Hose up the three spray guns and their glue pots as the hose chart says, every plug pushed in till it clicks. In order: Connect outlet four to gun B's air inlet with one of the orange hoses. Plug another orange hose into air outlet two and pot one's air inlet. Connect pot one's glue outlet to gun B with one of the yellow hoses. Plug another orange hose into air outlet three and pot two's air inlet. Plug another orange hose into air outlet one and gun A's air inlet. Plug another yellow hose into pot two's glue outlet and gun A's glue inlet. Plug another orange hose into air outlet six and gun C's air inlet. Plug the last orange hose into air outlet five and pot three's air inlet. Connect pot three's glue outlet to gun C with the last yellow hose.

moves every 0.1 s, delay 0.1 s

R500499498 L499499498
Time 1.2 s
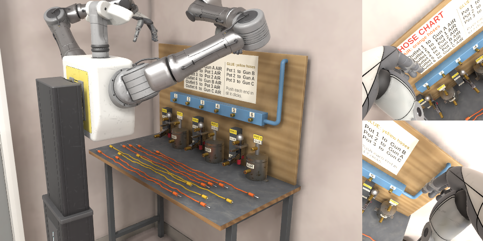C516 R548538644500600500581500559104t509490633i525612635m507613635r489613631e557512548 L453531745500600500420500441104t509510633i525388635m506387635r489387631e352507703

Li499500500m500502500
Li497500500m499521498r499511501
Li494500500m498547484r499545493
Li493500500m500559458r500563468
Lm501542454r501554443
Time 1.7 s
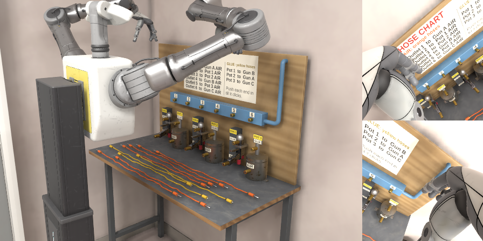C516 R548538644500600500581500559104t509490633i525612635m507613635r489613631e557512548 L453531745500600499420500441083t509510633i519388635m505435618r487431623e352507703

Li497500500m502518466r502526449
hold
Lm500502493r500500492
Lm500500495r500499498
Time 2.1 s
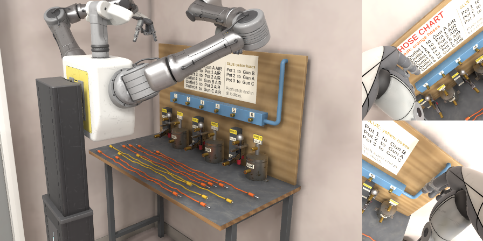C516 R548538644500600500581500559104t509490633i525612635m507613635r489613631e557512548 L453531745500600500420500441074t509510633i516388634m507453584r489457572e352507703

Ri499500500m500498500
Ri497500500m499479498r500489501
Ri494500500m498453484r499455493
Ri493500499m500441458r499437468
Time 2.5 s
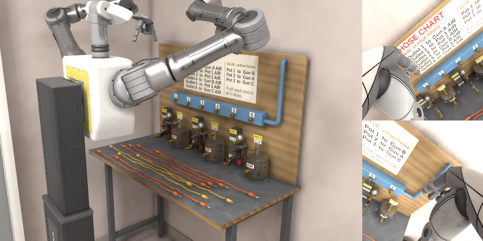C516 R548538644500600500581500559094t509490633i522612635m505589632r488597632e557512548 L453531745500600499420500441074t509510633i516388634m506453580r489456572e352507703

Rm501458454r500446443
Rm502482466r501475449
Rr501494476
Rm500498493r501499493
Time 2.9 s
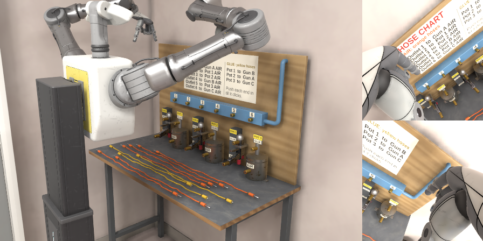C516 R548538644500600500581500559074t509490633i517612634m507547585r489543575e557512548 L453531745500600500420500441074t509510633i516388634m506453580r489456572e352507703

Rm500500495r501500497
hold
R499499498r500501498 L499498497
R499494498e501496501 L499494497e502492499
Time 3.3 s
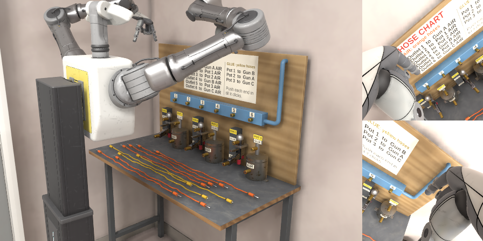C516 R548538644500600500581500559074t509490633i517612634m507547580r490543572e557512548 L453531745500600499420500441074t509510633i516388634m506453580r489456572e352507703

R499486498e501488501 L499486498e502484499
R499479498e500481501 L499479498e502478499
R499478497e500480501 L499477497e502476498
R500480497e501482501 L499479497e502477499
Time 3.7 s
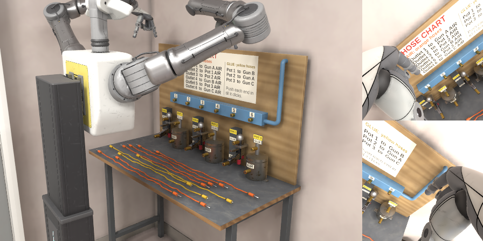C516 R548530644500600500581500559074t509490633i517612634m507547580r489544571e557505548 L453523745500600500420500441074t509510633i516388634m506453580r489456572e352499703

R500486498e501487501 L499486498e501483500
hold
hold
hold
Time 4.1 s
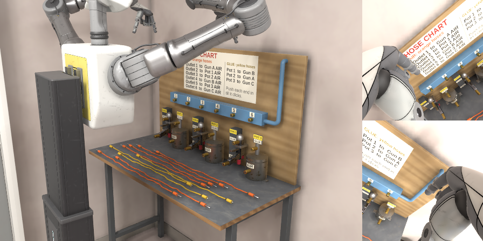C516 R548527644500600500581500559074t509490633i517612634m507547580r489544571e557501548 L453520745500600499420500441074t509510633i516388634m506453580r489456572e352496703

hold
hold
hold
hold
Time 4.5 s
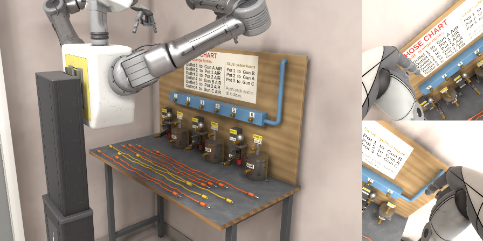C516 R548527644500600500581500559074t509490633i517612634m507547580r489544571e557501548 L453520745500600500420500441074t509510633i516388634m506453580r489456572e352496703

hold
hold
hold
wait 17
R505505501501497500500t501505501i500491502 L501507499502502501500t501495501i500507501
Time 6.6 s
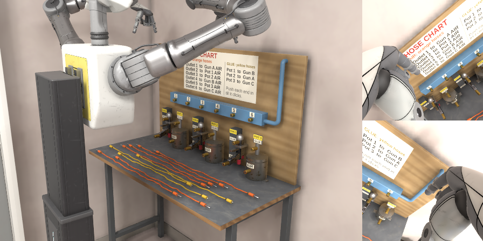C516 R548527644500600500581500559074t509490633i517612634m507547580r489544571e557501548 L453520745500600500420500441074t509510633i516388634m506453580r489456572e352496703

R512512504503493501500t501508501i499488502 L504517501505504502500t501492501i500511501
R523523510505487502500t502511500i500486501 L509532504508507504500t502489501i500512501
R533533514507482501500t502511500i500488499 L512544507510510506500t502489500i500510500
R539541514509482499500t502510499i500490495 L512550508511512506500t502491500i500510497
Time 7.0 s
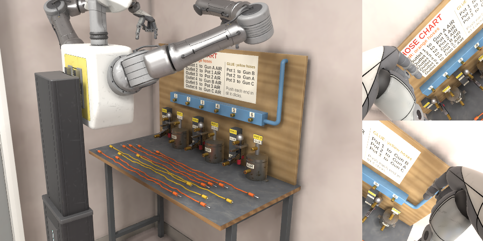C516 R557536650498600506568498573054t511502634i517596635m507547580r489544571e562512544 L456533748494599510414500449055t511498634i516401636m506453580r489456572e353497705

R539544512510483498500t502509496i500491492 L509551508512513504500t502491496i500511493
R537546509511484496500t502510493i499491490 L505551508511514502500t502491493i500511490
R534547506512485493500t502510490i500491492e506543480 L502552508510515502500t502490490i500510491
R532550503512486492500t503510492i501490496 L499553508510515501500t502490491i500509495
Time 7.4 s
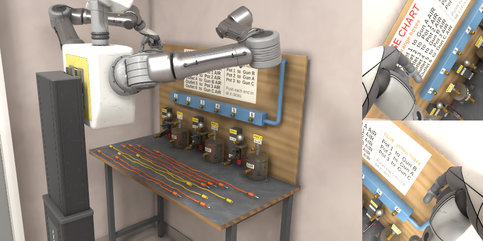C516 R574556656500598520548483586034t513515627i516583625m507547580r489544571e566531536 L460556753492596528405501468035t513486628i516417625m506453580r489456572e353505711

R530553499511487491500t502510495i501490499 L498553507509516501500t502490494i501510498
R527556495510488489500t501508498i501489500 L495553506509516501500t501491498i501510500
R524558492510488488500i501490500 L492553504509516502500i501511500
R517560489510488488500t501504500i501495500 L488552501509515503500t501496500i501505500
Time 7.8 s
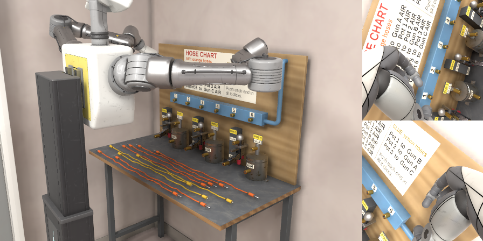C516 R586579656509594534527465590018t515525622i518571624m507547580r489544571e566549528 L459579757497591541400501492019t515475622i518428624m507453580r489456572e350516715

R511561486510488487500t501504500i501496500 L483550498510515504500t501497500i501505500e496511501
R503561483509488486500t501506500i500498500 L480547496511514506500t501495500e497506501
R497561481508489485500 L476545495511513507500e495511501
R493560480507491484500t501505500 L476539494512513508500t501495500e494514501
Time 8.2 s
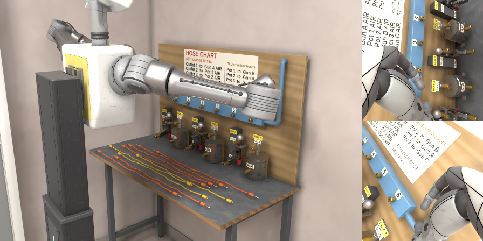C516 R589605650520585548503450587011t516530622i518568624m507547580r489544571e561570518 L452601757499583556401491512012t516470622i519433624m507453580r489456572e348522715

R491558479506494483500t500501500i500499500 L475535494513512509500t500498500e491516500
R493552477505500484500t500504499i501494498m500500499r500500499 L472532493513509510500t500496499i500504498m500500499r500500499e489519499
R498544473503506484500t500501500i500499500m500500501r500499500 L471528493512508509500t500499500i499500500m500500501e487521497
R507536467500512486500t500503500i500498499m500499500r500499500 L470529492511506507500t500498500e481528494
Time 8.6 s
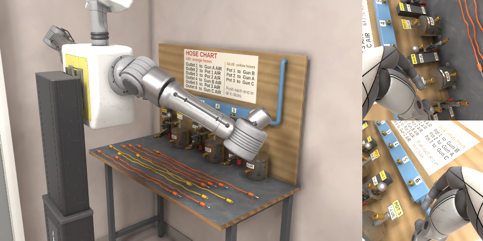C516 R588627641539574554489446583006t517534622i519564623m507547579r489544571e546598510 L441615755498571570407474524007t517467622i518435623m507453579r489456571e343530715

R514530461498517489500t500501501i499503501m500500501 L469532489510503505500m500500501e480535492
R515528455495520493500 L471534485508500503500e477542489
R512528452493521495500r500501500 L472536481506498502500t500499500e475550484
R504531451491520497500 L474538475504497500500e475555478
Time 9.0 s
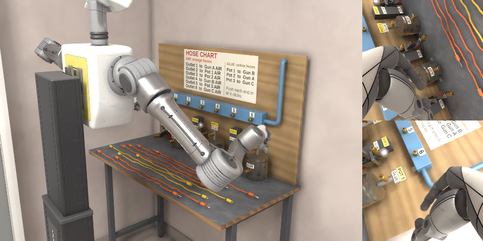C516 R595640622560572536505452587006t517535623i518567624m507547580r489543571e526617504 L429630749495562578409466522007t517466622i518433624m507453580r489456571e332549709

R494533451490519498500 L477537471503495498500
R484533453489517499500 L480536466502493497500
R476533456487516500500 L483535462501492496500
R469530460487515501500 L489531458500491495500
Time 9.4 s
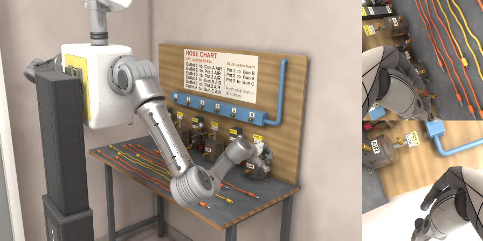C516 R590654600566574508527466590006t517535623i518567624m507547581r489544571e507626498 L420646735491560580406469512006t517466622i518433624m507453580r489456571e322574694

R462527463487514501500 L493528456500491495500e490558451
R456523467487513501500 L497525454499490495500e494556447
R451519470487512502500 L500522452499489494500e500552445
R447512474487510503500 L506517450499488493500e506549446
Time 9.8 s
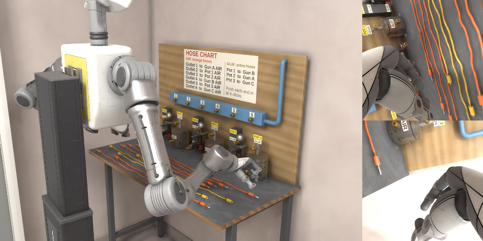C516 R572664585564575482544483589006t517535623i518567624m507547581r489544571e488631495 L419657715484561577403477497006t517465622i518433624m507453580r489456571e320598671

R443506478488510502500 L511513449498487493500e512547445
R441500483489510502500 L515506450497487493500
R441494486491509503500 L518501452497486493500
R444488489493509503500e460504507 L520497455497486493500
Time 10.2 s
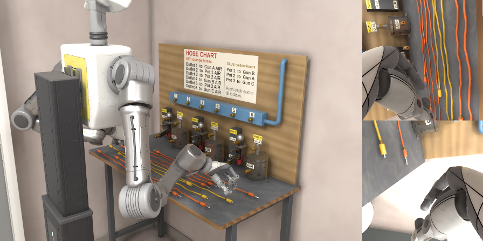C516 R547665575558572463555498584006t517535623i518567624m507547581r489544571e469634495 L425661693475566571403488478006t517465622i518433624m507453580r489456571e328617647

R450485492494508502500e464503509 L521494459497487493500
R463488495495506501500e473503509 L516495470498491495500
R477492497497504501500 L510497482499495497500
R489496499 L504499492499497498500
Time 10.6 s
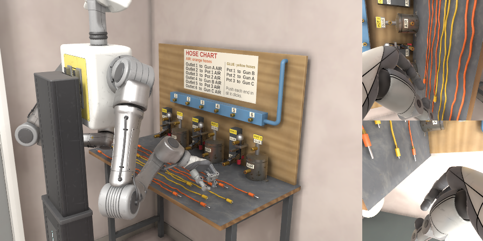C516 R530660572554571454562504579006t517535623i518567624m507547581r489544571e457634497 L432659679471570565407495465006t517465622i518433624m507453580r489456571e338626631

L501500498
hold
hold
hold
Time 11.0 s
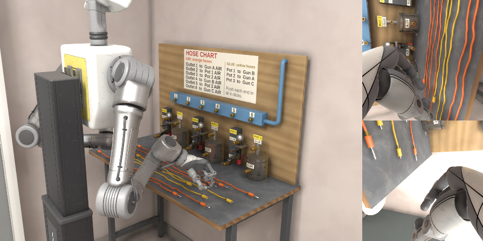C516 R530660572553571453562505578006t517535623i518567624m507547581r489544571e456635497 L432659679471571565407495463006t517465622i518433624m507453580r489456571e339627630

B503507501
R500499500 B507518504
B511530507
B516541509
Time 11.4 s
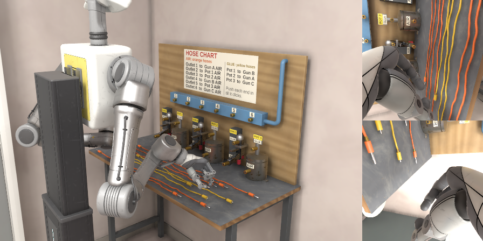C516 R528660579554571454561504579006t517535623i518567624m507547581r489544571e455635505 L429659685470570565407495462006t517465622i518433624m507453580r489456571e336626637

B519549510
B521555511
B522557512
B522557512
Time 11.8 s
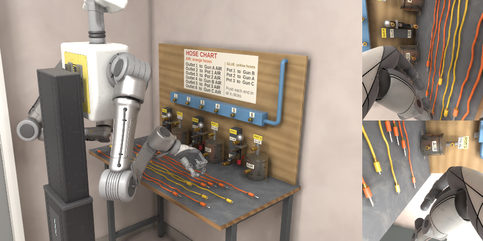C516 R521659608555571456559505581006t517535623i518567624m507547581r489544571e451635530 L419659711468571563409495460006t517465622i518433624m507453580r489456571e328627658

B520553511
B518546510
B514537508
B510526506
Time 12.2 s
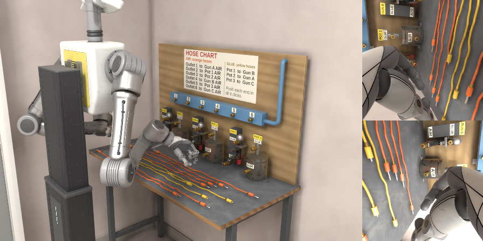C516 R514659633556570457556505583006t517535623i518567624m507547581r489544571e447635552 L409660733466571562410495457006t517465622i518433624m507453580r489456571e319627676

B505514503
hold
hold
hold
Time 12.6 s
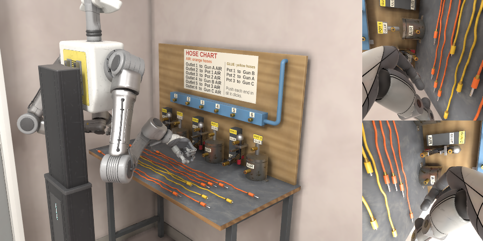C516 R513659636557571458556505583006t517535623i518567624m507547581r489544571e446635556 L407659735466571562410495456006t517465622i518433624m507453580r489456571e318627679

hold
hold
hold
hold
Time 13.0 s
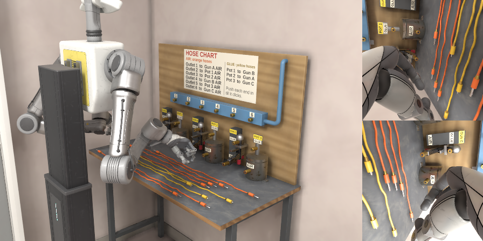C516 R513659636557571458556505583006t517535623i518567624m507547581r489544571e446635556 L407659735466571562410495456006t517465622i518433624m507453580r489456571e318627679

hold
R509503498501501501500 L508502503499499499500
R521506498503503502500 L517507509498498498500
R537511498505505503500 L531512516496496496500
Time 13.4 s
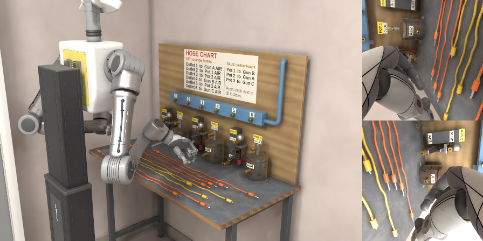C516 R517661635555572458557504582006t517535623i518567624m507547581r489544571e448635556 L410661737466572561411496455006t517465622i518433624m507453580r489456571e322629680

R550515496507506504500 L543516521494495494500
R556517495508507505500 L548518524494495494500e549525517
R557517495508507505500 L548518524494494493500e549521519
R555516495508506504500 L547518524494494493500
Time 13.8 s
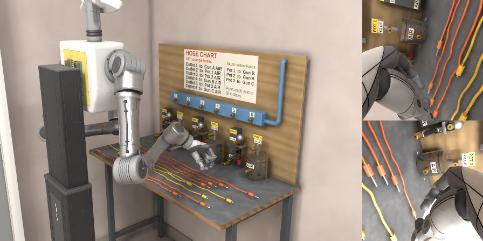C516 R540669634545580461565501576006t517535623i518567624m507547581r489544571e461636559 L430669747468580551415499448006t517465622i518433624m507453580r489456571e342640687

R554517494508506504500 L546518524494495493500e544513527
R554518494508506504500 L545517524494495493500e540509536
R554518494508507504500 L545517525494495493500e538504540
R555518494508507503500 L545517526494495493500e538501538
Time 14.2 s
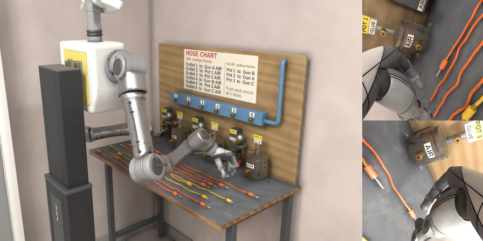C516 R564677633535587466573498569006t517535623i518567624m507547581r489544571e475636564 L451678758472587541420502440006t517465622i518433624m507453580r489456571e361644701

R552517495507506503500 L543516525494495493500e537500529
R538513496505504502500 L532512518496496494500e527498522
R523507496504502501500 L519507511498498496500e516498515
R508502498502501500500 L506502505e506499507
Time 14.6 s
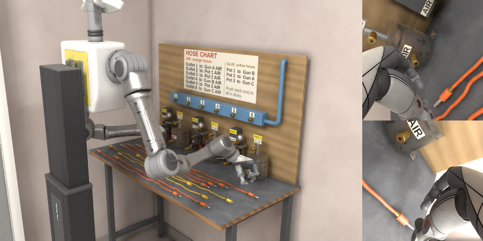C516 R581684632528591471577496563006t517535623i518567624m507547581r489544571e485635569 L466684766475591534424504435006t517465622i518433624m507453580r489456571e374644711

R500499499 L499500501499500498500
L498499500
hold
hold
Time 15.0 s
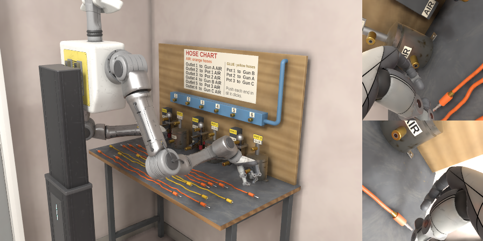C516 R581684631529591471578496563006t517535623i518567624m507547581r489544571e485635569 L466684766477591533424504435006t517465622i518433624m507453580r489456571e374644711

hold
L499499500
R498498501
L498499500
hold
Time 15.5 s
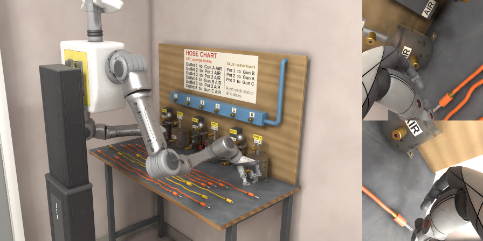C516 R582684632529591471578496563006t517535623i518567624m507547581r489544571e485635569 L466684766477591533424504435006t517465622i518433624m507453580r489456571e374644711

hold
hold
R499502500 L500512501500498500500
R499506499500499500500 L500524502501497500500
R499509499 L499525502
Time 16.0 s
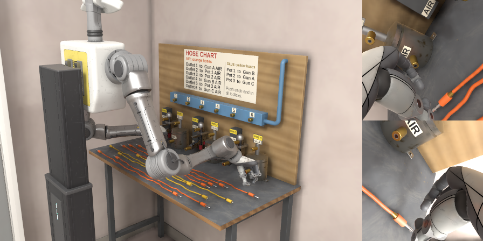C516 R581685632529591471578496563006t517535623i518567624m507547581r489544571e485635570 L466687767476591533425504434006t517465622i518433624m507453580r489456571e375644710

R499509500 L499520501500500500500e500498508
R498508500500499500500 L500512501e500498510
R498508500 L501504502e502499506
R498513499 L502501502
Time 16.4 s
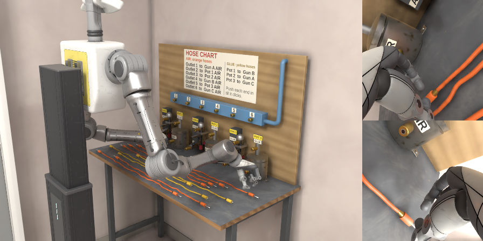C516 R581689632529591471577496564006t517535623i518567624m507547581r489544571e485636570 L466695767475591533426504433006t517465622i518433624m507453580r489456571e375644713

R499516500 L502500502
R499515500 L501502501
R499511500 L499505500
R499507500 L498506500
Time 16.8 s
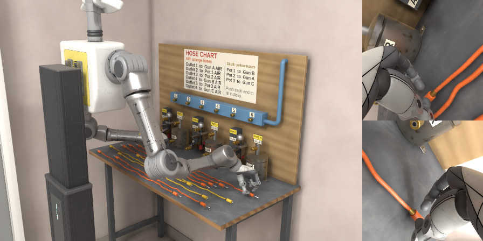C516 R581696631529591471577496564006t517535623i518567624m507547581r489544571e483637573 L467696768475591533426504433006t517465622i518433624m507453580r489456571e376643713

R499504500 L498505500
hold
L499501500
R499502500
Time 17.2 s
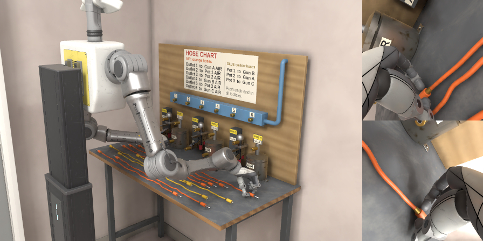C516 R582697631529591471577496564006t517535622i518567624m507547581r489544571e483637573 L467697768476591533426505433006t517465622i518433624m507453580r489456571e376643713

Li500501499
Rt500502500i500498500 Lt500499500i500503499
Rt501505500i501495500 Lt501496500i501505500
hold
Rt501505500i501495500 Li501505500
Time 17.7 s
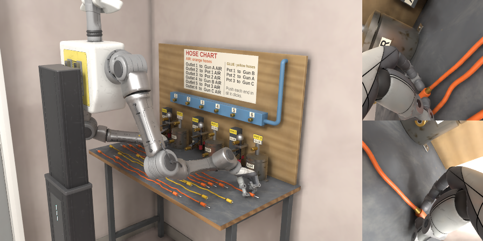C516 R582697632529591472576496564002t518538622i519565624m507547580r489544571e484637573 L467697768476591533426505433003t517463622i519436624m507453580r489456571e376643713

R498502499500500500500t500505498i501494497m500500499 Lt500495499i501506498
Rt502518492i504482490m500500497r500500497 Lt502482493i504518490m500500497r500500498
Rt503530484i506472480m500500496 Lt503470485i506528481r500500497
Rt504533482i503470479r500500497 Lt504467482i507530478m500500496r500500497
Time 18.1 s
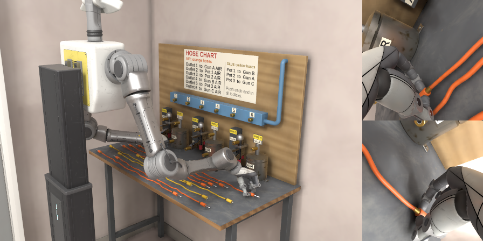C516 R582697632529591472576495564000t518539621i527561621m507547578r489544569e483637573 L467698768476591533426505433000t518462622i519438623m507453578r489456569e376644713

R498500499t504532483i497474482m500500497r500500497 L499499499t504466481i507531477m500500497r500500497
R499489499t504532483i503472481m500500497r500500497 L499490499t504466481m500500497r500500497
R498476502500499500500t504532483i505471480m500500497r500500497 L500476499t504469483i507530479m500500497r500500497
R493461511500496500500t504528486i505475484m500500497r500501497e510492488 L503460496500504500500t503474487i505526483m500500497r500499497
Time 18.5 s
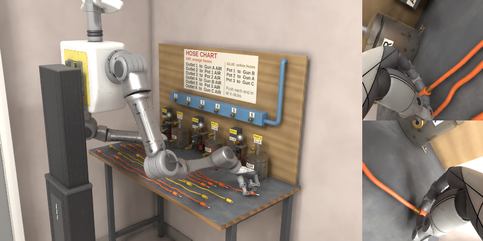C516 R581693632529591472576495565000t518540622i520562622m507547574r489544566e484636571 L467693768476591533426505433000t518461622i519437623m507453574r489456565e376644713

R488452522499493500500t503523489i504479488m500500497r500501497e514490489 L507449491499509501500t502479491i504521488m500500497r500499497
R483453532498488501500t503523489m500500497r500501497 L511448487499514502500t502479491m500500497r500499497
R479459540498484502500t504527486i505477485m500500497r500501497 L514453486499518502500t503476489i505523486m500500497r500499497e505494521
R477464544499481502500t504530484i506474483m500500497 L515463485499520502500t503473486i506526483m500500497e505493523
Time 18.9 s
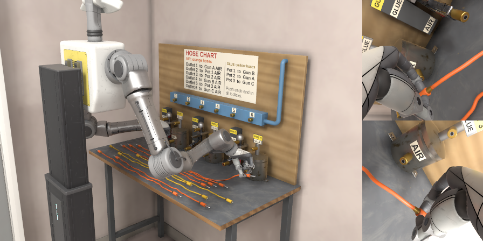C516 R575674645533591475564497577000t518539622i519562622m507547570r489545562e490632568 L472672763481591537414503449000t518461622i519438623m507453570r489455562e376642719

R477466546499480502500t505533481i507471480m500501498r500501498 L515472484498520503500t504470484i507529480m500499498r500499498e505493522
R476468547498479503500t505532481r500501499 L515482483498520502500t504467481i507531477m500499498r500499499
R475469547498479503500t505532481m500501499 L516490482498521502500t504467481m500499499
R475469547498479502500t505532482 L516498482498521502500t504467481m500499499
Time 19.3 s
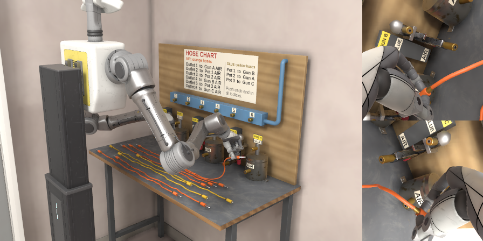C516 R565660665537591483538501592000t518540622i519562622m507548568r489546560e502628572 L480664756490591540403499478000t518461622i519438624m507452568r489454560e377639727

R476469548499478502500t505532481 L515502482498521502500t504467481
R476470548499478503500t505532481 L512507483498521502500t504467481
R476471547499479503500t505532481 L510510484498521502500t504467481
R476472546498479503500t505532481 L507514485498521502500t504467481
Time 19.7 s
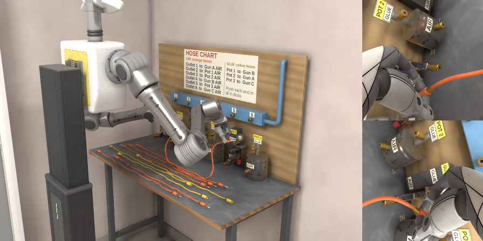C516 R554648685539592493507504600000t518540622i519562622m507548568r489546560e515622583 L486666749498592540401495509000t518461622i519438624m507451567r489453560e378636734

R476473544498478502500t505532481 L505516486498521501500t504467481
R476475542499478502500t505532481 L504517486497520501500t504467481
R476476541499478503500t505532481 L503519487498520502500t504467481
R476476541499478503500t505532481 L503520487498521502500t504467481
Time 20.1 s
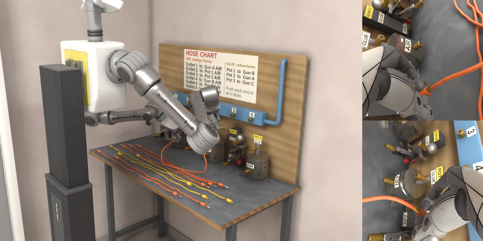C516 R544638704538593503475508596000t518540622i519563623m507548568r489546560e526615597 L489674743507593537408492539000t518461622i519438624m507451567r489453560e377632742

R477477541499479503500t505532481e518482541 L503521488497521502500t504467481
R480477543499479503500t505532481e516480545 L505521491498521502500t504467481
R483477543499480502500t505532481e514477546 L507519493498520501500t504467481
R492483533499485502500t505532481e510480536 L508514498498514501500t504467481
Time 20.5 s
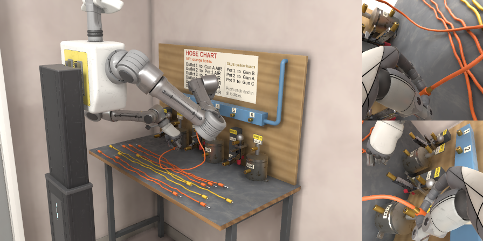C516 R535628723533594511446509584000t518540622i519563623m507548568r489546560e532606615 L492683738515594532425491565000t518461622i519438624m507451567r489453560e381626750

R499490521500492502500t505532481 L509508502498508501500t504467481
R501495509500497501500t505532481 L505503502499504500500t504467481
Rt505532481 L501499500t504467481
R499498499t504530483i506473482 Lt504469483i507530479
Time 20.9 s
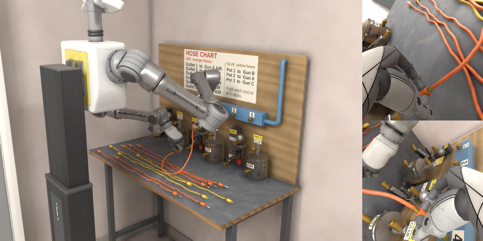C516 R535626729531594512440509579000t518540622i519563623m507548568r489546560e534602622 L495686739517594529430491571000t518461622i519438624m507451567r489453560e385624753

R499499499501500500500t504526486i505477486m500501499r500501499 Lt503474486i505526483m500500499r500499499
Rt503521490i504482491m500501498r500501498 Lt502479490i504521487m500499498r500499498
Rt502515493i502487494 Lt501484493i503516491r500499499
Rt502515493r499500500 Lt502484493m500499500
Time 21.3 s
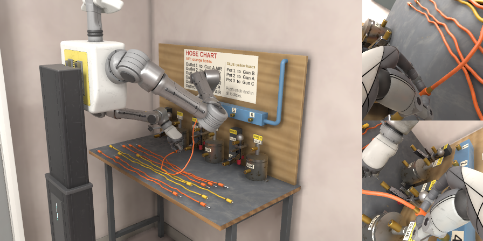C516 R535626729530594513440508579000t518540622i519563623m507549566r489547558e534603622 L495686739517594529430491571001t518461622i519438624m507450566r489453559e385624753

Rt502515493m500500501r500500501 Lt502484493i503515492m500501501r500500501
Lt501484493
Lt502484493m500501501
Lt502484493
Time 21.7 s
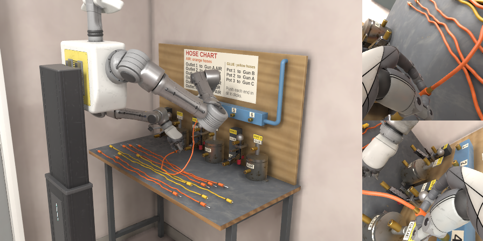C516 R535626729531594513440508579000t518539622i519563623m507549567r489547559e534603622 L495685739517594529430491571000t518461622i521438624m507451567r489453559e385624753

Lt501485493
R502500501 L500499500t501485493
R504502503 L501499502t501485493
R505502503 L502499503t502485494r500501501
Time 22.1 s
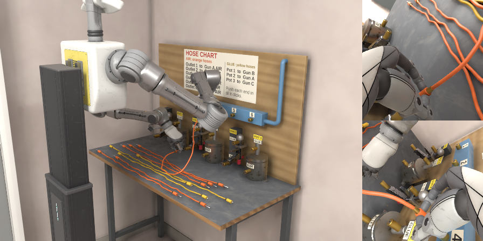C516 R536627730530594513440508579000t518539622i519563623m507549567r489547559e534602622 L495685739517594529430491571000t518461622i521438624m507451567r489453559e385623753

R504501503 L502499503t502485494
R504499503 L503499503t502485494
R504499503 L503499503
R503498502499499501500 L504499503
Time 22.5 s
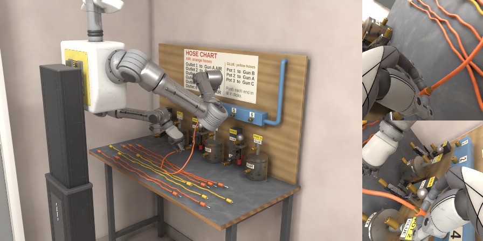C516 R538627731530594513440508579001t518539622i519563623m507549567r489547559e534602624 L497686741517594529430491571000t518461622i521438624m507451567r489454560e386623754

R502497501497499503500 L504499502
R502496501497499504500 L504499502500498500500
R502496501498499504500 L504499501501495500500
R501497500499499503500 L503499500501495500500
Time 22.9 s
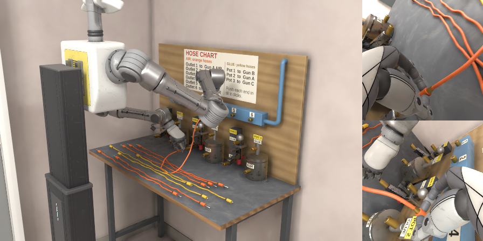C516 R539627732525596510438508578001t518539622i519563623m507549567r489547559e535599626 L499686743516594530427491568000t518461622i521438624m507451567r489454560e388623753

Lt503483493i502517491
Lt503483493
Lt503484493i503516491
Lt503480491i504519488
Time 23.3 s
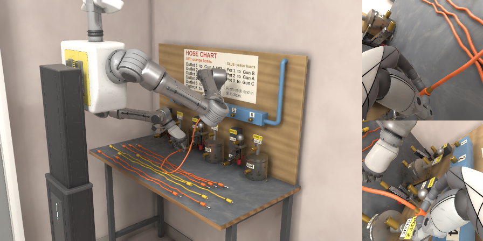C516 R539626732524597510438508578001t518539622i519563623m507549567r489547559e535598626 L499686742516594530426491567000t518461622i519438624m507451567r489454560e388624752

Lt504478490i505521487
Lt503484493i502516491r500499499
Lt503484493
Lt503481492i503518490
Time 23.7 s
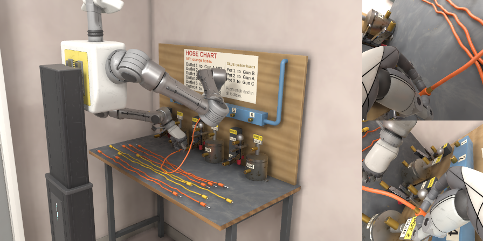C516 R539626732524597510438508578001t518539622i519563623m507549567r489547559e535598626 L499686743516594531426491567000t518461622i522438624m507451567r489453560e388624752

R498499499499500500500t502516493m500499501r500499501 Lt503484493i500516491
Lt503480491i501519488
Lt503482492i502517490
Lt503479490i504520488
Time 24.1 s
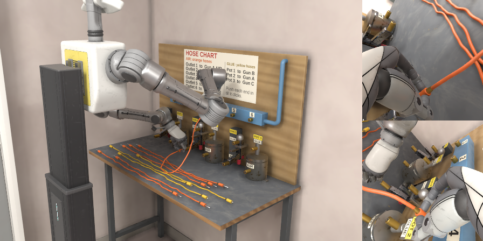C516 R539626732524597509438509578000t518539622i519563623m507548568r489546560e535598627 L499686743516594531426491567000t518461622i521438624m507451567r489453559e388624752

Rt502516493 L499499499t503483492i501517490
Rt502516493 Lt504480491i497518489
Rt502516492i502487494 Lt504482492i501517491
Rt502516493 Lt504480491i503518489
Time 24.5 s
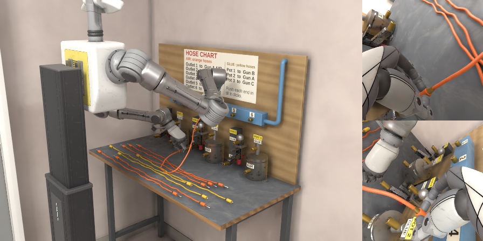C516 R539626732524597509438509578000t518539622i519563623m507548568r489546560e535598627 L499686742515594530426491567000t518461622i519438624m507451567r489453559e388624752

Rt502516493 Lt504482492i503517491
Rt502516493 Lt504479490i504520488
R500499499t502516492 L500498500t505476488i505523485r500501501
R501499500t502516492 L501498500t504481491i503518489r500501500
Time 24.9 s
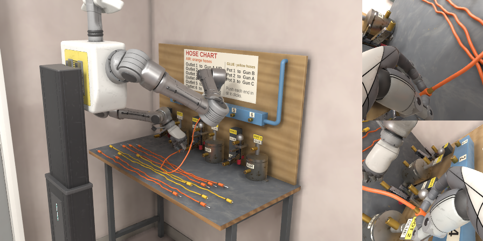C516 R539626732524597509438509578000t518539622i519563623m507548568r489546560e535598627 L499686743516594530426491567000t518461622i520438624m507451567r489453560e388624752

R501499500t502516492 L501499501t504484493i502515491
R501499500t502516493 L501499502t504481491i504519489
R501499501t502516493 L501499502t505477489i505522486
R501499502t502516493 L502499503t505474487i506525484
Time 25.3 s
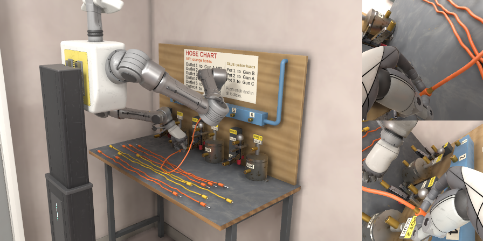C516 R540626732524597509438509578000t518539622i519563623m507548568r489546560e535598627 L500686743515594530426491567000t518461622i519438624m507451567r489454560e389624753

R503499503t502519491i503484492 L504499504t505471485i506527481
R506499504t503523489i504481490 L506499506t506468482i507530478
R508499505t503526486i504478487 L507499508500500499500t506466480i508531476r500500501
R508499506t504529484i506475485 L507499507t506467481
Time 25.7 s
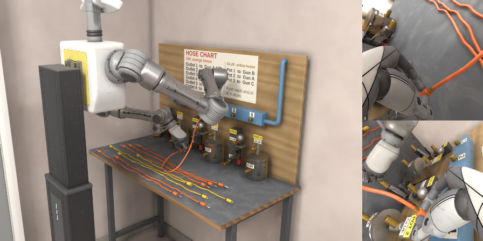C516 R541626733524597509437509578000t518540622i519563623m507548568r489546560e535597629 L501686744516594530426491567000t518461622i519438624m507451567r489454560e391623753

R507499505t504531482i506472482 L507498508t506467481
R508498506t505533481i506471481 L508498508
R509498506t504533481 L509498509t504467482
R510498507t504532482i507470478 L509498509t504467481
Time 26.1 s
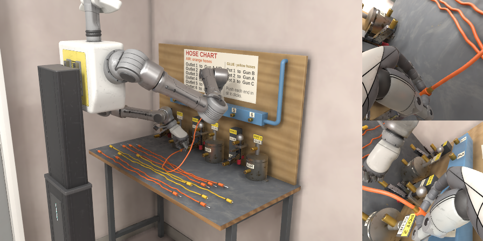C516 R542627734524597509437509577000t518540622i519563623m507548568r489546560e535596630 L502685745516594530426491567000t518461622i519437624m507451567r489454560e393622754

R511498507t504532482 L508499508t504467481i507532475
R509498506t504532482 L506499507t504467481
R506498504t504532482 L506498507t504467482
R505498503t504532482 Lt504467482
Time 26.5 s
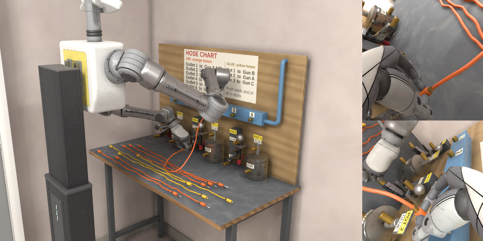C516 R544627736524597509437509578000t518540622i519563623m507548568r489546560e535595632 L503686746516594530426491567000t518461622i520437624m507451567r489454560e394621754

Rt504532482 Lt504467482
Rt504532482 L505499506t504467482
R502498501t504532482 L503499504t504467482
R500498499t504532482 L501500501t504467482
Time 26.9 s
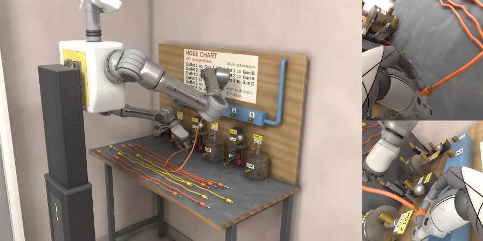C516 R544627736524597509438509578000t518540622i519563623m507548568r489546560e535596631 L503685746516594530426491567000t518461622i520437624m507451567r489454560e394622754

R499499499t504532482 L500500501t504467481
Rt504532482 Lt504467482
Rt504532482 Lt504467482
Rt504532482 Lt504467482
Rt504532482 L499499499t504467482
Rt504532482 Lt504467481
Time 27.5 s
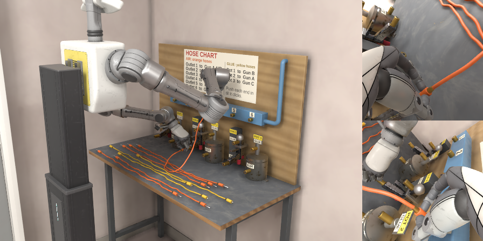C516 R544627736524597509438509578000t518540622i519563623m507548568r489546560e536596631 L503685746516594530426491567000t518461622i520437624m507451567r489454560e393622754

Rt504532482 Lt504467481
Rt504532482 Lt504467481
Rt503527486i505475484 Lt503473486i505527482
Rt501511496i502490495 L499500500t501489496i501511494
R499498499t500499500i499500500 L499500501t500501500i500499500
Ri500501500
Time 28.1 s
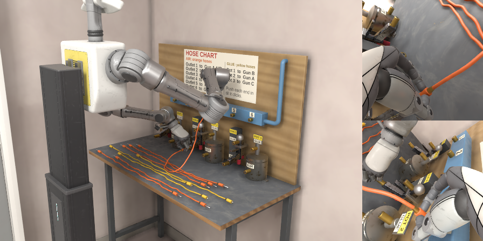C516 R544627736524597509438509578000t518539622i519563623m507548568r489546560e535596630 L503686746516594530426491567000t518461622i519437624m507451567r489454560e392622754

Rt500499500i500501500 L500500501t500501500i501499500
Lt500501500i500499500
Rt500498500i500501500 Lt500503500i500498500
Ri500502499 Lt499504500i499497500
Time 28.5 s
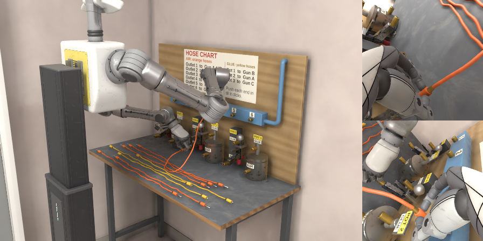C516 R544626736524597509438509578003t517537622i519565623m507548568r489546560e536596630 L503686746516594530426491567003t518462622i520435624m507451567r489454560e393622754

Rt500498499 Li500497500
Lt500501500i500499500
Rt500499500i500500501m500499505r500498505 Lm500501505r500502504
R498499498i499500501m500499506r500497507 Li499501500m500501506r500501506
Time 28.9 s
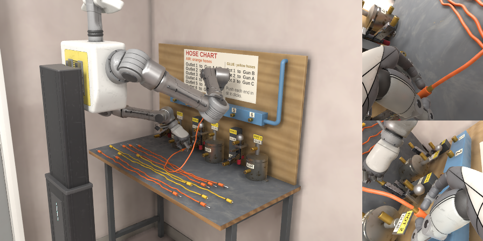C516 R544626736524597509438509578006t517535621i519567623m507548569r489546561e536596630 L503686747516594530426491567007t517466622i519432624m507452568r489454561e393622754

Rm500500506r500498508 L498499498m500499508r500501506
R498499498m500500507r500499506 L497498498m500500507r500501506
R497497498m500500503r500500504 L497497497m500500506r500501505
R494492496m500500502 L496492495m500500502r500501504
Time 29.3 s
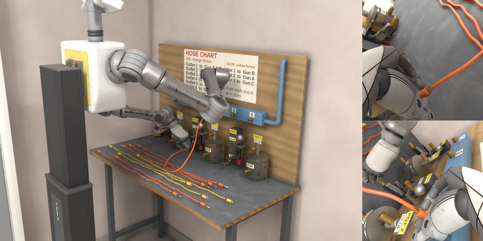C516 R543626735524597509438509578006t517535622i518567623m507547577r489543570e536596630 L503685746516594530426491567007t517465622i518433624m507452578r489456569e392622754

R491485493m500500502r500500501 L493486493m500500502
R482476481501504499500 L483475487500496500500
R474470467501509499500 L472465482501491499500
R474476457501514498500m500500502 L465463482501487499500m500501501
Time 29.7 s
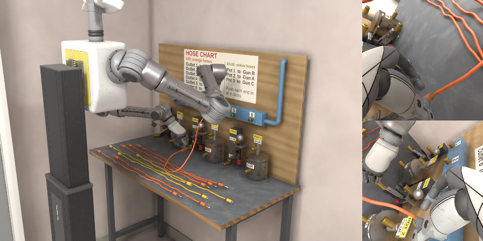C516 R537617727526596508443508582006t517535622i518567623m507547579r489543571e537597623 L496675741515594531422492562007t517465622i518433624m507452579r489456571e384624753

R479489454501518498500 L463468487501483499500
R487504457501521498500 L466478497501481498500
R494515462501522498500 L470488505502480498500
R497522465500522498500e481527470 L472495512502480499500
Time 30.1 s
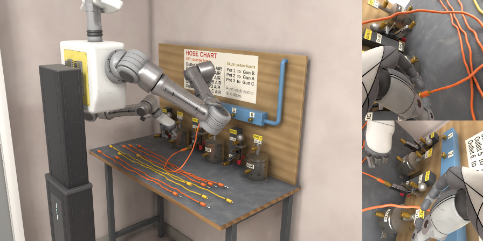C516 R531617708531595503470507595006t517535622i518567623m507547580r489543571e534605607 L481665739509593536408494539006t517465622i518433624m507453580r489456571e370629745

R499525466501521497500e478527472 L473499516502480499500
R500528466501521497500e476526471 L474502519502480499500
R501530466501522497500e473525472 L473504521502479498500
R503533466501522497500e471524473 L474506523502479498500
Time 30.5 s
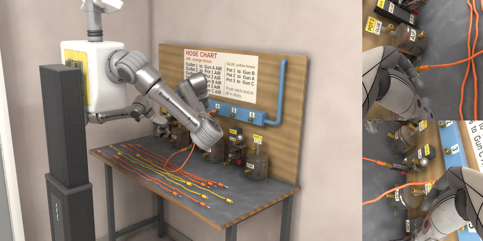C516 R532629694533594494502505600006t517535622i518567623m507547580r489543571e524616593 L469666747500592538401495510006t517465622i518433624m507453580r489456571e360633736

R506536467500521496500e469523473 L474508526502480499500
R509540468500521496500e467521474 L474511530502480499500
R511542469501521497500e466519475 L474513534502480498500
R513545469501522497500e465519477 L473515538502480498500
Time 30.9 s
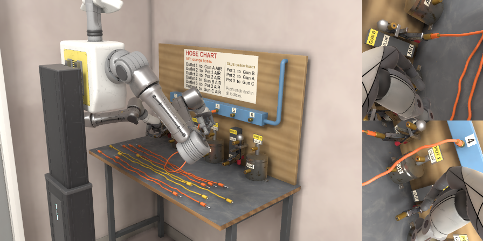C516 R536645680533593485533503594006t517535622i518567623m507547580r489543571e510625581 L458670759490592538402498480006t517465622i518433624m507453580r489456571e352635728

R515548468501522496500e465517480 L473516541502480499500
R516550469501521496500e466515483 L473517543502480499500
R517550469501521496500e467513488 L472518544503480498500
R517550470501522496500e469513494 L472518544503480498500
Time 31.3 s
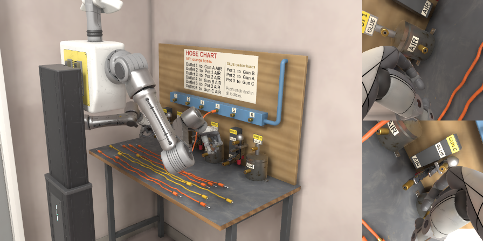C516 R544666666531592477561499579006t517535622i518567623m507547580r489543571e496632573 L445677777481591536412501452006t517465622i518433624m507453580r489456571e349636724

R516549471501521496500e472512499 L472518543502480498500
R511539477501516497500 L478514534502484499500
R507525485500510498500 L486509522502490500500
R503512493500505498500 L493504510
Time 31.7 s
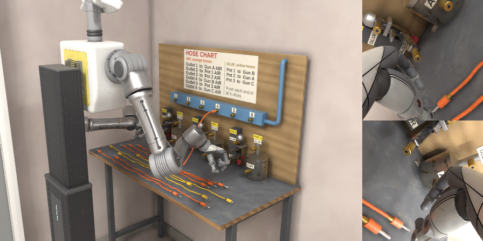C516 R549682657528592471578496562006t517535622i518567623m507547580r489543571e487636573 L436683791475591532426503433006t517465622i518433624m507453580r489456571e350637722

R500504497
hold
hold
hold
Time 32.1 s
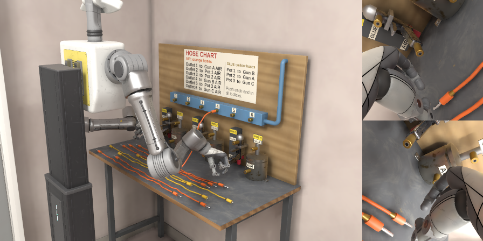C516 R550684656528591470579495561006t517535622i518567623m507547580r489543571e486636573 L435684792475591533426504433006t517465622i518433624m507453580r489456571e350637722

hold
R500500500
R501500500 L500499499
hold
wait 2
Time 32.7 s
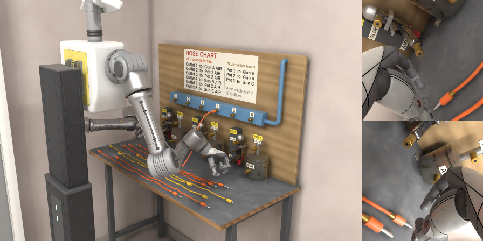C516 R550684656528591470579495561006t517535622i518567623m507547580r489543571e486636573 L435684792475591533426504433006t517465622i518433624m507453580r489456571e350637722

R498505500500495500500 L500502499500500499500
R498511500500491500500 L500505499
R498514500500489500500 L499507499
R499514500500490501500 L500507499
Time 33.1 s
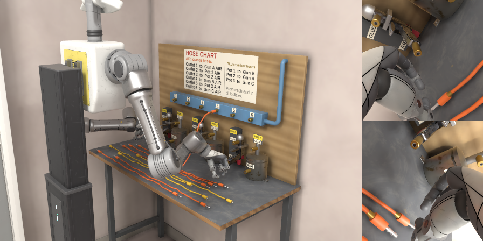C516 R550688657531591473572495569006t517535622i518567623m507547580r489543571e487634570 L435686792475591533426504433006t517465622i518433624m507453580r489456571e350637721

R499516500500494501500 L500506499
R500517500 L499506499500501499500
R501511502 L499507499
R503504504 L499507500
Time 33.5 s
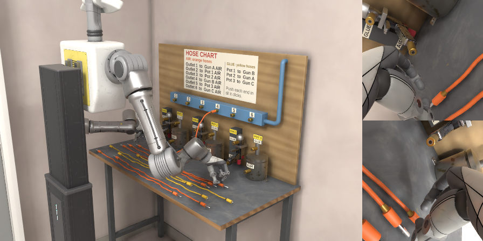C516 R550695657532591475568496573006t517535622i518567623m507547580r489543571e487635570 L435689792476591533426505433006t517465622i518433624m507453580r489456571e350638720

R505500505 L500511500
R505500505 L500516499
R503503502 L500515499
R500505500 L499511499
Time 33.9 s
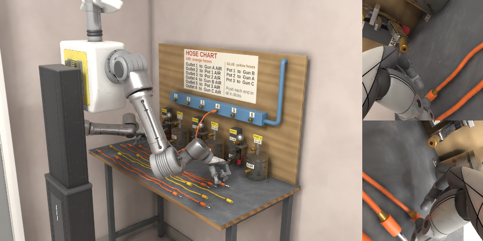C516 R552696659532591475569496573006t517535622i518567623m507547580r489543571e488635573 L436695792476591533426505433006t517465622i518433624m507453580r489456571e352639719

R499505499 L499507499
R499505499 L499505499
hold
R499501499
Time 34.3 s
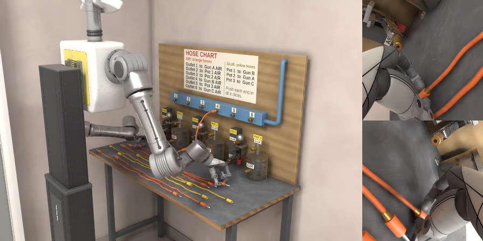C516 R552697659532591475569496573006t517535622i518567623m507547580r489543571e488635573 L435697792476591533426505433006t517465622i518433624m507453580r489456571e352639718

hold
Rt500499501i500500501
Rt500500501i500499501 Lt500499501i500502500
Rt501504501i501496501 Lt501496500i501505500
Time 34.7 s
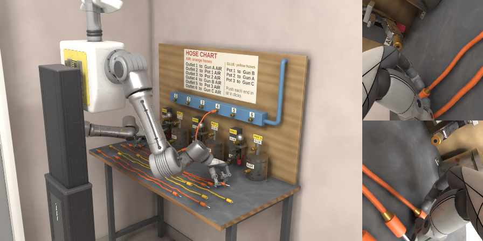C516 R552697659532591475569496573006t517535622i518567624m507547580r489543571e488635573 L435697792476591533426505433006t517465622i518433624m507453580r489456571e352639718

Ri501495500
Rt501505500i501494500 Lt501495500i501505500
Rt500501499i500499499 Lt501494498i501507497
Rt501514494i502487493m500500498r500500499 Lt502481492i503519489m500500497r500500497
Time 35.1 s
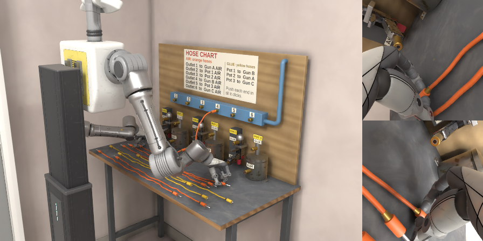C516 R552697660532591475569496573002t517537623i519564624m507547580r489543571e488635573 L436697792476591533426505433001t518462623i519436624m507453580r489456571e352639718

Rt503526487i505476484m500500496r500500497 Lt504469484i506530479
Rt504534481i507469477 L499501499t504466481i506532476m500500496r500500497
R499499499t504533482i507470478m500500497r500500497e503498498 L499499499t504466481i504531477m500500497r500500497
R497490498t504533482m500500497r500500497e504497495 L498490498t505466481i506531477m500500497r500500497
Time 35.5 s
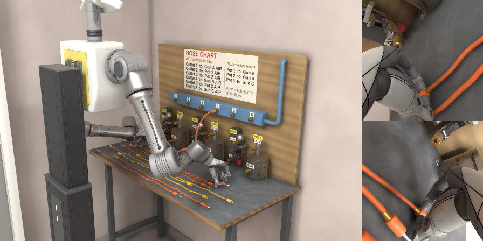C516 R552697659532591475569496573000t518540621i519563623m507547576r489543568e488635573 L435697792476591533426505433000t518461622i520438623m507453576r489456568e352639718

R495479495t503531484i506470480m500500497r500500497e503496490 L495479496t504468483i506530479m500500497r500500497
R486471488t503526488i505474484m500500497r500500497e497494482 L485471488t503473486i505526483m500500497r500499497
R475471479t502520491i504479488m500500497r500501497e489493474 L474470480t502478490i504521488m500500497r500499497
R467480472t502520491m500500497r500501497e480493469 L466480473t502478490m500500497r500499497
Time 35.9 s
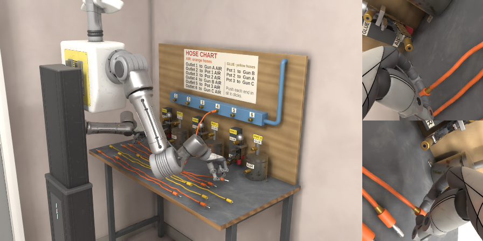C516 R546687654532592475568496573000t518540622i519563624m507547572r489544564e486633565 L430687787477591533426505433000t518462622i519438623m507453572r489455564e344637716

R462492467t502523488i504477485m500500497r500501497e473493467 L461492469t503475488i505523486m500500497r500499497
R460497466t503527486i506474483m500500497e470492466 L459497468t504471486i506526483m500499497
R462496468t503530484i506471480m500501498r500501498e471490468 L461496469t504468483i507529480r500499498
R472489477t504532482i507469477m500501498r500502499 L472489477t504465480i507531477r500499499
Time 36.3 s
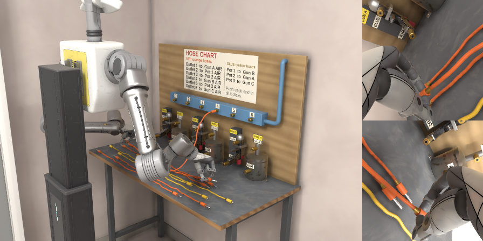C516 R530684640532591475568496573000t518540622i519563623m507547569r489545561e474629550 L413684773477591533426505433000t518461623i519438623m507452568r489454561e328632703

R483482488500499500500t504533482i507469477m500501499 L485482486499501501500t505466480m500499499
R489478503499497500500t504532482 L500482495499504501500t504466480
R490476516499495500500t504532482 L513485501499507501500t504466480
R485473531499492501500t504532482 L524488504499511501500t504468482i507530478
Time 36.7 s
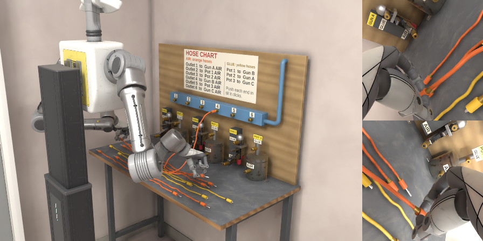C516 R524675640534591477565495576000t518540622i519563623m507548568r489547560e473628548 L412677770478591534422504438000t518461623i519438623m507451567r489454560e323630705

R480470541498489502500t503528485i506472481m500501499r500500499e519513528 L531489505499515502500t503473486i505526483m500499499r500499499
R478469546498487501500t502523489i505476486r500501498e522515536 L533491505499517502500t502478489i504522487m500499498r500499498
R477470547499487501500t502523489r500501499e520515541 L534492505499517501500t502478490i504521488m500500499r500499499
R477471548499487502500t503527486i506474483e520514546 L533493504498517501500t503475488i505524485
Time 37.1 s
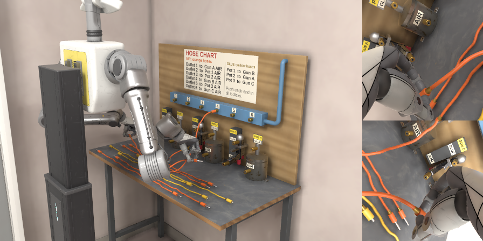C516 R514662659536591481550498586000t518540622i519563624m507549567r489547559e481634562 L427673773484591538409501458001t518461623i519438623m507451566r489453559e328628720

R478472547499486502500t503530484i506472480m500500501r500500501 L533493504498517501500t503472485i505526482m500501501r500500501
R479472548499485502500t504533481i507469477 L532494504498517501500t504469483i506529479
R480473549499484502500t504533481r500499501 L531495503499517501500t504466480i507531476m500500501
R481474550498483502500t504532481 L530497502499517501500t504466480
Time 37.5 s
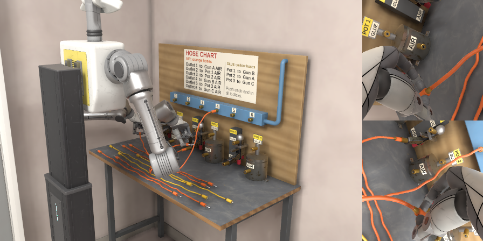C516 R505650681538592487530501595000t518540622i519563624m507549568r489547560e488638585 L441671775491592539402498483000t518461623i519438623m507451567r489453559e336624737

R484476551498482502500t504532481 L527500501498517501500t504466480
R488478552499482502500t504532481e526492555 L523502499498517501500t504466480
R490480553499482502500t504532481 L521504498498517501500t504466480
R493481554499481502500t504532481 L518507497498517501500t504466480
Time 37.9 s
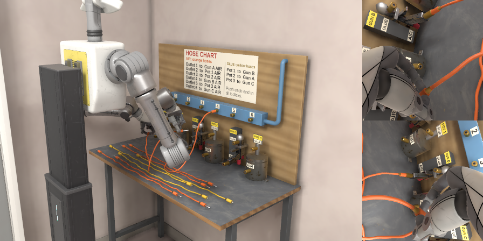C516 R499641704539592494503505600000t518540622i519563624m507549568r489547560e498635610 L453672776499592539400495508000t518461622i519438623m507451567r489453559e342619749

R495482555499481503500t504532481 L514509496498517501500t504466480
R495484555500482503500t504532481 L512510494498517501500t504466480
R495485555500483502500t504532481 L511510494499517501500t504466480
R496486556500483502500t504532481e520470545 L510510494499517501500t504466480
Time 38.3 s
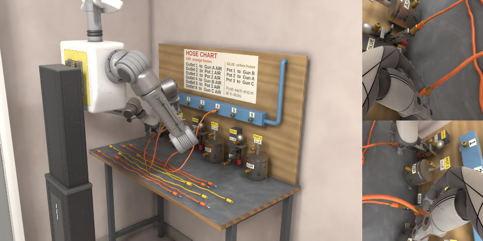C516 R495634729538593502475508597000t518540622i519563624m507549568r489547560e506626632 L459677774506593537406493533000t518461622i519438623m507451567r489453559e348613759

R497487557500483503500t504532481e526461543 L510511494498517501500t504466480
R498488557500484503500t504532481e528453542 L510511494498517501500t504466480
R499488557500484502500t504532481e523451542 L511512495498517501500t504466480
R502488556501485502500t504532481e517449542 L513512497498517501500t504466480
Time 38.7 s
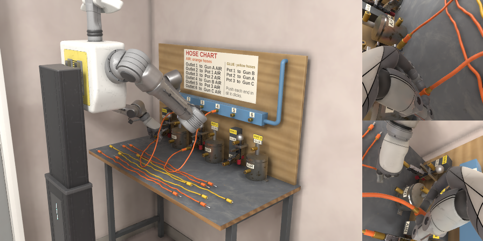C516 R493629755535594508452510587000t518540622i519563624m507549568r489547560e516606652 L464683772514594533418492556000t518461622i519438623m507451567r489453559e355606767

R505489553501487503500t504532481e506455540 L514510499499516502500t504466480
R508491539501491503500t504532481 L514506502499512501500t504466480
R508495522502496502500t504532481i507469476 L512503503499507501500t504466480
R507497509502499501500t504532481 L507500501t504466480
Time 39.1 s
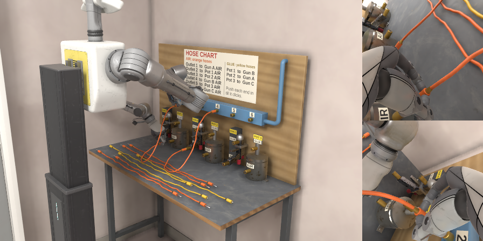C516 R495626774531594512440510579000t518540622i519563624m507549568r489547560e516592665 L470687774518594529429492570000t518461622i519438623m507451567r489453559e366600774

Rt504532481 Lt504468482i507530478
Rt503530483i506470478 Lt503473486i505526483m500500499
R500499498501500500500t502525487i505474483m500500499r500501499 Lt502478490i504522487m500499498r500499499
Rt501520490i504479487m500500497r500501498 Lt502483493i503517491
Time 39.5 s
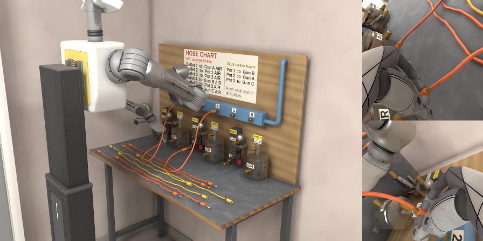C516 R496626774530594513440509579000t518540622i519563624m507549568r489547560e516592665 L470686773517594528430492571000t518461623i519438623m507451566r489453559e367600774

Rt501515493i503484491m500500498 Lt502484493i503516491m499500500r500500499
Rt500514494 Lt502484493m500501501r500501500
Rt501514494m500500501r500500501 Lt502484493r500501501
Rt501514494m500500502 Lt502484493m500500501
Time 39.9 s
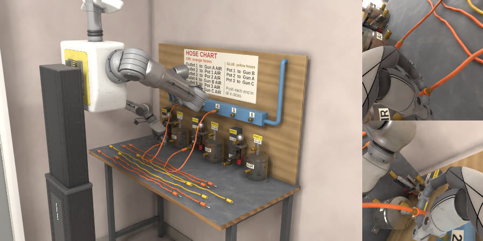C516 R496626774530594513440508579000t518541622i527562623m507549566r489547559e516592665 L471687774517594528430492571000t518461622i520438624m507451566r489453559e367600774

Rt501514494 Lt502484493
Lt502484493
Lt502484493
L500498499t502484493
L501498501
L503498503
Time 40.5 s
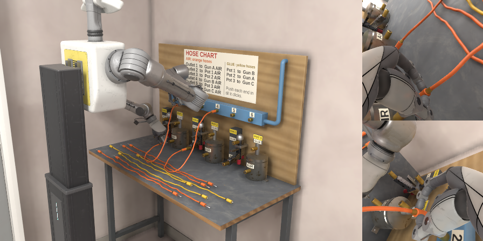C516 R496626774530594513440508579000t518541622i528562623m507549567r489547560e516592665 L471686774517594528430492571001t518461622i520438624m507451567r489453560e367599774

L503499503
Rt504514494i494484491r500499500 L503499502
Rt505514494 L504498502
Rt505515494i493484490 L504498502
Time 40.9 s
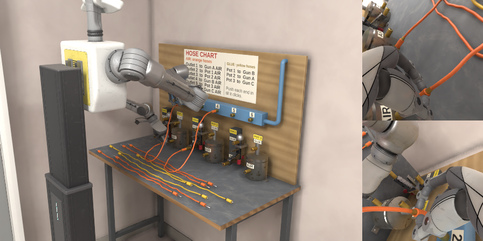C516 R496626774530594513440508579000t518540622i531560623m507549567r489547560e516592665 L472686776517594528430492571001t518461622i520438624m507451567r489453560e369599775

Rt506515493 L505499501500499500500
Rt506515493 L505499500501498499500
Rt507515493i496485491
Rt507516493 L500499499
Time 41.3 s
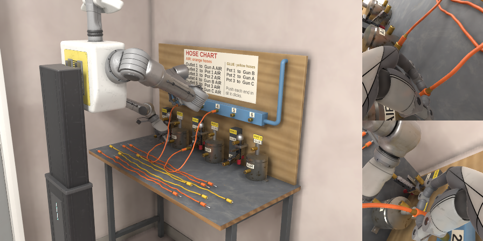C516 R496626774530594513440508579000t518540622i525561623m507549567r489546560e516592665 L474686777517594529428492569001t518461622i520438624m507451567r489453560e370600774

Rt507516493
Rt508516493
Rt508516493
Rt509516493
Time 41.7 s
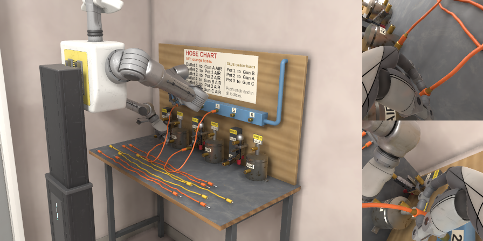C516 R496626774530594513440508579000t518540622i525561623m507549567r489546560e516592665 L474686777518594529428492569001t518461622i520438624m507451567r489453560e370600774

Rt509516493 L500498498
Rt509516493
Rt509516493
Rt509516493
Rt509516493
Rt509516493
Rt509516493
Rt509516493 L501499499
Rt509516493 L502499499
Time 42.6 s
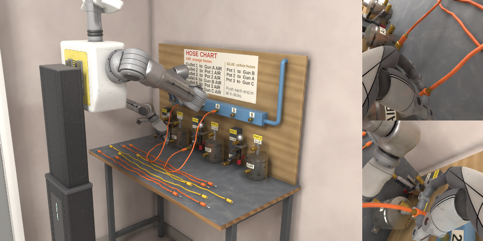C516 R496626774530594513440508579000t518540622i525561623m507549567r489546560e516592665 L474686777518594529428492569001t518461622i520438624m507451567r489453560e370600774

Rt509516493 L502499499
Rt509516493 L502498500
Rt509516493 L502498500t504480491i503519489
Rt509516493 L503499501t504476489i503522486
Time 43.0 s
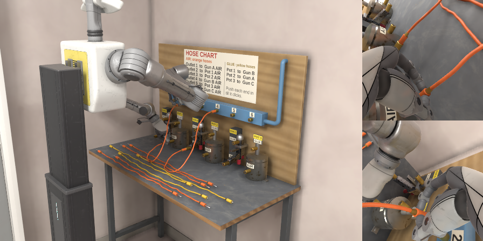C516 R496626774530594513440508579000t518540622i525561623m507549567r489546560e516592665 L475686777518594529428492569001t518461622i520438623m507451567r489453560e371600774

Rt509516493 L505499503t505473487i505525484
Rt509516493 L506498505t505470484i506527481
Rt509516493 L507498505t506467482i507530478
Rt509516493 L506497504t506466480i507531476
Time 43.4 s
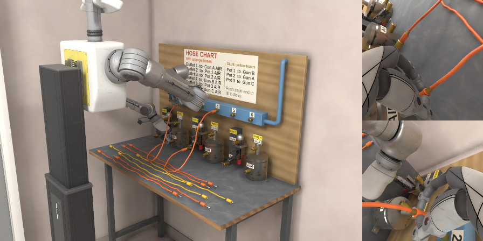C516 R496626774530594513440508579000t518540622i525561623m507549567r489546560e516592665 L476687778517594529428492569001t518461622i519438623m507451567r489453560e373600774

Rt509516493 L506496504t506466481
Rt509516493 L507496505t506466481
Rt509516493 L508496506t506466481
Rt509516493 L509496506t505466481
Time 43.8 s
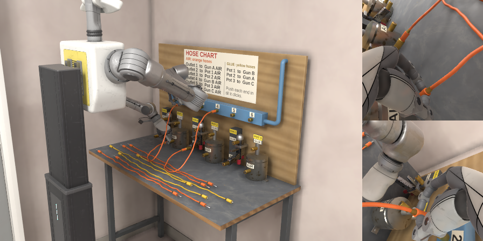C516 R495626774531594513440508579000t518540622i525561623m507549567r489546560e516592665 L477687779517594529428492569000t518461622i520438623m507451567r489453560e374599775

Rt509516493 L510496506t505466481
Rt509516493 L509496505t505466481
Rt509516493 L507496504t505466481
Rt509516493 Lt505466481
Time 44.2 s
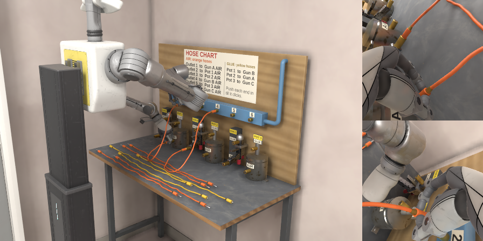C516 R496626774530594513440508579000t518540622i525561623m507549567r489546560e516592665 L479687781517594529428492569000t518461622i520438623m507451567r489453560e376599775

Rt509516493 Lt505466481
Rt509516493 L504497501t505466481
Rt509516493 L502497500t505466481
Rt509516493 L501498499t505466481
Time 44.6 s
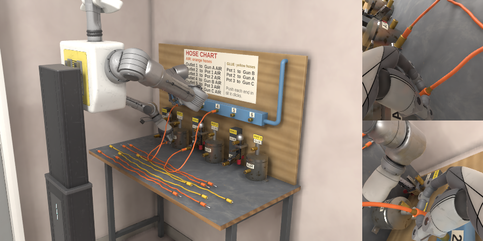C516 R496626774531594513440508579000t518540622i525561623m507549567r489546560e516592665 L479687781517594529428492569000t518461622i520438623m507451567r489453560e375599775

Rt509516493 Lt505466480
Rt509516493 Lt505466481
Rt509516493 Lt505466481
Rt509516493 Lt505466481
Rt509516493 L500499498t505466480
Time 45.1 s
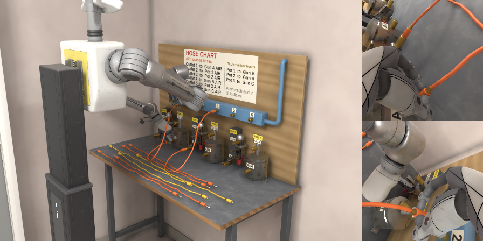C516 R496626774530594513440508579000t518540622i525561623m507549567r489546560e516592665 L479687781518594529428492569000t518461622i519438623m507451567r489453560e375599775

Rt509516493 Lt505466480
Rt509516493 Lt505466481
Rt509516493 Lt504466481
Rt509516493 Lt504466481
Rt509516493 Lt504466480
Rt509516493 Lt504466480
Rt509516493 Lt504466480
R500499498500501500500t509516493 Lt503475488i505524485
R501499499499505501500t509516493 Lt501492497i501508496
R502498501499510503500t509516493 Lt500501500i500499500
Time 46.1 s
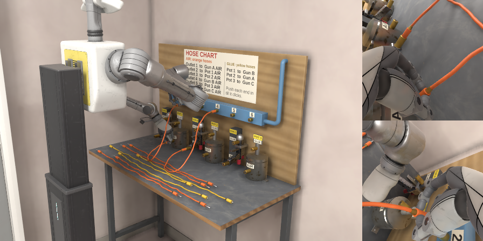C516 R496626774531594512441509580000t518540622i525561623m507549567r489546560e516592666 L479687781518594529428492569000t518461622i519438623m507451567r489453560e375599775

R503498501499512503500t509516493
R503499500499512503500t509516493 Li500499500
R503499501499511503500t509516493 Lt500500499i500499500
R503498501499510502500t509516493 Lt500503500i500497500
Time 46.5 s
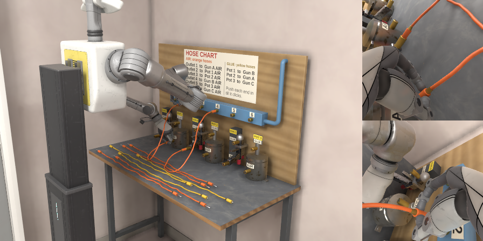C516 R497626775527596505455508589000t518540622i525561623m507549567r489546560e513593667 L479687781518594529428492569003t517463623i519436624m507451567r489453560e375599775

R501498499499506501500t509516493 Li500497500
R500499498500502500500t509516493
R500499498t509516493 Lm500501505r500502504
Rt509516493 Lm500501506r500503507
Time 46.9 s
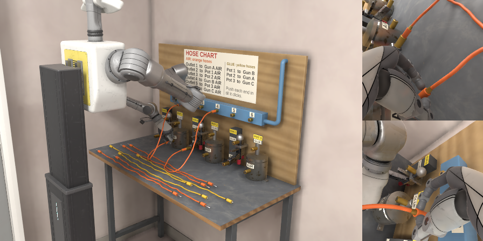C516 R498626775526597502462508592000t518540622i525561623m507549567r489546560e513593668 L479687781518594529428492569007t517466622i519433624m507451567r489453560e375599775

Rt509516493 Li499500500m500501506r500502508
Rt509516493 Lm500500507r500501506
R500498497t509516493 Lm500500506r500500504
Rt509516493 Lm500501505r500500503
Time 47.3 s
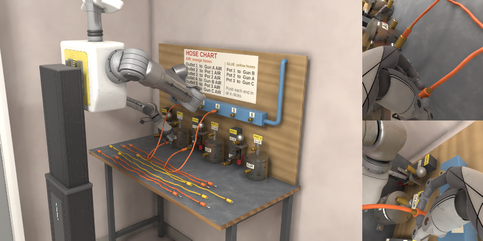C516 R498626775526596502462508592000t518540622i525561623m507549567r489546560e513593668 L479687781518594529428492569007t517466622i518433624m507452576r489456569e375599775

Rt509516493 Lm500500502
Rt509516493 Lm500500502
Rt509516493
Rt509516493
R500498499t509516493
R502498501t509516493
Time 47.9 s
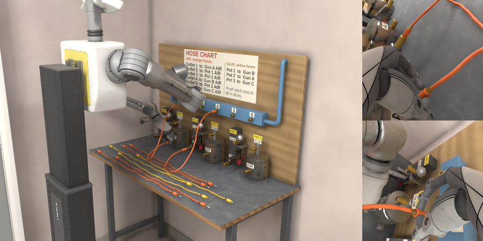C516 R498626775526596502462508592000t518540622i525561623m507549567r489546560e513593667 L479687781518594529428492569007t517466622i518433624m507453580r489456571e375599775

R504498503t509516493
R505499503t509516493
R505499502501501499500t509516493
R504499501501501498500t509516493
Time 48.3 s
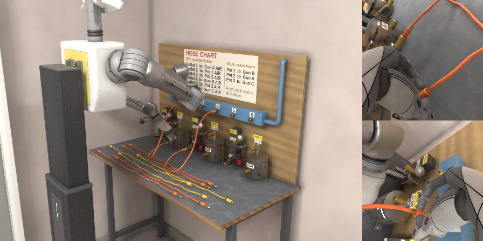C516 R500626777526596502462508592000t518540622i525561623m507549567r489546560e513592669 L479687781518594529428492569007t517466622i518433624m507453580r489456571e375599775

R502500500501500498500t509516493
Rt509516493
R500499499t509516493
Rt509516493
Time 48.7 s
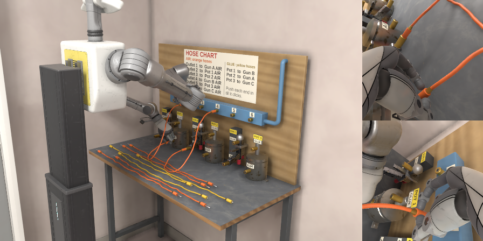C516 R501626778528596503462508592000t518540622i525561623m507549567r489546560e512592669 L479687781518594529428492569007t517466622i518433624m507453580r489456571e375599775

Rt509516493
Rt509516493
R500498499t509516493
R501498499t509516493
R502498499t509516493
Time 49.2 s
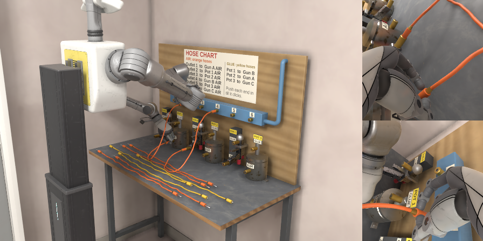C516 R501626778528596503462508592000t518540622i525561623m507549567r489546560e512592669 L479687781518594529428492569007t517466622i518433624m507453580r489456571e375599775

R502498499t509516493
R502498500t509516493
R502499500t509517492i497483490
R503499501t509521490i498480487
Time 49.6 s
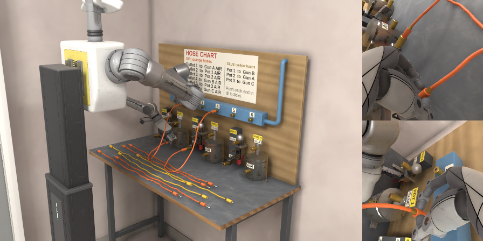C516 R501626778528596503462508592000t518540622i525562623m507549567r489546560e512591669 L478687781518594529428492569007t517466622i518433624m507453580r489456571e375599775

R505500502t510524488i500477485 L500499499
R509499502t510527485i503474482
R511498502t510531483i505472480
R512498502t504533482i507469476
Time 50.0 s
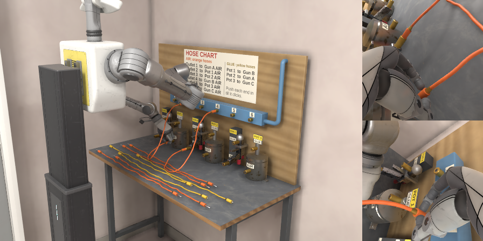C516 R501626779528596503461508592000t518540622i519563624m507549567r489546560e512591670 L478686781518594529428492569007t517466622i518433624m507453580r489456571e375599775

R513498503t504533482
R511498502t504532482
R510497501t504533482
R511498502t504533482
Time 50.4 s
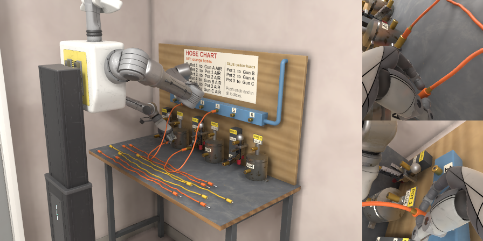C516 R503626780528596503461508592000t518540622i520563624m507549567r489546560e512590671 L478687781518594529428492569007t517466622i518433624m507453580r489456571e375599775

R512498503t504533482
R513498504t504533482
R513498504t504533482
R509498502t504532481
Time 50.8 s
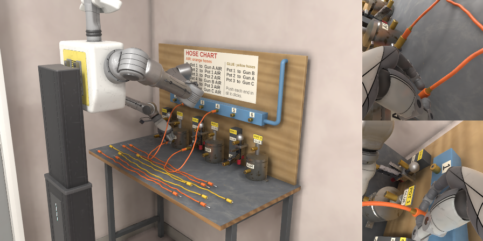C516 R504626781528596504461508592000t518540622i520563624m507549567r489546559e512589671 L478687781518594529428492569007t517466622i518433624m507453580r489456571e375599775

Rt504533481
R507498500t504533482
R505498499t504533482
R504498499t504533482
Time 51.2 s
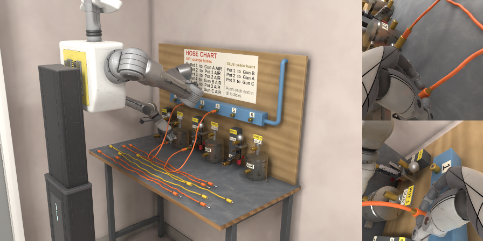C516 R504626781529596504461508592000t518540622i520563624m507549567r489546559e512589671 L478687781518594529428492569007t517466622i518433624m507453580r489456571e375599775

Rt504533481
Rt504533481
Rt504533481
Rt504531483i506470477
R501499497t501516494i502484491
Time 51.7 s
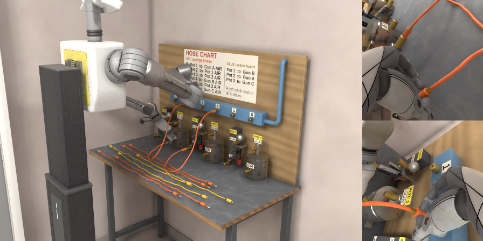C516 R504626781529596504461508592000t518540622i520563624m507549567r489546559e512589671 L479687781518594529428492569007t517466622i518433624m507453580r489456571e375599775

R496500493t500499500i500500501
R490502489i500501500
R486503487
R488503489t500499500i501500499
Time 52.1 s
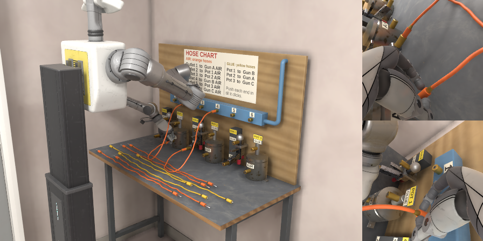C516 R502627778528596504462508592003t518538622i519565625m507549567r489546560e512592669 L479687781518594529428492569007t517466622i518433624m507453580r489456571e375599775

R494500494i500501499
Rt500498500i500502499m500499504r500498503
Rt500498500i499502499m500499506r500498505
Ri499500500m500499506r500499506
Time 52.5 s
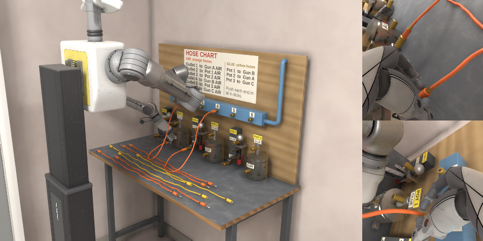C516 R500627777528596503462508592004t517537622i519566624m507548571r489545562e512593668 L479687781518594529428492569007t517466622i518433624m507453580r489456571e375599775

Rt500499500i499500500m500500507r500499506
Rt500501500i499498500m500499507r500499507
Rt500504500i500495500
hold
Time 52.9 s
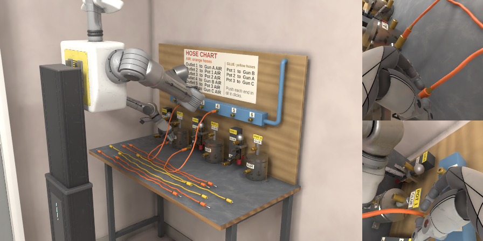C516 R500627777528596503462508592002t517537622i518565624m507547579r489543570e512593668 L479687781518594529428492569007t517466622i518433624m507453580r489456571e375599775

Rt501504500i501495500
Rt501504500i501495500
Ri501495500
Rt500502500i500500499
Rt501512495i502488493m500500499r500500499
Rt502519491i504480488m500500496r500500497
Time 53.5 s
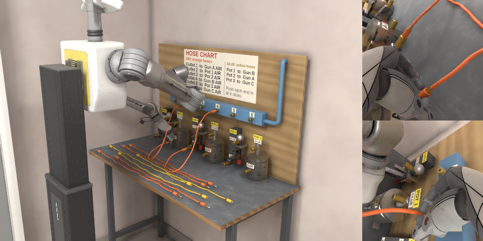C516 R500627777528596503462508592000t518540623i519561625m507547580r489543571e512593668 L479687781518594529428492569007t517466622i518433624m507453580r489456571e375599775

Rt502521490i504478487
R501499499t502521491m500500497r500500497
R503498500t502522491i504479487m500500497r500500497
R506498501t503523489i505477485m500500497r500500497
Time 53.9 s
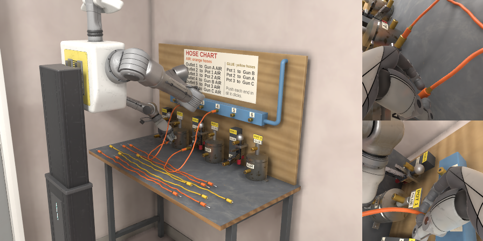C516 R500628777528596503462508592000t518542622i520559624m507547576r489544568e512593668 L479687781518594529428492569007t517466622i518433624m507453580r489456571e375599775

R508498503t503527487i505474482m500500497r500500497
R510499504t504530484i506471479m500500497r500501497
R510499504t504532482i507469476m500500497r500501497
R510499504t504534481i507469475m500500497r500501497
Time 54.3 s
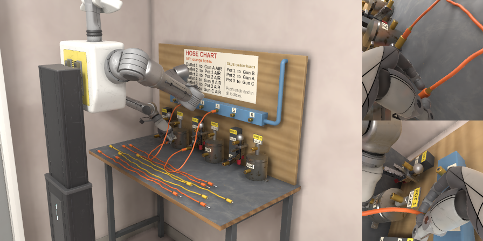C516 R501627778528596504462508592000t518542621i520558623m507547572r489544564e512592669 L478686780518594529428492569007t517466622i518433624m507453580r489456571e375599775

R510498504t504534481m500501497r500501498
R509498503t504534482r500501498
R505499501t504534482r500501499
R502499499t504534482i507470476r500501499
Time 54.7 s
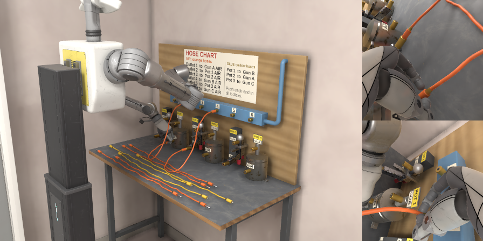C516 R501627778528596504462508592000t518541621i520558623m507548568r489545561e512592669 L478686780518594529428492569007t517466622i518433624m507453580r489456571e375599775

R502499499t504533482
Rt504533482
Rt504533482
Rt504533482
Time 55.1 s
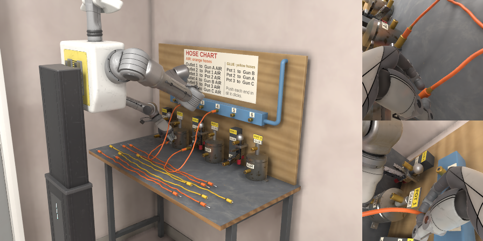C516 R501628778528596504462508592000t518542621i520558623m507548568r489546560e512593669 L479687781518594529428492569007t517466622i518433624m507453580r489456571e375599775

R500499499t504533482
Rt504533482
Rt504533482
Rt504533482
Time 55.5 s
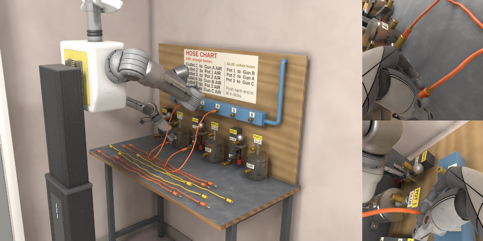C516 R501628778528596504462508592000t518542621i520558623m507548568r489546560e512593669 L479687781518594529428492569007t517466622i518433624m507453580r489456571e375599775

R499499498t504533482
Rt504533482
Rt504533482
Rt504533482
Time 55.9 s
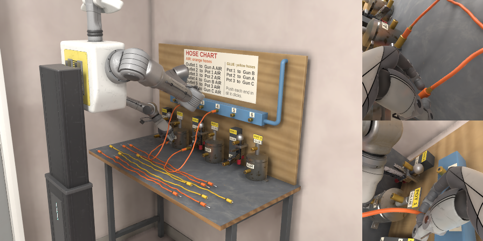C516 R501628778528596503462508592000t518542621i520558623m507548568r489546560e512593669 L479687781518594529428492569007t517466622i518433624m507453580r489456571e375599775

Rt504532482
R501499499t503528486i506474481m500500501r500500501
R502498500t501512495i503488493m499499506r500499505 L500498499
R503498500t499496500i499504499r500497508
Rt499492501i498509500m500498509r500499506
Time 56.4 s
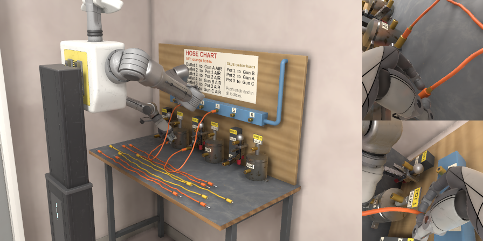C516 R501627778528596503462508592000t518542621i524558623m507547572r489545563e512593669 L479686781518594529428492569007t517466622i518433624m507453580r489456571e375599775

Rt499491502i494510501m500500507r500499506
Ri497507501r500499504
Rt500498501i499502501r500499503 L500498498
Rt500501500i500499500
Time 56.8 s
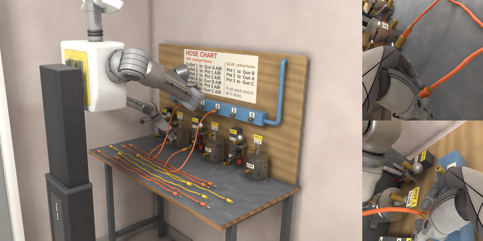C516 R501627778528596503462508592008t517533623i518569624m507547580r489543571e512592669 L479687781518594529428492569007t517466622i518433624m507453580r489456571e375599775

R499499497 L499498498
R499499497 L498499497
R498498497 L498498497
R498497498 L499497497
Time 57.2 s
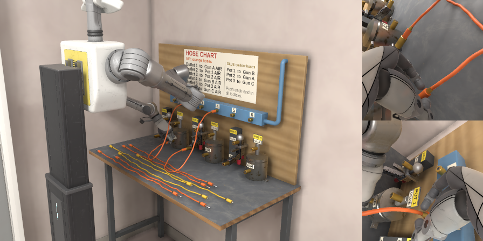C516 R501627778528596503462508592007t517534623i518568624m507547580r489543571e512593669 L478686780518594529428492569007t517466622i518433624m507453580r489456571e374599775

R496493496 L498495496
R492487494 L497491495
R491479480 L492483490500498500500
R491473461e521500479 L486475484500494500500
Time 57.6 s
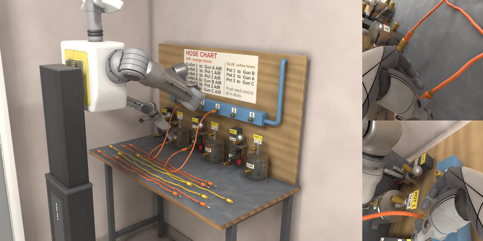C516 R498622775529596504462508592007t517534623i518568624m507547580r489543571e514593667 L477682778517594529427492568007t517466622i518433624m507453580r489456571e371598775

R496476446500501500500e528502468 L483475481501491499500
R503482440e526507463 L485479482501488499500
R510492439499502500500 L486486485501486499500
R514501440498503500500 L487492488501486498500
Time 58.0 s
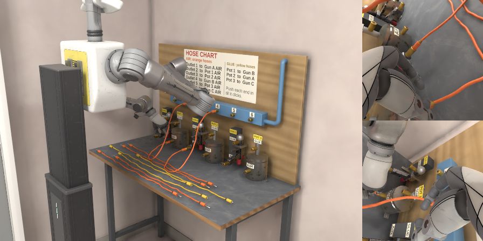C516 R500614750529595505464506593006t517534623i518568624m507547580r489543571e525597650 L470673771513593533417492555007t517466622i518433624m507453580r489456571e359602771

R516508441498504500500 L488496489501486498500
R518512441499504500500 L487498490501486499500
R519515442499505500500 L487500490501486499500
R520517442499505499500 L487502489501486498500
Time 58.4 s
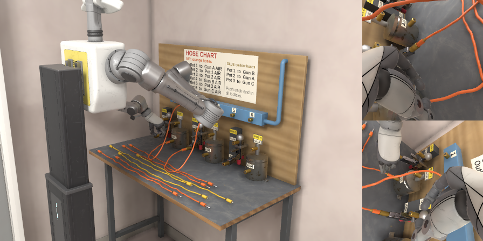C516 R508619726530595503470506595007t517534623i518568624m507547580r489543571e531604627 L464673768508593536407494536007t517466622i518433624m507453580r489456571e352611762

R521519443499505499500 L487503489502485498500
R521520444499506500500 L487504490502485499500
R521522445499507500500 L487505490501486499500
R521523446499508499500 L488504490501486499500
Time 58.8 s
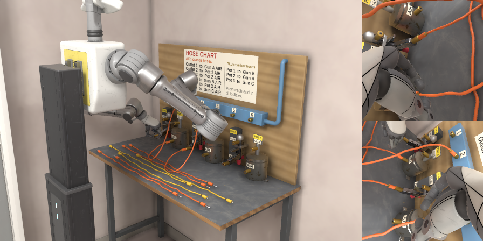C516 R517628702531595501478506597007t517534623i518568624m507547580r489543571e532608599 L458674764502593538401496515007t517466622i518433624m507453580r489456571e346621749

R520524447500509498500 L488505490502486499500
R519524448500511498500 L487505491502486499500
R519527448500513498500 L487505491501486499500
R519528449500514498500 L487506492501486499500
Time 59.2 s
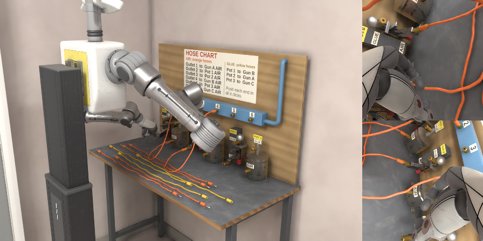C516 R527639679532595496495506600007t517534623i518568624m507547580r489543571e524609572 L453676760495592538400498494007t517466622i518433624m507453580r489456571e343628736

R519530450500516497500 L488506492502486499500
R518531452501518497500 L488507492502486499500
R518533453501519497500 L488507493501486499500
R518534454501521496500 L489506494501486499500
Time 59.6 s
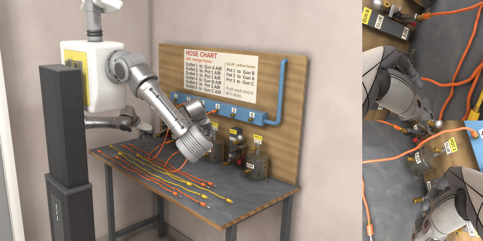C516 R536652658533594489520504598007t517534623i518568624m507547580r489543571e510611552 L448679756489592538404500473007t517466622i518433624m507453580r489456571e342634723

R518534454501522496500 L489505494502486499500
R518534455501521496500 L489505493502486499500
R518535455501521496500 L489505493501485499500
R519535455501522496500 L490504493501486499500
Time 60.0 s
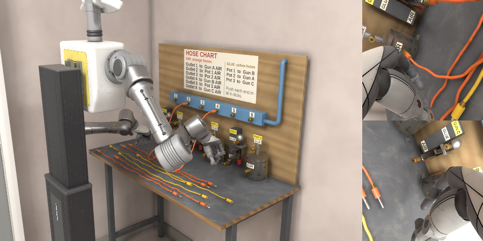C516 R545667638532593481550501586006t517534623i518568624m507547580r489543571e492615542 L443681754483592536412502453007t517466622i518433624m507453580r489456571e344639710

R520535455501522496500 L490504493501486499500
R519534455501521496500 L490504494501486499500
R515527464501517496500 L492503495501489499500
R510518477500512497500 L495502497501493499500
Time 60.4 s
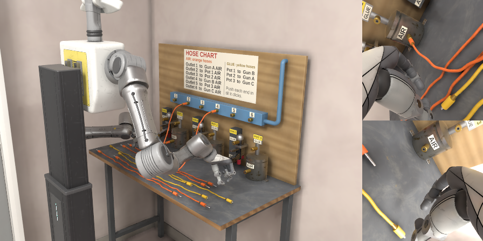C516 R553681619529592473573496568006t517534623i518568624m507547580r489543571e478621540 L439683751478592533423504436007t517466622i518433624m507453580r489456571e346641699

R505509489 L497501499501496500500e502500497
R501503497500502499500
hold
hold
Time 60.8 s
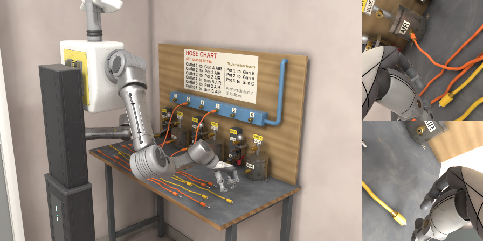C516 R555684616529592472577495564006t517534623i518568624m507547580r489543571e475622541 L439683750476591533425505434007t517466622i518433624m507453580r489456571e347641698

hold
hold
R499499501 L498500500
R498499502 L498500501
L498500501
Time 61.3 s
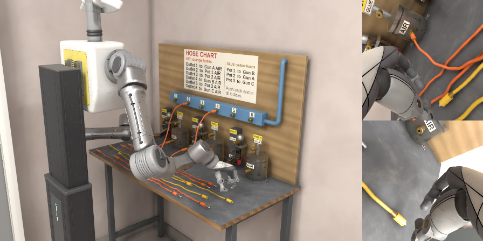C516 R555684616529591472577495564006t517534623i518568624m507547580r489543571e475622542 L438684751476591533425505434007t517466622i518433624m507453580r489456571e346641699

hold
hold
R499501500 L498512499
R499503500 L497524498
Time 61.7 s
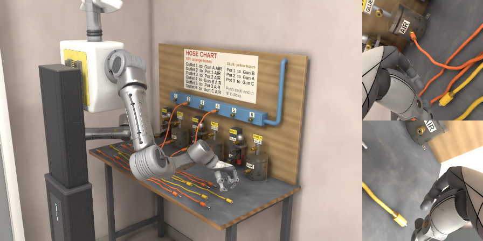C516 R555684616529591472577495564006t517534623i518568624m507547580r489543571e475623542 L438686751476591533425505434007t517466622i518433624m507453580r489456571e346641698

R499504500 L497526498
R499504500 L497521499
R499504500 L492512495
R498503500 L487504490
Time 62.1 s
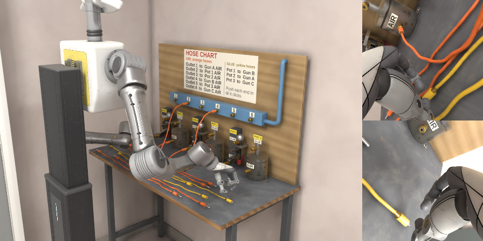C516 R555686617529591472577496564006t517534623i518568624m507547580r489543571e475623543 L437695749476591533425504434007t517466622i518433624m507453580r489456571e345641696

R498503500 L484500488
R499504500 L484500488e485495494
R499504500 L485500489
R499504501 L488500490
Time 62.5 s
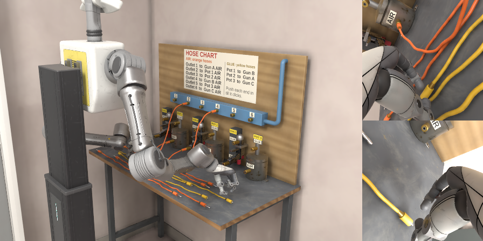C516 R555688617529591472577495564006t517534623i518568624m507547580r489543571e474624543 L430695744476591533425505434007t517466622i518433624m507453580r489456571e339639693

R499504500499500500500 L498500498
R499505500 L508500508
R499510500 L515500514
R500515501 L515500513
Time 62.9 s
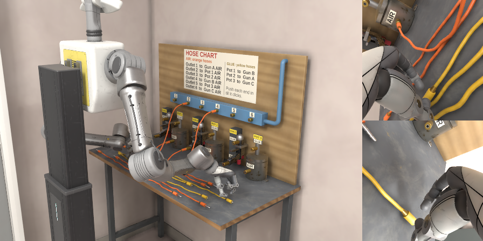C516 R555692616529591471577496564006t517534623i518568624m507547580r489543571e473625545 L433695746476591533425505434007t517466622i518433624m507453580r489456571e342640694

R499514500 L508503508
R499511500 L502505502
R498507500 L498505499
R498504500 L498505499
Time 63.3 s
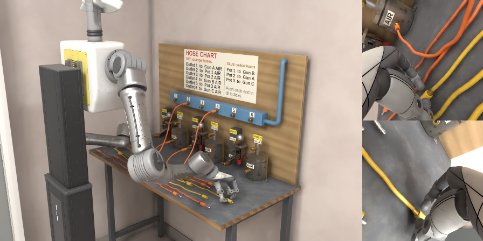C516 R555697617529591471577496564006t517535623i518568624m507547580r489543571e472627547 L435697748476591533425505434007t517466622i518433624m507453580r489456571e344640695

R499502500 L498504500
Lt500499500
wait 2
Rt500503500i500497500 Lt500497500i500503500
Rt501505500i500495500 Lt501496500i501505500
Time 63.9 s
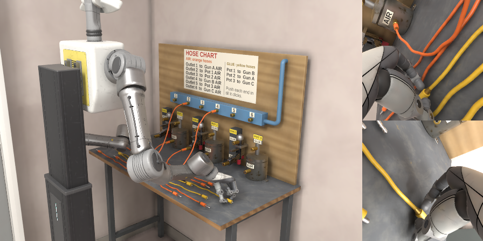C516 R555697617529591471577496564006t517535622i518567624m507547580r489543571e472627547 L435698748476591533425505434007t517466622i518433624m507453580r489456571e344640695

hold
Rt501504500i501495500 Lt501496500i501505500
Rt500505498i501494497 Lt499500500i500501500
Rt502518492i504482490m500500498r500501498 Lt501488496i502513494m500500498r500500499
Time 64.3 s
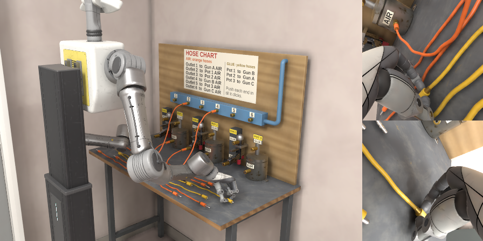C516 R555697617529591471577496564001t518538622i519565624m507547580r489543571e472627547 L435697748477591533425505434002t518463622i519436624m507453580r489456571e344640695

Rt503530485i506472481m500500496r500500497 Lt503475489i505524485m500500496r500500497
Rt504533482i505470479r500500497 Lt504467482i507531477
R497496499t504532483i501472480m500500497r500500497 L498495499t504467482i507529478m500500497r500500497
R497484498t504532482m500500497r500500497e504492490 L497484498t504467482i507530478m500500497r500500497
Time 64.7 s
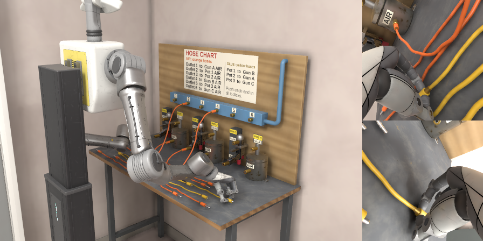C516 R555697617529591471577496564000t518540621i520563622m507547576r489544568e472627547 L435698748476591533425505434000t518461622i519438623m507453576r489456568e344640695

R492473493t504530484i506472482m500500497r500500497 L490474493t504469484i506529480m500500497r500500497e488496499
R481468484t503525488i504477486m500500497r500501497 L480468485t503474487i505525484m500500497r500499497
R477468481t502520491i503481490m500500497r500501497 L477468483t502478490i504521488m500500497r500499497
R482471486t502520491i503482490m500500497r500501497 L482472486t503475488i505524485m500500497r500499497
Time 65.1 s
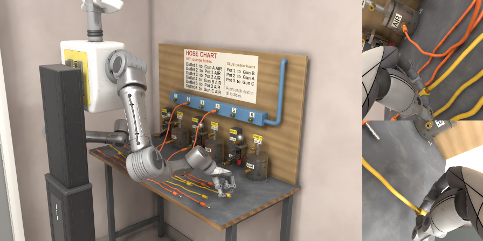C516 R550686612529591471577496564000t518540622i519563622m507547572r489544564e469620537 L430686743477591533425505434000t518461622i519437623m507453573r489456565e336638691

R487475498500499500500t503523489i504479488m500500497r500501497 L493476495500502501500t503471485i505527482m500500497r500499497
R488479512499497500500t503526487i503476485m500501497 L505479505500505502500t504468482i507529479m500499497r500499497
R483481528499494501500t504529484i503473482r500501498 L515480513499509502500t504469483
R475481542499490501500t505532481i507471479r500501499e512507510 L521480519499513503500t503474487i505525484m500499498r500499498e513502539
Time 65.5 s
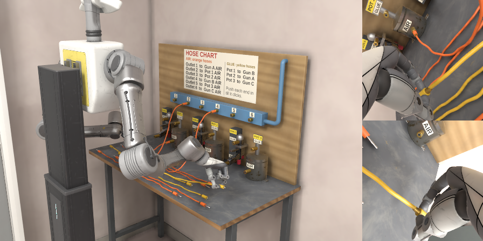C516 R543676613530591472575496567000t518540622i519563623m507548568r489546561e469619535 L429676742477591534421504438000t518461622i519437623m507452569r489454561e336637695

R468481549499488501500t504529484i506474483m500501499r500501499e514511516 L525479522499516503500t502479490i504520488m500499497r500499498e515500548
R466482551499487501500t504526486i505476485e514515522 L526480523499517503500t502479490i504519489m500499498r500499499e517497549
R467483551499486502500t504529484i506474483 L525481522499517503500t503476488i505522486
R468483551499485502500t505532482i507471480 L525482522499517503500t503473486i505525484m500500501r500500501
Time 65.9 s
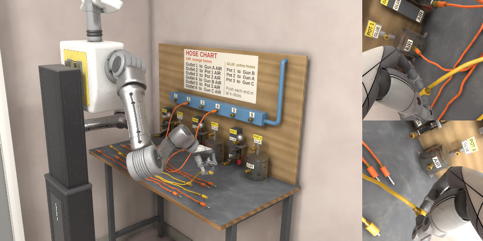C516 R530668634534591476561498579000t518540622i519563623m507549567r489547560e475624544 L440667752481590538409499459001t518461622i519438623m507451566r489453559e343637716

R469483551499484502500t505532482 L525482522499517503500t504470484i507528481
R469483552499483502500t505532481 L525483522498516502500t504467481i507530478
R470483552499482502500t505532481e525514540 L523484522498516502500t504467481m500500501
R471484553498481502500t505532481e528512544 L521487522499517502500t504467481
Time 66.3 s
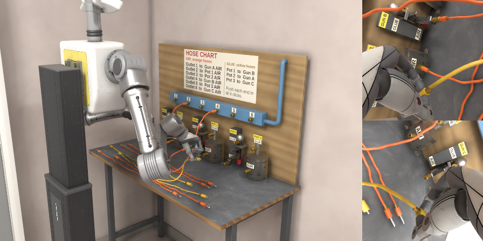C516 R516661657537591483540501592000t518540622i519563623m507549567r489547560e483632560 L451660762487590541402494483000t518461622i519438623m507451567r489453560e350631736

R474486553498480503500t505532481 L520491521499517503500t504467481
R476487555499480503500t505532481 L519493520498517503500t504467481
R480490557499480503500t505532481 L517495518498517502500t504467481
R485494559499479503500t505532481 L515498514499516502500t504467481
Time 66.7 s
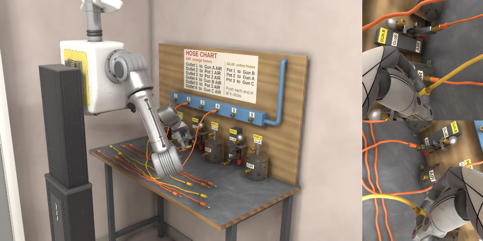C516 R505655681539592491512504599000t518540622i519563623m507549567r489547560e493635582 L460657772493590542401488509000t518460622i519437623m507451568r489453560e354621752

R492498560499479503500t505532481 L514499510499516502500t504467481
R499501560499480502500t505532481 L515500508499517503500t504467481
R504503560499481502500t505532481 L515501506499517503500t504467481
R507505560500481503500t505532481 L514502504498517503500t504467481
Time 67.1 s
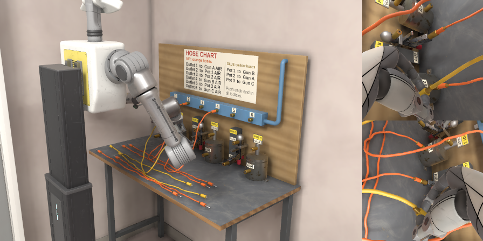C516 R502655707538592500481508598000t518540622i519563623m507549567r489547560e505631605 L467657777500591542407484533000t518460622i519437623m507451568r489453560e360613762

R510505559500481503500t505532481 L514502504498517503500t504467481
R512505559500482503500t505532481 L515502504499516502500t504467481
R514506559500482503500t505532481 L517502505499516502500t504467481
R517506558500483502500t505532481 L519502507499517503500t504467481
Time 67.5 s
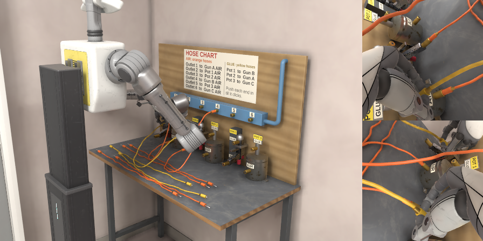C516 R505658734534594507455510589000t518540622i519563623m507549567r489547560e515621628 L474659780506591540419481556000t518460622i519437623m507451568r489453560e367606770

R517503548501487502500t505532481 L519501508499514503500t504467481
R515500531502493502500t505532481 L516500507499508502500t504467481
R510499515502497501500t505532481 L510498504499504500500t504467481
R505498504t505532481 Lt504467481
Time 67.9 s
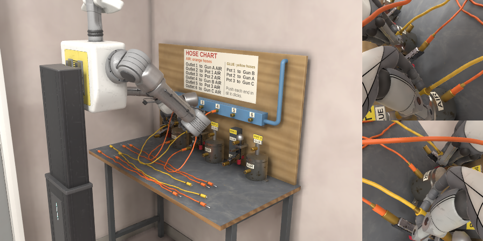C516 R511660753531594512440510580000t518540622i519563623m507549567r489547560e517612642 L482660784509592537431479569000t518460622i519437623m507451568r489453560e376601774

Rt505532481 Lt504472484i506527482m500500499
Rt504528484i506475484 Lt502476488i504522487m500500498r500499499
Rt503523488i504479488m500501498r500501499 Lt502482491i503517491m500499498r500499498
Rt502518491i503484492r500501498 Lt501485493i502514493m500500499r500500499
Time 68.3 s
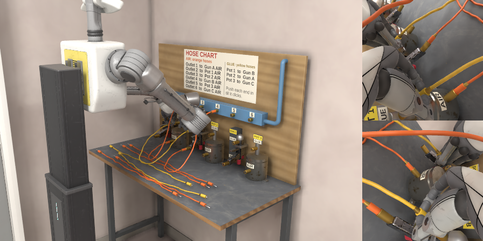C516 R512660753531594513440509580000t518540622i519563623m507549567r489547560e517612642 L482659784510592537431480570000t518460622i520438623m507451566r489453559e376601774

Rt502515493i502487494m500500499r500501499 Lt501485493m500500501
R501500498t502515493m500499501 L501499497t501485494r500500501
R501500497t502515493r500500501 Lt502484493i503514493r500500501
Lt502484493
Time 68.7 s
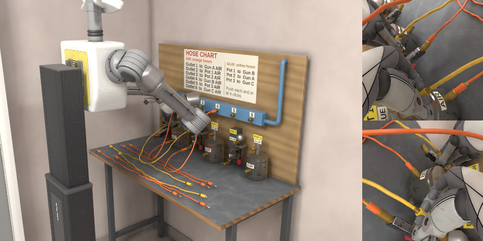C516 R512660754531594513440509580000t518540622i519563623m507549566r489547559e517612641 L482660784510592537431480570001t518461622i519438623m507451567r489453559e376601773

Lt502484493
Lt501484493
L500499499t502484493
R502499500 L501499501t502484493
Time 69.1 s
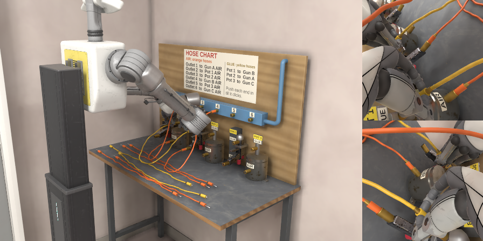C516 R512661753531594513440509580000t518540622i519563623m507549567r489547559e517612641 L482660784510592537431480570001t518461622i520437623m507451567r489453559e376601773

R504500501 L502499503t502484493m500501501
R504500501 L503499504t502484493
R503500501 L503499503t502484493
R503499502 L503498501t502484493
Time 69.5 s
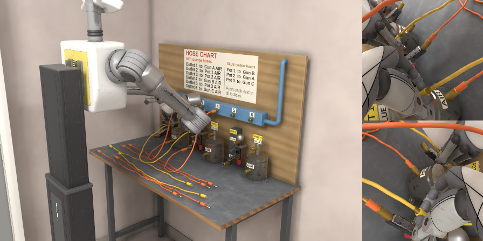C516 R514661754531594513440509580000t518540622i519563623m507549567r489547559e518611642 L483660786510592537431480569000t518461622i520437623m507452568r489453559e377601774

R503498502500500501500 L504498501500500501500t502484493
R503497501498498504500 L504498501499499502500t502484493
R504497501496497506500 L503498500498497503500t502484493
R503498500497498504500t503519491i503484492m500500501r500499501 L503498500498498503500t502481491i502518490
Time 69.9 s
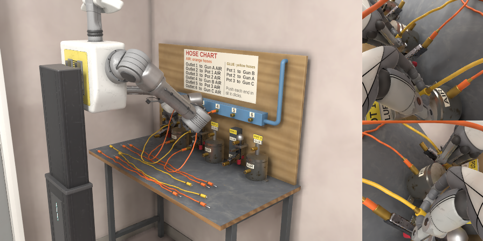C516 R515661755527596511438508578000t518539622i519563623m507549567r489547559e519609645 L485660786508593536431479569000t518461622i520437623m507452568r489453559e380600774

R502498500t503522489i504481490 Lt503478489i503521488
Rt504526487i505478488 Lt504474487i503523485
Rt504529484i505476485 Lt504471485i502526483
Rt505532482i506473482 Lt505468482i505528480
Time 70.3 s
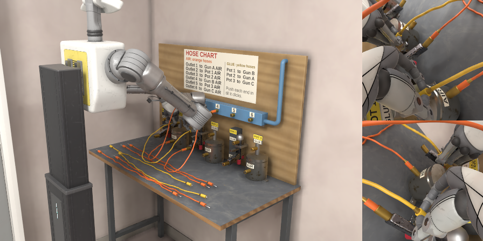C516 R515661755525596509437509578000t518539622i519563623m507549568r489546560e519608646 L485660787505594534430479569000t518461622i520438623m507452568r489453559e381600774

Rt505533481i507472481 Lt505467481i506529479
Rt505533481 Lt505466480
Rt505533481 Lt505466480
R502499500500500500500t505533481 L502498501t505467480
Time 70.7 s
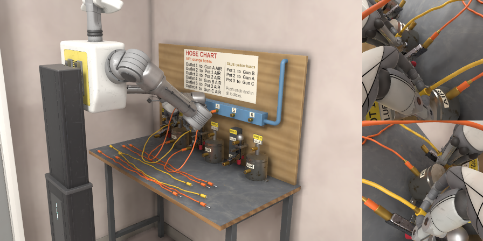C516 R515661755525596509437509577000t518540622i519563623m507549568r489546560e519608646 L485660786505594534430479569000t518461622i519438623m507452568r489453559e381600774

R503499501t505533481 L503499501t505467480
R504498502t505533480 L504498502t505467480
R505498503t505533480 L505498503t505467480
R506498503t505533480 L506498504t505467480
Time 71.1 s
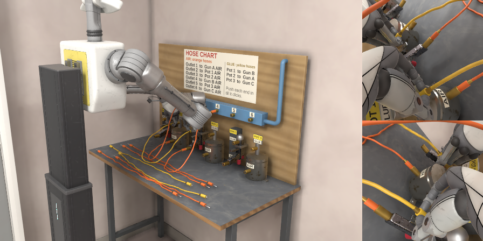C516 R515661756525596509437509577000t518540622i519563623m507549568r489546560e519607647 L485660787505594534430479569000t518461622i519438623m507452568r489453559e382600774

R507498504t505533480 L507498505t505467480
R508498504t505533480 L507497505t505467480
R508498505t505533480 L508497506t505467480
R510498506t504532482i507471479 L510497506t505467480
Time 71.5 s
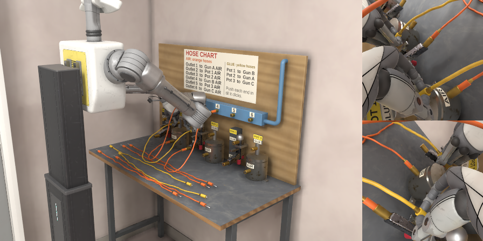C516 R516661756524597509437509577000t518540622i519563623m507549568r489546560e519607648 L486660787505594534430479569000t518460622i520438623m507452568r489453559e384600774

R510498506t504532482 L510497507t504468482i506531477
Rt504532482 Lt504468482
R506497503t504532482 L506497504t504468481
R503498501t504532482 L504498501t504468481
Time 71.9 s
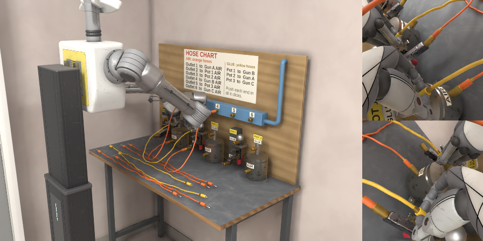C516 R517661757525597509437509577000t518540622i519563623m507549568r489546560e519606648 L486660788505594534430479569000t518460622i520438623m507452568r489453559e385600774

R501498499t504532482 L501498499t504468481
R501498499t504532482 Lt504467481
R501498499t504532482 Lt504468481
Rt504532482 Lt504467481
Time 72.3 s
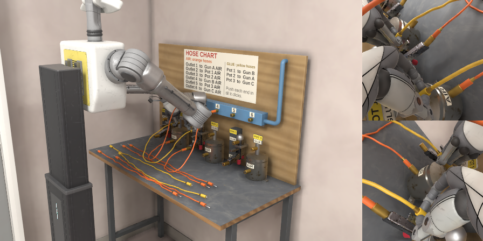C516 R517661757525596509437509578000t518540622i519563623m507549568r489546560e519607647 L486660788505594534430479568000t518460622i520438623m507452568r489453559e383600775

Rt504532482 Lt504468481
R500499499t504532482 L500499499t504468481
Rt504532482 Lt504467481
Rt504532482 Lt504467481
Rt504532482 Lt504467481
Rt504532482 Lt504468481
Rt504532481 Lt504467481
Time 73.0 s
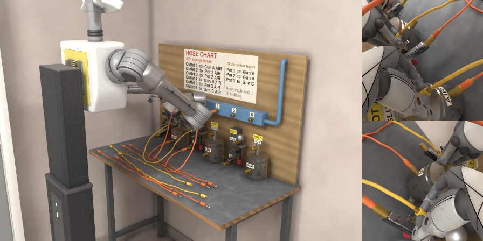C516 R517661757525596509437509578000t518540622i519563622m507549568r489546560e519607647 L486660788505594534430479568000t518460622i520438623m507452568r489453559e383600774

Rt504532481 Lt504467481
Rt504532482 Lt504467481
Rt503528485i506474483 Lt503472485i505527481
Rt501512495i502488494 Lt501487495i502513494
R500498499t500499500i500499500 L501498499t500501500i500500501
R501498499i500501500 Li500499500
Rt500499500 Lt500501500
Ri500501500 Li500499499
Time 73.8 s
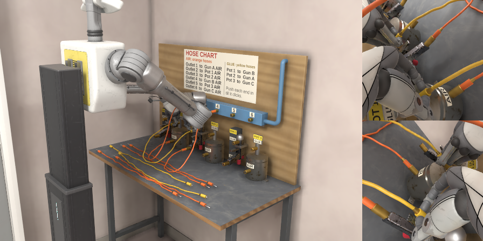C516 R516661757525596509437509577002t518538622i519564623m507549568r489546560e519607647 L486659788505594534430479568002t518462623i520436624m507452568r489453559e383600774

Rt500499500i500501500 Lt500502500i500498500
Rt500499500i500501500 Lt499503500i499497500
Ri500501499
Lm500501503r500501503
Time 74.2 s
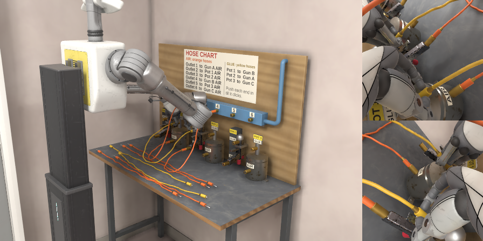C516 R517661757525596509437509577004t517537622i519566623m507549568r489546560e519607647 L487660788505594534430479568006t517465622i519434624m507452568r489453559e383600774

Lm500501506r500503506
R499499498 L499499498m500500506r500503508
R498499497t500499500i500500501m500499505r500498505 L498499498m500500507r500502507
R498498497t500498500m500498508r500497507 L498498497m500500506r500501505
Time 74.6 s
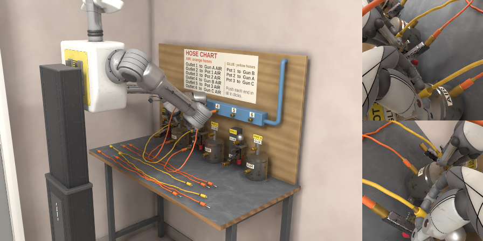C516 R517661757525596509437509577005t517537622i519566622m507549568r489546560e519607647 L487660788505594534430479569007t517466623i519433624m507452574r489456566e383600774

R498497497i500501501m500499509r500497507 L499496497m500501505r500500503
R496492496m500500507r500499506 L497492495m500500502r500500502
R492486493m500500502r500500504 L494487492m500500502
R486474483500503499500m500500502 L481479491501496499500
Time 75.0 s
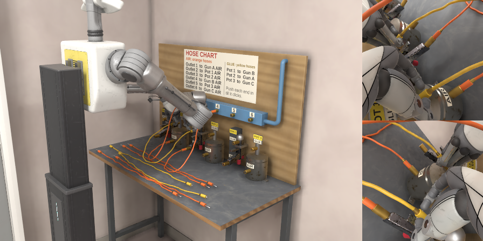C516 R516659756525596509437509578006t517535622i519567623m507547577r489543568e520607646 L486658787506594534430479569006t517466623i519433624m507453579r489456570e382599775

R480462470500507499500m500500502 L466471493501492498500
R480461458500511497500r500500501 L456474499501487498500
R485468450501515496500 L454484504501484497500
R491478445501519496500 L459495507501482497500
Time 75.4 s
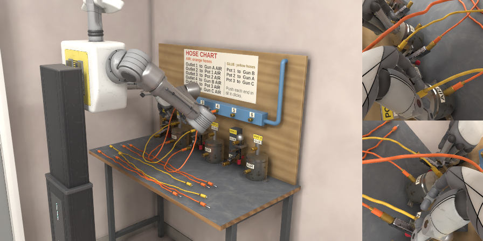C516 R508644742529595507448510585006t517535622i519567623m507547580r489543571e523612632 L471647785503593537420480557007t517466623i519433624m507453580r489456571e361596775

R495486442500520495500 L465504508502480497500
R498492441500521495500 L469510507502480496500
R499496440500521495500 L471513506502480496500
R500500440500521494500 L472514506502480497500
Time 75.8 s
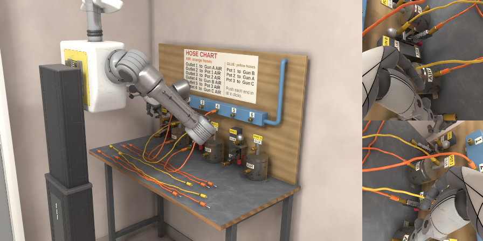C516 R507638717536593500476509597006t517535622i519567623m507547580r489543571e520620613 L455650789498592539406484532007t517466623i519433624m507453580r489456571e346600768

R503503441500522494500 L473516505502480497500
R506509444500522494500 L474518504503480496500
R510515446499521494500 L475520504503480496500
R514523450499521494500 L476523504502480497500
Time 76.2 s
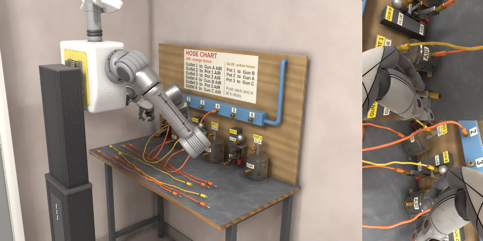C516 R510640692542590489508508599006t517535622i519567623m507547580r489543571e512626594 L443657791491592539401490502007t517466623i519433624m507453580r489456571e337610756

R518530454500522494500 L477524504502480497500
R522537460500522494500 L478526504503479497500
R525541467500521494500 L478527503503479497500
R527545472501521494500 L479527502503480497500
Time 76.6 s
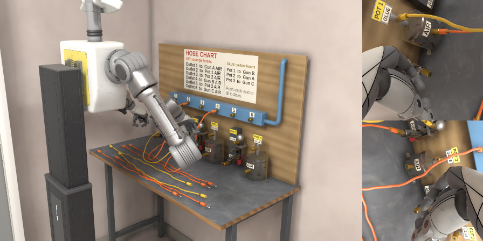C516 R519654673543587476540505591006t517535622i519567623m507547580r489543571e502630578 L433667793484591537404495472007t517466623i519433624m507453580r489456571e334621740

R528547474501521493500 L480527502503480497500
R528549476501521493500e482507493 L481526502503480496500
R528549478501520494500e486507500 L481525501503480496500
R523539484501516495500e489506504 L485520500502485498500
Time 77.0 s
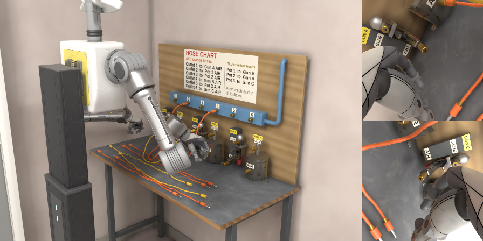C516 R531674663541584464567499574006t517535622i519567623m507547580r489543571e495633575 L425679794479591535417502445007t517466623i519433624m507453580r489456571e336631724

R515526489501510497500e493505505 L491513500502490499500
R507513495500505498500e497503503 L496506500
L498502499
hold
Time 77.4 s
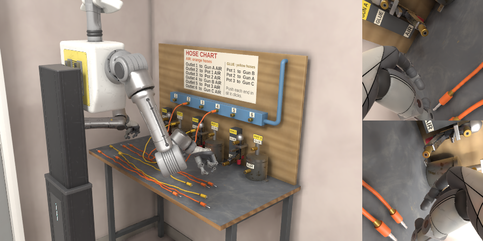C516 R537683659539583459576496565006t517535622i519567623m507547580r489543571e493634576 L421683794476591534425504435007t517466623i519433624m507453580r489456571e338634719

hold
hold
hold
R501513499501501500500 L502512501500498500500
R503525500 L503524503500497499500
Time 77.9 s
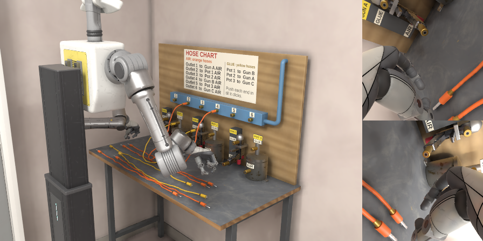C516 R537684659539583460576496565006t517535622i519567623m507547580r489543571e492634576 L421684794476591534425504434007t517466623i519433624m507453580r489456571e339634718

R502526500 L502526502500498499500
R500520500 L501520501
R502511502 L501511500
R505504504 L502504501
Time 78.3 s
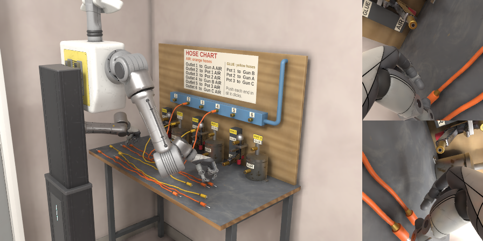C516 R538694659538583459577496564006t517535622i519567623m507547580r489543571e491636578 L422695795475591533426504432007t517466623i519433624m507453580r489456571e343637716

R507501505 L503500503
R508500505 L504500503
R504502503e505499505 L502503501
R500505500e503499503 L500505499
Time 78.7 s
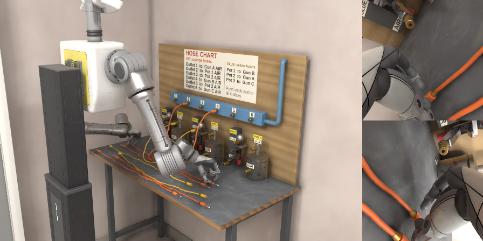C516 R541695662539583460577496564006t517535622i519567623m507547580r489543571e492636581 L424696797476591533426505432007t517466623i519433624m507453580r489456571e345637717

R499506499 L499505499
R499505499 L498505499
hold
hold
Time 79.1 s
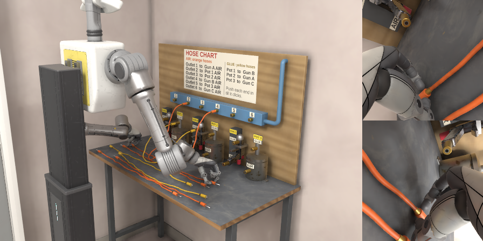C516 R541697662539583460577495564006t517535622i519567623m507547580r489543571e492636581 L423698796476591533426505432006t517465622i519433624m507453580r489456571e345637717

Rt500501500i500498500 Li499501500
Rt500504499i500495498m500500498r500500498
Rt500510497i501490496m500500496r500500497 Lt500499500i500502500
Rt502520492i504481490r500500497 Lt501496500i501505500
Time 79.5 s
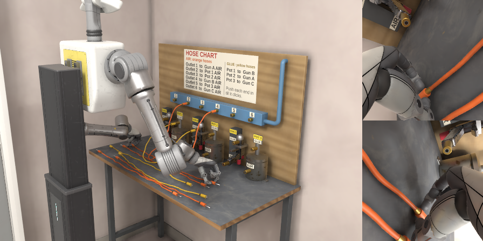C516 R541697662539583460577495564004t517536621i519565622m507547579r489543570e492636581 L423698796476591533426505432006t517465622i518433624m507453580r489456571e345637717

Rt503530486i506474483m500500497r500500497
Rt503530485i505473481m500500497r500500497 Li501505500
Rt503530485i504472480m500500497r500500497 Lt500495499i501506498m500500499
R499502499t504531485m500500497r500500497 Lt501482493i503518490m500500497r500500498
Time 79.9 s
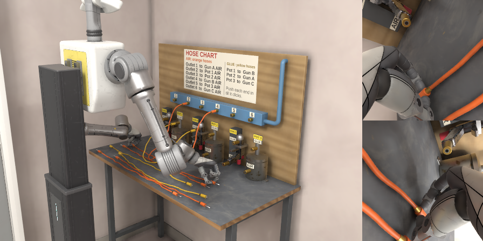C516 R541697662539583460577495564000t518539621i520563622m507547574r489543566e492636581 L424697797476591533426505432002t517463622i519436624m507453580r489456571e345637717

Rt504531484m500500497r500501497 Lt503471485i506528480m500500496r500500497
Rt504531484m500500497r500501497 Lt504468482i506530478r500500497
R499500499t504531484i506471480m500500497r500501497 L500499498t504467482i506531477m500500497r500500497
R498489497t504531484m500501497r500501498 L498489497t504467482i506531478m500500497r500500497
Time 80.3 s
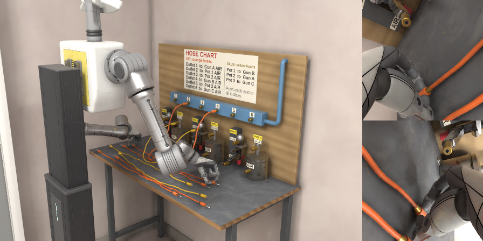C516 R541697662539583460577495564000t518539621i519563622m507547570r489544563e492636581 L423698797476591533426505432000t518461622i520437623m507453576r489456568e345637717

R494477494t503531484r500501498 L494476494t504469484i506529480m500500497r500500497
R481471484t503526487i505474483m500501498 L480470484t503474487i505526484m500500497r500499497
R468472472t503524488i505475484m500501499r500501499e488496471 L467472473t502480491i504521488m500500497r500499497
R459481464t503527486i506473482r500501499e482495466 L458481466t502480491m500500497r500499497
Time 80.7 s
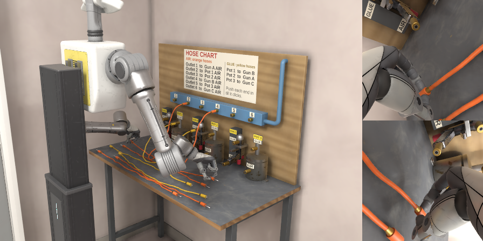C516 R535688658538583460576495564000t518540622i519564623m507548567r489545560e489634572 L418688792476591533426505432000t518461622i519438623m507453573r489456564e334634712

R457490462t504530483i507471479e477495466 L455489465t503476488i505523485m500500497r500499497
R467488472t504531483i507471479e481495475 L466488472t503473486i506525483m500500497
R479481484499500500500t504532482i507469478e490496486 L482481482t504470483i507528480m500499498r500499498
R485478500497497500500t504532482 L500476491499503501500t504467481i507530477r500499499
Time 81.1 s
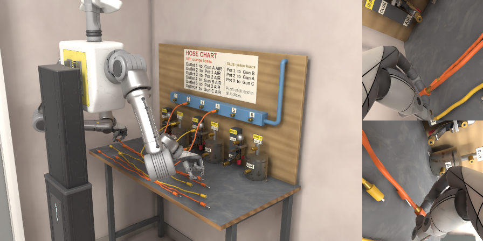C516 R520681644539583461576495564001t518539622i519563623m507549567r489546560e482632560 L403681778476591533426505433000t518461622i519438623m507453569r489455561e321628702

R486478512496492501500t504532482 L516473495499507502500t504467481m500499499
R481477523494486501500t504532482 L532467494499511502500t504467481
R475477530493482501500t504532482e512506522 L543462491499515502500t504467481
R473478533493480501500t503529484i506471480e513507528 L548460490498518502500t504467481
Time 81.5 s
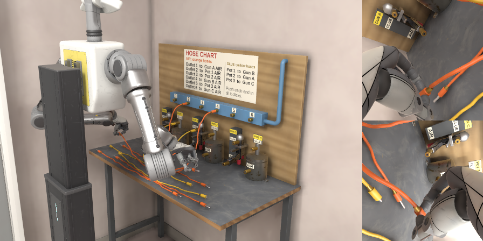C516 R512671651545581462565500576000t518540622i519564623m507549567r489546560e485634566 L412668776479591535418503443000t518461622i519438623m507452568r489454560e323627713

R473480534492480502500t504532482i507469477e512507531 L550459490498520502500t504467481
R473483536492480502500t504532482e511507535 L550459491498521502500t504467481
R475486537493480502500t504532482e510506537 L549458491498521501500t504467481
R477491538493480502500t504532482e511505538 L549458489498522501500t504467481
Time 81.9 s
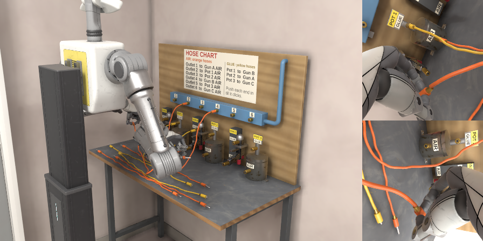C516 R501663666554577468539511591000t518540622i519564623m507549567r489546560e489637580 L434651773487591539405499469000t518461622i519438623m507452568r489454560e336625736

R480495539493480502500t504532482 L548459486498523502500t504468481
R484500540493479502500t504532482 L549460482498523502500t504468481
R488503540493479502500t504532482 L549461479497523502500t504468481
R496508537493480503500t504532482 L549464476497523502500t504468481
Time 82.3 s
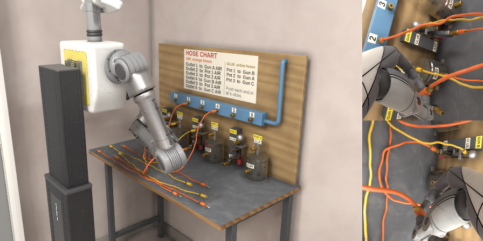C516 R493662684562575477510522597000t518540622i519564623m507549567r489546560e494637597 L456634767497592540400496502000t518460622i519438623m507452568r489454560e355618756

R504513534493480503500t504532482 L550468475498523502500t504468481
R514519530493479502500t504532481e530484518 L553475475498523501500t504468481
R523524528494479502500t504532481e534480513 L556483475497523501500t504468481i507531477
R533529525494480503500t504532481 L559494477497523502500t504468481
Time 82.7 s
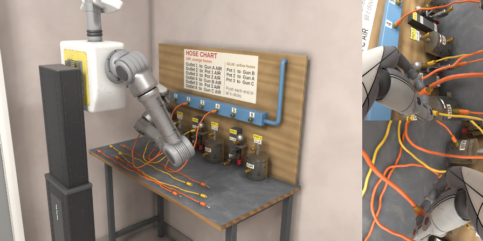C516 R496669700567573487480534592000t518540622i519564623m507549567r489546560e505631607 L478623758507593537407492536000t518460622i519437623m507452568r489454560e380610767

R539531523494480503500t504532482 L561503480497522502500t504468481
R543531524494480503500t504531482 L562508485498521501500t504468481e555490496
R543529524494482503500t504532481 L559510489498519500500t504468481
R534519519497488502500t504532481 L544507495498513500500t504468481
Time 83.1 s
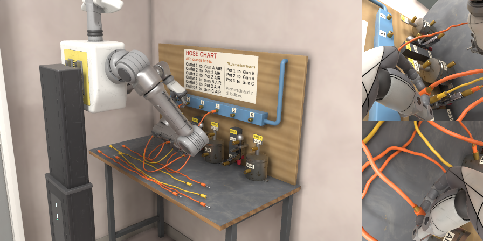C516 R512682712567574499454543578000t518540622i519564623m507549567r489546560e518621614 L505625751514594531424490564000t518460622i519437623m507452568r489454560e403604767

R522508512499494502500t504532481 L527503501499506499500t504468481
R509502505t504532481 L511500502t504468481
Rt504532481 L502498500t504468481
R500499499501500500500t503527485i506472481r500501500 Lt504470483i507529479
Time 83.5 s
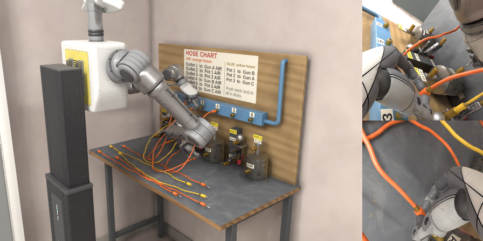C516 R520686717565576502447544572000t518540622i519564623m507549567r489546560e520619617 L516627751516594529429491570000t518460622i519437623m507452568r489454560e409602767

Rt502522489i505476486m500501498r500501499 Lt503474487i506525484m500499499r500499499
Rt501517492i503481490 Lt502479490i504521488m500499498r500499498
Rt501514494i503484492m500500499 Lt501485493i503515492
Rt501514494m500499501 Lt501485493r500499500
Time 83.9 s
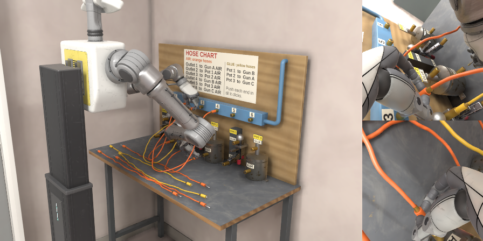C516 R520686717565576503446543572000t518540622i522563623m507550565r489547559e520619616 L516627751517594529429491570000t518460622i519438624m507451566r489453559e409602767

Rt501514494r500500501 Lt501485493m500500501r500500501
Rt501514494 Lt501485493
Rt501514494m500500501 Lt501485493
Rt501514494 Lt501485493
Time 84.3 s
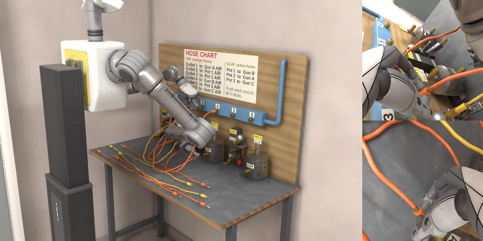C516 R520686717565576503446543572000t518539622i520563623m507549567r489547560e520619616 L516627751517594529429491570001t518461622i519438623m507451567r489453559e409602767

Rt501515494 Lt501485493
Rt502515494 Lt501485494m500501501r500500501
Rt502515494 Lt501485494
Rt502514494 L499499499t501485494
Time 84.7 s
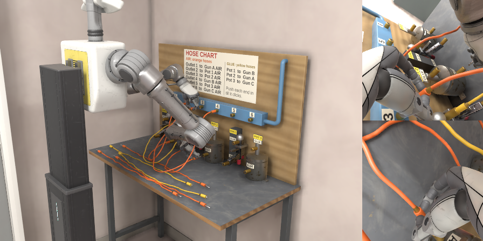C516 R520686717565576503446543572000t518539622i520563623m507549567r489547560e520619616 L516627751517594529429491570000t518461622i519438623m507451567r489453560e409602767

Rt502514494 Lt501485494
Rt502515494 Lt501484493
Rt502515494 Lt501484493
Rt502514494 Lt501484493
Rt502514494 Lt501484493
Lt501484493
Lt501484493
R501498501 L501500502t501484493
R504497504 L502501505t501484493
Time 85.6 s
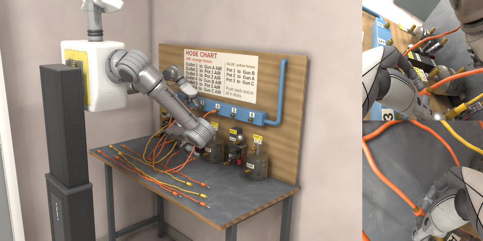C516 R520686717565576503446543572000t518539622i520563623m507549567r489547560e521619616 L516627751517594529429491570000t518461622i519438623m507452568r489453560e409602767

R505497505 L503500505t501484493
R504498504 L503499503t501484493
R504499503 L503499502t501484493
R504499502 L504499502t501484493
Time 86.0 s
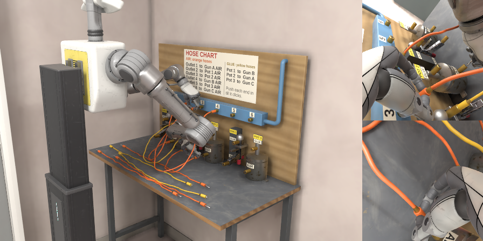C516 R523686719565576503447544572000t518539622i520563623m507549567r489547560e521618618 L517627754517594529429491570000t518461622i519438623m507452568r489453560e410601767

R503499503 L504498502498500501500t501484493
R503499504501502500500 L504497502496499503500t501484493
L503497502497499503500t501484493
Lt501484493
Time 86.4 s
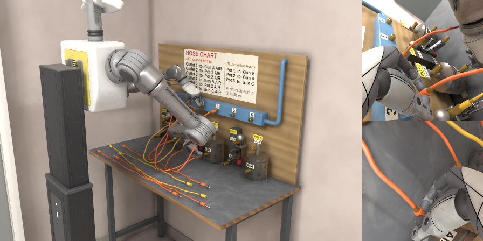C516 R524686721565576502448543574000t518539622i520563623m507549567r489547560e521617620 L519627755514596525429492570000t518461622i519438623m507452568r489453560e413599767

R499499499500500499500 L499498499t501484493
Lt501484493
Lt501484493
Lt501484493
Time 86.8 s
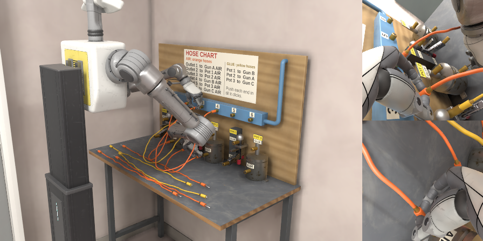C516 R524686721566575502448543574000t518539622i520563623m507549567r489547560e521618620 L519627755514596525429492570000t518461622i519438623m507452568r489453560e413599767

Lt501484493
R499498500 Lt501484493
R498498500 L498498499t501484493
Lt501484493
Lt501484493
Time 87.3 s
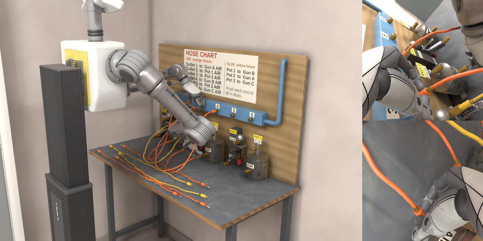C516 R524686721566575502448543574000t518539622i520563623m507549567r489547560e521618620 L519627755514596525429492570000t518461622i519438623m507452568r489453560e413599767

Lt501484493
Lt501484493
Lt501484493
Lt501484493
Lt501484493
Lt501484493
Lt501484493
Lt501484493
Lt501484493
R500499501 L500499500t501484493
R501499502 L502499501t501484493
R501499502 L502499501t501484493
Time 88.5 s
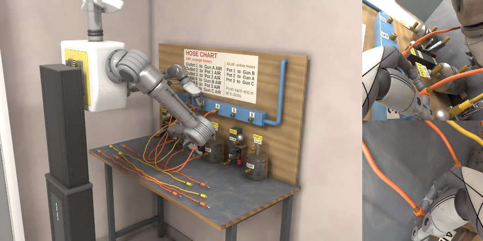C516 R525686721566575502448543574000t518539622i520563623m507549567r489547560e521618620 L520627755513596525429492570000t518461622i519438623m507452568r489453560e414599767

R501499501t504518492i503482489 L501499501t501484493
R501499501t504522490i503479487 L501499501t501483492i503516491
R503499502t505525488i505476485 L502499501t502479490i504519489
R505499503t505529485i506474482 L503499503t502476488i505522486
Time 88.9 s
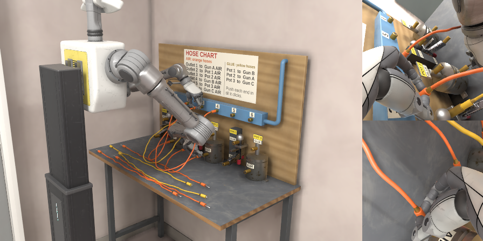C516 R525686722566575502448543574001t518539622i519563623m507549567r489547560e521617621 L520627756513596525429492570000t518461622i519438623m507452568r489453560e414599767

R507499505t505532483i506471479 L505499505t503473486i506525484
R509498506t506533482i507470478 L507499507t503470484i506528481
R511498507t506533482 L508499508t504467481i507530478
R512499507t506533482 L507499507t504467481
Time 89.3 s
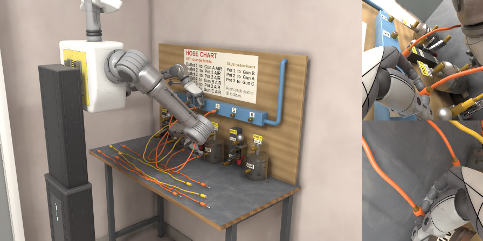C516 R527685723566575502448543574000t518540622i519563623m507549567r489547560e521616622 L522627757513596525429492570000t518461622i519438623m507452568r489453560e416598767

R509499505t506532481 L507498507t504467481
R509499505t506532481 L507498507t504467482i507531477
R510499506t506532481 L508498508t504467482
R511500506t506532481 L509498509t504468482
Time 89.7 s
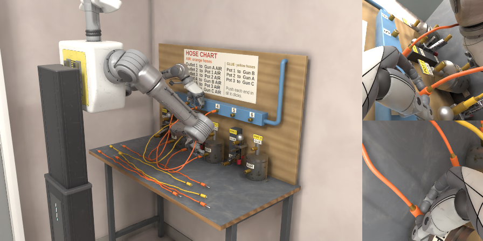C516 R528685724566575502448543574000t518540622i519562622m507549567r489547560e522616624 L522627758513596525429492570000t518460622i519438623m507452568r489453560e417597767

R511500505t504532481 L509498509t504468481
R510501504t504532481i506472480 L506498507t504468481
R509501504t504532481i506472481 L504498505t504468481
Rt504532481 L504498505t504468481
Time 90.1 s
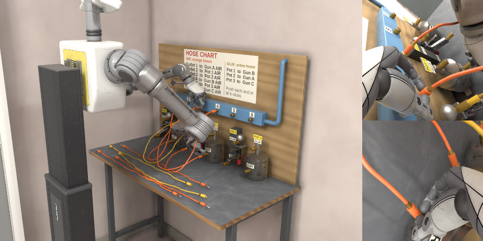C516 R529685726566575502448543574000t518540622i519561621m507549567r489547560e522615625 L524627759513596524429492570000t518460622i519438623m507452568r489453560e418596767

R506502501t504532481 L504498504t504468481
R502502499t504532481 L502498502t504468481
R500503497t504532481 L500499500t504468481
R499503496t504532481 L499499500t504468481
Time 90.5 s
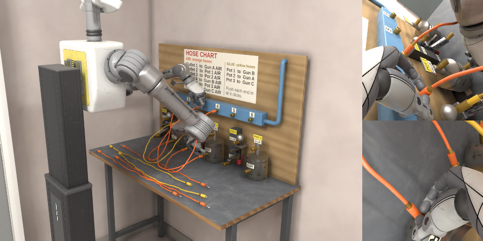C516 R529685726566575502448543574000t518540623i519561621m507549567r489547560e522615624 L524627759514596525429492570000t518460622i519438623m507452568r489453560e418597767

Rt504532480 Lt504468481
Rt504532480 Lt504468481
R500503497t504532480 Lt504468481i507531477
Rt504532480 L499499499t504468481
Rt504532480 Lt504468481
Rt504532480 Lt504468481
Rt504532480 Lt504468481
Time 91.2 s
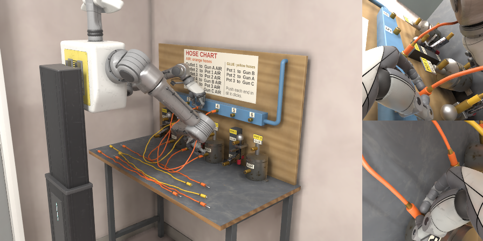C516 R529685726566575502448543574000t518540623i519561621m507549567r489547560e522616624 L524627759514596525429492570000t518460622i519437623m507452568r489453560e417597767

R499503496t503528484i505476484 Lt503472485i506527481
R495504492t501513495i502489495 Lt501487495i502513494
R489506487t500499500i500500499 Lt500501500i500500501
R484507483i500501500 Li500499500
R484505484t500499499 Lt500501500i500499500
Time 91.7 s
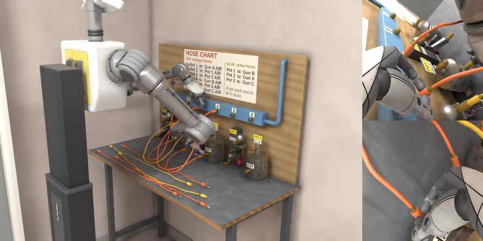C516 R526686722566575502448543574001t517537623i519562622m507549567r489547560e521617621 L524627759514596525429492570002t518462622i519436624m507452568r489453560e417597767

R489504490i500501500 Li500499499
R496501496t500498500i500502500m500500501 Lt500502500i500498500
Ri500501500 Lt500503500i500497500
hold
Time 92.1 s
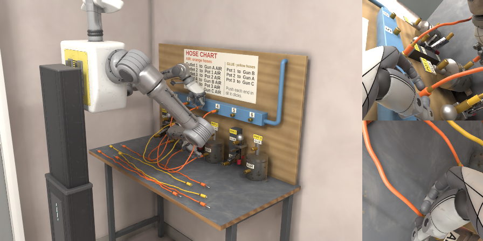C516 R523687720566575502448543574003t517537623i519563622m507549568r489547560e520619619 L524627759514596525429492570005t517464622i519434624m507452568r489453560e417597767

Rt500502499i499502502m500498512r500496512 Lm500500501r500501501
Rt501506499i500499502 Lm500501506r500502505
Ri500498502 Lm500502508r500501505
Rt500502500i500496500 Lm500502508r500501506
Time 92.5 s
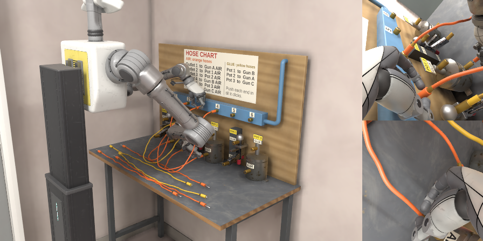C516 R523687720566575502448543574000t518540622i519563624m507547579r489543571e520619619 L524627759514596525429492570007t517465622i519433624m507453573r489454564e417597767

Rt500499500i500495500 Lm500500506r500501505
Ri501495500 Lm500499504r500502505
Ri501495500 Lr500500502
Rt501511496i502490494r500500499 Lr500501502
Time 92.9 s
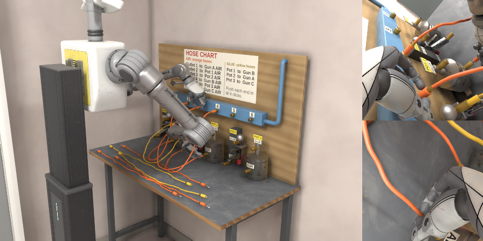C516 R523687720566575502448543574000t518538623i520559625m507547580r489543572e520619619 L524627759514596525429492570007t517465622i519433624m507453579r489456570e417597767

Rt503523490i504480487m500500497r500500497 Lr500501502
Rt503528486i505476482
Rt503527487m500500496r500500497
R502499502t503527487m500500497r500500497
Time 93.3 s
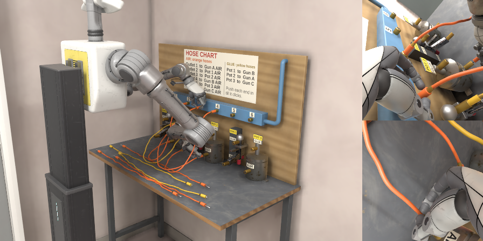C516 R523687720566575502448543574000t518541622i520558623m507547577r489543569e520619619 L524627759514596525429492570007t517465622i519433624m507453579r489457571e417597767

R506499505t504530484i506473480m500500497r500500497
R508498506t505533482i507471477m500500497r500500497
R510497507t505534481i507470476m500500497r500501497
R510498507t504534481m500500497r500501497
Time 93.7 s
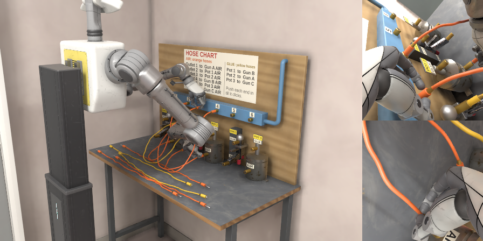C516 R525687721566575502448543574000t518541621i520558623m507547573r489544565e520618620 L524627759514596525429492570007t517465622i519433624m507453579r489457572e417597767

R509498507t504534481m500500497r500501497 Lm500500501
Rt505534482i507471477m500500497r500501497
Rt505534482m500501497
R504497504t505534482r500501499
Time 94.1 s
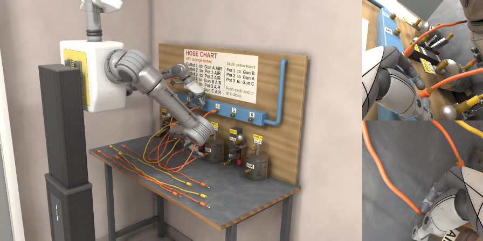C516 R525687721566575502448543574000t518541621i520558622m507547569r489545561e520618621 L524626758514596525429492570007t517465622i519433624m507453580r489457572e417597767

R500498501t505534482m500501499r500502499
R499498501t505534482
R500498501t504534482
Rt504534482 Lr500499500
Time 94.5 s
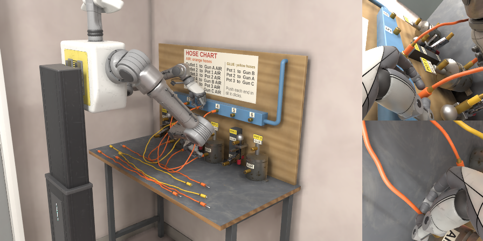C516 R525687721566575502448543574000t518541621i520557622m507548568r489547560e520618620 L524627759514596525429492570007t517465622i519433624m507453580r489457572e417597767

Rt504534481
R499499500t504534481
Rt504534481 Lr501500500
Rt504534481
Rt504534481
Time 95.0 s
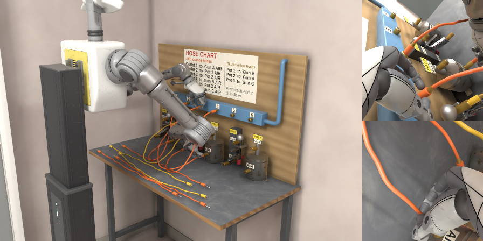C516 R525687721566575502448543574000t518541621i520558622m507548568r489547560e520618620 L524627759514596525429492570007t517465622i519433624m507453580r490456572e417597767

R499499499t504534481
Rt504534481
Rt504534481
Rt504534481
Rt504534481
R500499500t504531483i507473479r500499501 Lr499500500
R500499501t502518492i504484490m500501503r500498504
Rt500501499i500501499m500499505r500499505
R500498501t499494501i499509501m499499510r500497508
Rt499493501i499510501r500498508
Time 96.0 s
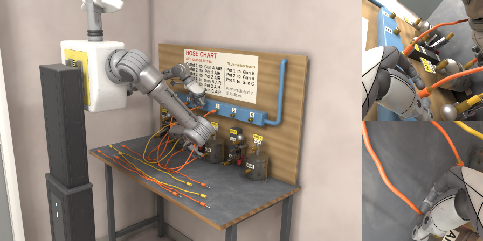C516 R525687721566575502448543574000t518540621i519559623m507548572r489545564e520618620 L524627759514596525429492570007t517465622i519433624m507453580r489456571e417597767

Rt499493501i499510501 Lr500501499
Rt499497501i499503501m500500502
R500499499t500500501m500500502 Lr501500500
Rt500501500i500498500 Lr501500500
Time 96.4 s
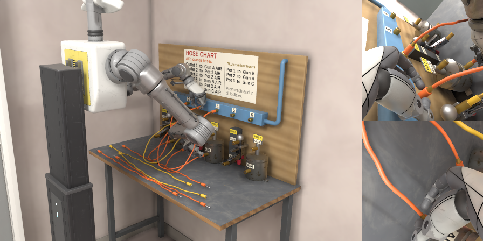C516 R525687721566575502448543574008t517534623i518569624m507547579r489543571e520618620 L524627759514596525429492570007t517465622i519433624m507453580r489457571e417597767

R499499499 L498498499
R498499498 L498498498
R497498498 L498498498
R495495498 L497495496
R491490499 L494488494r500500501
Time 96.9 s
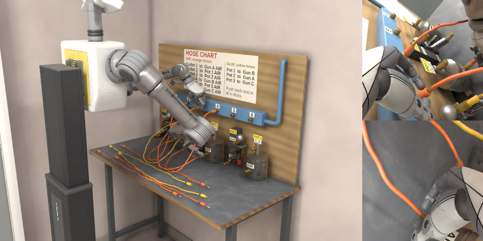C516 R524687721566575502448543574007t517534622i518568624m507547580r489543571e520618620 L523626759514596525429492570007t517465622i519433624m507453580r490457571e417597767

R483481495501502500500 L483480491500499500500
R471470488502507501500 L464474490500497500500
R462462481504511501500 L447474492501494500500
R459460477506515500500 L438481498501491499500
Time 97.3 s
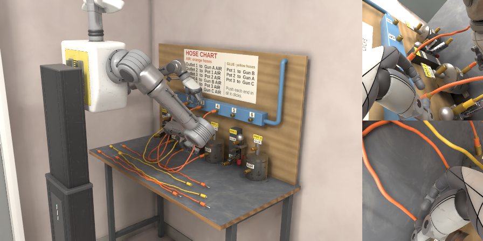C516 R516677717565576500453541578007t517534622i518568624m507547580r489543571e518621615 L513618755513596526427492567007t517465622i519433624m507453580r490457572e406597771

R464464473506518500500 L436494504501488499500
R472470469506520501500 L438508510501485500500
R481477466507520501500 L442519515501482500500e441520494
R488484463507520501500 L445526517501480499500e439523486
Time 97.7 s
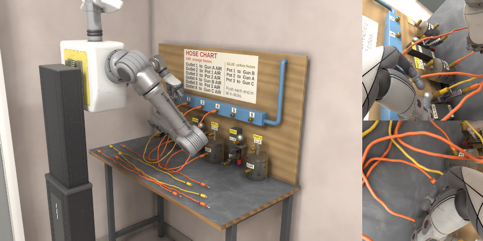C516 R502662705562578491474531592007t517534622i518568624m507547580r489543571e510628607 L486617757510595530415493552007t517466622i519433624m507453580r490457572e380604772

R493488461507521501500 L447531517502479499500e439522480
R497492459507521501500 L447534518503478499500e441520475
R501496460507521500500 L449536519503478499500e444520470
R504499462506521500500 L451537520503478499500
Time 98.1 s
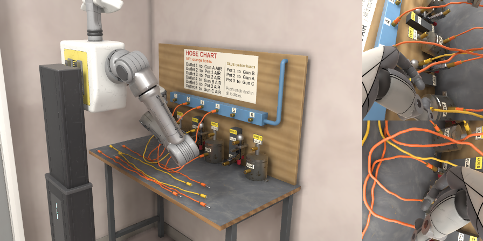C516 R499658688556581483502520598007t517534622i518568624m507547580r489543571e501633593 L463630765503594534403495522007t517466622i519433624m507453580r490457572e354613761

R507503464506520501500 L453539521503477499500
R512508466507520501500e484502468 L454541521503477499500
R516514468507520500500e485499468 L457543521503478498500
R520518470507520500500e484498470 L459545522503477498500
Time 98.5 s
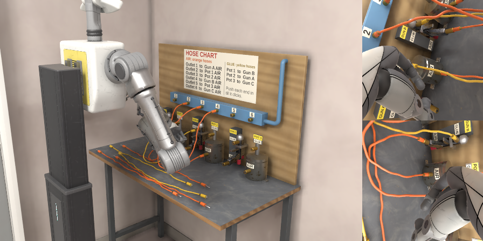C516 R503660673547585476532510594007t517534622i518568624m507547580r489543571e493634578 L442647774493593536401497489007t517466622i519433624m507453580r490457572e335620743

R524523473507520501500e485498474 L460547522503477499500
R529527477507520501500e487498478 L461548522504477499500
R533531480508520501500e489498484 L461548522504477498500
R536533482508520500500 L461548521504477498500
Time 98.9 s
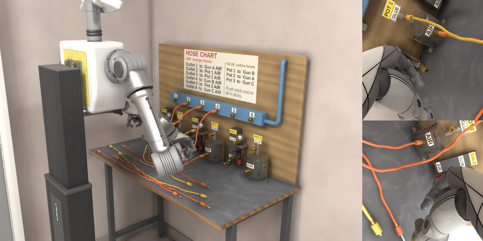C516 R515671662537589472558501581007t517534622i518568624m507547580r489543571e488633568 L425667784484592535410501456007t517466622i519433624m507453580r490457572e329627723

R533531484507517500500 L465542518503480499500
R524522489505511500500 L475530512502486500500
R514513494503506500500 L485517506502492500500
L493507502
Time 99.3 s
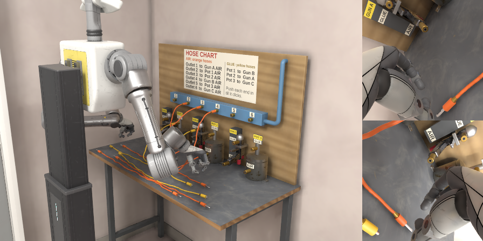C516 R527683657530591472575496566007t517534622i518568624m507547580r489543571e485634567 L412682791477592532424504435007t517466622i519433624m507453580r490457572e331632711

hold
R499499500
hold
R500505499500501500500 L500506498
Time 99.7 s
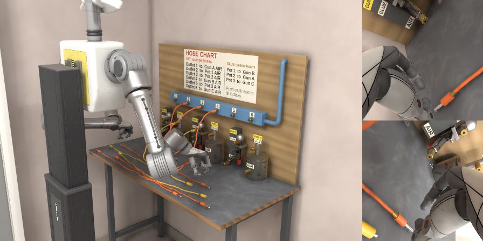C516 R527683657530591472575495566007t517534622i518568624m507547580r489543571e485634567 L411683791477591533425504434007t517466622i519433624m507453580r490457572e331632711

R502518499500502500500 L500518498501499500500
R502525499e498503505 L500525498501498500500
R501523499500501499500e499502504 L500523499
R500518499 L500519499
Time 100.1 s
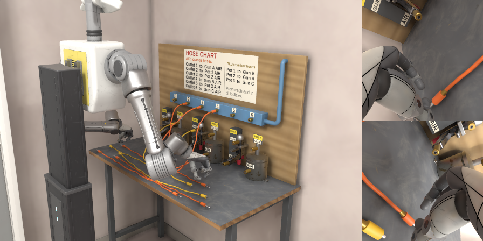C516 R528691657529591471577496564007t517534622i518568624m507547580r489543571e484635568 L411691791476591533426505433007t517466622i519433624m507453580r490457572e335635707

R499514499500500500500 L499514499500500500500
R499510499 L499510499
R499506499 L499506499
R499504499 L499503499
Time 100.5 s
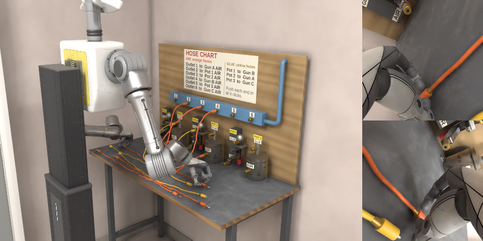C516 R528697657529591471577495564007t517534622i518568624m507547580r489543571e483635569 L411697791476591533426505433007t517466622i519433624m507453580r490457572e336636706

L499502499
Ri500499500 Li499501500
hold
hold
Rt500508498i501491497m500500499r500500499 Lt500498500i500503500
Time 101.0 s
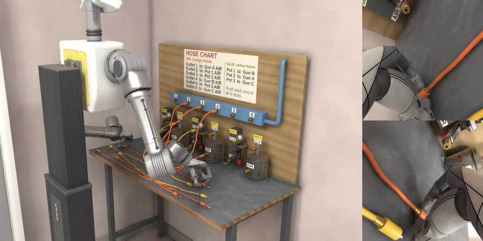C516 R528697657530591471577495564007t517534622i518568624m507547580r489543571e483635569 L411698791476591533426505433006t517465622i518433624m507453580r490457572e337636706

Rt502520493i504480490m500500497r500500497 Lt501496500i501505500
Rt503531485i506471481m500500496
Rt504531485i506473481r500500497 Lt501496500i501505500
Rt503531484i504472481m500500497r500500497 Lt500496499i501505498r500500499
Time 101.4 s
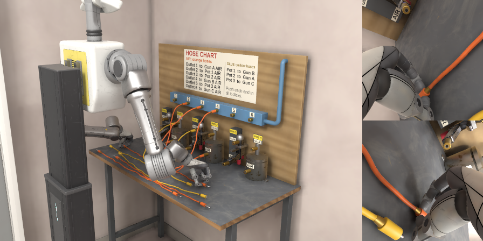C516 R528698657529591471577495564000t518539621i520562622m507547576r489543568e483636569 L411697791476591533426505433002t518463622i519436624m507453580r490457572e337636706

Rt504531484m500500497r500500497 Lt501483493i503517490m500500497r500500497
Rt504531484m500500497r500500497 Lt503472486i506527481
Rt504531484m500500497r500501497 Lt504468482i507530478m500500496r500500497
R499497499t504531484m500500497r500501497 L499496498t504467483m500500497r500500497
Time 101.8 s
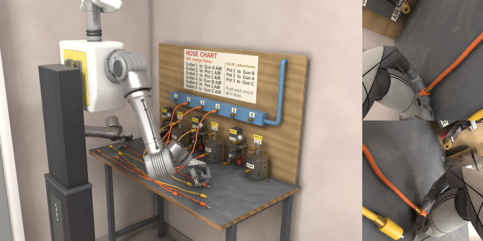C516 R528698657529591471577495564000t518539621i520563622m507547573r489544564e483635569 L411698791476591533426505433000t518462621i519438622m507453577r490457569e337636706

R498488498t504531484m500500497r500501497 L498487497t504467483m500500497r500500497
R494477494t504529484i506472481m500500497r500501497 L493477494t503469484i506529480m500500497r500500497
R485470487t503524488i505476485m500500497 L484470488t503474487i505525484m500500497r500500497
R477472480t502519491i504481489m500501497r500501497e492493478 L476471481t502480490i504521488m500500497r500499497
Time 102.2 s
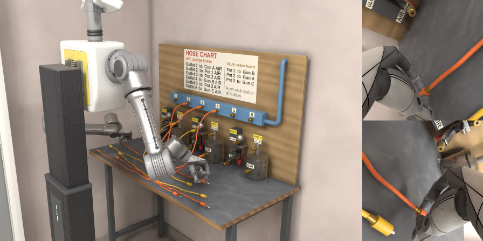C516 R525689654529591472577495564000t518540621i519563622m507547569r489545561e481634565 L408689788476591533426505433000t518461622i519437623m507453573r490457565e331634705

R470481473t502518492i504482491r500501498e487492474 L469481475t502481491i504520489m500500497r500499497
R471487474t502522490i504479488m500502499r500502499 L470487476t502477489i504523486m500500497r500499497
R481485483t503525488i505477486m500501500 L480484484t503474487i506525484m500500497
R488480496499499500500t503528485i506474483r500501501 L492480492500501501500t503471484i506528481m500499497r499499499e486489502
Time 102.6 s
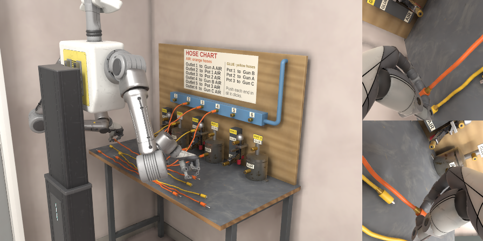C516 R514681644530591472577495564000t518539621i519562622m507549567r489547559e476631555 L397681778476591533426505433000t518461622i519438623m507453569r490456561e319628696

R490478510500496501500t504531483i506472480r500500501 L503478498499503501500t504468482i507530478r499498499
R487476524500492501500t504531483 L511474502499506501500t504468482
R481472537500488501500t504530484i506473481e510511526 L519467503499511501500t504469483i507529480
R477470546501486501500t503525488i505477486r500500499e513513535 L525463503499514502500t503472485i506527482
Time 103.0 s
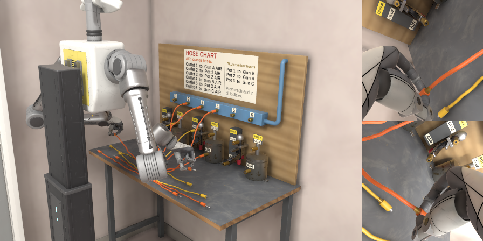C516 R508671654532592476569495573000t518539621i519562622m507549567r489547560e478634561 L402670779478591535420504441000t518461622i519437623m507452567r489454560e316624706

R476471549502485501500t502519491i504481490m500501498r500501498e513513540 L527463503499515502500t503472485
R476472549502484501500t502518492i504483491m500500499r500500499e512512543 L528463504499516501500t504469483i507529480
R476472549501483502500t502522489i504480488e512510545 L529464505498517501500t504468481i507530478
R476473549501482502500t502522489m500499501r500500501e513506547 L529467505498517502500t504468481
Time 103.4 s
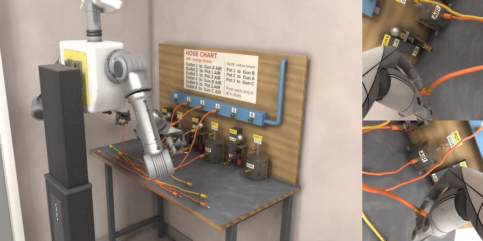C516 R497658676535592485550495587001t518539622i519562622m507549566r489547559e483639580 L414654781484591538408501461000t518461622i519437623m507452567r489454560e316617726

R477473549502482502500t502522489r500500501e515503547 L528470507498517502500t504468481
R478474549503481502500t503525487i505477485m500500501e516501547 L526475508498516501500t504468481
R478474550503480502500t503528486i505474483e517497548 L525482509499517501500t504468481
R478474549502479502500t504531483i506472480m500500501 L523488510499517501500t504468481
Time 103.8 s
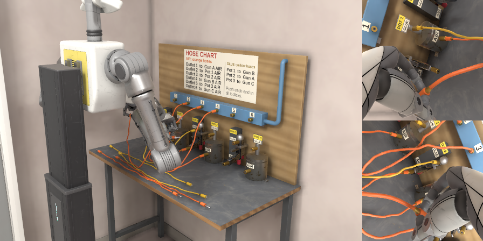C516 R487647699536593498523493597000t518539621i519562622m507549567r489547560e489639602 L426644785491591540401497486000t518461622i519437623m507452567r489454560e321606746

R479474549502479502500t504531483 L520493510498517501500t504468481
R479475551503479503500t504531483 L518498510498517501500t504468481
R480476551503479503500t504531483e519483547 L516500510498516500500t504468481
R482476552503480503500t504531483e532472548 L515504508498516500500t504468481
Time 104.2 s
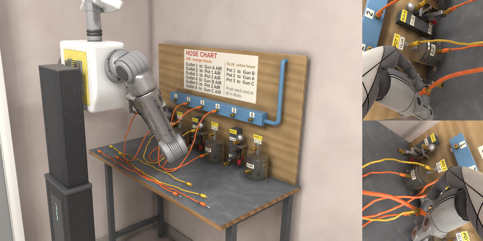C516 R477637722533594511492492599000t518539621i519562622m507549567r489547560e495634623 L434643790499592539401494511000t518461622i519437623m507452567r489454560e325596758

R484477553503480503500t504531483e538464548 L513510507499517501500t504468481
R487480555503481503500t504531483e536459547 L511517505499517501500t504468481
R491483556503483503500t504531483e524462544 L509523504498516501500t504468481
R495486557503484502500t504531483 L507529502498516501500t504468481
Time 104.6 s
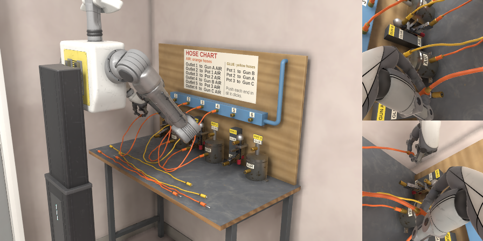C516 R470629747526594521465489593000t518539621i519562622m507549567r489547560e509618645 L439651793506593537407492535000t518461622i519437623m507452567r489454560e329590765

R498490559503486502500t504531483 L505536500499516501500t504468481
R503493560502488503500t504531483 L504541498499516501500t504468481
R508497560502490503500t504531483 L503544498499516501500t504468481
R513499560503492502500t504531483 L504545499499515501500t504468481
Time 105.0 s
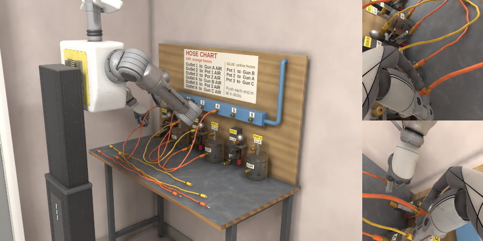C516 R469626773520594526448488584000t518539621i519562622m507549568r489547560e508604663 L441669793513594533418491557000t518461622i519437623m507452567r489454560e337592768

R517500560503493501500t504531483 L507545500499514501500t504468481
R517499550503495501500t504531483 L509536502499512501500t504468481
R515498533502497501500t504531483 L509521504500507501500t504468481
R512498516502499501500t504531483 L507508503500503501500t504468481
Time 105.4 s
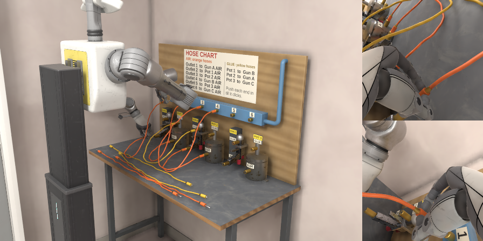C516 R475627796517594529440486579000t518539621i519562622m507549568r489547560e503590677 L445685795517594529429492570000t518461622i519437623m507452567r489454560e347597770

R507498504t504531483 Lt504468481
Rt504531483 Lt504469482i507529480
Rt503527485i505475484 Lt503474486i505525484m500499499r500499499
Rt502522489i504480488m500501498r500500499 L500499499t502479490i504520489m500499498r500499498
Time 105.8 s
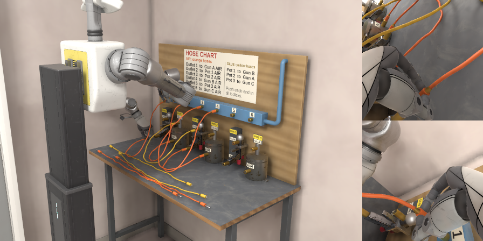C516 R476626797516594530441485579000t518539621i519562622m507549568r489547560e503590677 L446685795517594529430491571000t518461622i519437623m507451567r489454560e349598770

Rt502517492i503485492r500501498 Lt501484492i503515492r500499498
Rt501513494i502488494r500500499 Lt501485493i502514493m499500500r500500499
Rt501513494m500500501 L500499499t501485493m500500501r500500501
R500499497t501513495m500499501r500500501 Lt501485493
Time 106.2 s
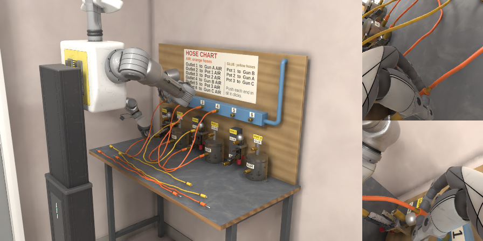C516 R476627797516594530441485579001t518539621i520562623m507550566r489547558e502590677 L446686795517594529430491570001t518461622i519437623m507451566r489453558e349598770

Rt501514495 Lt501485493i503514493
R500499498t501514494m500499501 Lt501485493m500501501
Rt501514494r500499501 Lt501485493
Lt501485493
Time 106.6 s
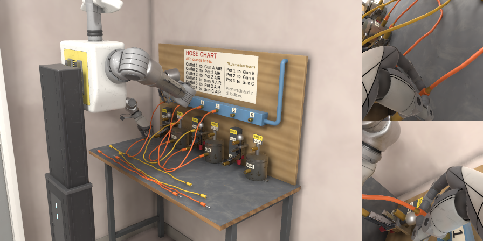C516 R477627797516594530441485579000t518539621i520562623m507548567r489547559e503590677 L446686795517594529430491570000t518461622i520437623m507451567r489453559e349598770

Lt501485493
Lt501485493
R501499498 L501498499t501485493
R504500498 L502497502t501485493
R506500499 L503496504t501485494
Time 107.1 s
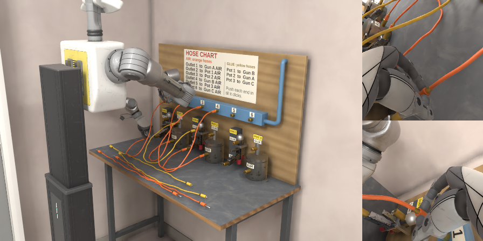C516 R477627797516594530441485579000t518539621i520562623m507548567r489546560e503590677 L446686796517594529430491570000t518461621i520437623m507452567r489453559e349598770

R505499500 L504497503t501485494
R504499501 L504498502t502485494
R503499501e500491505 L503499502t502485493
R503498502499501501500e501487506 L503499501501500500500t502485493
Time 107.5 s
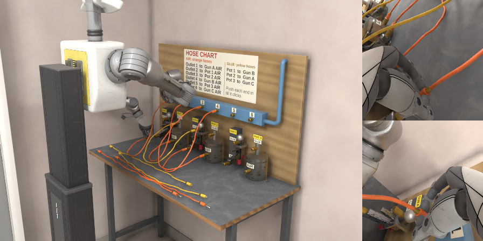C516 R479627798516594530441485579000t518539621i520562623m507548567r489546560e503588678 L448685798517594529430491570000t518461622i520437623m507452567r489453559e351598771

R504496503498503504500e500485509 L504500500502499498500t502485493
R503496502498504504500 L504500500502498497500
R501497500499503502500
hold
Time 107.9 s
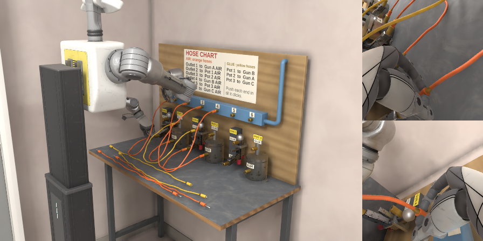C516 R480627800513595527445484582000t518539621i520562623m507548567r489546560e503585680 L450686799519593531428492569000t518461622i520437623m507452567r489453559e351599770

L500498498501500500500
hold
hold
hold
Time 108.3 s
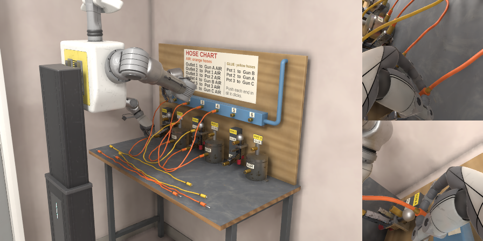C516 R480627800513595527445484582000t518539621i520562623m507548567r489546560e503585680 L450685799519593531428491569000t518461622i520437623m507452567r489453559e351599770

hold
R499498497
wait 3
R500498498
hold
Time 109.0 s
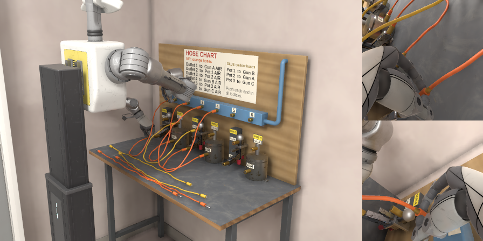C516 R480627800513595527445484582000t518539621i520562623m507548567r489546560e504585680 L450685799519593531428491569000t518461622i520437623m507452567r489453559e351599770

R501499499 L501499499
R502499499 L502499500
R502499499 L502499500
R502499499 L502499500
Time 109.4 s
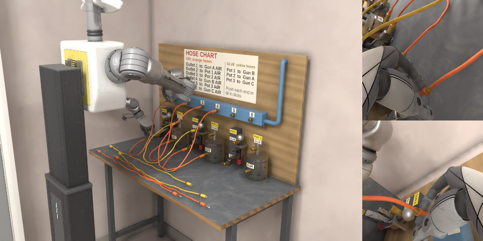C516 R481627800513595527445484582000t518539621i520562623m507548567r489546560e503584680 L450686799519593531428491569000t518461621i520437623m507452567r489453559e352599770

R501498499t503516493i501486493 Lt503483493i502515493
R503499500t504514494i501488494 L503498501t503480491i502518490
R505499502t504517492i502485492e498490506 L506499503t504476489i503522488
R508499503t504521491i504482490e499487507 L508499504t504473486i502524484
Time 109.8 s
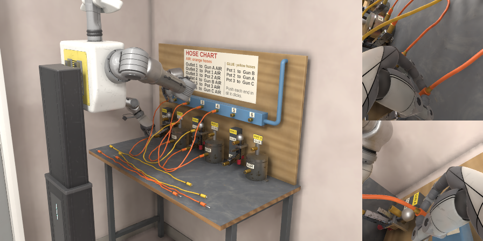C516 R481627801513595527445484582000t518539621i519563623m507548567r489546560e503583681 L450686800519593531428491569000t518461621i522438623m507452567r489453559e353600771

R510499503t505524489i505479488e499487507 L509498505t505470484i503527482
R512499503t505527486i505476485e499489507 L509498506t506467481i506529480
R510499503t505530484i506473482 L509497506t506467481
R511499503t506531483i507472481 L509496506t506467481
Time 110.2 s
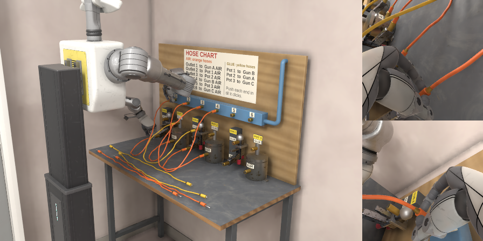C516 R483627802513595527445484582000t518539621i519562623m507548567r489546560e503579682 L452686801518593531428491569000t518461622i519438623m507452567r489453559e356600771

R512499504t506531483 L510496508t504468482i507530477
R513499504t504531483i506472479e499489506 L511496509t504468482
R514499505t503531483e500486506 L511496508t504468482
R511498503t503531483e498489506 L509496506t504468482
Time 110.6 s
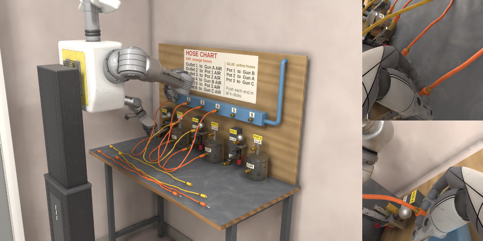C516 R484627804513595527445484582000t518539621i519562622m507548567r489546560e503576684 L454686803519593531428491569000t518461622i519438623m507452567r489453559e358600772

R508498501t503531484 L507496505t504468482i507530478
Rt504531484 Lt504468482
Rt504531484 Lt504468482
R507498500t504531483 L506496504t504468482
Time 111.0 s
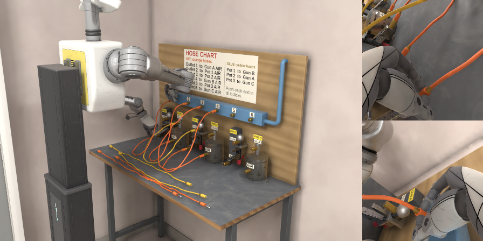C516 R485627804513595527445484582000t518539621i520562622m507548567r489546560e503575684 L454686803518593531428491569000t518461622i519438623m507452567r489453559e359600771

R503498498t504531483 L503497501t504468482
R501498497t504531483 L501497500t504468482
Rt504530483 L501498499t504468482
Rt504530483 Lt504468482
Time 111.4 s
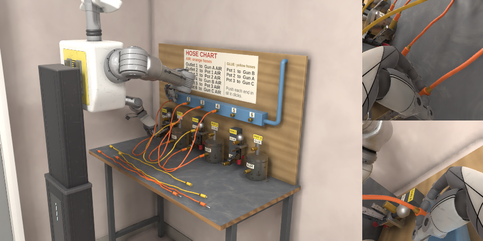C516 R485627804513595527445484582000t518540621i520563622m507548567r489546560e504576683 L454686803519593531428491569000t518461622i519438623m507452567r489453559e357600771

Rt503530483 L502497500t504467482
Rt503530483 Lt504468482
R500498497t503530483 L500498498t504468482
Rt503530483 Lt504468482
Rt503530483 Lt504468482
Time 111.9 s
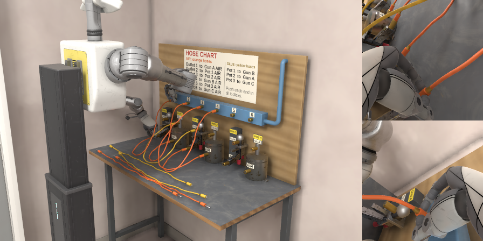C516 R485627804513595527445484582000t518540621i520563622m507548567r489546560e504576683 L454686803519593531428491569000t518461622i519438623m507452567r489453559e357600771

Rt503530484 L500498498500500500500t504467482
R499498497t503530484 Lt504468482
Rt503530484 Lt504468482
Rt503530483i506471479 Lt504468482
Rt503530483 Lt504468482
Rt502524488i504477485 Lt503475488i505524485
R500498497t500508497i501491496 L500498499t501491497i502509496
R501498497500500500500t500499500i499500500 Lt500501500i500499500
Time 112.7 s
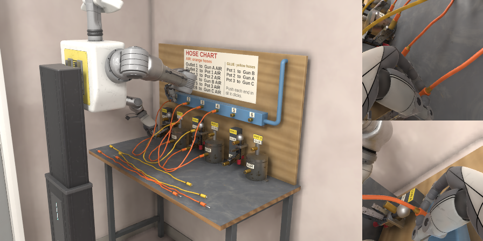C516 R485627804513595527445484582000t518540621i520563623m507548567r489546560e504576683 L454686803519593531428491569000t518461622i519438623m507452567r489453559e357600771

Ri500501500 L500498500
Rt500499500 Lt500501500i499499500
Ri501500500 Lt500501500i500499500
Rt500499500i500500499 Lt500502500i500498500
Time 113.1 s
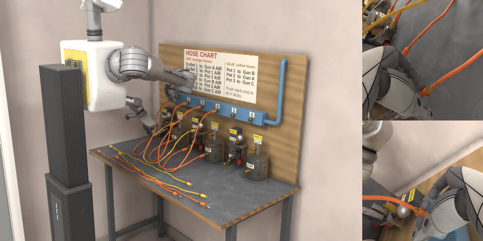C516 R485627804513595527445484582002t518538622i519565623m507548567r489546560e504576683 L454686803519593531428491569003t517463622i519436623m507452567r489453559e357600771

R500499498
Li500499499
hold
L500498498i499500500m500501505r500502504
R499498497 Li499499501m500502508r501503507
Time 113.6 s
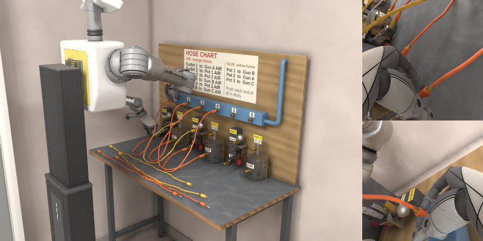C516 R485627804513595527445485582004t518537622i519566622m507548567r489546560e504576683 L454686803519593531428491569006t517465622i519434623m507452568r489453560e357600771

R498498496 L499498497t500501500m500502508r500501507
R498498496 L498498497m500500507r500501506
R498496496 L498496497m499499505r500501505
R495490493 L497492495500499500500m500500502
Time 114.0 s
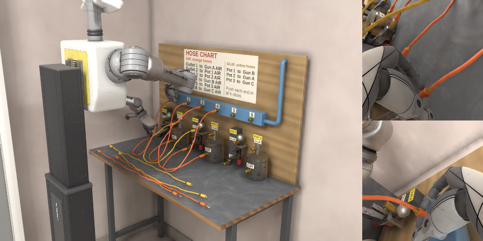C516 R485626803513595527445485582004t518537622i519566622m507548567r489546560e505576683 L454685802519593531428491569006t517466622i518433624m507453578r489456569e356600771

R493484487 L494487492m500500502r500501502
R493477469t500499500i500501501m500499505r500498504 L485477486500497500500
R494472451500501500500t500498500i499501501m500499506r500499506 L475470481501494499500r500500501
R498475440499503500500m500500506r500499506 L469471480501490499500
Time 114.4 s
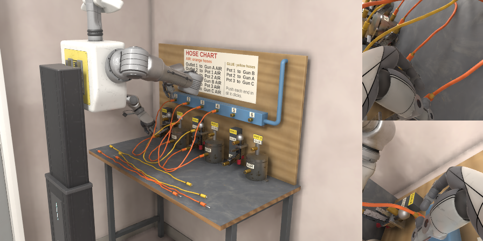C516 R482617792514595527446484582004t517536622i519566623m507547571r489545563e516578673 L448676798517593533425491565006t517466622i518433624m507454580r489457571e345594771

R501483436499504500500t500498501i499501501m500500507r500499506 L466476482500486499500
R503495436498506500500m500500506r500499505 L466486486500484498500
R505505437497509500500m500499504r500499504 L468495490501483498500
R507514438497511499500m500500502 L470500493501483498500
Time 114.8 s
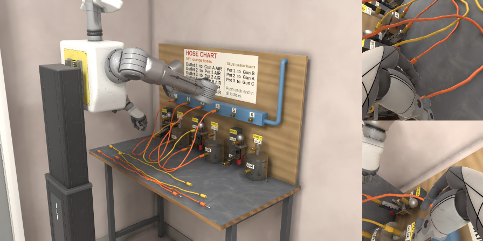C516 R484614764517595525454485588006t517535622i518567624m507547578r489544570e529586654 L433670791511592537412492546006t517466622i518433624m507454580r489456571e327592763

R507519439498513499500m500500502 L472503493501483498500
R506523439497514499500 L473504493501482498500
R506526440497515498500 L473505494501482498500
R507529441497515498500 L473506496501482499500
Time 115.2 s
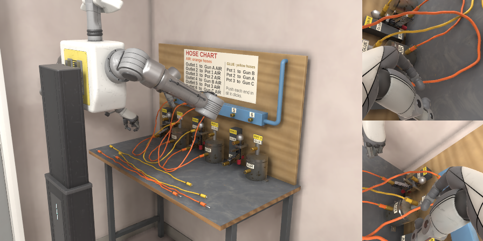C516 R488623738523595519473488595006t517535622i518567624m507547580r489544571e532599634 L421671789504592539403495522006t517466622i518433624m507454580r489456571e316600748

R507530443497516498500 L475507497501482499500e488528457
R508531443497517498500 L477508497502482499500
R508531443497517498500e489523456 L477508497502482499500
R508532443497517497500 L478509498502482499500
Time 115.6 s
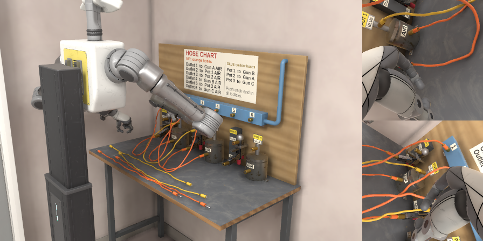C516 R492634717528595511493490599006t517535622i518567624m507547580r489544571e529609619 L412674788497592540400497499006t517466622i518433624m507454580r489456571e313608734

R508533444497517497500 L479510499501482499500
R508533445497518498500 L480510500501482499500
R509534445497518498500e479515454 L482509500502482499500
R510536446496519497500e478512456 L483509500502482499500
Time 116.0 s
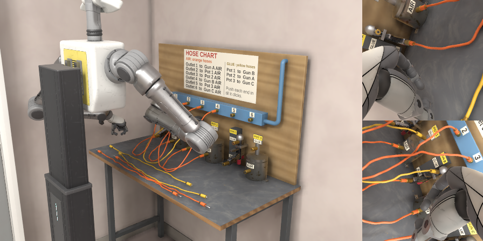C516 R497650690532595500522493597006t517535622i518567624m507547580r489544571e520619592 L402678788488591539405500470006t517466622i518433624m507454580r489456571e314621713

R511538448496521497500e475511459 L483509501501483499500
R514541451497522497500e474510462 L484509501501483499500
R516543455497522497500e476508468 L486508501501482499500
R519547459497522497500e477508475 L487507501501482499500
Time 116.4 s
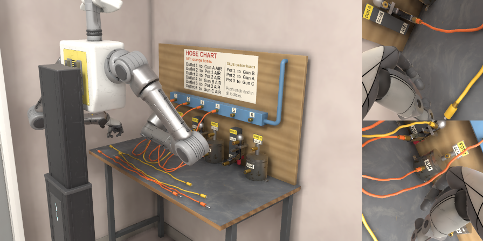C516 R502665671533593487548495588006t517535622i518567624m507547580r489544571e513622578 L396681789482591536414503449006t517466622i518433624m507454580r489456571e319626702

R521547465497521497500e479508483 L488506501501483499500
R516536476497516497500e484507492 L492505500501487500500
R510523486498510498500e490504498 L495504500501491500500
R504511494499505499500
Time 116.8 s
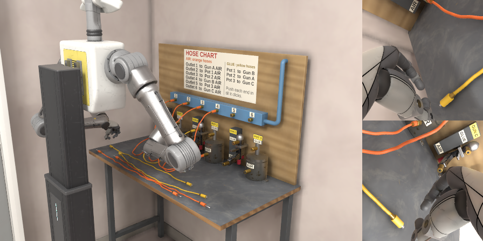C516 R511682658531592474570496571006t517535622i518567624m507547580r489544571e504625570 L391683789475591532428505431006t517466622i518433624m507454580r489456571e329634691

R501504497
hold
hold
hold
hold
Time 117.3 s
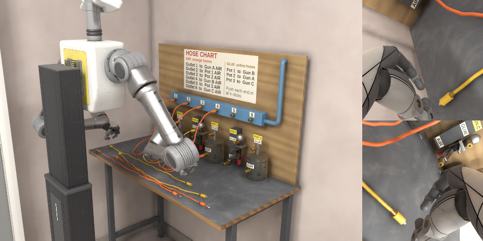C516 R511683657531591474571496570006t517535622i518567624m507547580r489544571e503625569 L391684789475591532428505430006t517466622i518433624m507454580r489456571e330634690

R499500500
R499500501
hold
hold
hold
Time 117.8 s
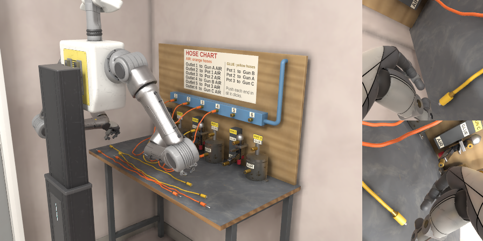C516 R511684658531591474571496570006t517535622i518567624m507547580r489544571e503626570 L391684789475591532428505430006t517466622i518433624m507454580r489456571e330634690

R500512500500501500500 L499513500500503500500
R501524501501502500500 L499525500499505500500
R501525501 L499525500
R500520500e498504504 L500520499500501500500
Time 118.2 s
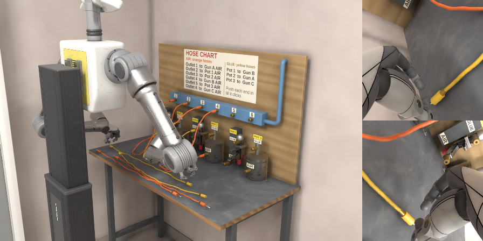C516 R511692658531591473573496569006t517535622i518567624m507547580r489544571e501628571 L391692790476591532425504434006t517466622i518433624m507454580r489456571e330634691

R499515499e500502503 L500515499
R500511499 L500510499
R500508499500500500500 L499507499
R499505499 L499505499
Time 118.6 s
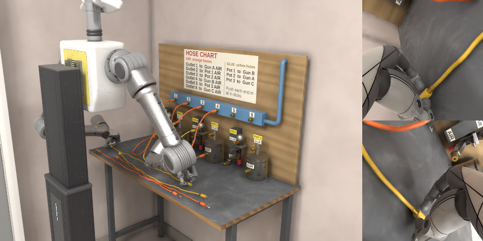C516 R511697658531591473573495569006t517535622i518567624m507547580r489544571e500629572 L391697789476591533425504434006t517466622i518433624m507454580r489456571e332635690

R499502500
L500502499
hold
hold
Rt500503500i500496500 Lt500497500i500503500
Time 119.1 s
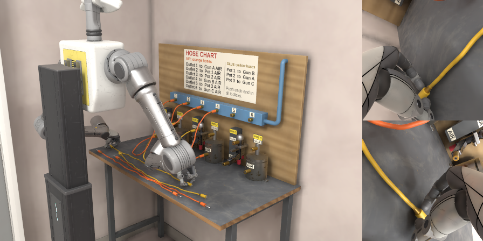C516 R511697658531591473573495569006t517534622i518567624m507547580r489544571e500629572 L391698789476591533425504434006t517466622i518433624m507454580r489456571e332636690

Rt501504500i501495500 Lt501496500i501505500
R499502499
Rt501504500i501495500 Lt501496500i501505500
Rt500505499i501494498 Lt500495499i501505498
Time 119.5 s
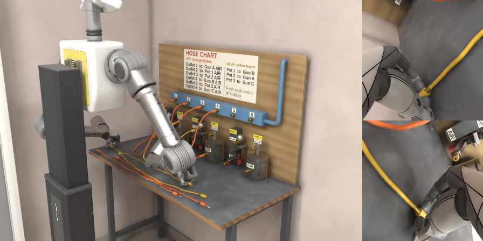C516 R512697658531591474573495569002t518538622i519565624m507547580r489544571e500629572 L391697790476591533425504434002t517463622i519436624m507454580r489456571e332636690

Rt502518493i504481490m500500497r500500498 Lt501482493i503517490m500500498r500500497
Rt503529485i506471480r500500497 Lt503471485i506528481m500500496
R499502499t504532482i507469478m500500496r500500497 Lt504468483i507530479r500500497
R499495499t504533482m500500497r500500497 L500494499t504468483m500500496r500500497
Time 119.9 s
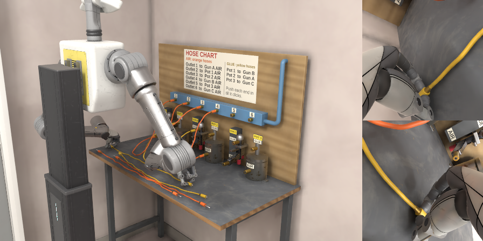C516 R511697658531591474573495569000t518539622i519563623m507547577r489544568e500629572 L391698790476591533425504434000t518461621i519437623m507453577r489456569e332636690

R498483500t504533482m500500497r500500497 L500482499t504468483i507530479m500500497r500500497
R493466503499497500500t503531484i506471480m500500497r500500497e507495499 L505465501500503500500t503470484i506529480m500500497r500500497
R484451507498493500500t503526487i505474484m500500497r500501497e510495503 L513450503500508501500t502475487i505525484m500500497r500499497
R477446515495489501500t503528485i506473482m500500497r500501497e512498515 L524444506499513501500t502479490i504521488m500500497r500499497
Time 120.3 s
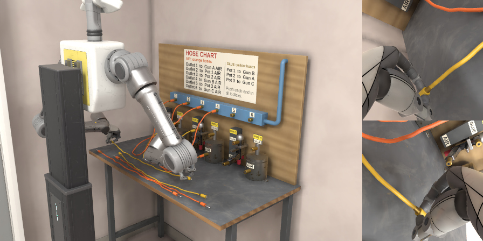C516 R508684660532591474569496572000t518540622i519563623m507547573r489544565e503627572 L394684790477591534422504438000t518461622i519437623m507453573r489456565e327632695

R475449527493484501500t504531483i507470479m500500497r500501497e514502531 L534447508498517501500t503476488i505524485m500500497r500499497
R476455538492480501500t504533481i507469477m500500497r500501497e515503544 L541454510498520502500t503472486i505526483m500500497r500499497
R479463544491479502500t504533481m500501497e516502552 L543461512498522502500t504469483i507529480m500499498
R486471547491479502500t504533481r500501499e518497555 L544468512498523502500t504468482i507530479m500499498r500499498
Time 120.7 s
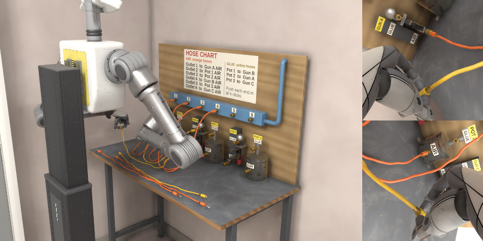C516 R498665674538589474547506588000t518540622i519563623m507547569r489545561e509628589 L411664795485591538407500463000t518461622i519438623m507453569r489455561e323624721

R495478548492479502500t504533481r500501499e521491553 L543475512498524502500t504468482m500498499r500499499
R504486549492478503500t504533481m500501499e523484548 L542481512498524502500t504468482
R513495551492478503500t504533481e524479543 L541487512498523502500t504468482
R521501551493479503500t504533481e525475539 L538492511498523501500t504468482
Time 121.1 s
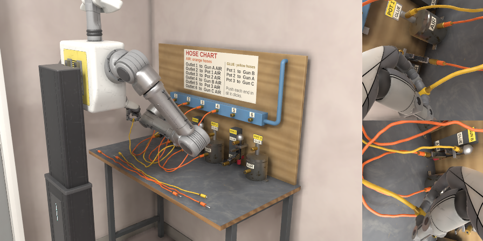C516 R499659696544586475516520597000t518540622i519563623m507549568r489546560e518622610 L429657801494592540400495497000t518460622i519437623m507451568r489454560e329613746

R527506552493479503500t504533481 L534496509498523501500t504468482
R531507549493478503500t504533481 L531498506498523501500t504468482
R532506542494478503500t504533481 L528500504498523501500t504468482e526479531
R532503533494479503500t504533481 L527502503498524501500t504468482e529483527
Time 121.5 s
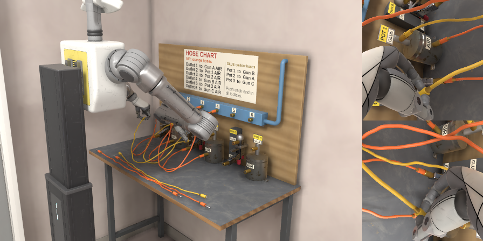C516 R511662719549584479484532593000t518540622i519563623m507549568r489546560e526610626 L444657805505593537405493531000t518460622i519437623m507451568r489454560e338603762

R531500522494479503500t504533481 L526504502498524502500t504468482
R531496511493478503500t504533481 L526505503498523502500t504468482
R532491501493478503500t504533481 L529505504498523502500t504468482
R530490498495483503500t504533481 L528504505498519502500t504468482
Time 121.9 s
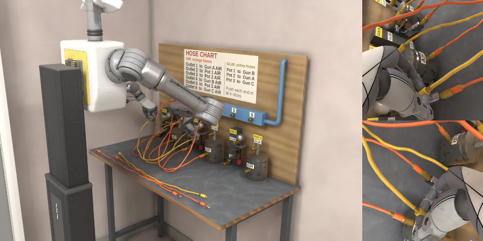C516 R524661726553584485455542579000t518540622i519563623m507549568r489546560e535596631 L456660807515594532422491562000t518460622i519437623m507451568r489454560e353598772

R524494501497490502500t504533481 L522501507499512501500t504468482
R516496503498495501500t504533481i507469478 L513499505499506500500t504468482
Rt504533481 L504498502t503470484i506528481m500500499
R500498500t504528485i506473482 L500498499t502475487i505524485m500500498r500499499
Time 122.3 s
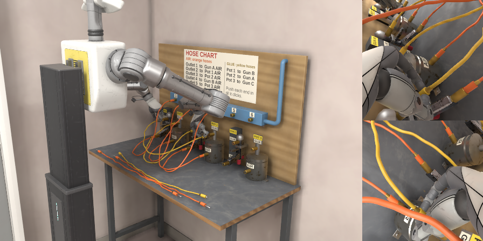C516 R532659727553584488446544572000t518540622i519563623m507549568r489546560e537591632 L463661810517594528430492571000t518460622i519437623m507451568r489454560e363597774

Rt503524488i505477486m500501498r500501498 Lt502480490i504519489m500499497r500499498
R500499498501500500500t502518491i504482490 Lt501485494i502514493m500499498
Rt502515493i503485492r500501499 Lt501486494m499500500
Rt502515493m500500501r500500501 Lt501486494m500501502r500500501
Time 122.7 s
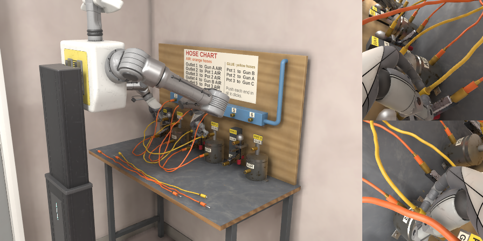C516 R532659727553584488446543572001t518539622i519563623m507550566r489547558e537591632 L463661810517594528430492571001t518461622i519437623m507450565r489453558e363597774

Rt502516493i503485493m500499501 Lt501485493
Rt502516493 Lt501485493
R499499498t502516493m500499501 Lt501485493
Rt501516493 Lt501485494
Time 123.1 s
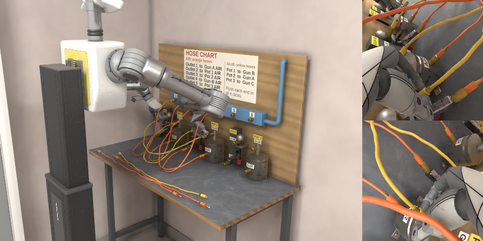C516 R531659727553584488446543572000t518539622i519563623m507549567r489547559e537591632 L463661810517594528430492571000t518461622i519437623m507451567r489453559e363597774

Rt501516493 Lt501485494
R500499498t501516493 Lt501485494
Rt501516493 Lt501485494
Rt501516493 Lt501485494
Rt502516493 Lt501485493
Rt502516493 Lt501485493
Rt502516493 Lt501485494i503514494
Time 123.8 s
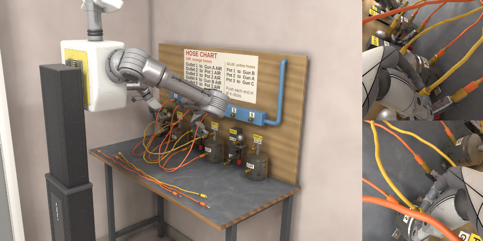C516 R531659727553584488446543572000t518539622i519563623m507548567r489547559e538591632 L463661810517594528430492571000t518461622i519437623m507451567r489453559e363597774

Rt502516493 Lt501485494
Rt502516493 Lt501485494
Rt502516493 Lt501485494
Rt502516493 Lt501485493
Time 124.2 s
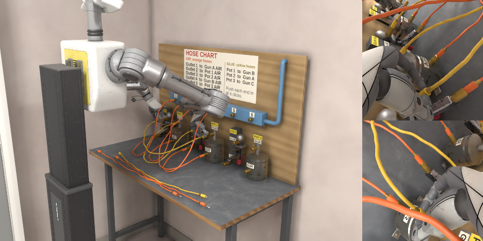C516 R532659727553584488446543572000t518539622i519563624m507548567r489547559e538591632 L463661810517594528430492571000t518461622i521437624m507451567r489453559e363597774

Rt502516493 Lt501485493
Rt502516493 Lt501485493i501514492
Lt501485494
Lt501485494
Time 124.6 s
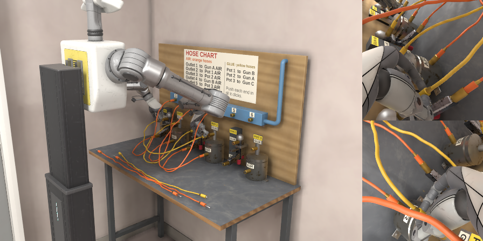C516 R532659727553584488446543572000t518539622i519563624m507548567r489547559e538591632 L463661810517594528430492571000t518461622i520438623m507451567r489453559e363597774

Lt502485493
Lt502485493i502513493
Lt501485493
Lt502485493
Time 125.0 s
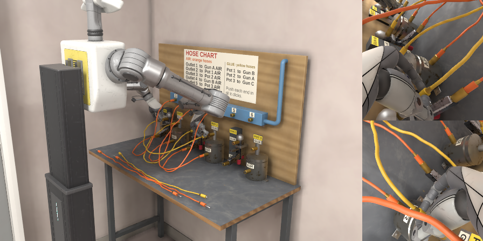C516 R532659727553584488446543572000t518539622i519563624m507548567r489547559e538591632 L463661810517594528430492571001t518461622i519438623m507451567r489453559e363597774

R501499499 L500498499t502485493
R503498501 L502499502t502485493
R505498502 L504500504t502484493
R505499502 L505500503t502484494
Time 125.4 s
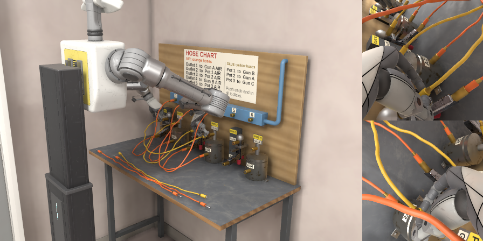C516 R533659728552584488446543572000t518539622i519563624m507548567r489547559e538591633 L464661811517594528430492571001t518461622i519438623m507451567r489453559e364597775

R505499502 L504498502t502484494
R504499501 L503497502t502484493
R503499501500499499500 L503498501500499501500t502484493
R503499500501498498500 L504498500499497502500t502484493
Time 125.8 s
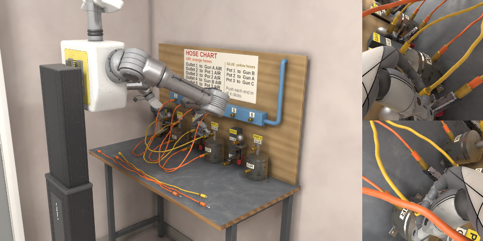C516 R534659729553584488446544572000t518539622i519563624m507548567r489547559e537590634 L465661813517595528429492570001t518461622i519438623m507451567r489453559e367597775

R502499500502498497500 L504498500499495502500t502485493
R502500500t503519491i503483490 Lt502482492i503517491r500501501
Rt503522489i504479488r500499501 Lt502478490i504520489
Rt504526487i505476485 Lt503475488i503523486
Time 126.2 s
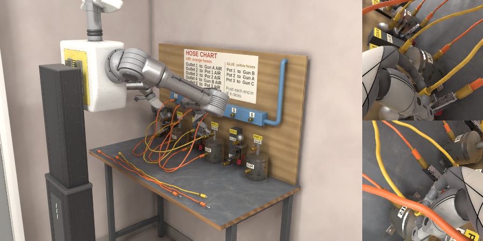C516 R535659730555583491446544572000t518539622i519563623m507548567r489547560e537591633 L465661813513595528426491567000t518461621i525439623m507451567r489454560e368597775

Rt504529484i506474483 Lt504471485i499524484
Rt505532482i507471480 Lt505469482i504527480
Rt505533480i507470478 Lt505467481i506529479
Rt505533480 Lt505467481
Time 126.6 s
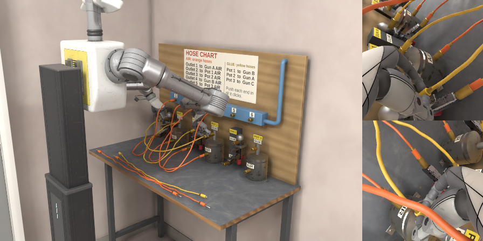C516 R535659730555583491446544572000t518539622i519563623m507548567r489546560e537591633 L466661812513595527427491567000t518461622i520438623m507451567r489454560e368597775

Rt505533480 L502497501t505467481
R502499500t505533480 L503496501t505467481
R504499501t505533480 L505496502t505467481
R505499502t505533480 L505496503t505467481
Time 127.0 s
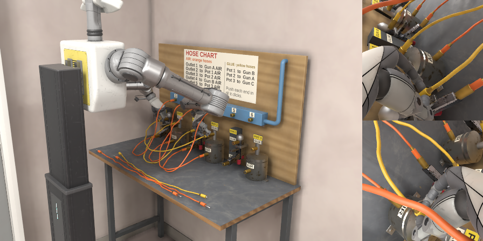C516 R535659730555583491446544572000t518540622i519563623m507548567r489546560e537591633 L466661813513595527427491567000t518461622i520438623m507451567r489454560e369597775

R506499502t505533481 L506496504t505467480
R507499503t505533481 L507496505t505467480
R507498504t505533481 L508495505t505467480
R508498504t505533480 L508495506t505467480
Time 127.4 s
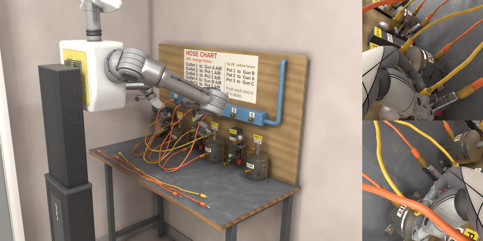C516 R536659730555583491446544572000t518540622i519563623m507548567r489546560e537590634 L466661813513595527427491567000t518461622i520438623m507451567r489454560e370597775

R509499505t505533480 L509496507t504468481i506529477
R510498506t504532482i507469477 L509496506t504468482
R509498504t504532482 L508495505t504468481
Rt504532482 L508496505t504468481
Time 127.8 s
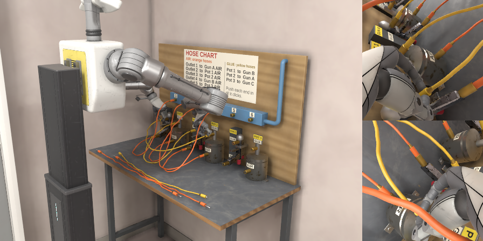C516 R536659731555583491446544572000t518540622i519563623m507548567r489546560e537590635 L467661814513595527427491567000t518461622i520438623m507451567r489454560e372597776

R505498502t504532482 L505496503t504468481
R502499500t504532482 L502497500t504468481
R501499499t504532482 Lt504468481
Rt504533481 L502497500t504468481
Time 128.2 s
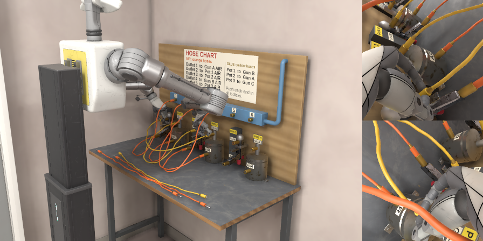C516 R536659731555583491446544572000t518540622i519563623m507548567r489546560e537590634 L467661814513595527427491567000t518461622i520438623m507451567r489454560e371597776

Rt504533481 Lt504467481
Rt504533481 Lt504468481
R500499499t504533481 L500499499500500500500t504468481
Rt504533481 Lt504468481
Rt504533481 Lt504468481
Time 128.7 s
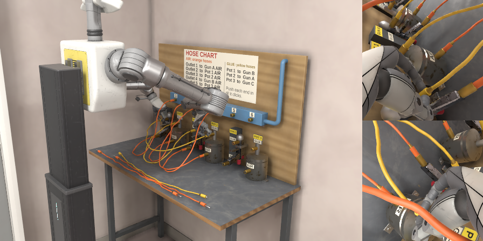C516 R536659731555583491446544572000t518540622i519563623m507548567r489546560e537590634 L467661814513595527427491567000t518461622i520438623m507451567r489454560e370597776

Rt504533481 Lt504468481
Rt504533481 Lt504468481
Rt504533481 Lt504468481
Rt504533481 Lt504468481
Rt504533481 Lt504468481
Rt504533481 Lt504468481
Rt502519491i504481489 Lt502481491i503518489
R500499498t500502499i500498499 L501498499t500498499i500502499
R501499498t500499500i500501500 L502497499t500501500i500499500
L502497500
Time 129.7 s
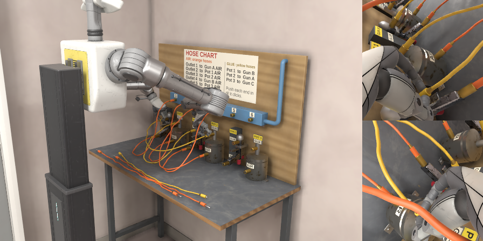C516 R536659731555583491446544572001t518539622i519564624m507548567r489546560e537590634 L467660814513595527427491567002t518462622i519437623m507451567r489454560e370597776

Rt500499500i500501500 Lt500501500i500499500
Rt500499500 Lt500501500i500499500
Rt500497500i500502500 Lt500503500i500497500
Lt499503500i500497500
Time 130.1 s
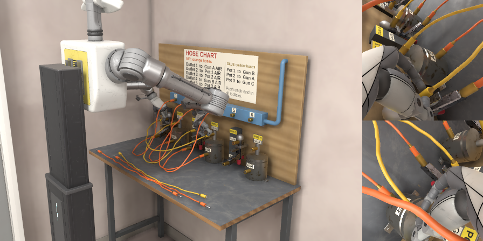C516 R537659731555583491446544572004t517537622i518566624m507548567r489546560e537590634 L468660814513595527427491567004t517464622i520436623m507451567r489454560e370597776

Li500498500
Lt500501500m500501505r500502504
Li499500500m500501506r500501506
R499499498 L498499498m500500506r500501507
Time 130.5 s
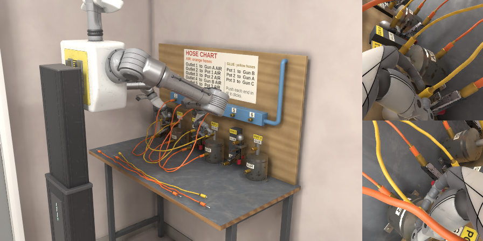C516 R537659731555583491446544572006t517535622i519567624m507548567r489546560e537590634 L468660814513595527427491567007t517466622i519434623m507452571r489455564e370597776

R498498497 L498498497m499500507r500501506
R498498497m500499503r500499502 L498497497m499500506r500501505
R496495498m500499504r500499503 L498494496m500500502r500501503
R492490498 L496489493m500500502
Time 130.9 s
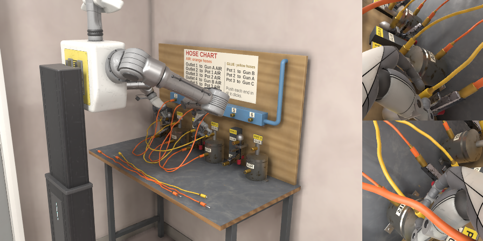C516 R536658730555583491446544572006t517535622i519567624m507547570r489545562e537590634 L467659813513595527427491567007t517466622i519433624m507453578r489456571e369597776

R480487496501502500500m500500503r500499503 L487482488500498500500m500500502
R461488493502506500500m500500505r500499505 L472475481501495499500
R448492488504510499500m500500506r500499506 L458474477501491498500
R445499480505515498500m500500506r500499505 L450482475501487498500m500500501
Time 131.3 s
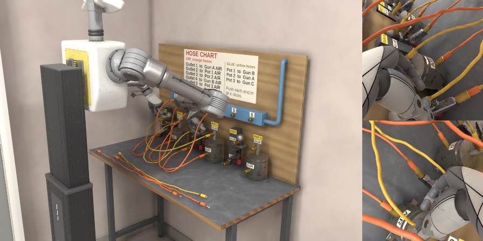C516 R521654727555583489452542577006t517535622i519567624m507547575r489544567e536594633 L456650806512595530422491561007t517466622i519433624m507453579r489456571e352593774

R450505471506518499500m500499504r500499503 L448492475501484498500
R458507462507519499500m500500502r500500502 L450501476501481498500
R466506456507520498500m500500501 L452507477501480498500e449506467
R470506452507520498500r500500501 L453510477502480498500e453512461
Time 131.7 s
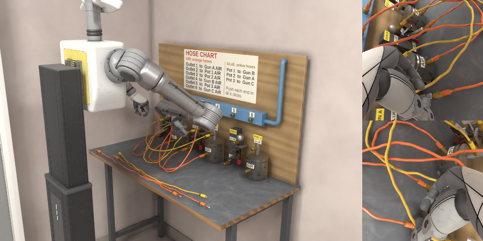C516 R502656712552584483477533592006t517535622i519567624m507547579r489544571e528609623 L434650796506594534408493538007t517466622i519433624m507453580r489456571e327591763

R473507450506520498500m500500501 L454512478502479498500e458518455
R477510448506520498500 L455514479502479498500e464524449
R482513448506520498500 L457516480502479499500e470529443
R487516448506520498500 L459518481502479499500e477531438
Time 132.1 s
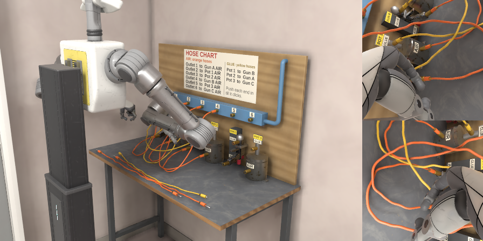C516 R493660690547585477506522597006t517535622i519567624m507547580r489543571e519621607 L415655787499593537400495508007t517466622i519433624m507453580r489456571e310600740

R491520448506520498500 L462520481503479499500
R495524447506520498500 L464523482503479499500
R498526447507520498500e478508449 L465525482503479499500
R501527447507520498500e480502448 L467526482503479499500
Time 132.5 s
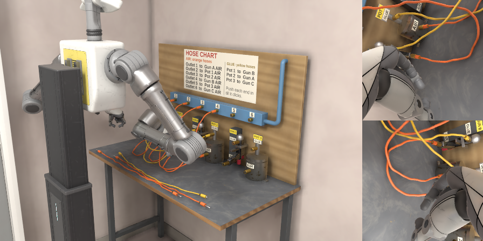C516 R490669668541587474535512593006t517535622i519567624m507547580r489543571e509627585 L399665779490592537403498477007t517466622i519433624m507453580r489456571e306613711

R503526447506520498500e479498449 L469527483502479499500
R504523448506520498500e479494452 L470527483502479499500
R505521450507519498500e480491454 L471528482503479499500
R506518451507519498500e481489457 L473527482503479499500
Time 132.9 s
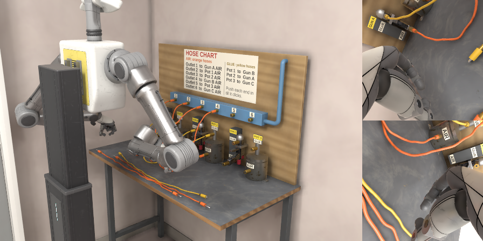C516 R492679646534590472561502579006t517535622i519567624m507547580r489543571e501624563 L386676772481592535414502449007t517466622i519433624m507453580r489456571e312622682

R507514457506517498500e484489465 L477523484502482499500
R505508471504512499500e490491478 L484517488502487500500
R503503485502507499500 L491511493501492500500
R501501495
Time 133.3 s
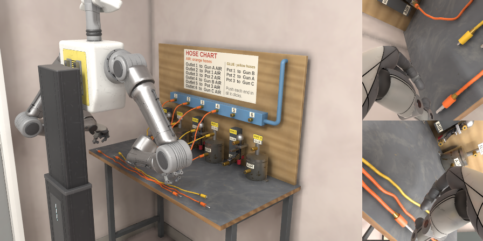C516 R495684632530591472575495566006t517535622i519567624m507547580r489543571e496620552 L379683766476591533426505433007t517466622i519433624m507453580r489456571e322626665

hold
hold
hold
hold
hold
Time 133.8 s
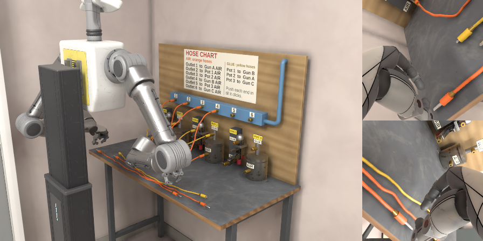C516 R495684632530591472575495565006t517535622i519567624m507547580r489543571e496620551 L378683766475591533427504432007t517466622i519433624m507453580r489456571e323626664

R500500501 L500501500
hold
hold
hold
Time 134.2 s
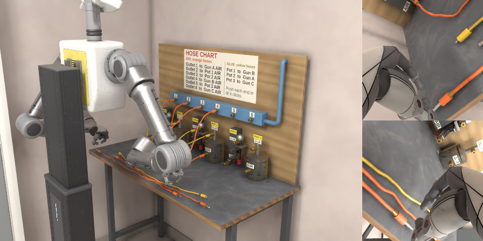C516 R495684632530591472575495565006t517535622i519567624m507547580r489543571e496620552 L379684766475591533427504432007t517466622i519433624m507453580r489456571e323626664

Le494498505
Le481492517
L499500501e471486527
L499500501e470483532
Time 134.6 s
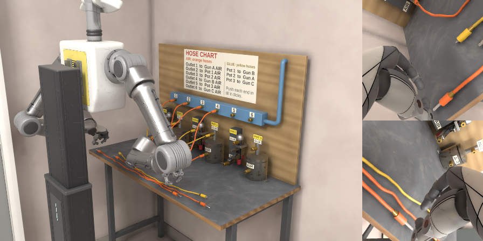C516 R495684632530591472575495566006t517535622i519567624m507547580r489543571e496620552 L379684766475591533427504432007t517466622i519433624m507453580r489456571e316623670

Le471481535
L500500500e473480537
Le476479539
Le480479539
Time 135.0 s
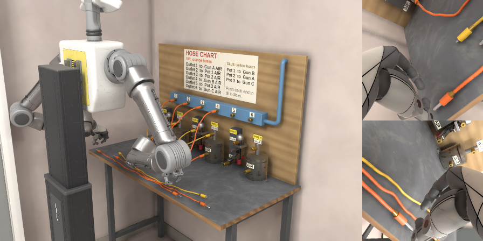C516 R495684632530591472575495566006t517535622i519567624m507547580r489543571e496620552 L378684767475591533427504432007t517466622i519433624m507453580r489456571e304615686

Le488486527
hold
hold
R500501499 L500501499
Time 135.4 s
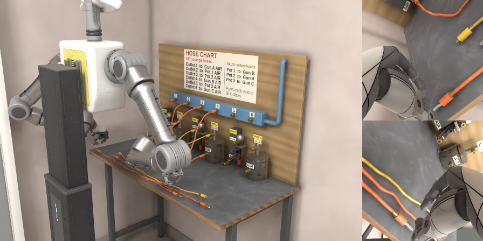C516 R495684632530591472575495566006t517535622i519567624m507547580r489543571e496620552 L378684767475591533427504432007t517466622i519433624m507453580r489456571e301611692

R500512500500501501500 L500512499500501500500
R500522500 L499522500
R500524500500501500500 L499524500
R500520499 L500520500500501499500
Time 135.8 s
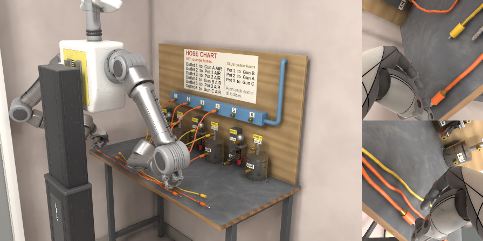C516 R495692632529591471576496564006t517535622i519567624m507547580r489543571e494622553 L378692767475591533426504433007t517466622i519433624m507453580r489456571e304615690

R499515499e500502504 L500515500
R499512499 L500511500500500500500
R500508500 L500508499
R500505500 L500506499
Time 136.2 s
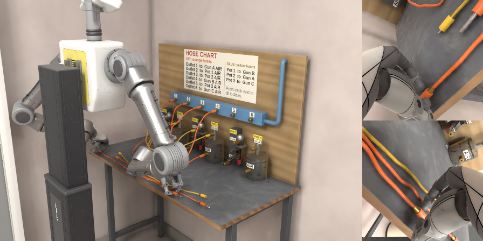C516 R495697632529591471576496564006t517535622i519567624m507547580r489543571e494623554 L378697767476591533426505433007t517466622i519433624m507453580r489456571e306617689

hold
Rt500499500
L500501500
hold
Rt500500501i500499501 Lt500499501i500501501
Rt500504501i500496501 Lt500496501i500504501
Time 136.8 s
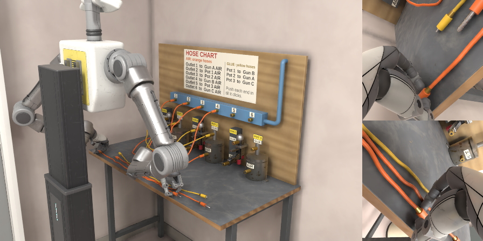C516 R495697632529591472576495564006t517535622i518567623m507547580r489543571e494623554 L378698767476591533426505433007t517466622i519433623m507453580r489456571e307617689

Ri500495500 Li500505500
R500502499t501505500i501494500 Lt501495500i501506500
Rt501505500i501497500 Lt500498500i500503500
Rt501513495i502488494m500500499r500500499 Lt501487495i502513493m500500499r500500499
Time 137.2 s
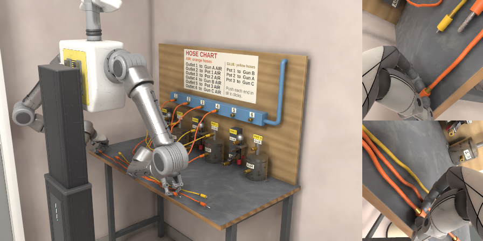C516 R495697632529591472576495564001t518538623i519564624m507547580r489543571e494623554 L379697767476591533426505433002t517463623i519436624m507453580r489456571e307617689

Rt503525488i505476485m500500497r500500497 Lt503475488i505524484m500500496r500500497
Rt504533481i507468476m500500496 Lt505466481i508531476
R500501499t504533482i507469478r500500497 L500499499t504466482i507530478m500500497r500500497
R500494500t504533482m500500497r500500497 L501489499t504466482m500500497r500500497e493493506
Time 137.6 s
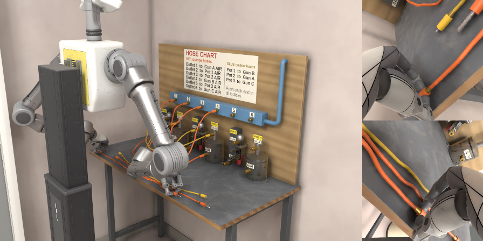C516 R495697632529591472576496564000t518540622i519563623m507547576r489543568e494623554 L378697767476591533426505433000t518461622i519438623m507453576r489456568e307617688

R501484500t504533482m500500497r500500497 L504476497500502500500t504469483i507529479m500500497r500500497
R505473503499498500500t503528485i506472481m500500497r500500497 L517466487500506501500t503474487i505525484m500500497r500499497
R510466506499496500500t503523489i505476486m500500497r500501497e516490498 L531461476499511502500t502479490i504521488m500500497r500499497
R516464509499494501500t502518492i504481490m500500497r500501497e523487501 L540464468499515503500t502481492i504518490m500500497r500499497
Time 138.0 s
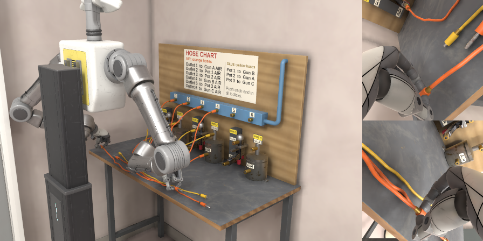C516 R497687634530591472574496567000t518540622i519563623m507547573r489544564e497620553 L386684761478591535420503440000t518461622i519438623m507453572r489456564e302612694

R521467511498492501500t502521490i504480488m500500497r500501497e526484501 L544471465499517504500t502478489i504521487m500500497r500499497
R526470513498490501500t502520490i504480489m500500497r500501497e529480502 L545477462499519504500t503474487i505524485m500500497
R528472513498488501500t502521490m500501497e532475501 L545481461498521504500t503471485i506527482m500499497r500499498
R529473512498487501500t503524488i505477486r500501499e533471500 L546485460498522504500t504468482i507529479r500499499
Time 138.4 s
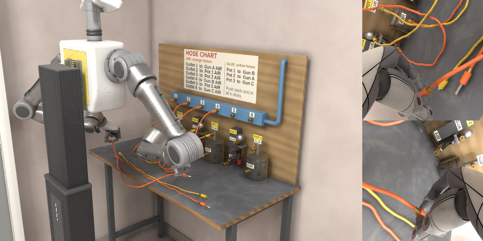C516 R507673639532591474564500577000t518540622i520563623m507547569r489545561e510612554 L405674746483590540407498465000t518461622i519438623m507453569r489455561e306615705

R530474511498487501500t503527486i505474483m500501499r500502499e532468500 L546487459498522504500t504467481i507530477m500499499r500499499
R531476511498486501500t504530483i506472480m500501499e531465499 L545488459498522504500t504467481
R531476511498486501500t504533481i507469478e529462499 L545489458498523504500t504467481
R530474510498486502500t504533481 L545491458498522504500t504467481
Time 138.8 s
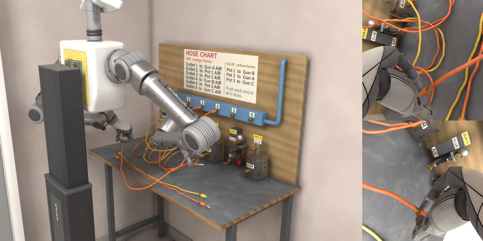C516 R521663645537590478546503589000t518540622i519563623m507549567r489547560e523597554 L426669729491590543400491497000t518461622i519438623m507452568r489454560e320624715

R530473509498486502500t504533481 L545493457497521504500t504467481
R529472508498486502500t504533481 L546496456497521504500t504467481
R528471507498486501500t504533481 L546499456498520503500t504467481
R527469506498486501500t504533481 L546502456498519503500t504467481
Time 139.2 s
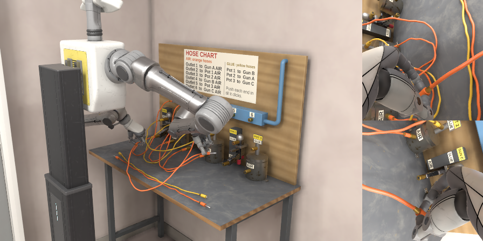C516 R534651649539590482526508596000t518540622i519563623m507549567r489547560e533578553 L447667711498590543405485527000t518461622i519438623m507452568r489454560e343635720

R526468505498486502500t504533481 L545504456498518503500t504467481
R525467504498486502500t504533481 L545506456498517503500t504467481i507530478
R524467504498486501500t504533481 L544508456498516503500t504467481
R524468504498486501500t504533481 L544511456498515502500t504467481
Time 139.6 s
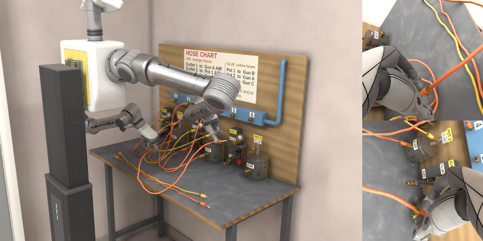C516 R546638652541590487504512599000t518540622i519563623m507549567r489547560e537558552 L467670692504591541416481551000t518461622i519438623m507452568r489454560e369641719

R523469505498486502500t504533481 L544513457498514502500t504467481
R521472508498486502500t504533481 L545514460498513502500t504467481
R520476511498486502500t504533481 L548514462498512502500t504467481
R520482515498486502500t504533481 L551514467498511501500t504467481
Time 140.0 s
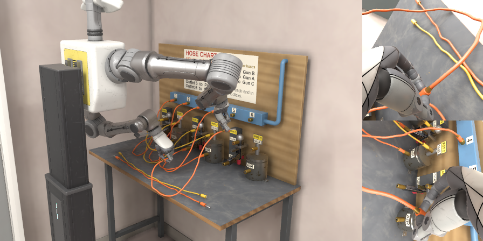C516 R556626656541591493483515597000t518540622i519563623m507549567r489547560e538544554 L487677675508592539428478566000t518461622i519438623m507452568r489454560e393641714

R519487518498486501500t504533481e511484521 L555514474498510500500t504467481
R517493522497486501500t504533481e514490526 L558513484498507500500t504467481
R515497525497485501500t504533480 L560510493498504500500t504467481e561474504
R515502528498485501500t504533480 L560507506499500499500t504467481e565463522
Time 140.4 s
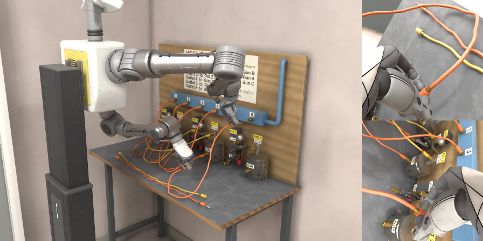C516 R564623665540592499461518590000t518540622i519563623m507549567r489547560e544539564 L513683668510592537436477573000t518461622i519438623m507452568r489454560e418634711

R516505531498486501500t504533481 L559505519499498498500t504467481e563455527
R517506534497487501500t504533481 L558504525498497498500t504467481e559451522
R517504532497488501500t504533481 L554503527498496498500t504467481e553450512
R513502523499492501500t505533480 L540500522499497498500t504467481e539461504
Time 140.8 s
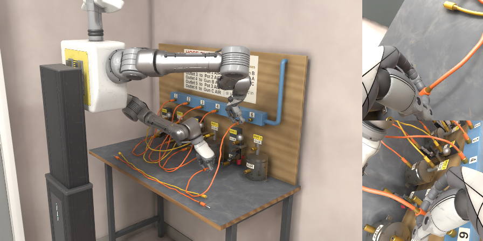C516 R572626679538592503444521580000t518540622i519563623m507549567r489547560e550541580 L537686678509592538433478570000t518461622i519438623m507452568r489454560e443614720

R508499513500496500500t505533480 L524497515t504467481e524474501
R502499504t505533480 L510497507499499498500t504467480e512487500
Rt504531482i506470480 Lt504467480
Rt503526486i505475484m500501499r500500499 L499498501t504471484i506527482
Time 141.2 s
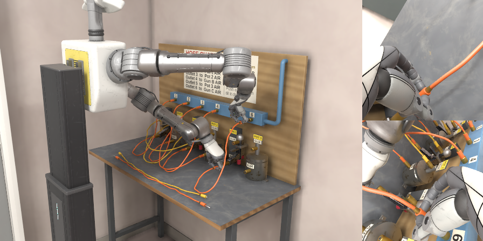C516 R575626683538593504441520578000t518540622i519563623m507549567r489547560e551542584 L544686682509592538431479569000t518461622i519437623m507452568r489454560e449607721

Rt503521489i504479488m500501498r500501498 Lt503476488i505523487m500499498r500499498
R499499501t502516492i503484492 Lt502481491i503518490
Rt502515493i503485493m500499500r499500500 Lt502484493i503515493r500499499
R498498500t502515493r500500501 Lt501484493m500500501r500500501
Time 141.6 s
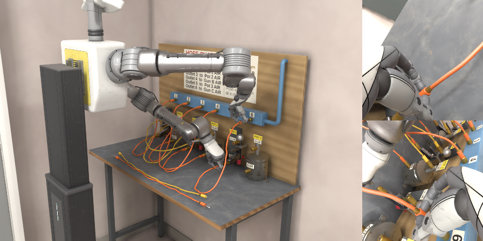C516 R575627683538593504441521578000t518540622i522563624m507549566r489547558e551542585 L544686682510592537431479569000t518461622i521438624m507451566r489453558e449607721

R497497500t502515493m500499502 L497498499t501485493
Lt502484493
Lt502484493
Lt502484493
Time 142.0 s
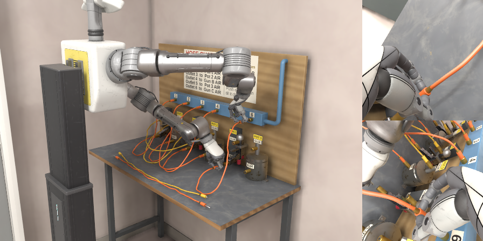C516 R575626683538592504441521578000t518540622i522563624m507548567r489548559e551542584 L544686682510592537431479569001t518461622i520438624m507451567r489453559e449607721

Lt502484493
R499499500500502499500 L499498501
R499499500501504498500 L500498502e505494500
R500499501502506497500 L501498503e507491501
R501499501502506497500 L501497504e507491501
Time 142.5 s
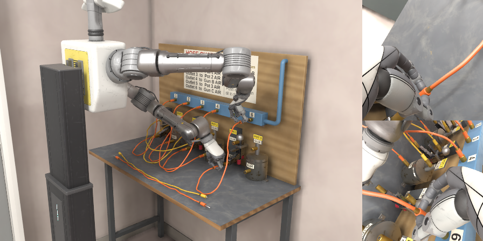C516 R575626683540592504445521581000t518540622i522563624m507548567r489548559e551542583 L544686682510592537431479569001t518461622i520438624m507451567r489453559e450606722

R499499501502504498500 L500497503e506493500
R498499500501502499500
R498499500 L499498501
hold
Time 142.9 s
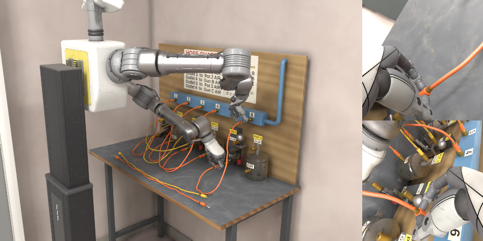C516 R576626684542591503449520584000t518540622i522563624m507548567r489548559e550543583 L545685683510592537431479569001t518461622i520438624m507451567r489453559e451604723

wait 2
L498499500
hold
Rt504515494i500484492r500499501
Rt504515494 L498498500
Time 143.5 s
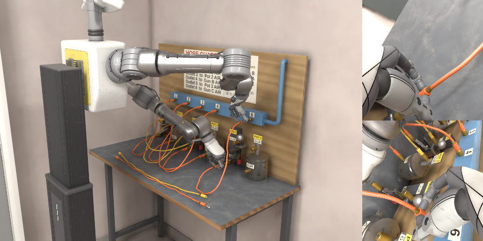C516 R576626684542591503449520584000t518540622i521563624m507548567r489547560e550543583 L545685683510592537431479569001t518461622i520438624m507451567r489453559e451604723

Rt505515494
Rt505516493i502485492
Rt505516493
Rt505516493 L498499500
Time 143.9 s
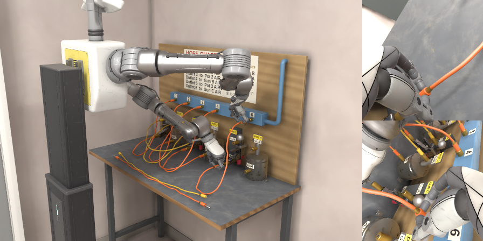C516 R576626684542591503449520584000t518540622i519563624m507548567r489547560e550543583 L545685683510592537431479569001t518461622i520438624m507451567r489453559e451604723

Rt505516493
Rt505516493
Rt505516493
Rt505516493
Rt505516493
Rt505516493
Rt505516493
Rt505516493
Rt505516493
R496499502t505516493 L499499501
R496500503t505516493 Le506493499
R497500503t505516493 L500498501
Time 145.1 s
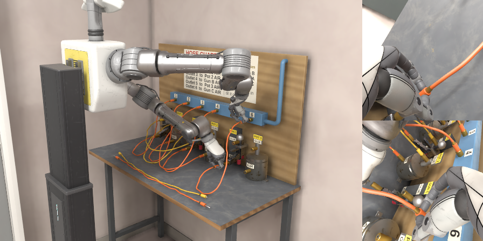C516 R575626684542591503449520584000t518540622i519563624m507548567r489547560e550543583 L545685684510592537431479569001t518461622i520438624m507451567r489453559e452603723

R499499503t505516493 Le507491500
R500499503t505516493 L499499501
R502499503t505516493 L500499501e507492499
R502498503t505516493 L500499501e507491498
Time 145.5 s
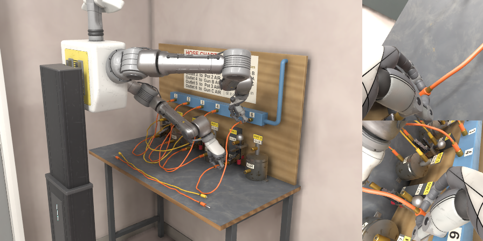C516 R576627686542591503449520584000t518540622i519563624m507548567r489547560e551544584 L546685684510592537431479569001t518461622i520438624m507451567r489453559e454600724

R502498502499499500500t505516493 L500498502e506493497
R503498501498496501500t505516493 L501499503e504496496
R502498500498494502500t505516493 L502500503
R502497500499494502500t505519491i503482490 L502500503502499498500
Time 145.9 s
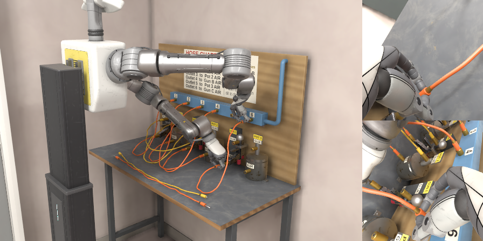C516 R578626686540591504445521581000t518540622i519563624m507548567r489547560e551543587 L547685685510592537431479569001t518461622i520438624m507451567r489453559e455598724

R502497500499495501500t505520490i503481489 L502500502504499496500
Rt505517492i501483491
Rt506521490i499480488
Rt506521490 Lt504483492i502516492r500501501
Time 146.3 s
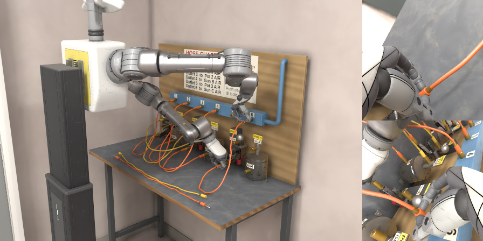C516 R579626686539592505441521578000t518540622i519563624m507548567r489547560e551543588 L548686686512591541429479568001t518461622i520437624m507451567r489453559e455599723

Rt506521490i504481489 Lt504484493i502514493
Rt506524487i505477486 Lt504484493
Rt506524487 Lt504484493
Rt506519491i503482490m500501499r500501499
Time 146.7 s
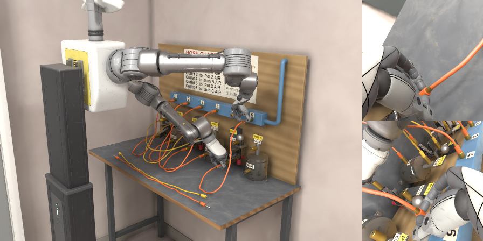C516 R579626686539592505441521578000t518540622i519563624m507548567r489547560e551543588 L548686686512591541429479568001t518461622i520437624m507451567r489454560e455599723

Rt506517492i503484491
Rt505518492i502483491
Rt506519491i501482490
Rt506520491
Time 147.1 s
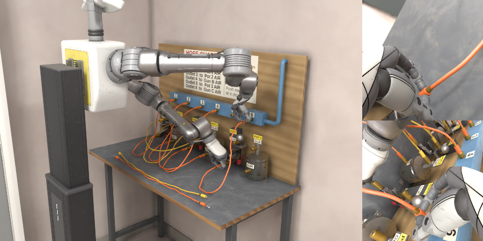C516 R579626686539592505441521578000t518540622i519563624m507549567r489548559e551543588 L548686686512591541429479568000t518461622i521437624m507451567r489454560e455599723

R499499501t506520490i504482490m500499501r500499500 L499499500
R499499502t506523488i504479487 L500499501t505484493i501515492
R500498502t506523488 L500498502t505484493
R500498502t506518492i503484492 L500498502t505484493
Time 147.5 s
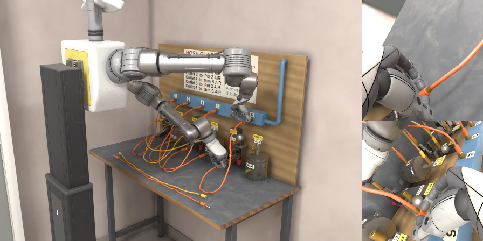C516 R579626687539592505441521578000t518540622i520563624m507548567r489547559e552543588 L549686686512591541429479568001t518461622i519437624m507451567r489454560e455599723

Rt506521490i503481489 L500499502t505484493i503514493
R500499503t507524487i504477486 L500499503t505482492i503516492
R503499504t507527485i506475484 L502499505t505479490i504519489
R505499505t507530483i506472481r500500501 L504499506t506476488i505522487
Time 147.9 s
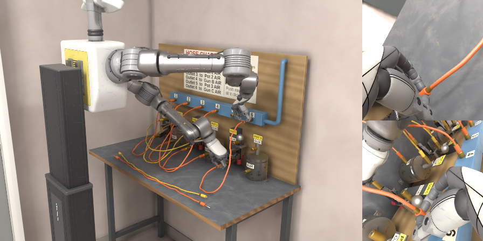C516 R579626687539592504441521578000t518540622i519563624m507548567r489547559e552543589 L549686687512591540430479568001t518461622i519437624m507451567r489454560e455599722

R506498507t508533480i508470478 L506499508t506472485i506525484
R506498507500500500500 L506499510t506469483i506527481
R506497507 L505499509t507467480i507530478
R507497507 L506499511
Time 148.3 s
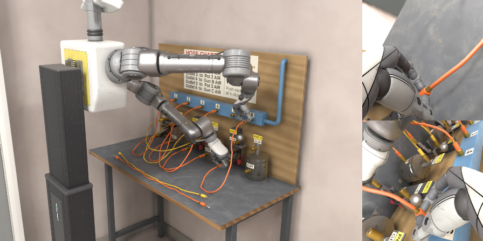C516 R581626688539592504441521578000t518540622i519563624m507548567r489547560e552544591 L551686688512591540430479568000t518461622i519438623m507451567r489454560e456598721

R508498508 L507499511
R509497509t504533481i507469476 L507499512t504467482i507531477
R510497509t504533481 L508499512t504467482
R507497507t504533481 L506499510t504467482
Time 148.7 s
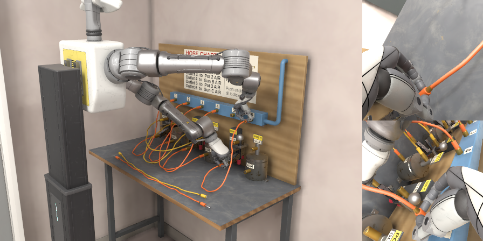C516 R583626690538592504441521578000t518540622i519563624m507548567r489547560e552545594 L553686690512591540430479568000t518461622i519437623m507451567r489454560e457598720

R504497505t504532481 L503498508t504467482
R505497506t504533481 L504498509t504467482
Rt504533481 Lt504467481
Rt504533481 L504499508t504467481
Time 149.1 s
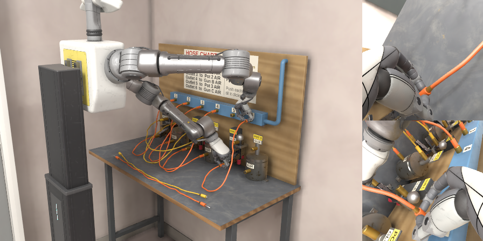C516 R583626690539592504441521578000t518540622i520563623m507548567r489547560e552545594 L553686690512591540430479568000t518461622i519437623m507451567r489454560e457597719

R502498504t504533481 L502499505t504467481
R500499501t504533481 L499498503t504467482
R499499501t504533481 L499498502t504467482
Rt504533481 Lt504467481
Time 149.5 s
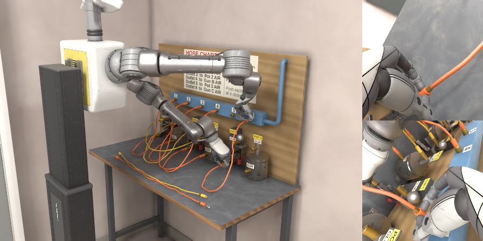C516 R583626690539592505441521578000t518540622i520563623m507548567r489547560e552545593 L553686690512591540430479568000t518461622i519437623m507451567r489454560e457598720

Rt504533481 Lt504467481
Rt504533481 Lt504467481
R498499500t504533481 L498499500500500500500t504467481
Rt504533481 Lt504467481
Rt504533481 Lt504467481
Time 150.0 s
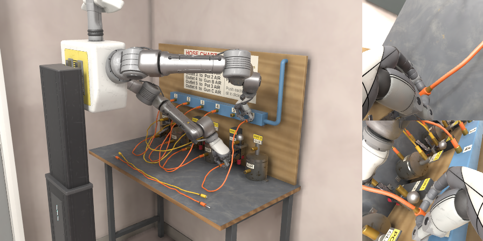C516 R583626690539592505441521578000t518540622i520563623m507548567r489547560e552545592 L553686690512591540430479568000t518461622i519437623m507451567r489454560e457598720

Rt504533481 Lt504467481
Rt504530484i506471480 Lt504470484i507529480
Rt501515494i502485493 L498499501t501486494i502514492
R499498500t500499500i501500500 Lt500501500i501500500
Ri500501500 L499498502i500499500
Rt500499500i500501500 Lt500501500i500499500
Rt500499500i500500499 Lt500501500i500499500
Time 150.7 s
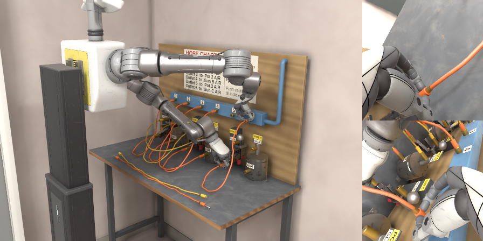C516 R583626690539592505441521578002t518539622i520565624m507548567r489547560e552545592 L553686690512591540430479568003t518462622i519436624m507451567r489454560e457598720

Rt500498500i500501500 Lt500502500i500499500
Rt500497500i500502500 L498499500t500503500i500498500
R498499500i500502500
Lt500501500
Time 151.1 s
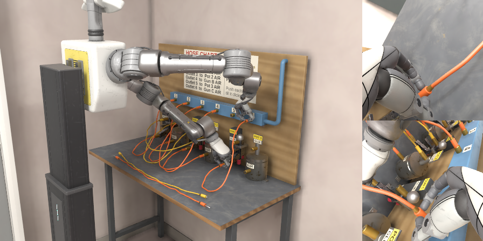C516 R583626690539592505441521578005t517536622i519567624m507548567r489547560e552545592 L553686690512591541430479568006t517465622i519434624m507451567r489454560e457598720

Rm500500501 Lm500501504r500501504
Rt500499500i499500500m500499506r500498505 L497499500m500502508r500501506
R497499499m500498508r500497507 L496499499m500502509r500501506
R496498499m500498508r500497507 L496498499m500501508r500501506
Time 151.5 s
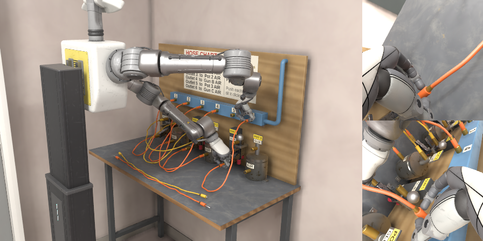C516 R583626690539592505441521578006t517535622i519567624m507547573r489545565e552545592 L552686690512591540430479568006t517465622i519433624m507453574r489455566e456598720

R496497499m500500506r500499506 L497496499m500500505r500501505
R495493499m499501504r500500504 L496492496r500501504
R493489498m499501503 L493486492m500500502r500501502
R483483493500501500500 L482476484500498500500
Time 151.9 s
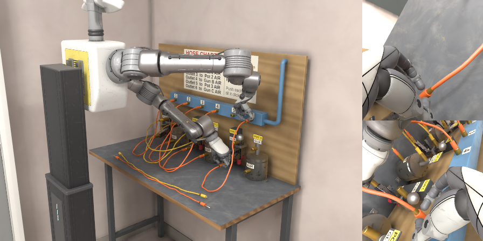C516 R582624689539592505441521578006t517535622i519567624m506547579r489544571e552543590 L551683688512591540430479568006t517465622i519433624m507453579r489456571e456597723

R471478486501503500500m500500501r500500501 L469465476500497499500
R463481480502506499500 L457461473500495499500
R460489476502509499500 L450464475500493499500e490500521
R464502471502511500500 L446472485501492499500e486504521
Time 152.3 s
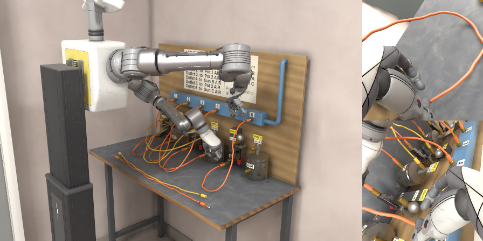C516 R568617681541591503448520583006t517535622i519568624m507547580r489544571e549538578 L535668677512590541425481563006t517465622i519433624m507453580r489457571e451597734

R470513468502511500500 L441481498501490499500
R475521467502511500500 L438489508500489500500
R477525467503511500500 L437495515500489500500
R479527467503511500500 L438499519501488499500e465517522
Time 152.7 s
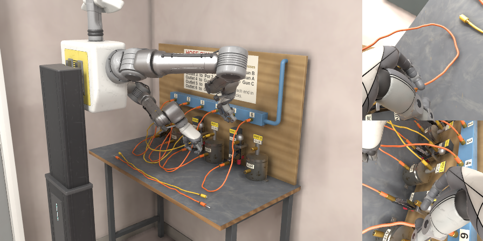C516 R557625666541591500463517591006t517535622i519568624m507547580r489544571e543542563 L509662678508590542416484551006t517465622i519433624m507453580r489457571e438604745

R480528466502511499500 L438502522502487499500e462517520
R481528466502511499500 L439504526502486499500e459517519
R482529466503511499500 L441507528501484499500e455517518
R484530467503512499500 L443509531501483498500e451516515
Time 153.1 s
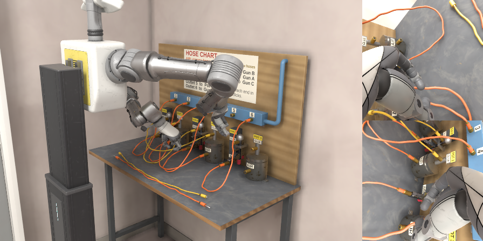C516 R550637651541591496480513597006t517535622i519568624m507547580r489544571e536549550 L483663688502590543406487532006t517465622i519433624m507453580r489457571e418612753

R484531468503513499500 L445510534501482498500e448514514
R484532469503514499500 L446512536501481498500e446512513
R484532470503515499500 L448514538502480497500e445508511
R484533471503515498500 L449515540502478497500e443504509
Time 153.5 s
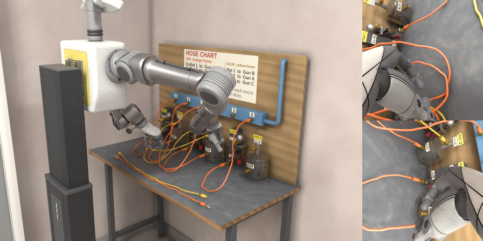C516 R543651637541591492501509600006t517535622i519568624m507547580r489544571e528559541 L460667703494590543401491505006t517465622i519433624m507453580r489457571e394616759

R484533471503516498500 L450516541501478497500e443500508
R483533471504516498500 L451517540501478497500e443497507
R483532471504516498500 L451516540502478497500e445493505
R483532470503516498500 L451516541502478496500e447489504
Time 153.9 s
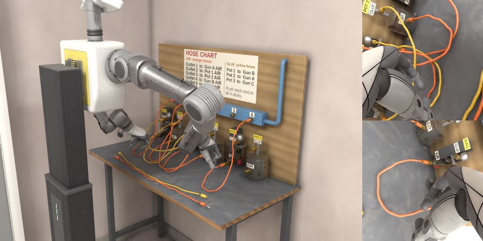C516 R537665624540591487525503597006t517535622i519568624m507547580r489544571e517572533 L438674720485590540404496472006t517465622i519433624m507453580r489457571e369614762

R483531470503516499500 L451517541501478496500e449486504
R482531470503516499500 L451517541501478496500e452484502
R482530471503516498500 L451516540501478496500e456481501
R486524476503513498500 L461512532501482497500e468485500
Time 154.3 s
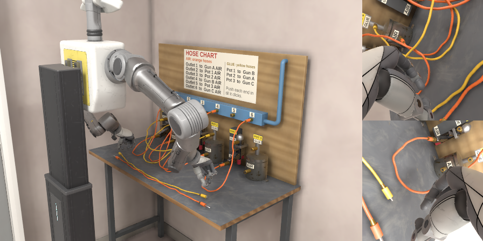C516 R530679611537591482548497588006t517535622i519568624m507547580r489544571e505583526 L417681737478591535419502442006t517465622i519433624m507453580r489457571e347607763

R490516484502508499500 L474508520501489498500e481491499
R495508492500504500500 L487505510501494500500
L496501504
hold
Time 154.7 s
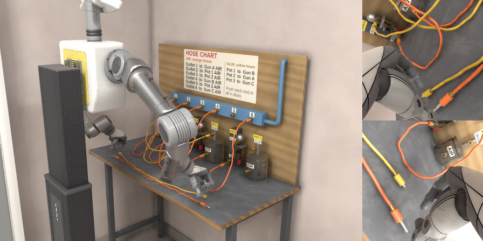C516 R528684606536591481555496584006t517535622i519568624m507547580r489544571e500586525 L409684743475591533426504433006t517465622i519433624m507453580r489457571e342604763

hold
hold
hold
L499500499
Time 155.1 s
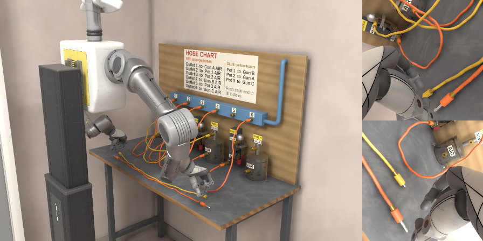C516 R528684606536591481555496584006t517535622i519568624m507547580r489544571e500586525 L409683743475591533426504433006t517465622i519433624m507453580r489457571e342604763

L500501499
hold
hold
R498504501501506499500 L499503499500500499500
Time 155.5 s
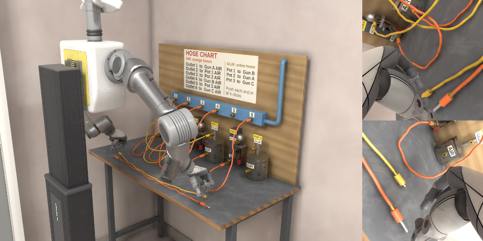C516 R528684606536591481554496584006t517535622i519568624m507547580r489544571e500586525 L410684743475591533426504433006t517465622i519433624m507453580r489457571e342605763

R497508503501511499500 L498507499
R496509503500512500500 L498509500
R496509504500512500500e493521509 L498510500
R497509504500513500500 L499509499
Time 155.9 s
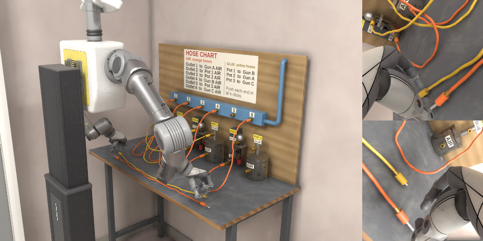C516 R526688607533591476568495573006t517535622i519568624m507547580r489544571e496595527 L409688743476591533426504433006t517465622i519433624m507453580r489457571e342606761

R497510503500512500500 L498510499
R498513502500507500500 L499513500
R499516501 L499516500
R499515500 L499515499500500499500e504506497
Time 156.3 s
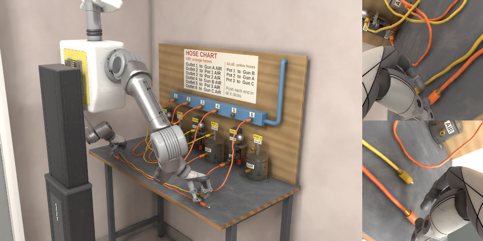C516 R526694608529591472576495565006t517535622i519568624m507547580r489544571e493602531 L409694743476591533426504433006t517465622i519433624m507453580r489457571e343608760

R499511500 L499511499
R499507499 L500507500
R499505499 L499505500
L499503499
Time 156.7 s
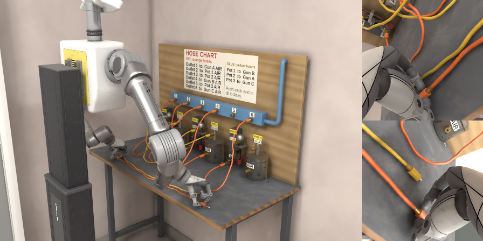C516 R526697608530591472576495565006t517535622i519567624m507547580r489544571e492605532 L409697743476591533426505433006t517465622i519433624m507453580r489457571e344610759

L499501499t500501500
Ri500499500
hold
Ri500498500 Lt500500501i500502500
Rt500504500i500495500 Lt500497500i500505500
R499502499
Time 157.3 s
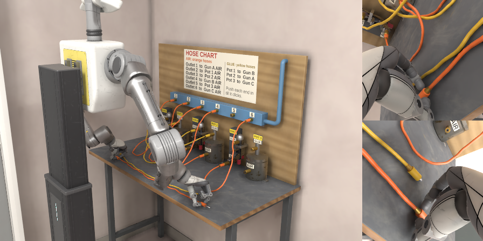C516 R526697608530591472576495565005t517535622i518567624m507547580r489544571e492605532 L409698743477591533426505433005t517465622i519434624m507453580r489457571e344610759

Lt501496500i501505500
Rt500501500i501495500 Lt500501500i500501500
Rt500505499i501494498r500500499 Lt501488496i502512494m500500499r500500499
Rt502518493i504482490m500500498r500500497 Lt503476489i505524485m500500497r500500497
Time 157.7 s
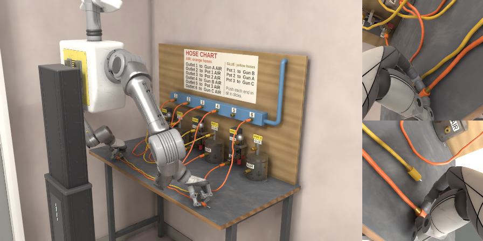C516 R526697609530591472576495565002t518537622i519564624m507547580r489544571e492605532 L409698743477591533426505433002t518463622i519437623m507453580r489457571e344610759

Rt503530485i506472481m500500496 Lt504467483i507530478m500500496
R498500499t504532483i505471479r500500497 L499498499t504468483r500500497
R498493499t504532483i502471480m500500497r500500497 L500488499t504467483i507530479m500500497r500500497
R500481499t504532483m500500497r500500497 L503475497t503469484i506529480m500500497r500500497
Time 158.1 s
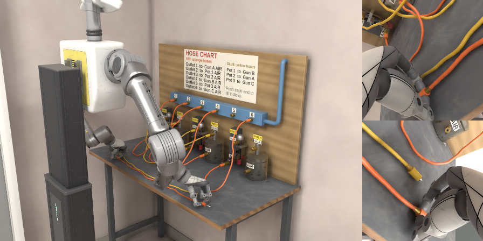C516 R526696608529591472576495565000t518540621i520563622m507547576r489544567e492604531 L409696743477592533426505433000t518461622i519438623m507453576r489457567e343609759

R507467499500497500500t503528486i505474484m500500497r500500497e515475491 L513461490500502500500t503474488i505525485m500500497r500500497e507494507
R516459498501493500500t503522489i504478487m500500497r500501497e524462488 L525452482500505501500t502479490i504521487m500500497r500499497e518500507
R526462497502489500500t502517492i503483491m500500497r500501497e527453488 L535454476500508501500t503475488i505524485m500500497r500499497e528508504
R534468497503486501500t502518492m500500497r500501497 L542459473500511501500t503472485i505526482m500500497r500499497e537514501
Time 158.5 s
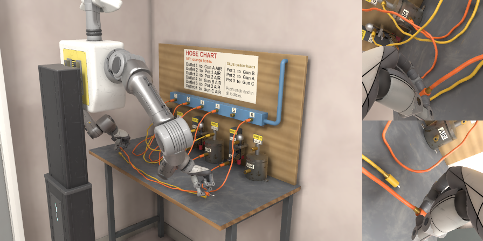C516 R532681608532592476569494572000t518539622i519562623m507547572r489544564e500589527 L419678736478592534421504439000t518461622i519438623m507453572r489456563e349609762

R539476497503483501500t503521490i504480489m500500497r500501497 L545463471500513502500t504469483i506529479m500500497e544515500
R540483498503483501500t503525488i505477486m500501497 L546466470500514502500t504467482i507530478m500499498r500499498e550514498
R539489501504483501500t504528486i506475484r500501498 L547467471499515501500t503472486i505526482m500499498e553510498
R537494505504483501500t504531483i506472481m500501499r500501499 L547468471499516501500t502477489i504522486m500499497r500499498e556506498
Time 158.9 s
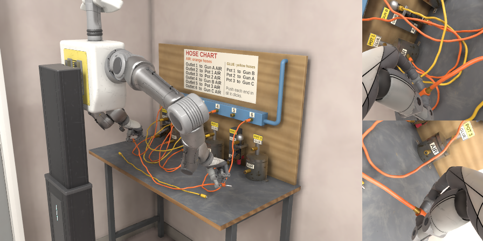C516 R550673609535593489549492587000t518539622i519562623m507548568r489546560e510572526 L441662724484591537410502456000t518461622i519438623m507452569r489455561e370615762

R535500510504482501500t505532482i507471480 L548469473499517502500t502482492i503517490r500499498e557500499
R534504515504482501500t505532482 L550470475499518502500t501485494i502514493m500499498r500499499e557494500
R531508519503483501500t504532482 L550471477498519502500t502482492i503517490m500499500r500499500e555487502
R530511523503483501500t505532482 L551471477498520501500t502478490i503520488e553481503
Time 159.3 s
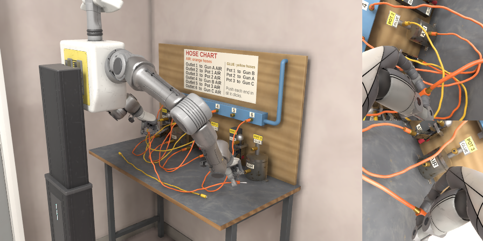C516 R565675616535594502525488596000t518540622i519562623m507548568r489546560e510579529 L463650713491591540402498482001t518462622i519438623m507451566r489454559e395613762

R528512526503483501500t505532482 L552471479498522501500t503475487i505523485m500500501e550476504
R525513527503483502500t505532482 L552472481498522502500t504472485i506526482m500500501r500500501e547471505
R520512529504483501500t505532482 L553473482497522502500t504469483i506529479e543468505
R515511529504483501500t505532482 L555474483497523501500t504467482i506530478e540464504
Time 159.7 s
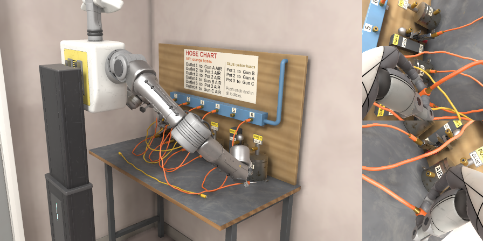C516 R576682628530594516499484599000t518540622i519562623m507548568r489546560e511598541 L488638705500592540401494515000t518461622i519438623m507451567r489453560e417601764

R509510528503484501500t505532482 L555475485497523501500t505467482
R504507527503484501500t505532482 L556477488498521501500t504468482
R496505526503483501500t505532482 L559480491497520501500t504468482i506530478
R491503525502483501500t505532482 L560484494497519501500t504468482
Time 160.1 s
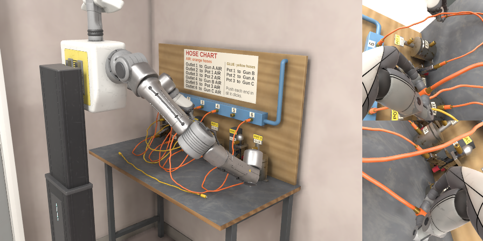C516 R578686641523593528474478594000t518540622i519562623m507548568r489546560e517606555 L514629699509593536412491546000t518461622i520438623m507451567r489453560e434585763

R485501525502483501500t505532481 L561489500497518500500t504468482
R481500526503483501500t505532481 L562494505498515500500t504468482
R481499528503483501500t505532481 L563498511498513500500t504468482
R485499528503484501500t505532481 L559500514498511499500t504468482
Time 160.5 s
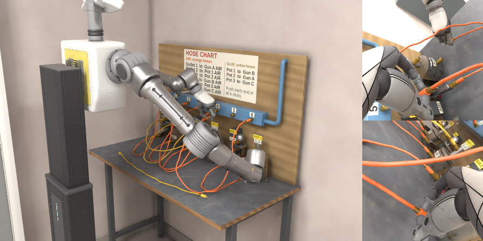C516 R570686652514592536451474584000t518540622i519562623m507548568r489546560e521609565 L541626700514594532425489566000t518461622i520438623m507451567r489453560e447574757

R492499523502489501500t505532481 L543499515498507498500t504468482
R499499517501494500500t505532481 L525499513t504468481
R500498508500497500500t504530483i506473482 L510499508499501499500t504468481
Rt503525487i505477486m500501498r500501499 Lt504468481
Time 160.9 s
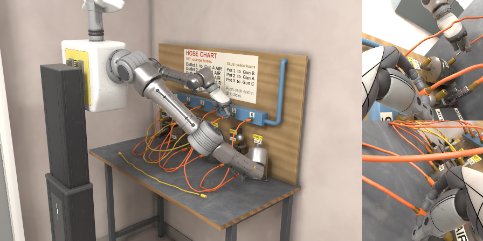C516 R569687660509591540442472577000t518540622i519563623m507548568r489546560e524610573 L555627705517594529430491571000t518461622i520438623m507451567r489453560e453570752

R499498500t503520490i504481490r500501498 Lt504470483i506528480
Rt502515493i503487494 L498499501500499499500t503475487i504524485m500500499r500499499
Rt502515493r499500500 Lt503480491i504519489m500499498r500499498
Rt502515493i502487494m500500501r500500501 L499500501t502485493i502514492
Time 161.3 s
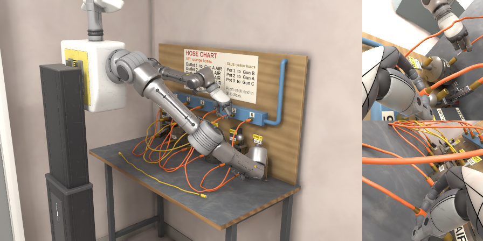C516 R569687660508591540442472577000t518540622i521563623m507549566r489547558e524610574 L555626705518594529430491571000t518461622i519438623m507451566r489452559e453570752

Lt502485493i503514493m499500500
R498498500 Lt502485493i503514493m500501501r500500501
hold
hold
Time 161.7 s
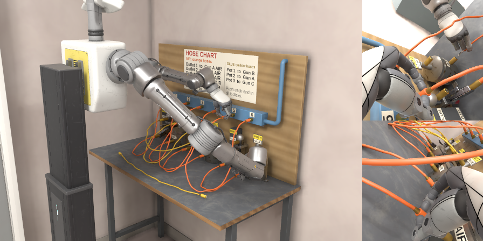C516 R569687660508591540442472577001t518539622i519563623m507549567r489547559e524610573 L555627705518594529430491571001t518461622i521438623m507451566r489453559e453570752

hold
hold
hold
R499499501 L498500503
R500500502 L498501506
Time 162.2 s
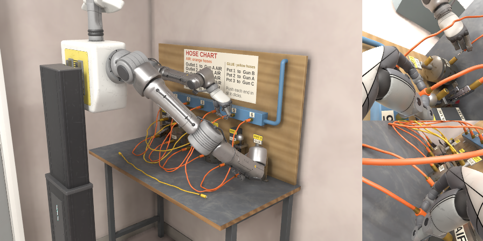C516 R569687660509591540442472577001t518539622i519563623m507549567r489547559e524610574 L555627706518594529430491571001t518461622i520438623m507451566r489452560e452570752

R501500503 L499500506
R501500503 L500500505
R501500502 L502499504
R502499502 L502499504
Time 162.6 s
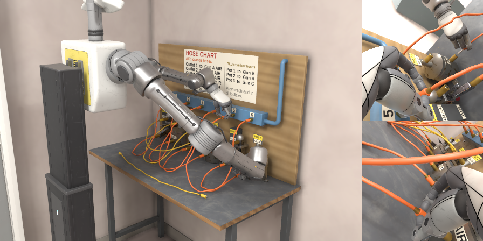C516 R570687661508591540442472577001t518539622i519563623m507549567r489547559e524610576 L556627708518594529430492571001t518461622i520438623m507451566r489452560e452570752

R502499503 L503498504
R503498504499500500500 L503498504
R503497504498499502500 L503498503498497502500
R504496503496498504500 L504497502496494503500
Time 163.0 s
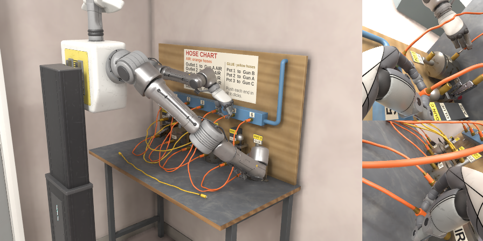C516 R572687663507592539442472577001t518539622i519563623m507549567r489547559e526610579 L558627710516595528429492570000t518461622i520438623m507451566r489452560e453569751

hold
Rt502517492i503485493r500500501 Lm500500501r500501500
R498498500t503520490i504482490m500500501 L498499499500500500500
Rt503524488i504479488
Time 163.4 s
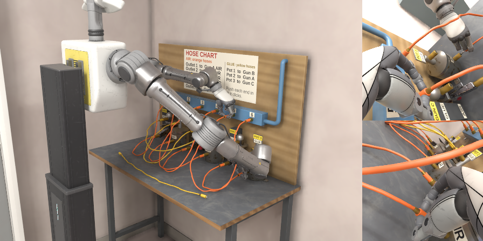C516 R573687663504593536442473577000t518539622i519563623m507549567r489547560e528609582 L559627710513596526426492567001t518461622i520438623m507451567r489453560e454569750

Rt502519491i503484491m501500500
Rt502515493i502487494m500500499
Rt502515493
Rt502515493 L497498501
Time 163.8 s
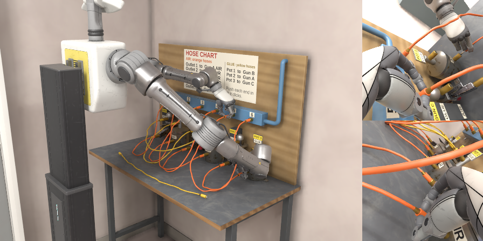C516 R573687663504593536442473577001t518539622i519563623m507549567r489547560e528609582 L559627710513596526426492567001t518461622i520438623m507451567r489453560e454569750

L497498501
hold
L498499501
hold
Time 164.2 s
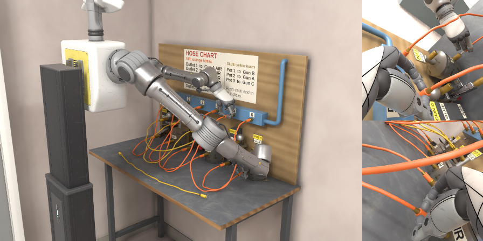C516 R573687663504593536442473577001t518539622i519563623m507549567r489547560e528609582 L559627710513596526427492567000t518461622i520438623m507451567r489453560e454569751

hold
Rt502519492i503484492m500500501
Rt503524488i504479488
R500499501t503523488 L499498501
R500499502t502518491i503485492m500500499r500500499 L500498502
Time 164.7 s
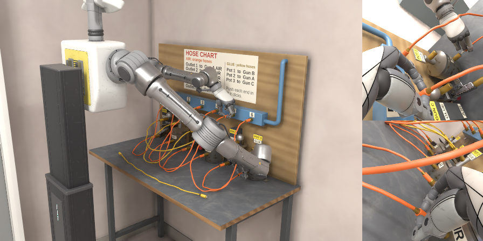C516 R573687663504593536442473577000t518539622i519563623m507549567r489547560e528609582 L559627710513596526427492567000t518461621i520438623m507451567r489453560e454569751

R500498503t502515493i501487494m500500499 L500499502t505483493i502515492
R500498502t502515493 L500499503t505480491i502519489
R500498502t503517492i503486493m500500501 Lt505476489i502522486
R502499503t503521491i504483491r500500501 L502499503t506474487i501525483
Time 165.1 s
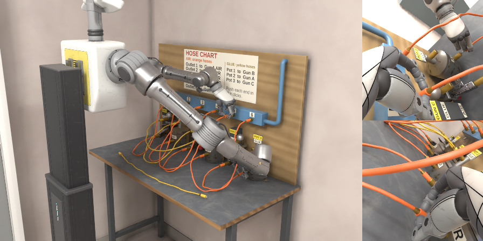C516 R573687664504593536442473577001t518539621i519562623m507549567r489547559e528609583 L559627711513596526426492567000t518461621i523438623m507451567r489453560e454569750

R504499504t503524488i504480488 L504500505t506471484i503527481e505496495
R506498506t504527486i505477486 L505499508t507468482i506529479e506495495
R508498508t504530483i506474483 L505499510e506496495
R507498508t505533481i506471480 L505499510500499500500
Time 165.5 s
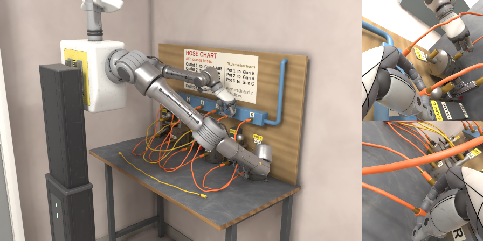C516 R575687665504593536442473577000t518539621i519562623m507549568r489547560e529609587 L561627712513596526427492568000t518461621i520438623m507451567r489453560e456568749

R507497507t505532482 L505497510
R508497507t505533482i506472481 L506498511
R509496508t504532483i506471479 L507498512t504468482i507530477
R510497509t504531483 L507498513t504468482
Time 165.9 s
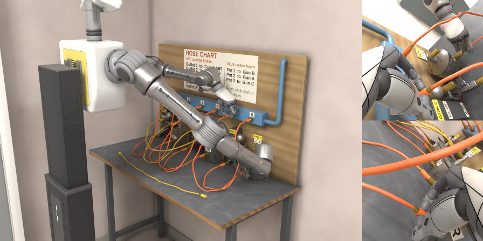C516 R575687666504593536442473577000t518540621i520562623m507549568r489547560e529609590 L561627712513596526427491568000t518461621i520438623m507451567r489453560e456567748

R511497510t504531482 L508498513t504468482
R508497508t504531482i506470478 L507498512t504468482
R505497505t504531482 Lt504468482
Rt504532483 L503498509t504468482
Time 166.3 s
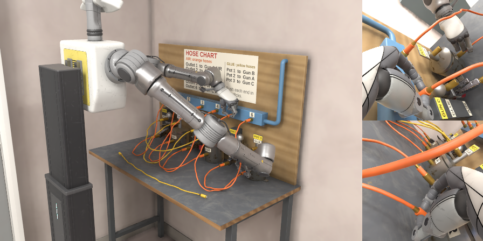C516 R577687667504593536442473577000t518540621i520562623m507549568r489547560e530609592 L563627714513596526427492567000t518461621i519438623m507451567r489453560e457567747

Rt504531483 Lt504469482
R504497504t504531483 L502498507t504468482
R501498502t504531482 L499498505t504468482
R499498501t504531482 L498498503t504468482
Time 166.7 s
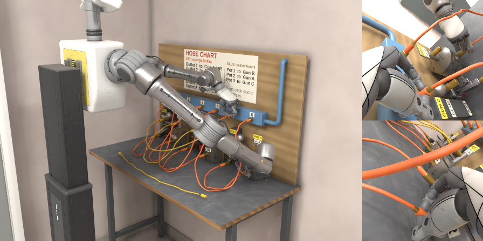C516 R577687667504593536442473577000t518540621i520562623m507549568r489547560e530609592 L563627714513596526427492567000t518461622i519438623m507451567r489453560e457567748

Rt504532483 Lt504469482
Rt504532483 Lt504469482
Rt504532483 Lt504469482
Rt504532482 Lt504469483
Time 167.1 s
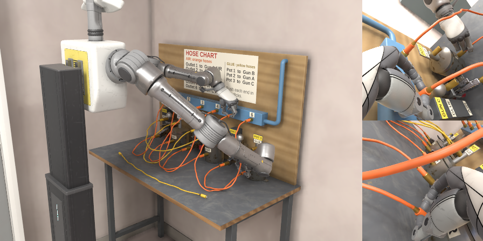C516 R577687667504593536442473577000t518540622i520562623m507549568r489547560e530608590 L563627714513596526426492567000t518460622i519437623m507451567r489453560e457567748

R498498500t504532482 L498499501500500500500t504469483
Rt504532482 Lt504469483
Rt504532482i506471479 Lt504469482
Rt504532482 Lt504469482
R498498500t504532482 L498499500t504469482
Rt504532482 Lt504469482
Rt504532482 Lt504468482
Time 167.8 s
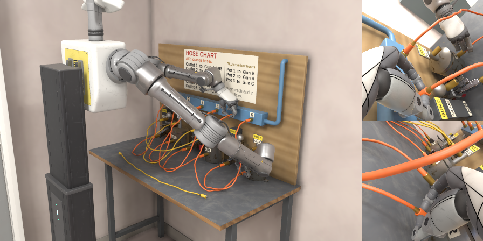C516 R577687667504593536442473577000t518539622i519562623m507549568r489547560e530608590 L563627714513596526427491567000t518461622i519438623m507451567r489453560e457567748

Rt504532482 Lt504468482
Rt502523489i504478487 Lt502477489i505523486
R499498500t501507498i501493497 L498498502t500493498i501508497
R499498501t500499500i500501500 L498498503t500501500i500499500
L498498504
R500499501t500499500 Lt500501500
Rt500499500i500500499 Lt500501500i500500499
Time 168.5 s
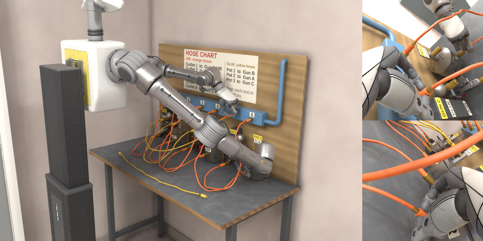C516 R577687667504593536442473577003t518538622i519564623m507549568r489547560e530608590 L563627714513596526427491567003t518462622i519435624m507451567r489453560e457567748

Rt500498500i500501500 Lt500502500i500499499
Ri500501500
hold
R497498499 L497499500i500501500
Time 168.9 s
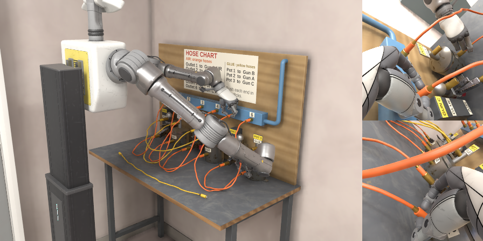C516 R578687668504593536442473577005t517536622i519566623m507549568r489547560e530608590 L563627714513596526426491567005t517464622i519433623m507451567r489453560e456567748

R496498499 L497499499
R497498498 L496498499i500502500
R497496498m500499504r500498504 L496495498
R496492497i499500500m500499506r500498505 L494490495
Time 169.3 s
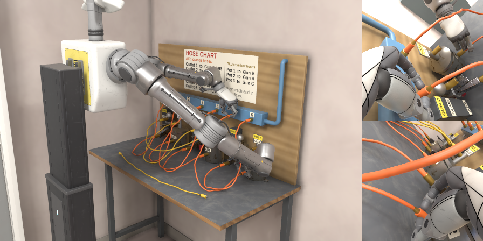C516 R577687667504593536442473577005t517536622i519566623m507549568r489547560e530608588 L563627714513596526426491567006t517464622i518433624m507451567r489453560e456567749

R495488493r500498505 L487483492i500502499
R494483483500503500500t500499500i500501500m500499506r500499505 L469477490500499500500t500501500i500500499m500501503r500501503
R493479473499506500500i500501500m500499505r500499505 L452475489500498500500i500499500m500501506r500501505
R496480466498509499500m500499504r500499504 L442484493500496500500t500501500i500498501m500501506r500501506
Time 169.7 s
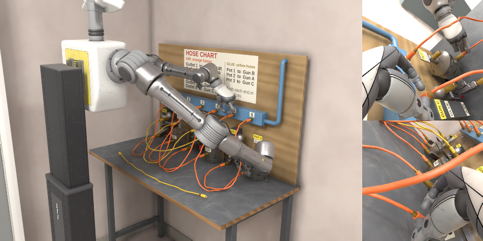C516 R576681662506593535444474579005t517535622i519566623m507547575r489544567e529604575 L554619710513596527426492566005t517464622i519435623m507452569r489454561e450565757

R500484463498511498500m500500502r500499503 L438496499500494500500t500501500m500500507r500501506
R503488462498513498500m500500502 L438509505501493500500m500500506r500501505
R503489463498513498500m500500502 L440518508501491500500m500500506r500502505
R500490464498513498500 L442524510501490500500
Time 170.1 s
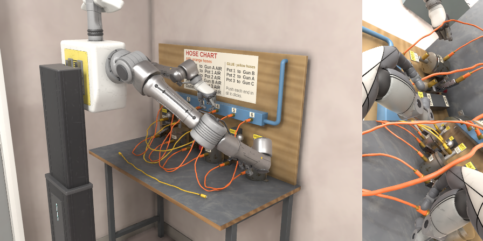C516 R577675645514594530458478588006t517535622i519567623m507547579r489543571e524598556 L528619710512595529420492559006t517465622i519433624m507453578r489456569e433572769

R495490465498514498500 L443527510501489500500
R489490467498514498500 L443528510501489500500
R485491468498514498500 L443529511501489500500e458528509
R480492471498514498500 L444530512501488499500e457527506
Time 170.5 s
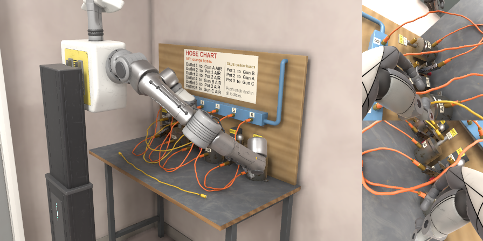C516 R575671630522595523477483596006t517535622i519567623m507547579r489543571e516590540 L504630714509595531411493545006t517465622i519433624m507453580r489457571e414585775

R475492473498513498500 L445531512502488499500e454528503
R471494475497513498500 L446531513502488500500
R468496478497513498500 L446531514502488500500
R465499481498514498500 L446531516502487499500
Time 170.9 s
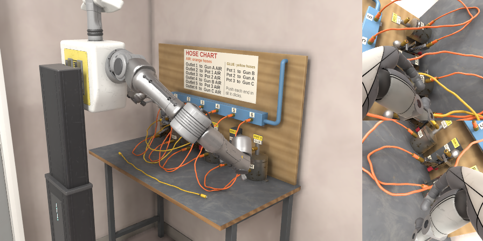C516 R565668618529595513497487599006t517535622i519567623m507547579r489543571e507579527 L480643719505594534404495529006t517465622i519433624m507453580r489457571e392597775

R463502484498514498500 L446530517502487499500
R462507488497513498500 L446529519502486499500e442512494
R461510491497512498500 L447529522502486499500e443506493
R462512496498512498500 L450528525502485499500e443501492
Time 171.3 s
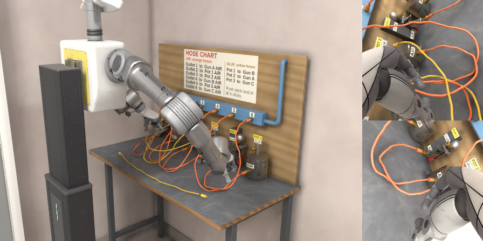C516 R550670610533594503517490598006t517535622i519567623m507547579r489543571e503572522 L457656726500593536400496509006t517465622i519433624m507453580r489457571e366603771

R463514500498512498500 L451527528502484498500e445496491
R466515507498512498500 L452525532502483498500e449491491
R471515513497513498500 L454524535502482498500e454488491
R477514520496514498500 L455526537502482498500e460487491
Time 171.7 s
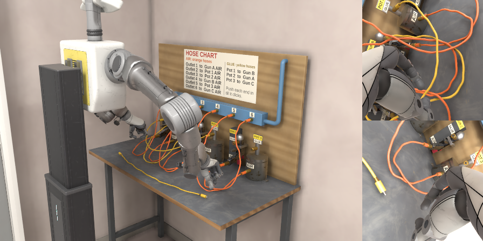C516 R535677611536593494535492593006t517535622i519567623m507547579r489543571e502579523 L435667739493592538401499484006t517465622i519433624m507453580r489457571e343599767

R483512526497514498500 L457527536502482498500e466489491
R487511532497514498500 L458528537503481498500e472491491
R491509533497513498500 L462526535503483498500
R495506526497509499500 L472520525502488499500
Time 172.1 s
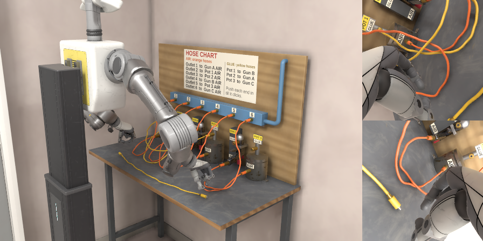C516 R528682622535592483554495584006t517535622i519567623m507547579r489543571e499599533 L416679754485592537410503457006t517465622i519433624m507453580r489457571e330594763

R498503516498505499500 L482512514501492499500
R500501507 L492504505
R500500501500501500500 L498500501
hold
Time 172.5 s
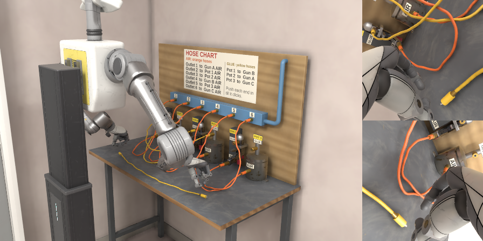C516 R527684628535591478560496580006t517535622i519567623m507547579r489543571e498605537 L410683760483592537414505449006t517465622i519433624m507453580r489457571e328594762

hold
hold
hold
L500499498
hold
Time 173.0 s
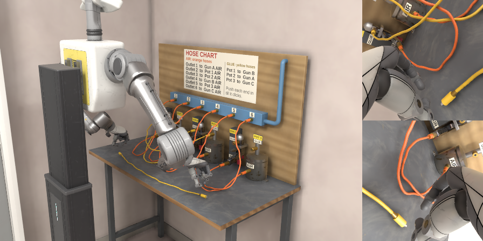C516 R527684628535591478560496580006t517535622i519567623m507547579r489543571e499605537 L410683760483591537414505449006t517465622i519433624m507453580r489457571e328594761

L500500498
L500500499
hold
R499500500
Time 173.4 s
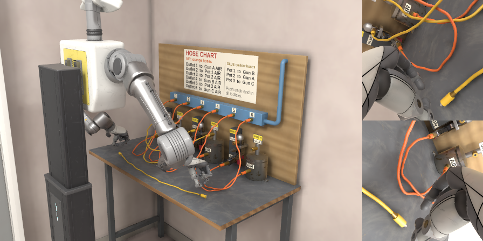C516 R527684628535591478560496580006t517535622i519567623m507547579r489543571e498605537 L410684760483591537414505449006t517465622i519433624m507453580r489457571e328595761

R499507499e501503502 L499507499500499500500
R500519498501502500500e497508504 L499520497
R500524498e493511506 L499525496
R499522499e493510505 L500522497
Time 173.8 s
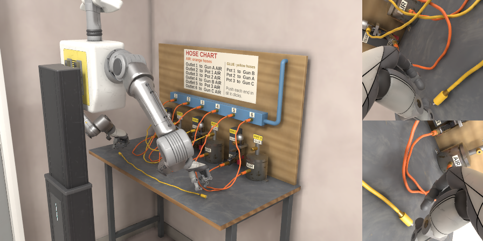C516 R527691627534591478562496579006t517535622i519567623m507547579r489543571e497608539 L410691759482591537415504448006t517465622i519433624m507453580r489457571e330599759

R499517499e495508504 L500517498500499500500
R500513499e497506503 L499512499
R500509499e498504503 L499508499500500500500
R499506500e499503502 L499506500
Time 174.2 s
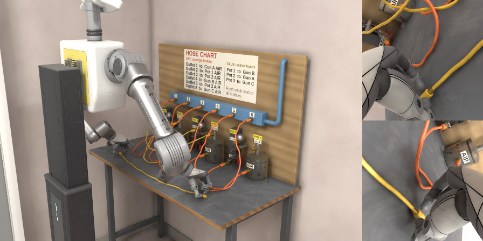C516 R527697627534591478562496579006t517535622i519567623m507547579r489543571e495611540 L410697759482591537415504448006t517465622i519433624m507453580r489457571e331603757

R499504499 L499504500
Ri500500501
Rt500502500i500498500
Rt500505499i501494498m500500498r500501498 Lt500501501
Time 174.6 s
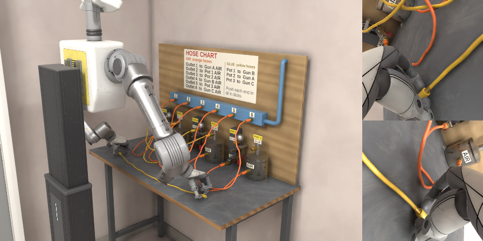C516 R527697627535591478562495579005t517535621i519567623m507547579r489543571e495612541 L410698759482591537415505448006t517465622i519433623m507453580r489457571e331603757

Rt500509497i501491496m500500496r500500497
Rt501518494i503483492r500500497 Lt500498501i500503501
Rt503528487i506475484m500500497r500500497 Lt500496500i500504500
Rt503531485i506473482m500500497r500500497 Li500505500
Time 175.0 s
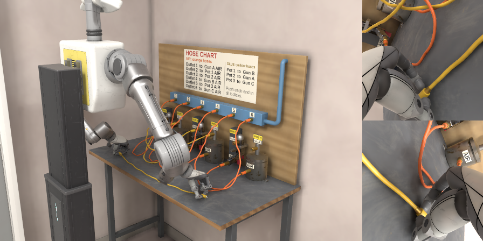C516 R527698627534591478562496579000t518538621i519563622m507547575r489544567e495612541 L410697759482591537415505448004t517464622i518435624m507453580r489457571e331603757

Rt504531484i507472481m500500497r500500497 Lt501495500i501505500
Rt504531484m500500497r500501497 Lt500499500i500501500
Rt504531484m500500497r500501497 L499501499t501486495i503514493m500500498r500499498
Rt504531484m500500497r500501497 Lt503474487i506525483m500500496r500500497
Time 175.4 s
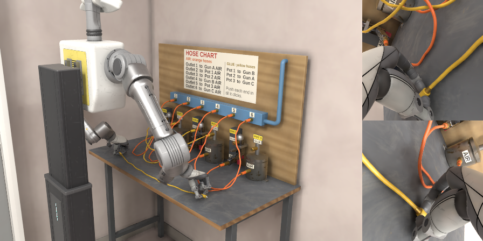C516 R527698627534591478562496579000t518539621i519563622m507547572r489545564e495612541 L410697759482591537415505448001t518462622i519437624m507453580r489457571e331603757

Rt504531484m500501497r500501497 Lt504467482i507531477r500500497
R500496500t504531484 L500493499t504468482m500500497r500500497
R500489500t504531483m500501498r500501499 L501481498t504467482m500500497r500500497
R499478498501499500500t503529485i506473482m500501498r500501499 L508469488500502500500t503469484i506529480m500500497r500500497e501491507
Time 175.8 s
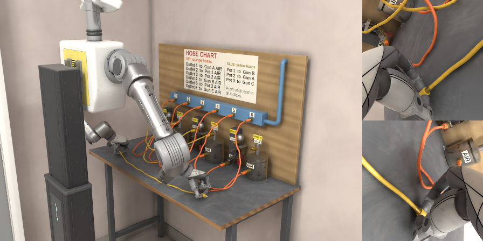C516 R527696628534591478562496579000t518539621i519563622m507548569r489546561e496611540 L410694758482591537415504448000t518461622i519437623m507452575r489456567e330602758

R498467495501497500500t502524488i505477486r500501498 L519461473500504501500t503474488i505525485m500500497r500499497e510500506
R499462491502494500500t502519492i504482490m500501498 L529461462500506502500t502478490i504522488m500500497r500499497e518512501
R502462489503492500500t501517492i503484491r500501499 L534466456500509502500t503475487i505524484m500500497r500499497e525521497
R508463490503490501500t502520491i504481489m500501500 L537471454500511502500t504471485i506527482m500500497r500499497e532526496
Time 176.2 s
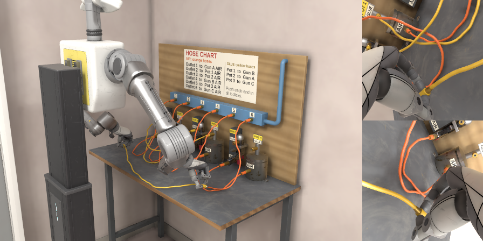C516 R527680625536592484555493583001t518539622i519563622m507549566r489547559e500598532 L422678744484591538410503456000t518461622i519438623m507452571r489455563e337605759

R515466491503488501500t502524488i505478486m500500501r500500501 L537477453500513503500t504468482i507529479m500500497e538528494
R521468493504487501500t503527486i506475484 L537480452500515504500t504467481i507530477m500499497r500499498e544528492
R525470494504486501500t503530484i506472481 L537482451499516504500t503472485i506526482r500499499e548527490
R527472495504486502500t504531483i507471480 L537484451499516504500t503477489i505522487m500499497r500499498e551525489
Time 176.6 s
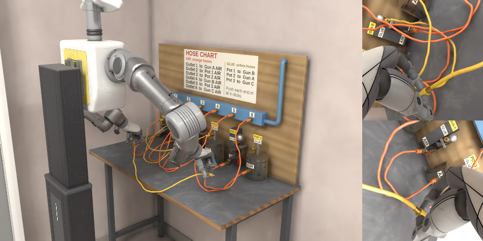C516 R536666622536593495538490592000t518540621i519562622m507549567r489547560e509577527 L439669724488591541403498476000t518461622i519438623m507452568r489454560e356617756

R528474496504487502500t504532482i507471479 L538486452499517503500t502482492i504517491m500499498r500499498e555522487
R530477497505487501500t504532482 L541487453499517503500t501483492i503516491r500499499e558517486
R530480499505487501500t504532483 L543488454498517504500t502479491i504519489m500500501e560512485
R531483502504487501500t504532483 L545490457498517504500t503476488i505522486r500500501e560506485
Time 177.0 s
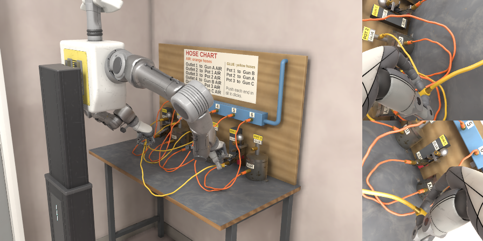C516 R549657622534594508519485597000t518540621i519563622m507549567r489547560e511564525 L458664704493590542400492502000t518461622i520438623m507451566r489453559e381625750

R531486505504487501500t504532483 L547492460499517503500t503473486i504525483e560502486
R532490508504487501500t504531482 L549493464499516503500t504470484i506528481e558497486
R533493511504487501500t504531482i507470479 L551495466498516503500t504467481i507530478r500500501e556492485
R533497514504487501500t504531482 L553496468498516503500t504467481e553487485
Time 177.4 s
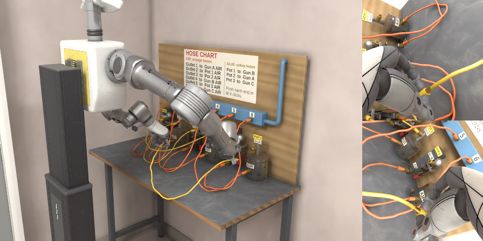C516 R563653626529594520500480598000t518540621i519563622m507549567r489547560e512570527 L481661688499590543405486527000t518461622i519438623m507451567r489453560e407625744

R533501517504487501500t504531482 L554498469498516503500t504467481e551484485
R530504520504487502500t504531482 L556499472497515502500t504467481e549482485
R526504523504487501500t504532482 L557499476497515502500t504467481
R520504525504487501500t504532482 L558499480498514502500t504467481
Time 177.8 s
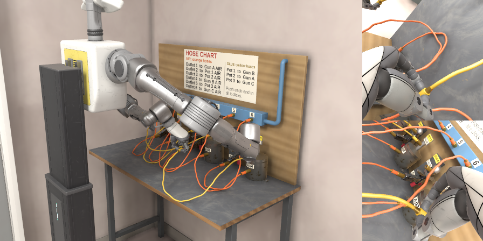C516 R577654635522593531481473594000t518540621i519563622m507549567r489547560e519582539 L506661675503591541414481548000t518461622i519438623m507451567r489453560e430617736

R514504527504487501500t504532482 L559499484498514502500t504467481
R508503529504487501500t504531482 L561499491498513502500t504467481
R503503531503487501500t504531482 L562499501498512501500t504467481
R499504533503487501500t504532482 L558498516498509500500t504467481
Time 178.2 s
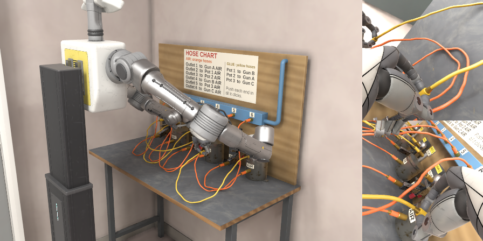C516 R581657648513591540463467587000t518540622i519563622m507549567r489547560e527590554 L533662671507591540427478564000t518461622i519438623m507451567r489453560e448605728

R495504535503487501500t504532482 L551497533498506499500t504467481
R495504537503488501500t504532482 L546496546498503499500t504467481
R497503538503489500500t504532482 L542497551498501499500t504467481e519469502
R501502531503491500500t504532482 L533497543t504467481e520466501
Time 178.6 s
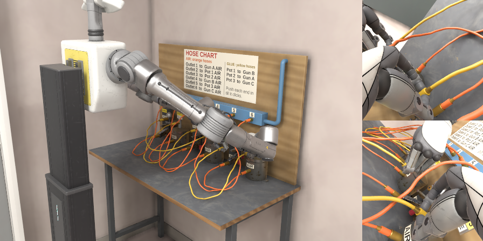C516 R579659665504589546448462576000t518540622i519563622m507549567r489547560e533596571 L554661687508592538431478569000t518461622i519438623m507451567r489453560e457593727

R504500520501495500500t504532482 L523497530t504467481e516472498
R503498509t504532482 L512497516t504467481e510484496
R500498502500500500500t504532482 L503497506t504467481e504494497
Rt503529484i506472482 L499497502t504469483i507528481
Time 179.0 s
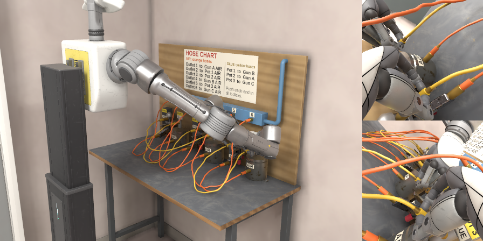C516 R581660670501588548445461573000t518540622i519563622m507549567r489547560e535597579 L561661695509592537431479569000t518461622i519438623m507451567r489453560e461585727

Rt502524488i505477486 Lt503474487i505524485m500500499r500500499
Rt501519491i504481490m500501499r500501499 Lt502479490i504519489m500499498r500499498
Rt500514494i502486494 Lt502484493i503514493
Rt501515494 L498499501t502484493m499500500
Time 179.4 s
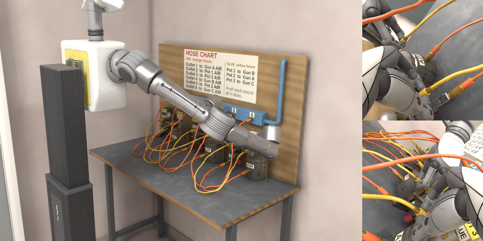C516 R581660670501588548445461573000t518540622i519563623m507550566r489548559e535597579 L561661696509592537431479569001t518461622i519438623m507450565r489453559e461585727

R498498500t501515493i503486493m500499501r500499500 L497499501t501484493m500501502r500500501
Rt501515494r500499501 Lt502484493
Rt501515493 L497498501t502484493r500501501
Rt500515494 Lt502484493
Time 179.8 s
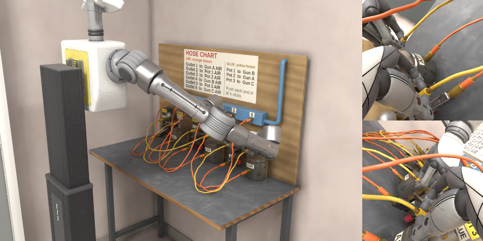C516 R581659670501588548445461573000t518540622i520563623m507549567r489547560e535597579 L561661696509592537431479569000t518461622i521438624m507451567r489453560e461585728

Rt501515494 Lt502484493
Rt501515494 L498499500
Rt501515494
Rt501515494
Rt501515493
Rt501515493
Rt501515493
R499499501t501515494 L499499502
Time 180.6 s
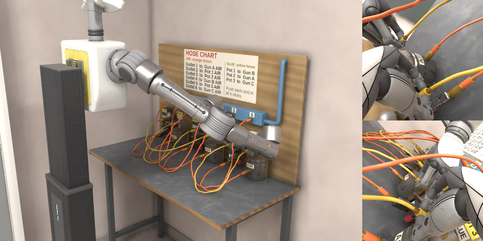C516 R581659670501588548445461573000t518540622i520563623m507549567r489547560e535597579 L561661696509592537431479569000t518461622i521438624m507451567r489453560e461585728

R502500502t501515494 L500499504e504495495
R504500503t501515494 L502499506e506492495
R504499503t501515494 L502499506e506492494
R502499503t501515494 L502499504e506493493
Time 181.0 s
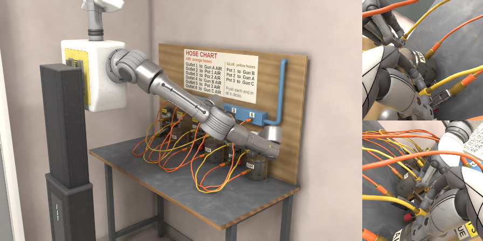C516 R583660671501588548445461573000t518540622i520563623m507549567r489547560e535598582 L562661698509592537431479569000t518461622i521438624m507451567r489453560e462583727

R501498503t501515494 L502498503e506493493
R501498503499501501500t501515494 L501498502499499500500e506494492
R501497503497502503500t501515494 L501498502498495501500e506495489
R501497503496503504500t501515493 L501498501498494501500
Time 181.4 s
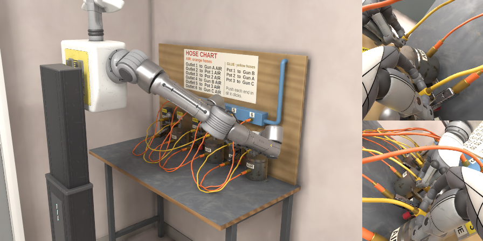C516 R584660672499589546446461575000t518540622i520563623m507549567r489547560e536597584 L564661699507593536429479567000t518461622i521438624m507451567r489453560e464580726

Rt502518491i502482490 Lt504481491i502517490
Rt502522489i503479488 Lt504477489i502521488
Rt503525487i504476485 Lt505474487i504523486
Rt503528485i504474482 Lt505471484i506526483
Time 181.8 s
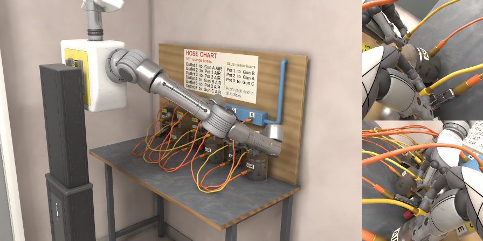C516 R584660673498590544449461577000t518540622i519563623m507549567r489547560e537597585 L564661699506593536427480565000t518461622i520438623m507451567r489453560e464580725

Rt504531483i506471479 Lt506468482i506528480
Rt504532481i507470478 Lt506467480i506530478
Rt504532481 L499498502t506467481e503497496
R501497502t504532482 L499498503t506467481e504494497
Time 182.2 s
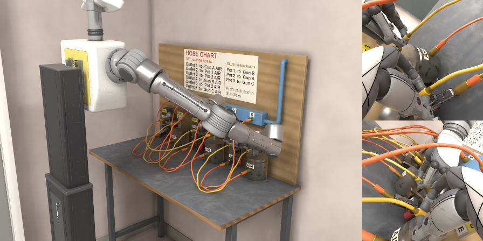C516 R584660673498590544448461577000t518540622i519563623m507549567r489547560e537597585 L564661699506593536427480565000t518461622i519438623m507451567r489453560e465579725

R502497503t504532482 L500498504t506467481e504494496
R503497504t504532482 L501498505t506467481e505495494
R504497504t504532482 L502498506e504497493
R505497505t504532481 L503498507
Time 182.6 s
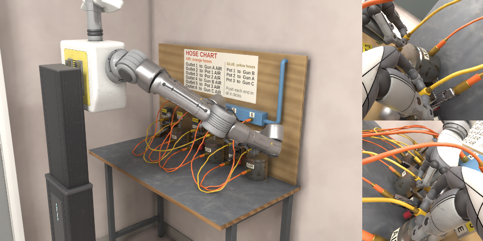C516 R584660673498590544448461577000t518540622i519563623m507549567r489547560e537597586 L564661700506593536427480565000t518461622i520438623m507451567r489453560e466577724

R506496505t504532481 L504498507
R507496506t504532481 L504498508
R507497506t504532481 L505498509
R508497507t504532482 L506498510
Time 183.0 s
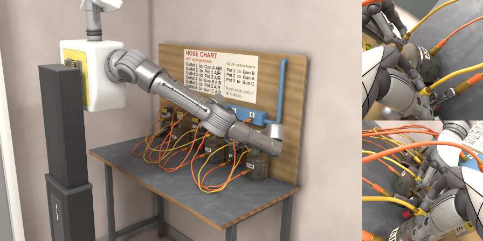C516 R585660674498590544448462577000t518540622i519563623m507549567r489547560e538597589 L565661700506593536427480566000t518461622i520438623m507451567r489453560e466577723

R506497506t504532482 L506498510t504467481i506530477
Rt504532482 Lt504467481
R503497503t504532482 L501498505t504467481
R500497501t504532482 L498498502t504467481
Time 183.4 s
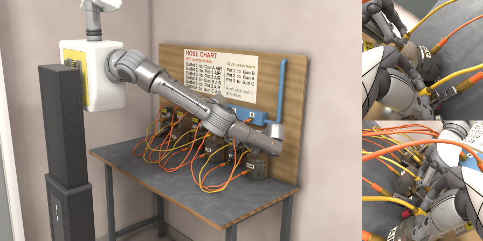C516 R585660674498590544448462577000t518540622i519563623m507549567r489547560e538597589 L565661701506593536427479565000t518461622i520438623m507451567r489453560e466577722

R499497500t504532482 L497498501t504467481
Rt504532482 Lt504467481
Rt504532482 Lt504467481
Rt504532482 Lt504467481
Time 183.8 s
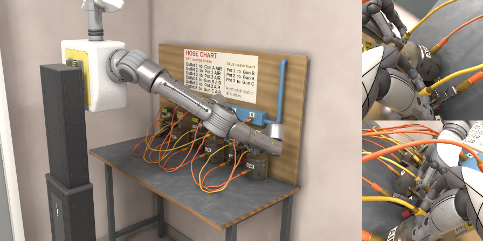C516 R585660674498590544448462577000t518540622i519563623m507549567r489547560e538597587 L565661701506593536427479565000t518461622i520438623m507451567r489453560e466577724

R498498500t504532482i507470477 L497498500t504467481
Rt504532482 Lt504467481
Rt504532482 Lt504467481
R498498500t504532482 Lt504467482
Rt504532482 Lt504467482
Rt504532482 Lt504467482
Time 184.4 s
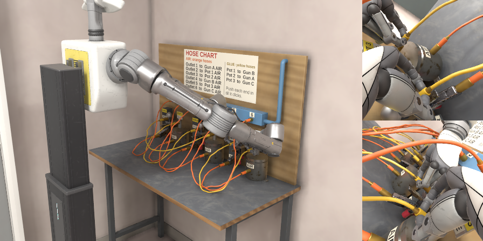C516 R585660674498590544449462577000t518540622i519563623m507549567r489547560e537597586 L565661701506593536427479565000t518460622i520438623m507451567r489453560e466577724

Rt504532482 Lt504468482
Rt504532482 Lt504468482
Rt504532482 Lt504468482
Rt502520490i504480488 Lt502479491i504520488
R499498500t500504499i500496499 L497498501t500496499i500504499
Rt500499500i500501500 Lt500501500i500499500
L498498502
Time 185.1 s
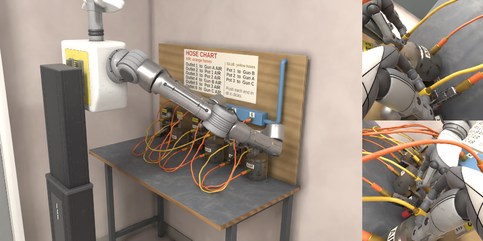C516 R585660674498590544449461577000t518539622i519563623m507549567r489547560e537596586 L565661700506593536427479566001t518461622i519437624m507451567r489453560e466577724

Rt500499500i500501500 Lt500501499i501500499
R499499501t500499500i500501500 Li500500499
Rt500498500i500502500 Lt500502500i500498500
Rt500497500 Lt500502500
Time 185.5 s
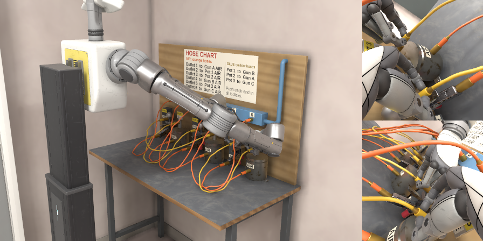C516 R585659674498590544449461577003t518538622i519565624m507549567r489547560e537596587 L565661701506593536427479565003t518463622i519435623m507451567r489453560e466577724

Rt500498500 Li500498500
Rm500499504r500498504 Li500499500m500500501r500501501
Rt500499500m500499506r500497507 Lt500501500m500501506r500502505
R497498499m500499506r500498508 L496498499i499500500m500502508r500501507
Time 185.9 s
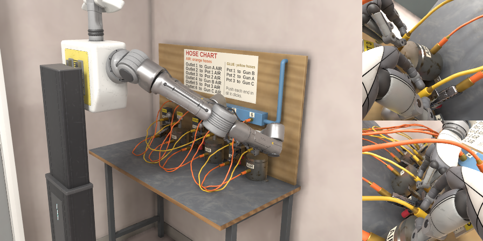C516 R585660674498590544449461577005t517536622i519567624m507548569r489545562e537597587 L565661701506593536427479565006t517465622i519433623m507451568r489454560e466577724

Rm500500507r500499506 Lm500502508r500500507
R497497499i499500500m500500506r500500504 L496498499m499500506r500501506
R497495498m500500505r500500503 L495495498m499500502r500502504
R496492495 L494489495m500500502r500501503
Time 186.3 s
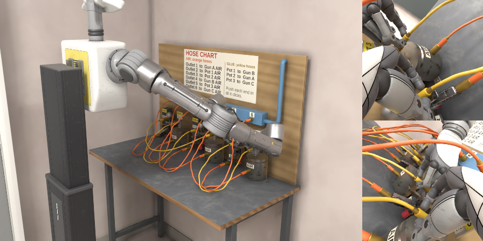C516 R585659674498590544449461577006t517535622i518567624m507547578r489544570e537596585 L565660700506593536427479565006t517465622i518433623m507453577r489456569e466576725

R494487489m500500502 L487485487m500500502
R492480479499502499500 L474486472r500500501
R491477468498505498500 L463490461m500499502
R492480462497507496500 L457497457e495505508
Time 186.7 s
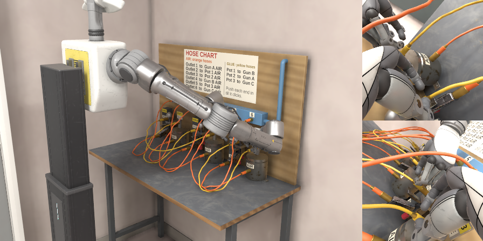C516 R583653667501590543450463579006t517535622i518567624m507547580r489544571e536591571 L558655692507593536427480565006t517465622i518433623m507453579r489456571e463575732

R492485460496508495500 L454503460500499500500m500500501e494509506
R489490460496510494500 L449506468501498500500
R484494462495511494500 L445506480501497500500
R478497464495512494500 L442505493501496500500
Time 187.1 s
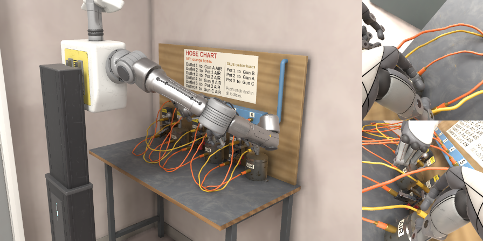C516 R580648649514592536459472587006t517535622i518567624m507547580r489544571e529580550 L538656676507593537426480564006t517465622i518433623m507453580r489457571e458580738

R473499465495512493500 L440505504502495500500
R471501467495512493500 L441504513503494500500
R470503468494512494500 L442504520503493500500e475511526
R470504469494512493500 L444504524503492499500e474510525
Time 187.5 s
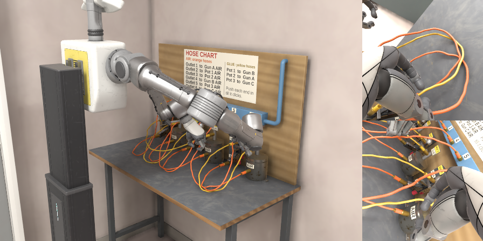C516 R570648633529593524474483595006t517535622i518567624m507547580r489544571e519568533 L513658678505592540420480557006t517465622i518433623m507453580r489457571e447587749

R469506471494512493500 L446505526504491499500e472512523
R467508474494512493500 L447505529505489499500e471513520
R465510477494511493500 L448505531506488498500e470514518
R463513481494511493500 L449506533507486498500e469515516
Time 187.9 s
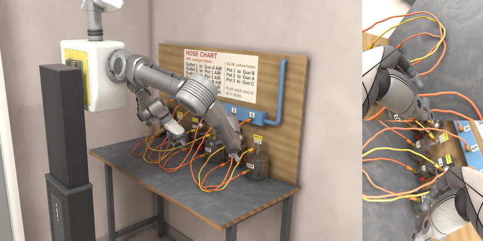C516 R558651620542590509491494599006t517535622i518567624m507547580r489544571e514555526 L490659689502589545412480544006t517465622i518433623m507453580r489457571e433592759

R462516487495512493500 L450507534507484497500e467516513
R462518495495512494500 L452507536508483497500e466516511
R462520503494511494500 L453507537509482497500e465516510
R465518512493511493500 L454507538509481497500e464515509
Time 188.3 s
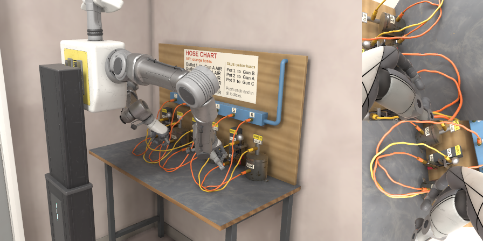C516 R542658615551586495508501600006t517535622i518567624m507547580r489544571e515560527 L468662704495585553404482520006t517465622i518433623m507453580r489457571e417599765

R468515520493512493500 L454508538509481496500e463514508
R471512526493512493500 L454508538509481496500e462512507
R476510527494511493500 L458507534508483497500e465509505
R483506522496508495500 L469506525507488498500e475506503
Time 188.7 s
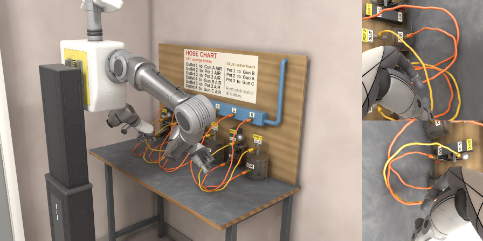C516 R529664622557579478526508596006t517535622i518567624m507547580r489544571e512587534 L448664719485579559401488491006t517465622i518433623m507453580r489457571e400603769

R490502514497505497500 L482504514505493499500
L492502506
R499500502
hold
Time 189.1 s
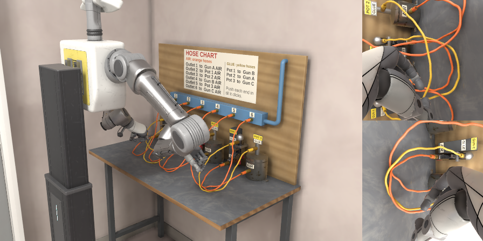C516 R526666627558576471533511594006t517535622i518567624m507547580r489544571e510595538 L442665725481576561402490482006t517465622i518433623m507453580r489457571e396604769

hold
hold
hold
hold
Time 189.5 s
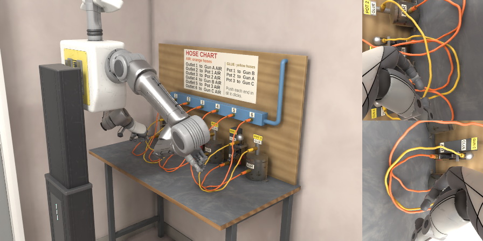C516 R526666627558576471533511594006t517535622i518567624m507547580r489544571e510595538 L442666725480576562402490482006t517465622i518433623m507453580r489457571e396605769

hold
hold
hold
hold
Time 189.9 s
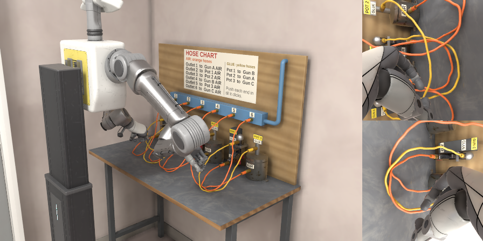C516 R526666627558576471533511594006t517535622i518567624m507547580r489544571e510595538 L442666725480576562402490482006t517465622i518433623m507453580r489457571e396605769

hold
hold
hold
hold
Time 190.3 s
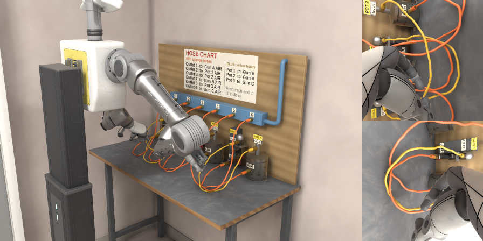C516 R526666627558576471533511594006t517535622i518567624m507547580r489544571e510595538 L442666725480576562402490482006t517465622i518433623m507453580r489457571e396605769

done
